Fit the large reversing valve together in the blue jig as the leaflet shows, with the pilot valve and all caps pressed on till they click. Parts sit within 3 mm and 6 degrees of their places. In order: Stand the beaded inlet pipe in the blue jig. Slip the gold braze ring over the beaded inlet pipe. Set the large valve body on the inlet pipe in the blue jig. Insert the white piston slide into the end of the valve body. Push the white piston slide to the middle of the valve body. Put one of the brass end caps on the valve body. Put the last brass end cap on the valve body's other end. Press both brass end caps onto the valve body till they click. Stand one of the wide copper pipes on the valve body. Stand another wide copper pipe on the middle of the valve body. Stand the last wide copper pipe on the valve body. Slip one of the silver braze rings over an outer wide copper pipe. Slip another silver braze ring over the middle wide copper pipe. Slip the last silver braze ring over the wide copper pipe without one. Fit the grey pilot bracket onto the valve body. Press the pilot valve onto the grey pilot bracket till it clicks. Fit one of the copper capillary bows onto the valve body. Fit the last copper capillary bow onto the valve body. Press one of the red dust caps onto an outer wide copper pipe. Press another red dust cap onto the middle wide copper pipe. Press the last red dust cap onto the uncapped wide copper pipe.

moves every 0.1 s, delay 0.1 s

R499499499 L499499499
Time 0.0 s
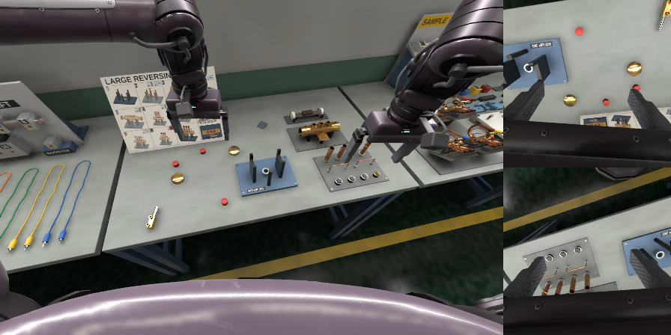C555 R569592322500600500400500501110e603500257 L465592342500600500400500501110e410509292

R499497499 L499497499
R499490499e498491503 L499491498e502492502
R500482498e499482503 L499483498e501484502
R500476498e498478502 L499476498e502479501
R499474498e497478502 L499475498e503479500
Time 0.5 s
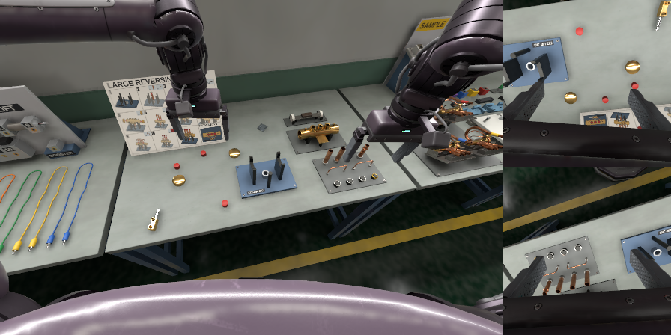C555 R569592322500600500400500501110e603501257 L465592342500600500400500501110e410510291

R499476499e497479503 L499477499e503480501
R499480499e498480504 L499479499e502481502
R499481499e498480504 L499480499e502481502
R499480499e499480503 L499481499e502481502
R499484498e499481504 L499484499e502482503
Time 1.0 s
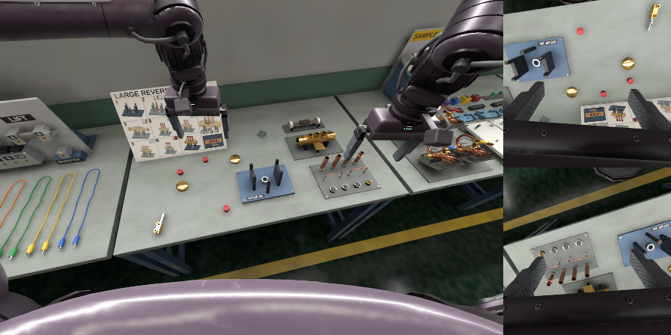C555 R569590322500600500400500501110e603501256 L465591342500600500400500501110e410509291

R499491498e499487505 L499491498e501488503
hold
L500500499
hold
hold
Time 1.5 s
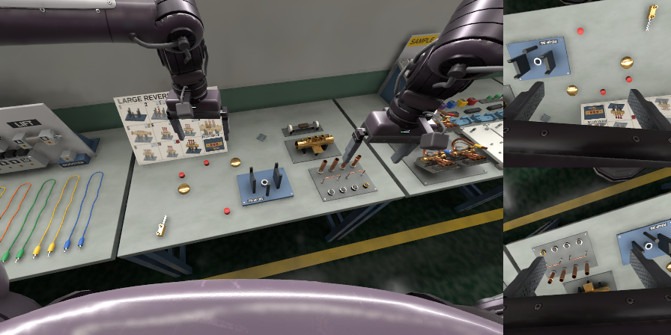C555 R569592322500600500400500501110e603500257 L465592342500600500400500501110e410509292

hold
B503497503
B509491509
B517483517
B526475524
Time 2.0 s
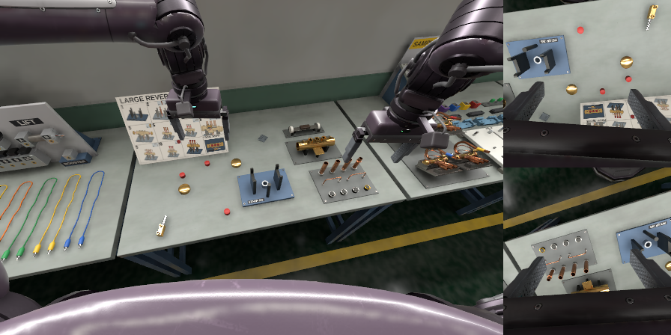C554 R569592323500600500400500501110e604500257 L465592343500600500400500501110e411509293

B533468530
B538463535
B542460539
B545458541
B546457542
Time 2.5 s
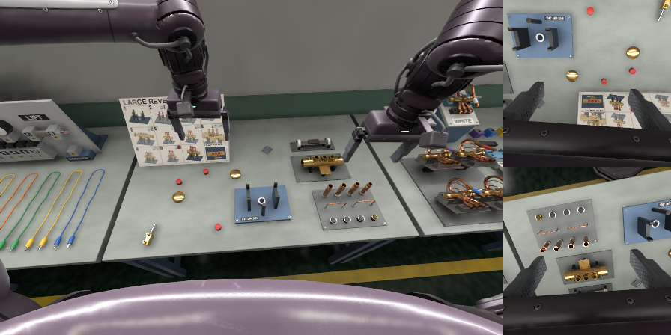C555 R569592322500600500400500501110e600500254 L465592342500600500400500501110e409509291

B544459541
B541461539
B537465534
R498498497 B531470529
B524477523
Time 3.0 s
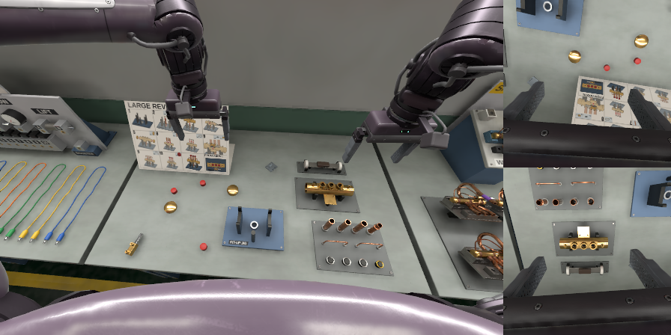C555 R569592322500600500400500501110e601500253 L464592341500600500400500501110e408509290

B516484516
B508492508
hold
hold
hold
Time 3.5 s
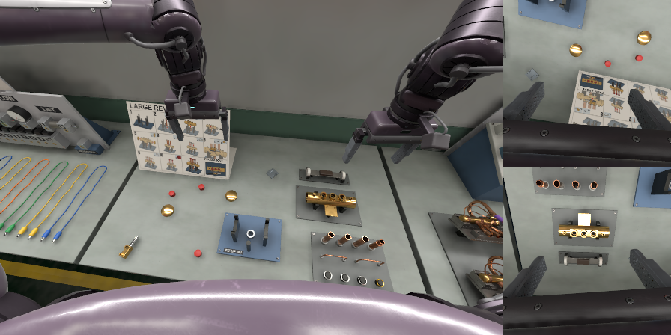C555 R569592321500600500400500501110e603500256 L464592341500600500400500501110e409509291

hold
hold
hold
hold
hold
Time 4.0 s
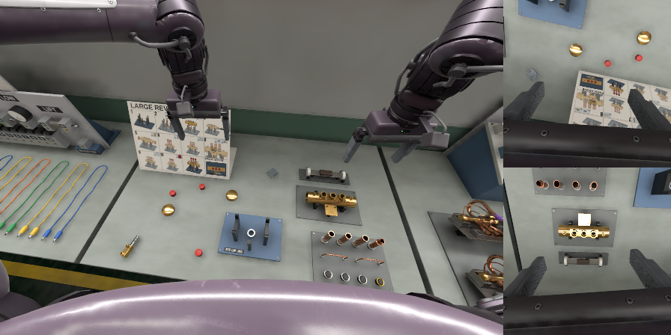C555 R569592322500600500400500501110e603500257 L465592342500600500400500501110e410509291

L498499497
R500499498
R505500499501499500500
R513500499502498499500
R522499497502496498500
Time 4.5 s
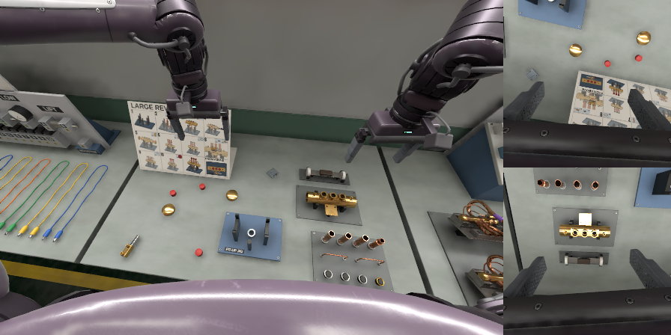C555 R571592322500600501400500500110e604500256 L465592342500600500400500501110e411509292

R530500494503494498500
R535502492504493498500
R539505488503491497500
R540509485502488497500
R537514483501486497500
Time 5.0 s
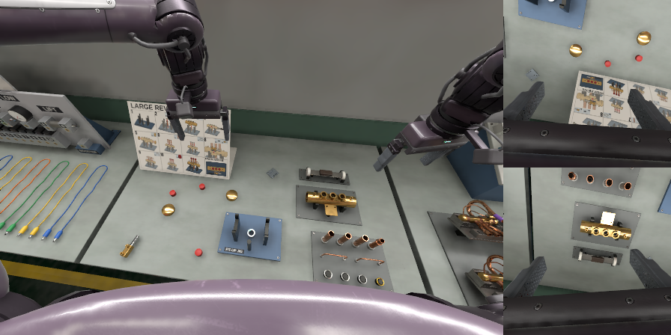C555 R590594318503600507401504486110e611505246 L465592342500600500400500501110e410509292

R534519480501484497500e516521478
R528523477500481498500e517527479
R520527476498478499500e516530483
R511531477498475499500e513531489
R503533479497473499500e513533493
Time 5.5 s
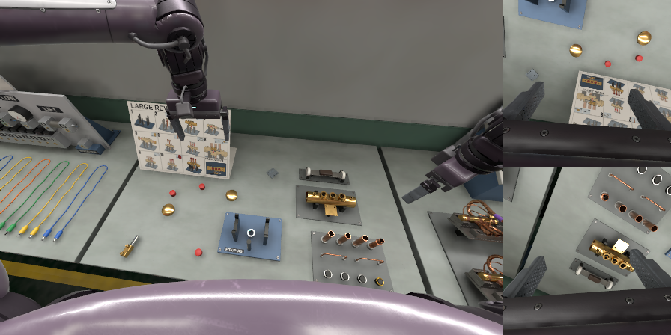C555 R605607307503600507413506451110e620518233 L465592342500600500400500501110e410509292

R495532482497472499500e512535497
R490530486497472500500e510535501
R486528488497472500500e508534505
R484524491498472500500e505531509
R484520493498474499500e505526508
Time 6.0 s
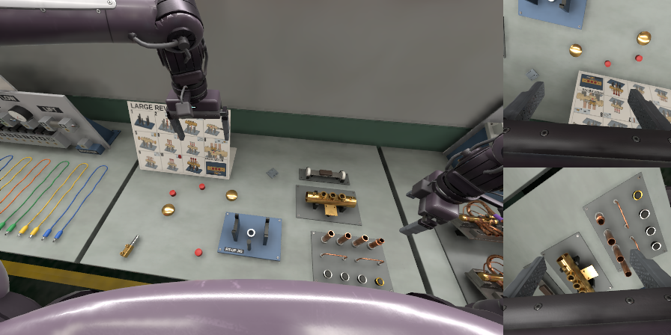C555 R601625300500600503451502413110e625536230 L465592342500600500400500501110e410509292

R486516495498478499500e503521511
R488511496499482500500e502518509
R491507497499487500500
R494504498500492500500
R496502498500497500500
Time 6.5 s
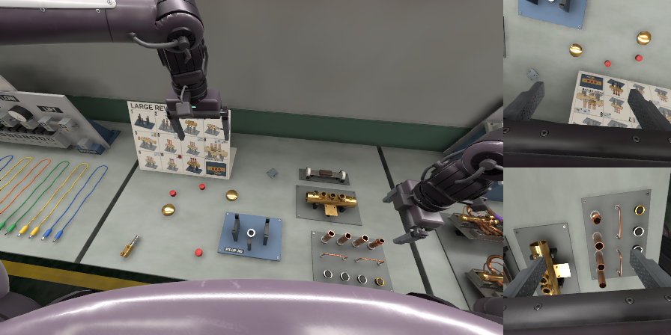C555 R595632298500600500485500401110e627545234 L465592342500600500400500501110e410509292

hold
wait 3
R499499498
R499498497
hold
hold
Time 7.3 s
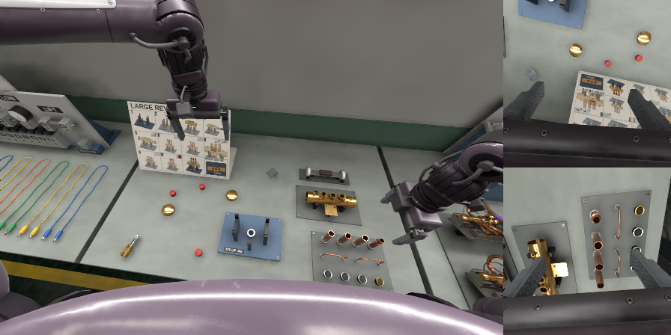C555 R595632298500600500486500401110e627546234 L465592342500600500400500501110e410509292

R502511496500500500460
R505524493500500500460
R509534490500500499460
R511540488
R510541488500499500460
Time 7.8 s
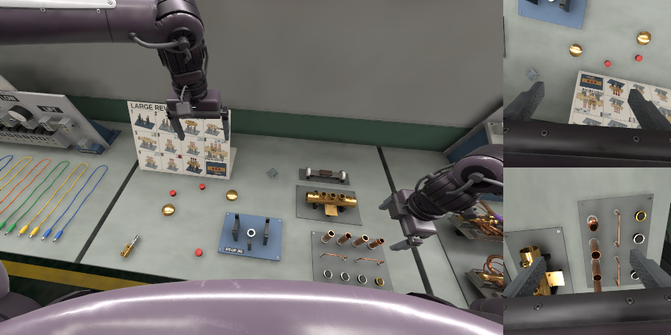C555 R597642295500600499486500401106e627545234 L465592342500600500400500501110e410509292

R508539490501499500460
R504532494501500500460
R501523497500500499473
R499511499500500499500
R499502499
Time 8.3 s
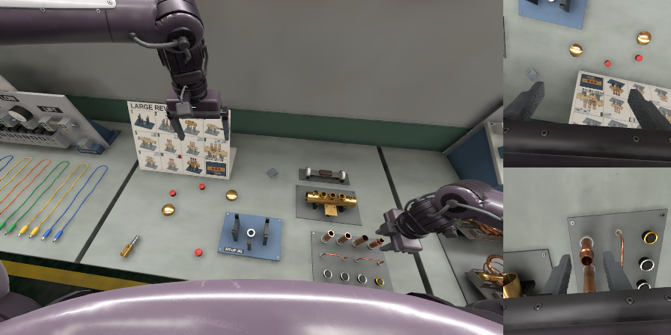C555 R601662291500600499487499401036e627550236 L465592342500600500400500501110e410509292

R499499499
hold
hold
hold
R500499500501501501471
hold
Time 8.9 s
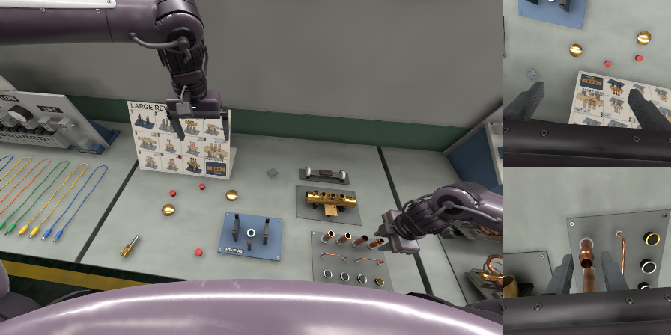C555 R601663292500600500486500401036e627550236 L465592342500600500400500501110e410509292

hold
hold
hold
hold
R499498499
R499492498
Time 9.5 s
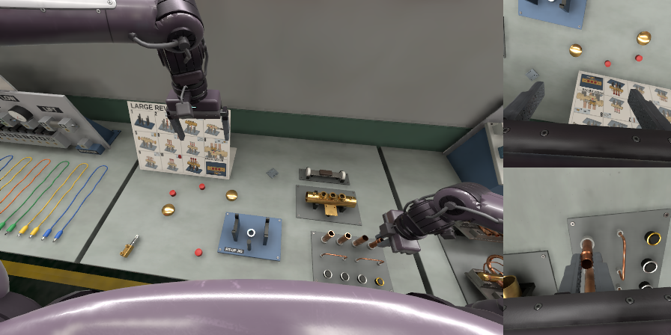C555 R601663292500600500486500401014e627550236 L465592342500600500400500501110e410509292

R499485498
R495480493500500499500
R489478488500500497500
R478476484499501496500
R466475483499501496500
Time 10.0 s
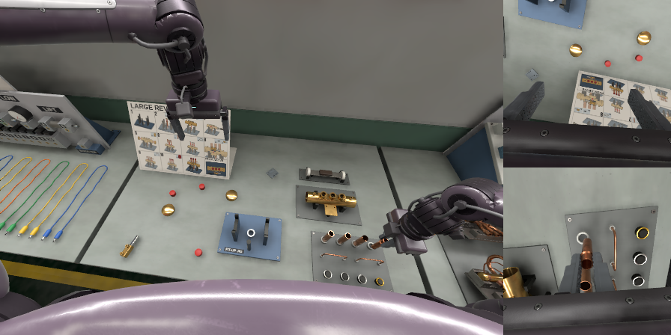C555 R599655289502600500486501401014e626545233 L465592342500600500400500501110e410509292

R457478488499501497500
R455483496499501498500
R468490501
R482496502
R487498501500501500500
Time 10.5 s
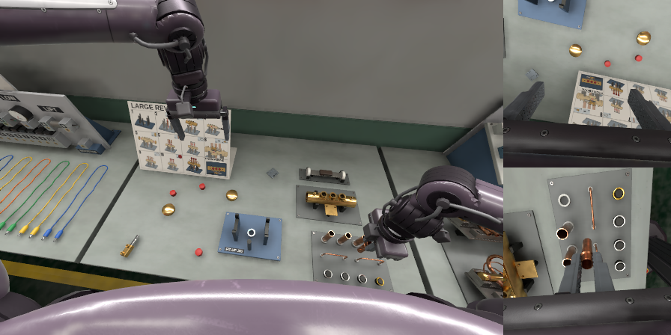C555 R580645285507600499484500401014e627553239 L465592342500600500400500501110e411509292

R487498500e498510514
R486497501e497506518
R486497502e498501518
R487498501e497497519
R487497502e497498518
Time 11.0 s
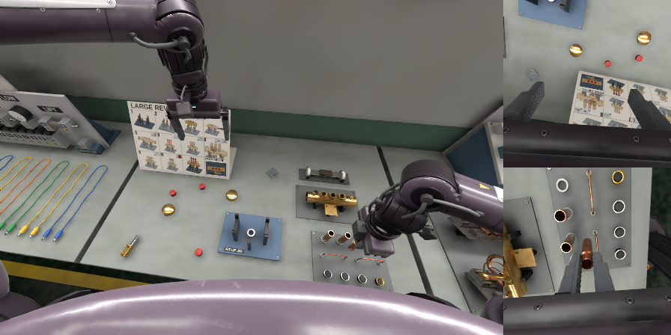C555 R573644286507600499483500401014e625557247 L465592342500600500400500501110e410509292

R477496504e492499532
R461494507500500501500e484497551
R451492509e475493563
R448492508500500501500e467487563
R448491505500500502500e463479557
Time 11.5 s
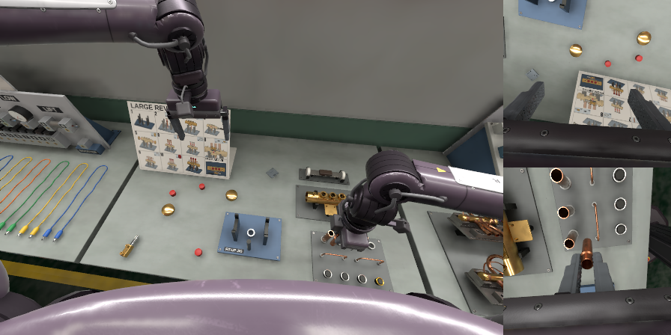C555 R556641290506600499483500401014e618555269 L465592342500600500400500501110e410509292

R447489500501499503500e457475550
R448487495501499503500e453471544
R449486493500499503500e449466537
R449487493e447467531
R450487494500500502500e449479523
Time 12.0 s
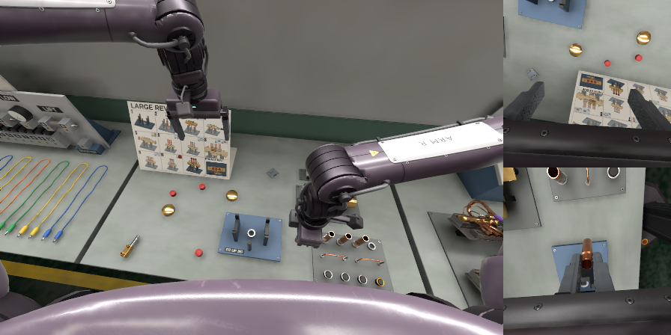C555 R528636290502600500484500401014e594540296 L465592342500600500400500501110e410509292

R452490501500499503500e456492516
R456495509
R463504516
R471514521
R479526521501499500500
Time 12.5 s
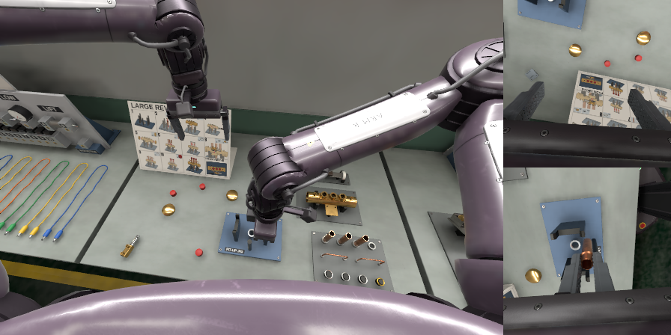C555 R503633293500600500485500401014e570535306 L465592342500600500400500501110e411509292

R486536518
R493537511
R498532505
R501521501
R502508499
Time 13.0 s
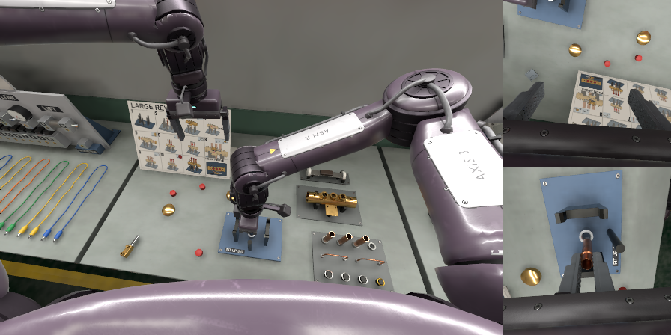C555 R496650302500600500486500401014e560546309 L465592342500600500400500501110e411509291

hold
hold
hold
R500500499
hold
R501502499
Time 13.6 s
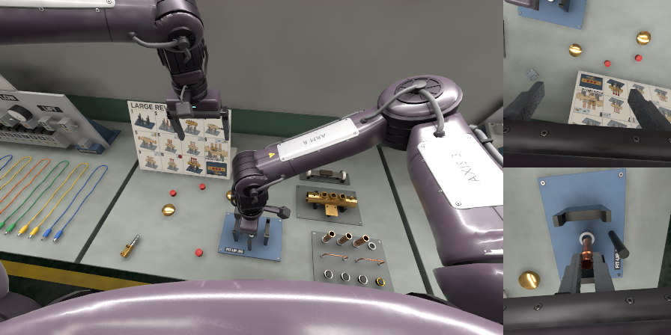C555 R496653302500600501486501401014e560548309 L465592342500600500400500501110e411509291

R502504499499499500500
R502506499
R501507499500500500500
R501508499
R501509499
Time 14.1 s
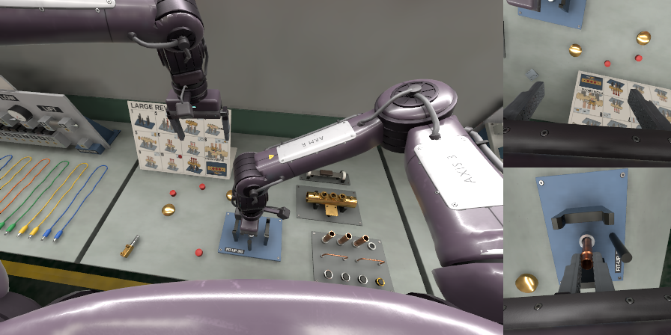C555 R496655302500600500487500401014e560550309 L465592342500600500400500501110e411509291

R501512499
R500513499
R500508498
hold
hold
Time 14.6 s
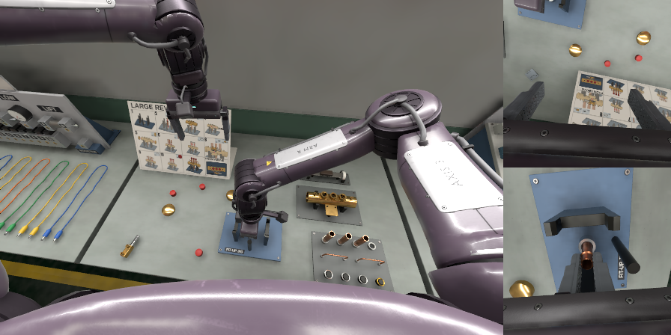C555 R496661302500600500487500401014e558553309 L465592342500600500400500501110e411509291

R501500499500500500516
hold
hold
hold
R501496499500500500507
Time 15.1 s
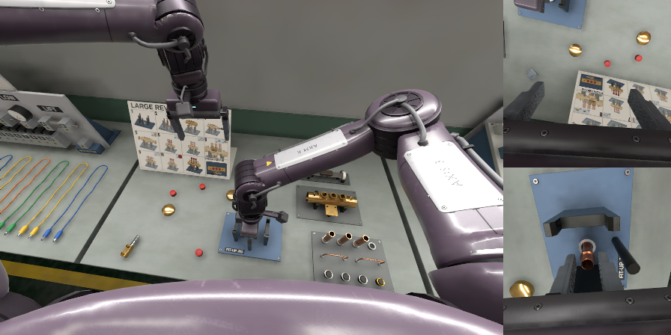C555 R496661302500600500487500401030e558553309 L465592342500600500400500501110e411509291

R502483498
R505471497
R512469494
R522473490
R535482485
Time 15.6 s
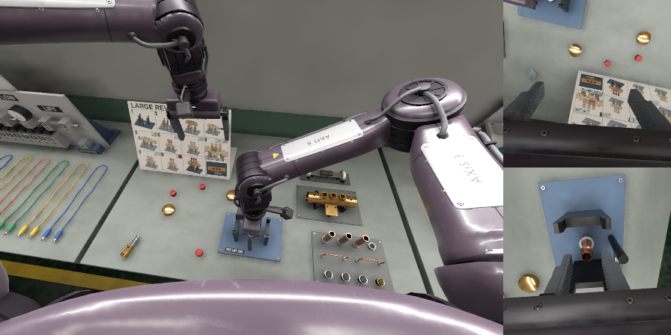C555 R499651301500600500487500401037e563548308 L465592342500600500400500501110e411509291

R544491480e541490489
R549500478e543495485
R549507478e546502481
R548513477e545505478
R546516477e544509474
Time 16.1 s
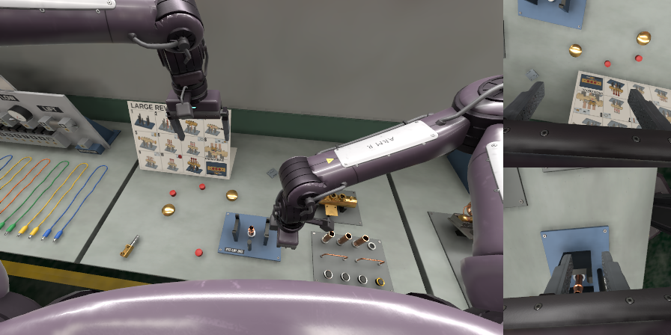C555 R522648291500600500487500401037e586544301 L465592342500600500400500501110e411509292

R545518477e550522464
R544519477e555530452
R545519476500500500500e553528438
R546518477e546519429
R547514478e538507422
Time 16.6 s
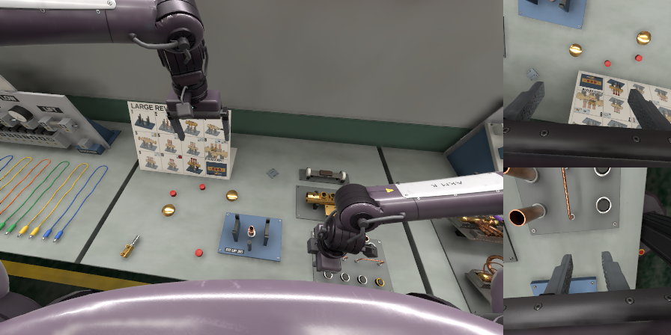C555 R547658278500600500487500401037e614556276 L465593342500600500400500501110e410509292

R549511479e528495420
R550510482
R550509486
R551509488
R550509490
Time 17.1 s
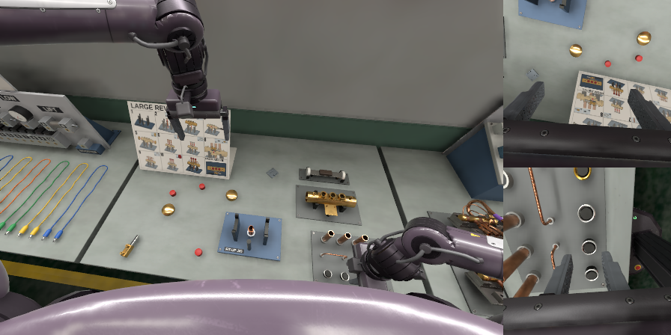C555 R574665269500600500486500401037e627553234 L465592342500600500400500501110e410509292

R546512491
R539515494
R524518496
R510518498
R502511499
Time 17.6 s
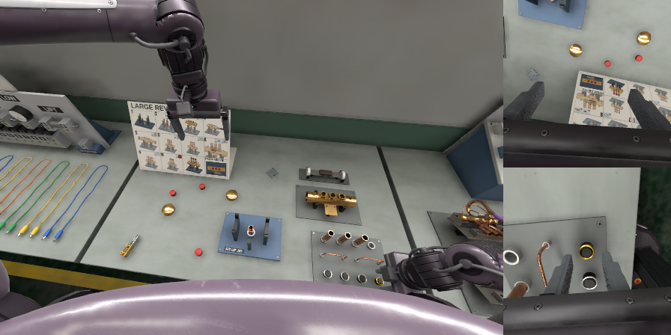C555 R597673265500600500487500401037e625549221 L465592342500600500400500501110e410509293

hold
R499499498
hold
hold
R498499499
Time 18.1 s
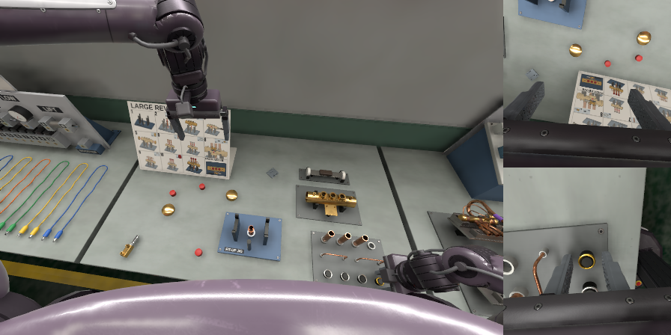C555 R598676264500600500487500401037e626549223 L465592342500600500400500501110e410509292

R498498500500500499475
hold
hold
hold
hold
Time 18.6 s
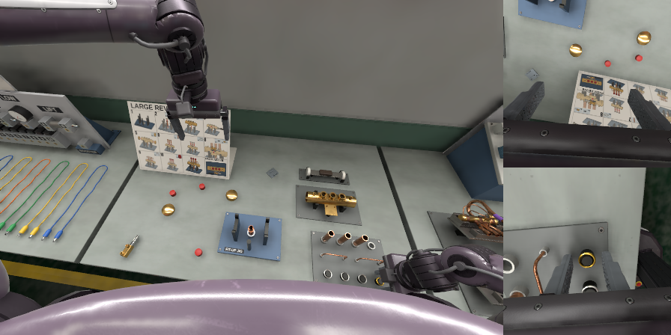C555 R598676264501600500487500401037e626549223 L465592342500600500400500501110e410509292

hold
R499498499
R499495499
R497491500
R491486502
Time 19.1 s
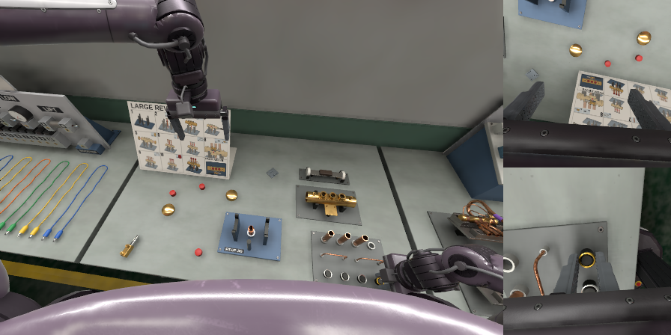C555 R598675264501600500487500401022e626549222 L465592342500600500400500501110e410509292

R482481506
R469477512
R459476516
R454478517
R452480518
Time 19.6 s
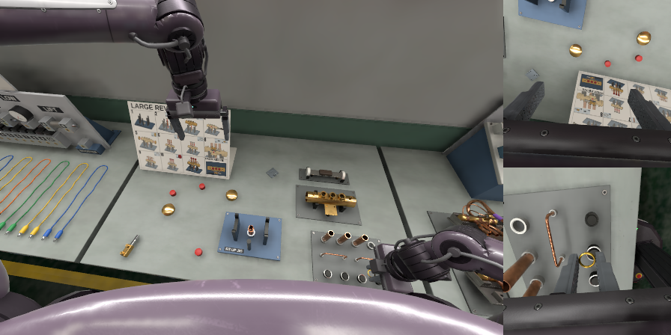C555 R585664270501600500486500401022e626550226 L465592342500600500400500501110e410509293

R451483517
R451486516
R450487516
R449487516e473509572
R449487516e464506569
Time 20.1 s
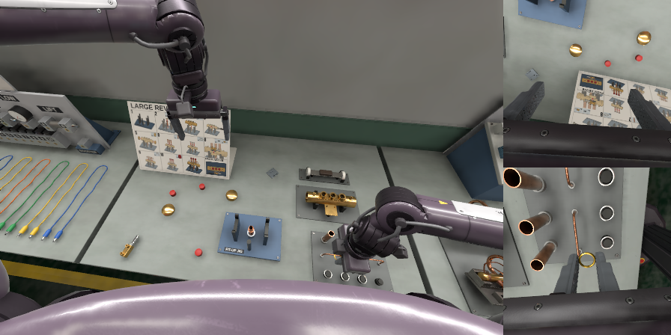C555 R558655280501600500487500401022e622558258 L465592342500600500400500501110e410509292

R448486516e458498566
R448486515e451485562
R449486516e446476554
R450487516e445475543
R450489516e445476533 Le502501501
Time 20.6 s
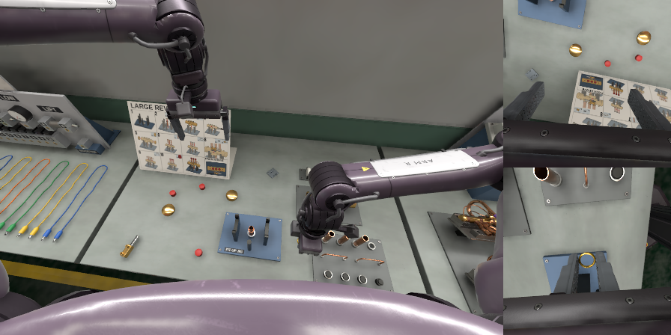C555 R530648289501600500487500401022e598554293 L465593342500600500400500501110e411509292

R449494516e447488525
R450500516e451500519
R454508515e456509514
R461516513e461512508
R476522508e473516504
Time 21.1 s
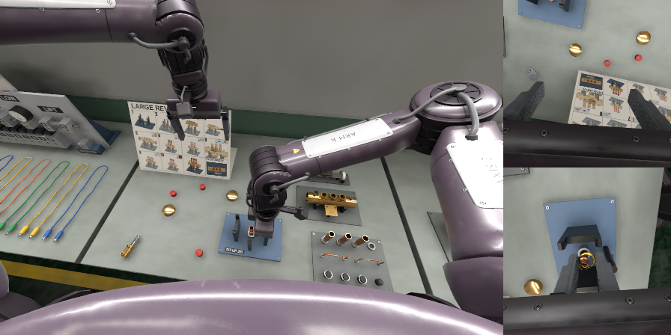C555 R503648299501600499486499401022e569549307 L465593342500600500400500501110e411509292

R489521504e486514501
R497513500
hold
hold
hold
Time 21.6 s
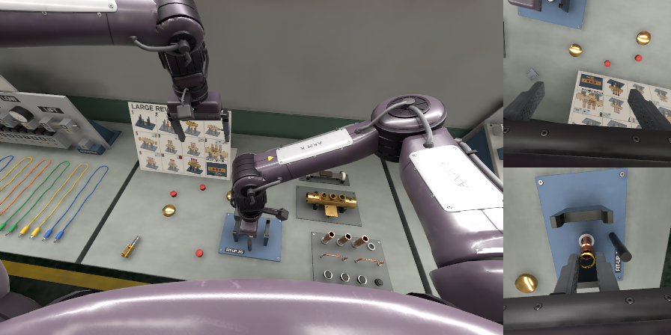C555 R496656302501600500486500401022e561555308 L465594342500600500400500501110e411509292

hold
hold
R502500499
hold
hold
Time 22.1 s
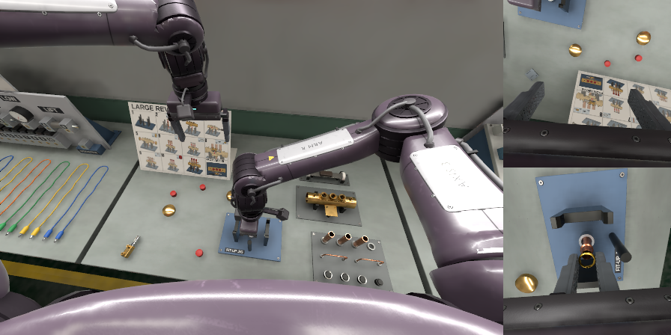C555 R496656302501600500487500401022e561555308 L465594342500600500400500501110e411509292

hold
R501500499
R501502500
R501505500
R501508499501501501500
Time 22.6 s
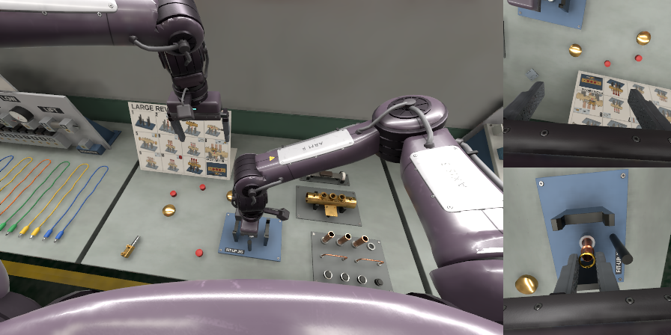C555 R496657302501600500487500401022e561555308 L465594342500600500400500501110e411509292

R501510498
R501511499500500500500
R500511499
R500507499
hold
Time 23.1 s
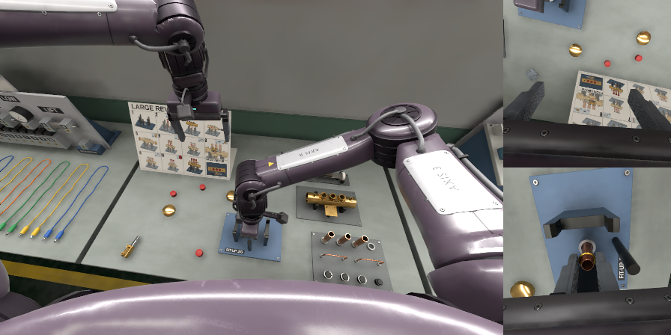C555 R496663302500600500486500401022e561559308 L465594342500600500400500501110e411509292

hold
R501500499500500500510
hold
hold
hold
R500498499500500500530
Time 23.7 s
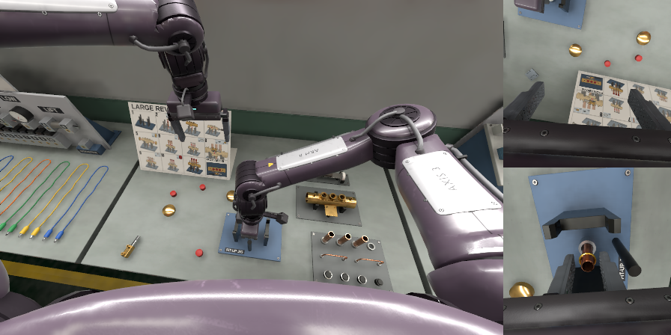C555 R496663302500600500486500401032e561559308 L465594342500600500400500501110e411509292

R501488499
R503478501
R510472508
R519471516
R527474520e529478495
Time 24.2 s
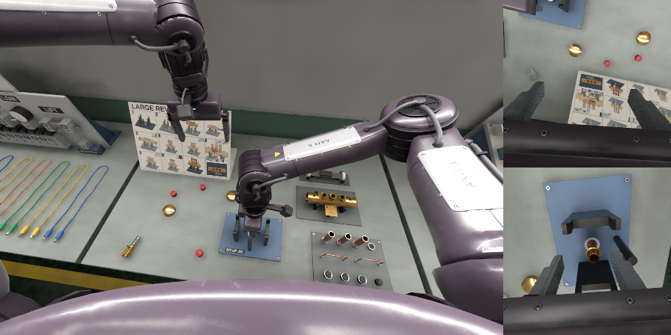C555 R500654305500600500486500401062e565555308 L465594342500600500400500501110e411509292

R535480522e533479492
R541490521
R545499519
R546504518
R546506518
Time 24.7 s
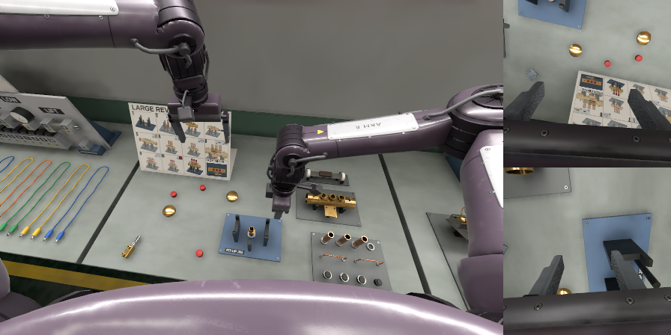C555 R521648317500600500486500401062e583547302 L465595342500600500400500501110e411510292

R546506518
R545506519e524499484
R545507518e522499484
R546508516e521500484
R546510513e517500486
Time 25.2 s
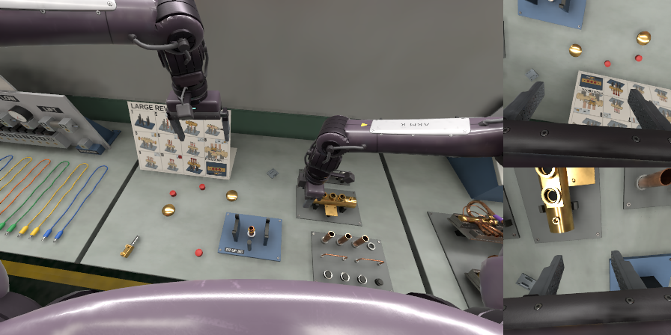C555 R546651327500600500486500401062e599545293 L465593342500600500400500501110e410509291

R546513510
R544515508
R540516506
R529515504
R518515502
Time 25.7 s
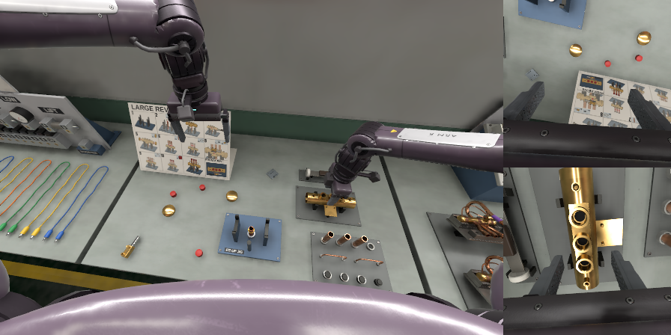C555 R570660333500600499486499401062e607548284 L465594342500600500400500501110e410509292

R508517500
R501518499e496515504
R498511499
R499503499
hold
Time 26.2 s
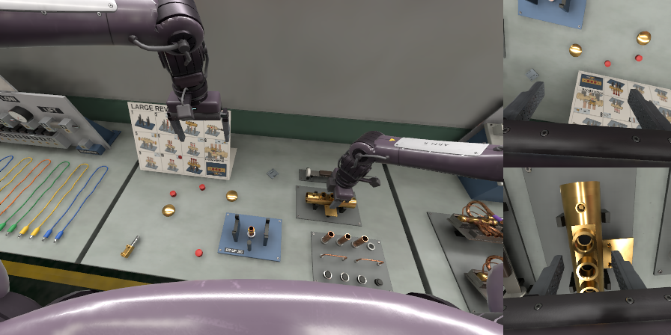C555 R574668333500600499486499401062e608553284 L465593342500600500400500501110e410509292

hold
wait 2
R498499499
R497498499
hold
hold
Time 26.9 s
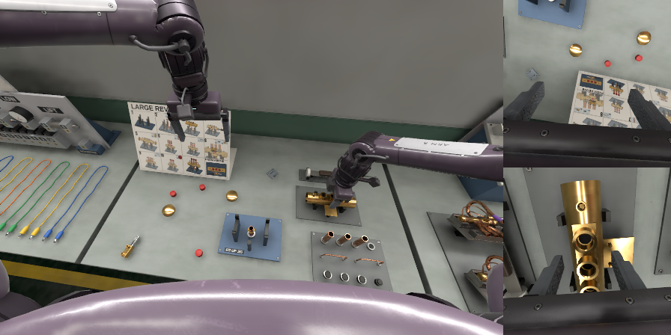C555 R573668333500600500486500401062e608553284 L465593342500600500400500501110e410509292

hold
R500503499
R500507498
R500506498
R500504499
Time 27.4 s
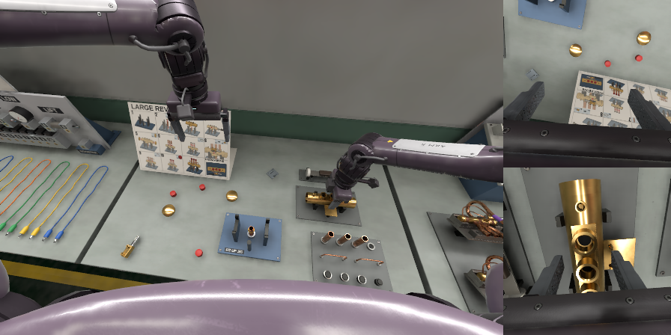C555 R573670333500600500486500401062e607554285 L465593342500600500400500501110e410509292

hold
R499499498
R499498498501500500472
R499499499
hold
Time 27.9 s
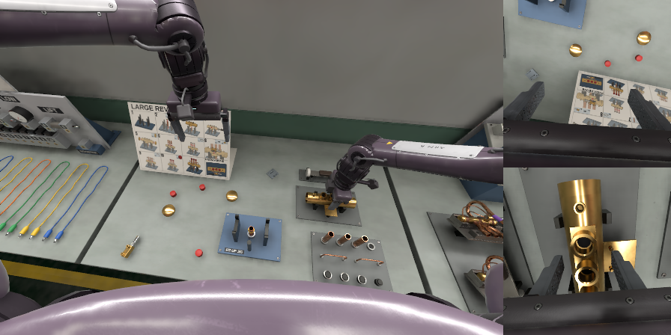C555 R573670333500600500486500401062e607555284 L465593342500600500400500501110e410509292

R499499499
hold
hold
R499497499
R499488499
R497477499
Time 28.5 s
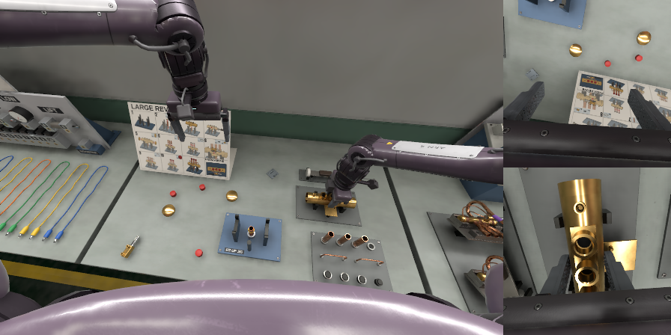C555 R573670333500600500486500401044e607555284 L465593342500600500400500501110e410509292

R490475496
R480477491
R468478487
R459477485
R455478482e486493514 Le502501502
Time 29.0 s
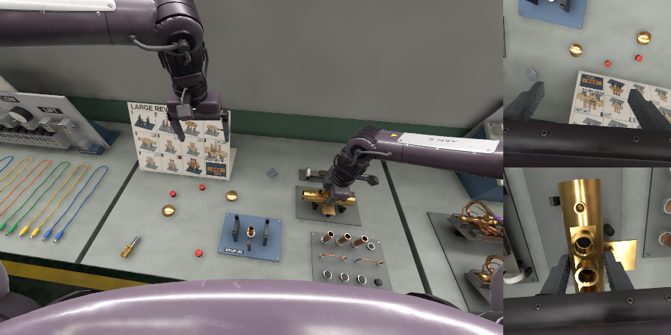C555 R565659330500600501486501401044e608551283 L465593342500600500400500501110e410509291

R454478482e484492516
R454479482e481494518
R454481481e478496519
R454481481e475495520
R454480482e472496520
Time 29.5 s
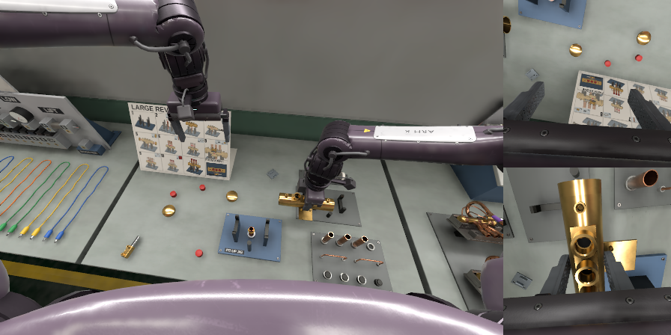C555 R540649321500600501486501401044e600548292 L465594342500600500400500501110e410509292

R453479484e469495520
R453480483e463489520
R454485482e458485519
R454493479e458494517
R456503477e458506514
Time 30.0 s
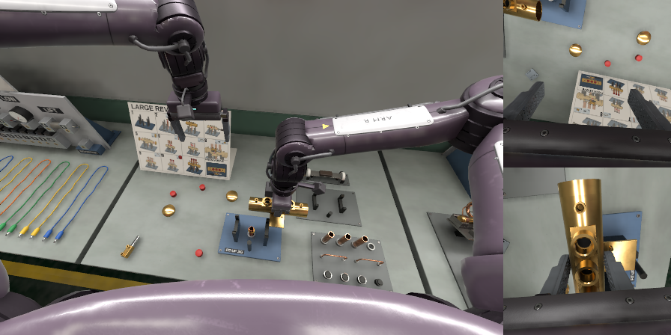C555 R514640311501600501486501401044e581543303 L465594342500600500400500501110e410509291

R462511478e463511511
R473514483e473512507
R484513489e484509504
R495507494
hold
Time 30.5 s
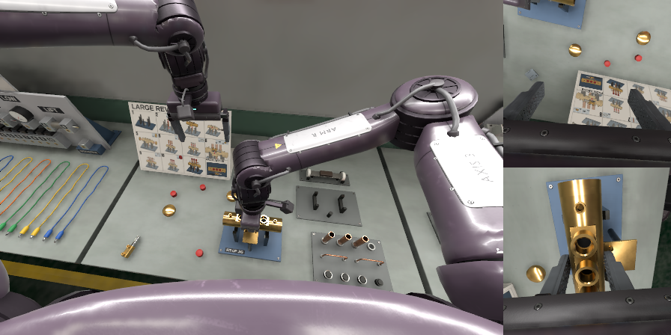C555 R497646302500600500486500401044e563548308 L465594342500600500400500501110e411509292

R501497499
hold
hold
hold
R501498499
R502498499
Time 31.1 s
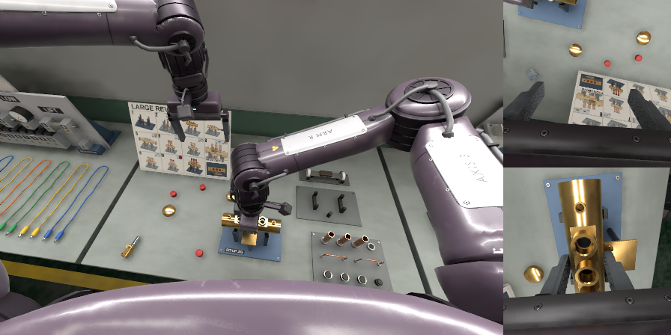C555 R496647302500600500486500401044e562548308 L465594342500600500400500501110e411509292

hold
hold
hold
R500501498
R501504498
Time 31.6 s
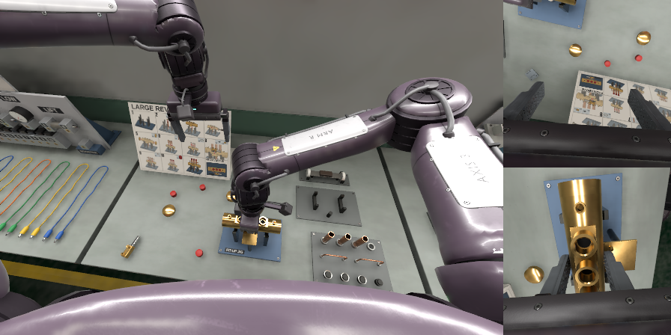C555 R496647302500600500486500401044e563548308 L465594342500600500400500501110e411509292

R501505499
R501506499
R501509498
R501510498
R500505499
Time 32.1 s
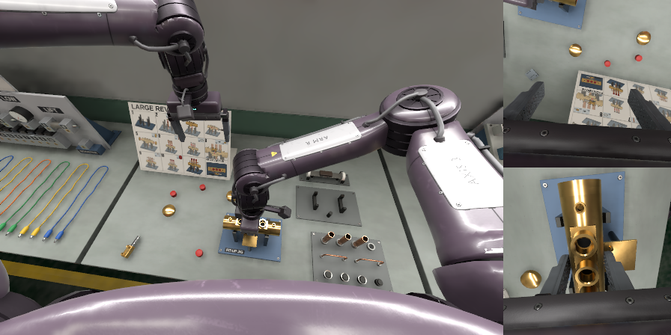C555 R497653302500600500486500401044e562551308 L465594342500600500400500501110e411509292

hold
hold
R501500499500500501512
hold
hold
hold
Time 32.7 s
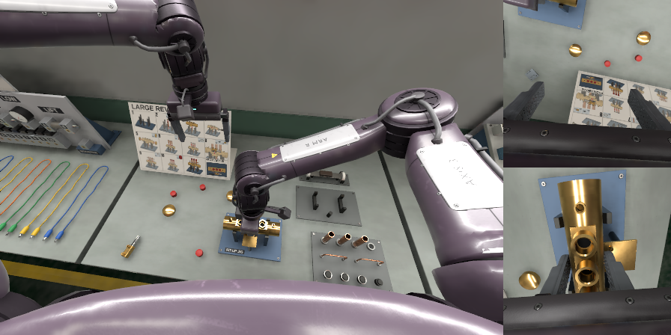C555 R496654302500600500486500401044e562552309 L465594342500600500400500501110e411509292

hold
hold
R501497498
R501487498
R501475500500500500490
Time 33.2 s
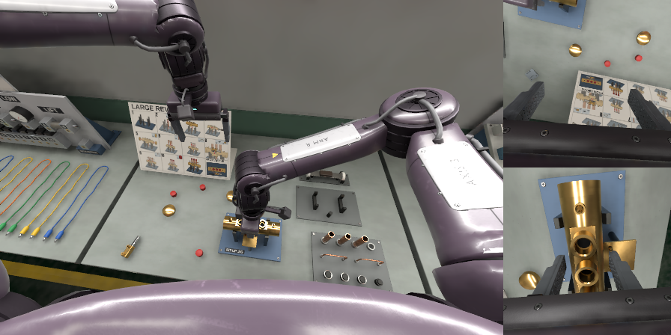C555 R497653302500600500486500401056e563552308 L465594342500600500400500501110e411509292

R503471501
R509473503500500501500
R520479510500500503500
R531485517500500504500e541487488
R539492522501500505500
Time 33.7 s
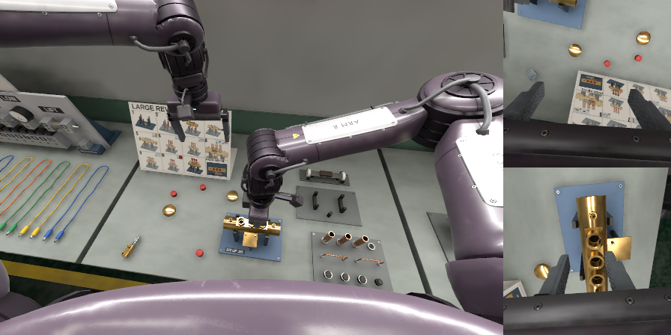C555 R503639306497600500486500401046e572545307 L465594342500600500400500501110e411509292

R542499525501500506500
R542505525501500506500
R541509526501500506500
R538513526501500507500
R537516526501500507500e527507478
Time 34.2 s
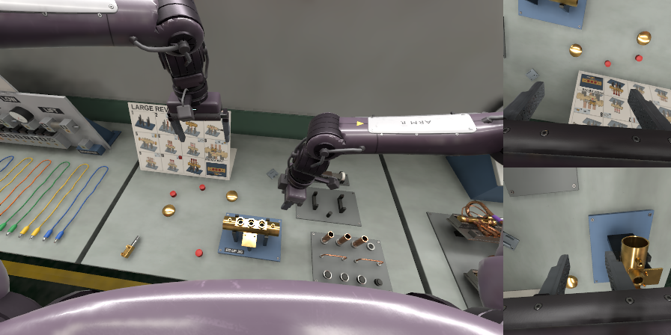C555 R525641320485599502486500401046e597544294 L465594342500600500400500501110e410509292

R536516527501500507500
R536516528501500507500
R537516527501500507500
R537514527502500507500
R537512527502500507500
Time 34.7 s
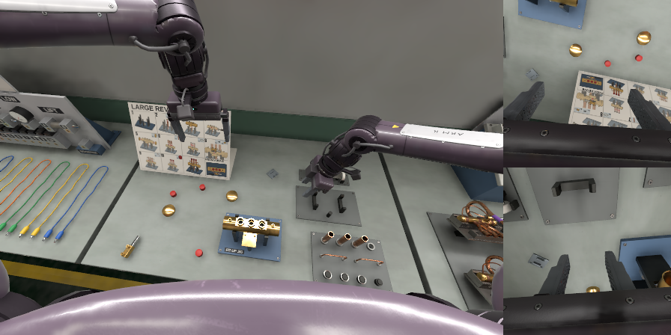C555 R546651336471596503487499401046e609549283 L465594342500600500400500501110e410509292

R537511527501500507500
R537513526501500506500e495506505
R537514526501501506500e491506509
R537515526501501506500
R537517525501500505500
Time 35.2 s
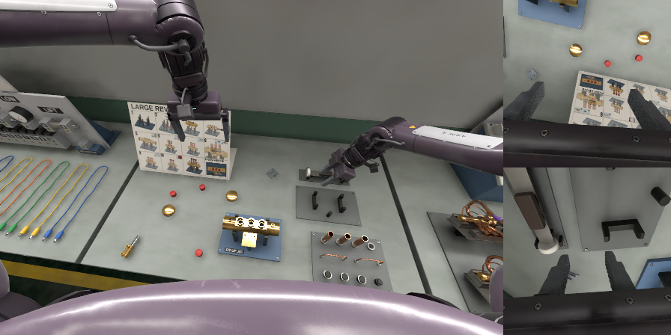C555 R567658351459591505486499401046e609553283 L465593342500600500400500501110e410509292

R536518524501500505500
R534518523501500504500
R529517519501501503500
R522516514501501503500
R512517507
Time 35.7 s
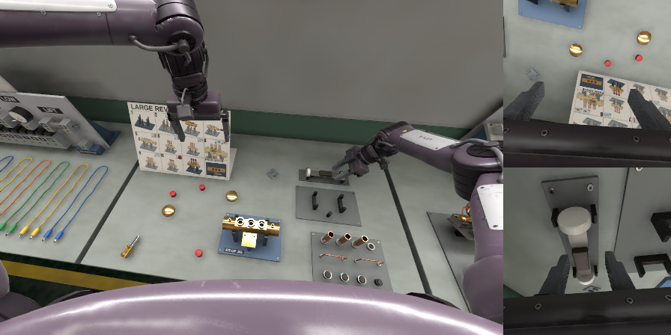C555 R586669363451587506486499401046e597565292 L465594342500600500400500501110e410509291

R503517501
R500511498
R499503498501500499500
hold
hold
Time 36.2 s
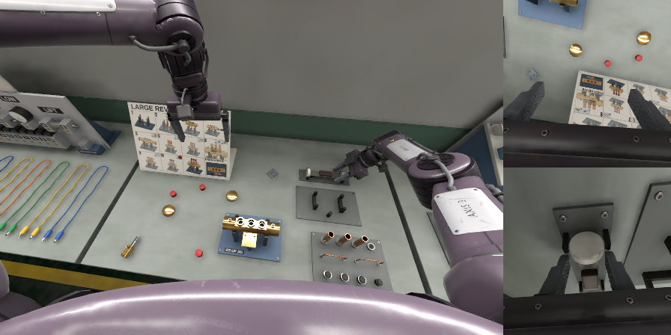C555 R588676365450586506487499401046e587576295 L465593341500600500400500501110e410509291

hold
hold
R498497496
R497496495
R497496496
hold
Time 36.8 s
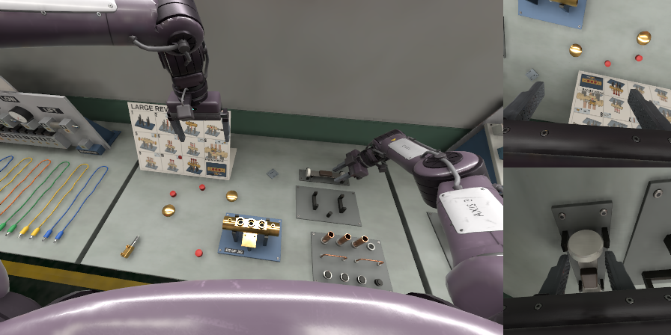C555 R588675365450587506487500401046e588575295 L465593342500600500400500501110e410509291

R498498497
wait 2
R498500497
R498503497501500500470
R498503497
hold
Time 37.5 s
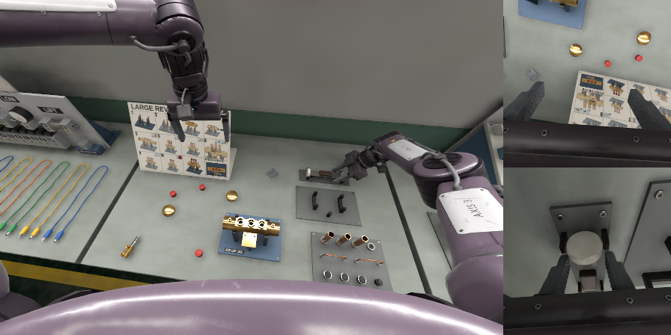C555 R588676365450586507487500401046e588575294 L465593342500600500400500501110e410509291

R499498498
hold
hold
hold
hold
R498497497
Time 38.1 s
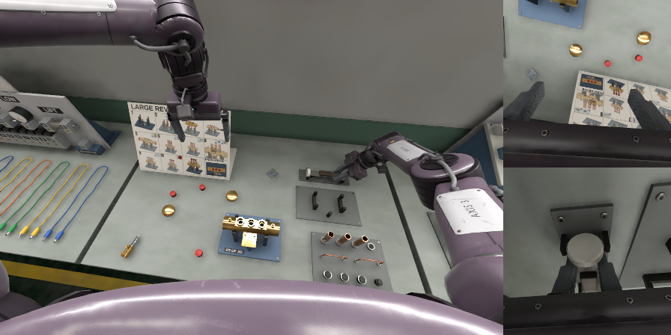C555 R588677365450586507487500401025e588576294 L465593342500600500400500501110e410509291

R498489497
R498479497500501500500
R496476490
R491477481
R485478471
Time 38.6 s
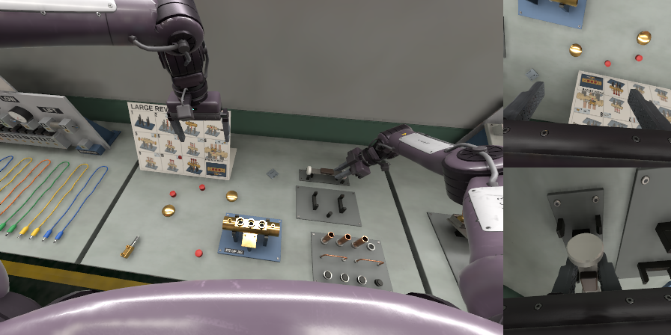C555 R587669362451587507486500401025e595568292 L465594341500600500400500501110e410509291

R479477464
R476478459
R475482457
R474488457
R474491457
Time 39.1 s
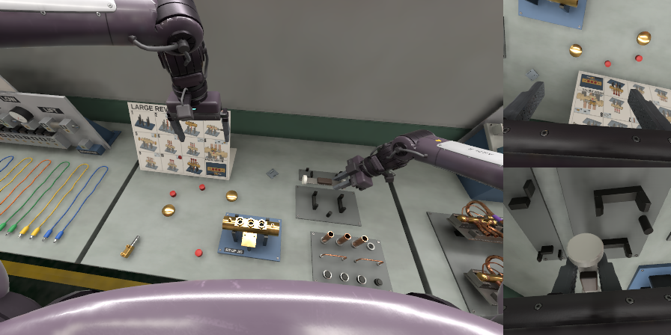C555 R575659342451587508486501401025e615557274 L465593342500600500400500501110e410509292

R475492455
R475491455
R475491456
R475491457
R479492463
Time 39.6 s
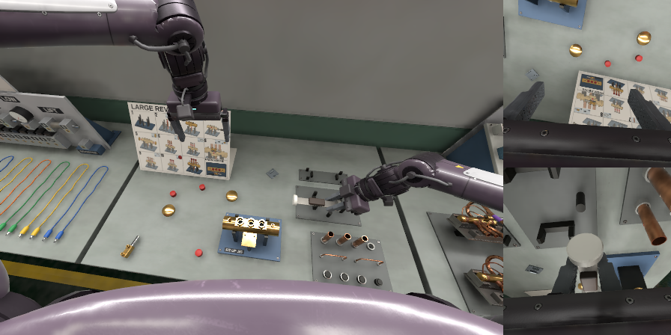C555 R562655319451587508486501401025e623555256 L465593342500600500400500501110e410509292

R484494472
R490496484
hold
R499499499
hold
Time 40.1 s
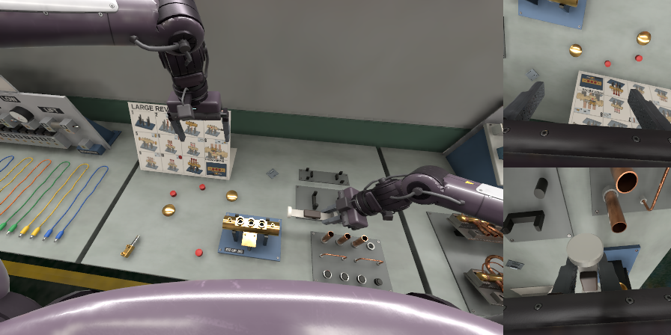C555 R556653309451587507486500401025e625554249 L465594342500600500400500501110e410509292

hold
hold
R499499499
R500500500
hold
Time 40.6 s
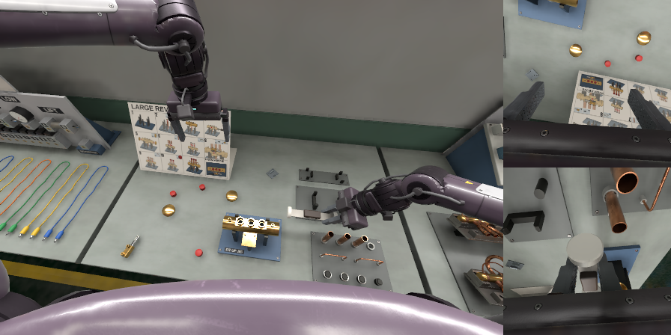C555 R556653309451587507486500401025e625554249 L465593342500600500400500501110e410509292

hold
hold
hold
R495500489
R492501479
R490502473
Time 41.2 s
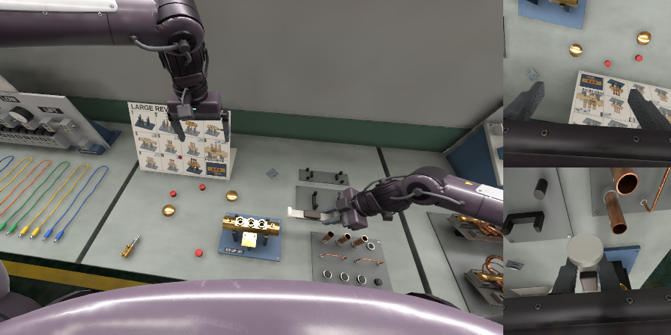C555 R556654307451587507486500401025e625554248 L465594342500600500400500501110e410509292

R489502471500499501500
R489501477
R490500485
R490500493
R489499499
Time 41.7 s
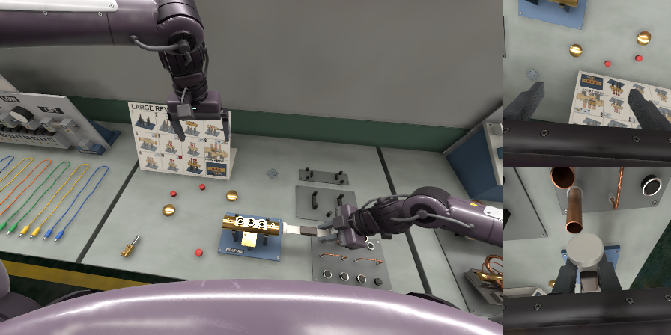C555 R550655295450586507487500401025e626554242 L465593342500600500400500501110e410509292

R489499501
R490499500
R494498499
hold
hold
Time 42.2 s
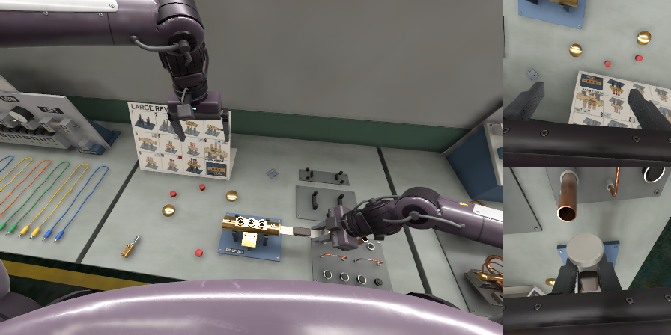C555 R546655295450586507487500401025e626555245 L465594342500600500400500501110e410509292

R499499499
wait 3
R499499499
hold
hold
R487499501
R475499502e494504526
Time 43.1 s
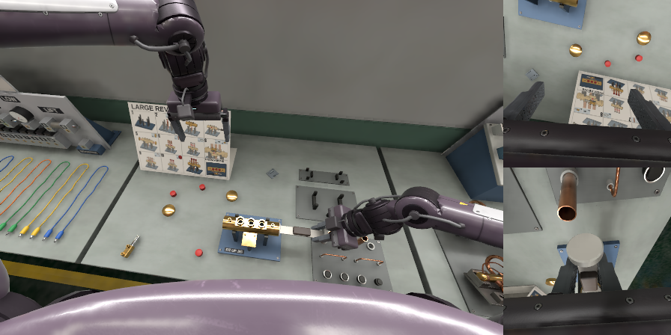C555 R546655295450586507487500401025e626555245 L465594342500600500400500501110e410509292

R467499503
R464498505
R463499503500500500500
R466499503
R474501502501500503500
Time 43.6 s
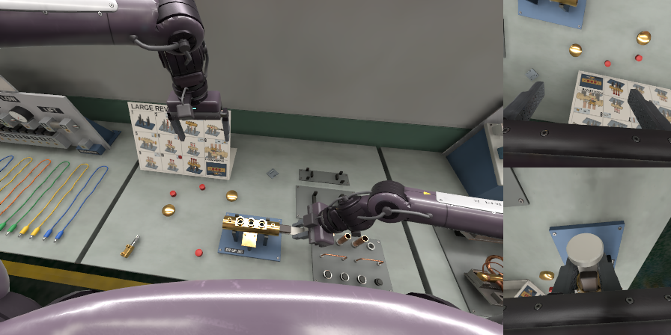C555 R529655298450587507487500401025e621558262 L465593342500600500400500501110e410509292

R482504501501500506500
R490507500501500508500
R497508499501500509527
R500505499501500506500
hold
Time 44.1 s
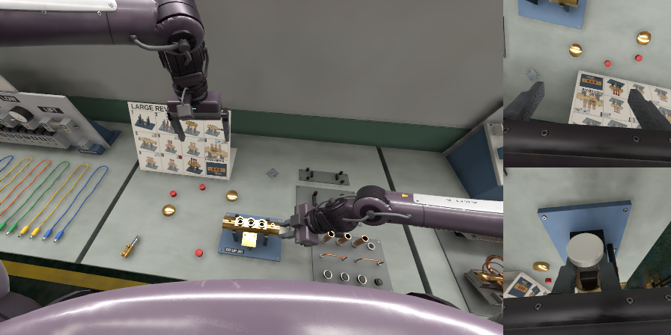C555 R520658299441581508487500401025e619563265 L465593342500600500400500501110e410509292

hold
hold
hold
R501500498
R510501497
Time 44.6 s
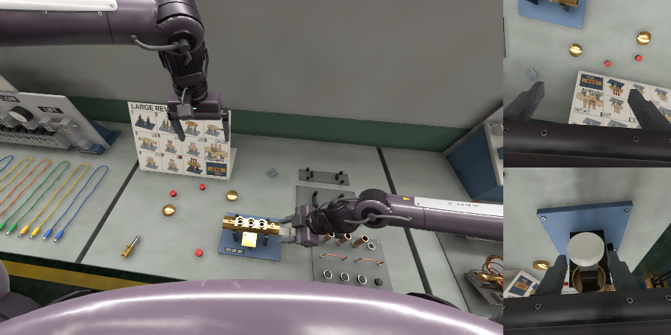C555 R520658299440580508487500401052e619563265 L465593342500600500400500501110e411509292

R519502496
R522502496500500501500
R520502496
R511502497
hold
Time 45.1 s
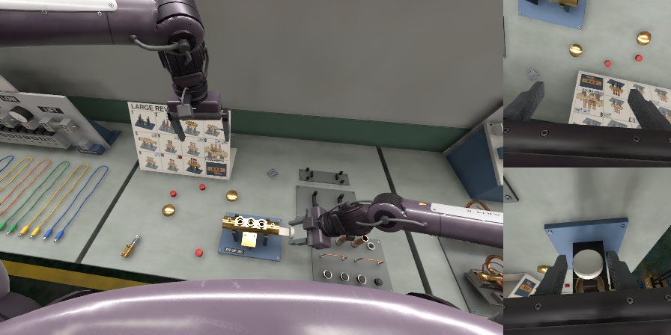C555 R529660298439579508487500401052e622561258 L465593342500600500400500501110e410509292

R499500500
R499499500500500500477
hold
hold
hold
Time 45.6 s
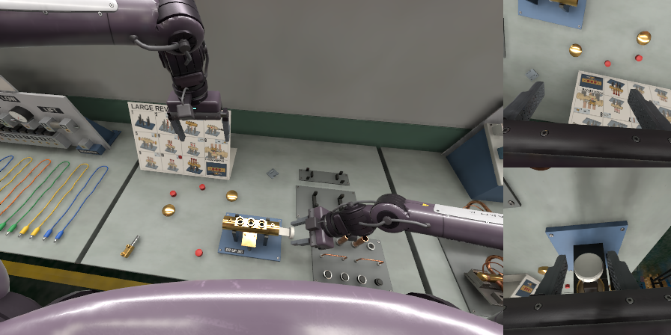C555 R530660298439579508487500401052e623560257 L465593342500600500400500501110e411509292

hold
hold
hold
hold
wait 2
R493494500499500495500
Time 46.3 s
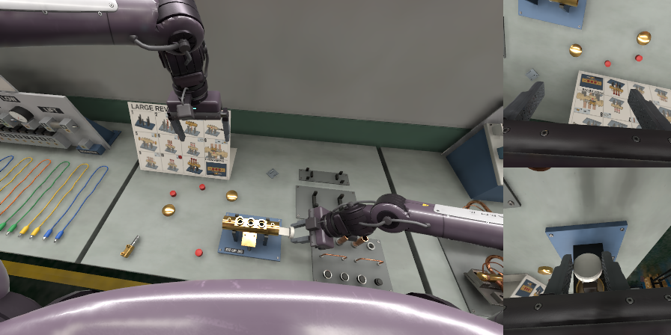C555 R530660298439579508487500401038e623561257 L465593342500600500400500501110e410509292

R487488500499500491500
R483487501499500491500e492496524
R482489501499500493500
R483493502500500496500
R485498501500500499510
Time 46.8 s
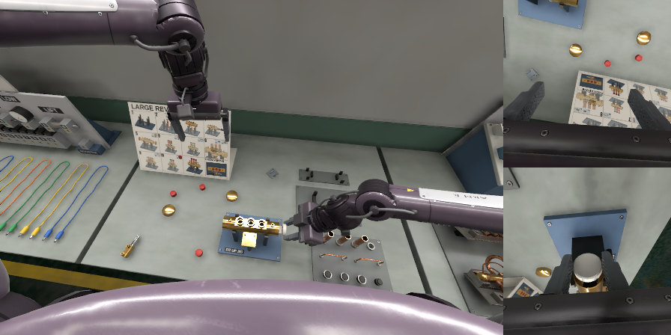C555 R523655299450587506487500401038e619560266 L465593342500600500400500501110e411509292

R491499500500500500507
hold
R499499499
hold
hold
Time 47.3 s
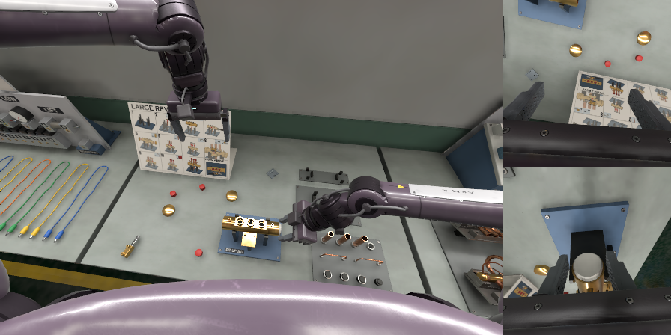C555 R520655299451587506487500401048e617561270 L465593342500600500400500501110e410509292

R500500498
R505500498501500503500
R510500498501500507500
R509501497501501511500
R505501498502501512500
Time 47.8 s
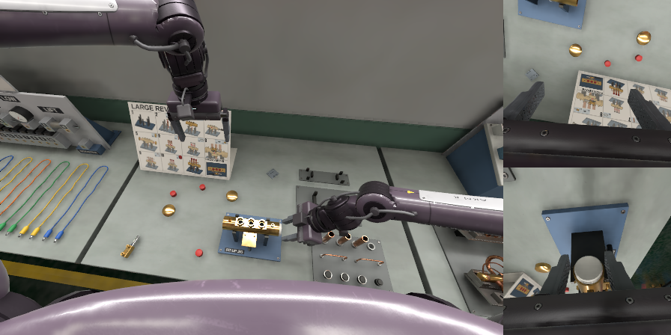C555 R523655299444583507487500401045e620560265 L465593342500600500400500501110e411509292

R502500499502500508500
hold
hold
hold
R499500499500500500460
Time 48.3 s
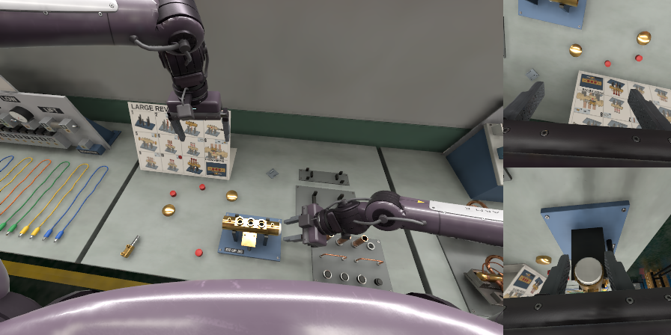C555 R524655299437577509486500401045e622561259 L465593342500600500400500501110e410509292

R499499498500500500460
R499499498500500499460
hold
R499499500500500500468
hold
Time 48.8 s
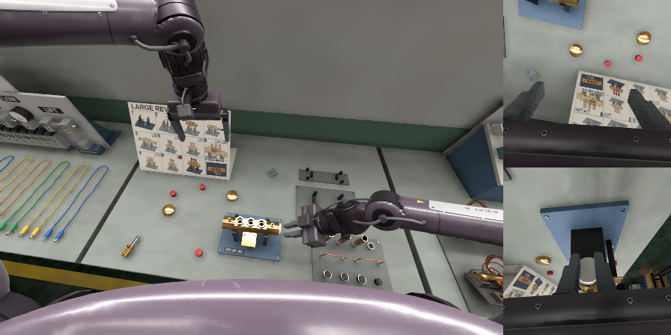C555 R523655299437577509486500401011e622561260 L465593342500600500400500501110e410509292

R500500499
hold
R498500499
R492499500
R487499500
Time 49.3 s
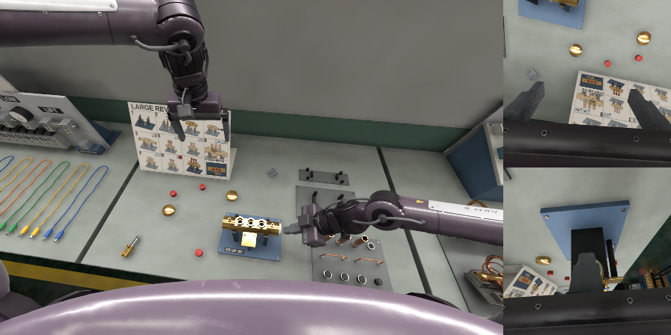C555 R523656299437577509486500401000e621561260 L465593342500600500400500501110e410509292

R485499501
R486499501
R492499500
hold
hold
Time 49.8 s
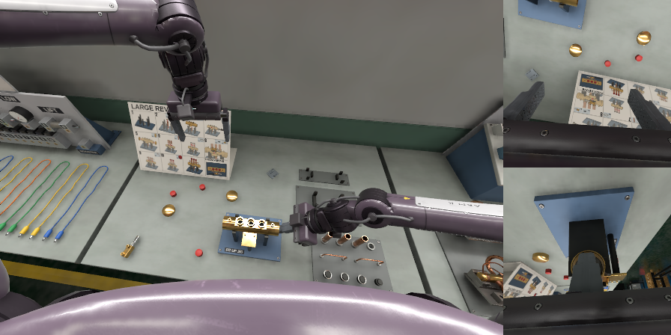C555 R517655299437577509486500401000e619563264 L465594342500600500400500501110e411509292

hold
hold
hold
R500500499
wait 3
R509500498500499500540
R517500498500497498540
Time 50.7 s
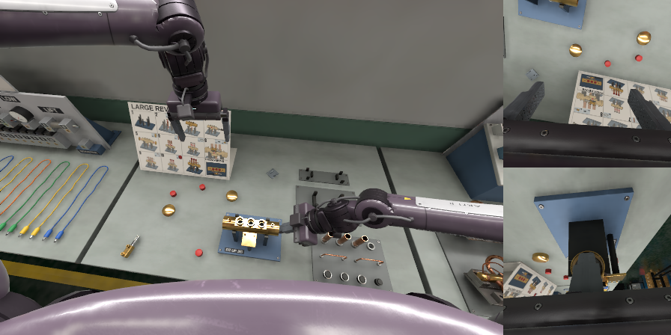C555 R517655299437577509486500401000e619563264 L465593342500600500400500501110e410509292

R515500502500491494540
R509501507500484491540e488495526
R505503511500477487540e479492542
R503504514502473484540
R500503516504471483540
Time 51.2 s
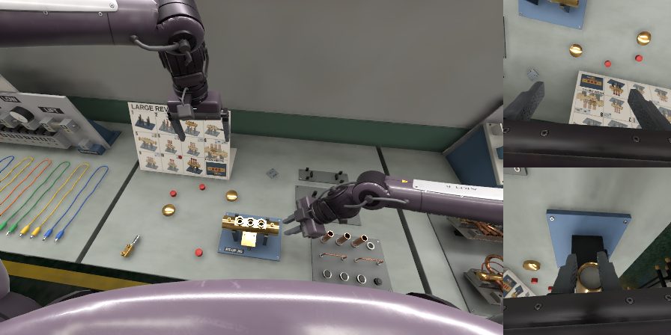C555 R524657302447585495510500401033e616560272 L465593342500600500400500501110e410509293

R497503516505470484526
R492503517507469485500
R487503517510469486500
R480503518512469487500e444489537
R474503519512469488500e440490532
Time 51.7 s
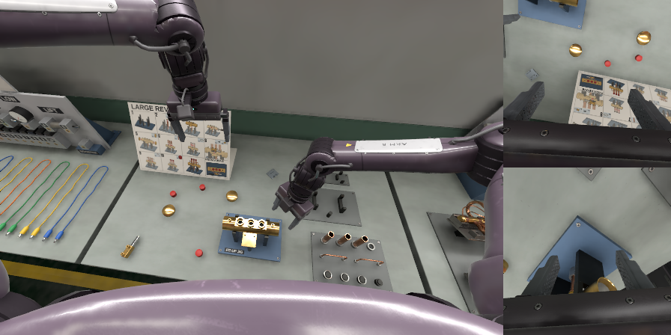C555 R522659312481597485563500423074e594555296 L465594342500600500400500501110e410509292

R470501520514469490500e443492524
R469500520515469492500e447492517
R471500521516469494500e454492512
R472501521517469496500e462494507
R473503520517469498500e471497504
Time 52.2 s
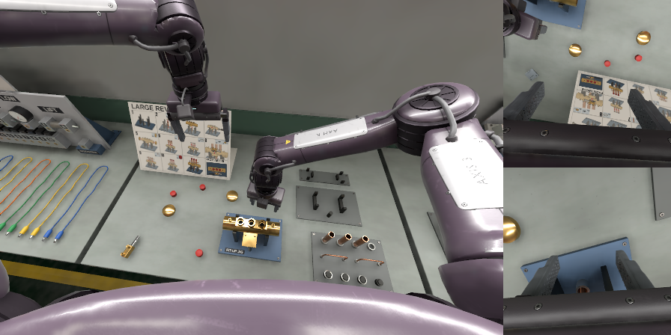C555 R506660324502600508596500473074e566549308 L465593342500600500400500501110e411509291

R472505520517469500500e478498502
R472506520516470503500e488501502
R472508519516470505500e503512500
R472510517515469506500e517524499
R472510516514470508500e521527497
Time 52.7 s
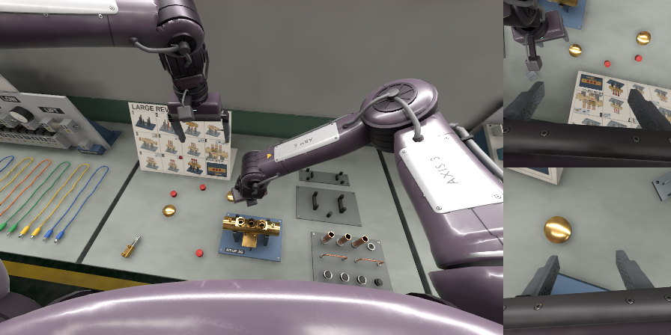C555 R490664336488592537595499532074e556550309 L465594342500600500400500501110e411509292

R473511514512471510500e522529495
R474512512510473510500e521531493
R481511510508479509500e514528493
R488510506506486506500e508522494
R495506502503493504500e505514496
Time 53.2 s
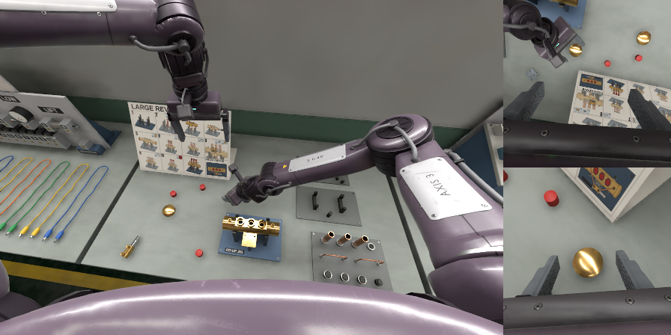C555 R475670343455579540566499575074e565565306 L465594342500600500400500501110e411509292

R499501499
hold
hold
hold
hold
hold
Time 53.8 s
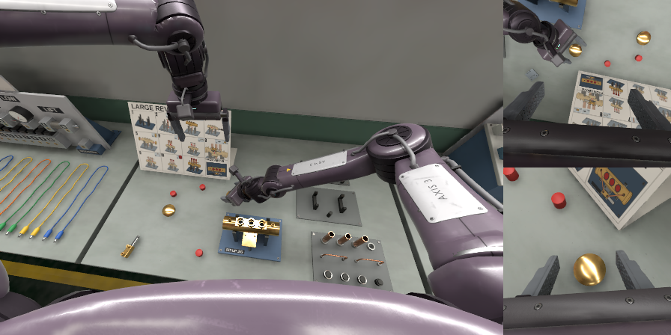C555 R474672344449577539561500579074e566568306 L465593342500600500400500501110e411509292

hold
R501499499
hold
R501499499
hold
R501504499
R501511499e501516495
R501514498e502520493
R503513499
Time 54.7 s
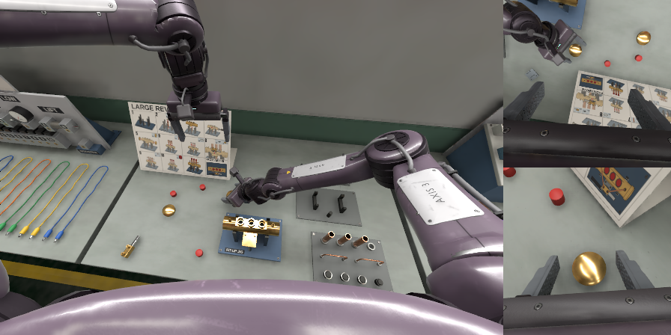C555 R474675344450577539561500579074e567571305 L465594342500600500400500501110e411509292

R502509499
R501506499
R500503499500500500465
hold
hold
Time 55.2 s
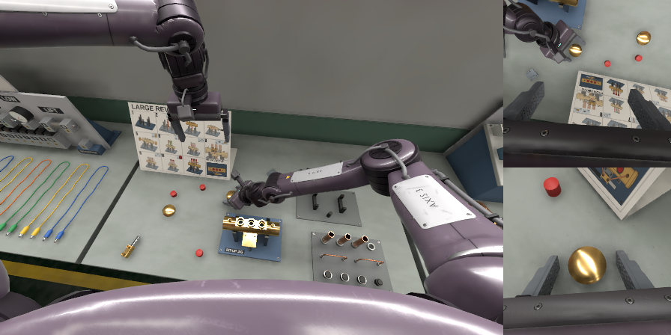C555 R475680344450577539561500579074e566576303 L465594342500600500400500501110e411509292

hold
hold
hold
hold
hold
R503494498499502499500 L497505497499505500464
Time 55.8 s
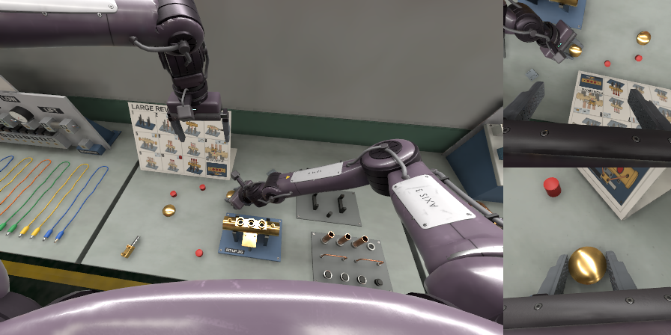C555 R475680344450577539561500579048e566576303 L465594342500600500400500501110e411509292

R507485497498506497500 L490515494496515500500
R513479494495513495500 L482526491493525501500
R521476489491521492500 L476534489492532503500
R528474486488526490500 L473538488491536504500e510507509
R530473485487528490500 L473538487491537505500e514506510
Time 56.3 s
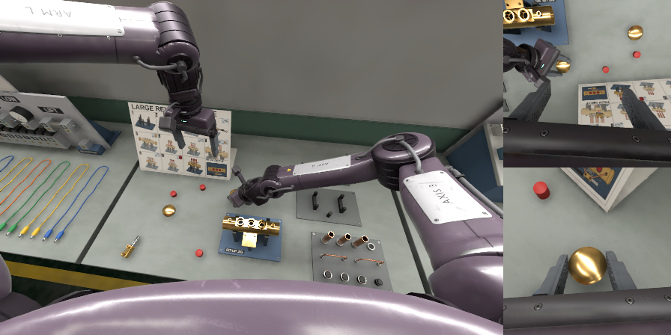C555 R480672342463584541576501566048e570571304 L457605339496600491407500536086e410512293

R531472483485529491500 L473537488492536506500e516506511
R531472481484530493500 L472538489493536508500e514512513
R531474479484530495500e496490504 L472538491495536509500e510518514
R530475478483530496500e499479505 L472538491496535509500e507521513
R529475476482530498500e505471504 L472537492497535510500e505522512
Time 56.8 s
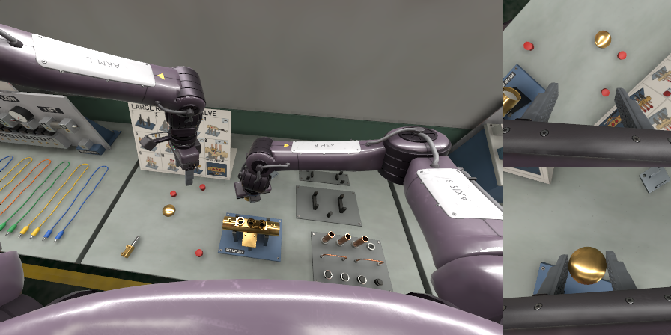C555 R497656332495596526599501516048e570567305 L441627333474596486452500588074e416518299

R530477474482531501500e514468501 L472537492498535510500e501526511
R530480472482531503500e524470496 L473537493500535510500e496530509
R530484471482531505500e532474490 L475536494501534510500e489533506
R530489471483530507500e539480484 L476536495502534510500e484537503
R529492472483529510500e548493475 L477535496504534509500e478538498
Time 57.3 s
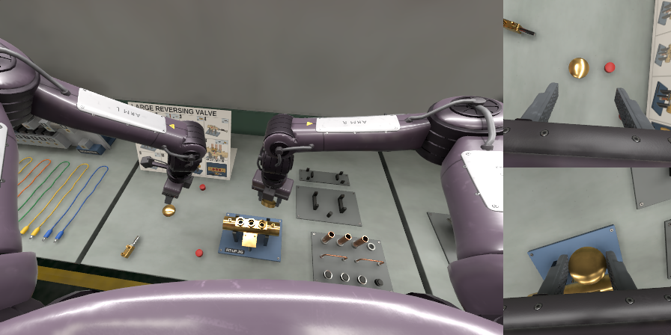C555 R513645319497600495591500459048e581551303 L426648330454588508518501598074e414532304

R527496474484529512500e552508467 L478534496505534508500e471538491
R524501476486529513500 L480534496506534507500e465535484
R518504479488528514500 L483530497506529505500e469524482
R512506482490527515500 L487524497505521503500e476516483
R507509485492527516500 L493516499504512502500e480513485
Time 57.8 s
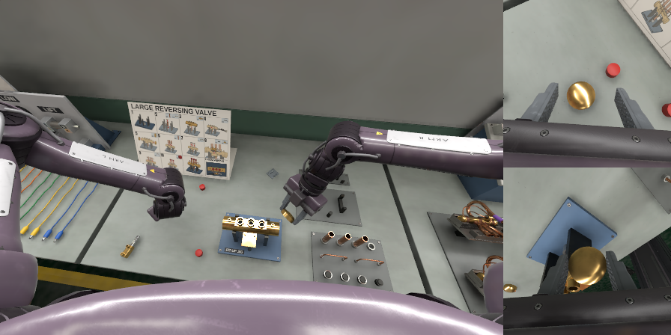C555 R526643306466592478555500417048e609554283 L414666329458579544573501569074e398549298

R501512489494528517500 L497506499e489507491
R496516490496527517500 L499501499501501500500
R493518491498527516500
R492515493499524515500
R493512495501519512500
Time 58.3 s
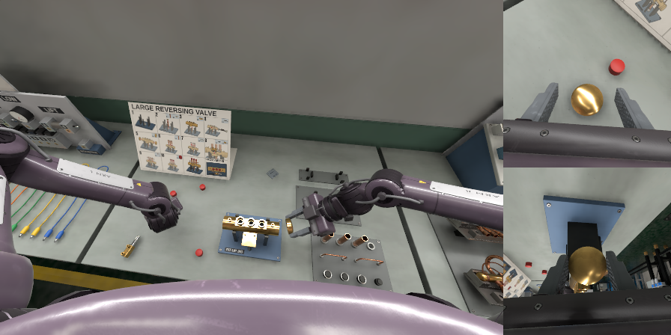C555 R526652300432573496506500400048e622561260 L412672329461576551580500560074e392554295

R496508497501512507500
R497503498501505503500
hold
hold
hold
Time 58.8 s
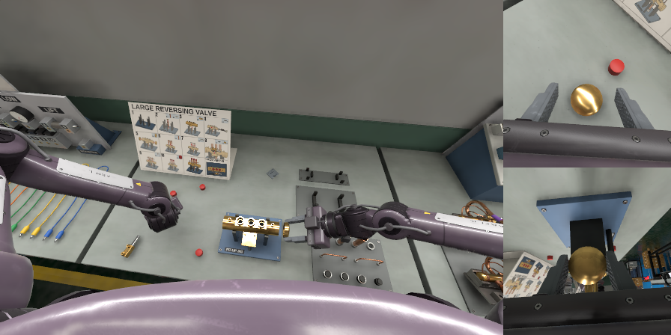C555 R524655299424565511486500401048e623563254 L412672329461577551580500560074e393554295

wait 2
R499499499 L500499498
R499499499
hold
L499499499
hold
L500501499
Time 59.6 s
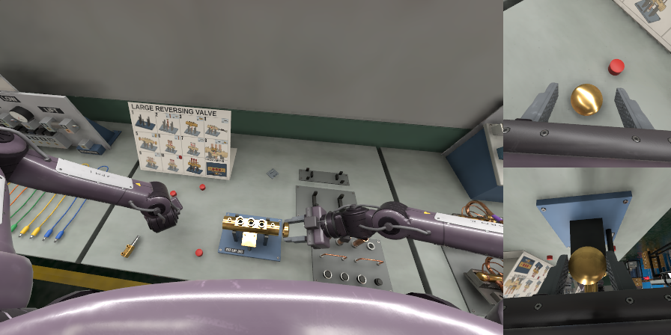C555 R524655299424565511486500401048e623563254 L412671329461576551580500560074e392554294

L500507500e500508499
L500514501e496515496
L499515500e497514497
L499512500500500499500e500510498
L500508500e499507498
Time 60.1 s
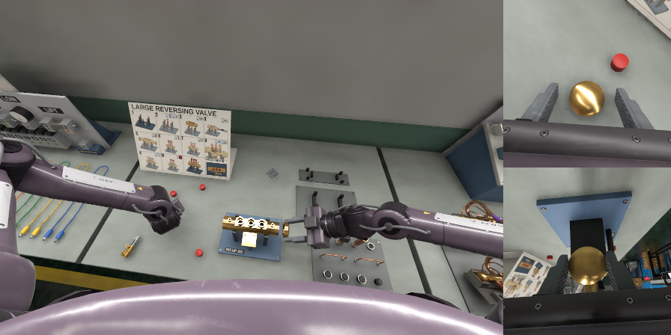C555 R524655299424565511486500401048e623563254 L412677329461577551580500560074e392559293

L500504499500500500465e498506497
L500501499
hold
hold
hold
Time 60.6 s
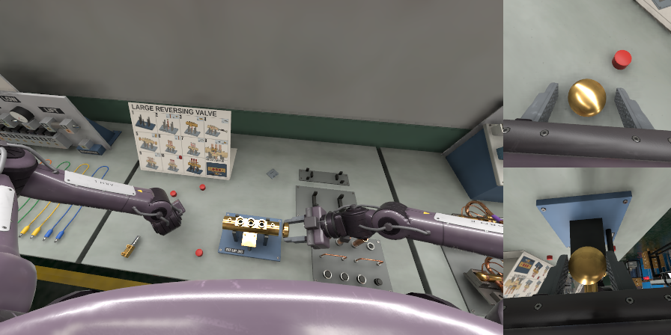C555 R524655299424565511486500401048e623563254 L412680329461577551580500561070e391561292

hold
hold
hold
L500498499
L503491497497498498500e490499492
L507483496494496495500e481499483
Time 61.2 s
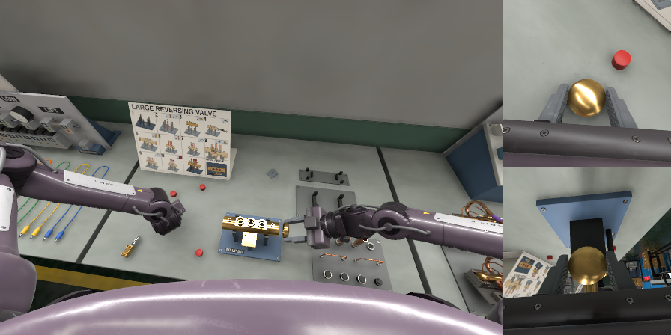C555 R524655299424565511486500401048e623563254 L412679329461577550579500561048e391561292

L512481493489492490500e479502479
L518480490484489485500
L522480488482487482500
L525481488482486481500
L528484487482486480500
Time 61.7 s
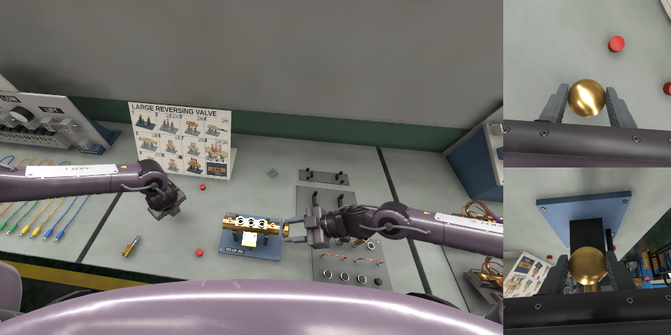C555 R524655299424565511486500401048e623563254 L422668325477595522567499575048e382559284

L531486486483487478500
L533489484485487477500
L535491483486487477500
L536491484487487476500
L537491484489487475500
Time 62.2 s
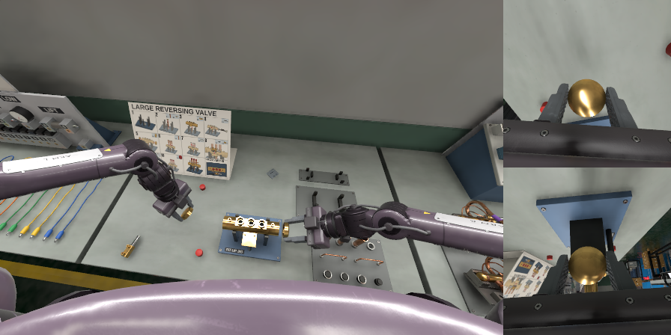C555 R524655299424565511486500401048e623563254 L439662317517598491545500589048e379558280

L536491485490487474500
L536491485491487474500e491505483
L536491486493487474500
L535491487494488475500
R500499499 L530492489496490480500
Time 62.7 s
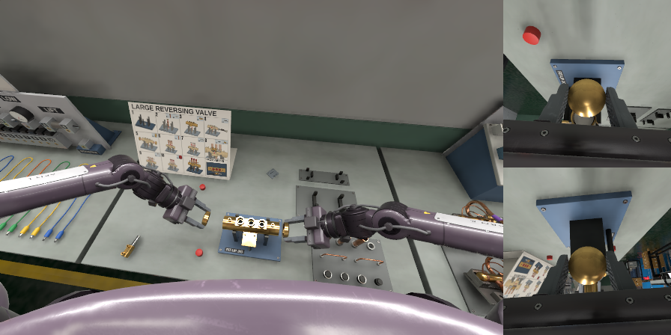C555 R524655299424565511486500401048e623563254 L459657309562577486522500597048e374562271

L524495492498493486500
L514497495499496492500
hold
hold
hold
hold
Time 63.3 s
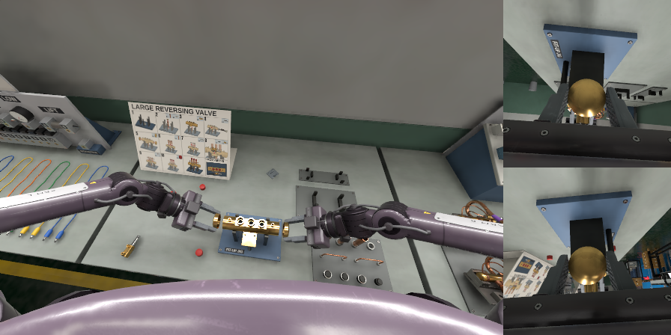C555 R524655299424565511486500401048e623563254 L467655307576564489513500599048e373565267

R497499499 L504500498
R493499499 L508501498501500500500
R491500500500500501500 L510501498
R491500500 L510500498
R491499500 L511499497
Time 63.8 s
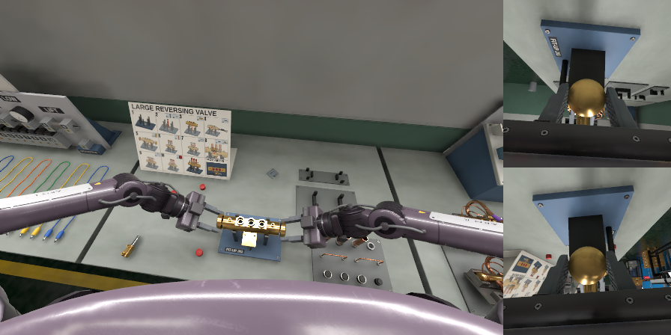C555 R521655299424564511486500401048e623564256 L471655306576564490513500599048e373566268

R492499500 L510499497
R495499499 L507500498
hold
L501500498
hold
R500500499500500500510 L501500498500500500510
hold
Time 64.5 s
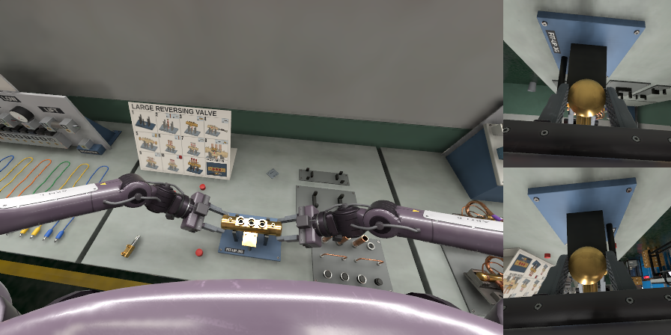C555 R518655299424564511486500401048e622566258 L474655306576564490513500599048e374567269

hold
hold
hold
hold
R501499499 L499499499
R506499498 L494499500
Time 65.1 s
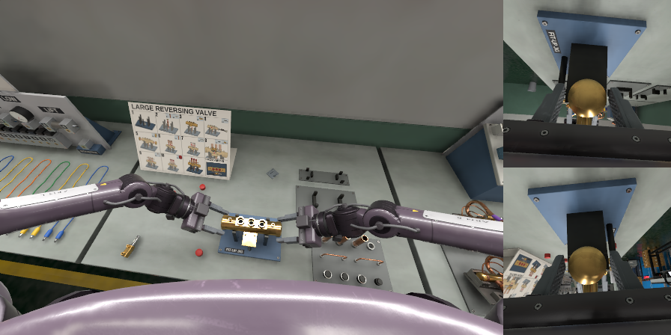C555 R518655299424564511486500401058e622566258 L474655305576564490513500599058e374568269

R511499498 L489500501
R512500497 L487500501
R511500497 L488500500
R506500498 L493499500
hold
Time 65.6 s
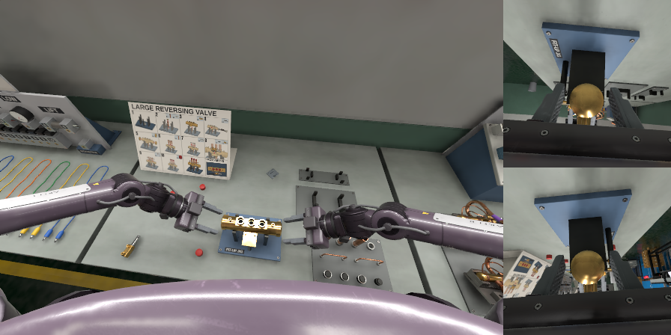C555 R523655299424564511486500401058e623564254 L469655306576564490513500599058e373566267

hold
R500499499500500500460 L500500499500500500460
R500499499500500500460 L500500499500500500460
R500499499500500500460 L500500498500500500460
hold
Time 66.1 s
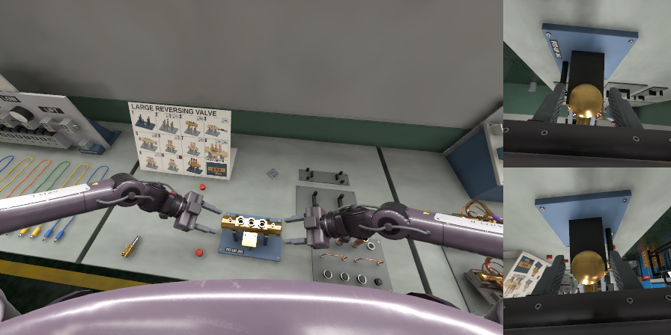C555 R523655299424564510486500401058e623563254 L468655306576564490513500599050e373566267

L500499499500500500470
R500500499500500500462
hold
hold
R500499499
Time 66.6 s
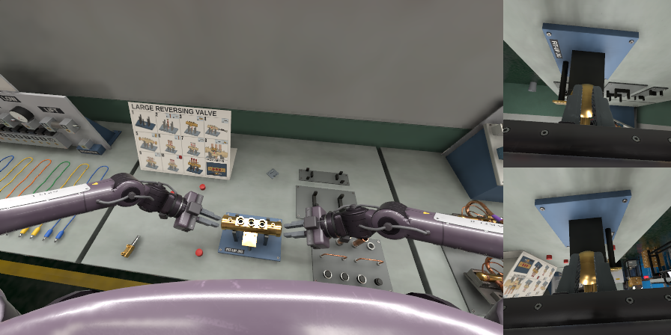C555 R523655299424564510486500401018e623564254 L469655306576564490513500599012e373566267

hold
L501500499
R496500500 L504500498
R493500500 L507500498
R492500500 L508500498
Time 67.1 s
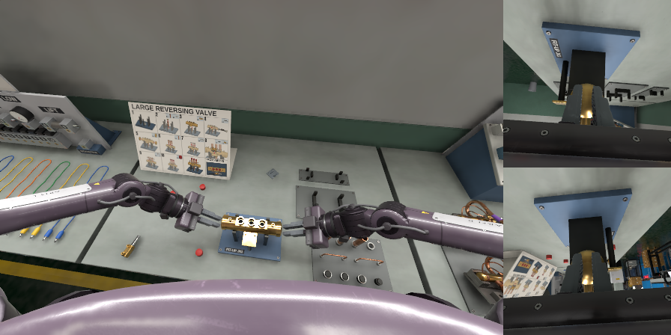C555 R522655299424564510486500401012e623564254 L470656306576564490513500599013e373566267

R492501500 L508500498
R490500500 L510500497
R488499500 L512500497
R488498500 L512499497
R488497499
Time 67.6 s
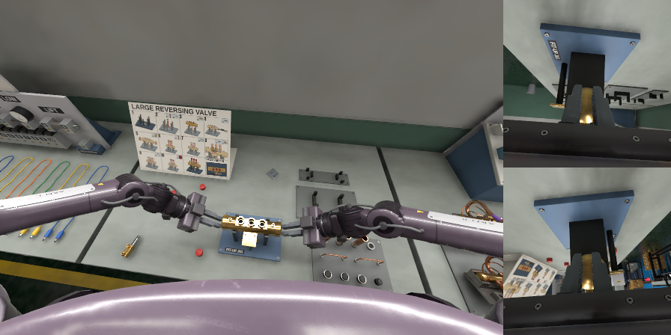C555 R522657299425566510486499401012e622565256 L470657306575566490513500599013e374567268

hold
hold
R494493499 L506494497
R500492498 L500493498
R506495498 L494495499
R512499497 L488498501
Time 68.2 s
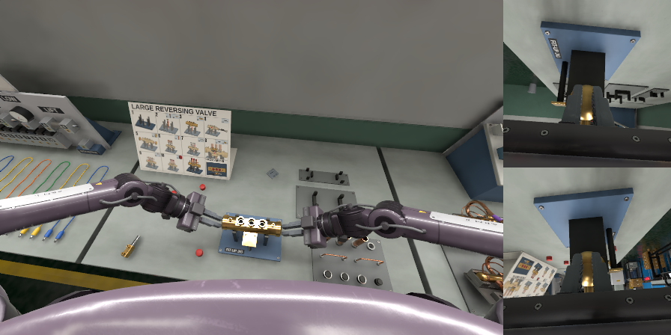C555 R522655299425565510486500401012e623564255 L470656306576565490513500599012e374567268

R510500498 L490499501
hold
hold
hold
R512498499499500492528 L490500487501501503534e496492495
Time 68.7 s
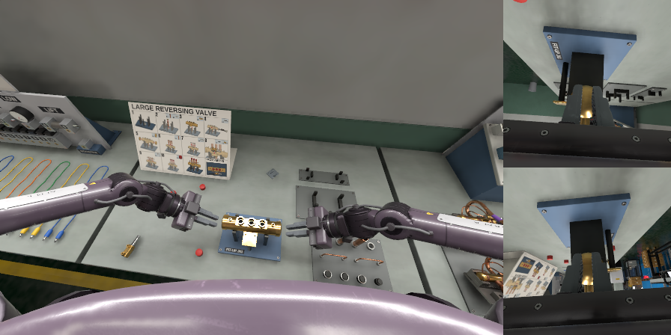C555 R525655299424564510486500401012e624563253 L467655307576564490513500599012e373566266

R525498499498500484500 L479500474501502507500
R534498499498500478500 L470500464502502510500
R539499499497500474500 L465502459502503512500
R541501498496500472500 L461503459502504514500
R540505498496499471500 L459503462502504516500
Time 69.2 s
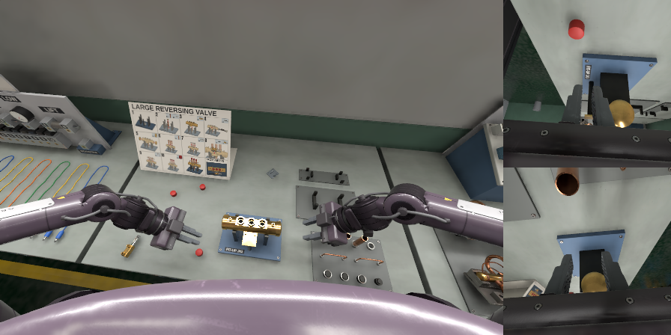C554 R542655299452588507486500401040e625558251 L452656291564576489518499598012e367559255

R539507498496499472500e492500527 L455503468503504517500
R537506498497500473500 L450503474504505519500
R529507499498500478500 L445502485505506521500
R519509498498500485500 L442502497506507523500
R510515498499500492500 L443502510506506524500
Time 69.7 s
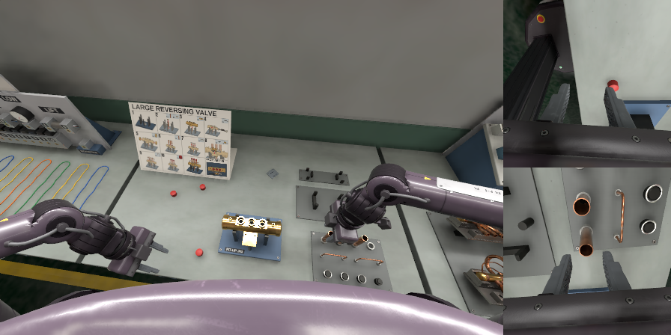C555 R560659298496600501486500401040e622559262 L425658278532595492527499596047e365551236

R504519498 L445501520507506523500
R501512499 L446501526508506523500
L448500526508506523500
L456499522507505519500
L467499516506504514500
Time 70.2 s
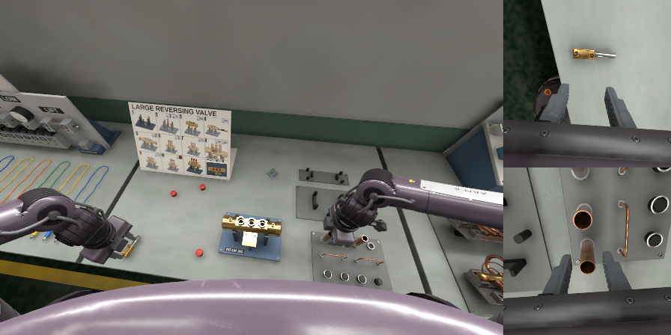C555 R562665297500600500486500401040e620562265 L395658289489599505538500592046e364550235

L482500508504502508500
R501500499
L500499500500500501500
hold
hold
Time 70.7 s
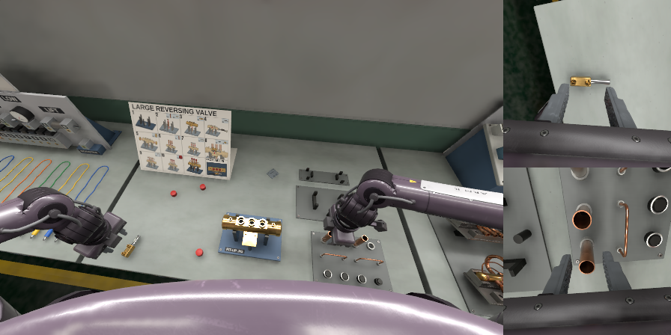C555 R562665297500600500486500401040e620562265 L388658292480597509541500591046e365550235

hold
hold
R500499499500500500470
hold
hold
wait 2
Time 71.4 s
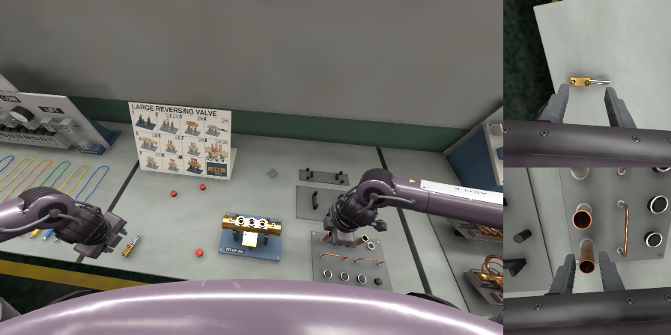C555 R562665297501600500486500401023e620562266 L388658292480597509540500591046e365550236

hold
hold
hold
R500496499
R500489499
R497483499
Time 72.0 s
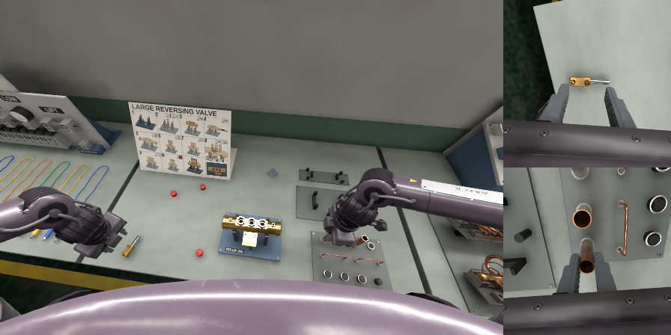C555 R562663297500600500486500401018e620562265 L388658292480597509540500591046e365550235

R491480500
R481476501
R470471501e487492528
R463467502e480484538
R461467503e474476542
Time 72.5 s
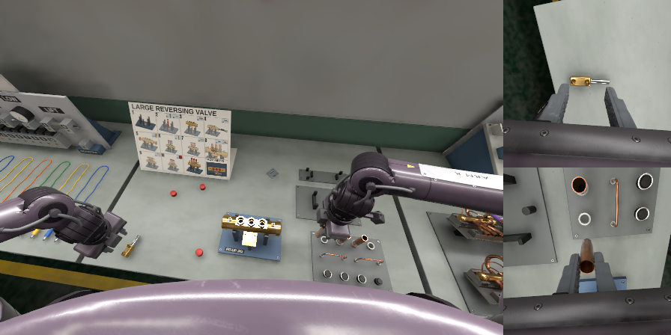C555 R551650298500600501486501401018e617558272 L388658292479597509540500591046e364550236

R461468502e469468541 Le501501501
R461468501e465462537
R461469501e460458532
R460470501e459454525
R458473502e455458520
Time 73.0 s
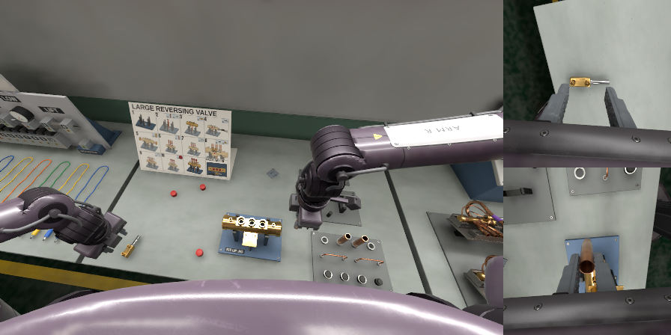C555 R529632300501600500486501401018e599540292 L388658292480597509540500591046e365550235

R456478503e455471517
R454486503e455487517
R452493503499500501500e454499517
R452497504e453502514
R454500503e454502510
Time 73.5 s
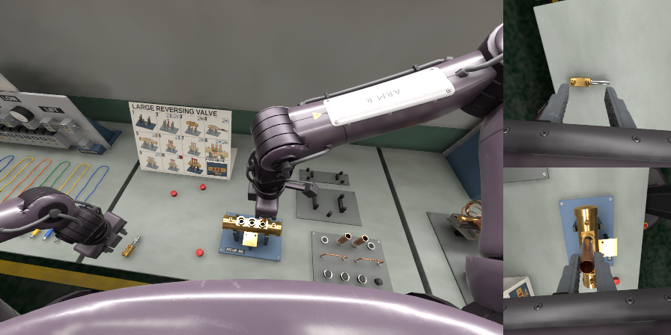C555 R503624302501600499486499401018e574527303 L389658292480597509540500591046e365550235

R463503502
R476505501
R488505500
R497503499
hold
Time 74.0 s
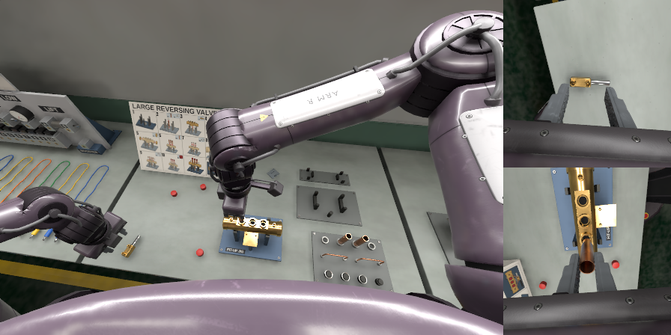C555 R488626304500600499486499401018e557529307 L389658292480597509540500591046e366550235

hold
hold
hold
R501499499
R502499499
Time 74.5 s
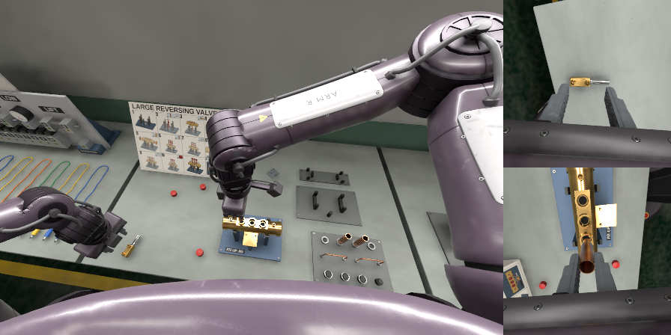C555 R488626304500600499486499401018e557529307 L389658292480597509540500591046e365550235

R503499499
hold
hold
hold
R500502499501500500500
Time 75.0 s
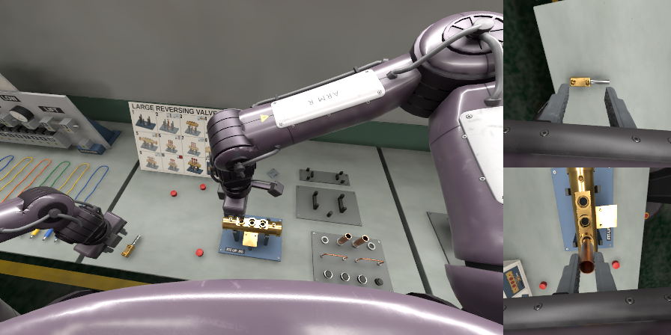C555 R488626304500600499486499401018e557529307 L389658292480597509540500591046e365550235

R500505499
R501508499
R501509499
R501511499
R501511499
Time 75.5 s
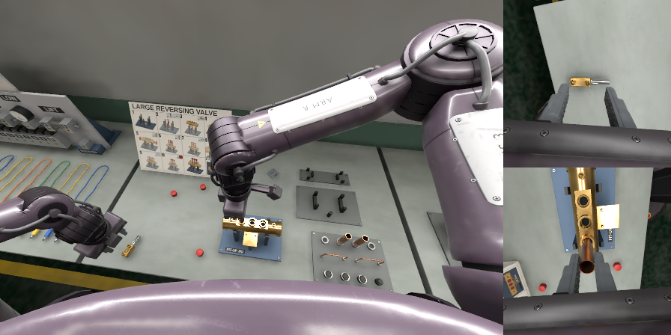C555 R488630304500600500486500401018e556531307 L389658292480597509540500591046e365550235

R501507499
hold
hold
R501501498500500500514
hold
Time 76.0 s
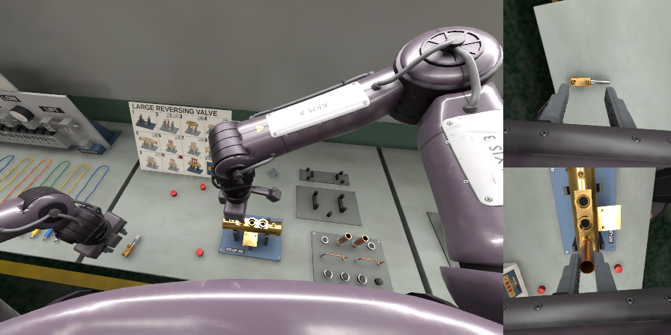C555 R488632304500600500486500401018e555533308 L389658292480597509540500591046e365550235

hold
hold
hold
hold
R502493499500500500508
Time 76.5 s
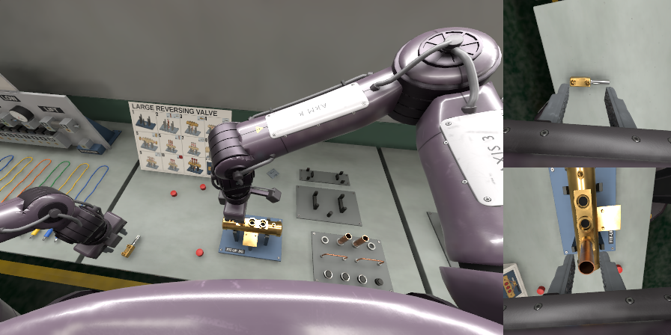C555 R488633304501600500486500401032e555533308 L389658292480597509540500591046e365550235

R502483499
R507481498
R517488497
R530496496e526495496
R543501495e537496493
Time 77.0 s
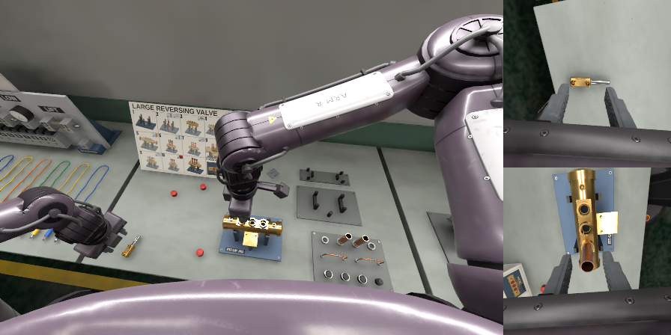C555 R493626303501600500486500401040e560529307 L389658292480598509540500591046e366550235

R551504494e545499490
R554507493e547502486
R553511493e546505483
R550515494e545508481
R549520495e542510479
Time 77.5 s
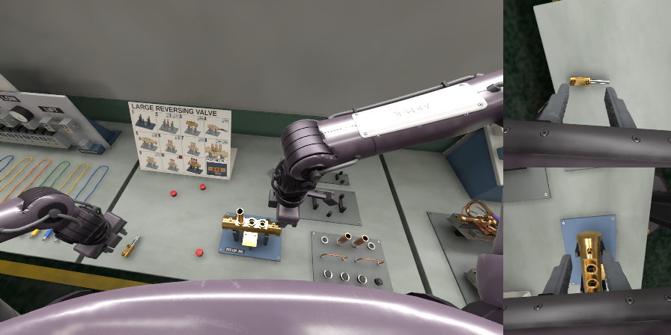C555 R521631300500600500486500401040e584529299 L389658292480597509540500591046e365550235

R548524495
R548524495
R549523495e542526466
R548523495e542529460
R549523495e537527455 L501499499
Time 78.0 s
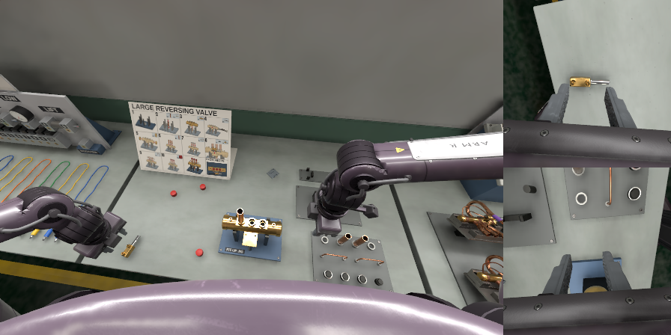C555 R547644298500600500486500401040e608539284 L388658292480598509540500591046e365550235

R549523495e531525453
R548523495e525522452
R542522496e516515461
R533520497
R520519499
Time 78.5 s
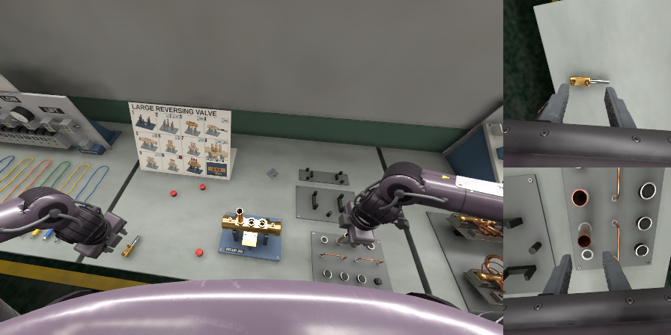C554 R572657296500600500486500401040e623552259 L388658293479597509540500591046e364550236

R508521499
R502517499
R500507499
hold
hold
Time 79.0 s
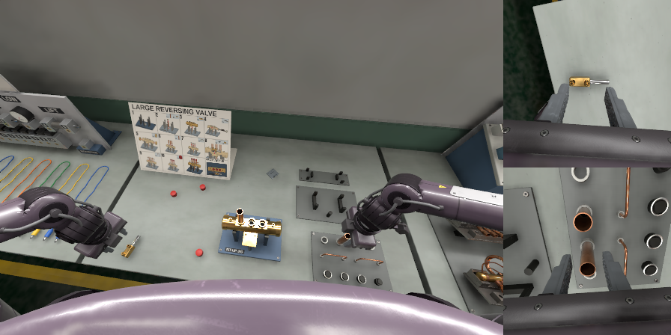C555 R576665295501600500487500401040e624554257 L388659292480597509540500591046e365550235

hold
R500500499500500500470
hold
hold
hold
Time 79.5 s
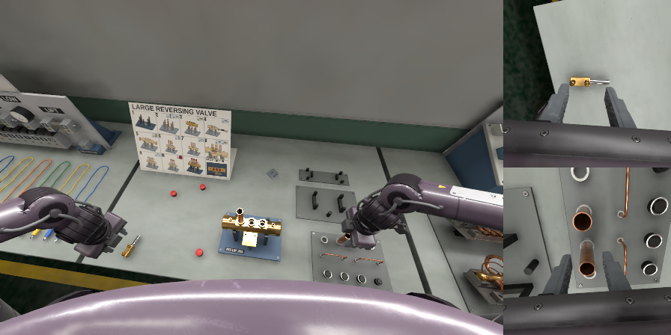C555 R576665296501600500486500401039e624554257 L388658292480597509540500591046e364550236

hold
hold
hold
hold
R500495499
R500488499
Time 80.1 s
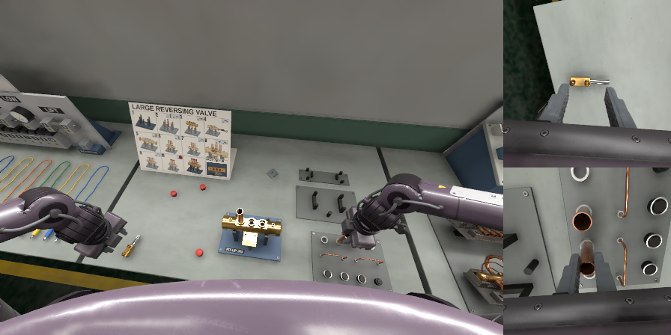C555 R576665295501600500486500401018e624554257 L388658292480597509540500591046e364550236

R496483499
R489481500
R478478501
R466475502
R459472504
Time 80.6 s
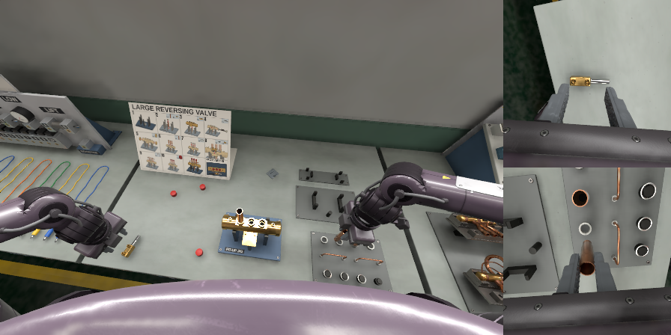C554 R568654296501600500486500401018e623553258 L388658293479597509540500591046e364550236

R457472503
R456472503e477489541 Le500501502
R455472502500500501500e472481542
R455472502e467475541
R456472502e461469538
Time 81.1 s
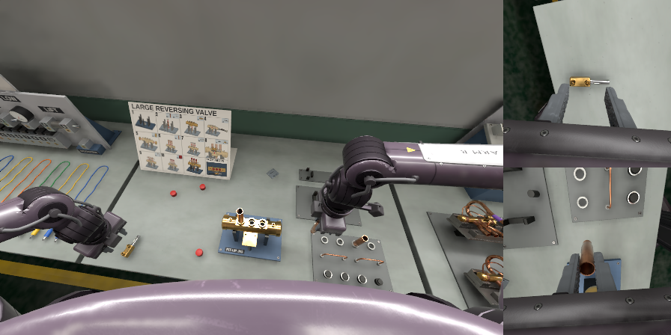C555 R544638298500600500486500401018e612546280 L388658292480597509540500591046e365550235

R456472502e456466533
R455474503e455466527
R453480503e451468523
R451487503e449479521
R452493503e451492518
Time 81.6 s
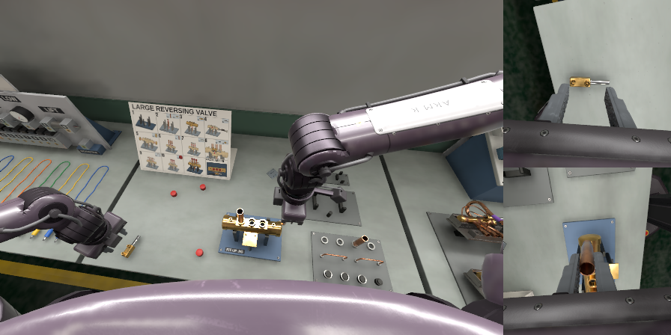C555 R518626301501600500486500401018e588528297 L388658292480597509540500591046e365550235

R453497504
R462500503
R475504501
R488505500
R497503499
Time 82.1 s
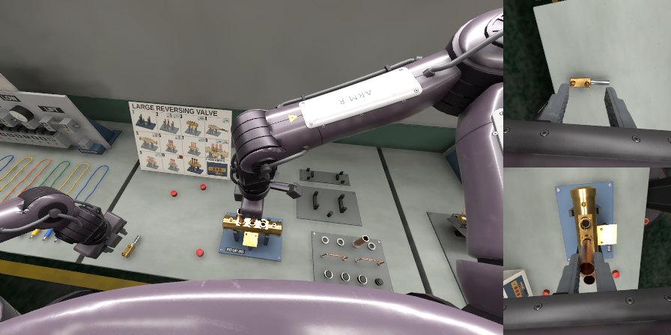C555 R498626302501600500486500401018e566527305 L389658292480598509540500591046e366550235

hold
hold
R501499499
R501501499
R502504499500500499500
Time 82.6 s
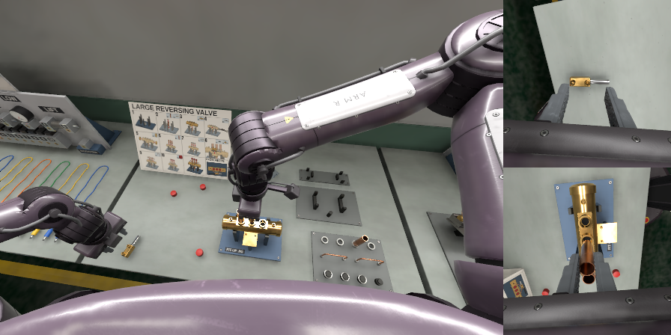C555 R497626303500600500486500401018e565528305 L389658292480597509540500591046e365550235

R502506499
R502507499
R501509499
R501512499
R502510499
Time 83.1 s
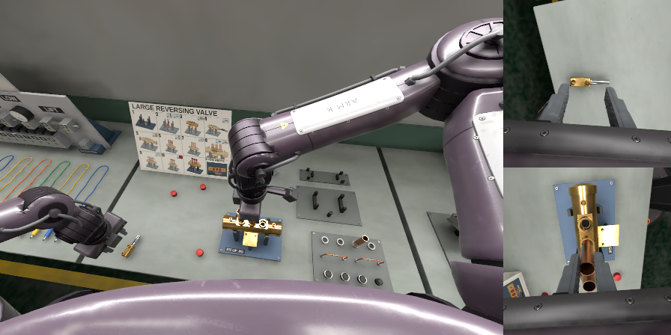C555 R497631303501600500486500401018e564530306 L389658292480597509540500591046e365550235

R501504499
hold
hold
R501500499500500500514
hold
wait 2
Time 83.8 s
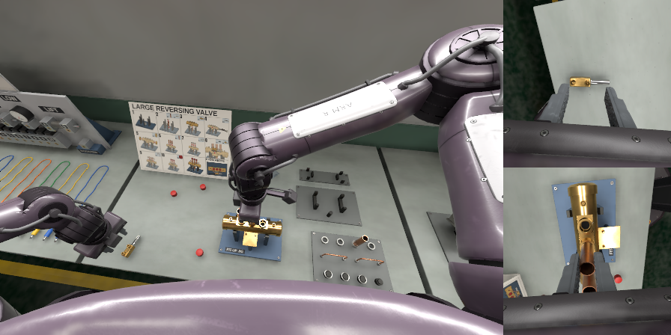C555 R497633303501600500486500401018e563532307 L389658292480597509540500591046e365550235

hold
hold
R501494499
R501484499
R506482498500500500508e507488496
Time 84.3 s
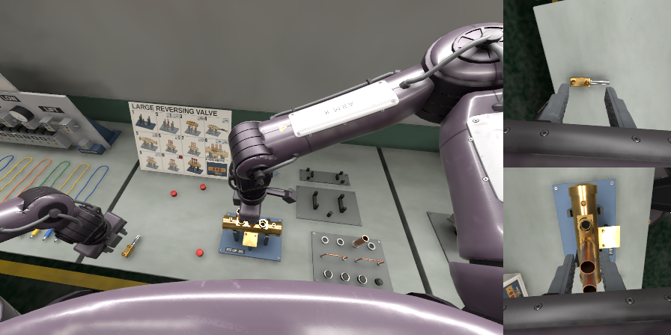C555 R497631303501600500486500401032e563531307 L389658292480597509540500591046e365550235

R514489497e512490495
R526496496
R538501494
R546504494
R550507494e545502483
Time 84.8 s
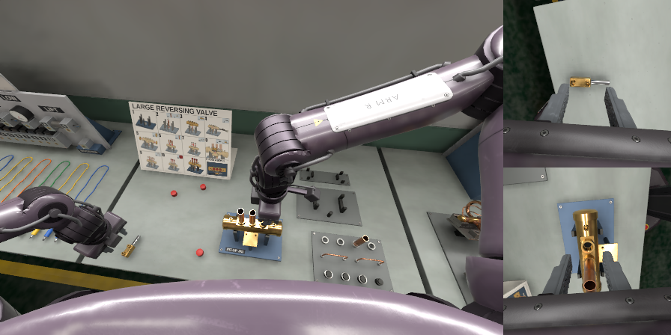C555 R510627301501600500486500401040e575528303 L389658292480598509540500591046e365550235

R551510493e544504480
R549512493e543507477
R547516494e541510475
R546520496501500500500e540515472
R546521496e541524467
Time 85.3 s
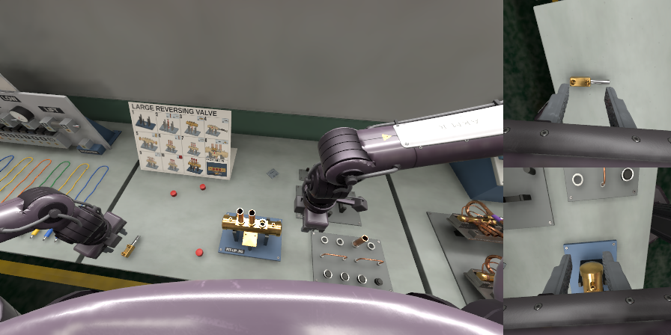C555 R537635298501600500486500401040e599531291 L388658292480597509540500591046e365550235

R547521496500500500500e539527462
R548520495e536527456
R548519495e530523454
R547519495e525522453
R546519495
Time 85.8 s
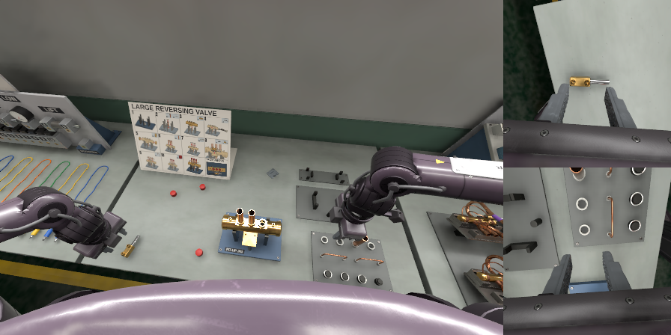C555 R562646296500600500486500401040e620545267 L388658292480597509540500591046e364550235

R546520495
R545520496
R539518496
R529516496
R517517498
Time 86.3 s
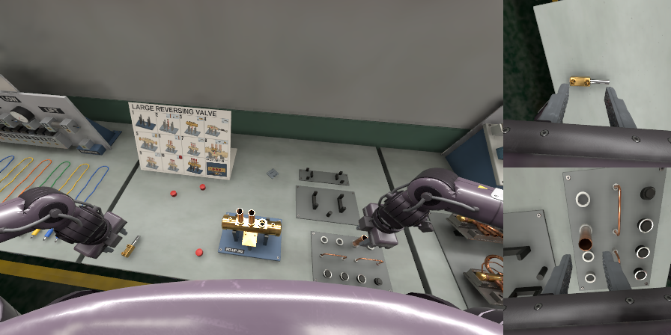C555 R586658294500600500486500401040e626552245 L388658293479597509540500591046e364550236

R507519499
R501515500e498504507
R499507499e499504503
hold
hold
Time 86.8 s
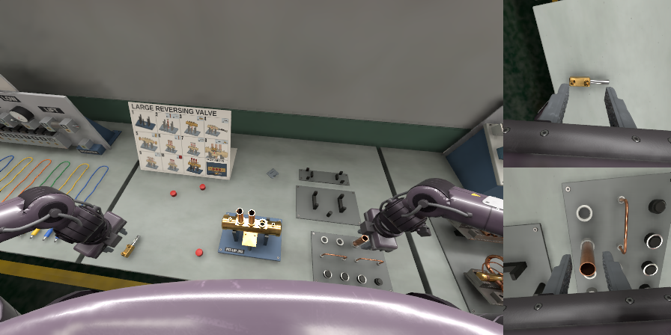C555 R589665294501600500487500401040e626553245 L388658292480597509540500591046e364550236

hold
hold
hold
R499500500
hold
hold
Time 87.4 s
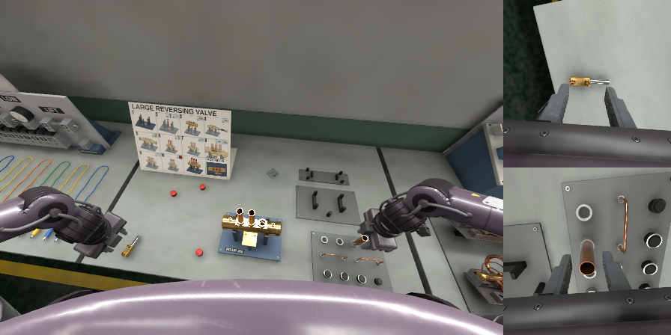C555 R589665294501600500486500401040e626553245 L388658293480597509540500591046e364550236

hold
R500499499500500500470
hold
hold
hold
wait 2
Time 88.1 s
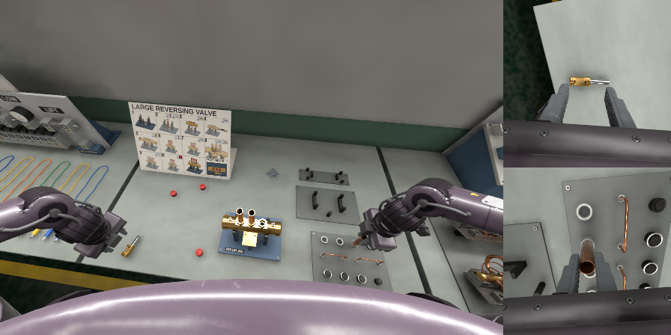C555 R589665294501600500486500401018e626553246 L388658293480597509540500591046e364550236

R501496499
R501489499
R496483500
R488481500
R476479501
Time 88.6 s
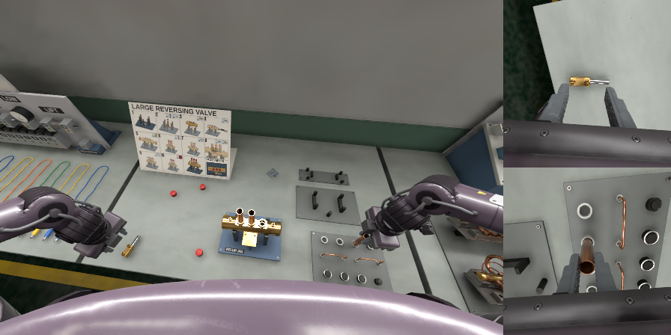C555 R588660294500600500486500401018e627553244 L388658293479597509540500591046e364550236

R463475503
R455473503
R453474503
R452474503e485491547
R451474503e479488549 Le500500502
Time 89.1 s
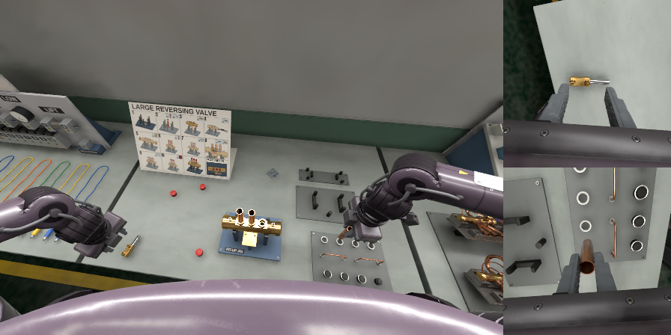C555 R568647296501600500486500401018e624551257 L388658293479597509540500591046e364550236

R452474503e475483549
R452474503e468473549
R452474503e461467546
R453475503e457465539
R452478503e454470534
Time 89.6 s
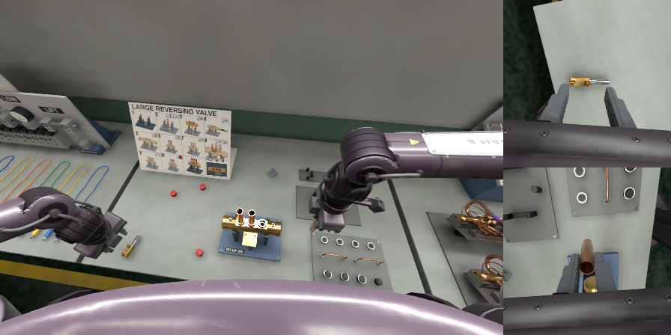C555 R541633298501600500486500401018e608539284 L388658292480597509540500591046e365550236

R449484503e449474530
R449490503e448481526
R450494503e451491522
R459498502
R473503501
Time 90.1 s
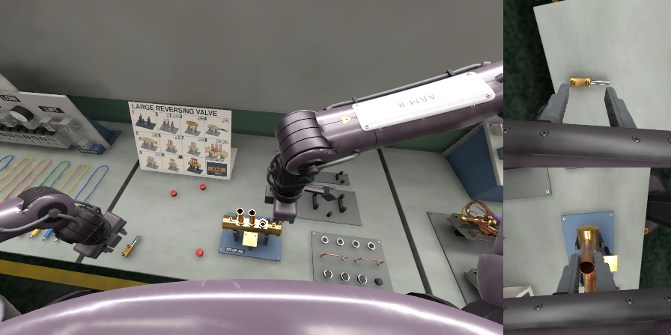C555 R513625301501600500486500401018e580526300 L388658292480597509540500591046e365550235

R487504501
R497502499
hold
hold
hold
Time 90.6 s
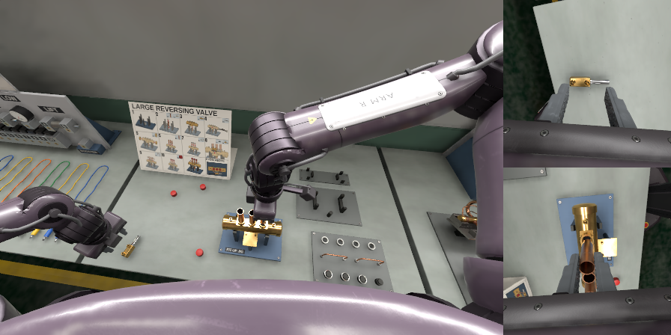C555 R505626301501600500486500401018e572528304 L389658292480597509540500591046e365550235

hold
hold
R502500499
hold
hold
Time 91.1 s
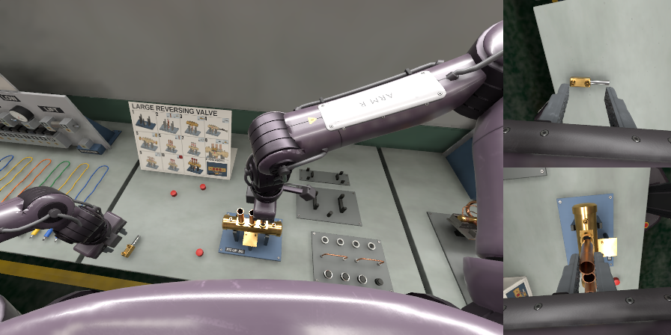C555 R505626302501600500486500401018e573528304 L389658292480597509540500591046e365550235

hold
hold
R501502499
R501505499500501500500
R501508499
R501509499
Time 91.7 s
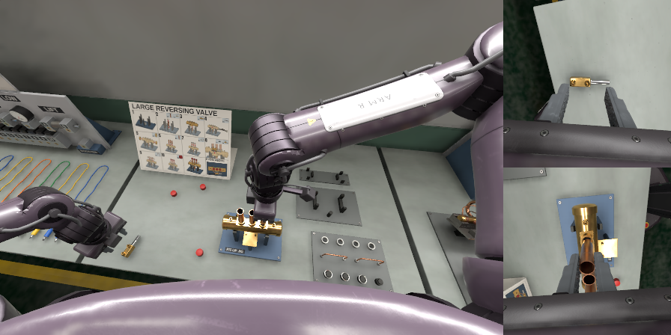C555 R505627302501600500486500401018e572528304 L389658292480597509540500591046e365550235

R501511499
R501511499
R501507498
hold
hold
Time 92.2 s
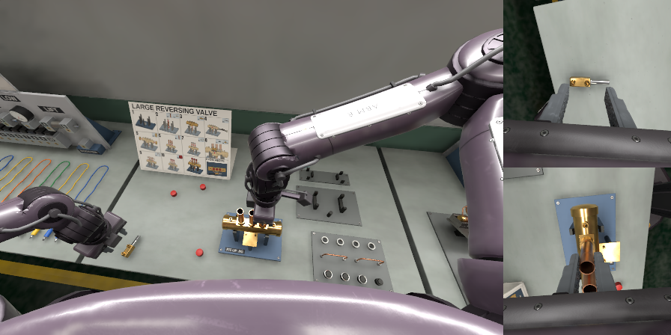C555 R505632302501600500486500401018e571532305 L389658292480597509540500591046e365550235

R502501499500500500514
hold
hold
hold
hold
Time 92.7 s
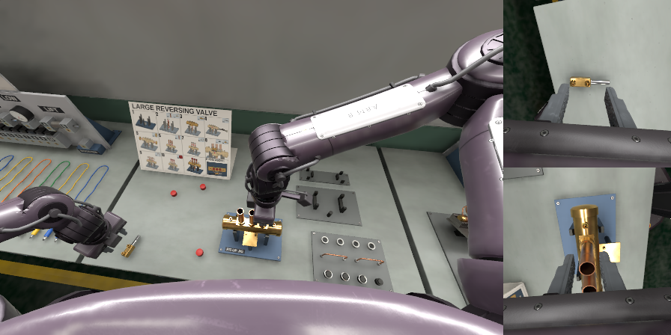C555 R505633302501600500486500401032e571532305 L389658292480597509540500591046e365550235

hold
R501497498500500501510
R501488499
R503480499500500500500
R511484496e510488494
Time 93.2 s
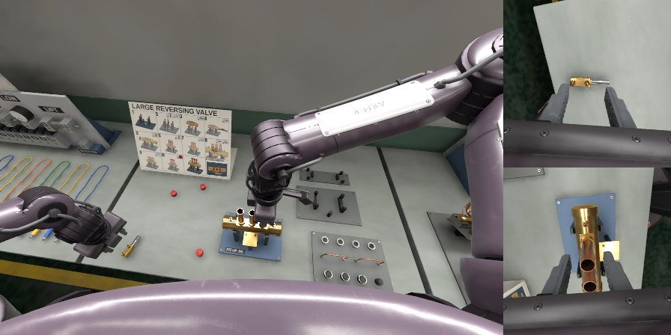C555 R505629302500600500486500401042e573531304 L389658292480597509540500591046e365550235

R522493494
R534503490
R542511486
R540523481
R534533477e523518492
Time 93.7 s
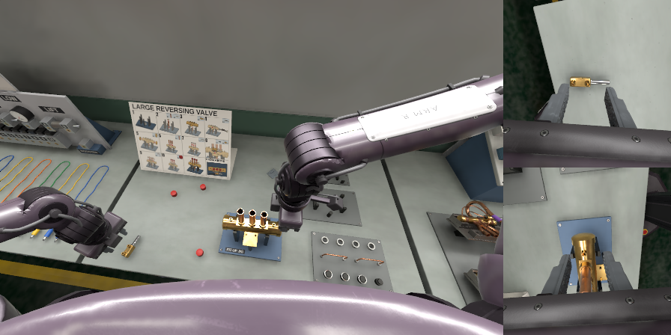C555 R521630297500600500485500401042e586530299 L389658292480597509540500591046e365550236

R528538475
R525540475
R526541475e526539487
R527539476e532548477
R524532479e531542474
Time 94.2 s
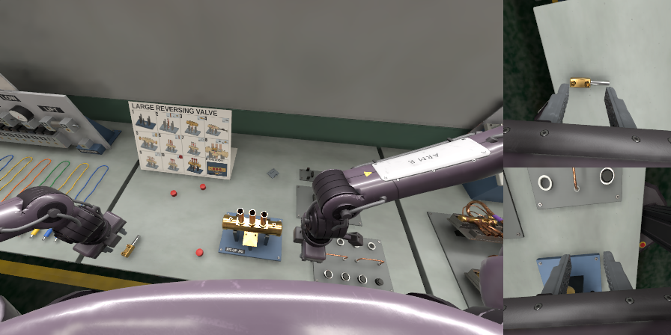C555 R536652283500600500486500401042e599544294 L389658292480598509540500591046e365549235

R518524484e522526479
R509513490
hold
hold
hold
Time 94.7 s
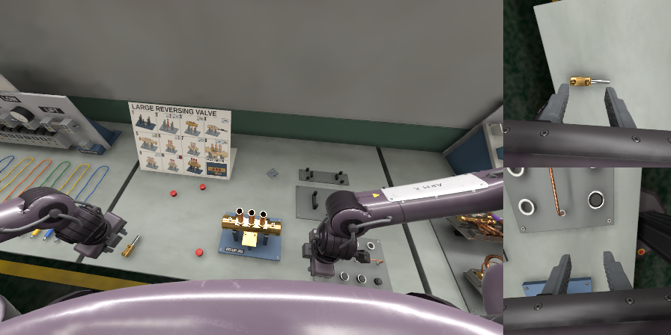C555 R542661278500600500486500401042e608558285 L388658292480597509540500591046e365550236

L501498499
R502495499e501495499 L502493499e500498499
R501487499e501487499 L501486499e500490500
R500481499e500481500 L500481499e499483502
R500482499e500481501 L500482498e499482503
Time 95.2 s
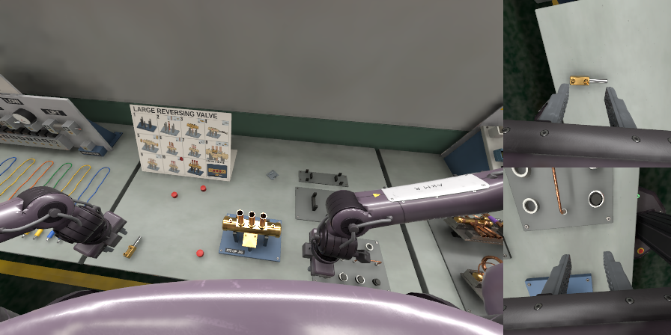C555 R542661278500600500486500401042e608559285 L388658293480597509540500592046e365552235

R501487499e500486501 L501486499e500487504
R501494499
hold
hold
hold
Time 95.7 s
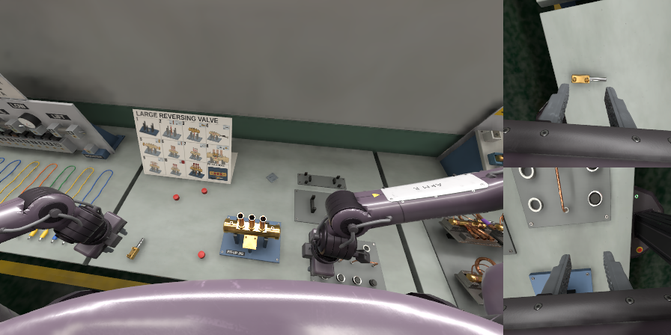C555 R542661278500600500486500401042e608558285 L388658292480597509540500591046e365550235

R502501498
R508508494e512509487
R516517490e519515475
R523525485e523517465
R527530482500500501500e523515457
R528533486e519509462
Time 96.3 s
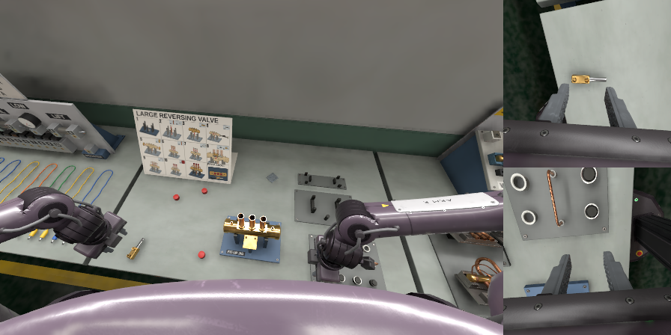C555 R548668274500600500486500401042e615564275 L388658292480598509540500591046e365550235

R525532492e511505475
R517528497
R508522499
R502511499
hold
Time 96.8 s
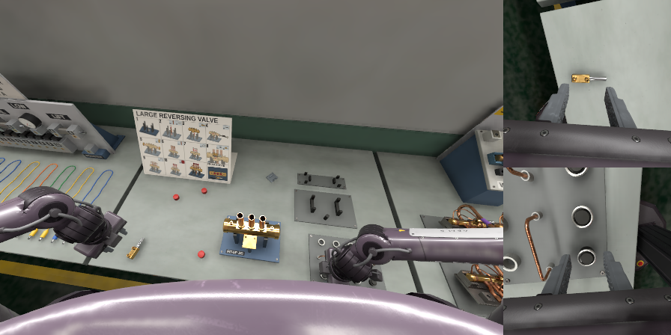C554 R558685270500600499486499401042e619568264 L388658293480597509540500591046e364551236

R501500499
R501500499
R501500499500499500474
R500499499
hold
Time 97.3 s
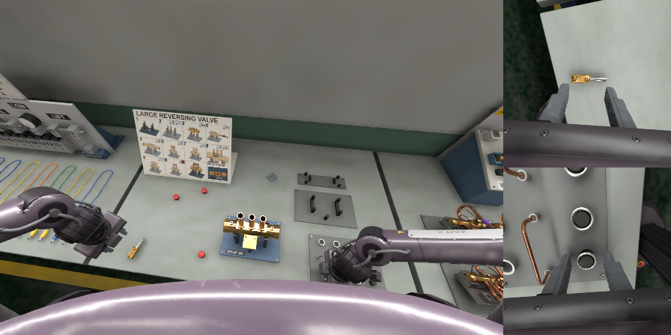C554 R559686270500600500486499401042e619568264 L388658293480597509540500591046e365551235

hold
hold
hold
hold
hold
hold
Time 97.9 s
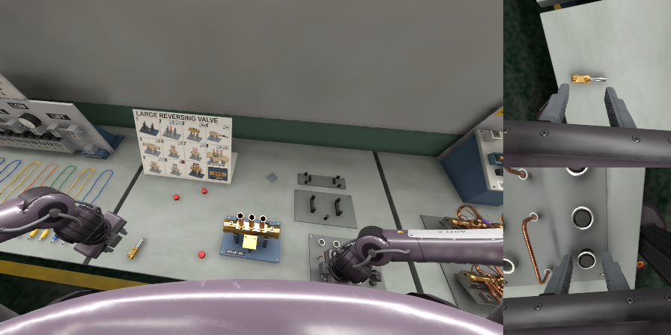C555 R559685270500600500486499401030e619568264 L388658293480597509540500591046e365551235

hold
hold
R501496499
R500491500
R494485502
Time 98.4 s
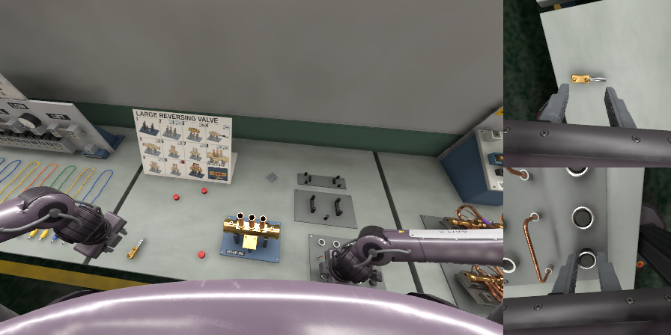C555 R559684270500600499486499401025e619568263 L388658293480597509540500591046e365551235

R486480504
R476473507
R469468511
R465466513
R465467513
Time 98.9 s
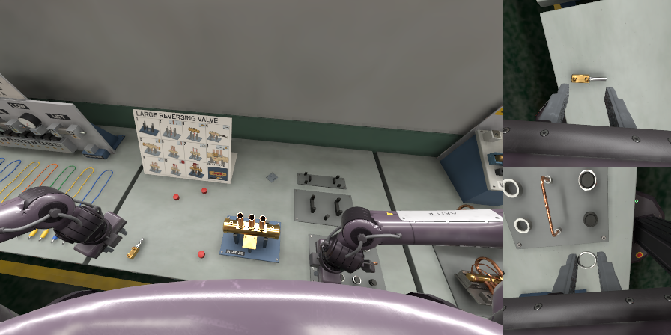C554 R547670275499600500486500401025e616567271 L388658293479597509540500591046e364551236

R465467512
R465467512e463484545
R465467513e457467547
R465466513e455457541
R466465512e455452531
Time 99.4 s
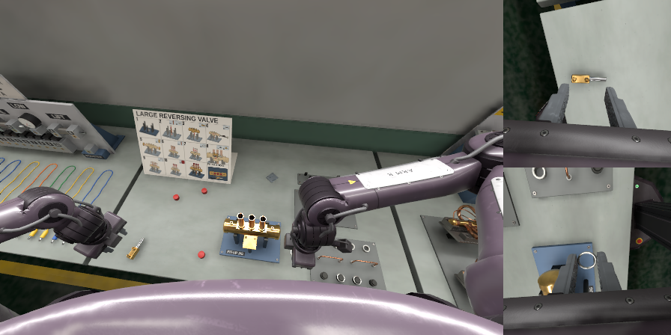C555 R527652283500600500487500401025e597561294 L388658292480597509540500591046e365550235

R467465511e458451521
R466466511e464460513
R465470514e463465507
R463478519e463475505
R460485523
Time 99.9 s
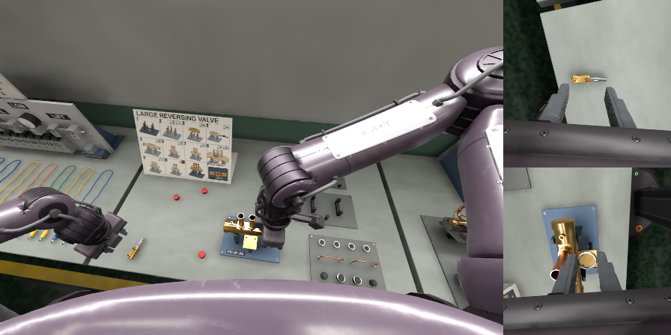C555 R507634291500600500486500401025e575536305 L389658292480597509540500591046e365550235

R462493525
R466500525501500500500
R476505518
R486507510501500501500
R495505503
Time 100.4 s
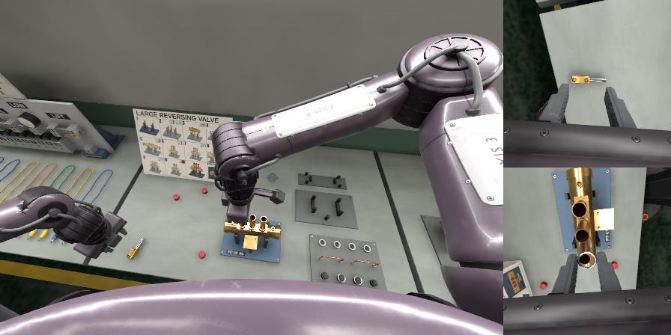C555 R489632303501600500486500401025e558534308 L389658292480598509540500591046e366550235

hold
R502499499
hold
R501500499
R501504499
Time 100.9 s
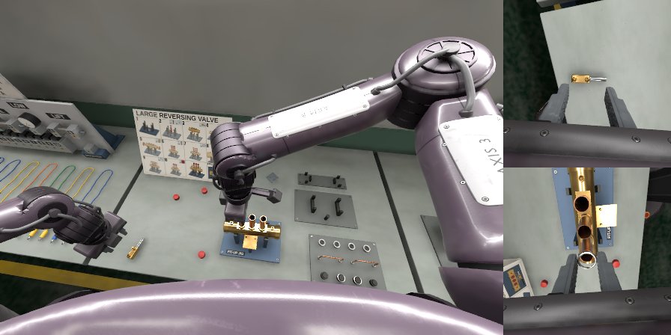C555 R488633304500600500486500401025e556535308 L389658292480597509540500591046e365550235

R502507500
R502508500
R501510499
R501512498
R501515499
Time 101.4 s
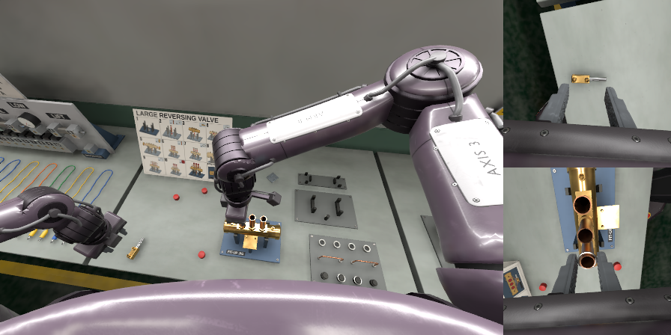C555 R488638304500600500486500401025e556538309 L389658292480597509540500591046e365550235

R501520499e495510502
R501525499e494512502
R501526499e493514501
R502522498
R502512499
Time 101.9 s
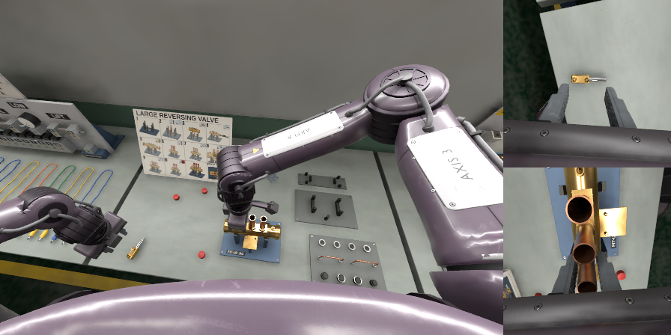C555 R489650304500600500486500401025e553544309 L389658292480597509540500591046e365550235

R501503499
hold
hold
R501500499500500500511
hold
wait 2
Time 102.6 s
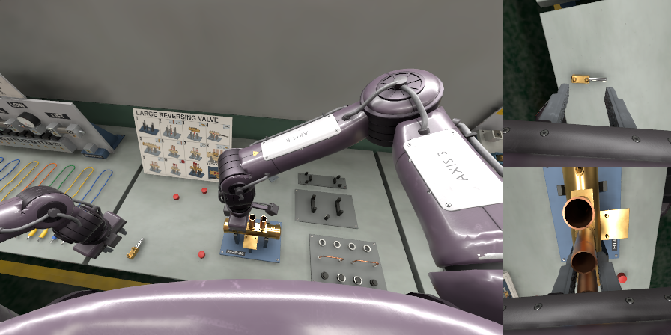C555 R489652304500600500486500401025e553546310 L389658292480597509540500591046e365550235

hold
hold
R501497499
R501486499
R501473499500500500506
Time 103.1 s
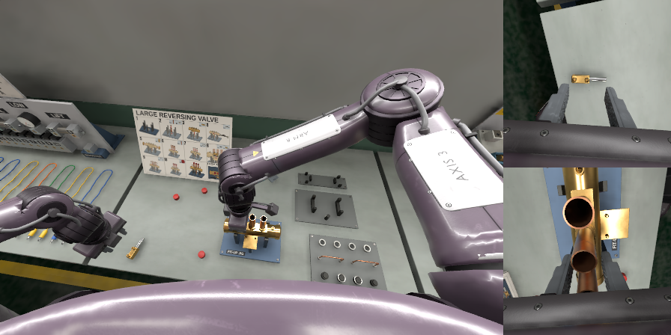C555 R489651304500600500486500401036e553546309 L389658292480597509540500591046e365550234

R501466498
R502464498
R507468497e510480497
R514475495e516482497
R528482490e527487495
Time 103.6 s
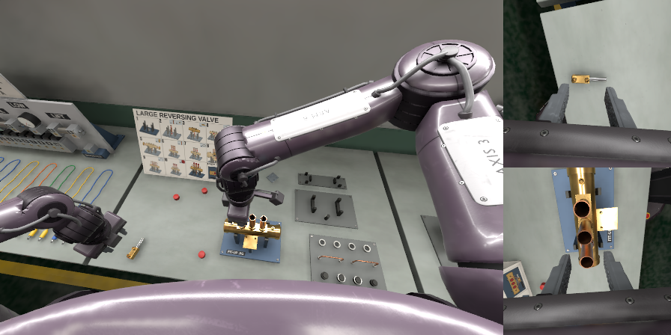C555 R491634303500600500486500401042e558536308 L389658292480597509540500591046e365551235

R540488485e538492493
R547497482e543498491
R548508480e541502489
R545518479
R542523479
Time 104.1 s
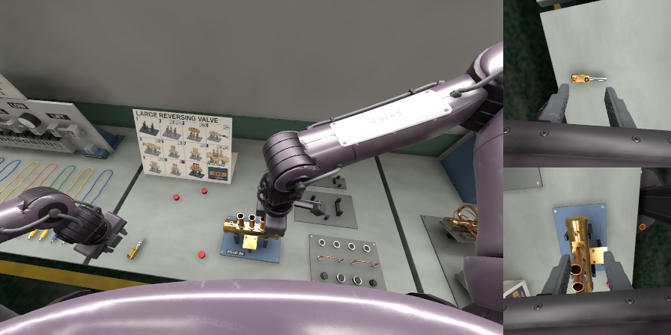C555 R513633295500600500486500401042e577533303 L389658292480597509540500591046e365550235

R538528479
R537531479
R536532478
R535532476e534531479
R535531475e542539467
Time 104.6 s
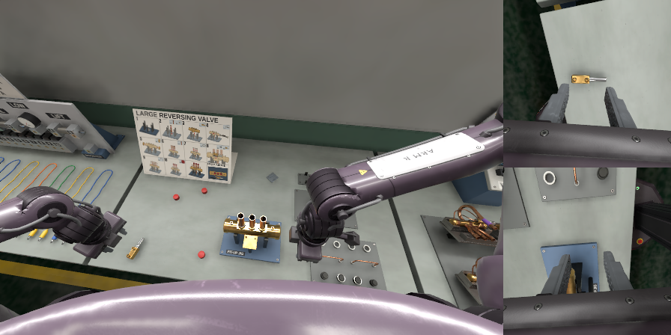C555 R533649283500600500486500401042e596543296 L388658292480598509540500591046e365550235

R536530475e545539454
R538531478e543532443
R539531483e538520438
R540531487e530507442
R540532491e521501449
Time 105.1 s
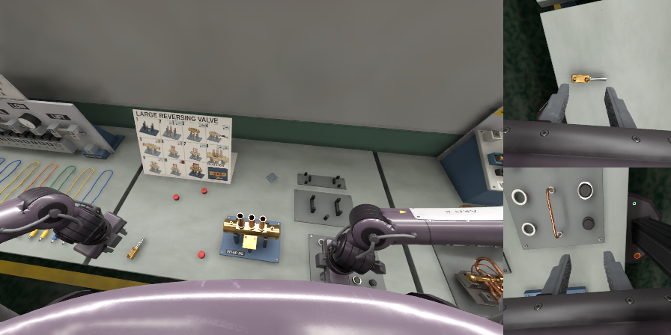C555 R553667272500600500486500401042e618562269 L388658292480597509540500591046e364551235

R539532493
R536530494
R525525496
R514520498
R505511498e499506498
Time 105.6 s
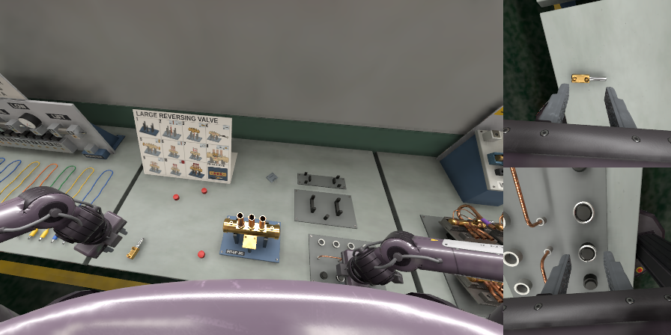C554 R571684269500600500486500401042e625561251 L388658293480597509540500591046e364551236

hold
hold
hold
hold
R500500500
hold
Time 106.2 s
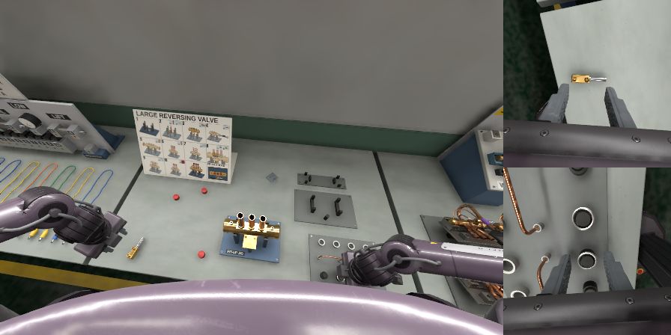C554 R572685269500600500486500401042e625563250 L388658293480597509540500591046e365551236

R499500500
hold
hold
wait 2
R501500498500500500474
hold
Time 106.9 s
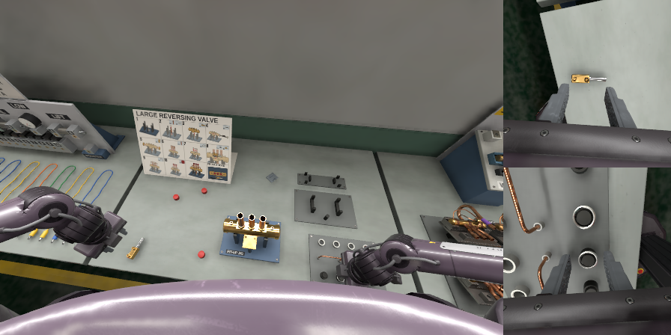C555 R572686269500600500486500401042e625563250 L388658293480597509540500591046e364551236

hold
hold
hold
hold
hold
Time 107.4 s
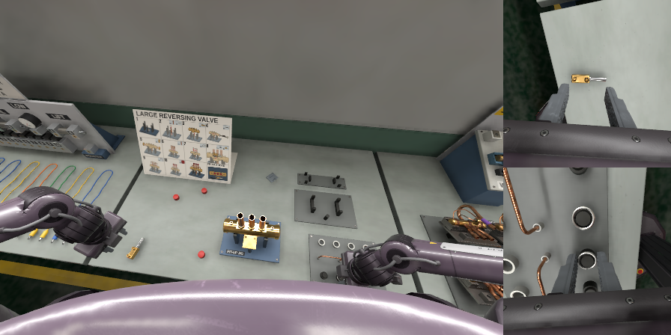C555 R572686269500600500486500401025e625563250 L388658293480597509540500591046e364551236

hold
R500499499
R500496499
R499491500
R494485502
R486479505
R476473510
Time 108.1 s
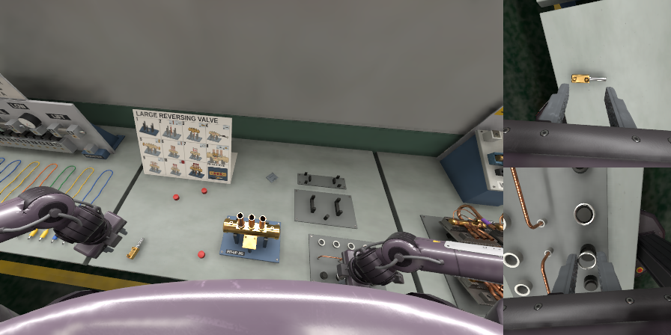C554 R570682269500600500486500401025e625562249 L388658293480597509540500591046e364551236

R468468513
R465467515
R464468516e482505545
R463468516
R462468516
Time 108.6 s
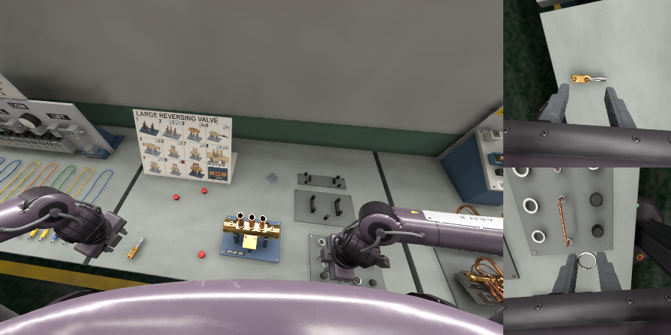C555 R553665277500600500486500401025e620563264 L388658293480597509540500591046e365551236

R462469516e465495551
R462469516e462479552
R464467515e458464547
R465465514e459457539
R464466514e459454529
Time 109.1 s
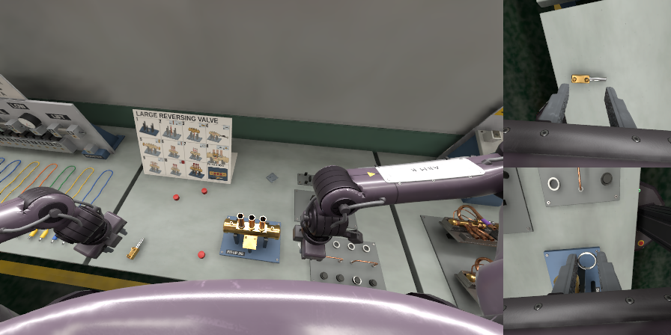C555 R532647287500600500487500401025e601555291 L388658292480597509540500591046e365550235

R463468515e456451522
R461475516e456460516
R458483518e457480514
R457492518e459496513
R460498518
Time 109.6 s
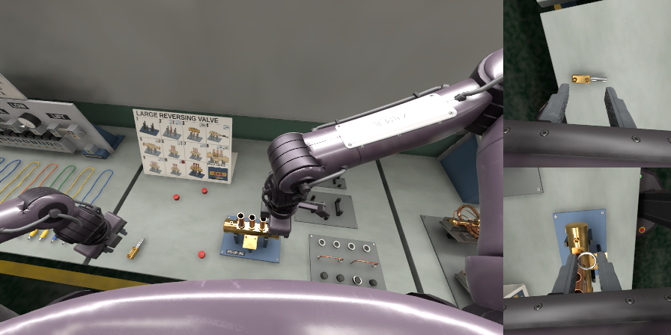C555 R511632296501600500486500401025e578534304 L389658292480597509540500591046e365550235

R472504513
R484507507
R494505502
hold
hold
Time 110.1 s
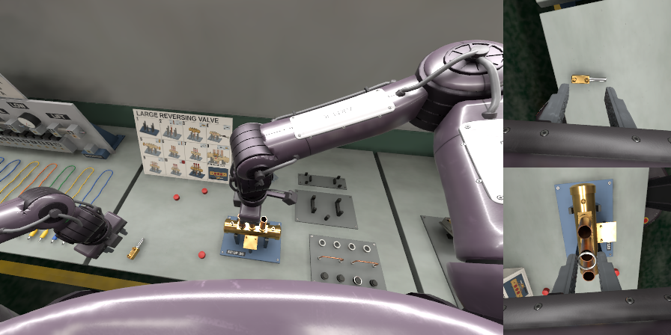C555 R497633302500600500486500401025e565536307 L389658292480598509540500591046e365550235

R501500499
hold
R501503499
R501505499500501500500
R501507499
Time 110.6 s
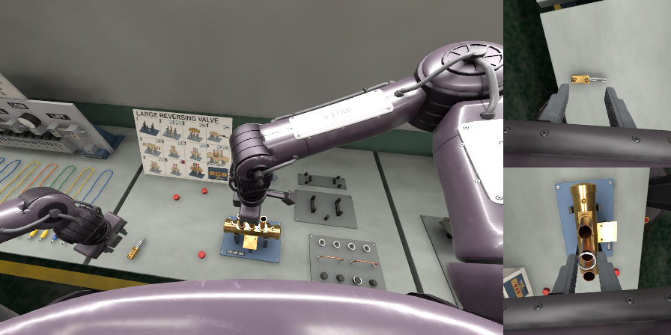C555 R497634303500600500486500401025e564536308 L389658292480597509540500591046e365550235

R501508499
R501509499
R502510499
R501514499
R501517499
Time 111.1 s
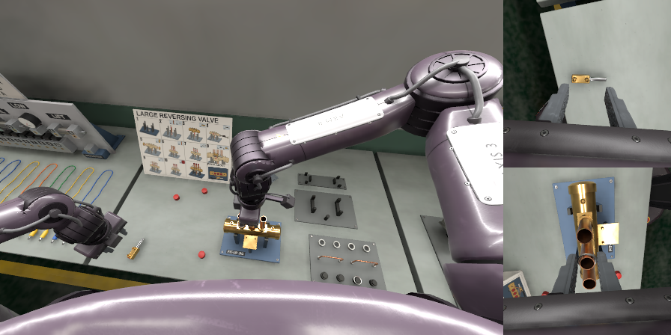C555 R497639303500600500486500401025e564539308 L389658292480597509540500591046e365551235

R501520499
R501522499e494512502
R501522498e494509502
R501519498e494510501 Le500502501
R501511499
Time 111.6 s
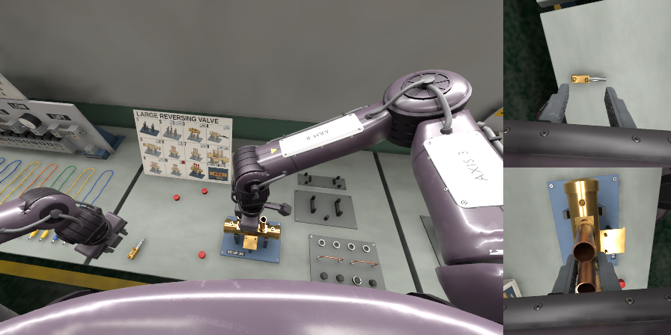C555 R497652303500600500486500401025e561547309 L389659292480597509540500591046e365551235

hold
hold
hold
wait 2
R502499499
R503499498
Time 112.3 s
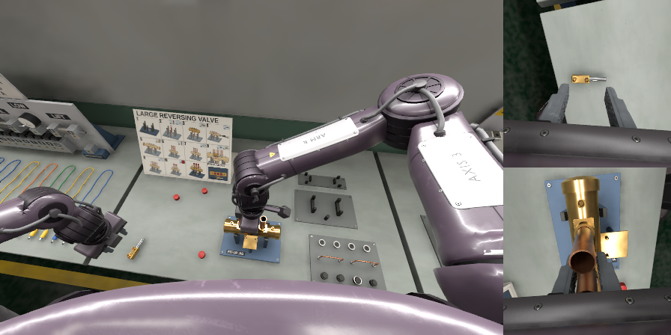C555 R497653303500600500486500401025e560547309 L389658292480597509540500591046e365551235

hold
hold
hold
R501499499500500500511
hold
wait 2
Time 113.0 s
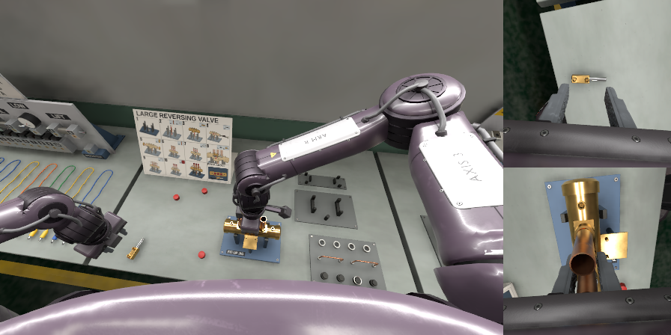C555 R497653303500600500486500401025e561547309 L389658292480597509540500591046e365551235

hold
hold
R501492499
R501479499
R501468498500500500506
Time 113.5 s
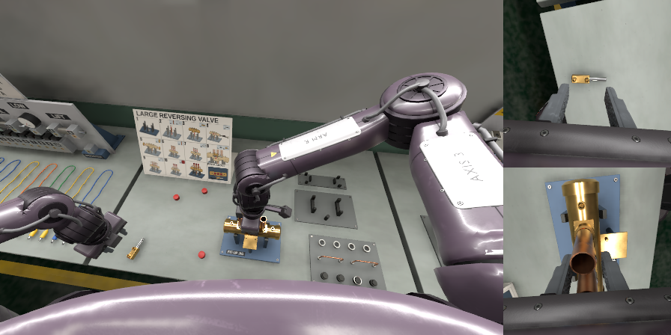C555 R497652303500600500486500401036e561546309 L389658292480597509540500591046e365551235

R501463498
R504464498
R509470496
R520479493e518484493
R534490488
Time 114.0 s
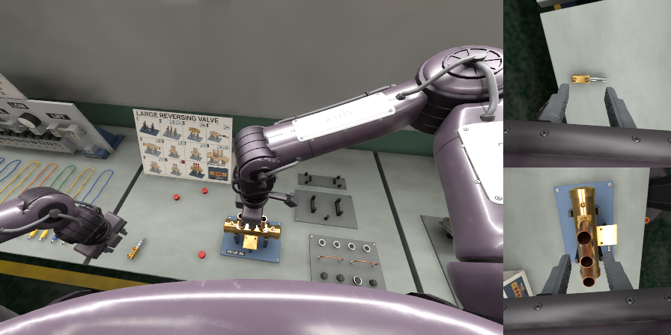C555 R499634302500600500486500401042e567536307 L389658292480597509540500591046e365551235

R545500484
R549508482
R549515482
R547521482e541510480
R544525481
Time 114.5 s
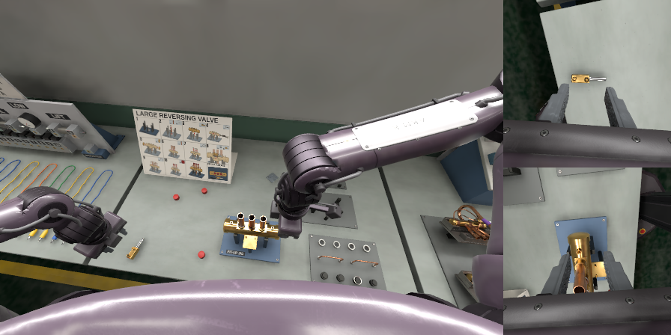C555 R521635294500600500485500401042e589536299 L389658292480597509540500591046e365551235

R541528481
R540531480e536525472
R539532479e540533462
R540531478e541537449
R541529477e539530439
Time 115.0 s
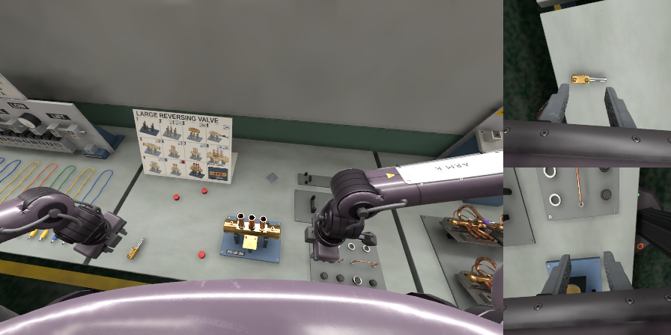C555 R544651283500600500486500401042e610549283 L388658292480598509540500591046e365551235

R542527476e532516435
R541526477e524506436
R541528481e517499443
R542530484500499500500
R541531487
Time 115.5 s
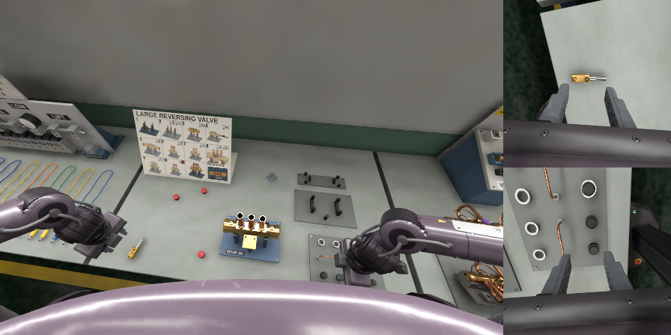C554 R566667272500600499485500401042e626557249 L388658293480597509540500591046e364551236

R539531490
R532528493
R520524495
R509516498
R502507498
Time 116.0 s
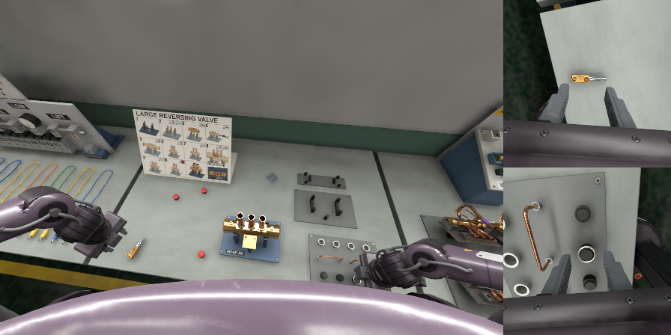C554 R585684267500600499486499401042e627556240 L388658293479597509540500591046e364551236

R499501499
hold
hold
hold
hold
R499499499
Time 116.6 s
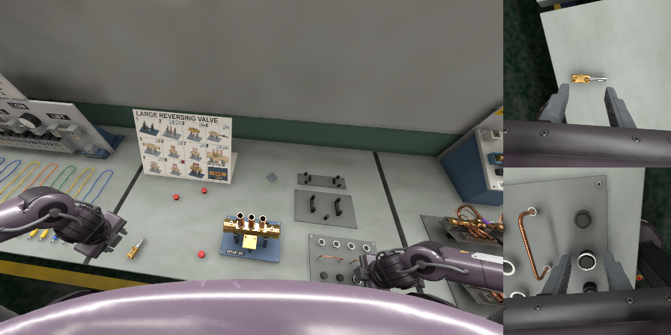C554 R586685267500600499486499401042e627557241 L388658293480597509540500591046e364551236

hold
hold
R500500499
hold
R500500499500500500474
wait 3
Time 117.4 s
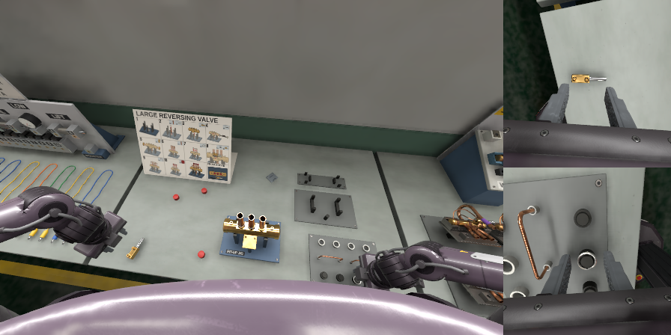C554 R585685267500600499486499401041e627557242 L388658293480597509540500591046e364551235

hold
hold
R500499499
R500496500
R499491500
R492486501
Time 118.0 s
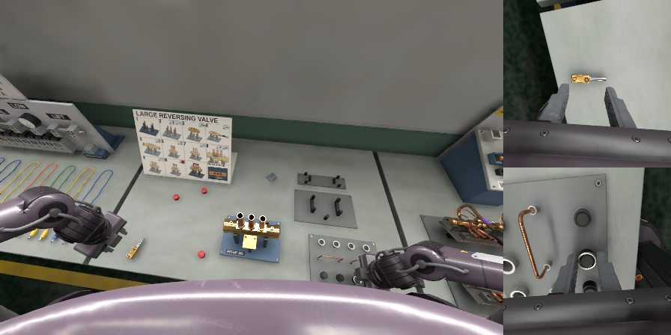C555 R585685267500600499486499401025e627556241 L388658293480597509540500591046e364551235

R483482504
R472477509
R462473514
R459472518
R459472520
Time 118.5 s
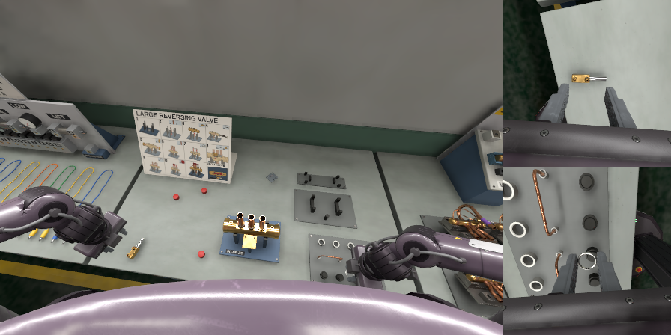C554 R573674271500600500486500401025e626557245 L388658293479597509540500591046e364551236

R461471521e488511543
R463470522e483509545
R464468519e479502548
R464465517e475496548
R463464514e472486549
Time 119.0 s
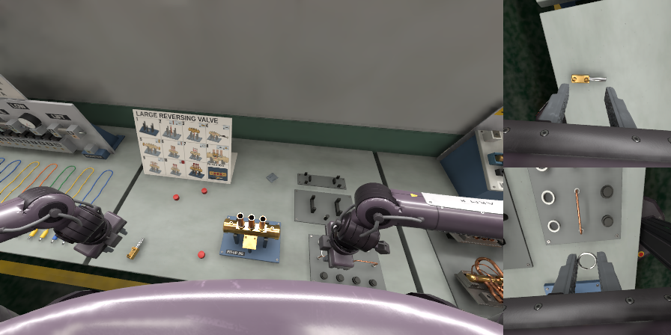C555 R552657283500600500486500401025e619561268 L388658292480597509540500591046e364551235

R462464513e465473550
R461466513e459462547 Le500500503
R459470513e454457541
R457476514e451459533
R454481516e449464526
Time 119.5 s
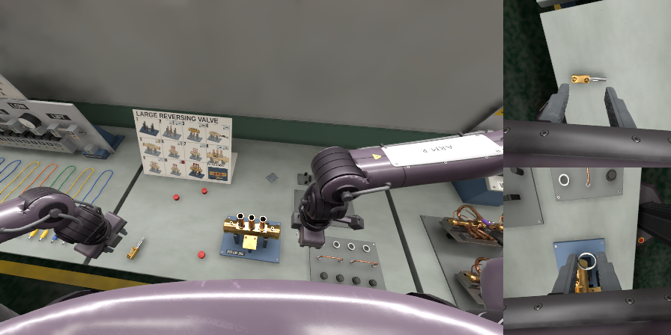C555 R530638291501600500486500401025e598545294 L388659292480597509540500591046e365551235

R455487517e450475520
R458493516e457490516
R470501512501500501500e470502511
R483505507e481503506
R493504503e491503503
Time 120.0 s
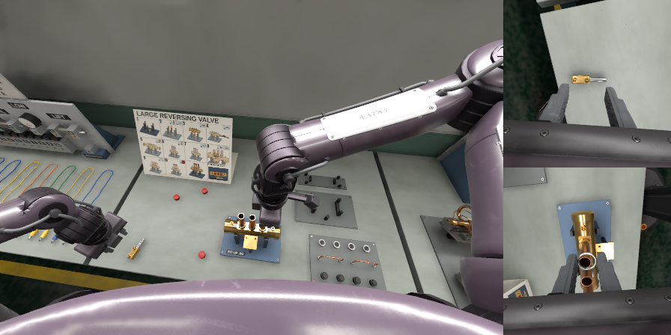C555 R508633300501600500486500401025e575534305 L389659292480598509540500591046e365550235

hold
hold
hold
hold
hold
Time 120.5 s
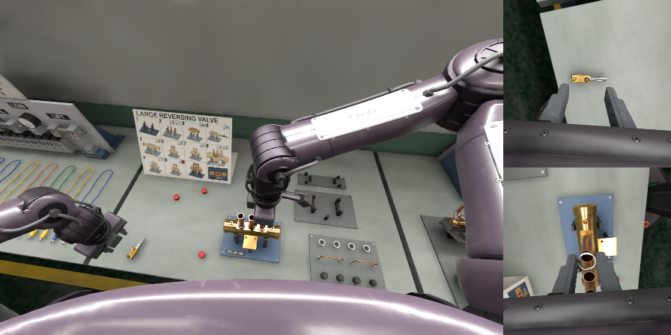C555 R505634302500600500486500401025e572534306 L389658292480597509540500591046e365550235

R501503499
R501507499
R501509499
R501510499
R501513499
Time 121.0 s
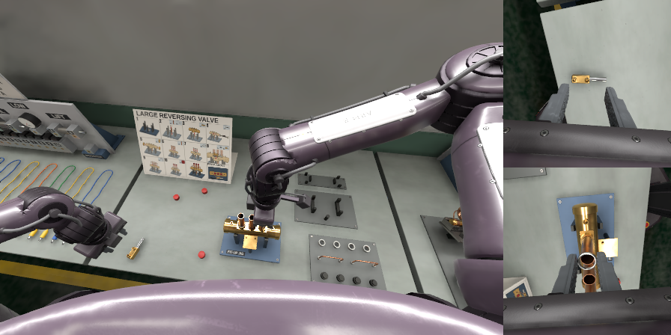C555 R505636302500600500486500401025e572536306 L389658292480597509540500591046e365550235

R501516499500500500500
R501521499
R501525499
R501525498
R502522499e494512502
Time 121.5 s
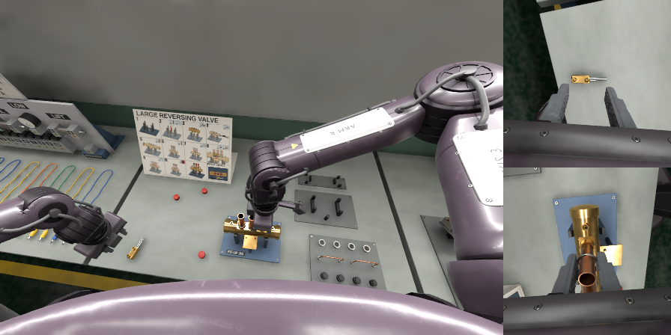C555 R505647302501600500486500401025e569543307 L389658292480597509540500591046e365550235

R501513499e495505501
hold
hold
hold
R500500499500500500511
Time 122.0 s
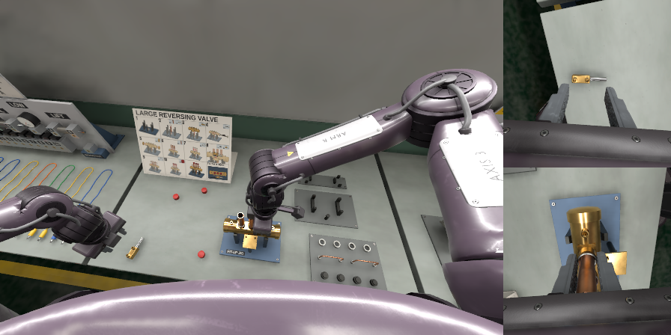C555 R505652302501600500486500401025e568545308 L389657292480597509540500591046e365550235

hold
hold
hold
hold
hold
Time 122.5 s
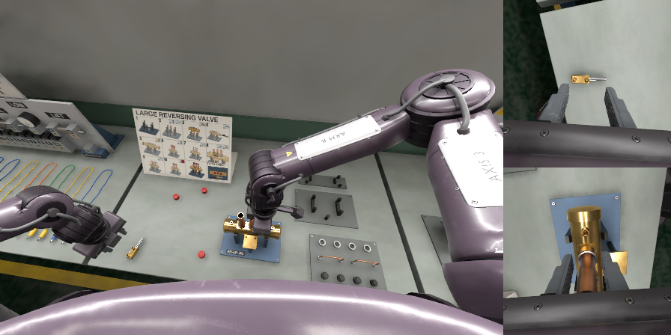C555 R505652302501600500486500401036e568545308 L389657292480597509540500591046e365550234

R502497498
R502487499
R501475499
R501466499
R501464500500499500530
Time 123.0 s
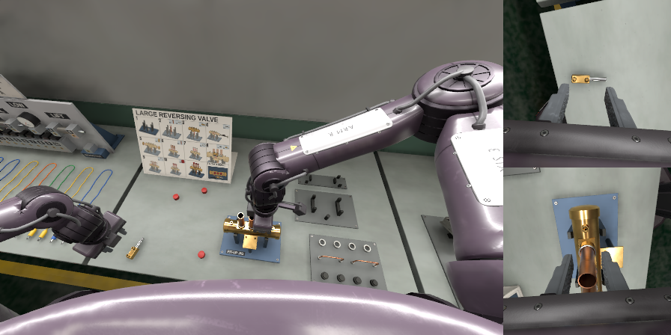C555 R505644301501600500486500401036e569542307 L389657292480597509540500591046e365550234

R502469503500494500500
R504476508499488499500
R506483519500478498500e498481497
R508490528500469497500
R509502533501465497500
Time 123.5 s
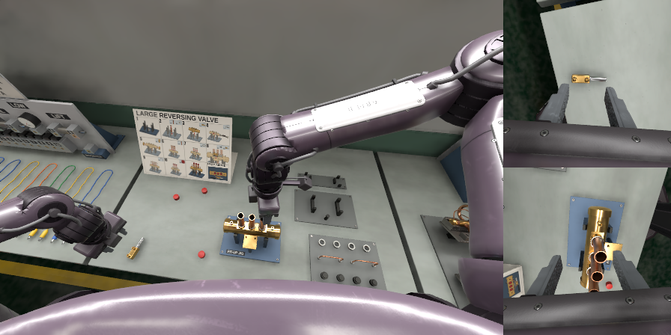C555 R507632308503600500513500401066e572532305 L389658292480597509540500591046e365551235

R510514536501464497500
R510523537502464497500e487501503
R510530537502465498500
R509533537503466498500
R509534536504467498500
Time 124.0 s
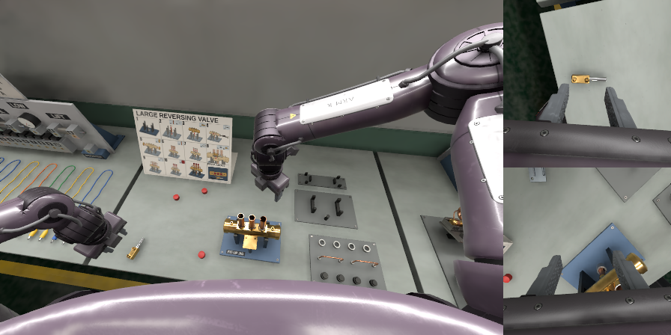C555 R512643329506600505572499431066e567531306 L389658292480597509540500591046e365550235

R509534536504466499500e493524506
R509532537504465499500e502534505
R510532538504464500500e507539503
R509532538504463500500e509540500 Le500501501
R509531538504462501500e506541499
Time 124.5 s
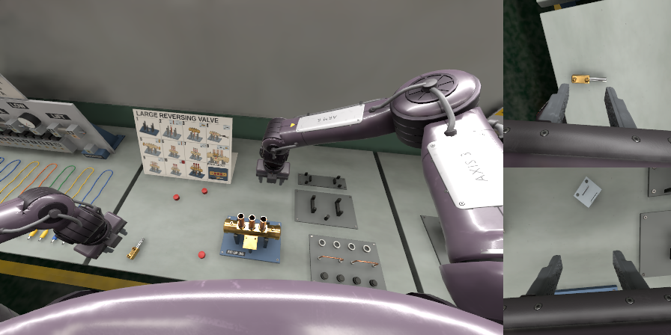C555 R516662350502599515600499492066e566546308 L389658292480597509540500591046e365550235

R508532537504462501500e496533499
R508533536504464502500e487529499
R506531533503466502500e482534497
R504527524503474502500e482534496
R503521514502483502500e482528496
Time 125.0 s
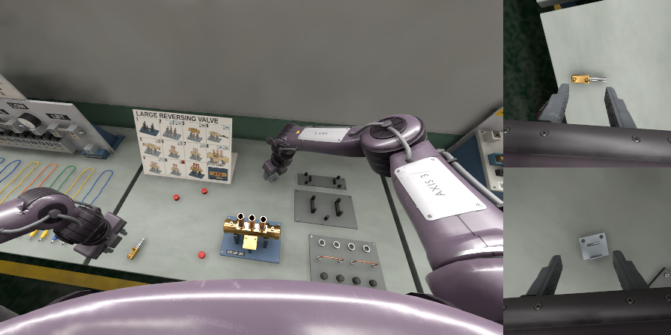C555 R520679370489598517583500556066e562564307 L389658292480597509540500591046e365550234

R502511506501492501500e488517496
hold
hold
hold
hold
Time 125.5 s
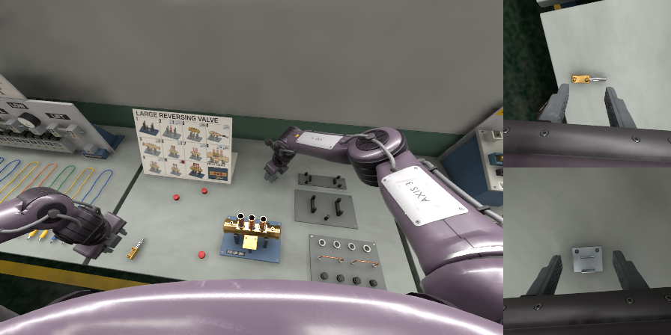C555 R521683373486598517576500565066e558571306 L389658292480597509540500591046e365550234

hold
hold
R502499497
hold
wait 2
R501508498
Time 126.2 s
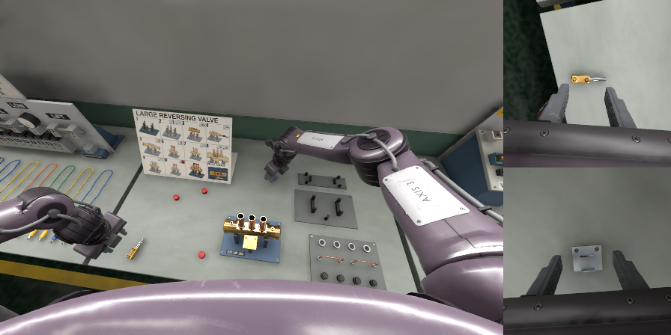C555 R521683373486598517576500565066e559571306 L389658292480597509540500591046e365550234

R501516497501501500500
R501513497
R502505499
R502501499
R501500498
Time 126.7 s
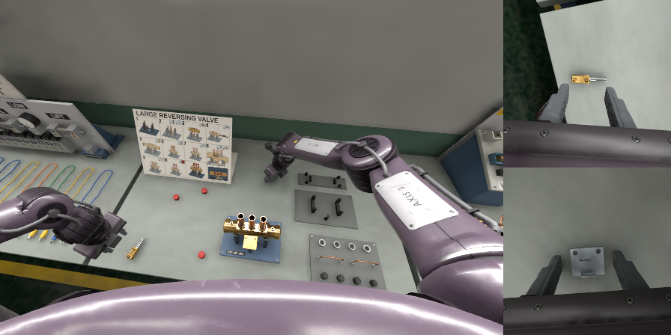C555 R521689373486597518577499564066e556575305 L389658292480597509540500591046e365550234

hold
R501499498500500500468
hold
hold
hold
hold
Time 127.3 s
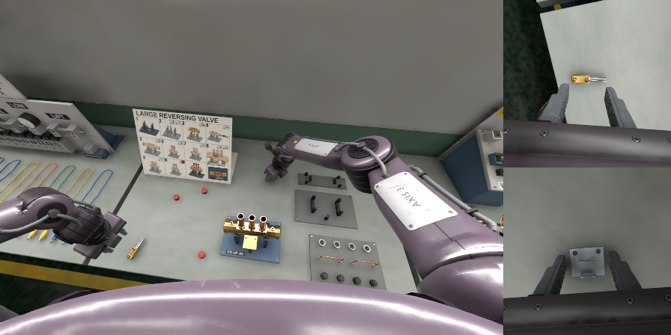C555 R521689373486597517577500564048e556575305 L389658292480597509540500591046e365550234

hold
R501497498
R500489494500501500500
R499480488500502500500
R497472477500503500500
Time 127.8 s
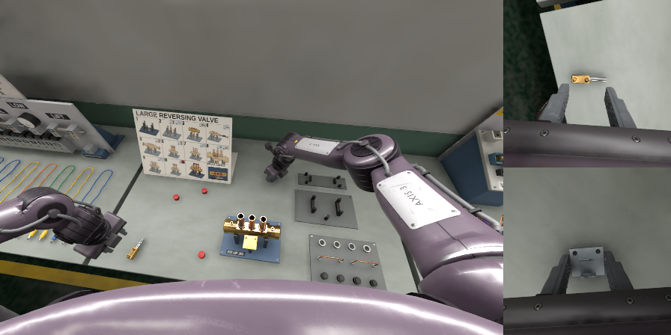C555 R521687372486597518577499563043e558573305 L389658292480597509540500591046e365550234

R494466467500505500500
R493464463499506500500
R493464462499505500500
R492464462499505500500
R492465462499506500500
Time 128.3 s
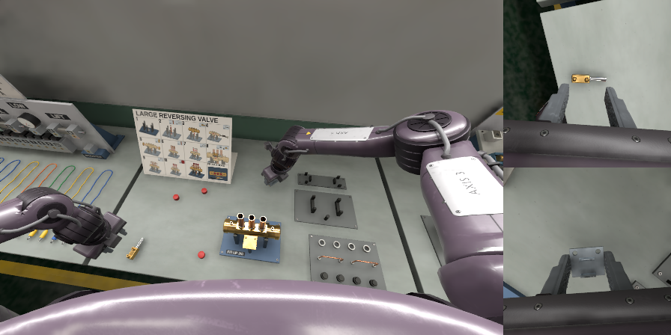C555 R517669356488597519583499556043e575559305 L388658292480597509540500591046e365550234

R493466462499507500500
R493465461499507500500
R492465461498507499500
R492466461498507499500
R492467461499508499500
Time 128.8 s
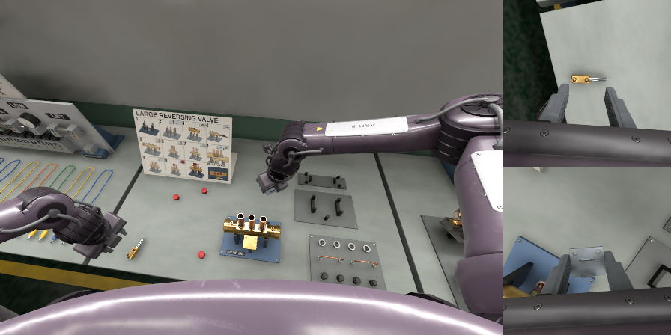C555 R512650335490598519589500546043e583550303 L388658292480597509540500591046e365550234

R492467460499509499500
R490468459498510499500e488479504
R489471458497511499500e478466505
R488478455497513499500e471465505
R488486452496514499500e466471504
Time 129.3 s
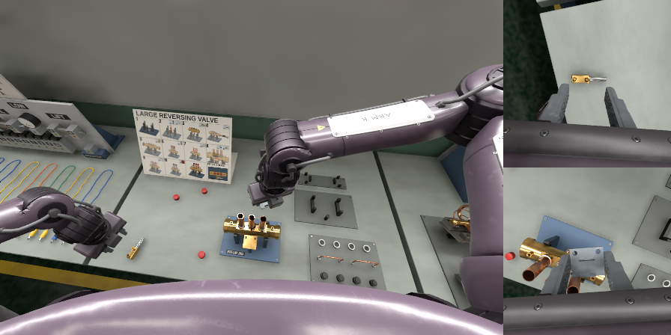C555 R506632313494598518596500529043e579538304 L388658292480597509540500591046e365550235

R488498454496513499500e464483505
R489510460498512500500e461491505
R490523471500512500500e460503506
R490532482501512500500
R491540494503511500500
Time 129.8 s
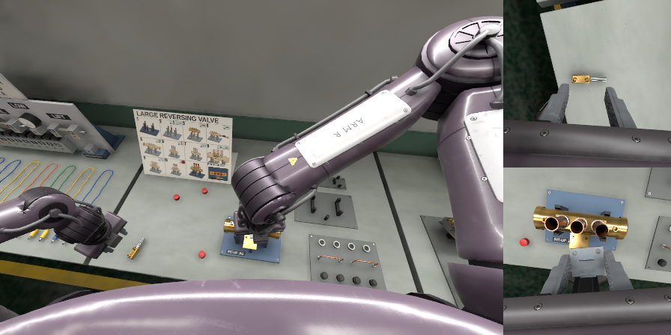C555 R500634292500599516600499505043e559531307 L389658292480597509540500591046e365551235

R492544502505511500500
R494539505505509501500
R497529504504505501500e491527501
R500515502502502500500
hold
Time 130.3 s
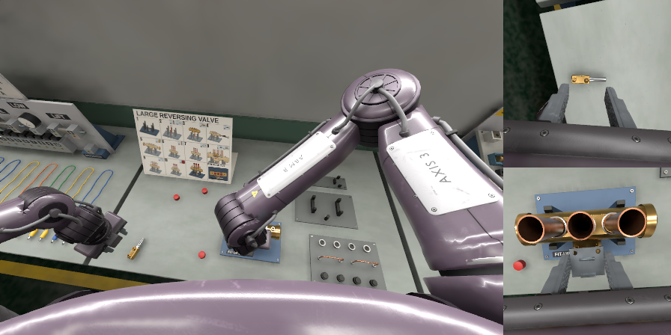C555 R495656292503598522599500487043e546547309 L389659292480598509540500591046e366551235

hold
hold
hold
R501499499
R501500499
R501503500500501500500
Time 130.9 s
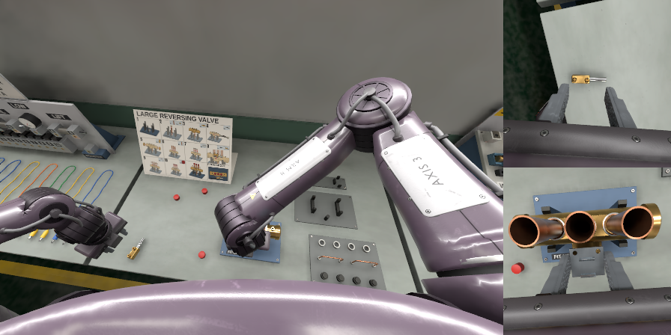C555 R495657292503597522599500487043e545549309 L389659292480597509540500591046e365551235

R501505500
R501506499
R501507498
R501508498
R501506499
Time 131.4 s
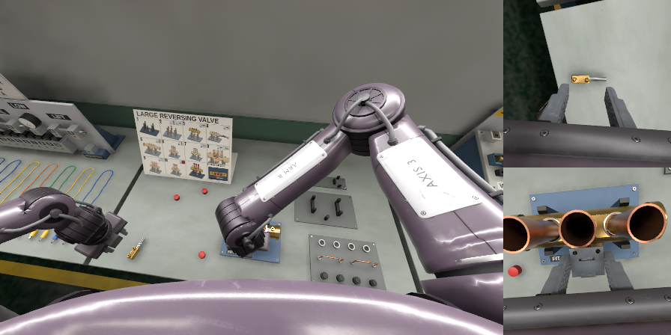C555 R495661292504597522599499486043e545551309 L389659292480597509540500591046e365551235

hold
hold
hold
R501500499500500500510
hold
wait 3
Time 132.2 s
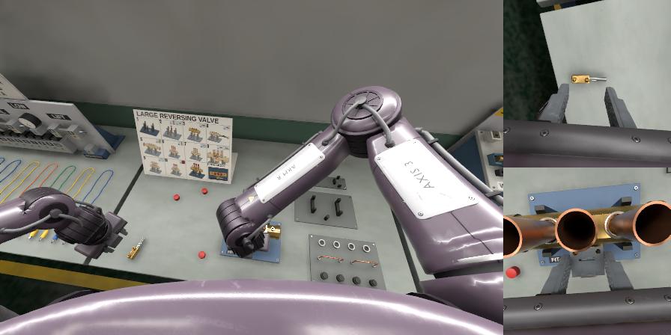C555 R495662293504597522599499486043e544552309 L389659292480597509540500591046e365551235

hold
R503494498500501501500 L499502492500499500540
R505486497500503501500 L495507480500497500540
R514482494499508500500 L491512472501497500540
R528482488497516500500 L486516473501497500540
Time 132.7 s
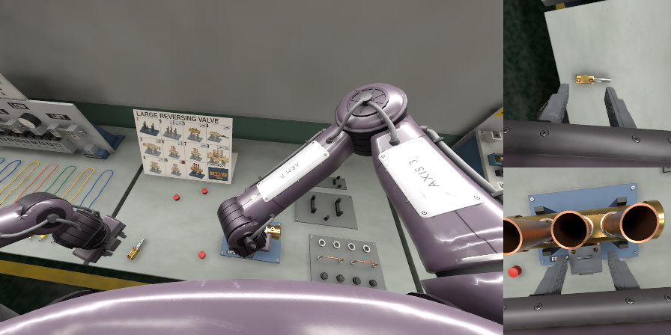C555 R496659292503598522599500484053e546550309 L388660288479598508538500592046e365550232

R540485485495524502500 L489518484500497500539
R549488486495529502500e549493497 L497517500500498500500
R553492491496531502500e553492493 L507517516500498500500
R555496496496532502500 L515518528e500519541
R554500499496531503500 L516518528500499500500
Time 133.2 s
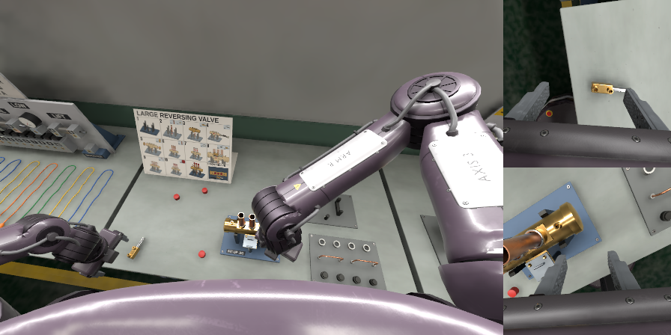C554 R518652286508599512581500441053e569547309 L384671285479598508534500594098e365551235

R554502498497531503500 L511518518
R554500496498531503500e568495456 L506513507
R554499495499531503500e566496444 L503506500
R553498494499531503500e561499433
R552497494499530504500
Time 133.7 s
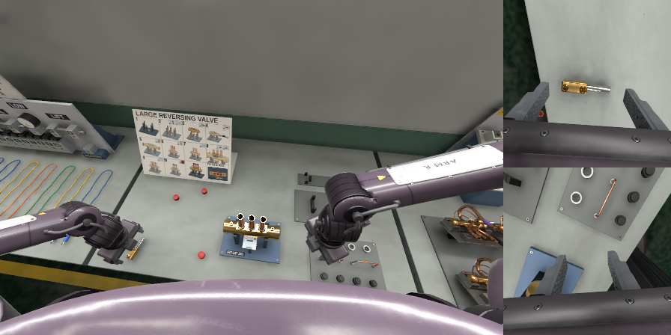C555 R548651285506600502533500406053e607544285 L389679293479598507533500594098e366557248

R546497495500527503500
R538498495500522502500e524517430
R526498496500515502500e513515449
R512498497e504506478
Re500500498
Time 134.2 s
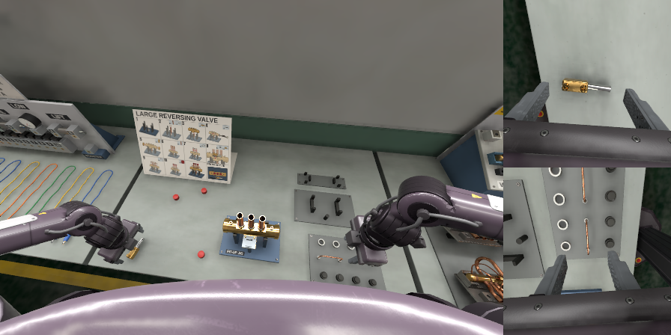C554 R570650283499600500487500401053e626550246 L388678294479598508533500594098e365557249

R500500500500500499500
R500500500
hold
L500503498
L500511498500501501500
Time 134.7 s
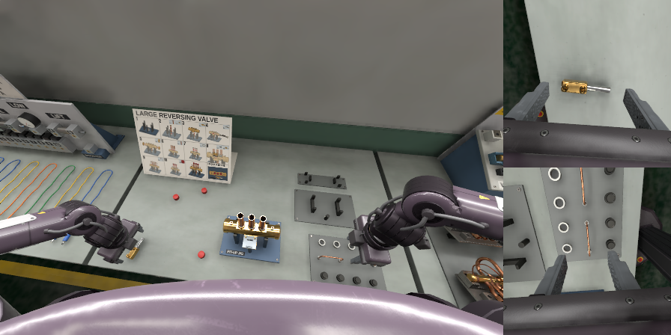C555 R570649282500600500486500401053e627550245 L389678294479598508533500594098e366557248

L501518499500502501500
L501519500500503500500
L500514500
L500508499
L501503499
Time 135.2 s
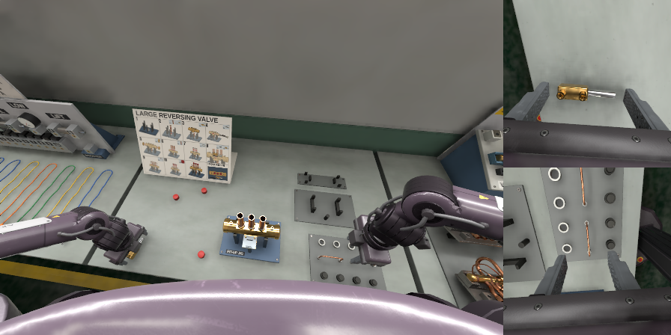C555 R570649282500600500486500401053e627550245 L388686294479597508536500593098e367561253

hold
hold
L500500499500500500469
hold
hold
hold
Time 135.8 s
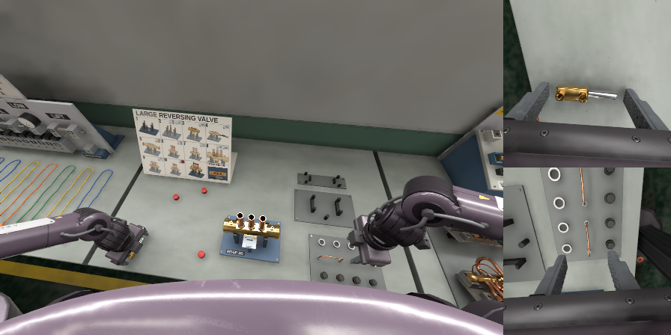C555 R570649283500600500486500401053e627550245 L389687294479597508536500593098e367561253

hold
hold
hold
L500499499
L502495499501501500500
L506487499501503500500
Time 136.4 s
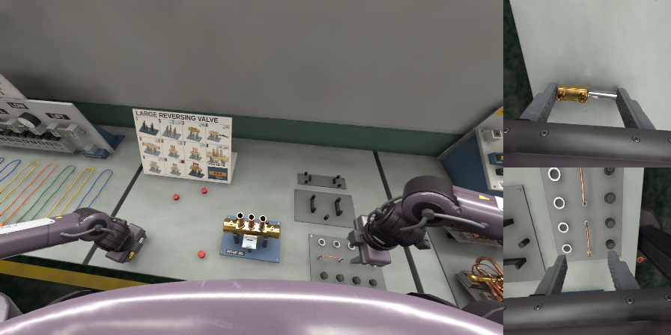C555 R570649283500600500486500401053e627550245 L389687294479597508536500593076e367561253

L514479499500506501500
L527474499500510501500
L536473498500513501500
L541473497500515500500
L544475498500516500500
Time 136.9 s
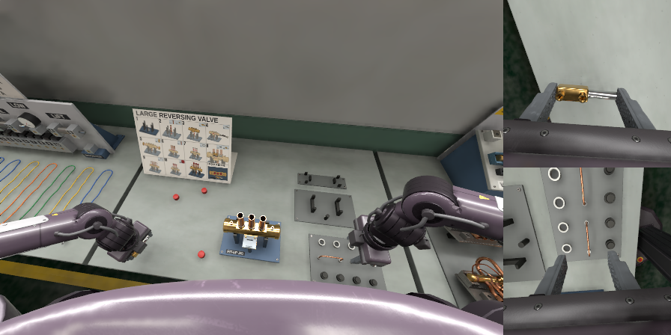C555 R570649283500600500486500401053e627550245 L400676294480597512550500587076e367559251

L545478497500516500500e507504522
Re500500500 L546480497500517500500
L548483497500517500500
L549487496499517500500
L550489496499517500500
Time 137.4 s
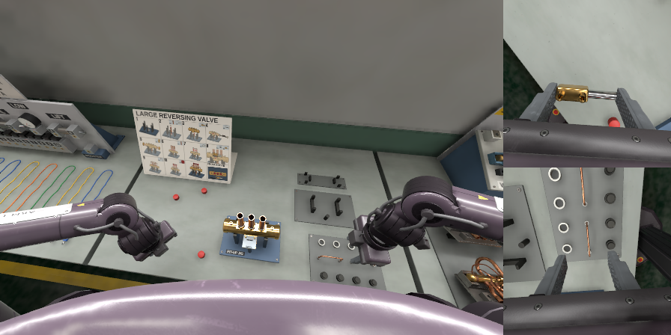C555 R570650283500600500486500401053e627550245 L425665292485597518575500567076e370562263

L550489497500517500500e533515549
L550488496500517500500e542505555
L549487497500516500500e551494558
L549487498499516500500e558483555
L549488498499517500500e563475548
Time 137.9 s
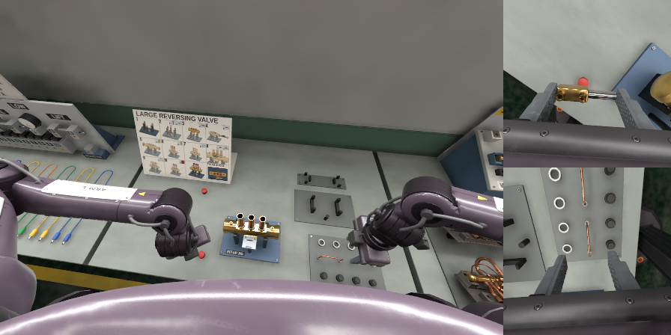C555 R570650282500600500486500401053e626550245 L453658291491597521592500539076e391567291

L550490498500517500500e566473539
L550492498500517500500e567472528
L550493498500517500500e564471520
L549495499500516499500e553480510
L546497499500515499500
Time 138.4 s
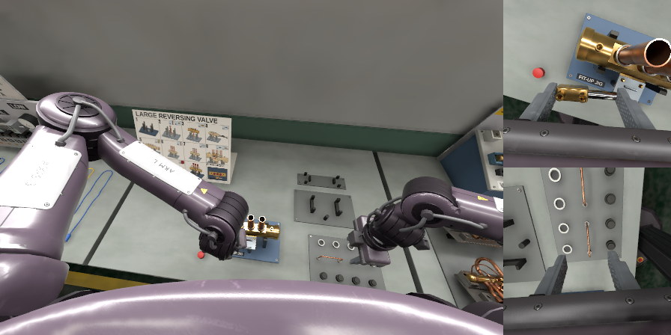C555 R570650282500600500486500401053e626550245 L480654290497597523600501507076e428553310

L537499499500513499500
L524502499500509500500
L513504499500504500500
L505502499
hold
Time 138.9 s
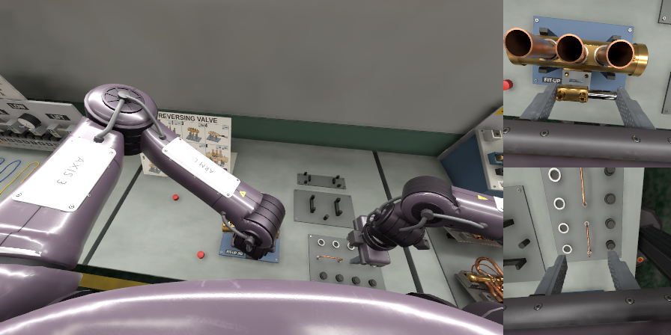C555 R570650282500600500486500401053e626550245 L498654290502597522599501487076e443552311

hold
hold
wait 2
L498500499
hold
L498499499
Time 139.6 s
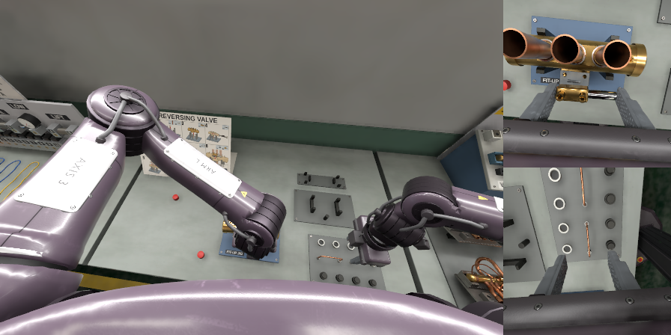C555 R570650282500600500486500401053e626550245 L498654290502597522599501487076e443552311

hold
hold
L499501498500502499500
L499504498
L498506499500501499500
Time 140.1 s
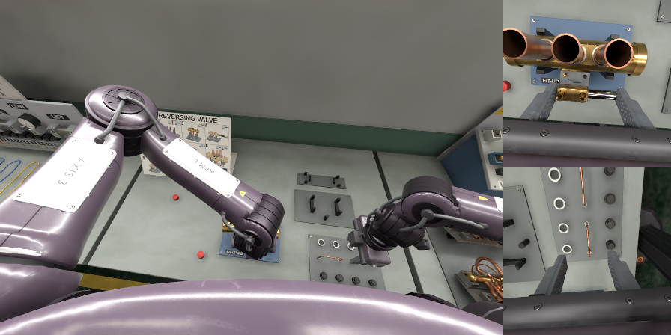C555 R570650282500600500486500401053e626550245 L498655290503597522599500486076e442552311

L498507499
L499507499
L500507498
hold
L499501499
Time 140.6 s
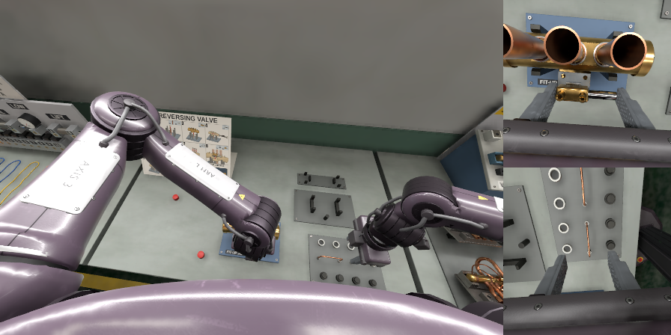C555 R570650282500600500486500401053e626550245 L498659290504597522599500485076e442555311

hold
hold
L499503500
L499506500
L499508500
L499510500
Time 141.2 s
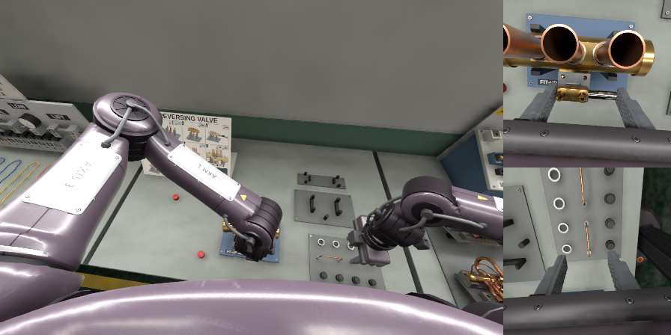C554 R570650283500600500486500401053e626550246 L498659291503597523599500485076e443555312

L499510500
hold
hold
hold
L499504499
L499501499499500499512
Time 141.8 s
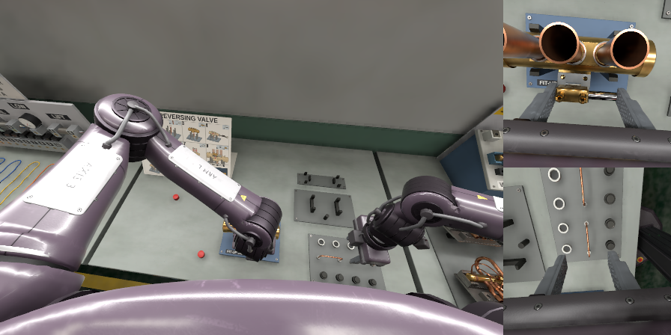C554 R570650283500600500486500401053e626550246 L499660291503597523599500485076e443556312

L499500498
hold
hold
hold
hold
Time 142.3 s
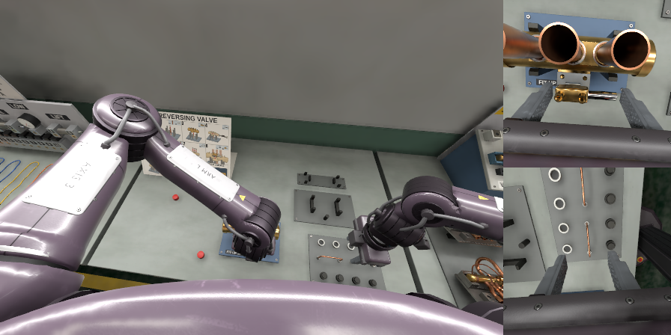C555 R570650282500600500486500401053e626550245 L498660290504597522599499485088e442556311

L499498499
L499488499
L498479499499500500500
L495482500494500501500
L490489500489500502500
L488493500486500502500
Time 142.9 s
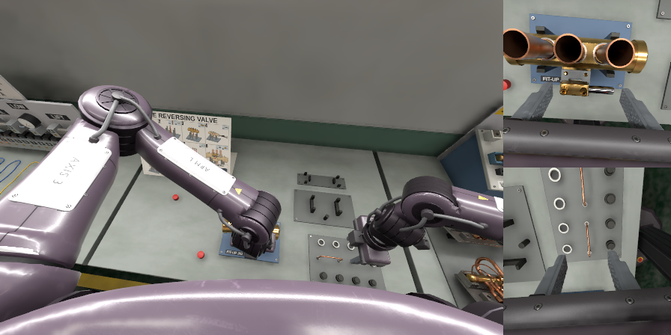C555 R570650282500600500486500401053e626550245 L497653290503598518599499485088e439552311

L489496499486500502500
L493498499492500501500
hold
hold
L500499499500500500460
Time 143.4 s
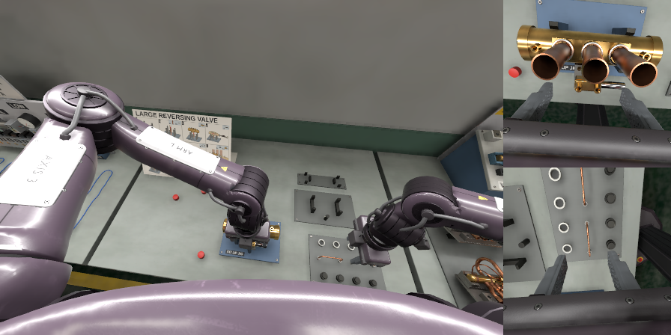C555 R570650282500600500486500401053e626550245 L494651290501600500599499485088e430551310

L499499499500500500460
L498500500500500500460
hold
L499500499500500500460
L499499498500500500460
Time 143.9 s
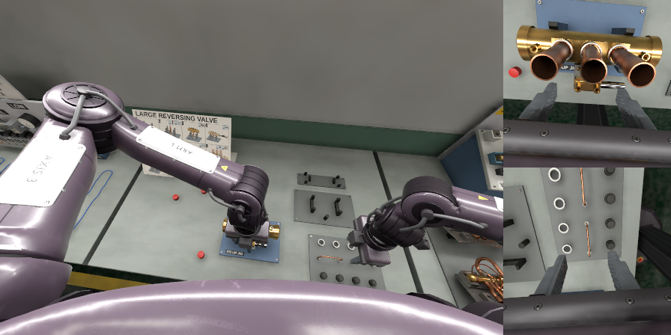C555 R570650282500600500486500401053e626550245 L494651290500600500599500485070e430551311

L499499498500500500460
hold
L499500499
hold
hold
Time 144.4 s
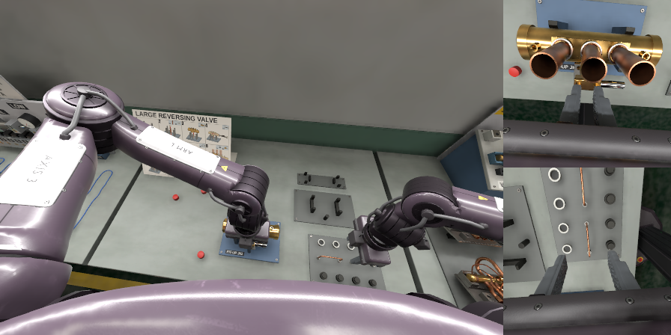C555 R570650282500600500486500401053e626550245 L493651290500600500599500485016e430551311

L499503499e502498501
L499507499
L499508499
L499507499
L499510499
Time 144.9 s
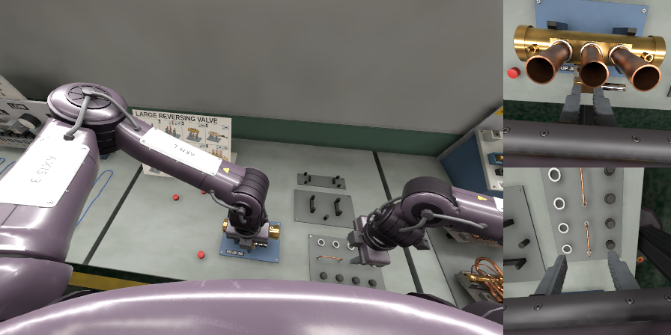C555 R570650282500600500486500401053e626550245 L494653291500600500599500485016e431551311

L499513499
hold
L499514499
hold
hold
R500510500500500500469e499503502 L499503499
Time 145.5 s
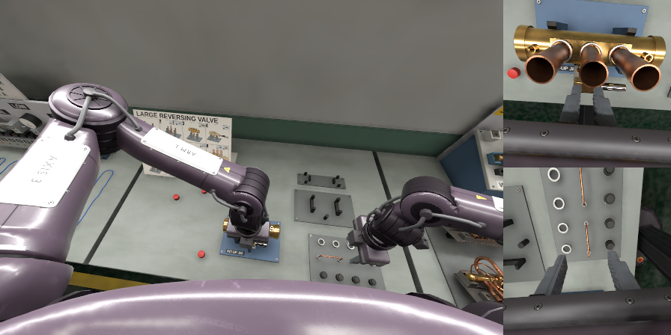C554 R570650283500600500486500401053e626550247 L494654291500600500599500485016e432551312

R500523500e498506508 L498492499500500499530
R499533500e497509514 L493486500500499499500
R498539498e495513517 L484486500500497500500
R498541496e495516516 L471490503500494500500
R499539497e494515516 L460493508501491500500
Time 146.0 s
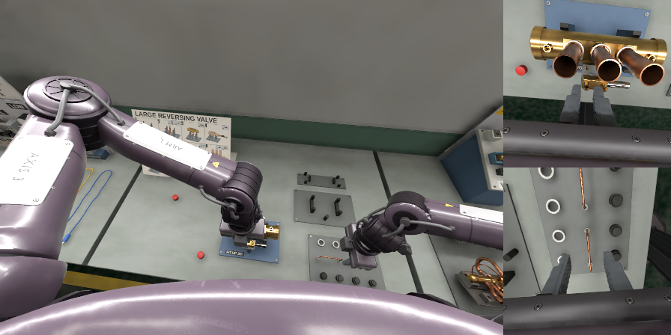C555 R570667282500600499486499401035e624554251 L489648291500600500599500488018e426548310

R499531499e494513514 L456496515500489500500
R499522500 L458499522500488500500
R500511500 L465503531500487500500
R500503499 L472506538500486500500
L475508542500486500500
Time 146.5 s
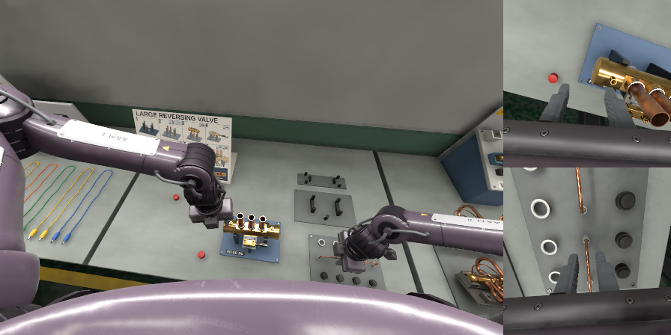C555 R571679282500600500487500401022e623560258 L468648304501600500599499511046e404545302

L475509543500487500500e490500494
L475509542500487500500
L475509542500486500500
L475510542500486500500
L477509543501486500500
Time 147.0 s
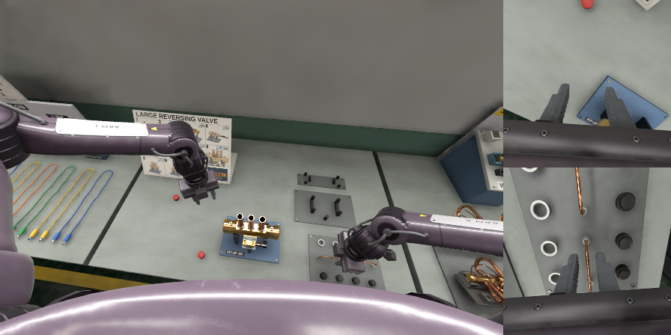C555 R570680282500600500486500401022e622561258 L455654329501600499593500538046e398547298

L478509543501486500500
L479509542500487500500
L483507535500489500500
L487505525501492500500
L493502512501496501500
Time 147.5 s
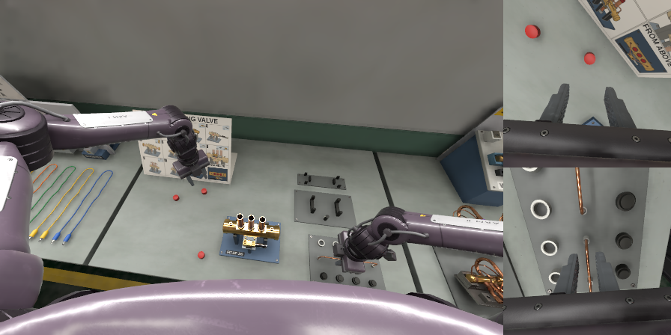C555 R570680282500600500486500401022e622561257 L444659351501600499581500558046e402552301

L497500502
hold
hold
hold
hold
R499499500
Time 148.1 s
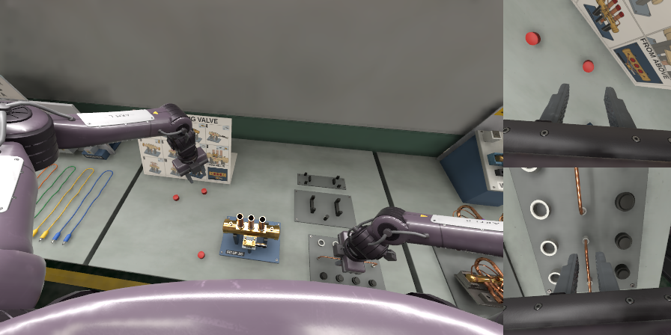C555 R570680282500600500486500401022e622561258 L443659353500600500580500560046e403552302

R498499500
hold
hold
hold
R499501498
R499501498500500500478
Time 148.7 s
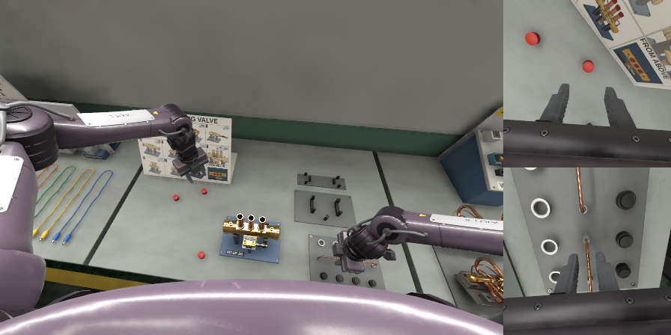C555 R570680282500600500486500401022e622561258 L443659353500600500580500560046e403552302

hold
hold
hold
hold
hold
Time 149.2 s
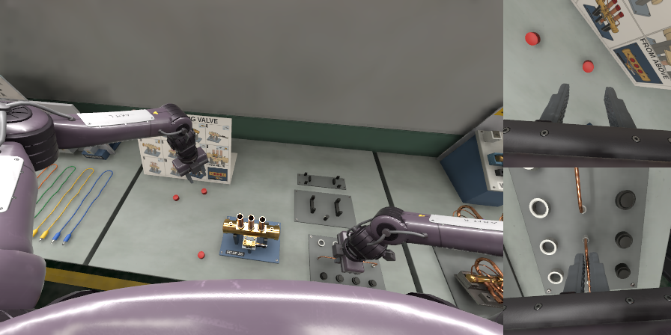C555 R570681282500600500486500401004e622561258 L443659353500600500580500560046e403552302

hold
R499493499
R498486499
R494481499500501499500
R487478499500502499500
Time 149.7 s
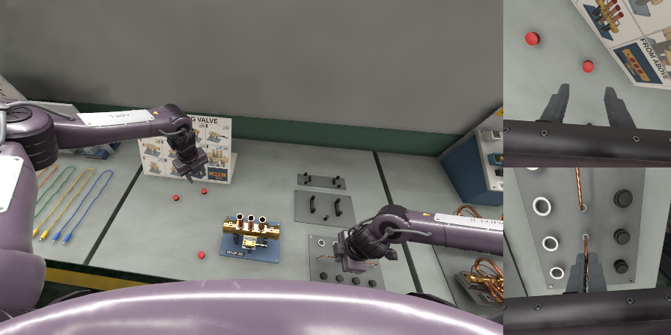C555 R569677282500600500486500401003e623560256 L443659353500600500580500560046e403552302

R475474499500504499500
R464470499499506499500
R459468501499508498500
R458468501499509498500
R457468501499509498500e467497553
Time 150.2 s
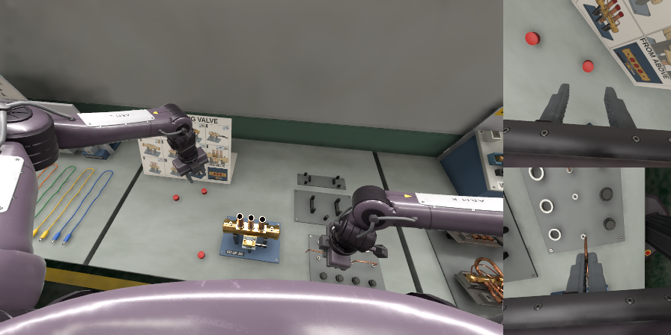C555 R553661282502600499475500403003e618560268 L443659353500600500580500560046e403552302

R457468501500510498500e457484557 Le503498502
R456471501500510499500e451472554
R453474500500510500500e446465546 Le503499502
R451478498500510501500e445467537
R449483497501509503500e447478527 L500499499
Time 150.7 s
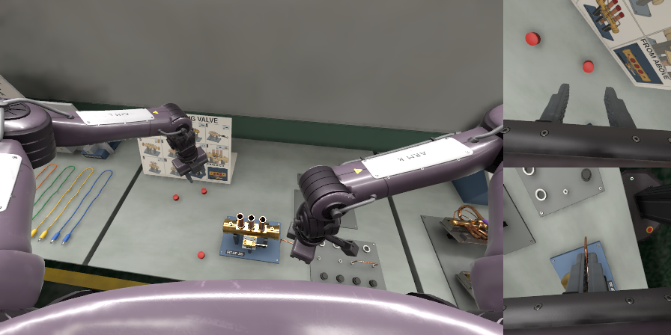C555 R528644283504600499458501409003e594549296 L443659353500600500580500560046e404551302

R448488496502508504500e452493520
R447492497502508504500e454501516
R448495501502509504500e457502512
R451496507502512503500e456493507
R461499515500516501500e465492503
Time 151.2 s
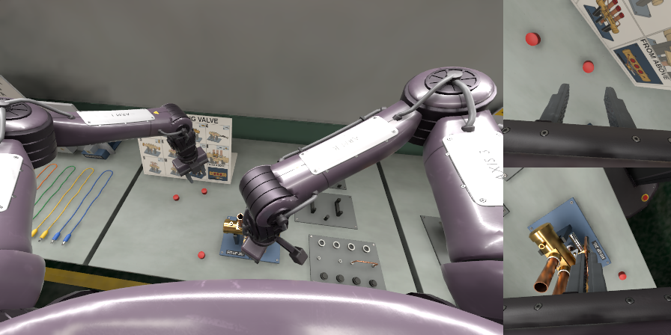C555 R499640284498600502443500418003e566544308 L443659353500600500580500560046e404551302

R472502522499518499500e477500501
R484506521498516499500
R495508515498511499500
R501505507
R501501501500501500500
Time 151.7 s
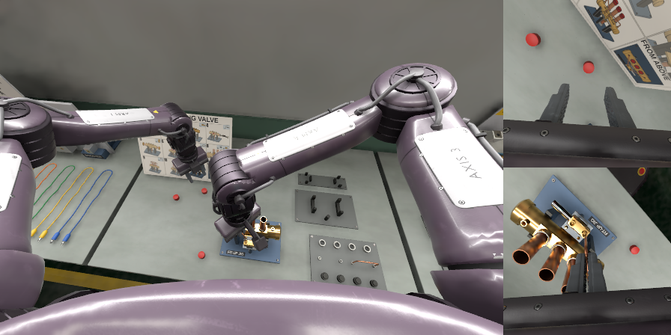C555 R488641294500600499423500436003e554543309 L443659353500600500580500560046e405551302

hold
hold
hold
hold
R503500499
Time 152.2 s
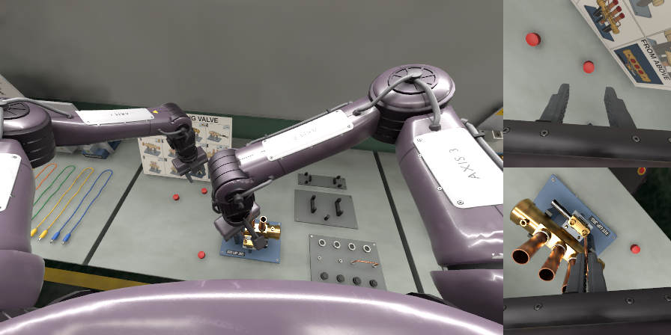C555 R488642294500600499423500436003e554544309 L443659353500600500580500560046e404551302

R503499498
R502499498
hold
hold
R502502498
R502505498501500500500
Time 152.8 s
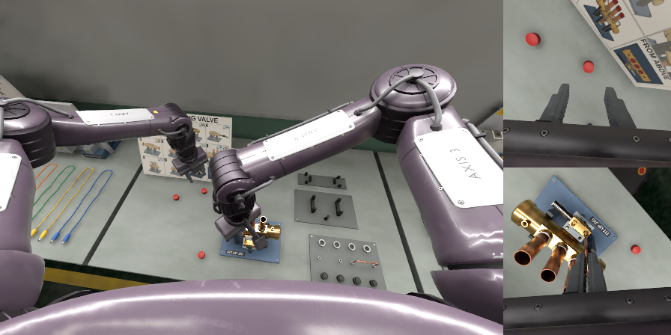C555 R488642294500600499423500436003e554544309 L443659353500600500580500560046e404551302

R502507499
R501508499
R501510499
R501510499
R501506498
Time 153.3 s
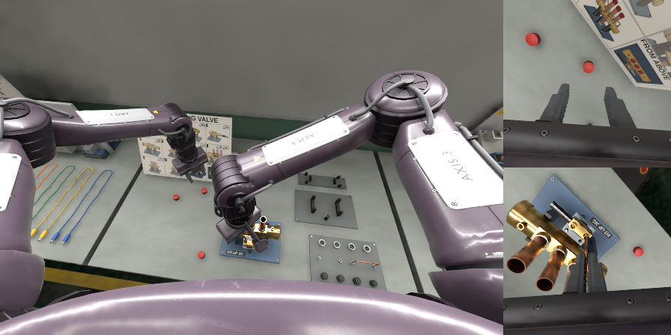C555 R489646294500600500423500436003e553546309 L443659353500600500580500560046e404551302

hold
hold
R502500499500500500512
hold
hold
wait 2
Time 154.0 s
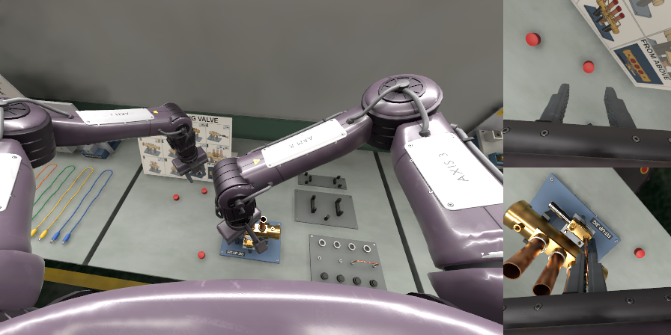C555 R489648294500600500423500436008e553547309 L443659353500600500580500560046e404551302

hold
R501498498500500500507
R502491497
R506484496500498500500
R517485490500496500500e516488499
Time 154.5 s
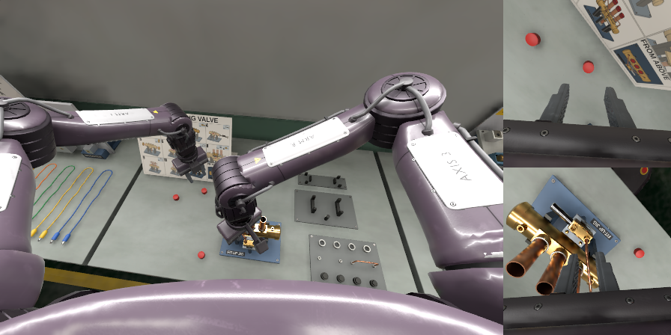C555 R489645293501600500423501436022e554547309 L443659353500600500580500560046e404551302

R529490484500494500500e524489498
R539495482500491500500e532493496
R546499482500490500500e542495494
R549506486500490500500e544498490
R549513491500490500500e547502486
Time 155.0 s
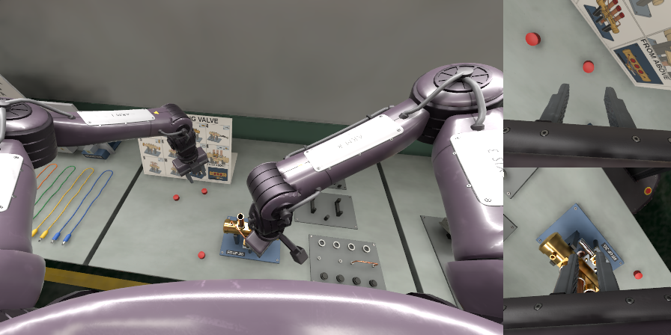C555 R508643285500600500434500425022e568543307 L443659353500600500580500560046e405551302

R548517495500490500500e549506482
R548518498500491500500
R547521499500491500500e554518470
R546522499500490500500e558529458
R547522498500489500500e554528449
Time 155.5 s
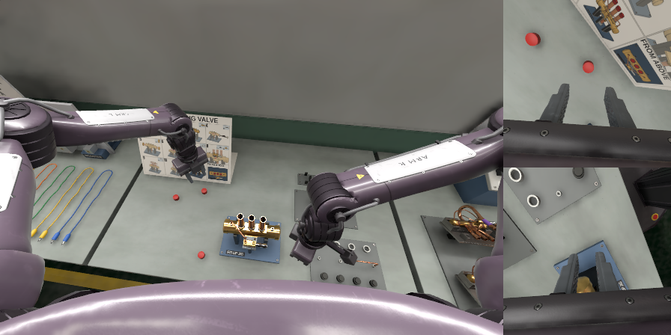C555 R535653284500600500449500414022e596547295 L443659353500600500580500560046e404551302

R548521496500489500500e548519444
R548520495501489500500e540512441
R547518495501489500500e532507440
R547518495500490499500e524502447
R548518495500491499500
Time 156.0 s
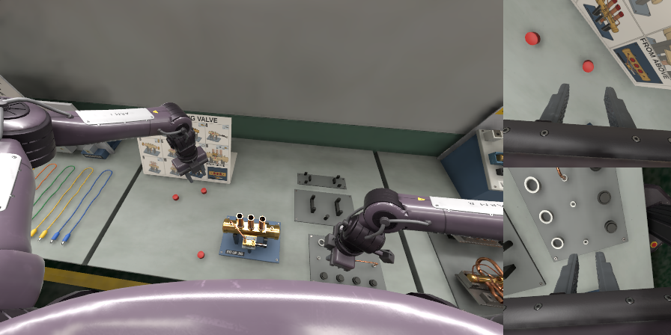C555 R561664282499600500468500405022e621557263 L443659353500600500580500560046e404551302

R547518495500491500500
R546518495501491500500
R541517495501492499500
R534515496500493499500
R521516497500495500500
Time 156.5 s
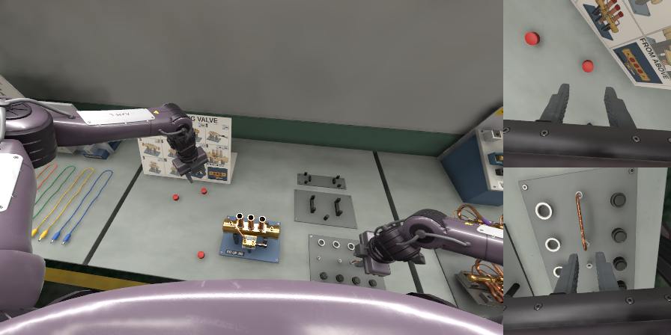C555 R586675280500600500483500401022e626555241 L443659353500600500580500560046e404551302

R509515499
R502509499
hold
hold
hold
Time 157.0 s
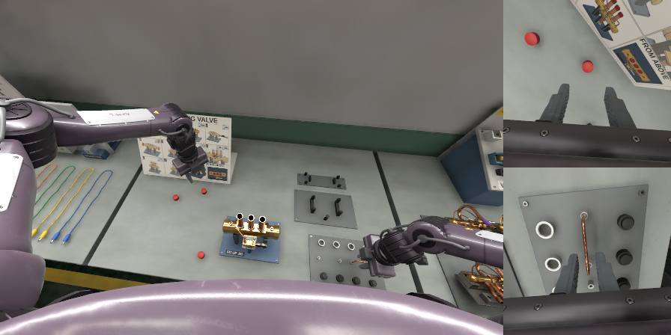C555 R590680279500600500486500401022e626555241 L443659353500600500580500560046e404551302

hold
hold
R498499500
R497499500
hold
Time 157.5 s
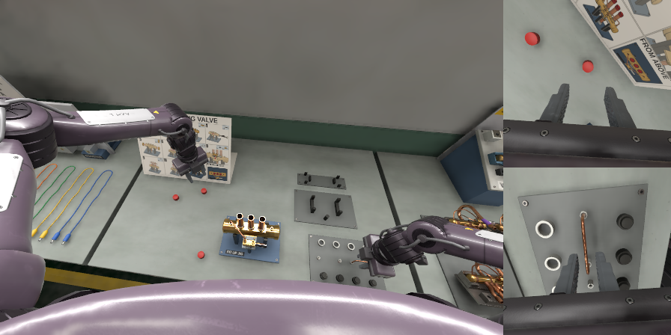C555 R590680279500600500486500401022e626555242 L443659353500600500580500560046e404551302

hold
hold
hold
R499500498500500499478
hold
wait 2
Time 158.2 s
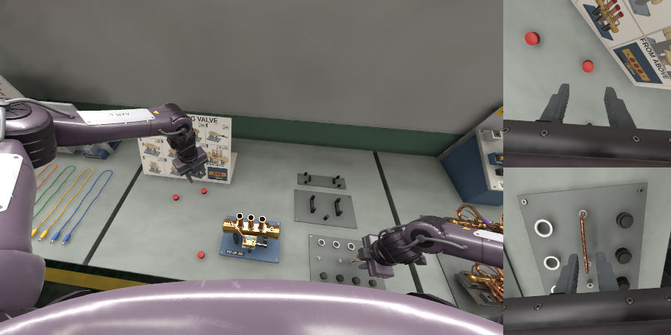C555 R590680279501600500486500401022e626556242 L443659353500600500580500560046e404551302

hold
hold
R500498499
R499492499
R498486499
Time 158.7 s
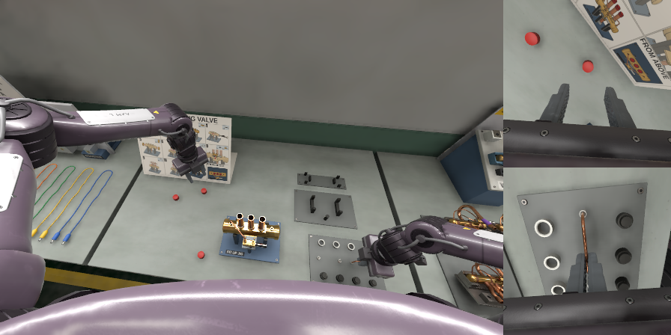C555 R590680279501600500486500401003e626555242 L443659353500600500580500560046e404551302

R494483500500499501500
R487481502500498501500
R474480504500497502500
R462478506500495502500
R456477506500493501500
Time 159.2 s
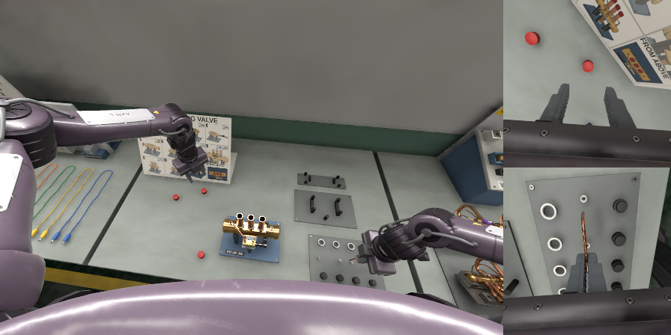C555 R583671280499600500489500401003e626554239 L443659353500600500580500560046e404551302

R454476504500491500500
R454476502500489498500
R454476501500488496500
R454476500500488496500
R454476500500489497500e464498566
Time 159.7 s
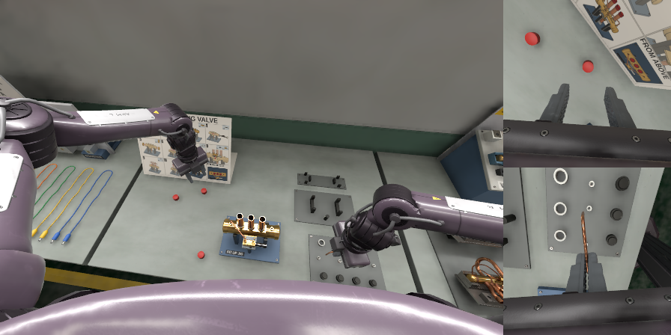C555 R559658283500600500507500400003e622557261 L443659353500600500580500560046e404551302

R453477501500489498500e454486568
R452478501500489498500e445476564
R451481502500489499500e440471553 Le504498502
R450484505500488501500e442476540
R450488507499487501500e447479529
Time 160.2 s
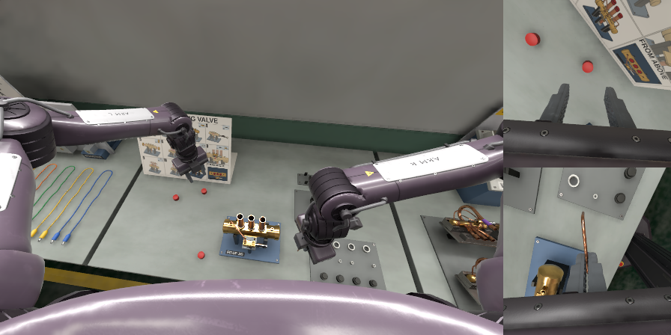C555 R533646284505600502529500404003e596549295 L443659353500600500580500560046e404551302

R450489509499486502500e451482521
R453492510499486502500e460491515
R457495510499488502500e465498510
R469501508499491502500e476502506
R482504505500494502500
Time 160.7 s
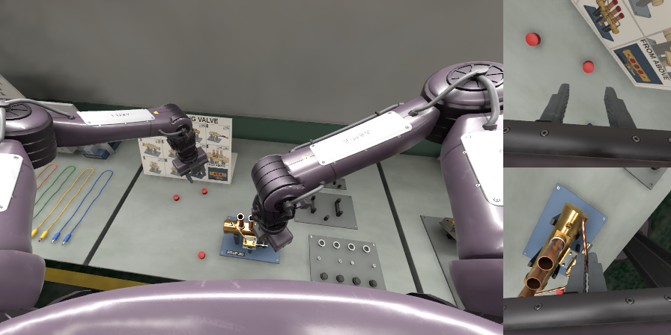C555 R506641290502600500552499414003e569541307 L443659353500600500580500560046e404551302

R493503501
hold
hold
hold
hold
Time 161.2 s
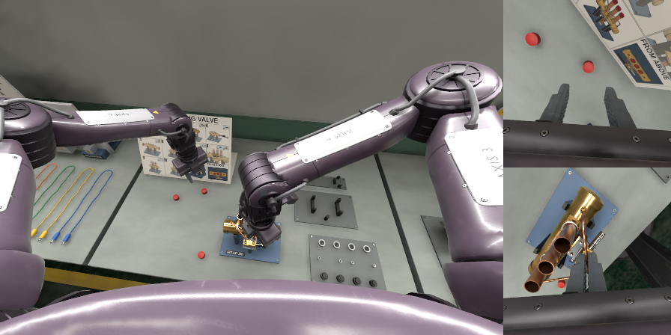C555 R501642292500600500556500417003e566542308 L443659353500600500580500560046e404551302

hold
hold
R503500499
hold
hold
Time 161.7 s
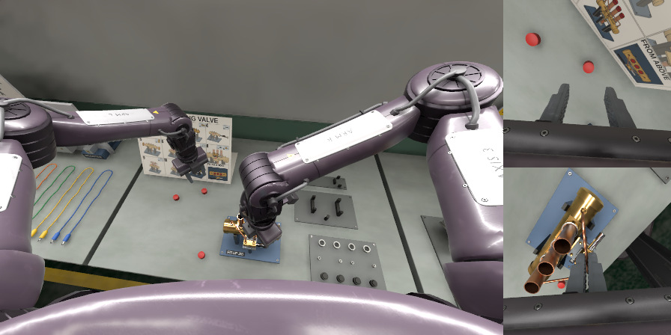C555 R502642292500600500556500417003e566542307 L443659353500600500580500560046e404551302

hold
hold
R500500499498500499500
R500502499496500498500
R500505499
R501508499
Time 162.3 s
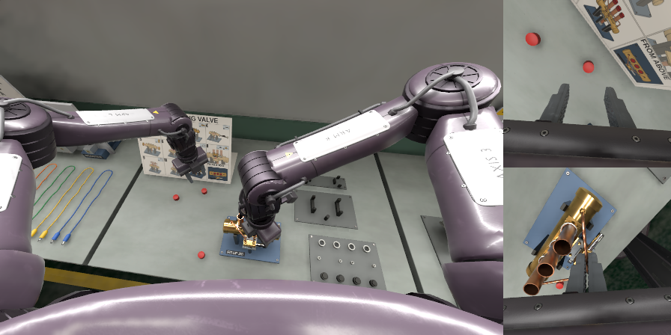C555 R502643292502600497556496417003e565543308 L443659353500600500580500560046e404551302

R501511499
R501511499
R501506498
R501502499500500500500
R501500499
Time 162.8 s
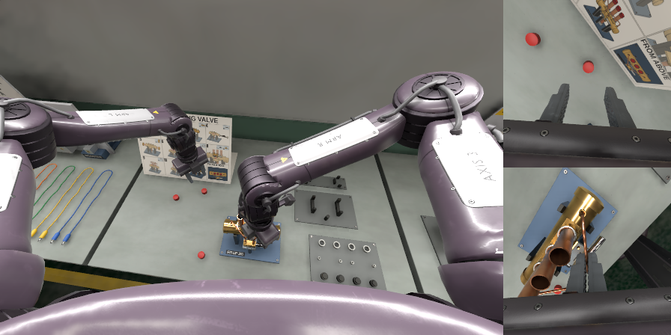C555 R502648292502600496556496417003e564546308 L443659353500600500580500560046e404551302

hold
R500499499500500500512
hold
hold
hold
hold
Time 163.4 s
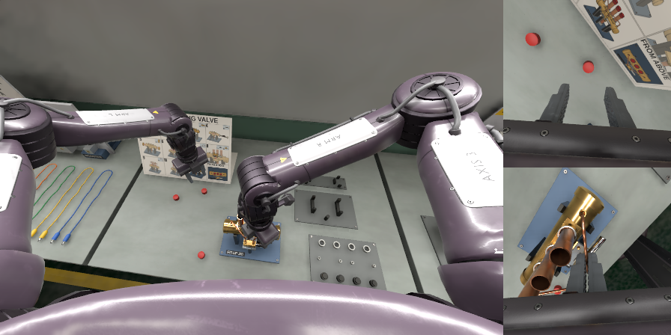C555 R502648292503600496556495418005e564546308 L443659353500600500580500560046e404551302

hold
R502498498500500500531 L501501499
R503491498 L501512499
R506484497 L502525499
R517483492 L502537499
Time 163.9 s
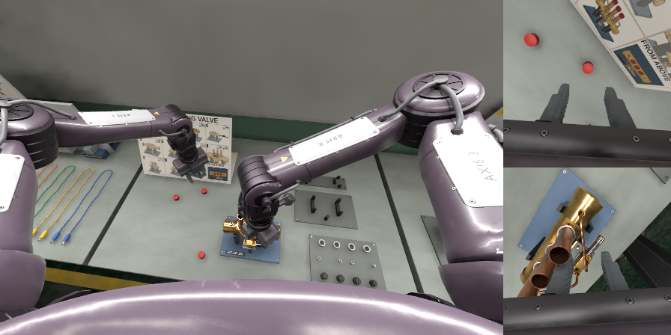C555 R502646292503600496556495418043e565545308 L443661353500600500580500560046e405552302

R528486488 L502543500
R539491488e537490488 L502537500
R547496490e546491483 L502526499501499500500
R549502496 L502513498
R549508502 L501503498
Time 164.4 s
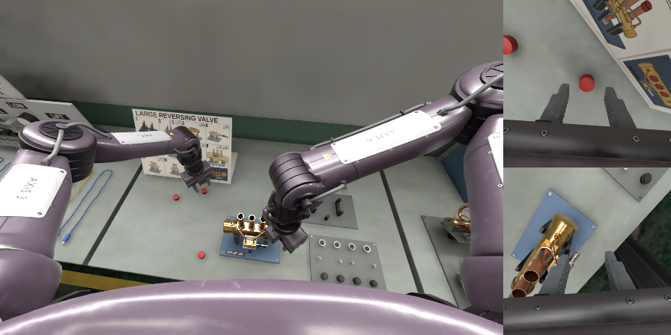C555 R519640287502600496556496417046e582540302 L444681353500600500580500561046e412565304

R548512505 L500500499
R545513507
R537511506
R527508504
R515504501
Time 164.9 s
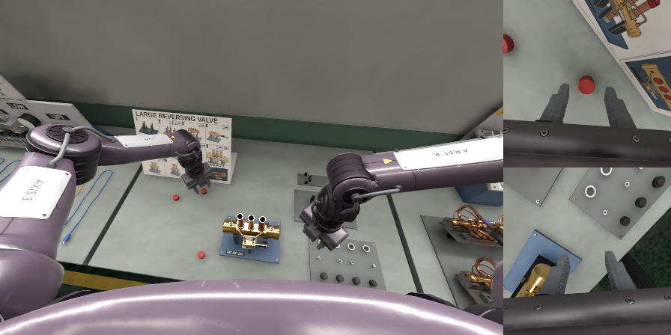C555 R543646290502600496556496418046e606543285 L443683353500600500579500561046e412566304

hold
L499499499
hold
hold
hold
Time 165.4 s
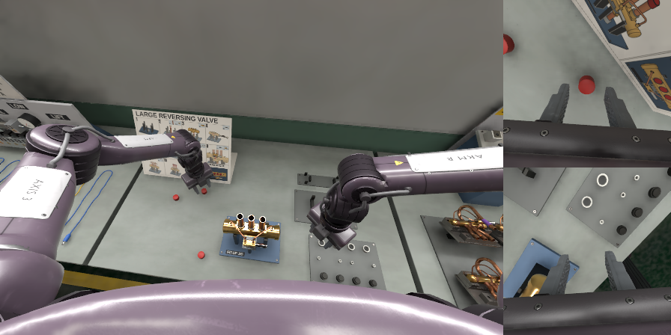C555 R547647290502600496556495418046e610543282 L444683354500600500579500561046e412566304

R499499499
L501499499
hold
L500499498
hold
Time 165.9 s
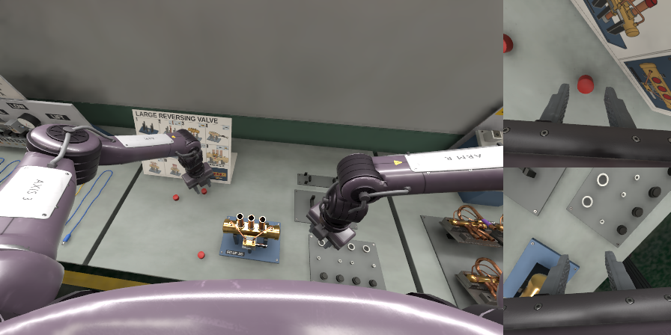C555 R547647291503600496556495418046e609543282 L444683354500600500579500561046e412566304

hold
L499509499
L498518499500501500500
L498516498
L499508499
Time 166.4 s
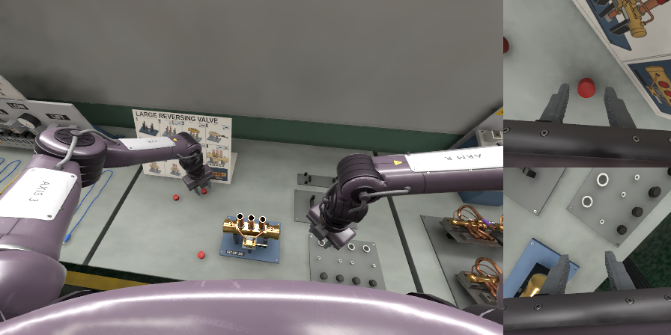C555 R547647291503600496556495418046e609543283 L443687354500600500580500560046e414568304

L500503499
hold
hold
L500499498500500500468
hold
hold
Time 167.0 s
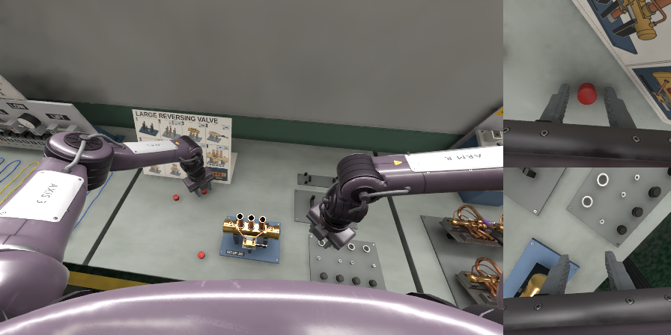C555 R547647291503600496556495418046e609543282 L443689353500600500580500560046e415570304

L499499499
hold
hold
L500497498
L503487495
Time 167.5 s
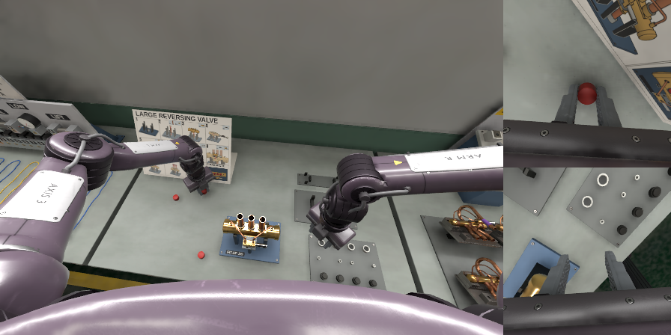C555 R547647291503600496556495418046e609543282 L443689353500600500580500560023e415570304

L507476491500499500500
L513466483500497500500
L519461476500497500500e485476498
L522459473500497500500
L524460471499496500500
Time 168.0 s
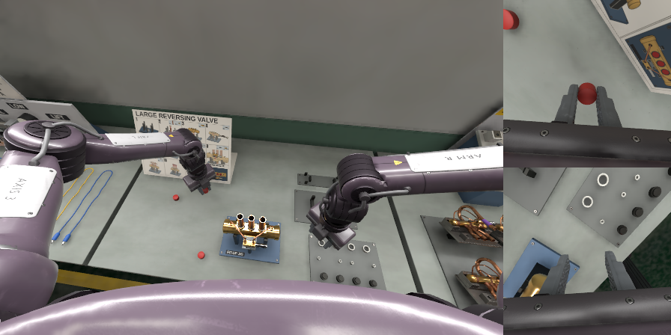C555 R547647290503600496556495418046e609543282 L449675347500600501578499562023e407561303

L525461470499495500500
L525462470499495500500
L524461471499495500500
L523460472499495500500e502482502
L522459473500495500500
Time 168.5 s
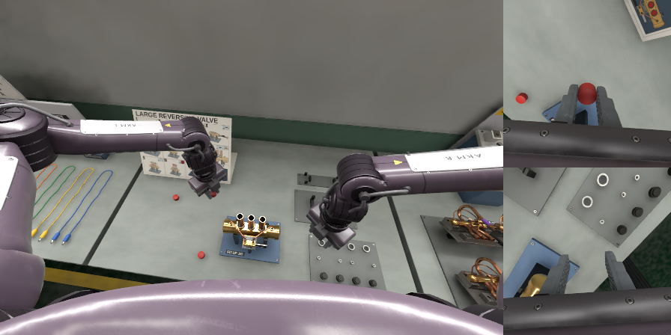C555 R547647291503600496556495418046e609543282 L463653331500600500572499569023e403552301

L523459473500495500500e508477503
L527465470499495500500e518468506
L531472466499495500500e526469508
L532481465499495500500e530473508
L530490466499496500500e530484508
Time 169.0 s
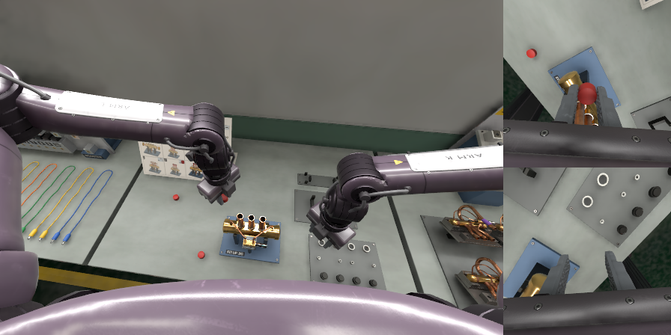C555 R547647291503600496556495418046e609543283 L477633315500600501565499576023e409537303

L522498474e522497507
L513503484500499500500e515502505
L505503493500499499500
L500501497
hold
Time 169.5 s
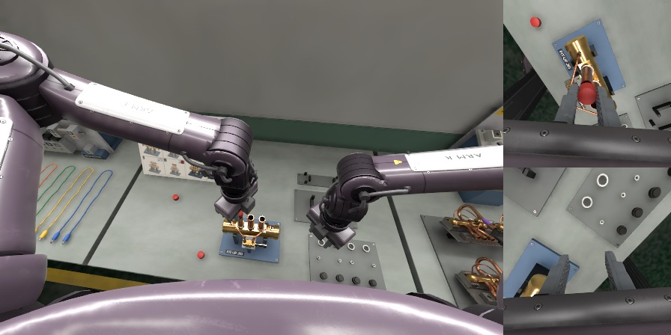C555 R547647291502600496556495418046e608543283 L487631304500600500562500579023e420533306

hold
hold
hold
L500503499
L500506499500500501500
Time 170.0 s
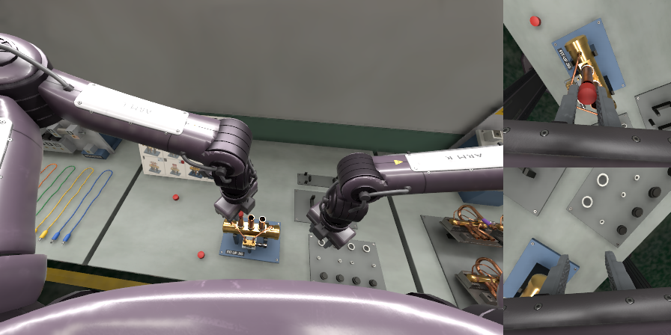C555 R547647291502600496556495418046e609543283 L487632304501600500561500579023e420533306

L499508499
L499509499
L499510499
L499511499
L499507498
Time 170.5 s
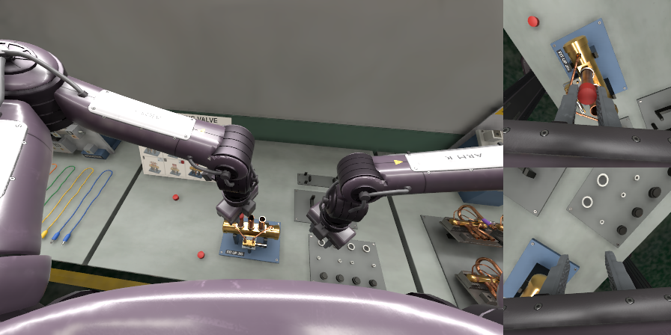C555 R547647291502600496556495418046e609543283 L487636304500600500561500579023e421536307

hold
L499500499
hold
L499501499
L499504499
L499508499
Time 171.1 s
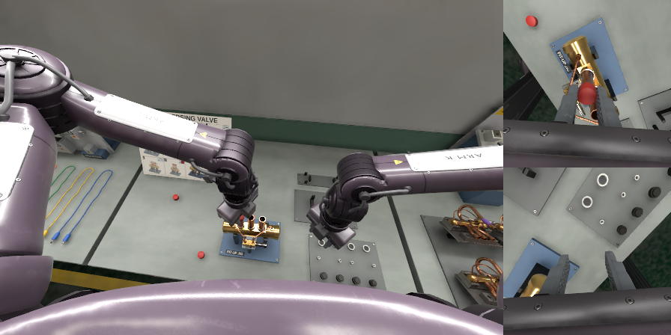C555 R547647291502600496556495418046e609543283 L488638304500600500561500579023e422537308

L499508499
hold
hold
L499504499
L499501498500500500510
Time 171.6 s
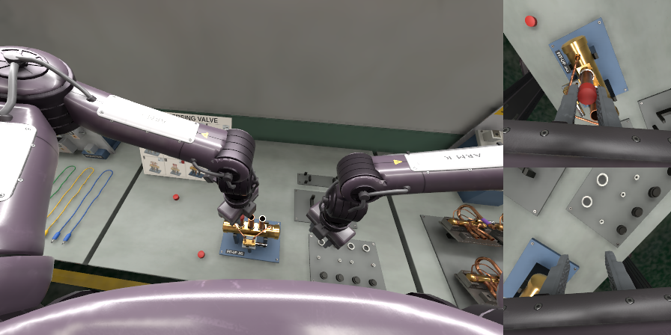C554 R547647291503600496556495418046e609543283 L488639304500600500562500579023e422537309

hold
hold
hold
L499501499
hold
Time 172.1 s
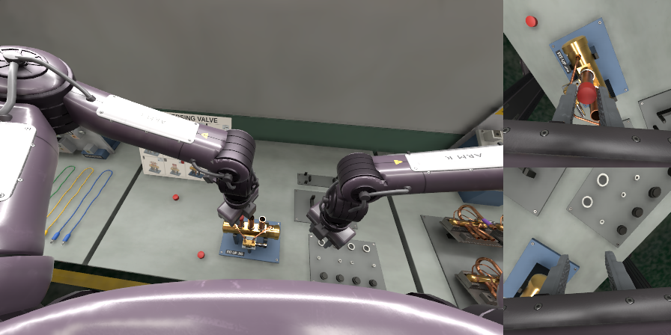C555 R547647291502600496556495418046e609543283 L488639303499600500562500579033e422537308

L499497499500500499513
L498489498500499499500
L494482497500498500500
L484483494500494500500
L474490490500490500500
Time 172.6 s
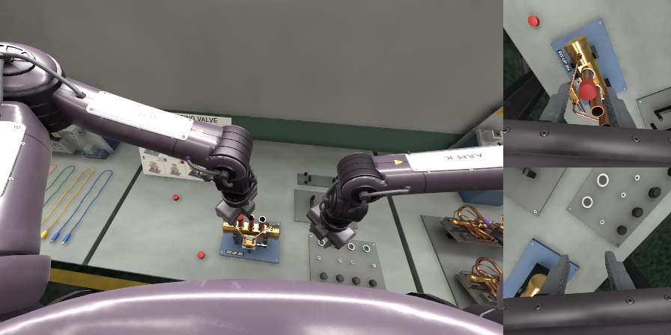C555 R547647291502600496556495418046e609543282 L487635303500600500561500580046e420535307

L469502487500488500500e473500490
L468515486500488500500
L470528486500488500500
L471538486500488500500
L474543487500489500500
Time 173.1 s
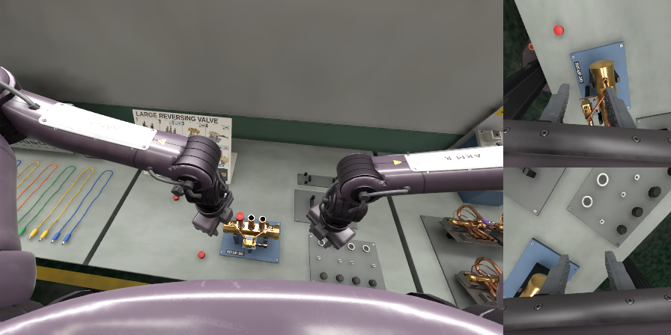C555 R547647291503600496556495418046e609543283 L471640297500600500542500591046e406539302

L476544487500490500500
L476545487500490500500
L477545488501491500500e482533486
L478546489501492500500e480537481
L479545489500493500500e482535479
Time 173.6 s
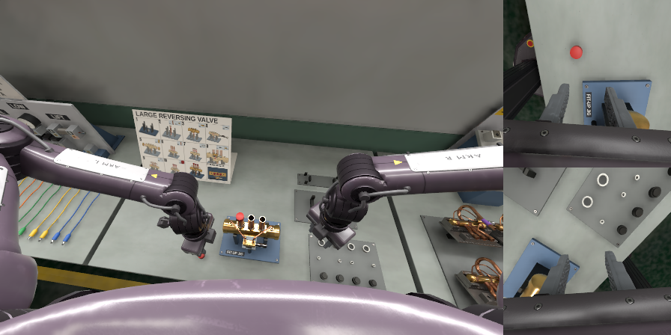C555 R547647291502600496556495418046e609543283 L458665291500600500523500597046e395555296

L483537492500495500500e489527483
L489528495500496500500e491522485
L496514497e495514490
Le498504497
hold
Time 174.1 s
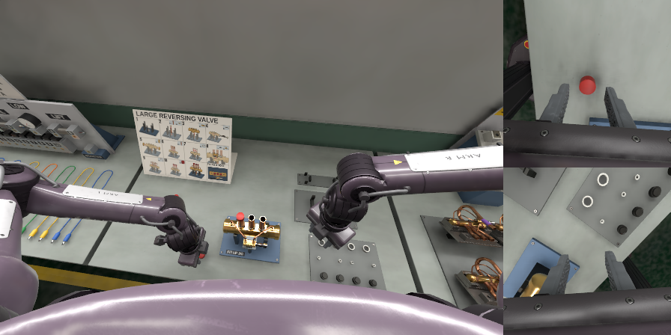C555 R547647291503600496556495418046e609543283 L450683287500600499514501599046e389570287

hold
L500510500501500500500
L500519500
L499515499
L499508499
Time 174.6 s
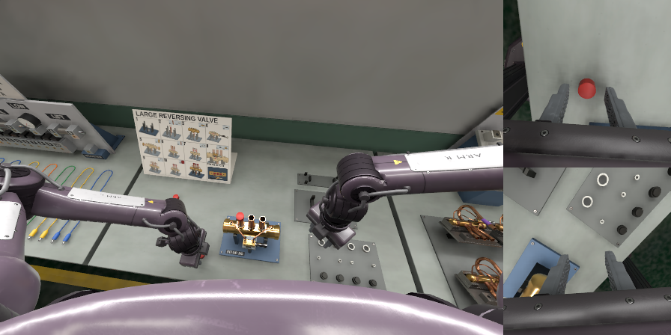C555 R547647291503600496556495418046e609543283 L450687288500600500514500599046e390572288

hold
L501500499
L501499499500500499468
hold
hold
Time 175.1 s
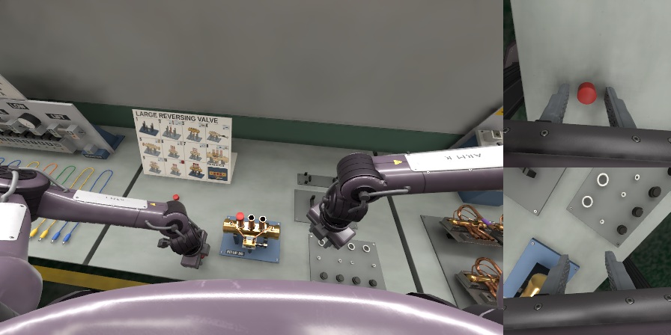C555 R547647291503600496556495418046e609543283 L450689288500600500514500599046e390573287

hold
hold
hold
hold
hold
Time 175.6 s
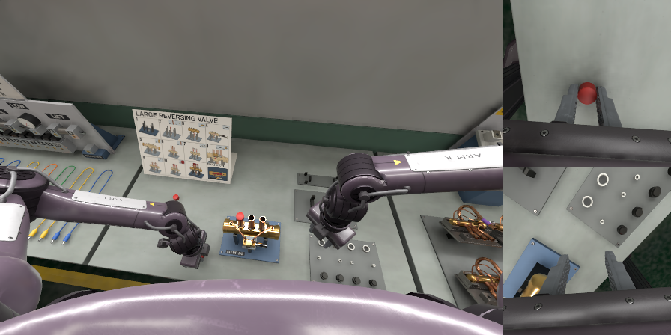C555 R547647291503600496556495418046e609543283 L450689288501600500514500599023e390573287

L500498500
L503487500
L507474501
L512464504e504485509
L517457505e509482514
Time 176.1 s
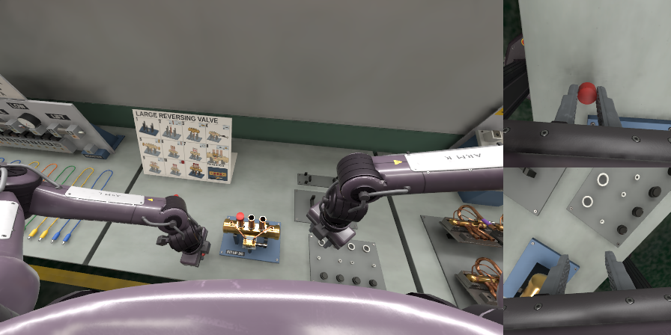C555 R547647291503600496556495418046e609543283 L453681288501600500514499599023e389571287

L520455506500500501500
L521455506
L522455506
L522456506e518477518
L523456507e524466520
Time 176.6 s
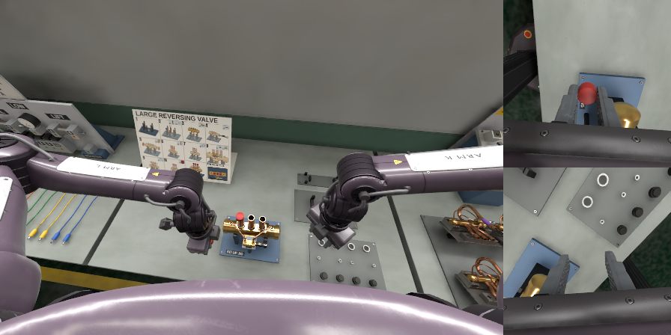C555 R547647291503600496556495418046e609543283 L464656292500600501514499599023e394561295

Re499500501 L524457507e527456519
L524458507e526454514
L525460507e526457509
L528469507e530461507
L531480509e534473507
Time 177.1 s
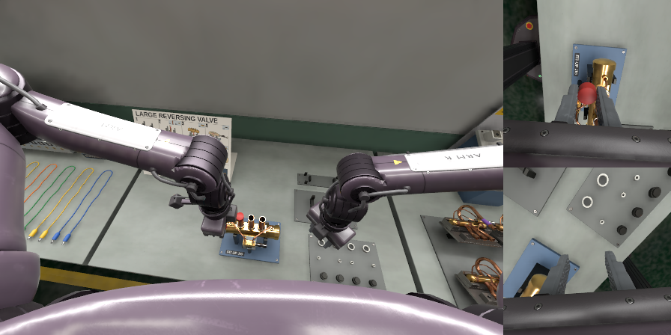C555 R547647291503600496556495418046e609543283 L477633297500600501514499599023e408539303

L535491511
L537498512
L528504509
L517507505
L506505501
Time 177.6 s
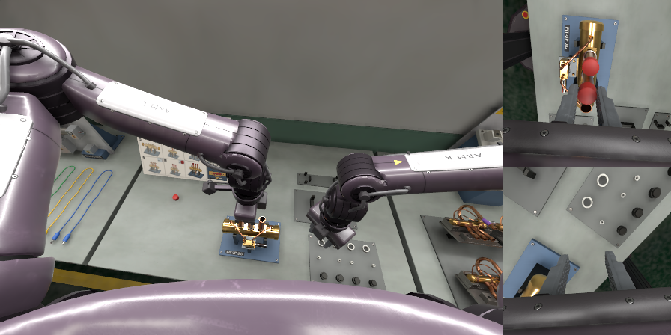C555 R547647291502600496556495418046e608543282 L495631302500600500514500599023e426533308

L500501499
hold
hold
hold
hold
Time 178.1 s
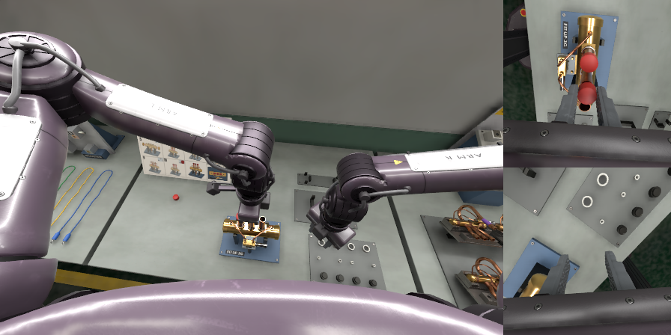C555 R547647291503600496556495418046e609543283 L496632303500600500514500599023e429534309

hold
hold
hold
L498502498
L498506498500499500500
L498508498
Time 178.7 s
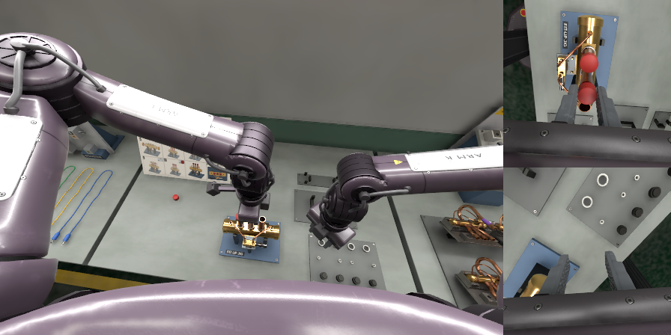C555 R547647291502600496556495418046e609543283 L496633303500600500514500599023e429534309

L498509499
L499510499
L499511499
L499507498500500499500
hold
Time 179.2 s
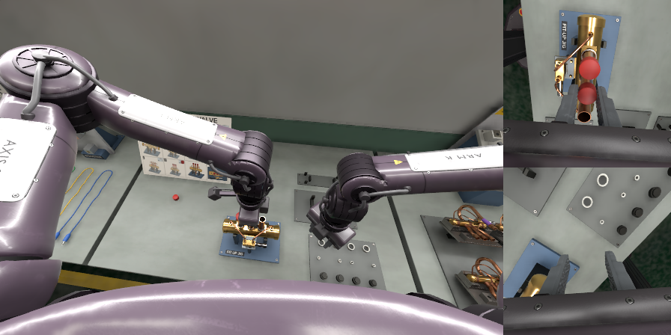C555 R547647291502600496556495418046e609543283 L496638302500600500513500599023e430537309

hold
hold
L498505499
L498508499
L497508498
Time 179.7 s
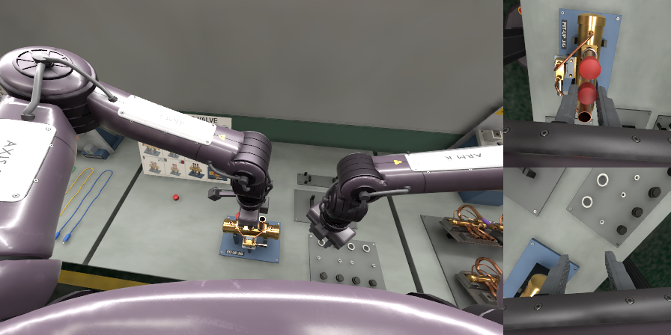C555 R547647291502600496556495418046e609543283 L496639303501600500513500599023e429538310

hold
hold
L497504499
L497501499500500501510
hold
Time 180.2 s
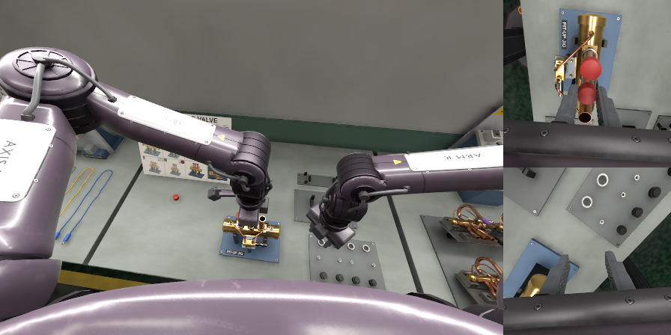C555 R547647291502600496556495418046e609543283 L496639303501600500513500599023e429538310

hold
L498501498500500500500
hold
hold
L499497499500500500513e502494499
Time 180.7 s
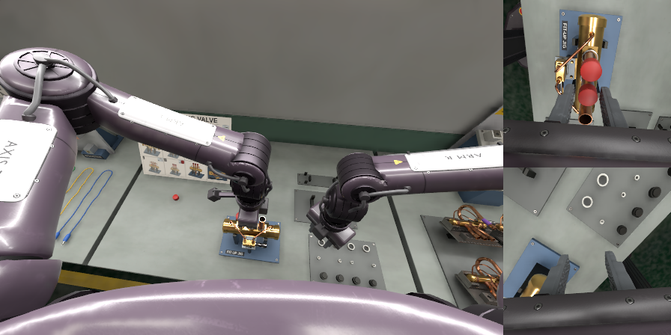C555 R547647291502600496556495418046e609543283 L495639302501600500513500599033e429538309

L498487500e498489498
L495478501
L484479505
L472486510
L461495517
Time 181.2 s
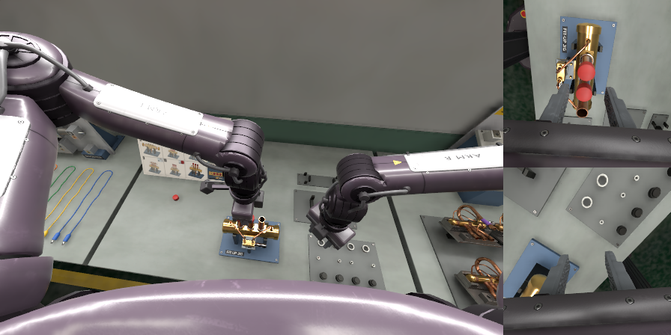C555 R547647291502600496556495418046e608543283 L491631304500600500513500599046e424533308

L454505521
L454514522e464503486
L456521521
L459527520
L462531520
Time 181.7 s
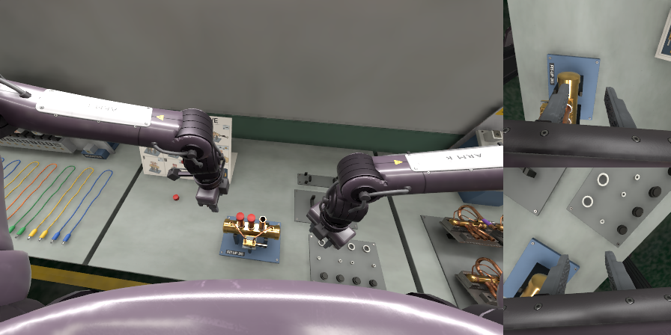C555 R547647291502600496556495418046e609543283 L467638316501600500513500599046e405534301

L462531520
L461530520
L460530519e484522491
L460529519e484526490
L460528520e488524492
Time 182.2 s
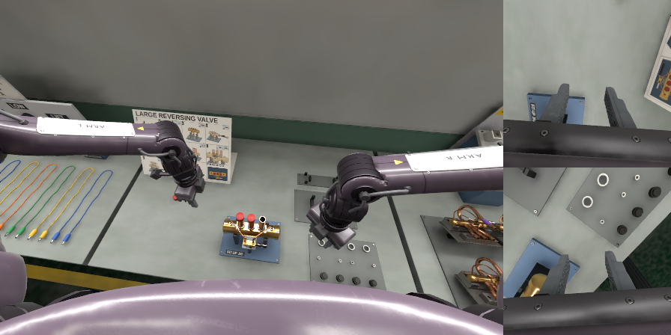C555 R547647291502600496556495418046e609543282 L446656328500600499513500599046e394544295

L460528520e493520494
L461529520e496522496
L462530519
L462529518
L465528518
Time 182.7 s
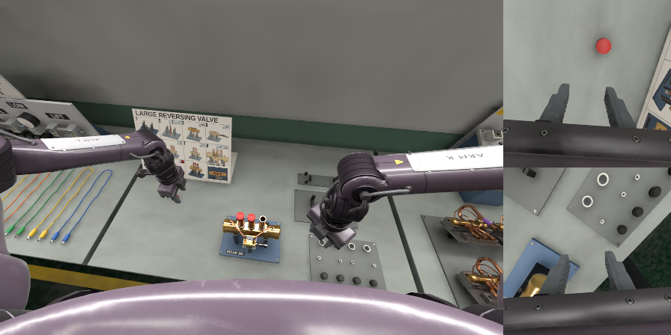C555 R547646291503600496556495418046e609543282 L424672340501600499513500599046e390555292

L473525513
L483518508
L492509503
L499502500
hold
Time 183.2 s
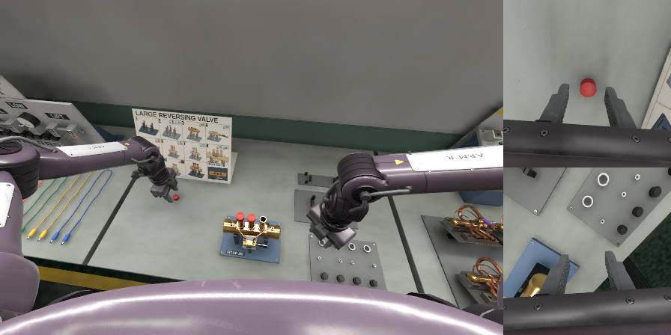C555 R547646291503600496556495418046e610543282 L413682345501600500513500599046e393562293

hold
hold
hold
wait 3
L502509499
L503517499
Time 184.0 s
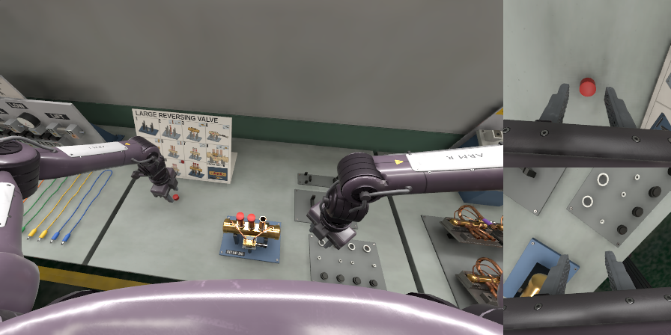C555 R547646291503600496556495418046e609543282 L413683346501600500513500599046e393562293

L503515499
L502508500
hold
hold
L500499498501501501468
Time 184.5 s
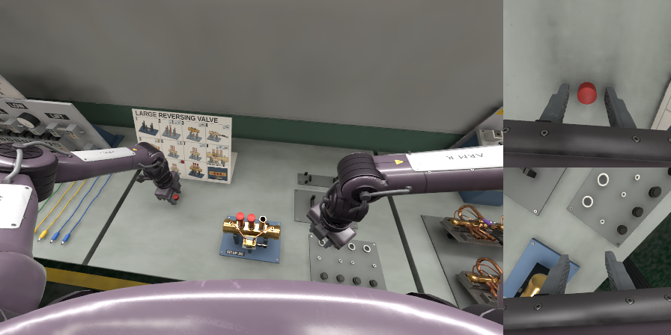C555 R547646291503600496556495418046e609543282 L414689346501600500513500599046e396567294

hold
L500499499500500500500
hold
hold
hold
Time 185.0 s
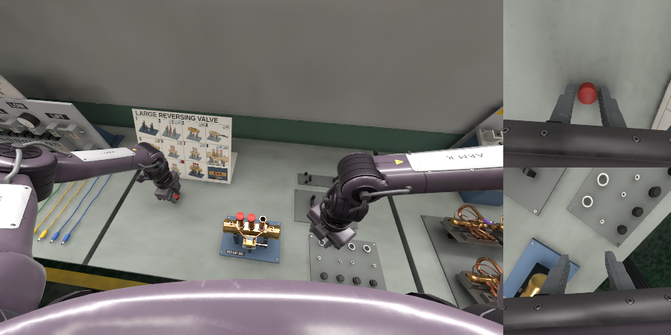C555 R547646291503600496556495418046e609543282 L414689346500600500514500599024e396567294

hold
hold
L501497499
L504490497
L510481495
L520474490e495484499
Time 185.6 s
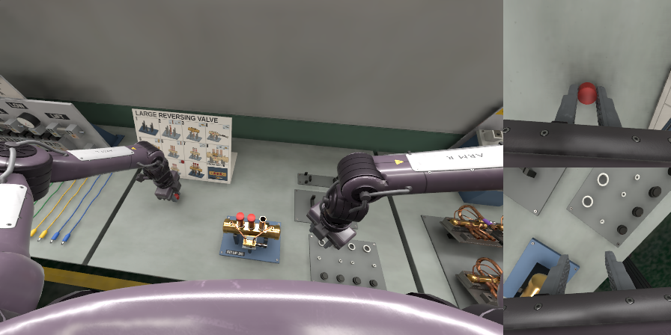C555 R547646291503600496556495418046e609543282 L415686345500600500514500599023e395565294

L530471485e497483501
L535470482
L537469482
L538469482
L538470482
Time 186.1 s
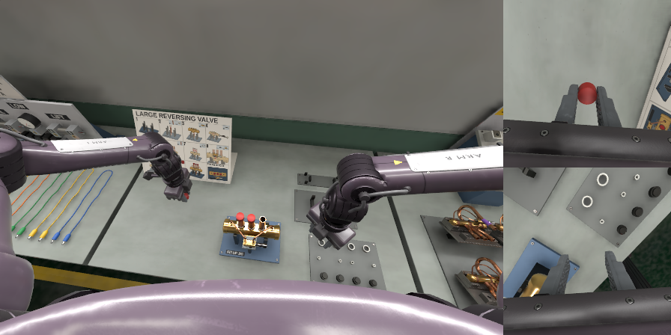C555 R547647291503600496556495418046e609543283 L433670337500600501514499599023e391557293

L538470482
L538470481e510488509
L539470481e515489512
L538470482e516490513
L538469482e517489512
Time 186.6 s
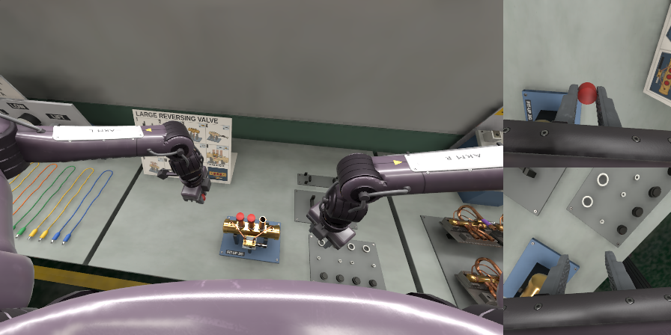C555 R547647291503600496556495418046e609543283 L454654327500600501514499599023e395552296

L537468482e519490512
L536468483e523481513
L536468483e529468513
L538471481e533469512
L540476478e537475511
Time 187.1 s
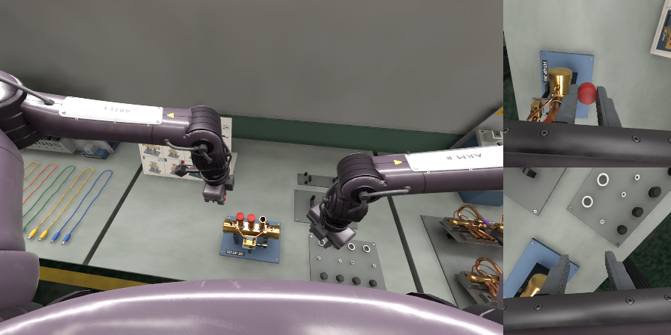C555 R547647291503600496556495418046e609543282 L475636318500600501514499599023e407540303

L542484476e540480510
L543490476e541490509
L542496475e541499508
L538500477
L527504483
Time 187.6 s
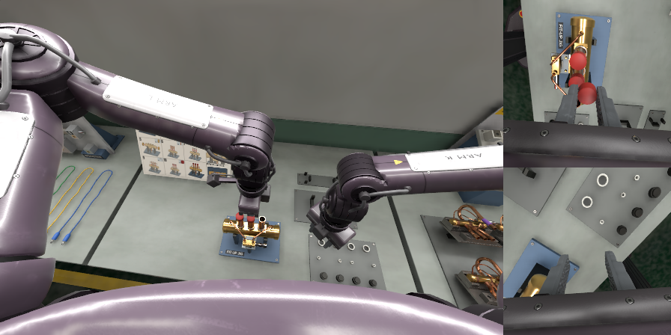C555 R547647291502600496556495418046e609543283 L498629305499600500514500599023e428531308

L515507489
L505505494
L500501498
hold
hold
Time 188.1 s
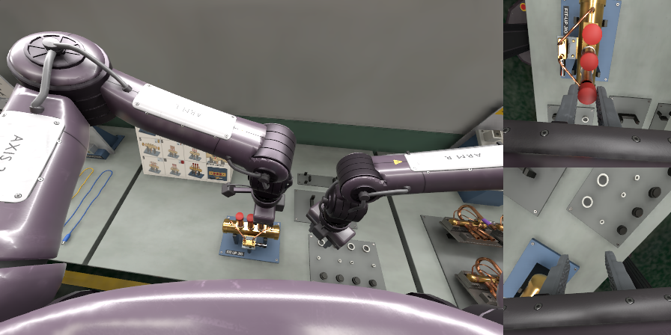C555 R547647291503600496556495418046e609543283 L504632301500600500514500599023e437534309

hold
hold
L498500499
hold
hold
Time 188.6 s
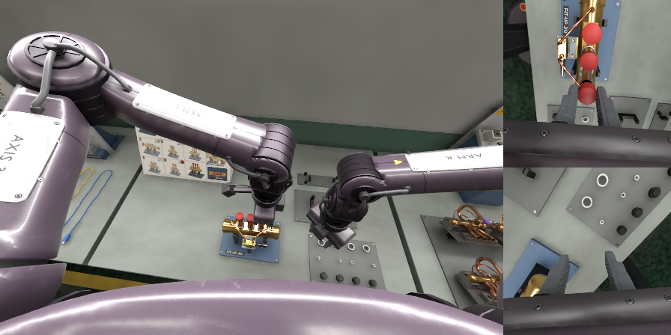C555 R547647291502600496556495418046e608543283 L504632301500600500514500599023e437534309

hold
hold
L499502498500499500500
L499506498
L498508498
L498509499500500499500
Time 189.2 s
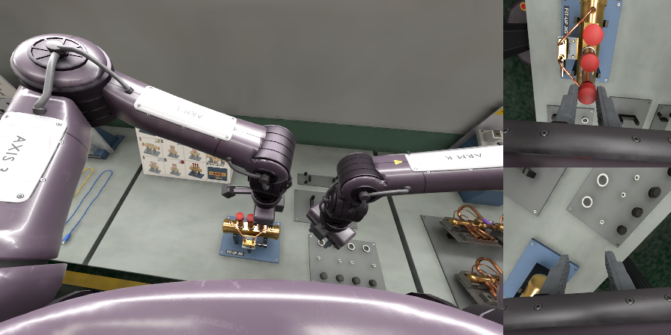C555 R547647291502600496556495418046e609543283 L504633301500600500513500599023e437535310

L499511499
L499511499
L499507499
hold
hold
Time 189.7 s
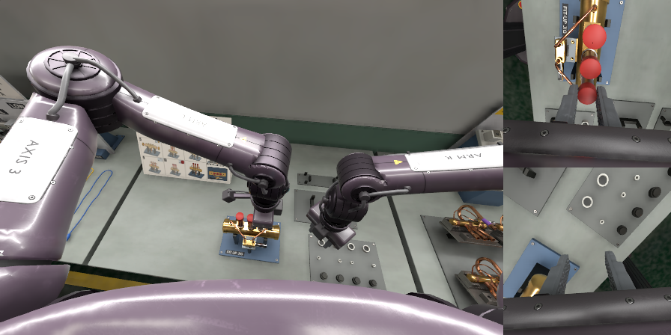C555 R547647291502600496556495418046e609543283 L504638301501600500513500599023e438538310

L499504499
L499507499
L498508498
hold
hold
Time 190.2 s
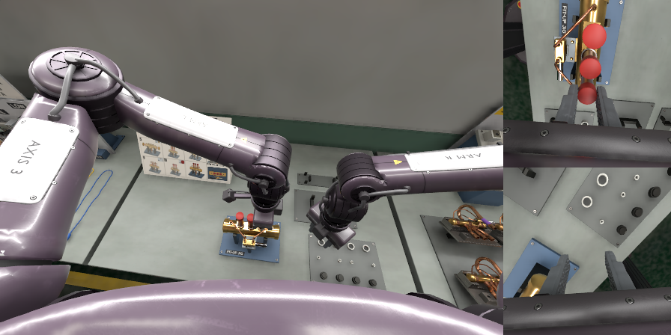C555 R547647291502600496556495418046e609543283 L504639302501600501513499599023e438539311

L498504498
L498501498499500500510
L499500498
L499500498500500500500
hold
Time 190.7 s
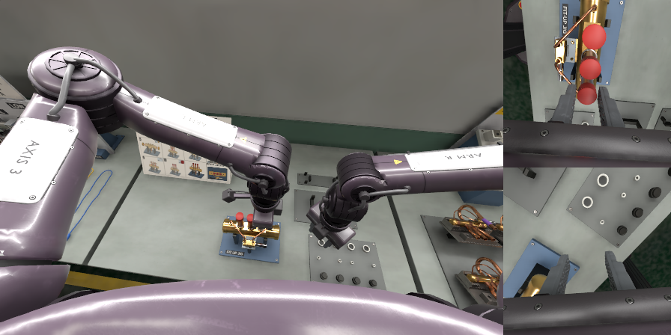C555 R547647291502600496556495418046e609543282 L504639301500600500513500599033e438538310

L498497498500500500537
L497488499
L494477500
L486468501e483476494
L477463502e477462488
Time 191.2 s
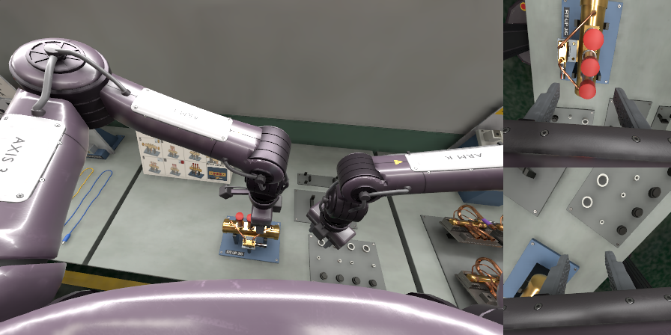C555 R547647291502600496556495418046e608543283 L502632301500600500513500599070e435536309

L473460501e471464485
L471459501e467472483
L470459502e468468478
L472461503e470470476
L478467502e476480480
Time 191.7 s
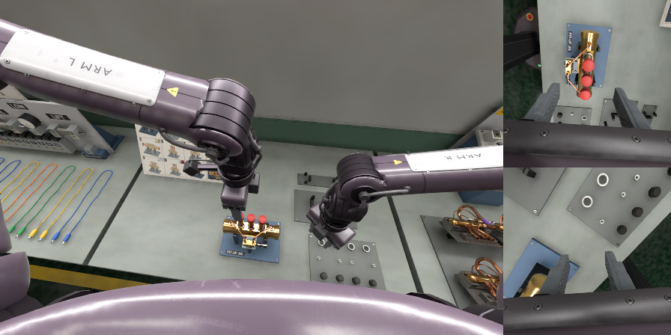C555 R547647291502600496556495418046e609543283 L488610303501600500513500599070e419517300

L484476501e484485483
L491487500e493490490
hold
hold
hold
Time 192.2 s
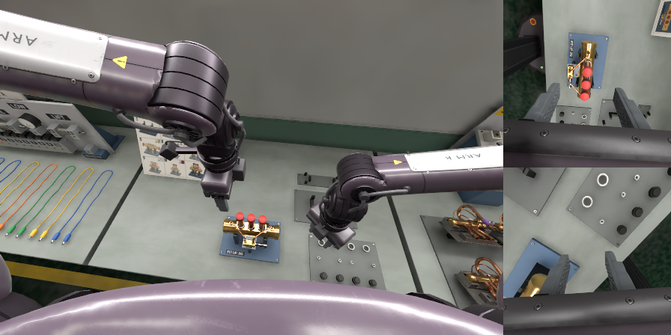C555 R547647291502600496556495418046e609543283 L482601304500600500513500599070e411509293

hold
hold
hold
hold
hold
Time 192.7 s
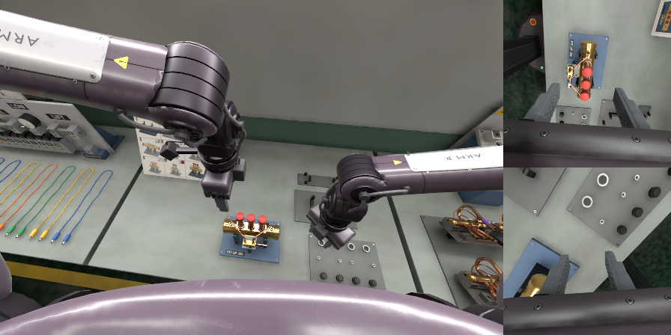C555 R547647291502600496556495418046e609543283 L482601304500600500513500599070e411510293

hold
hold
hold
hold
hold
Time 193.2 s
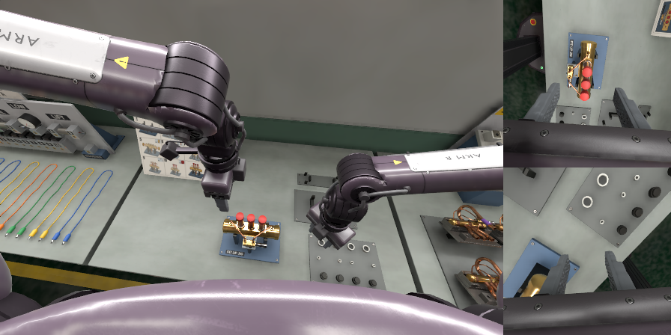C555 R547647291502600496556495418046e609543283 L482601304500600500513500599070e411510293

done
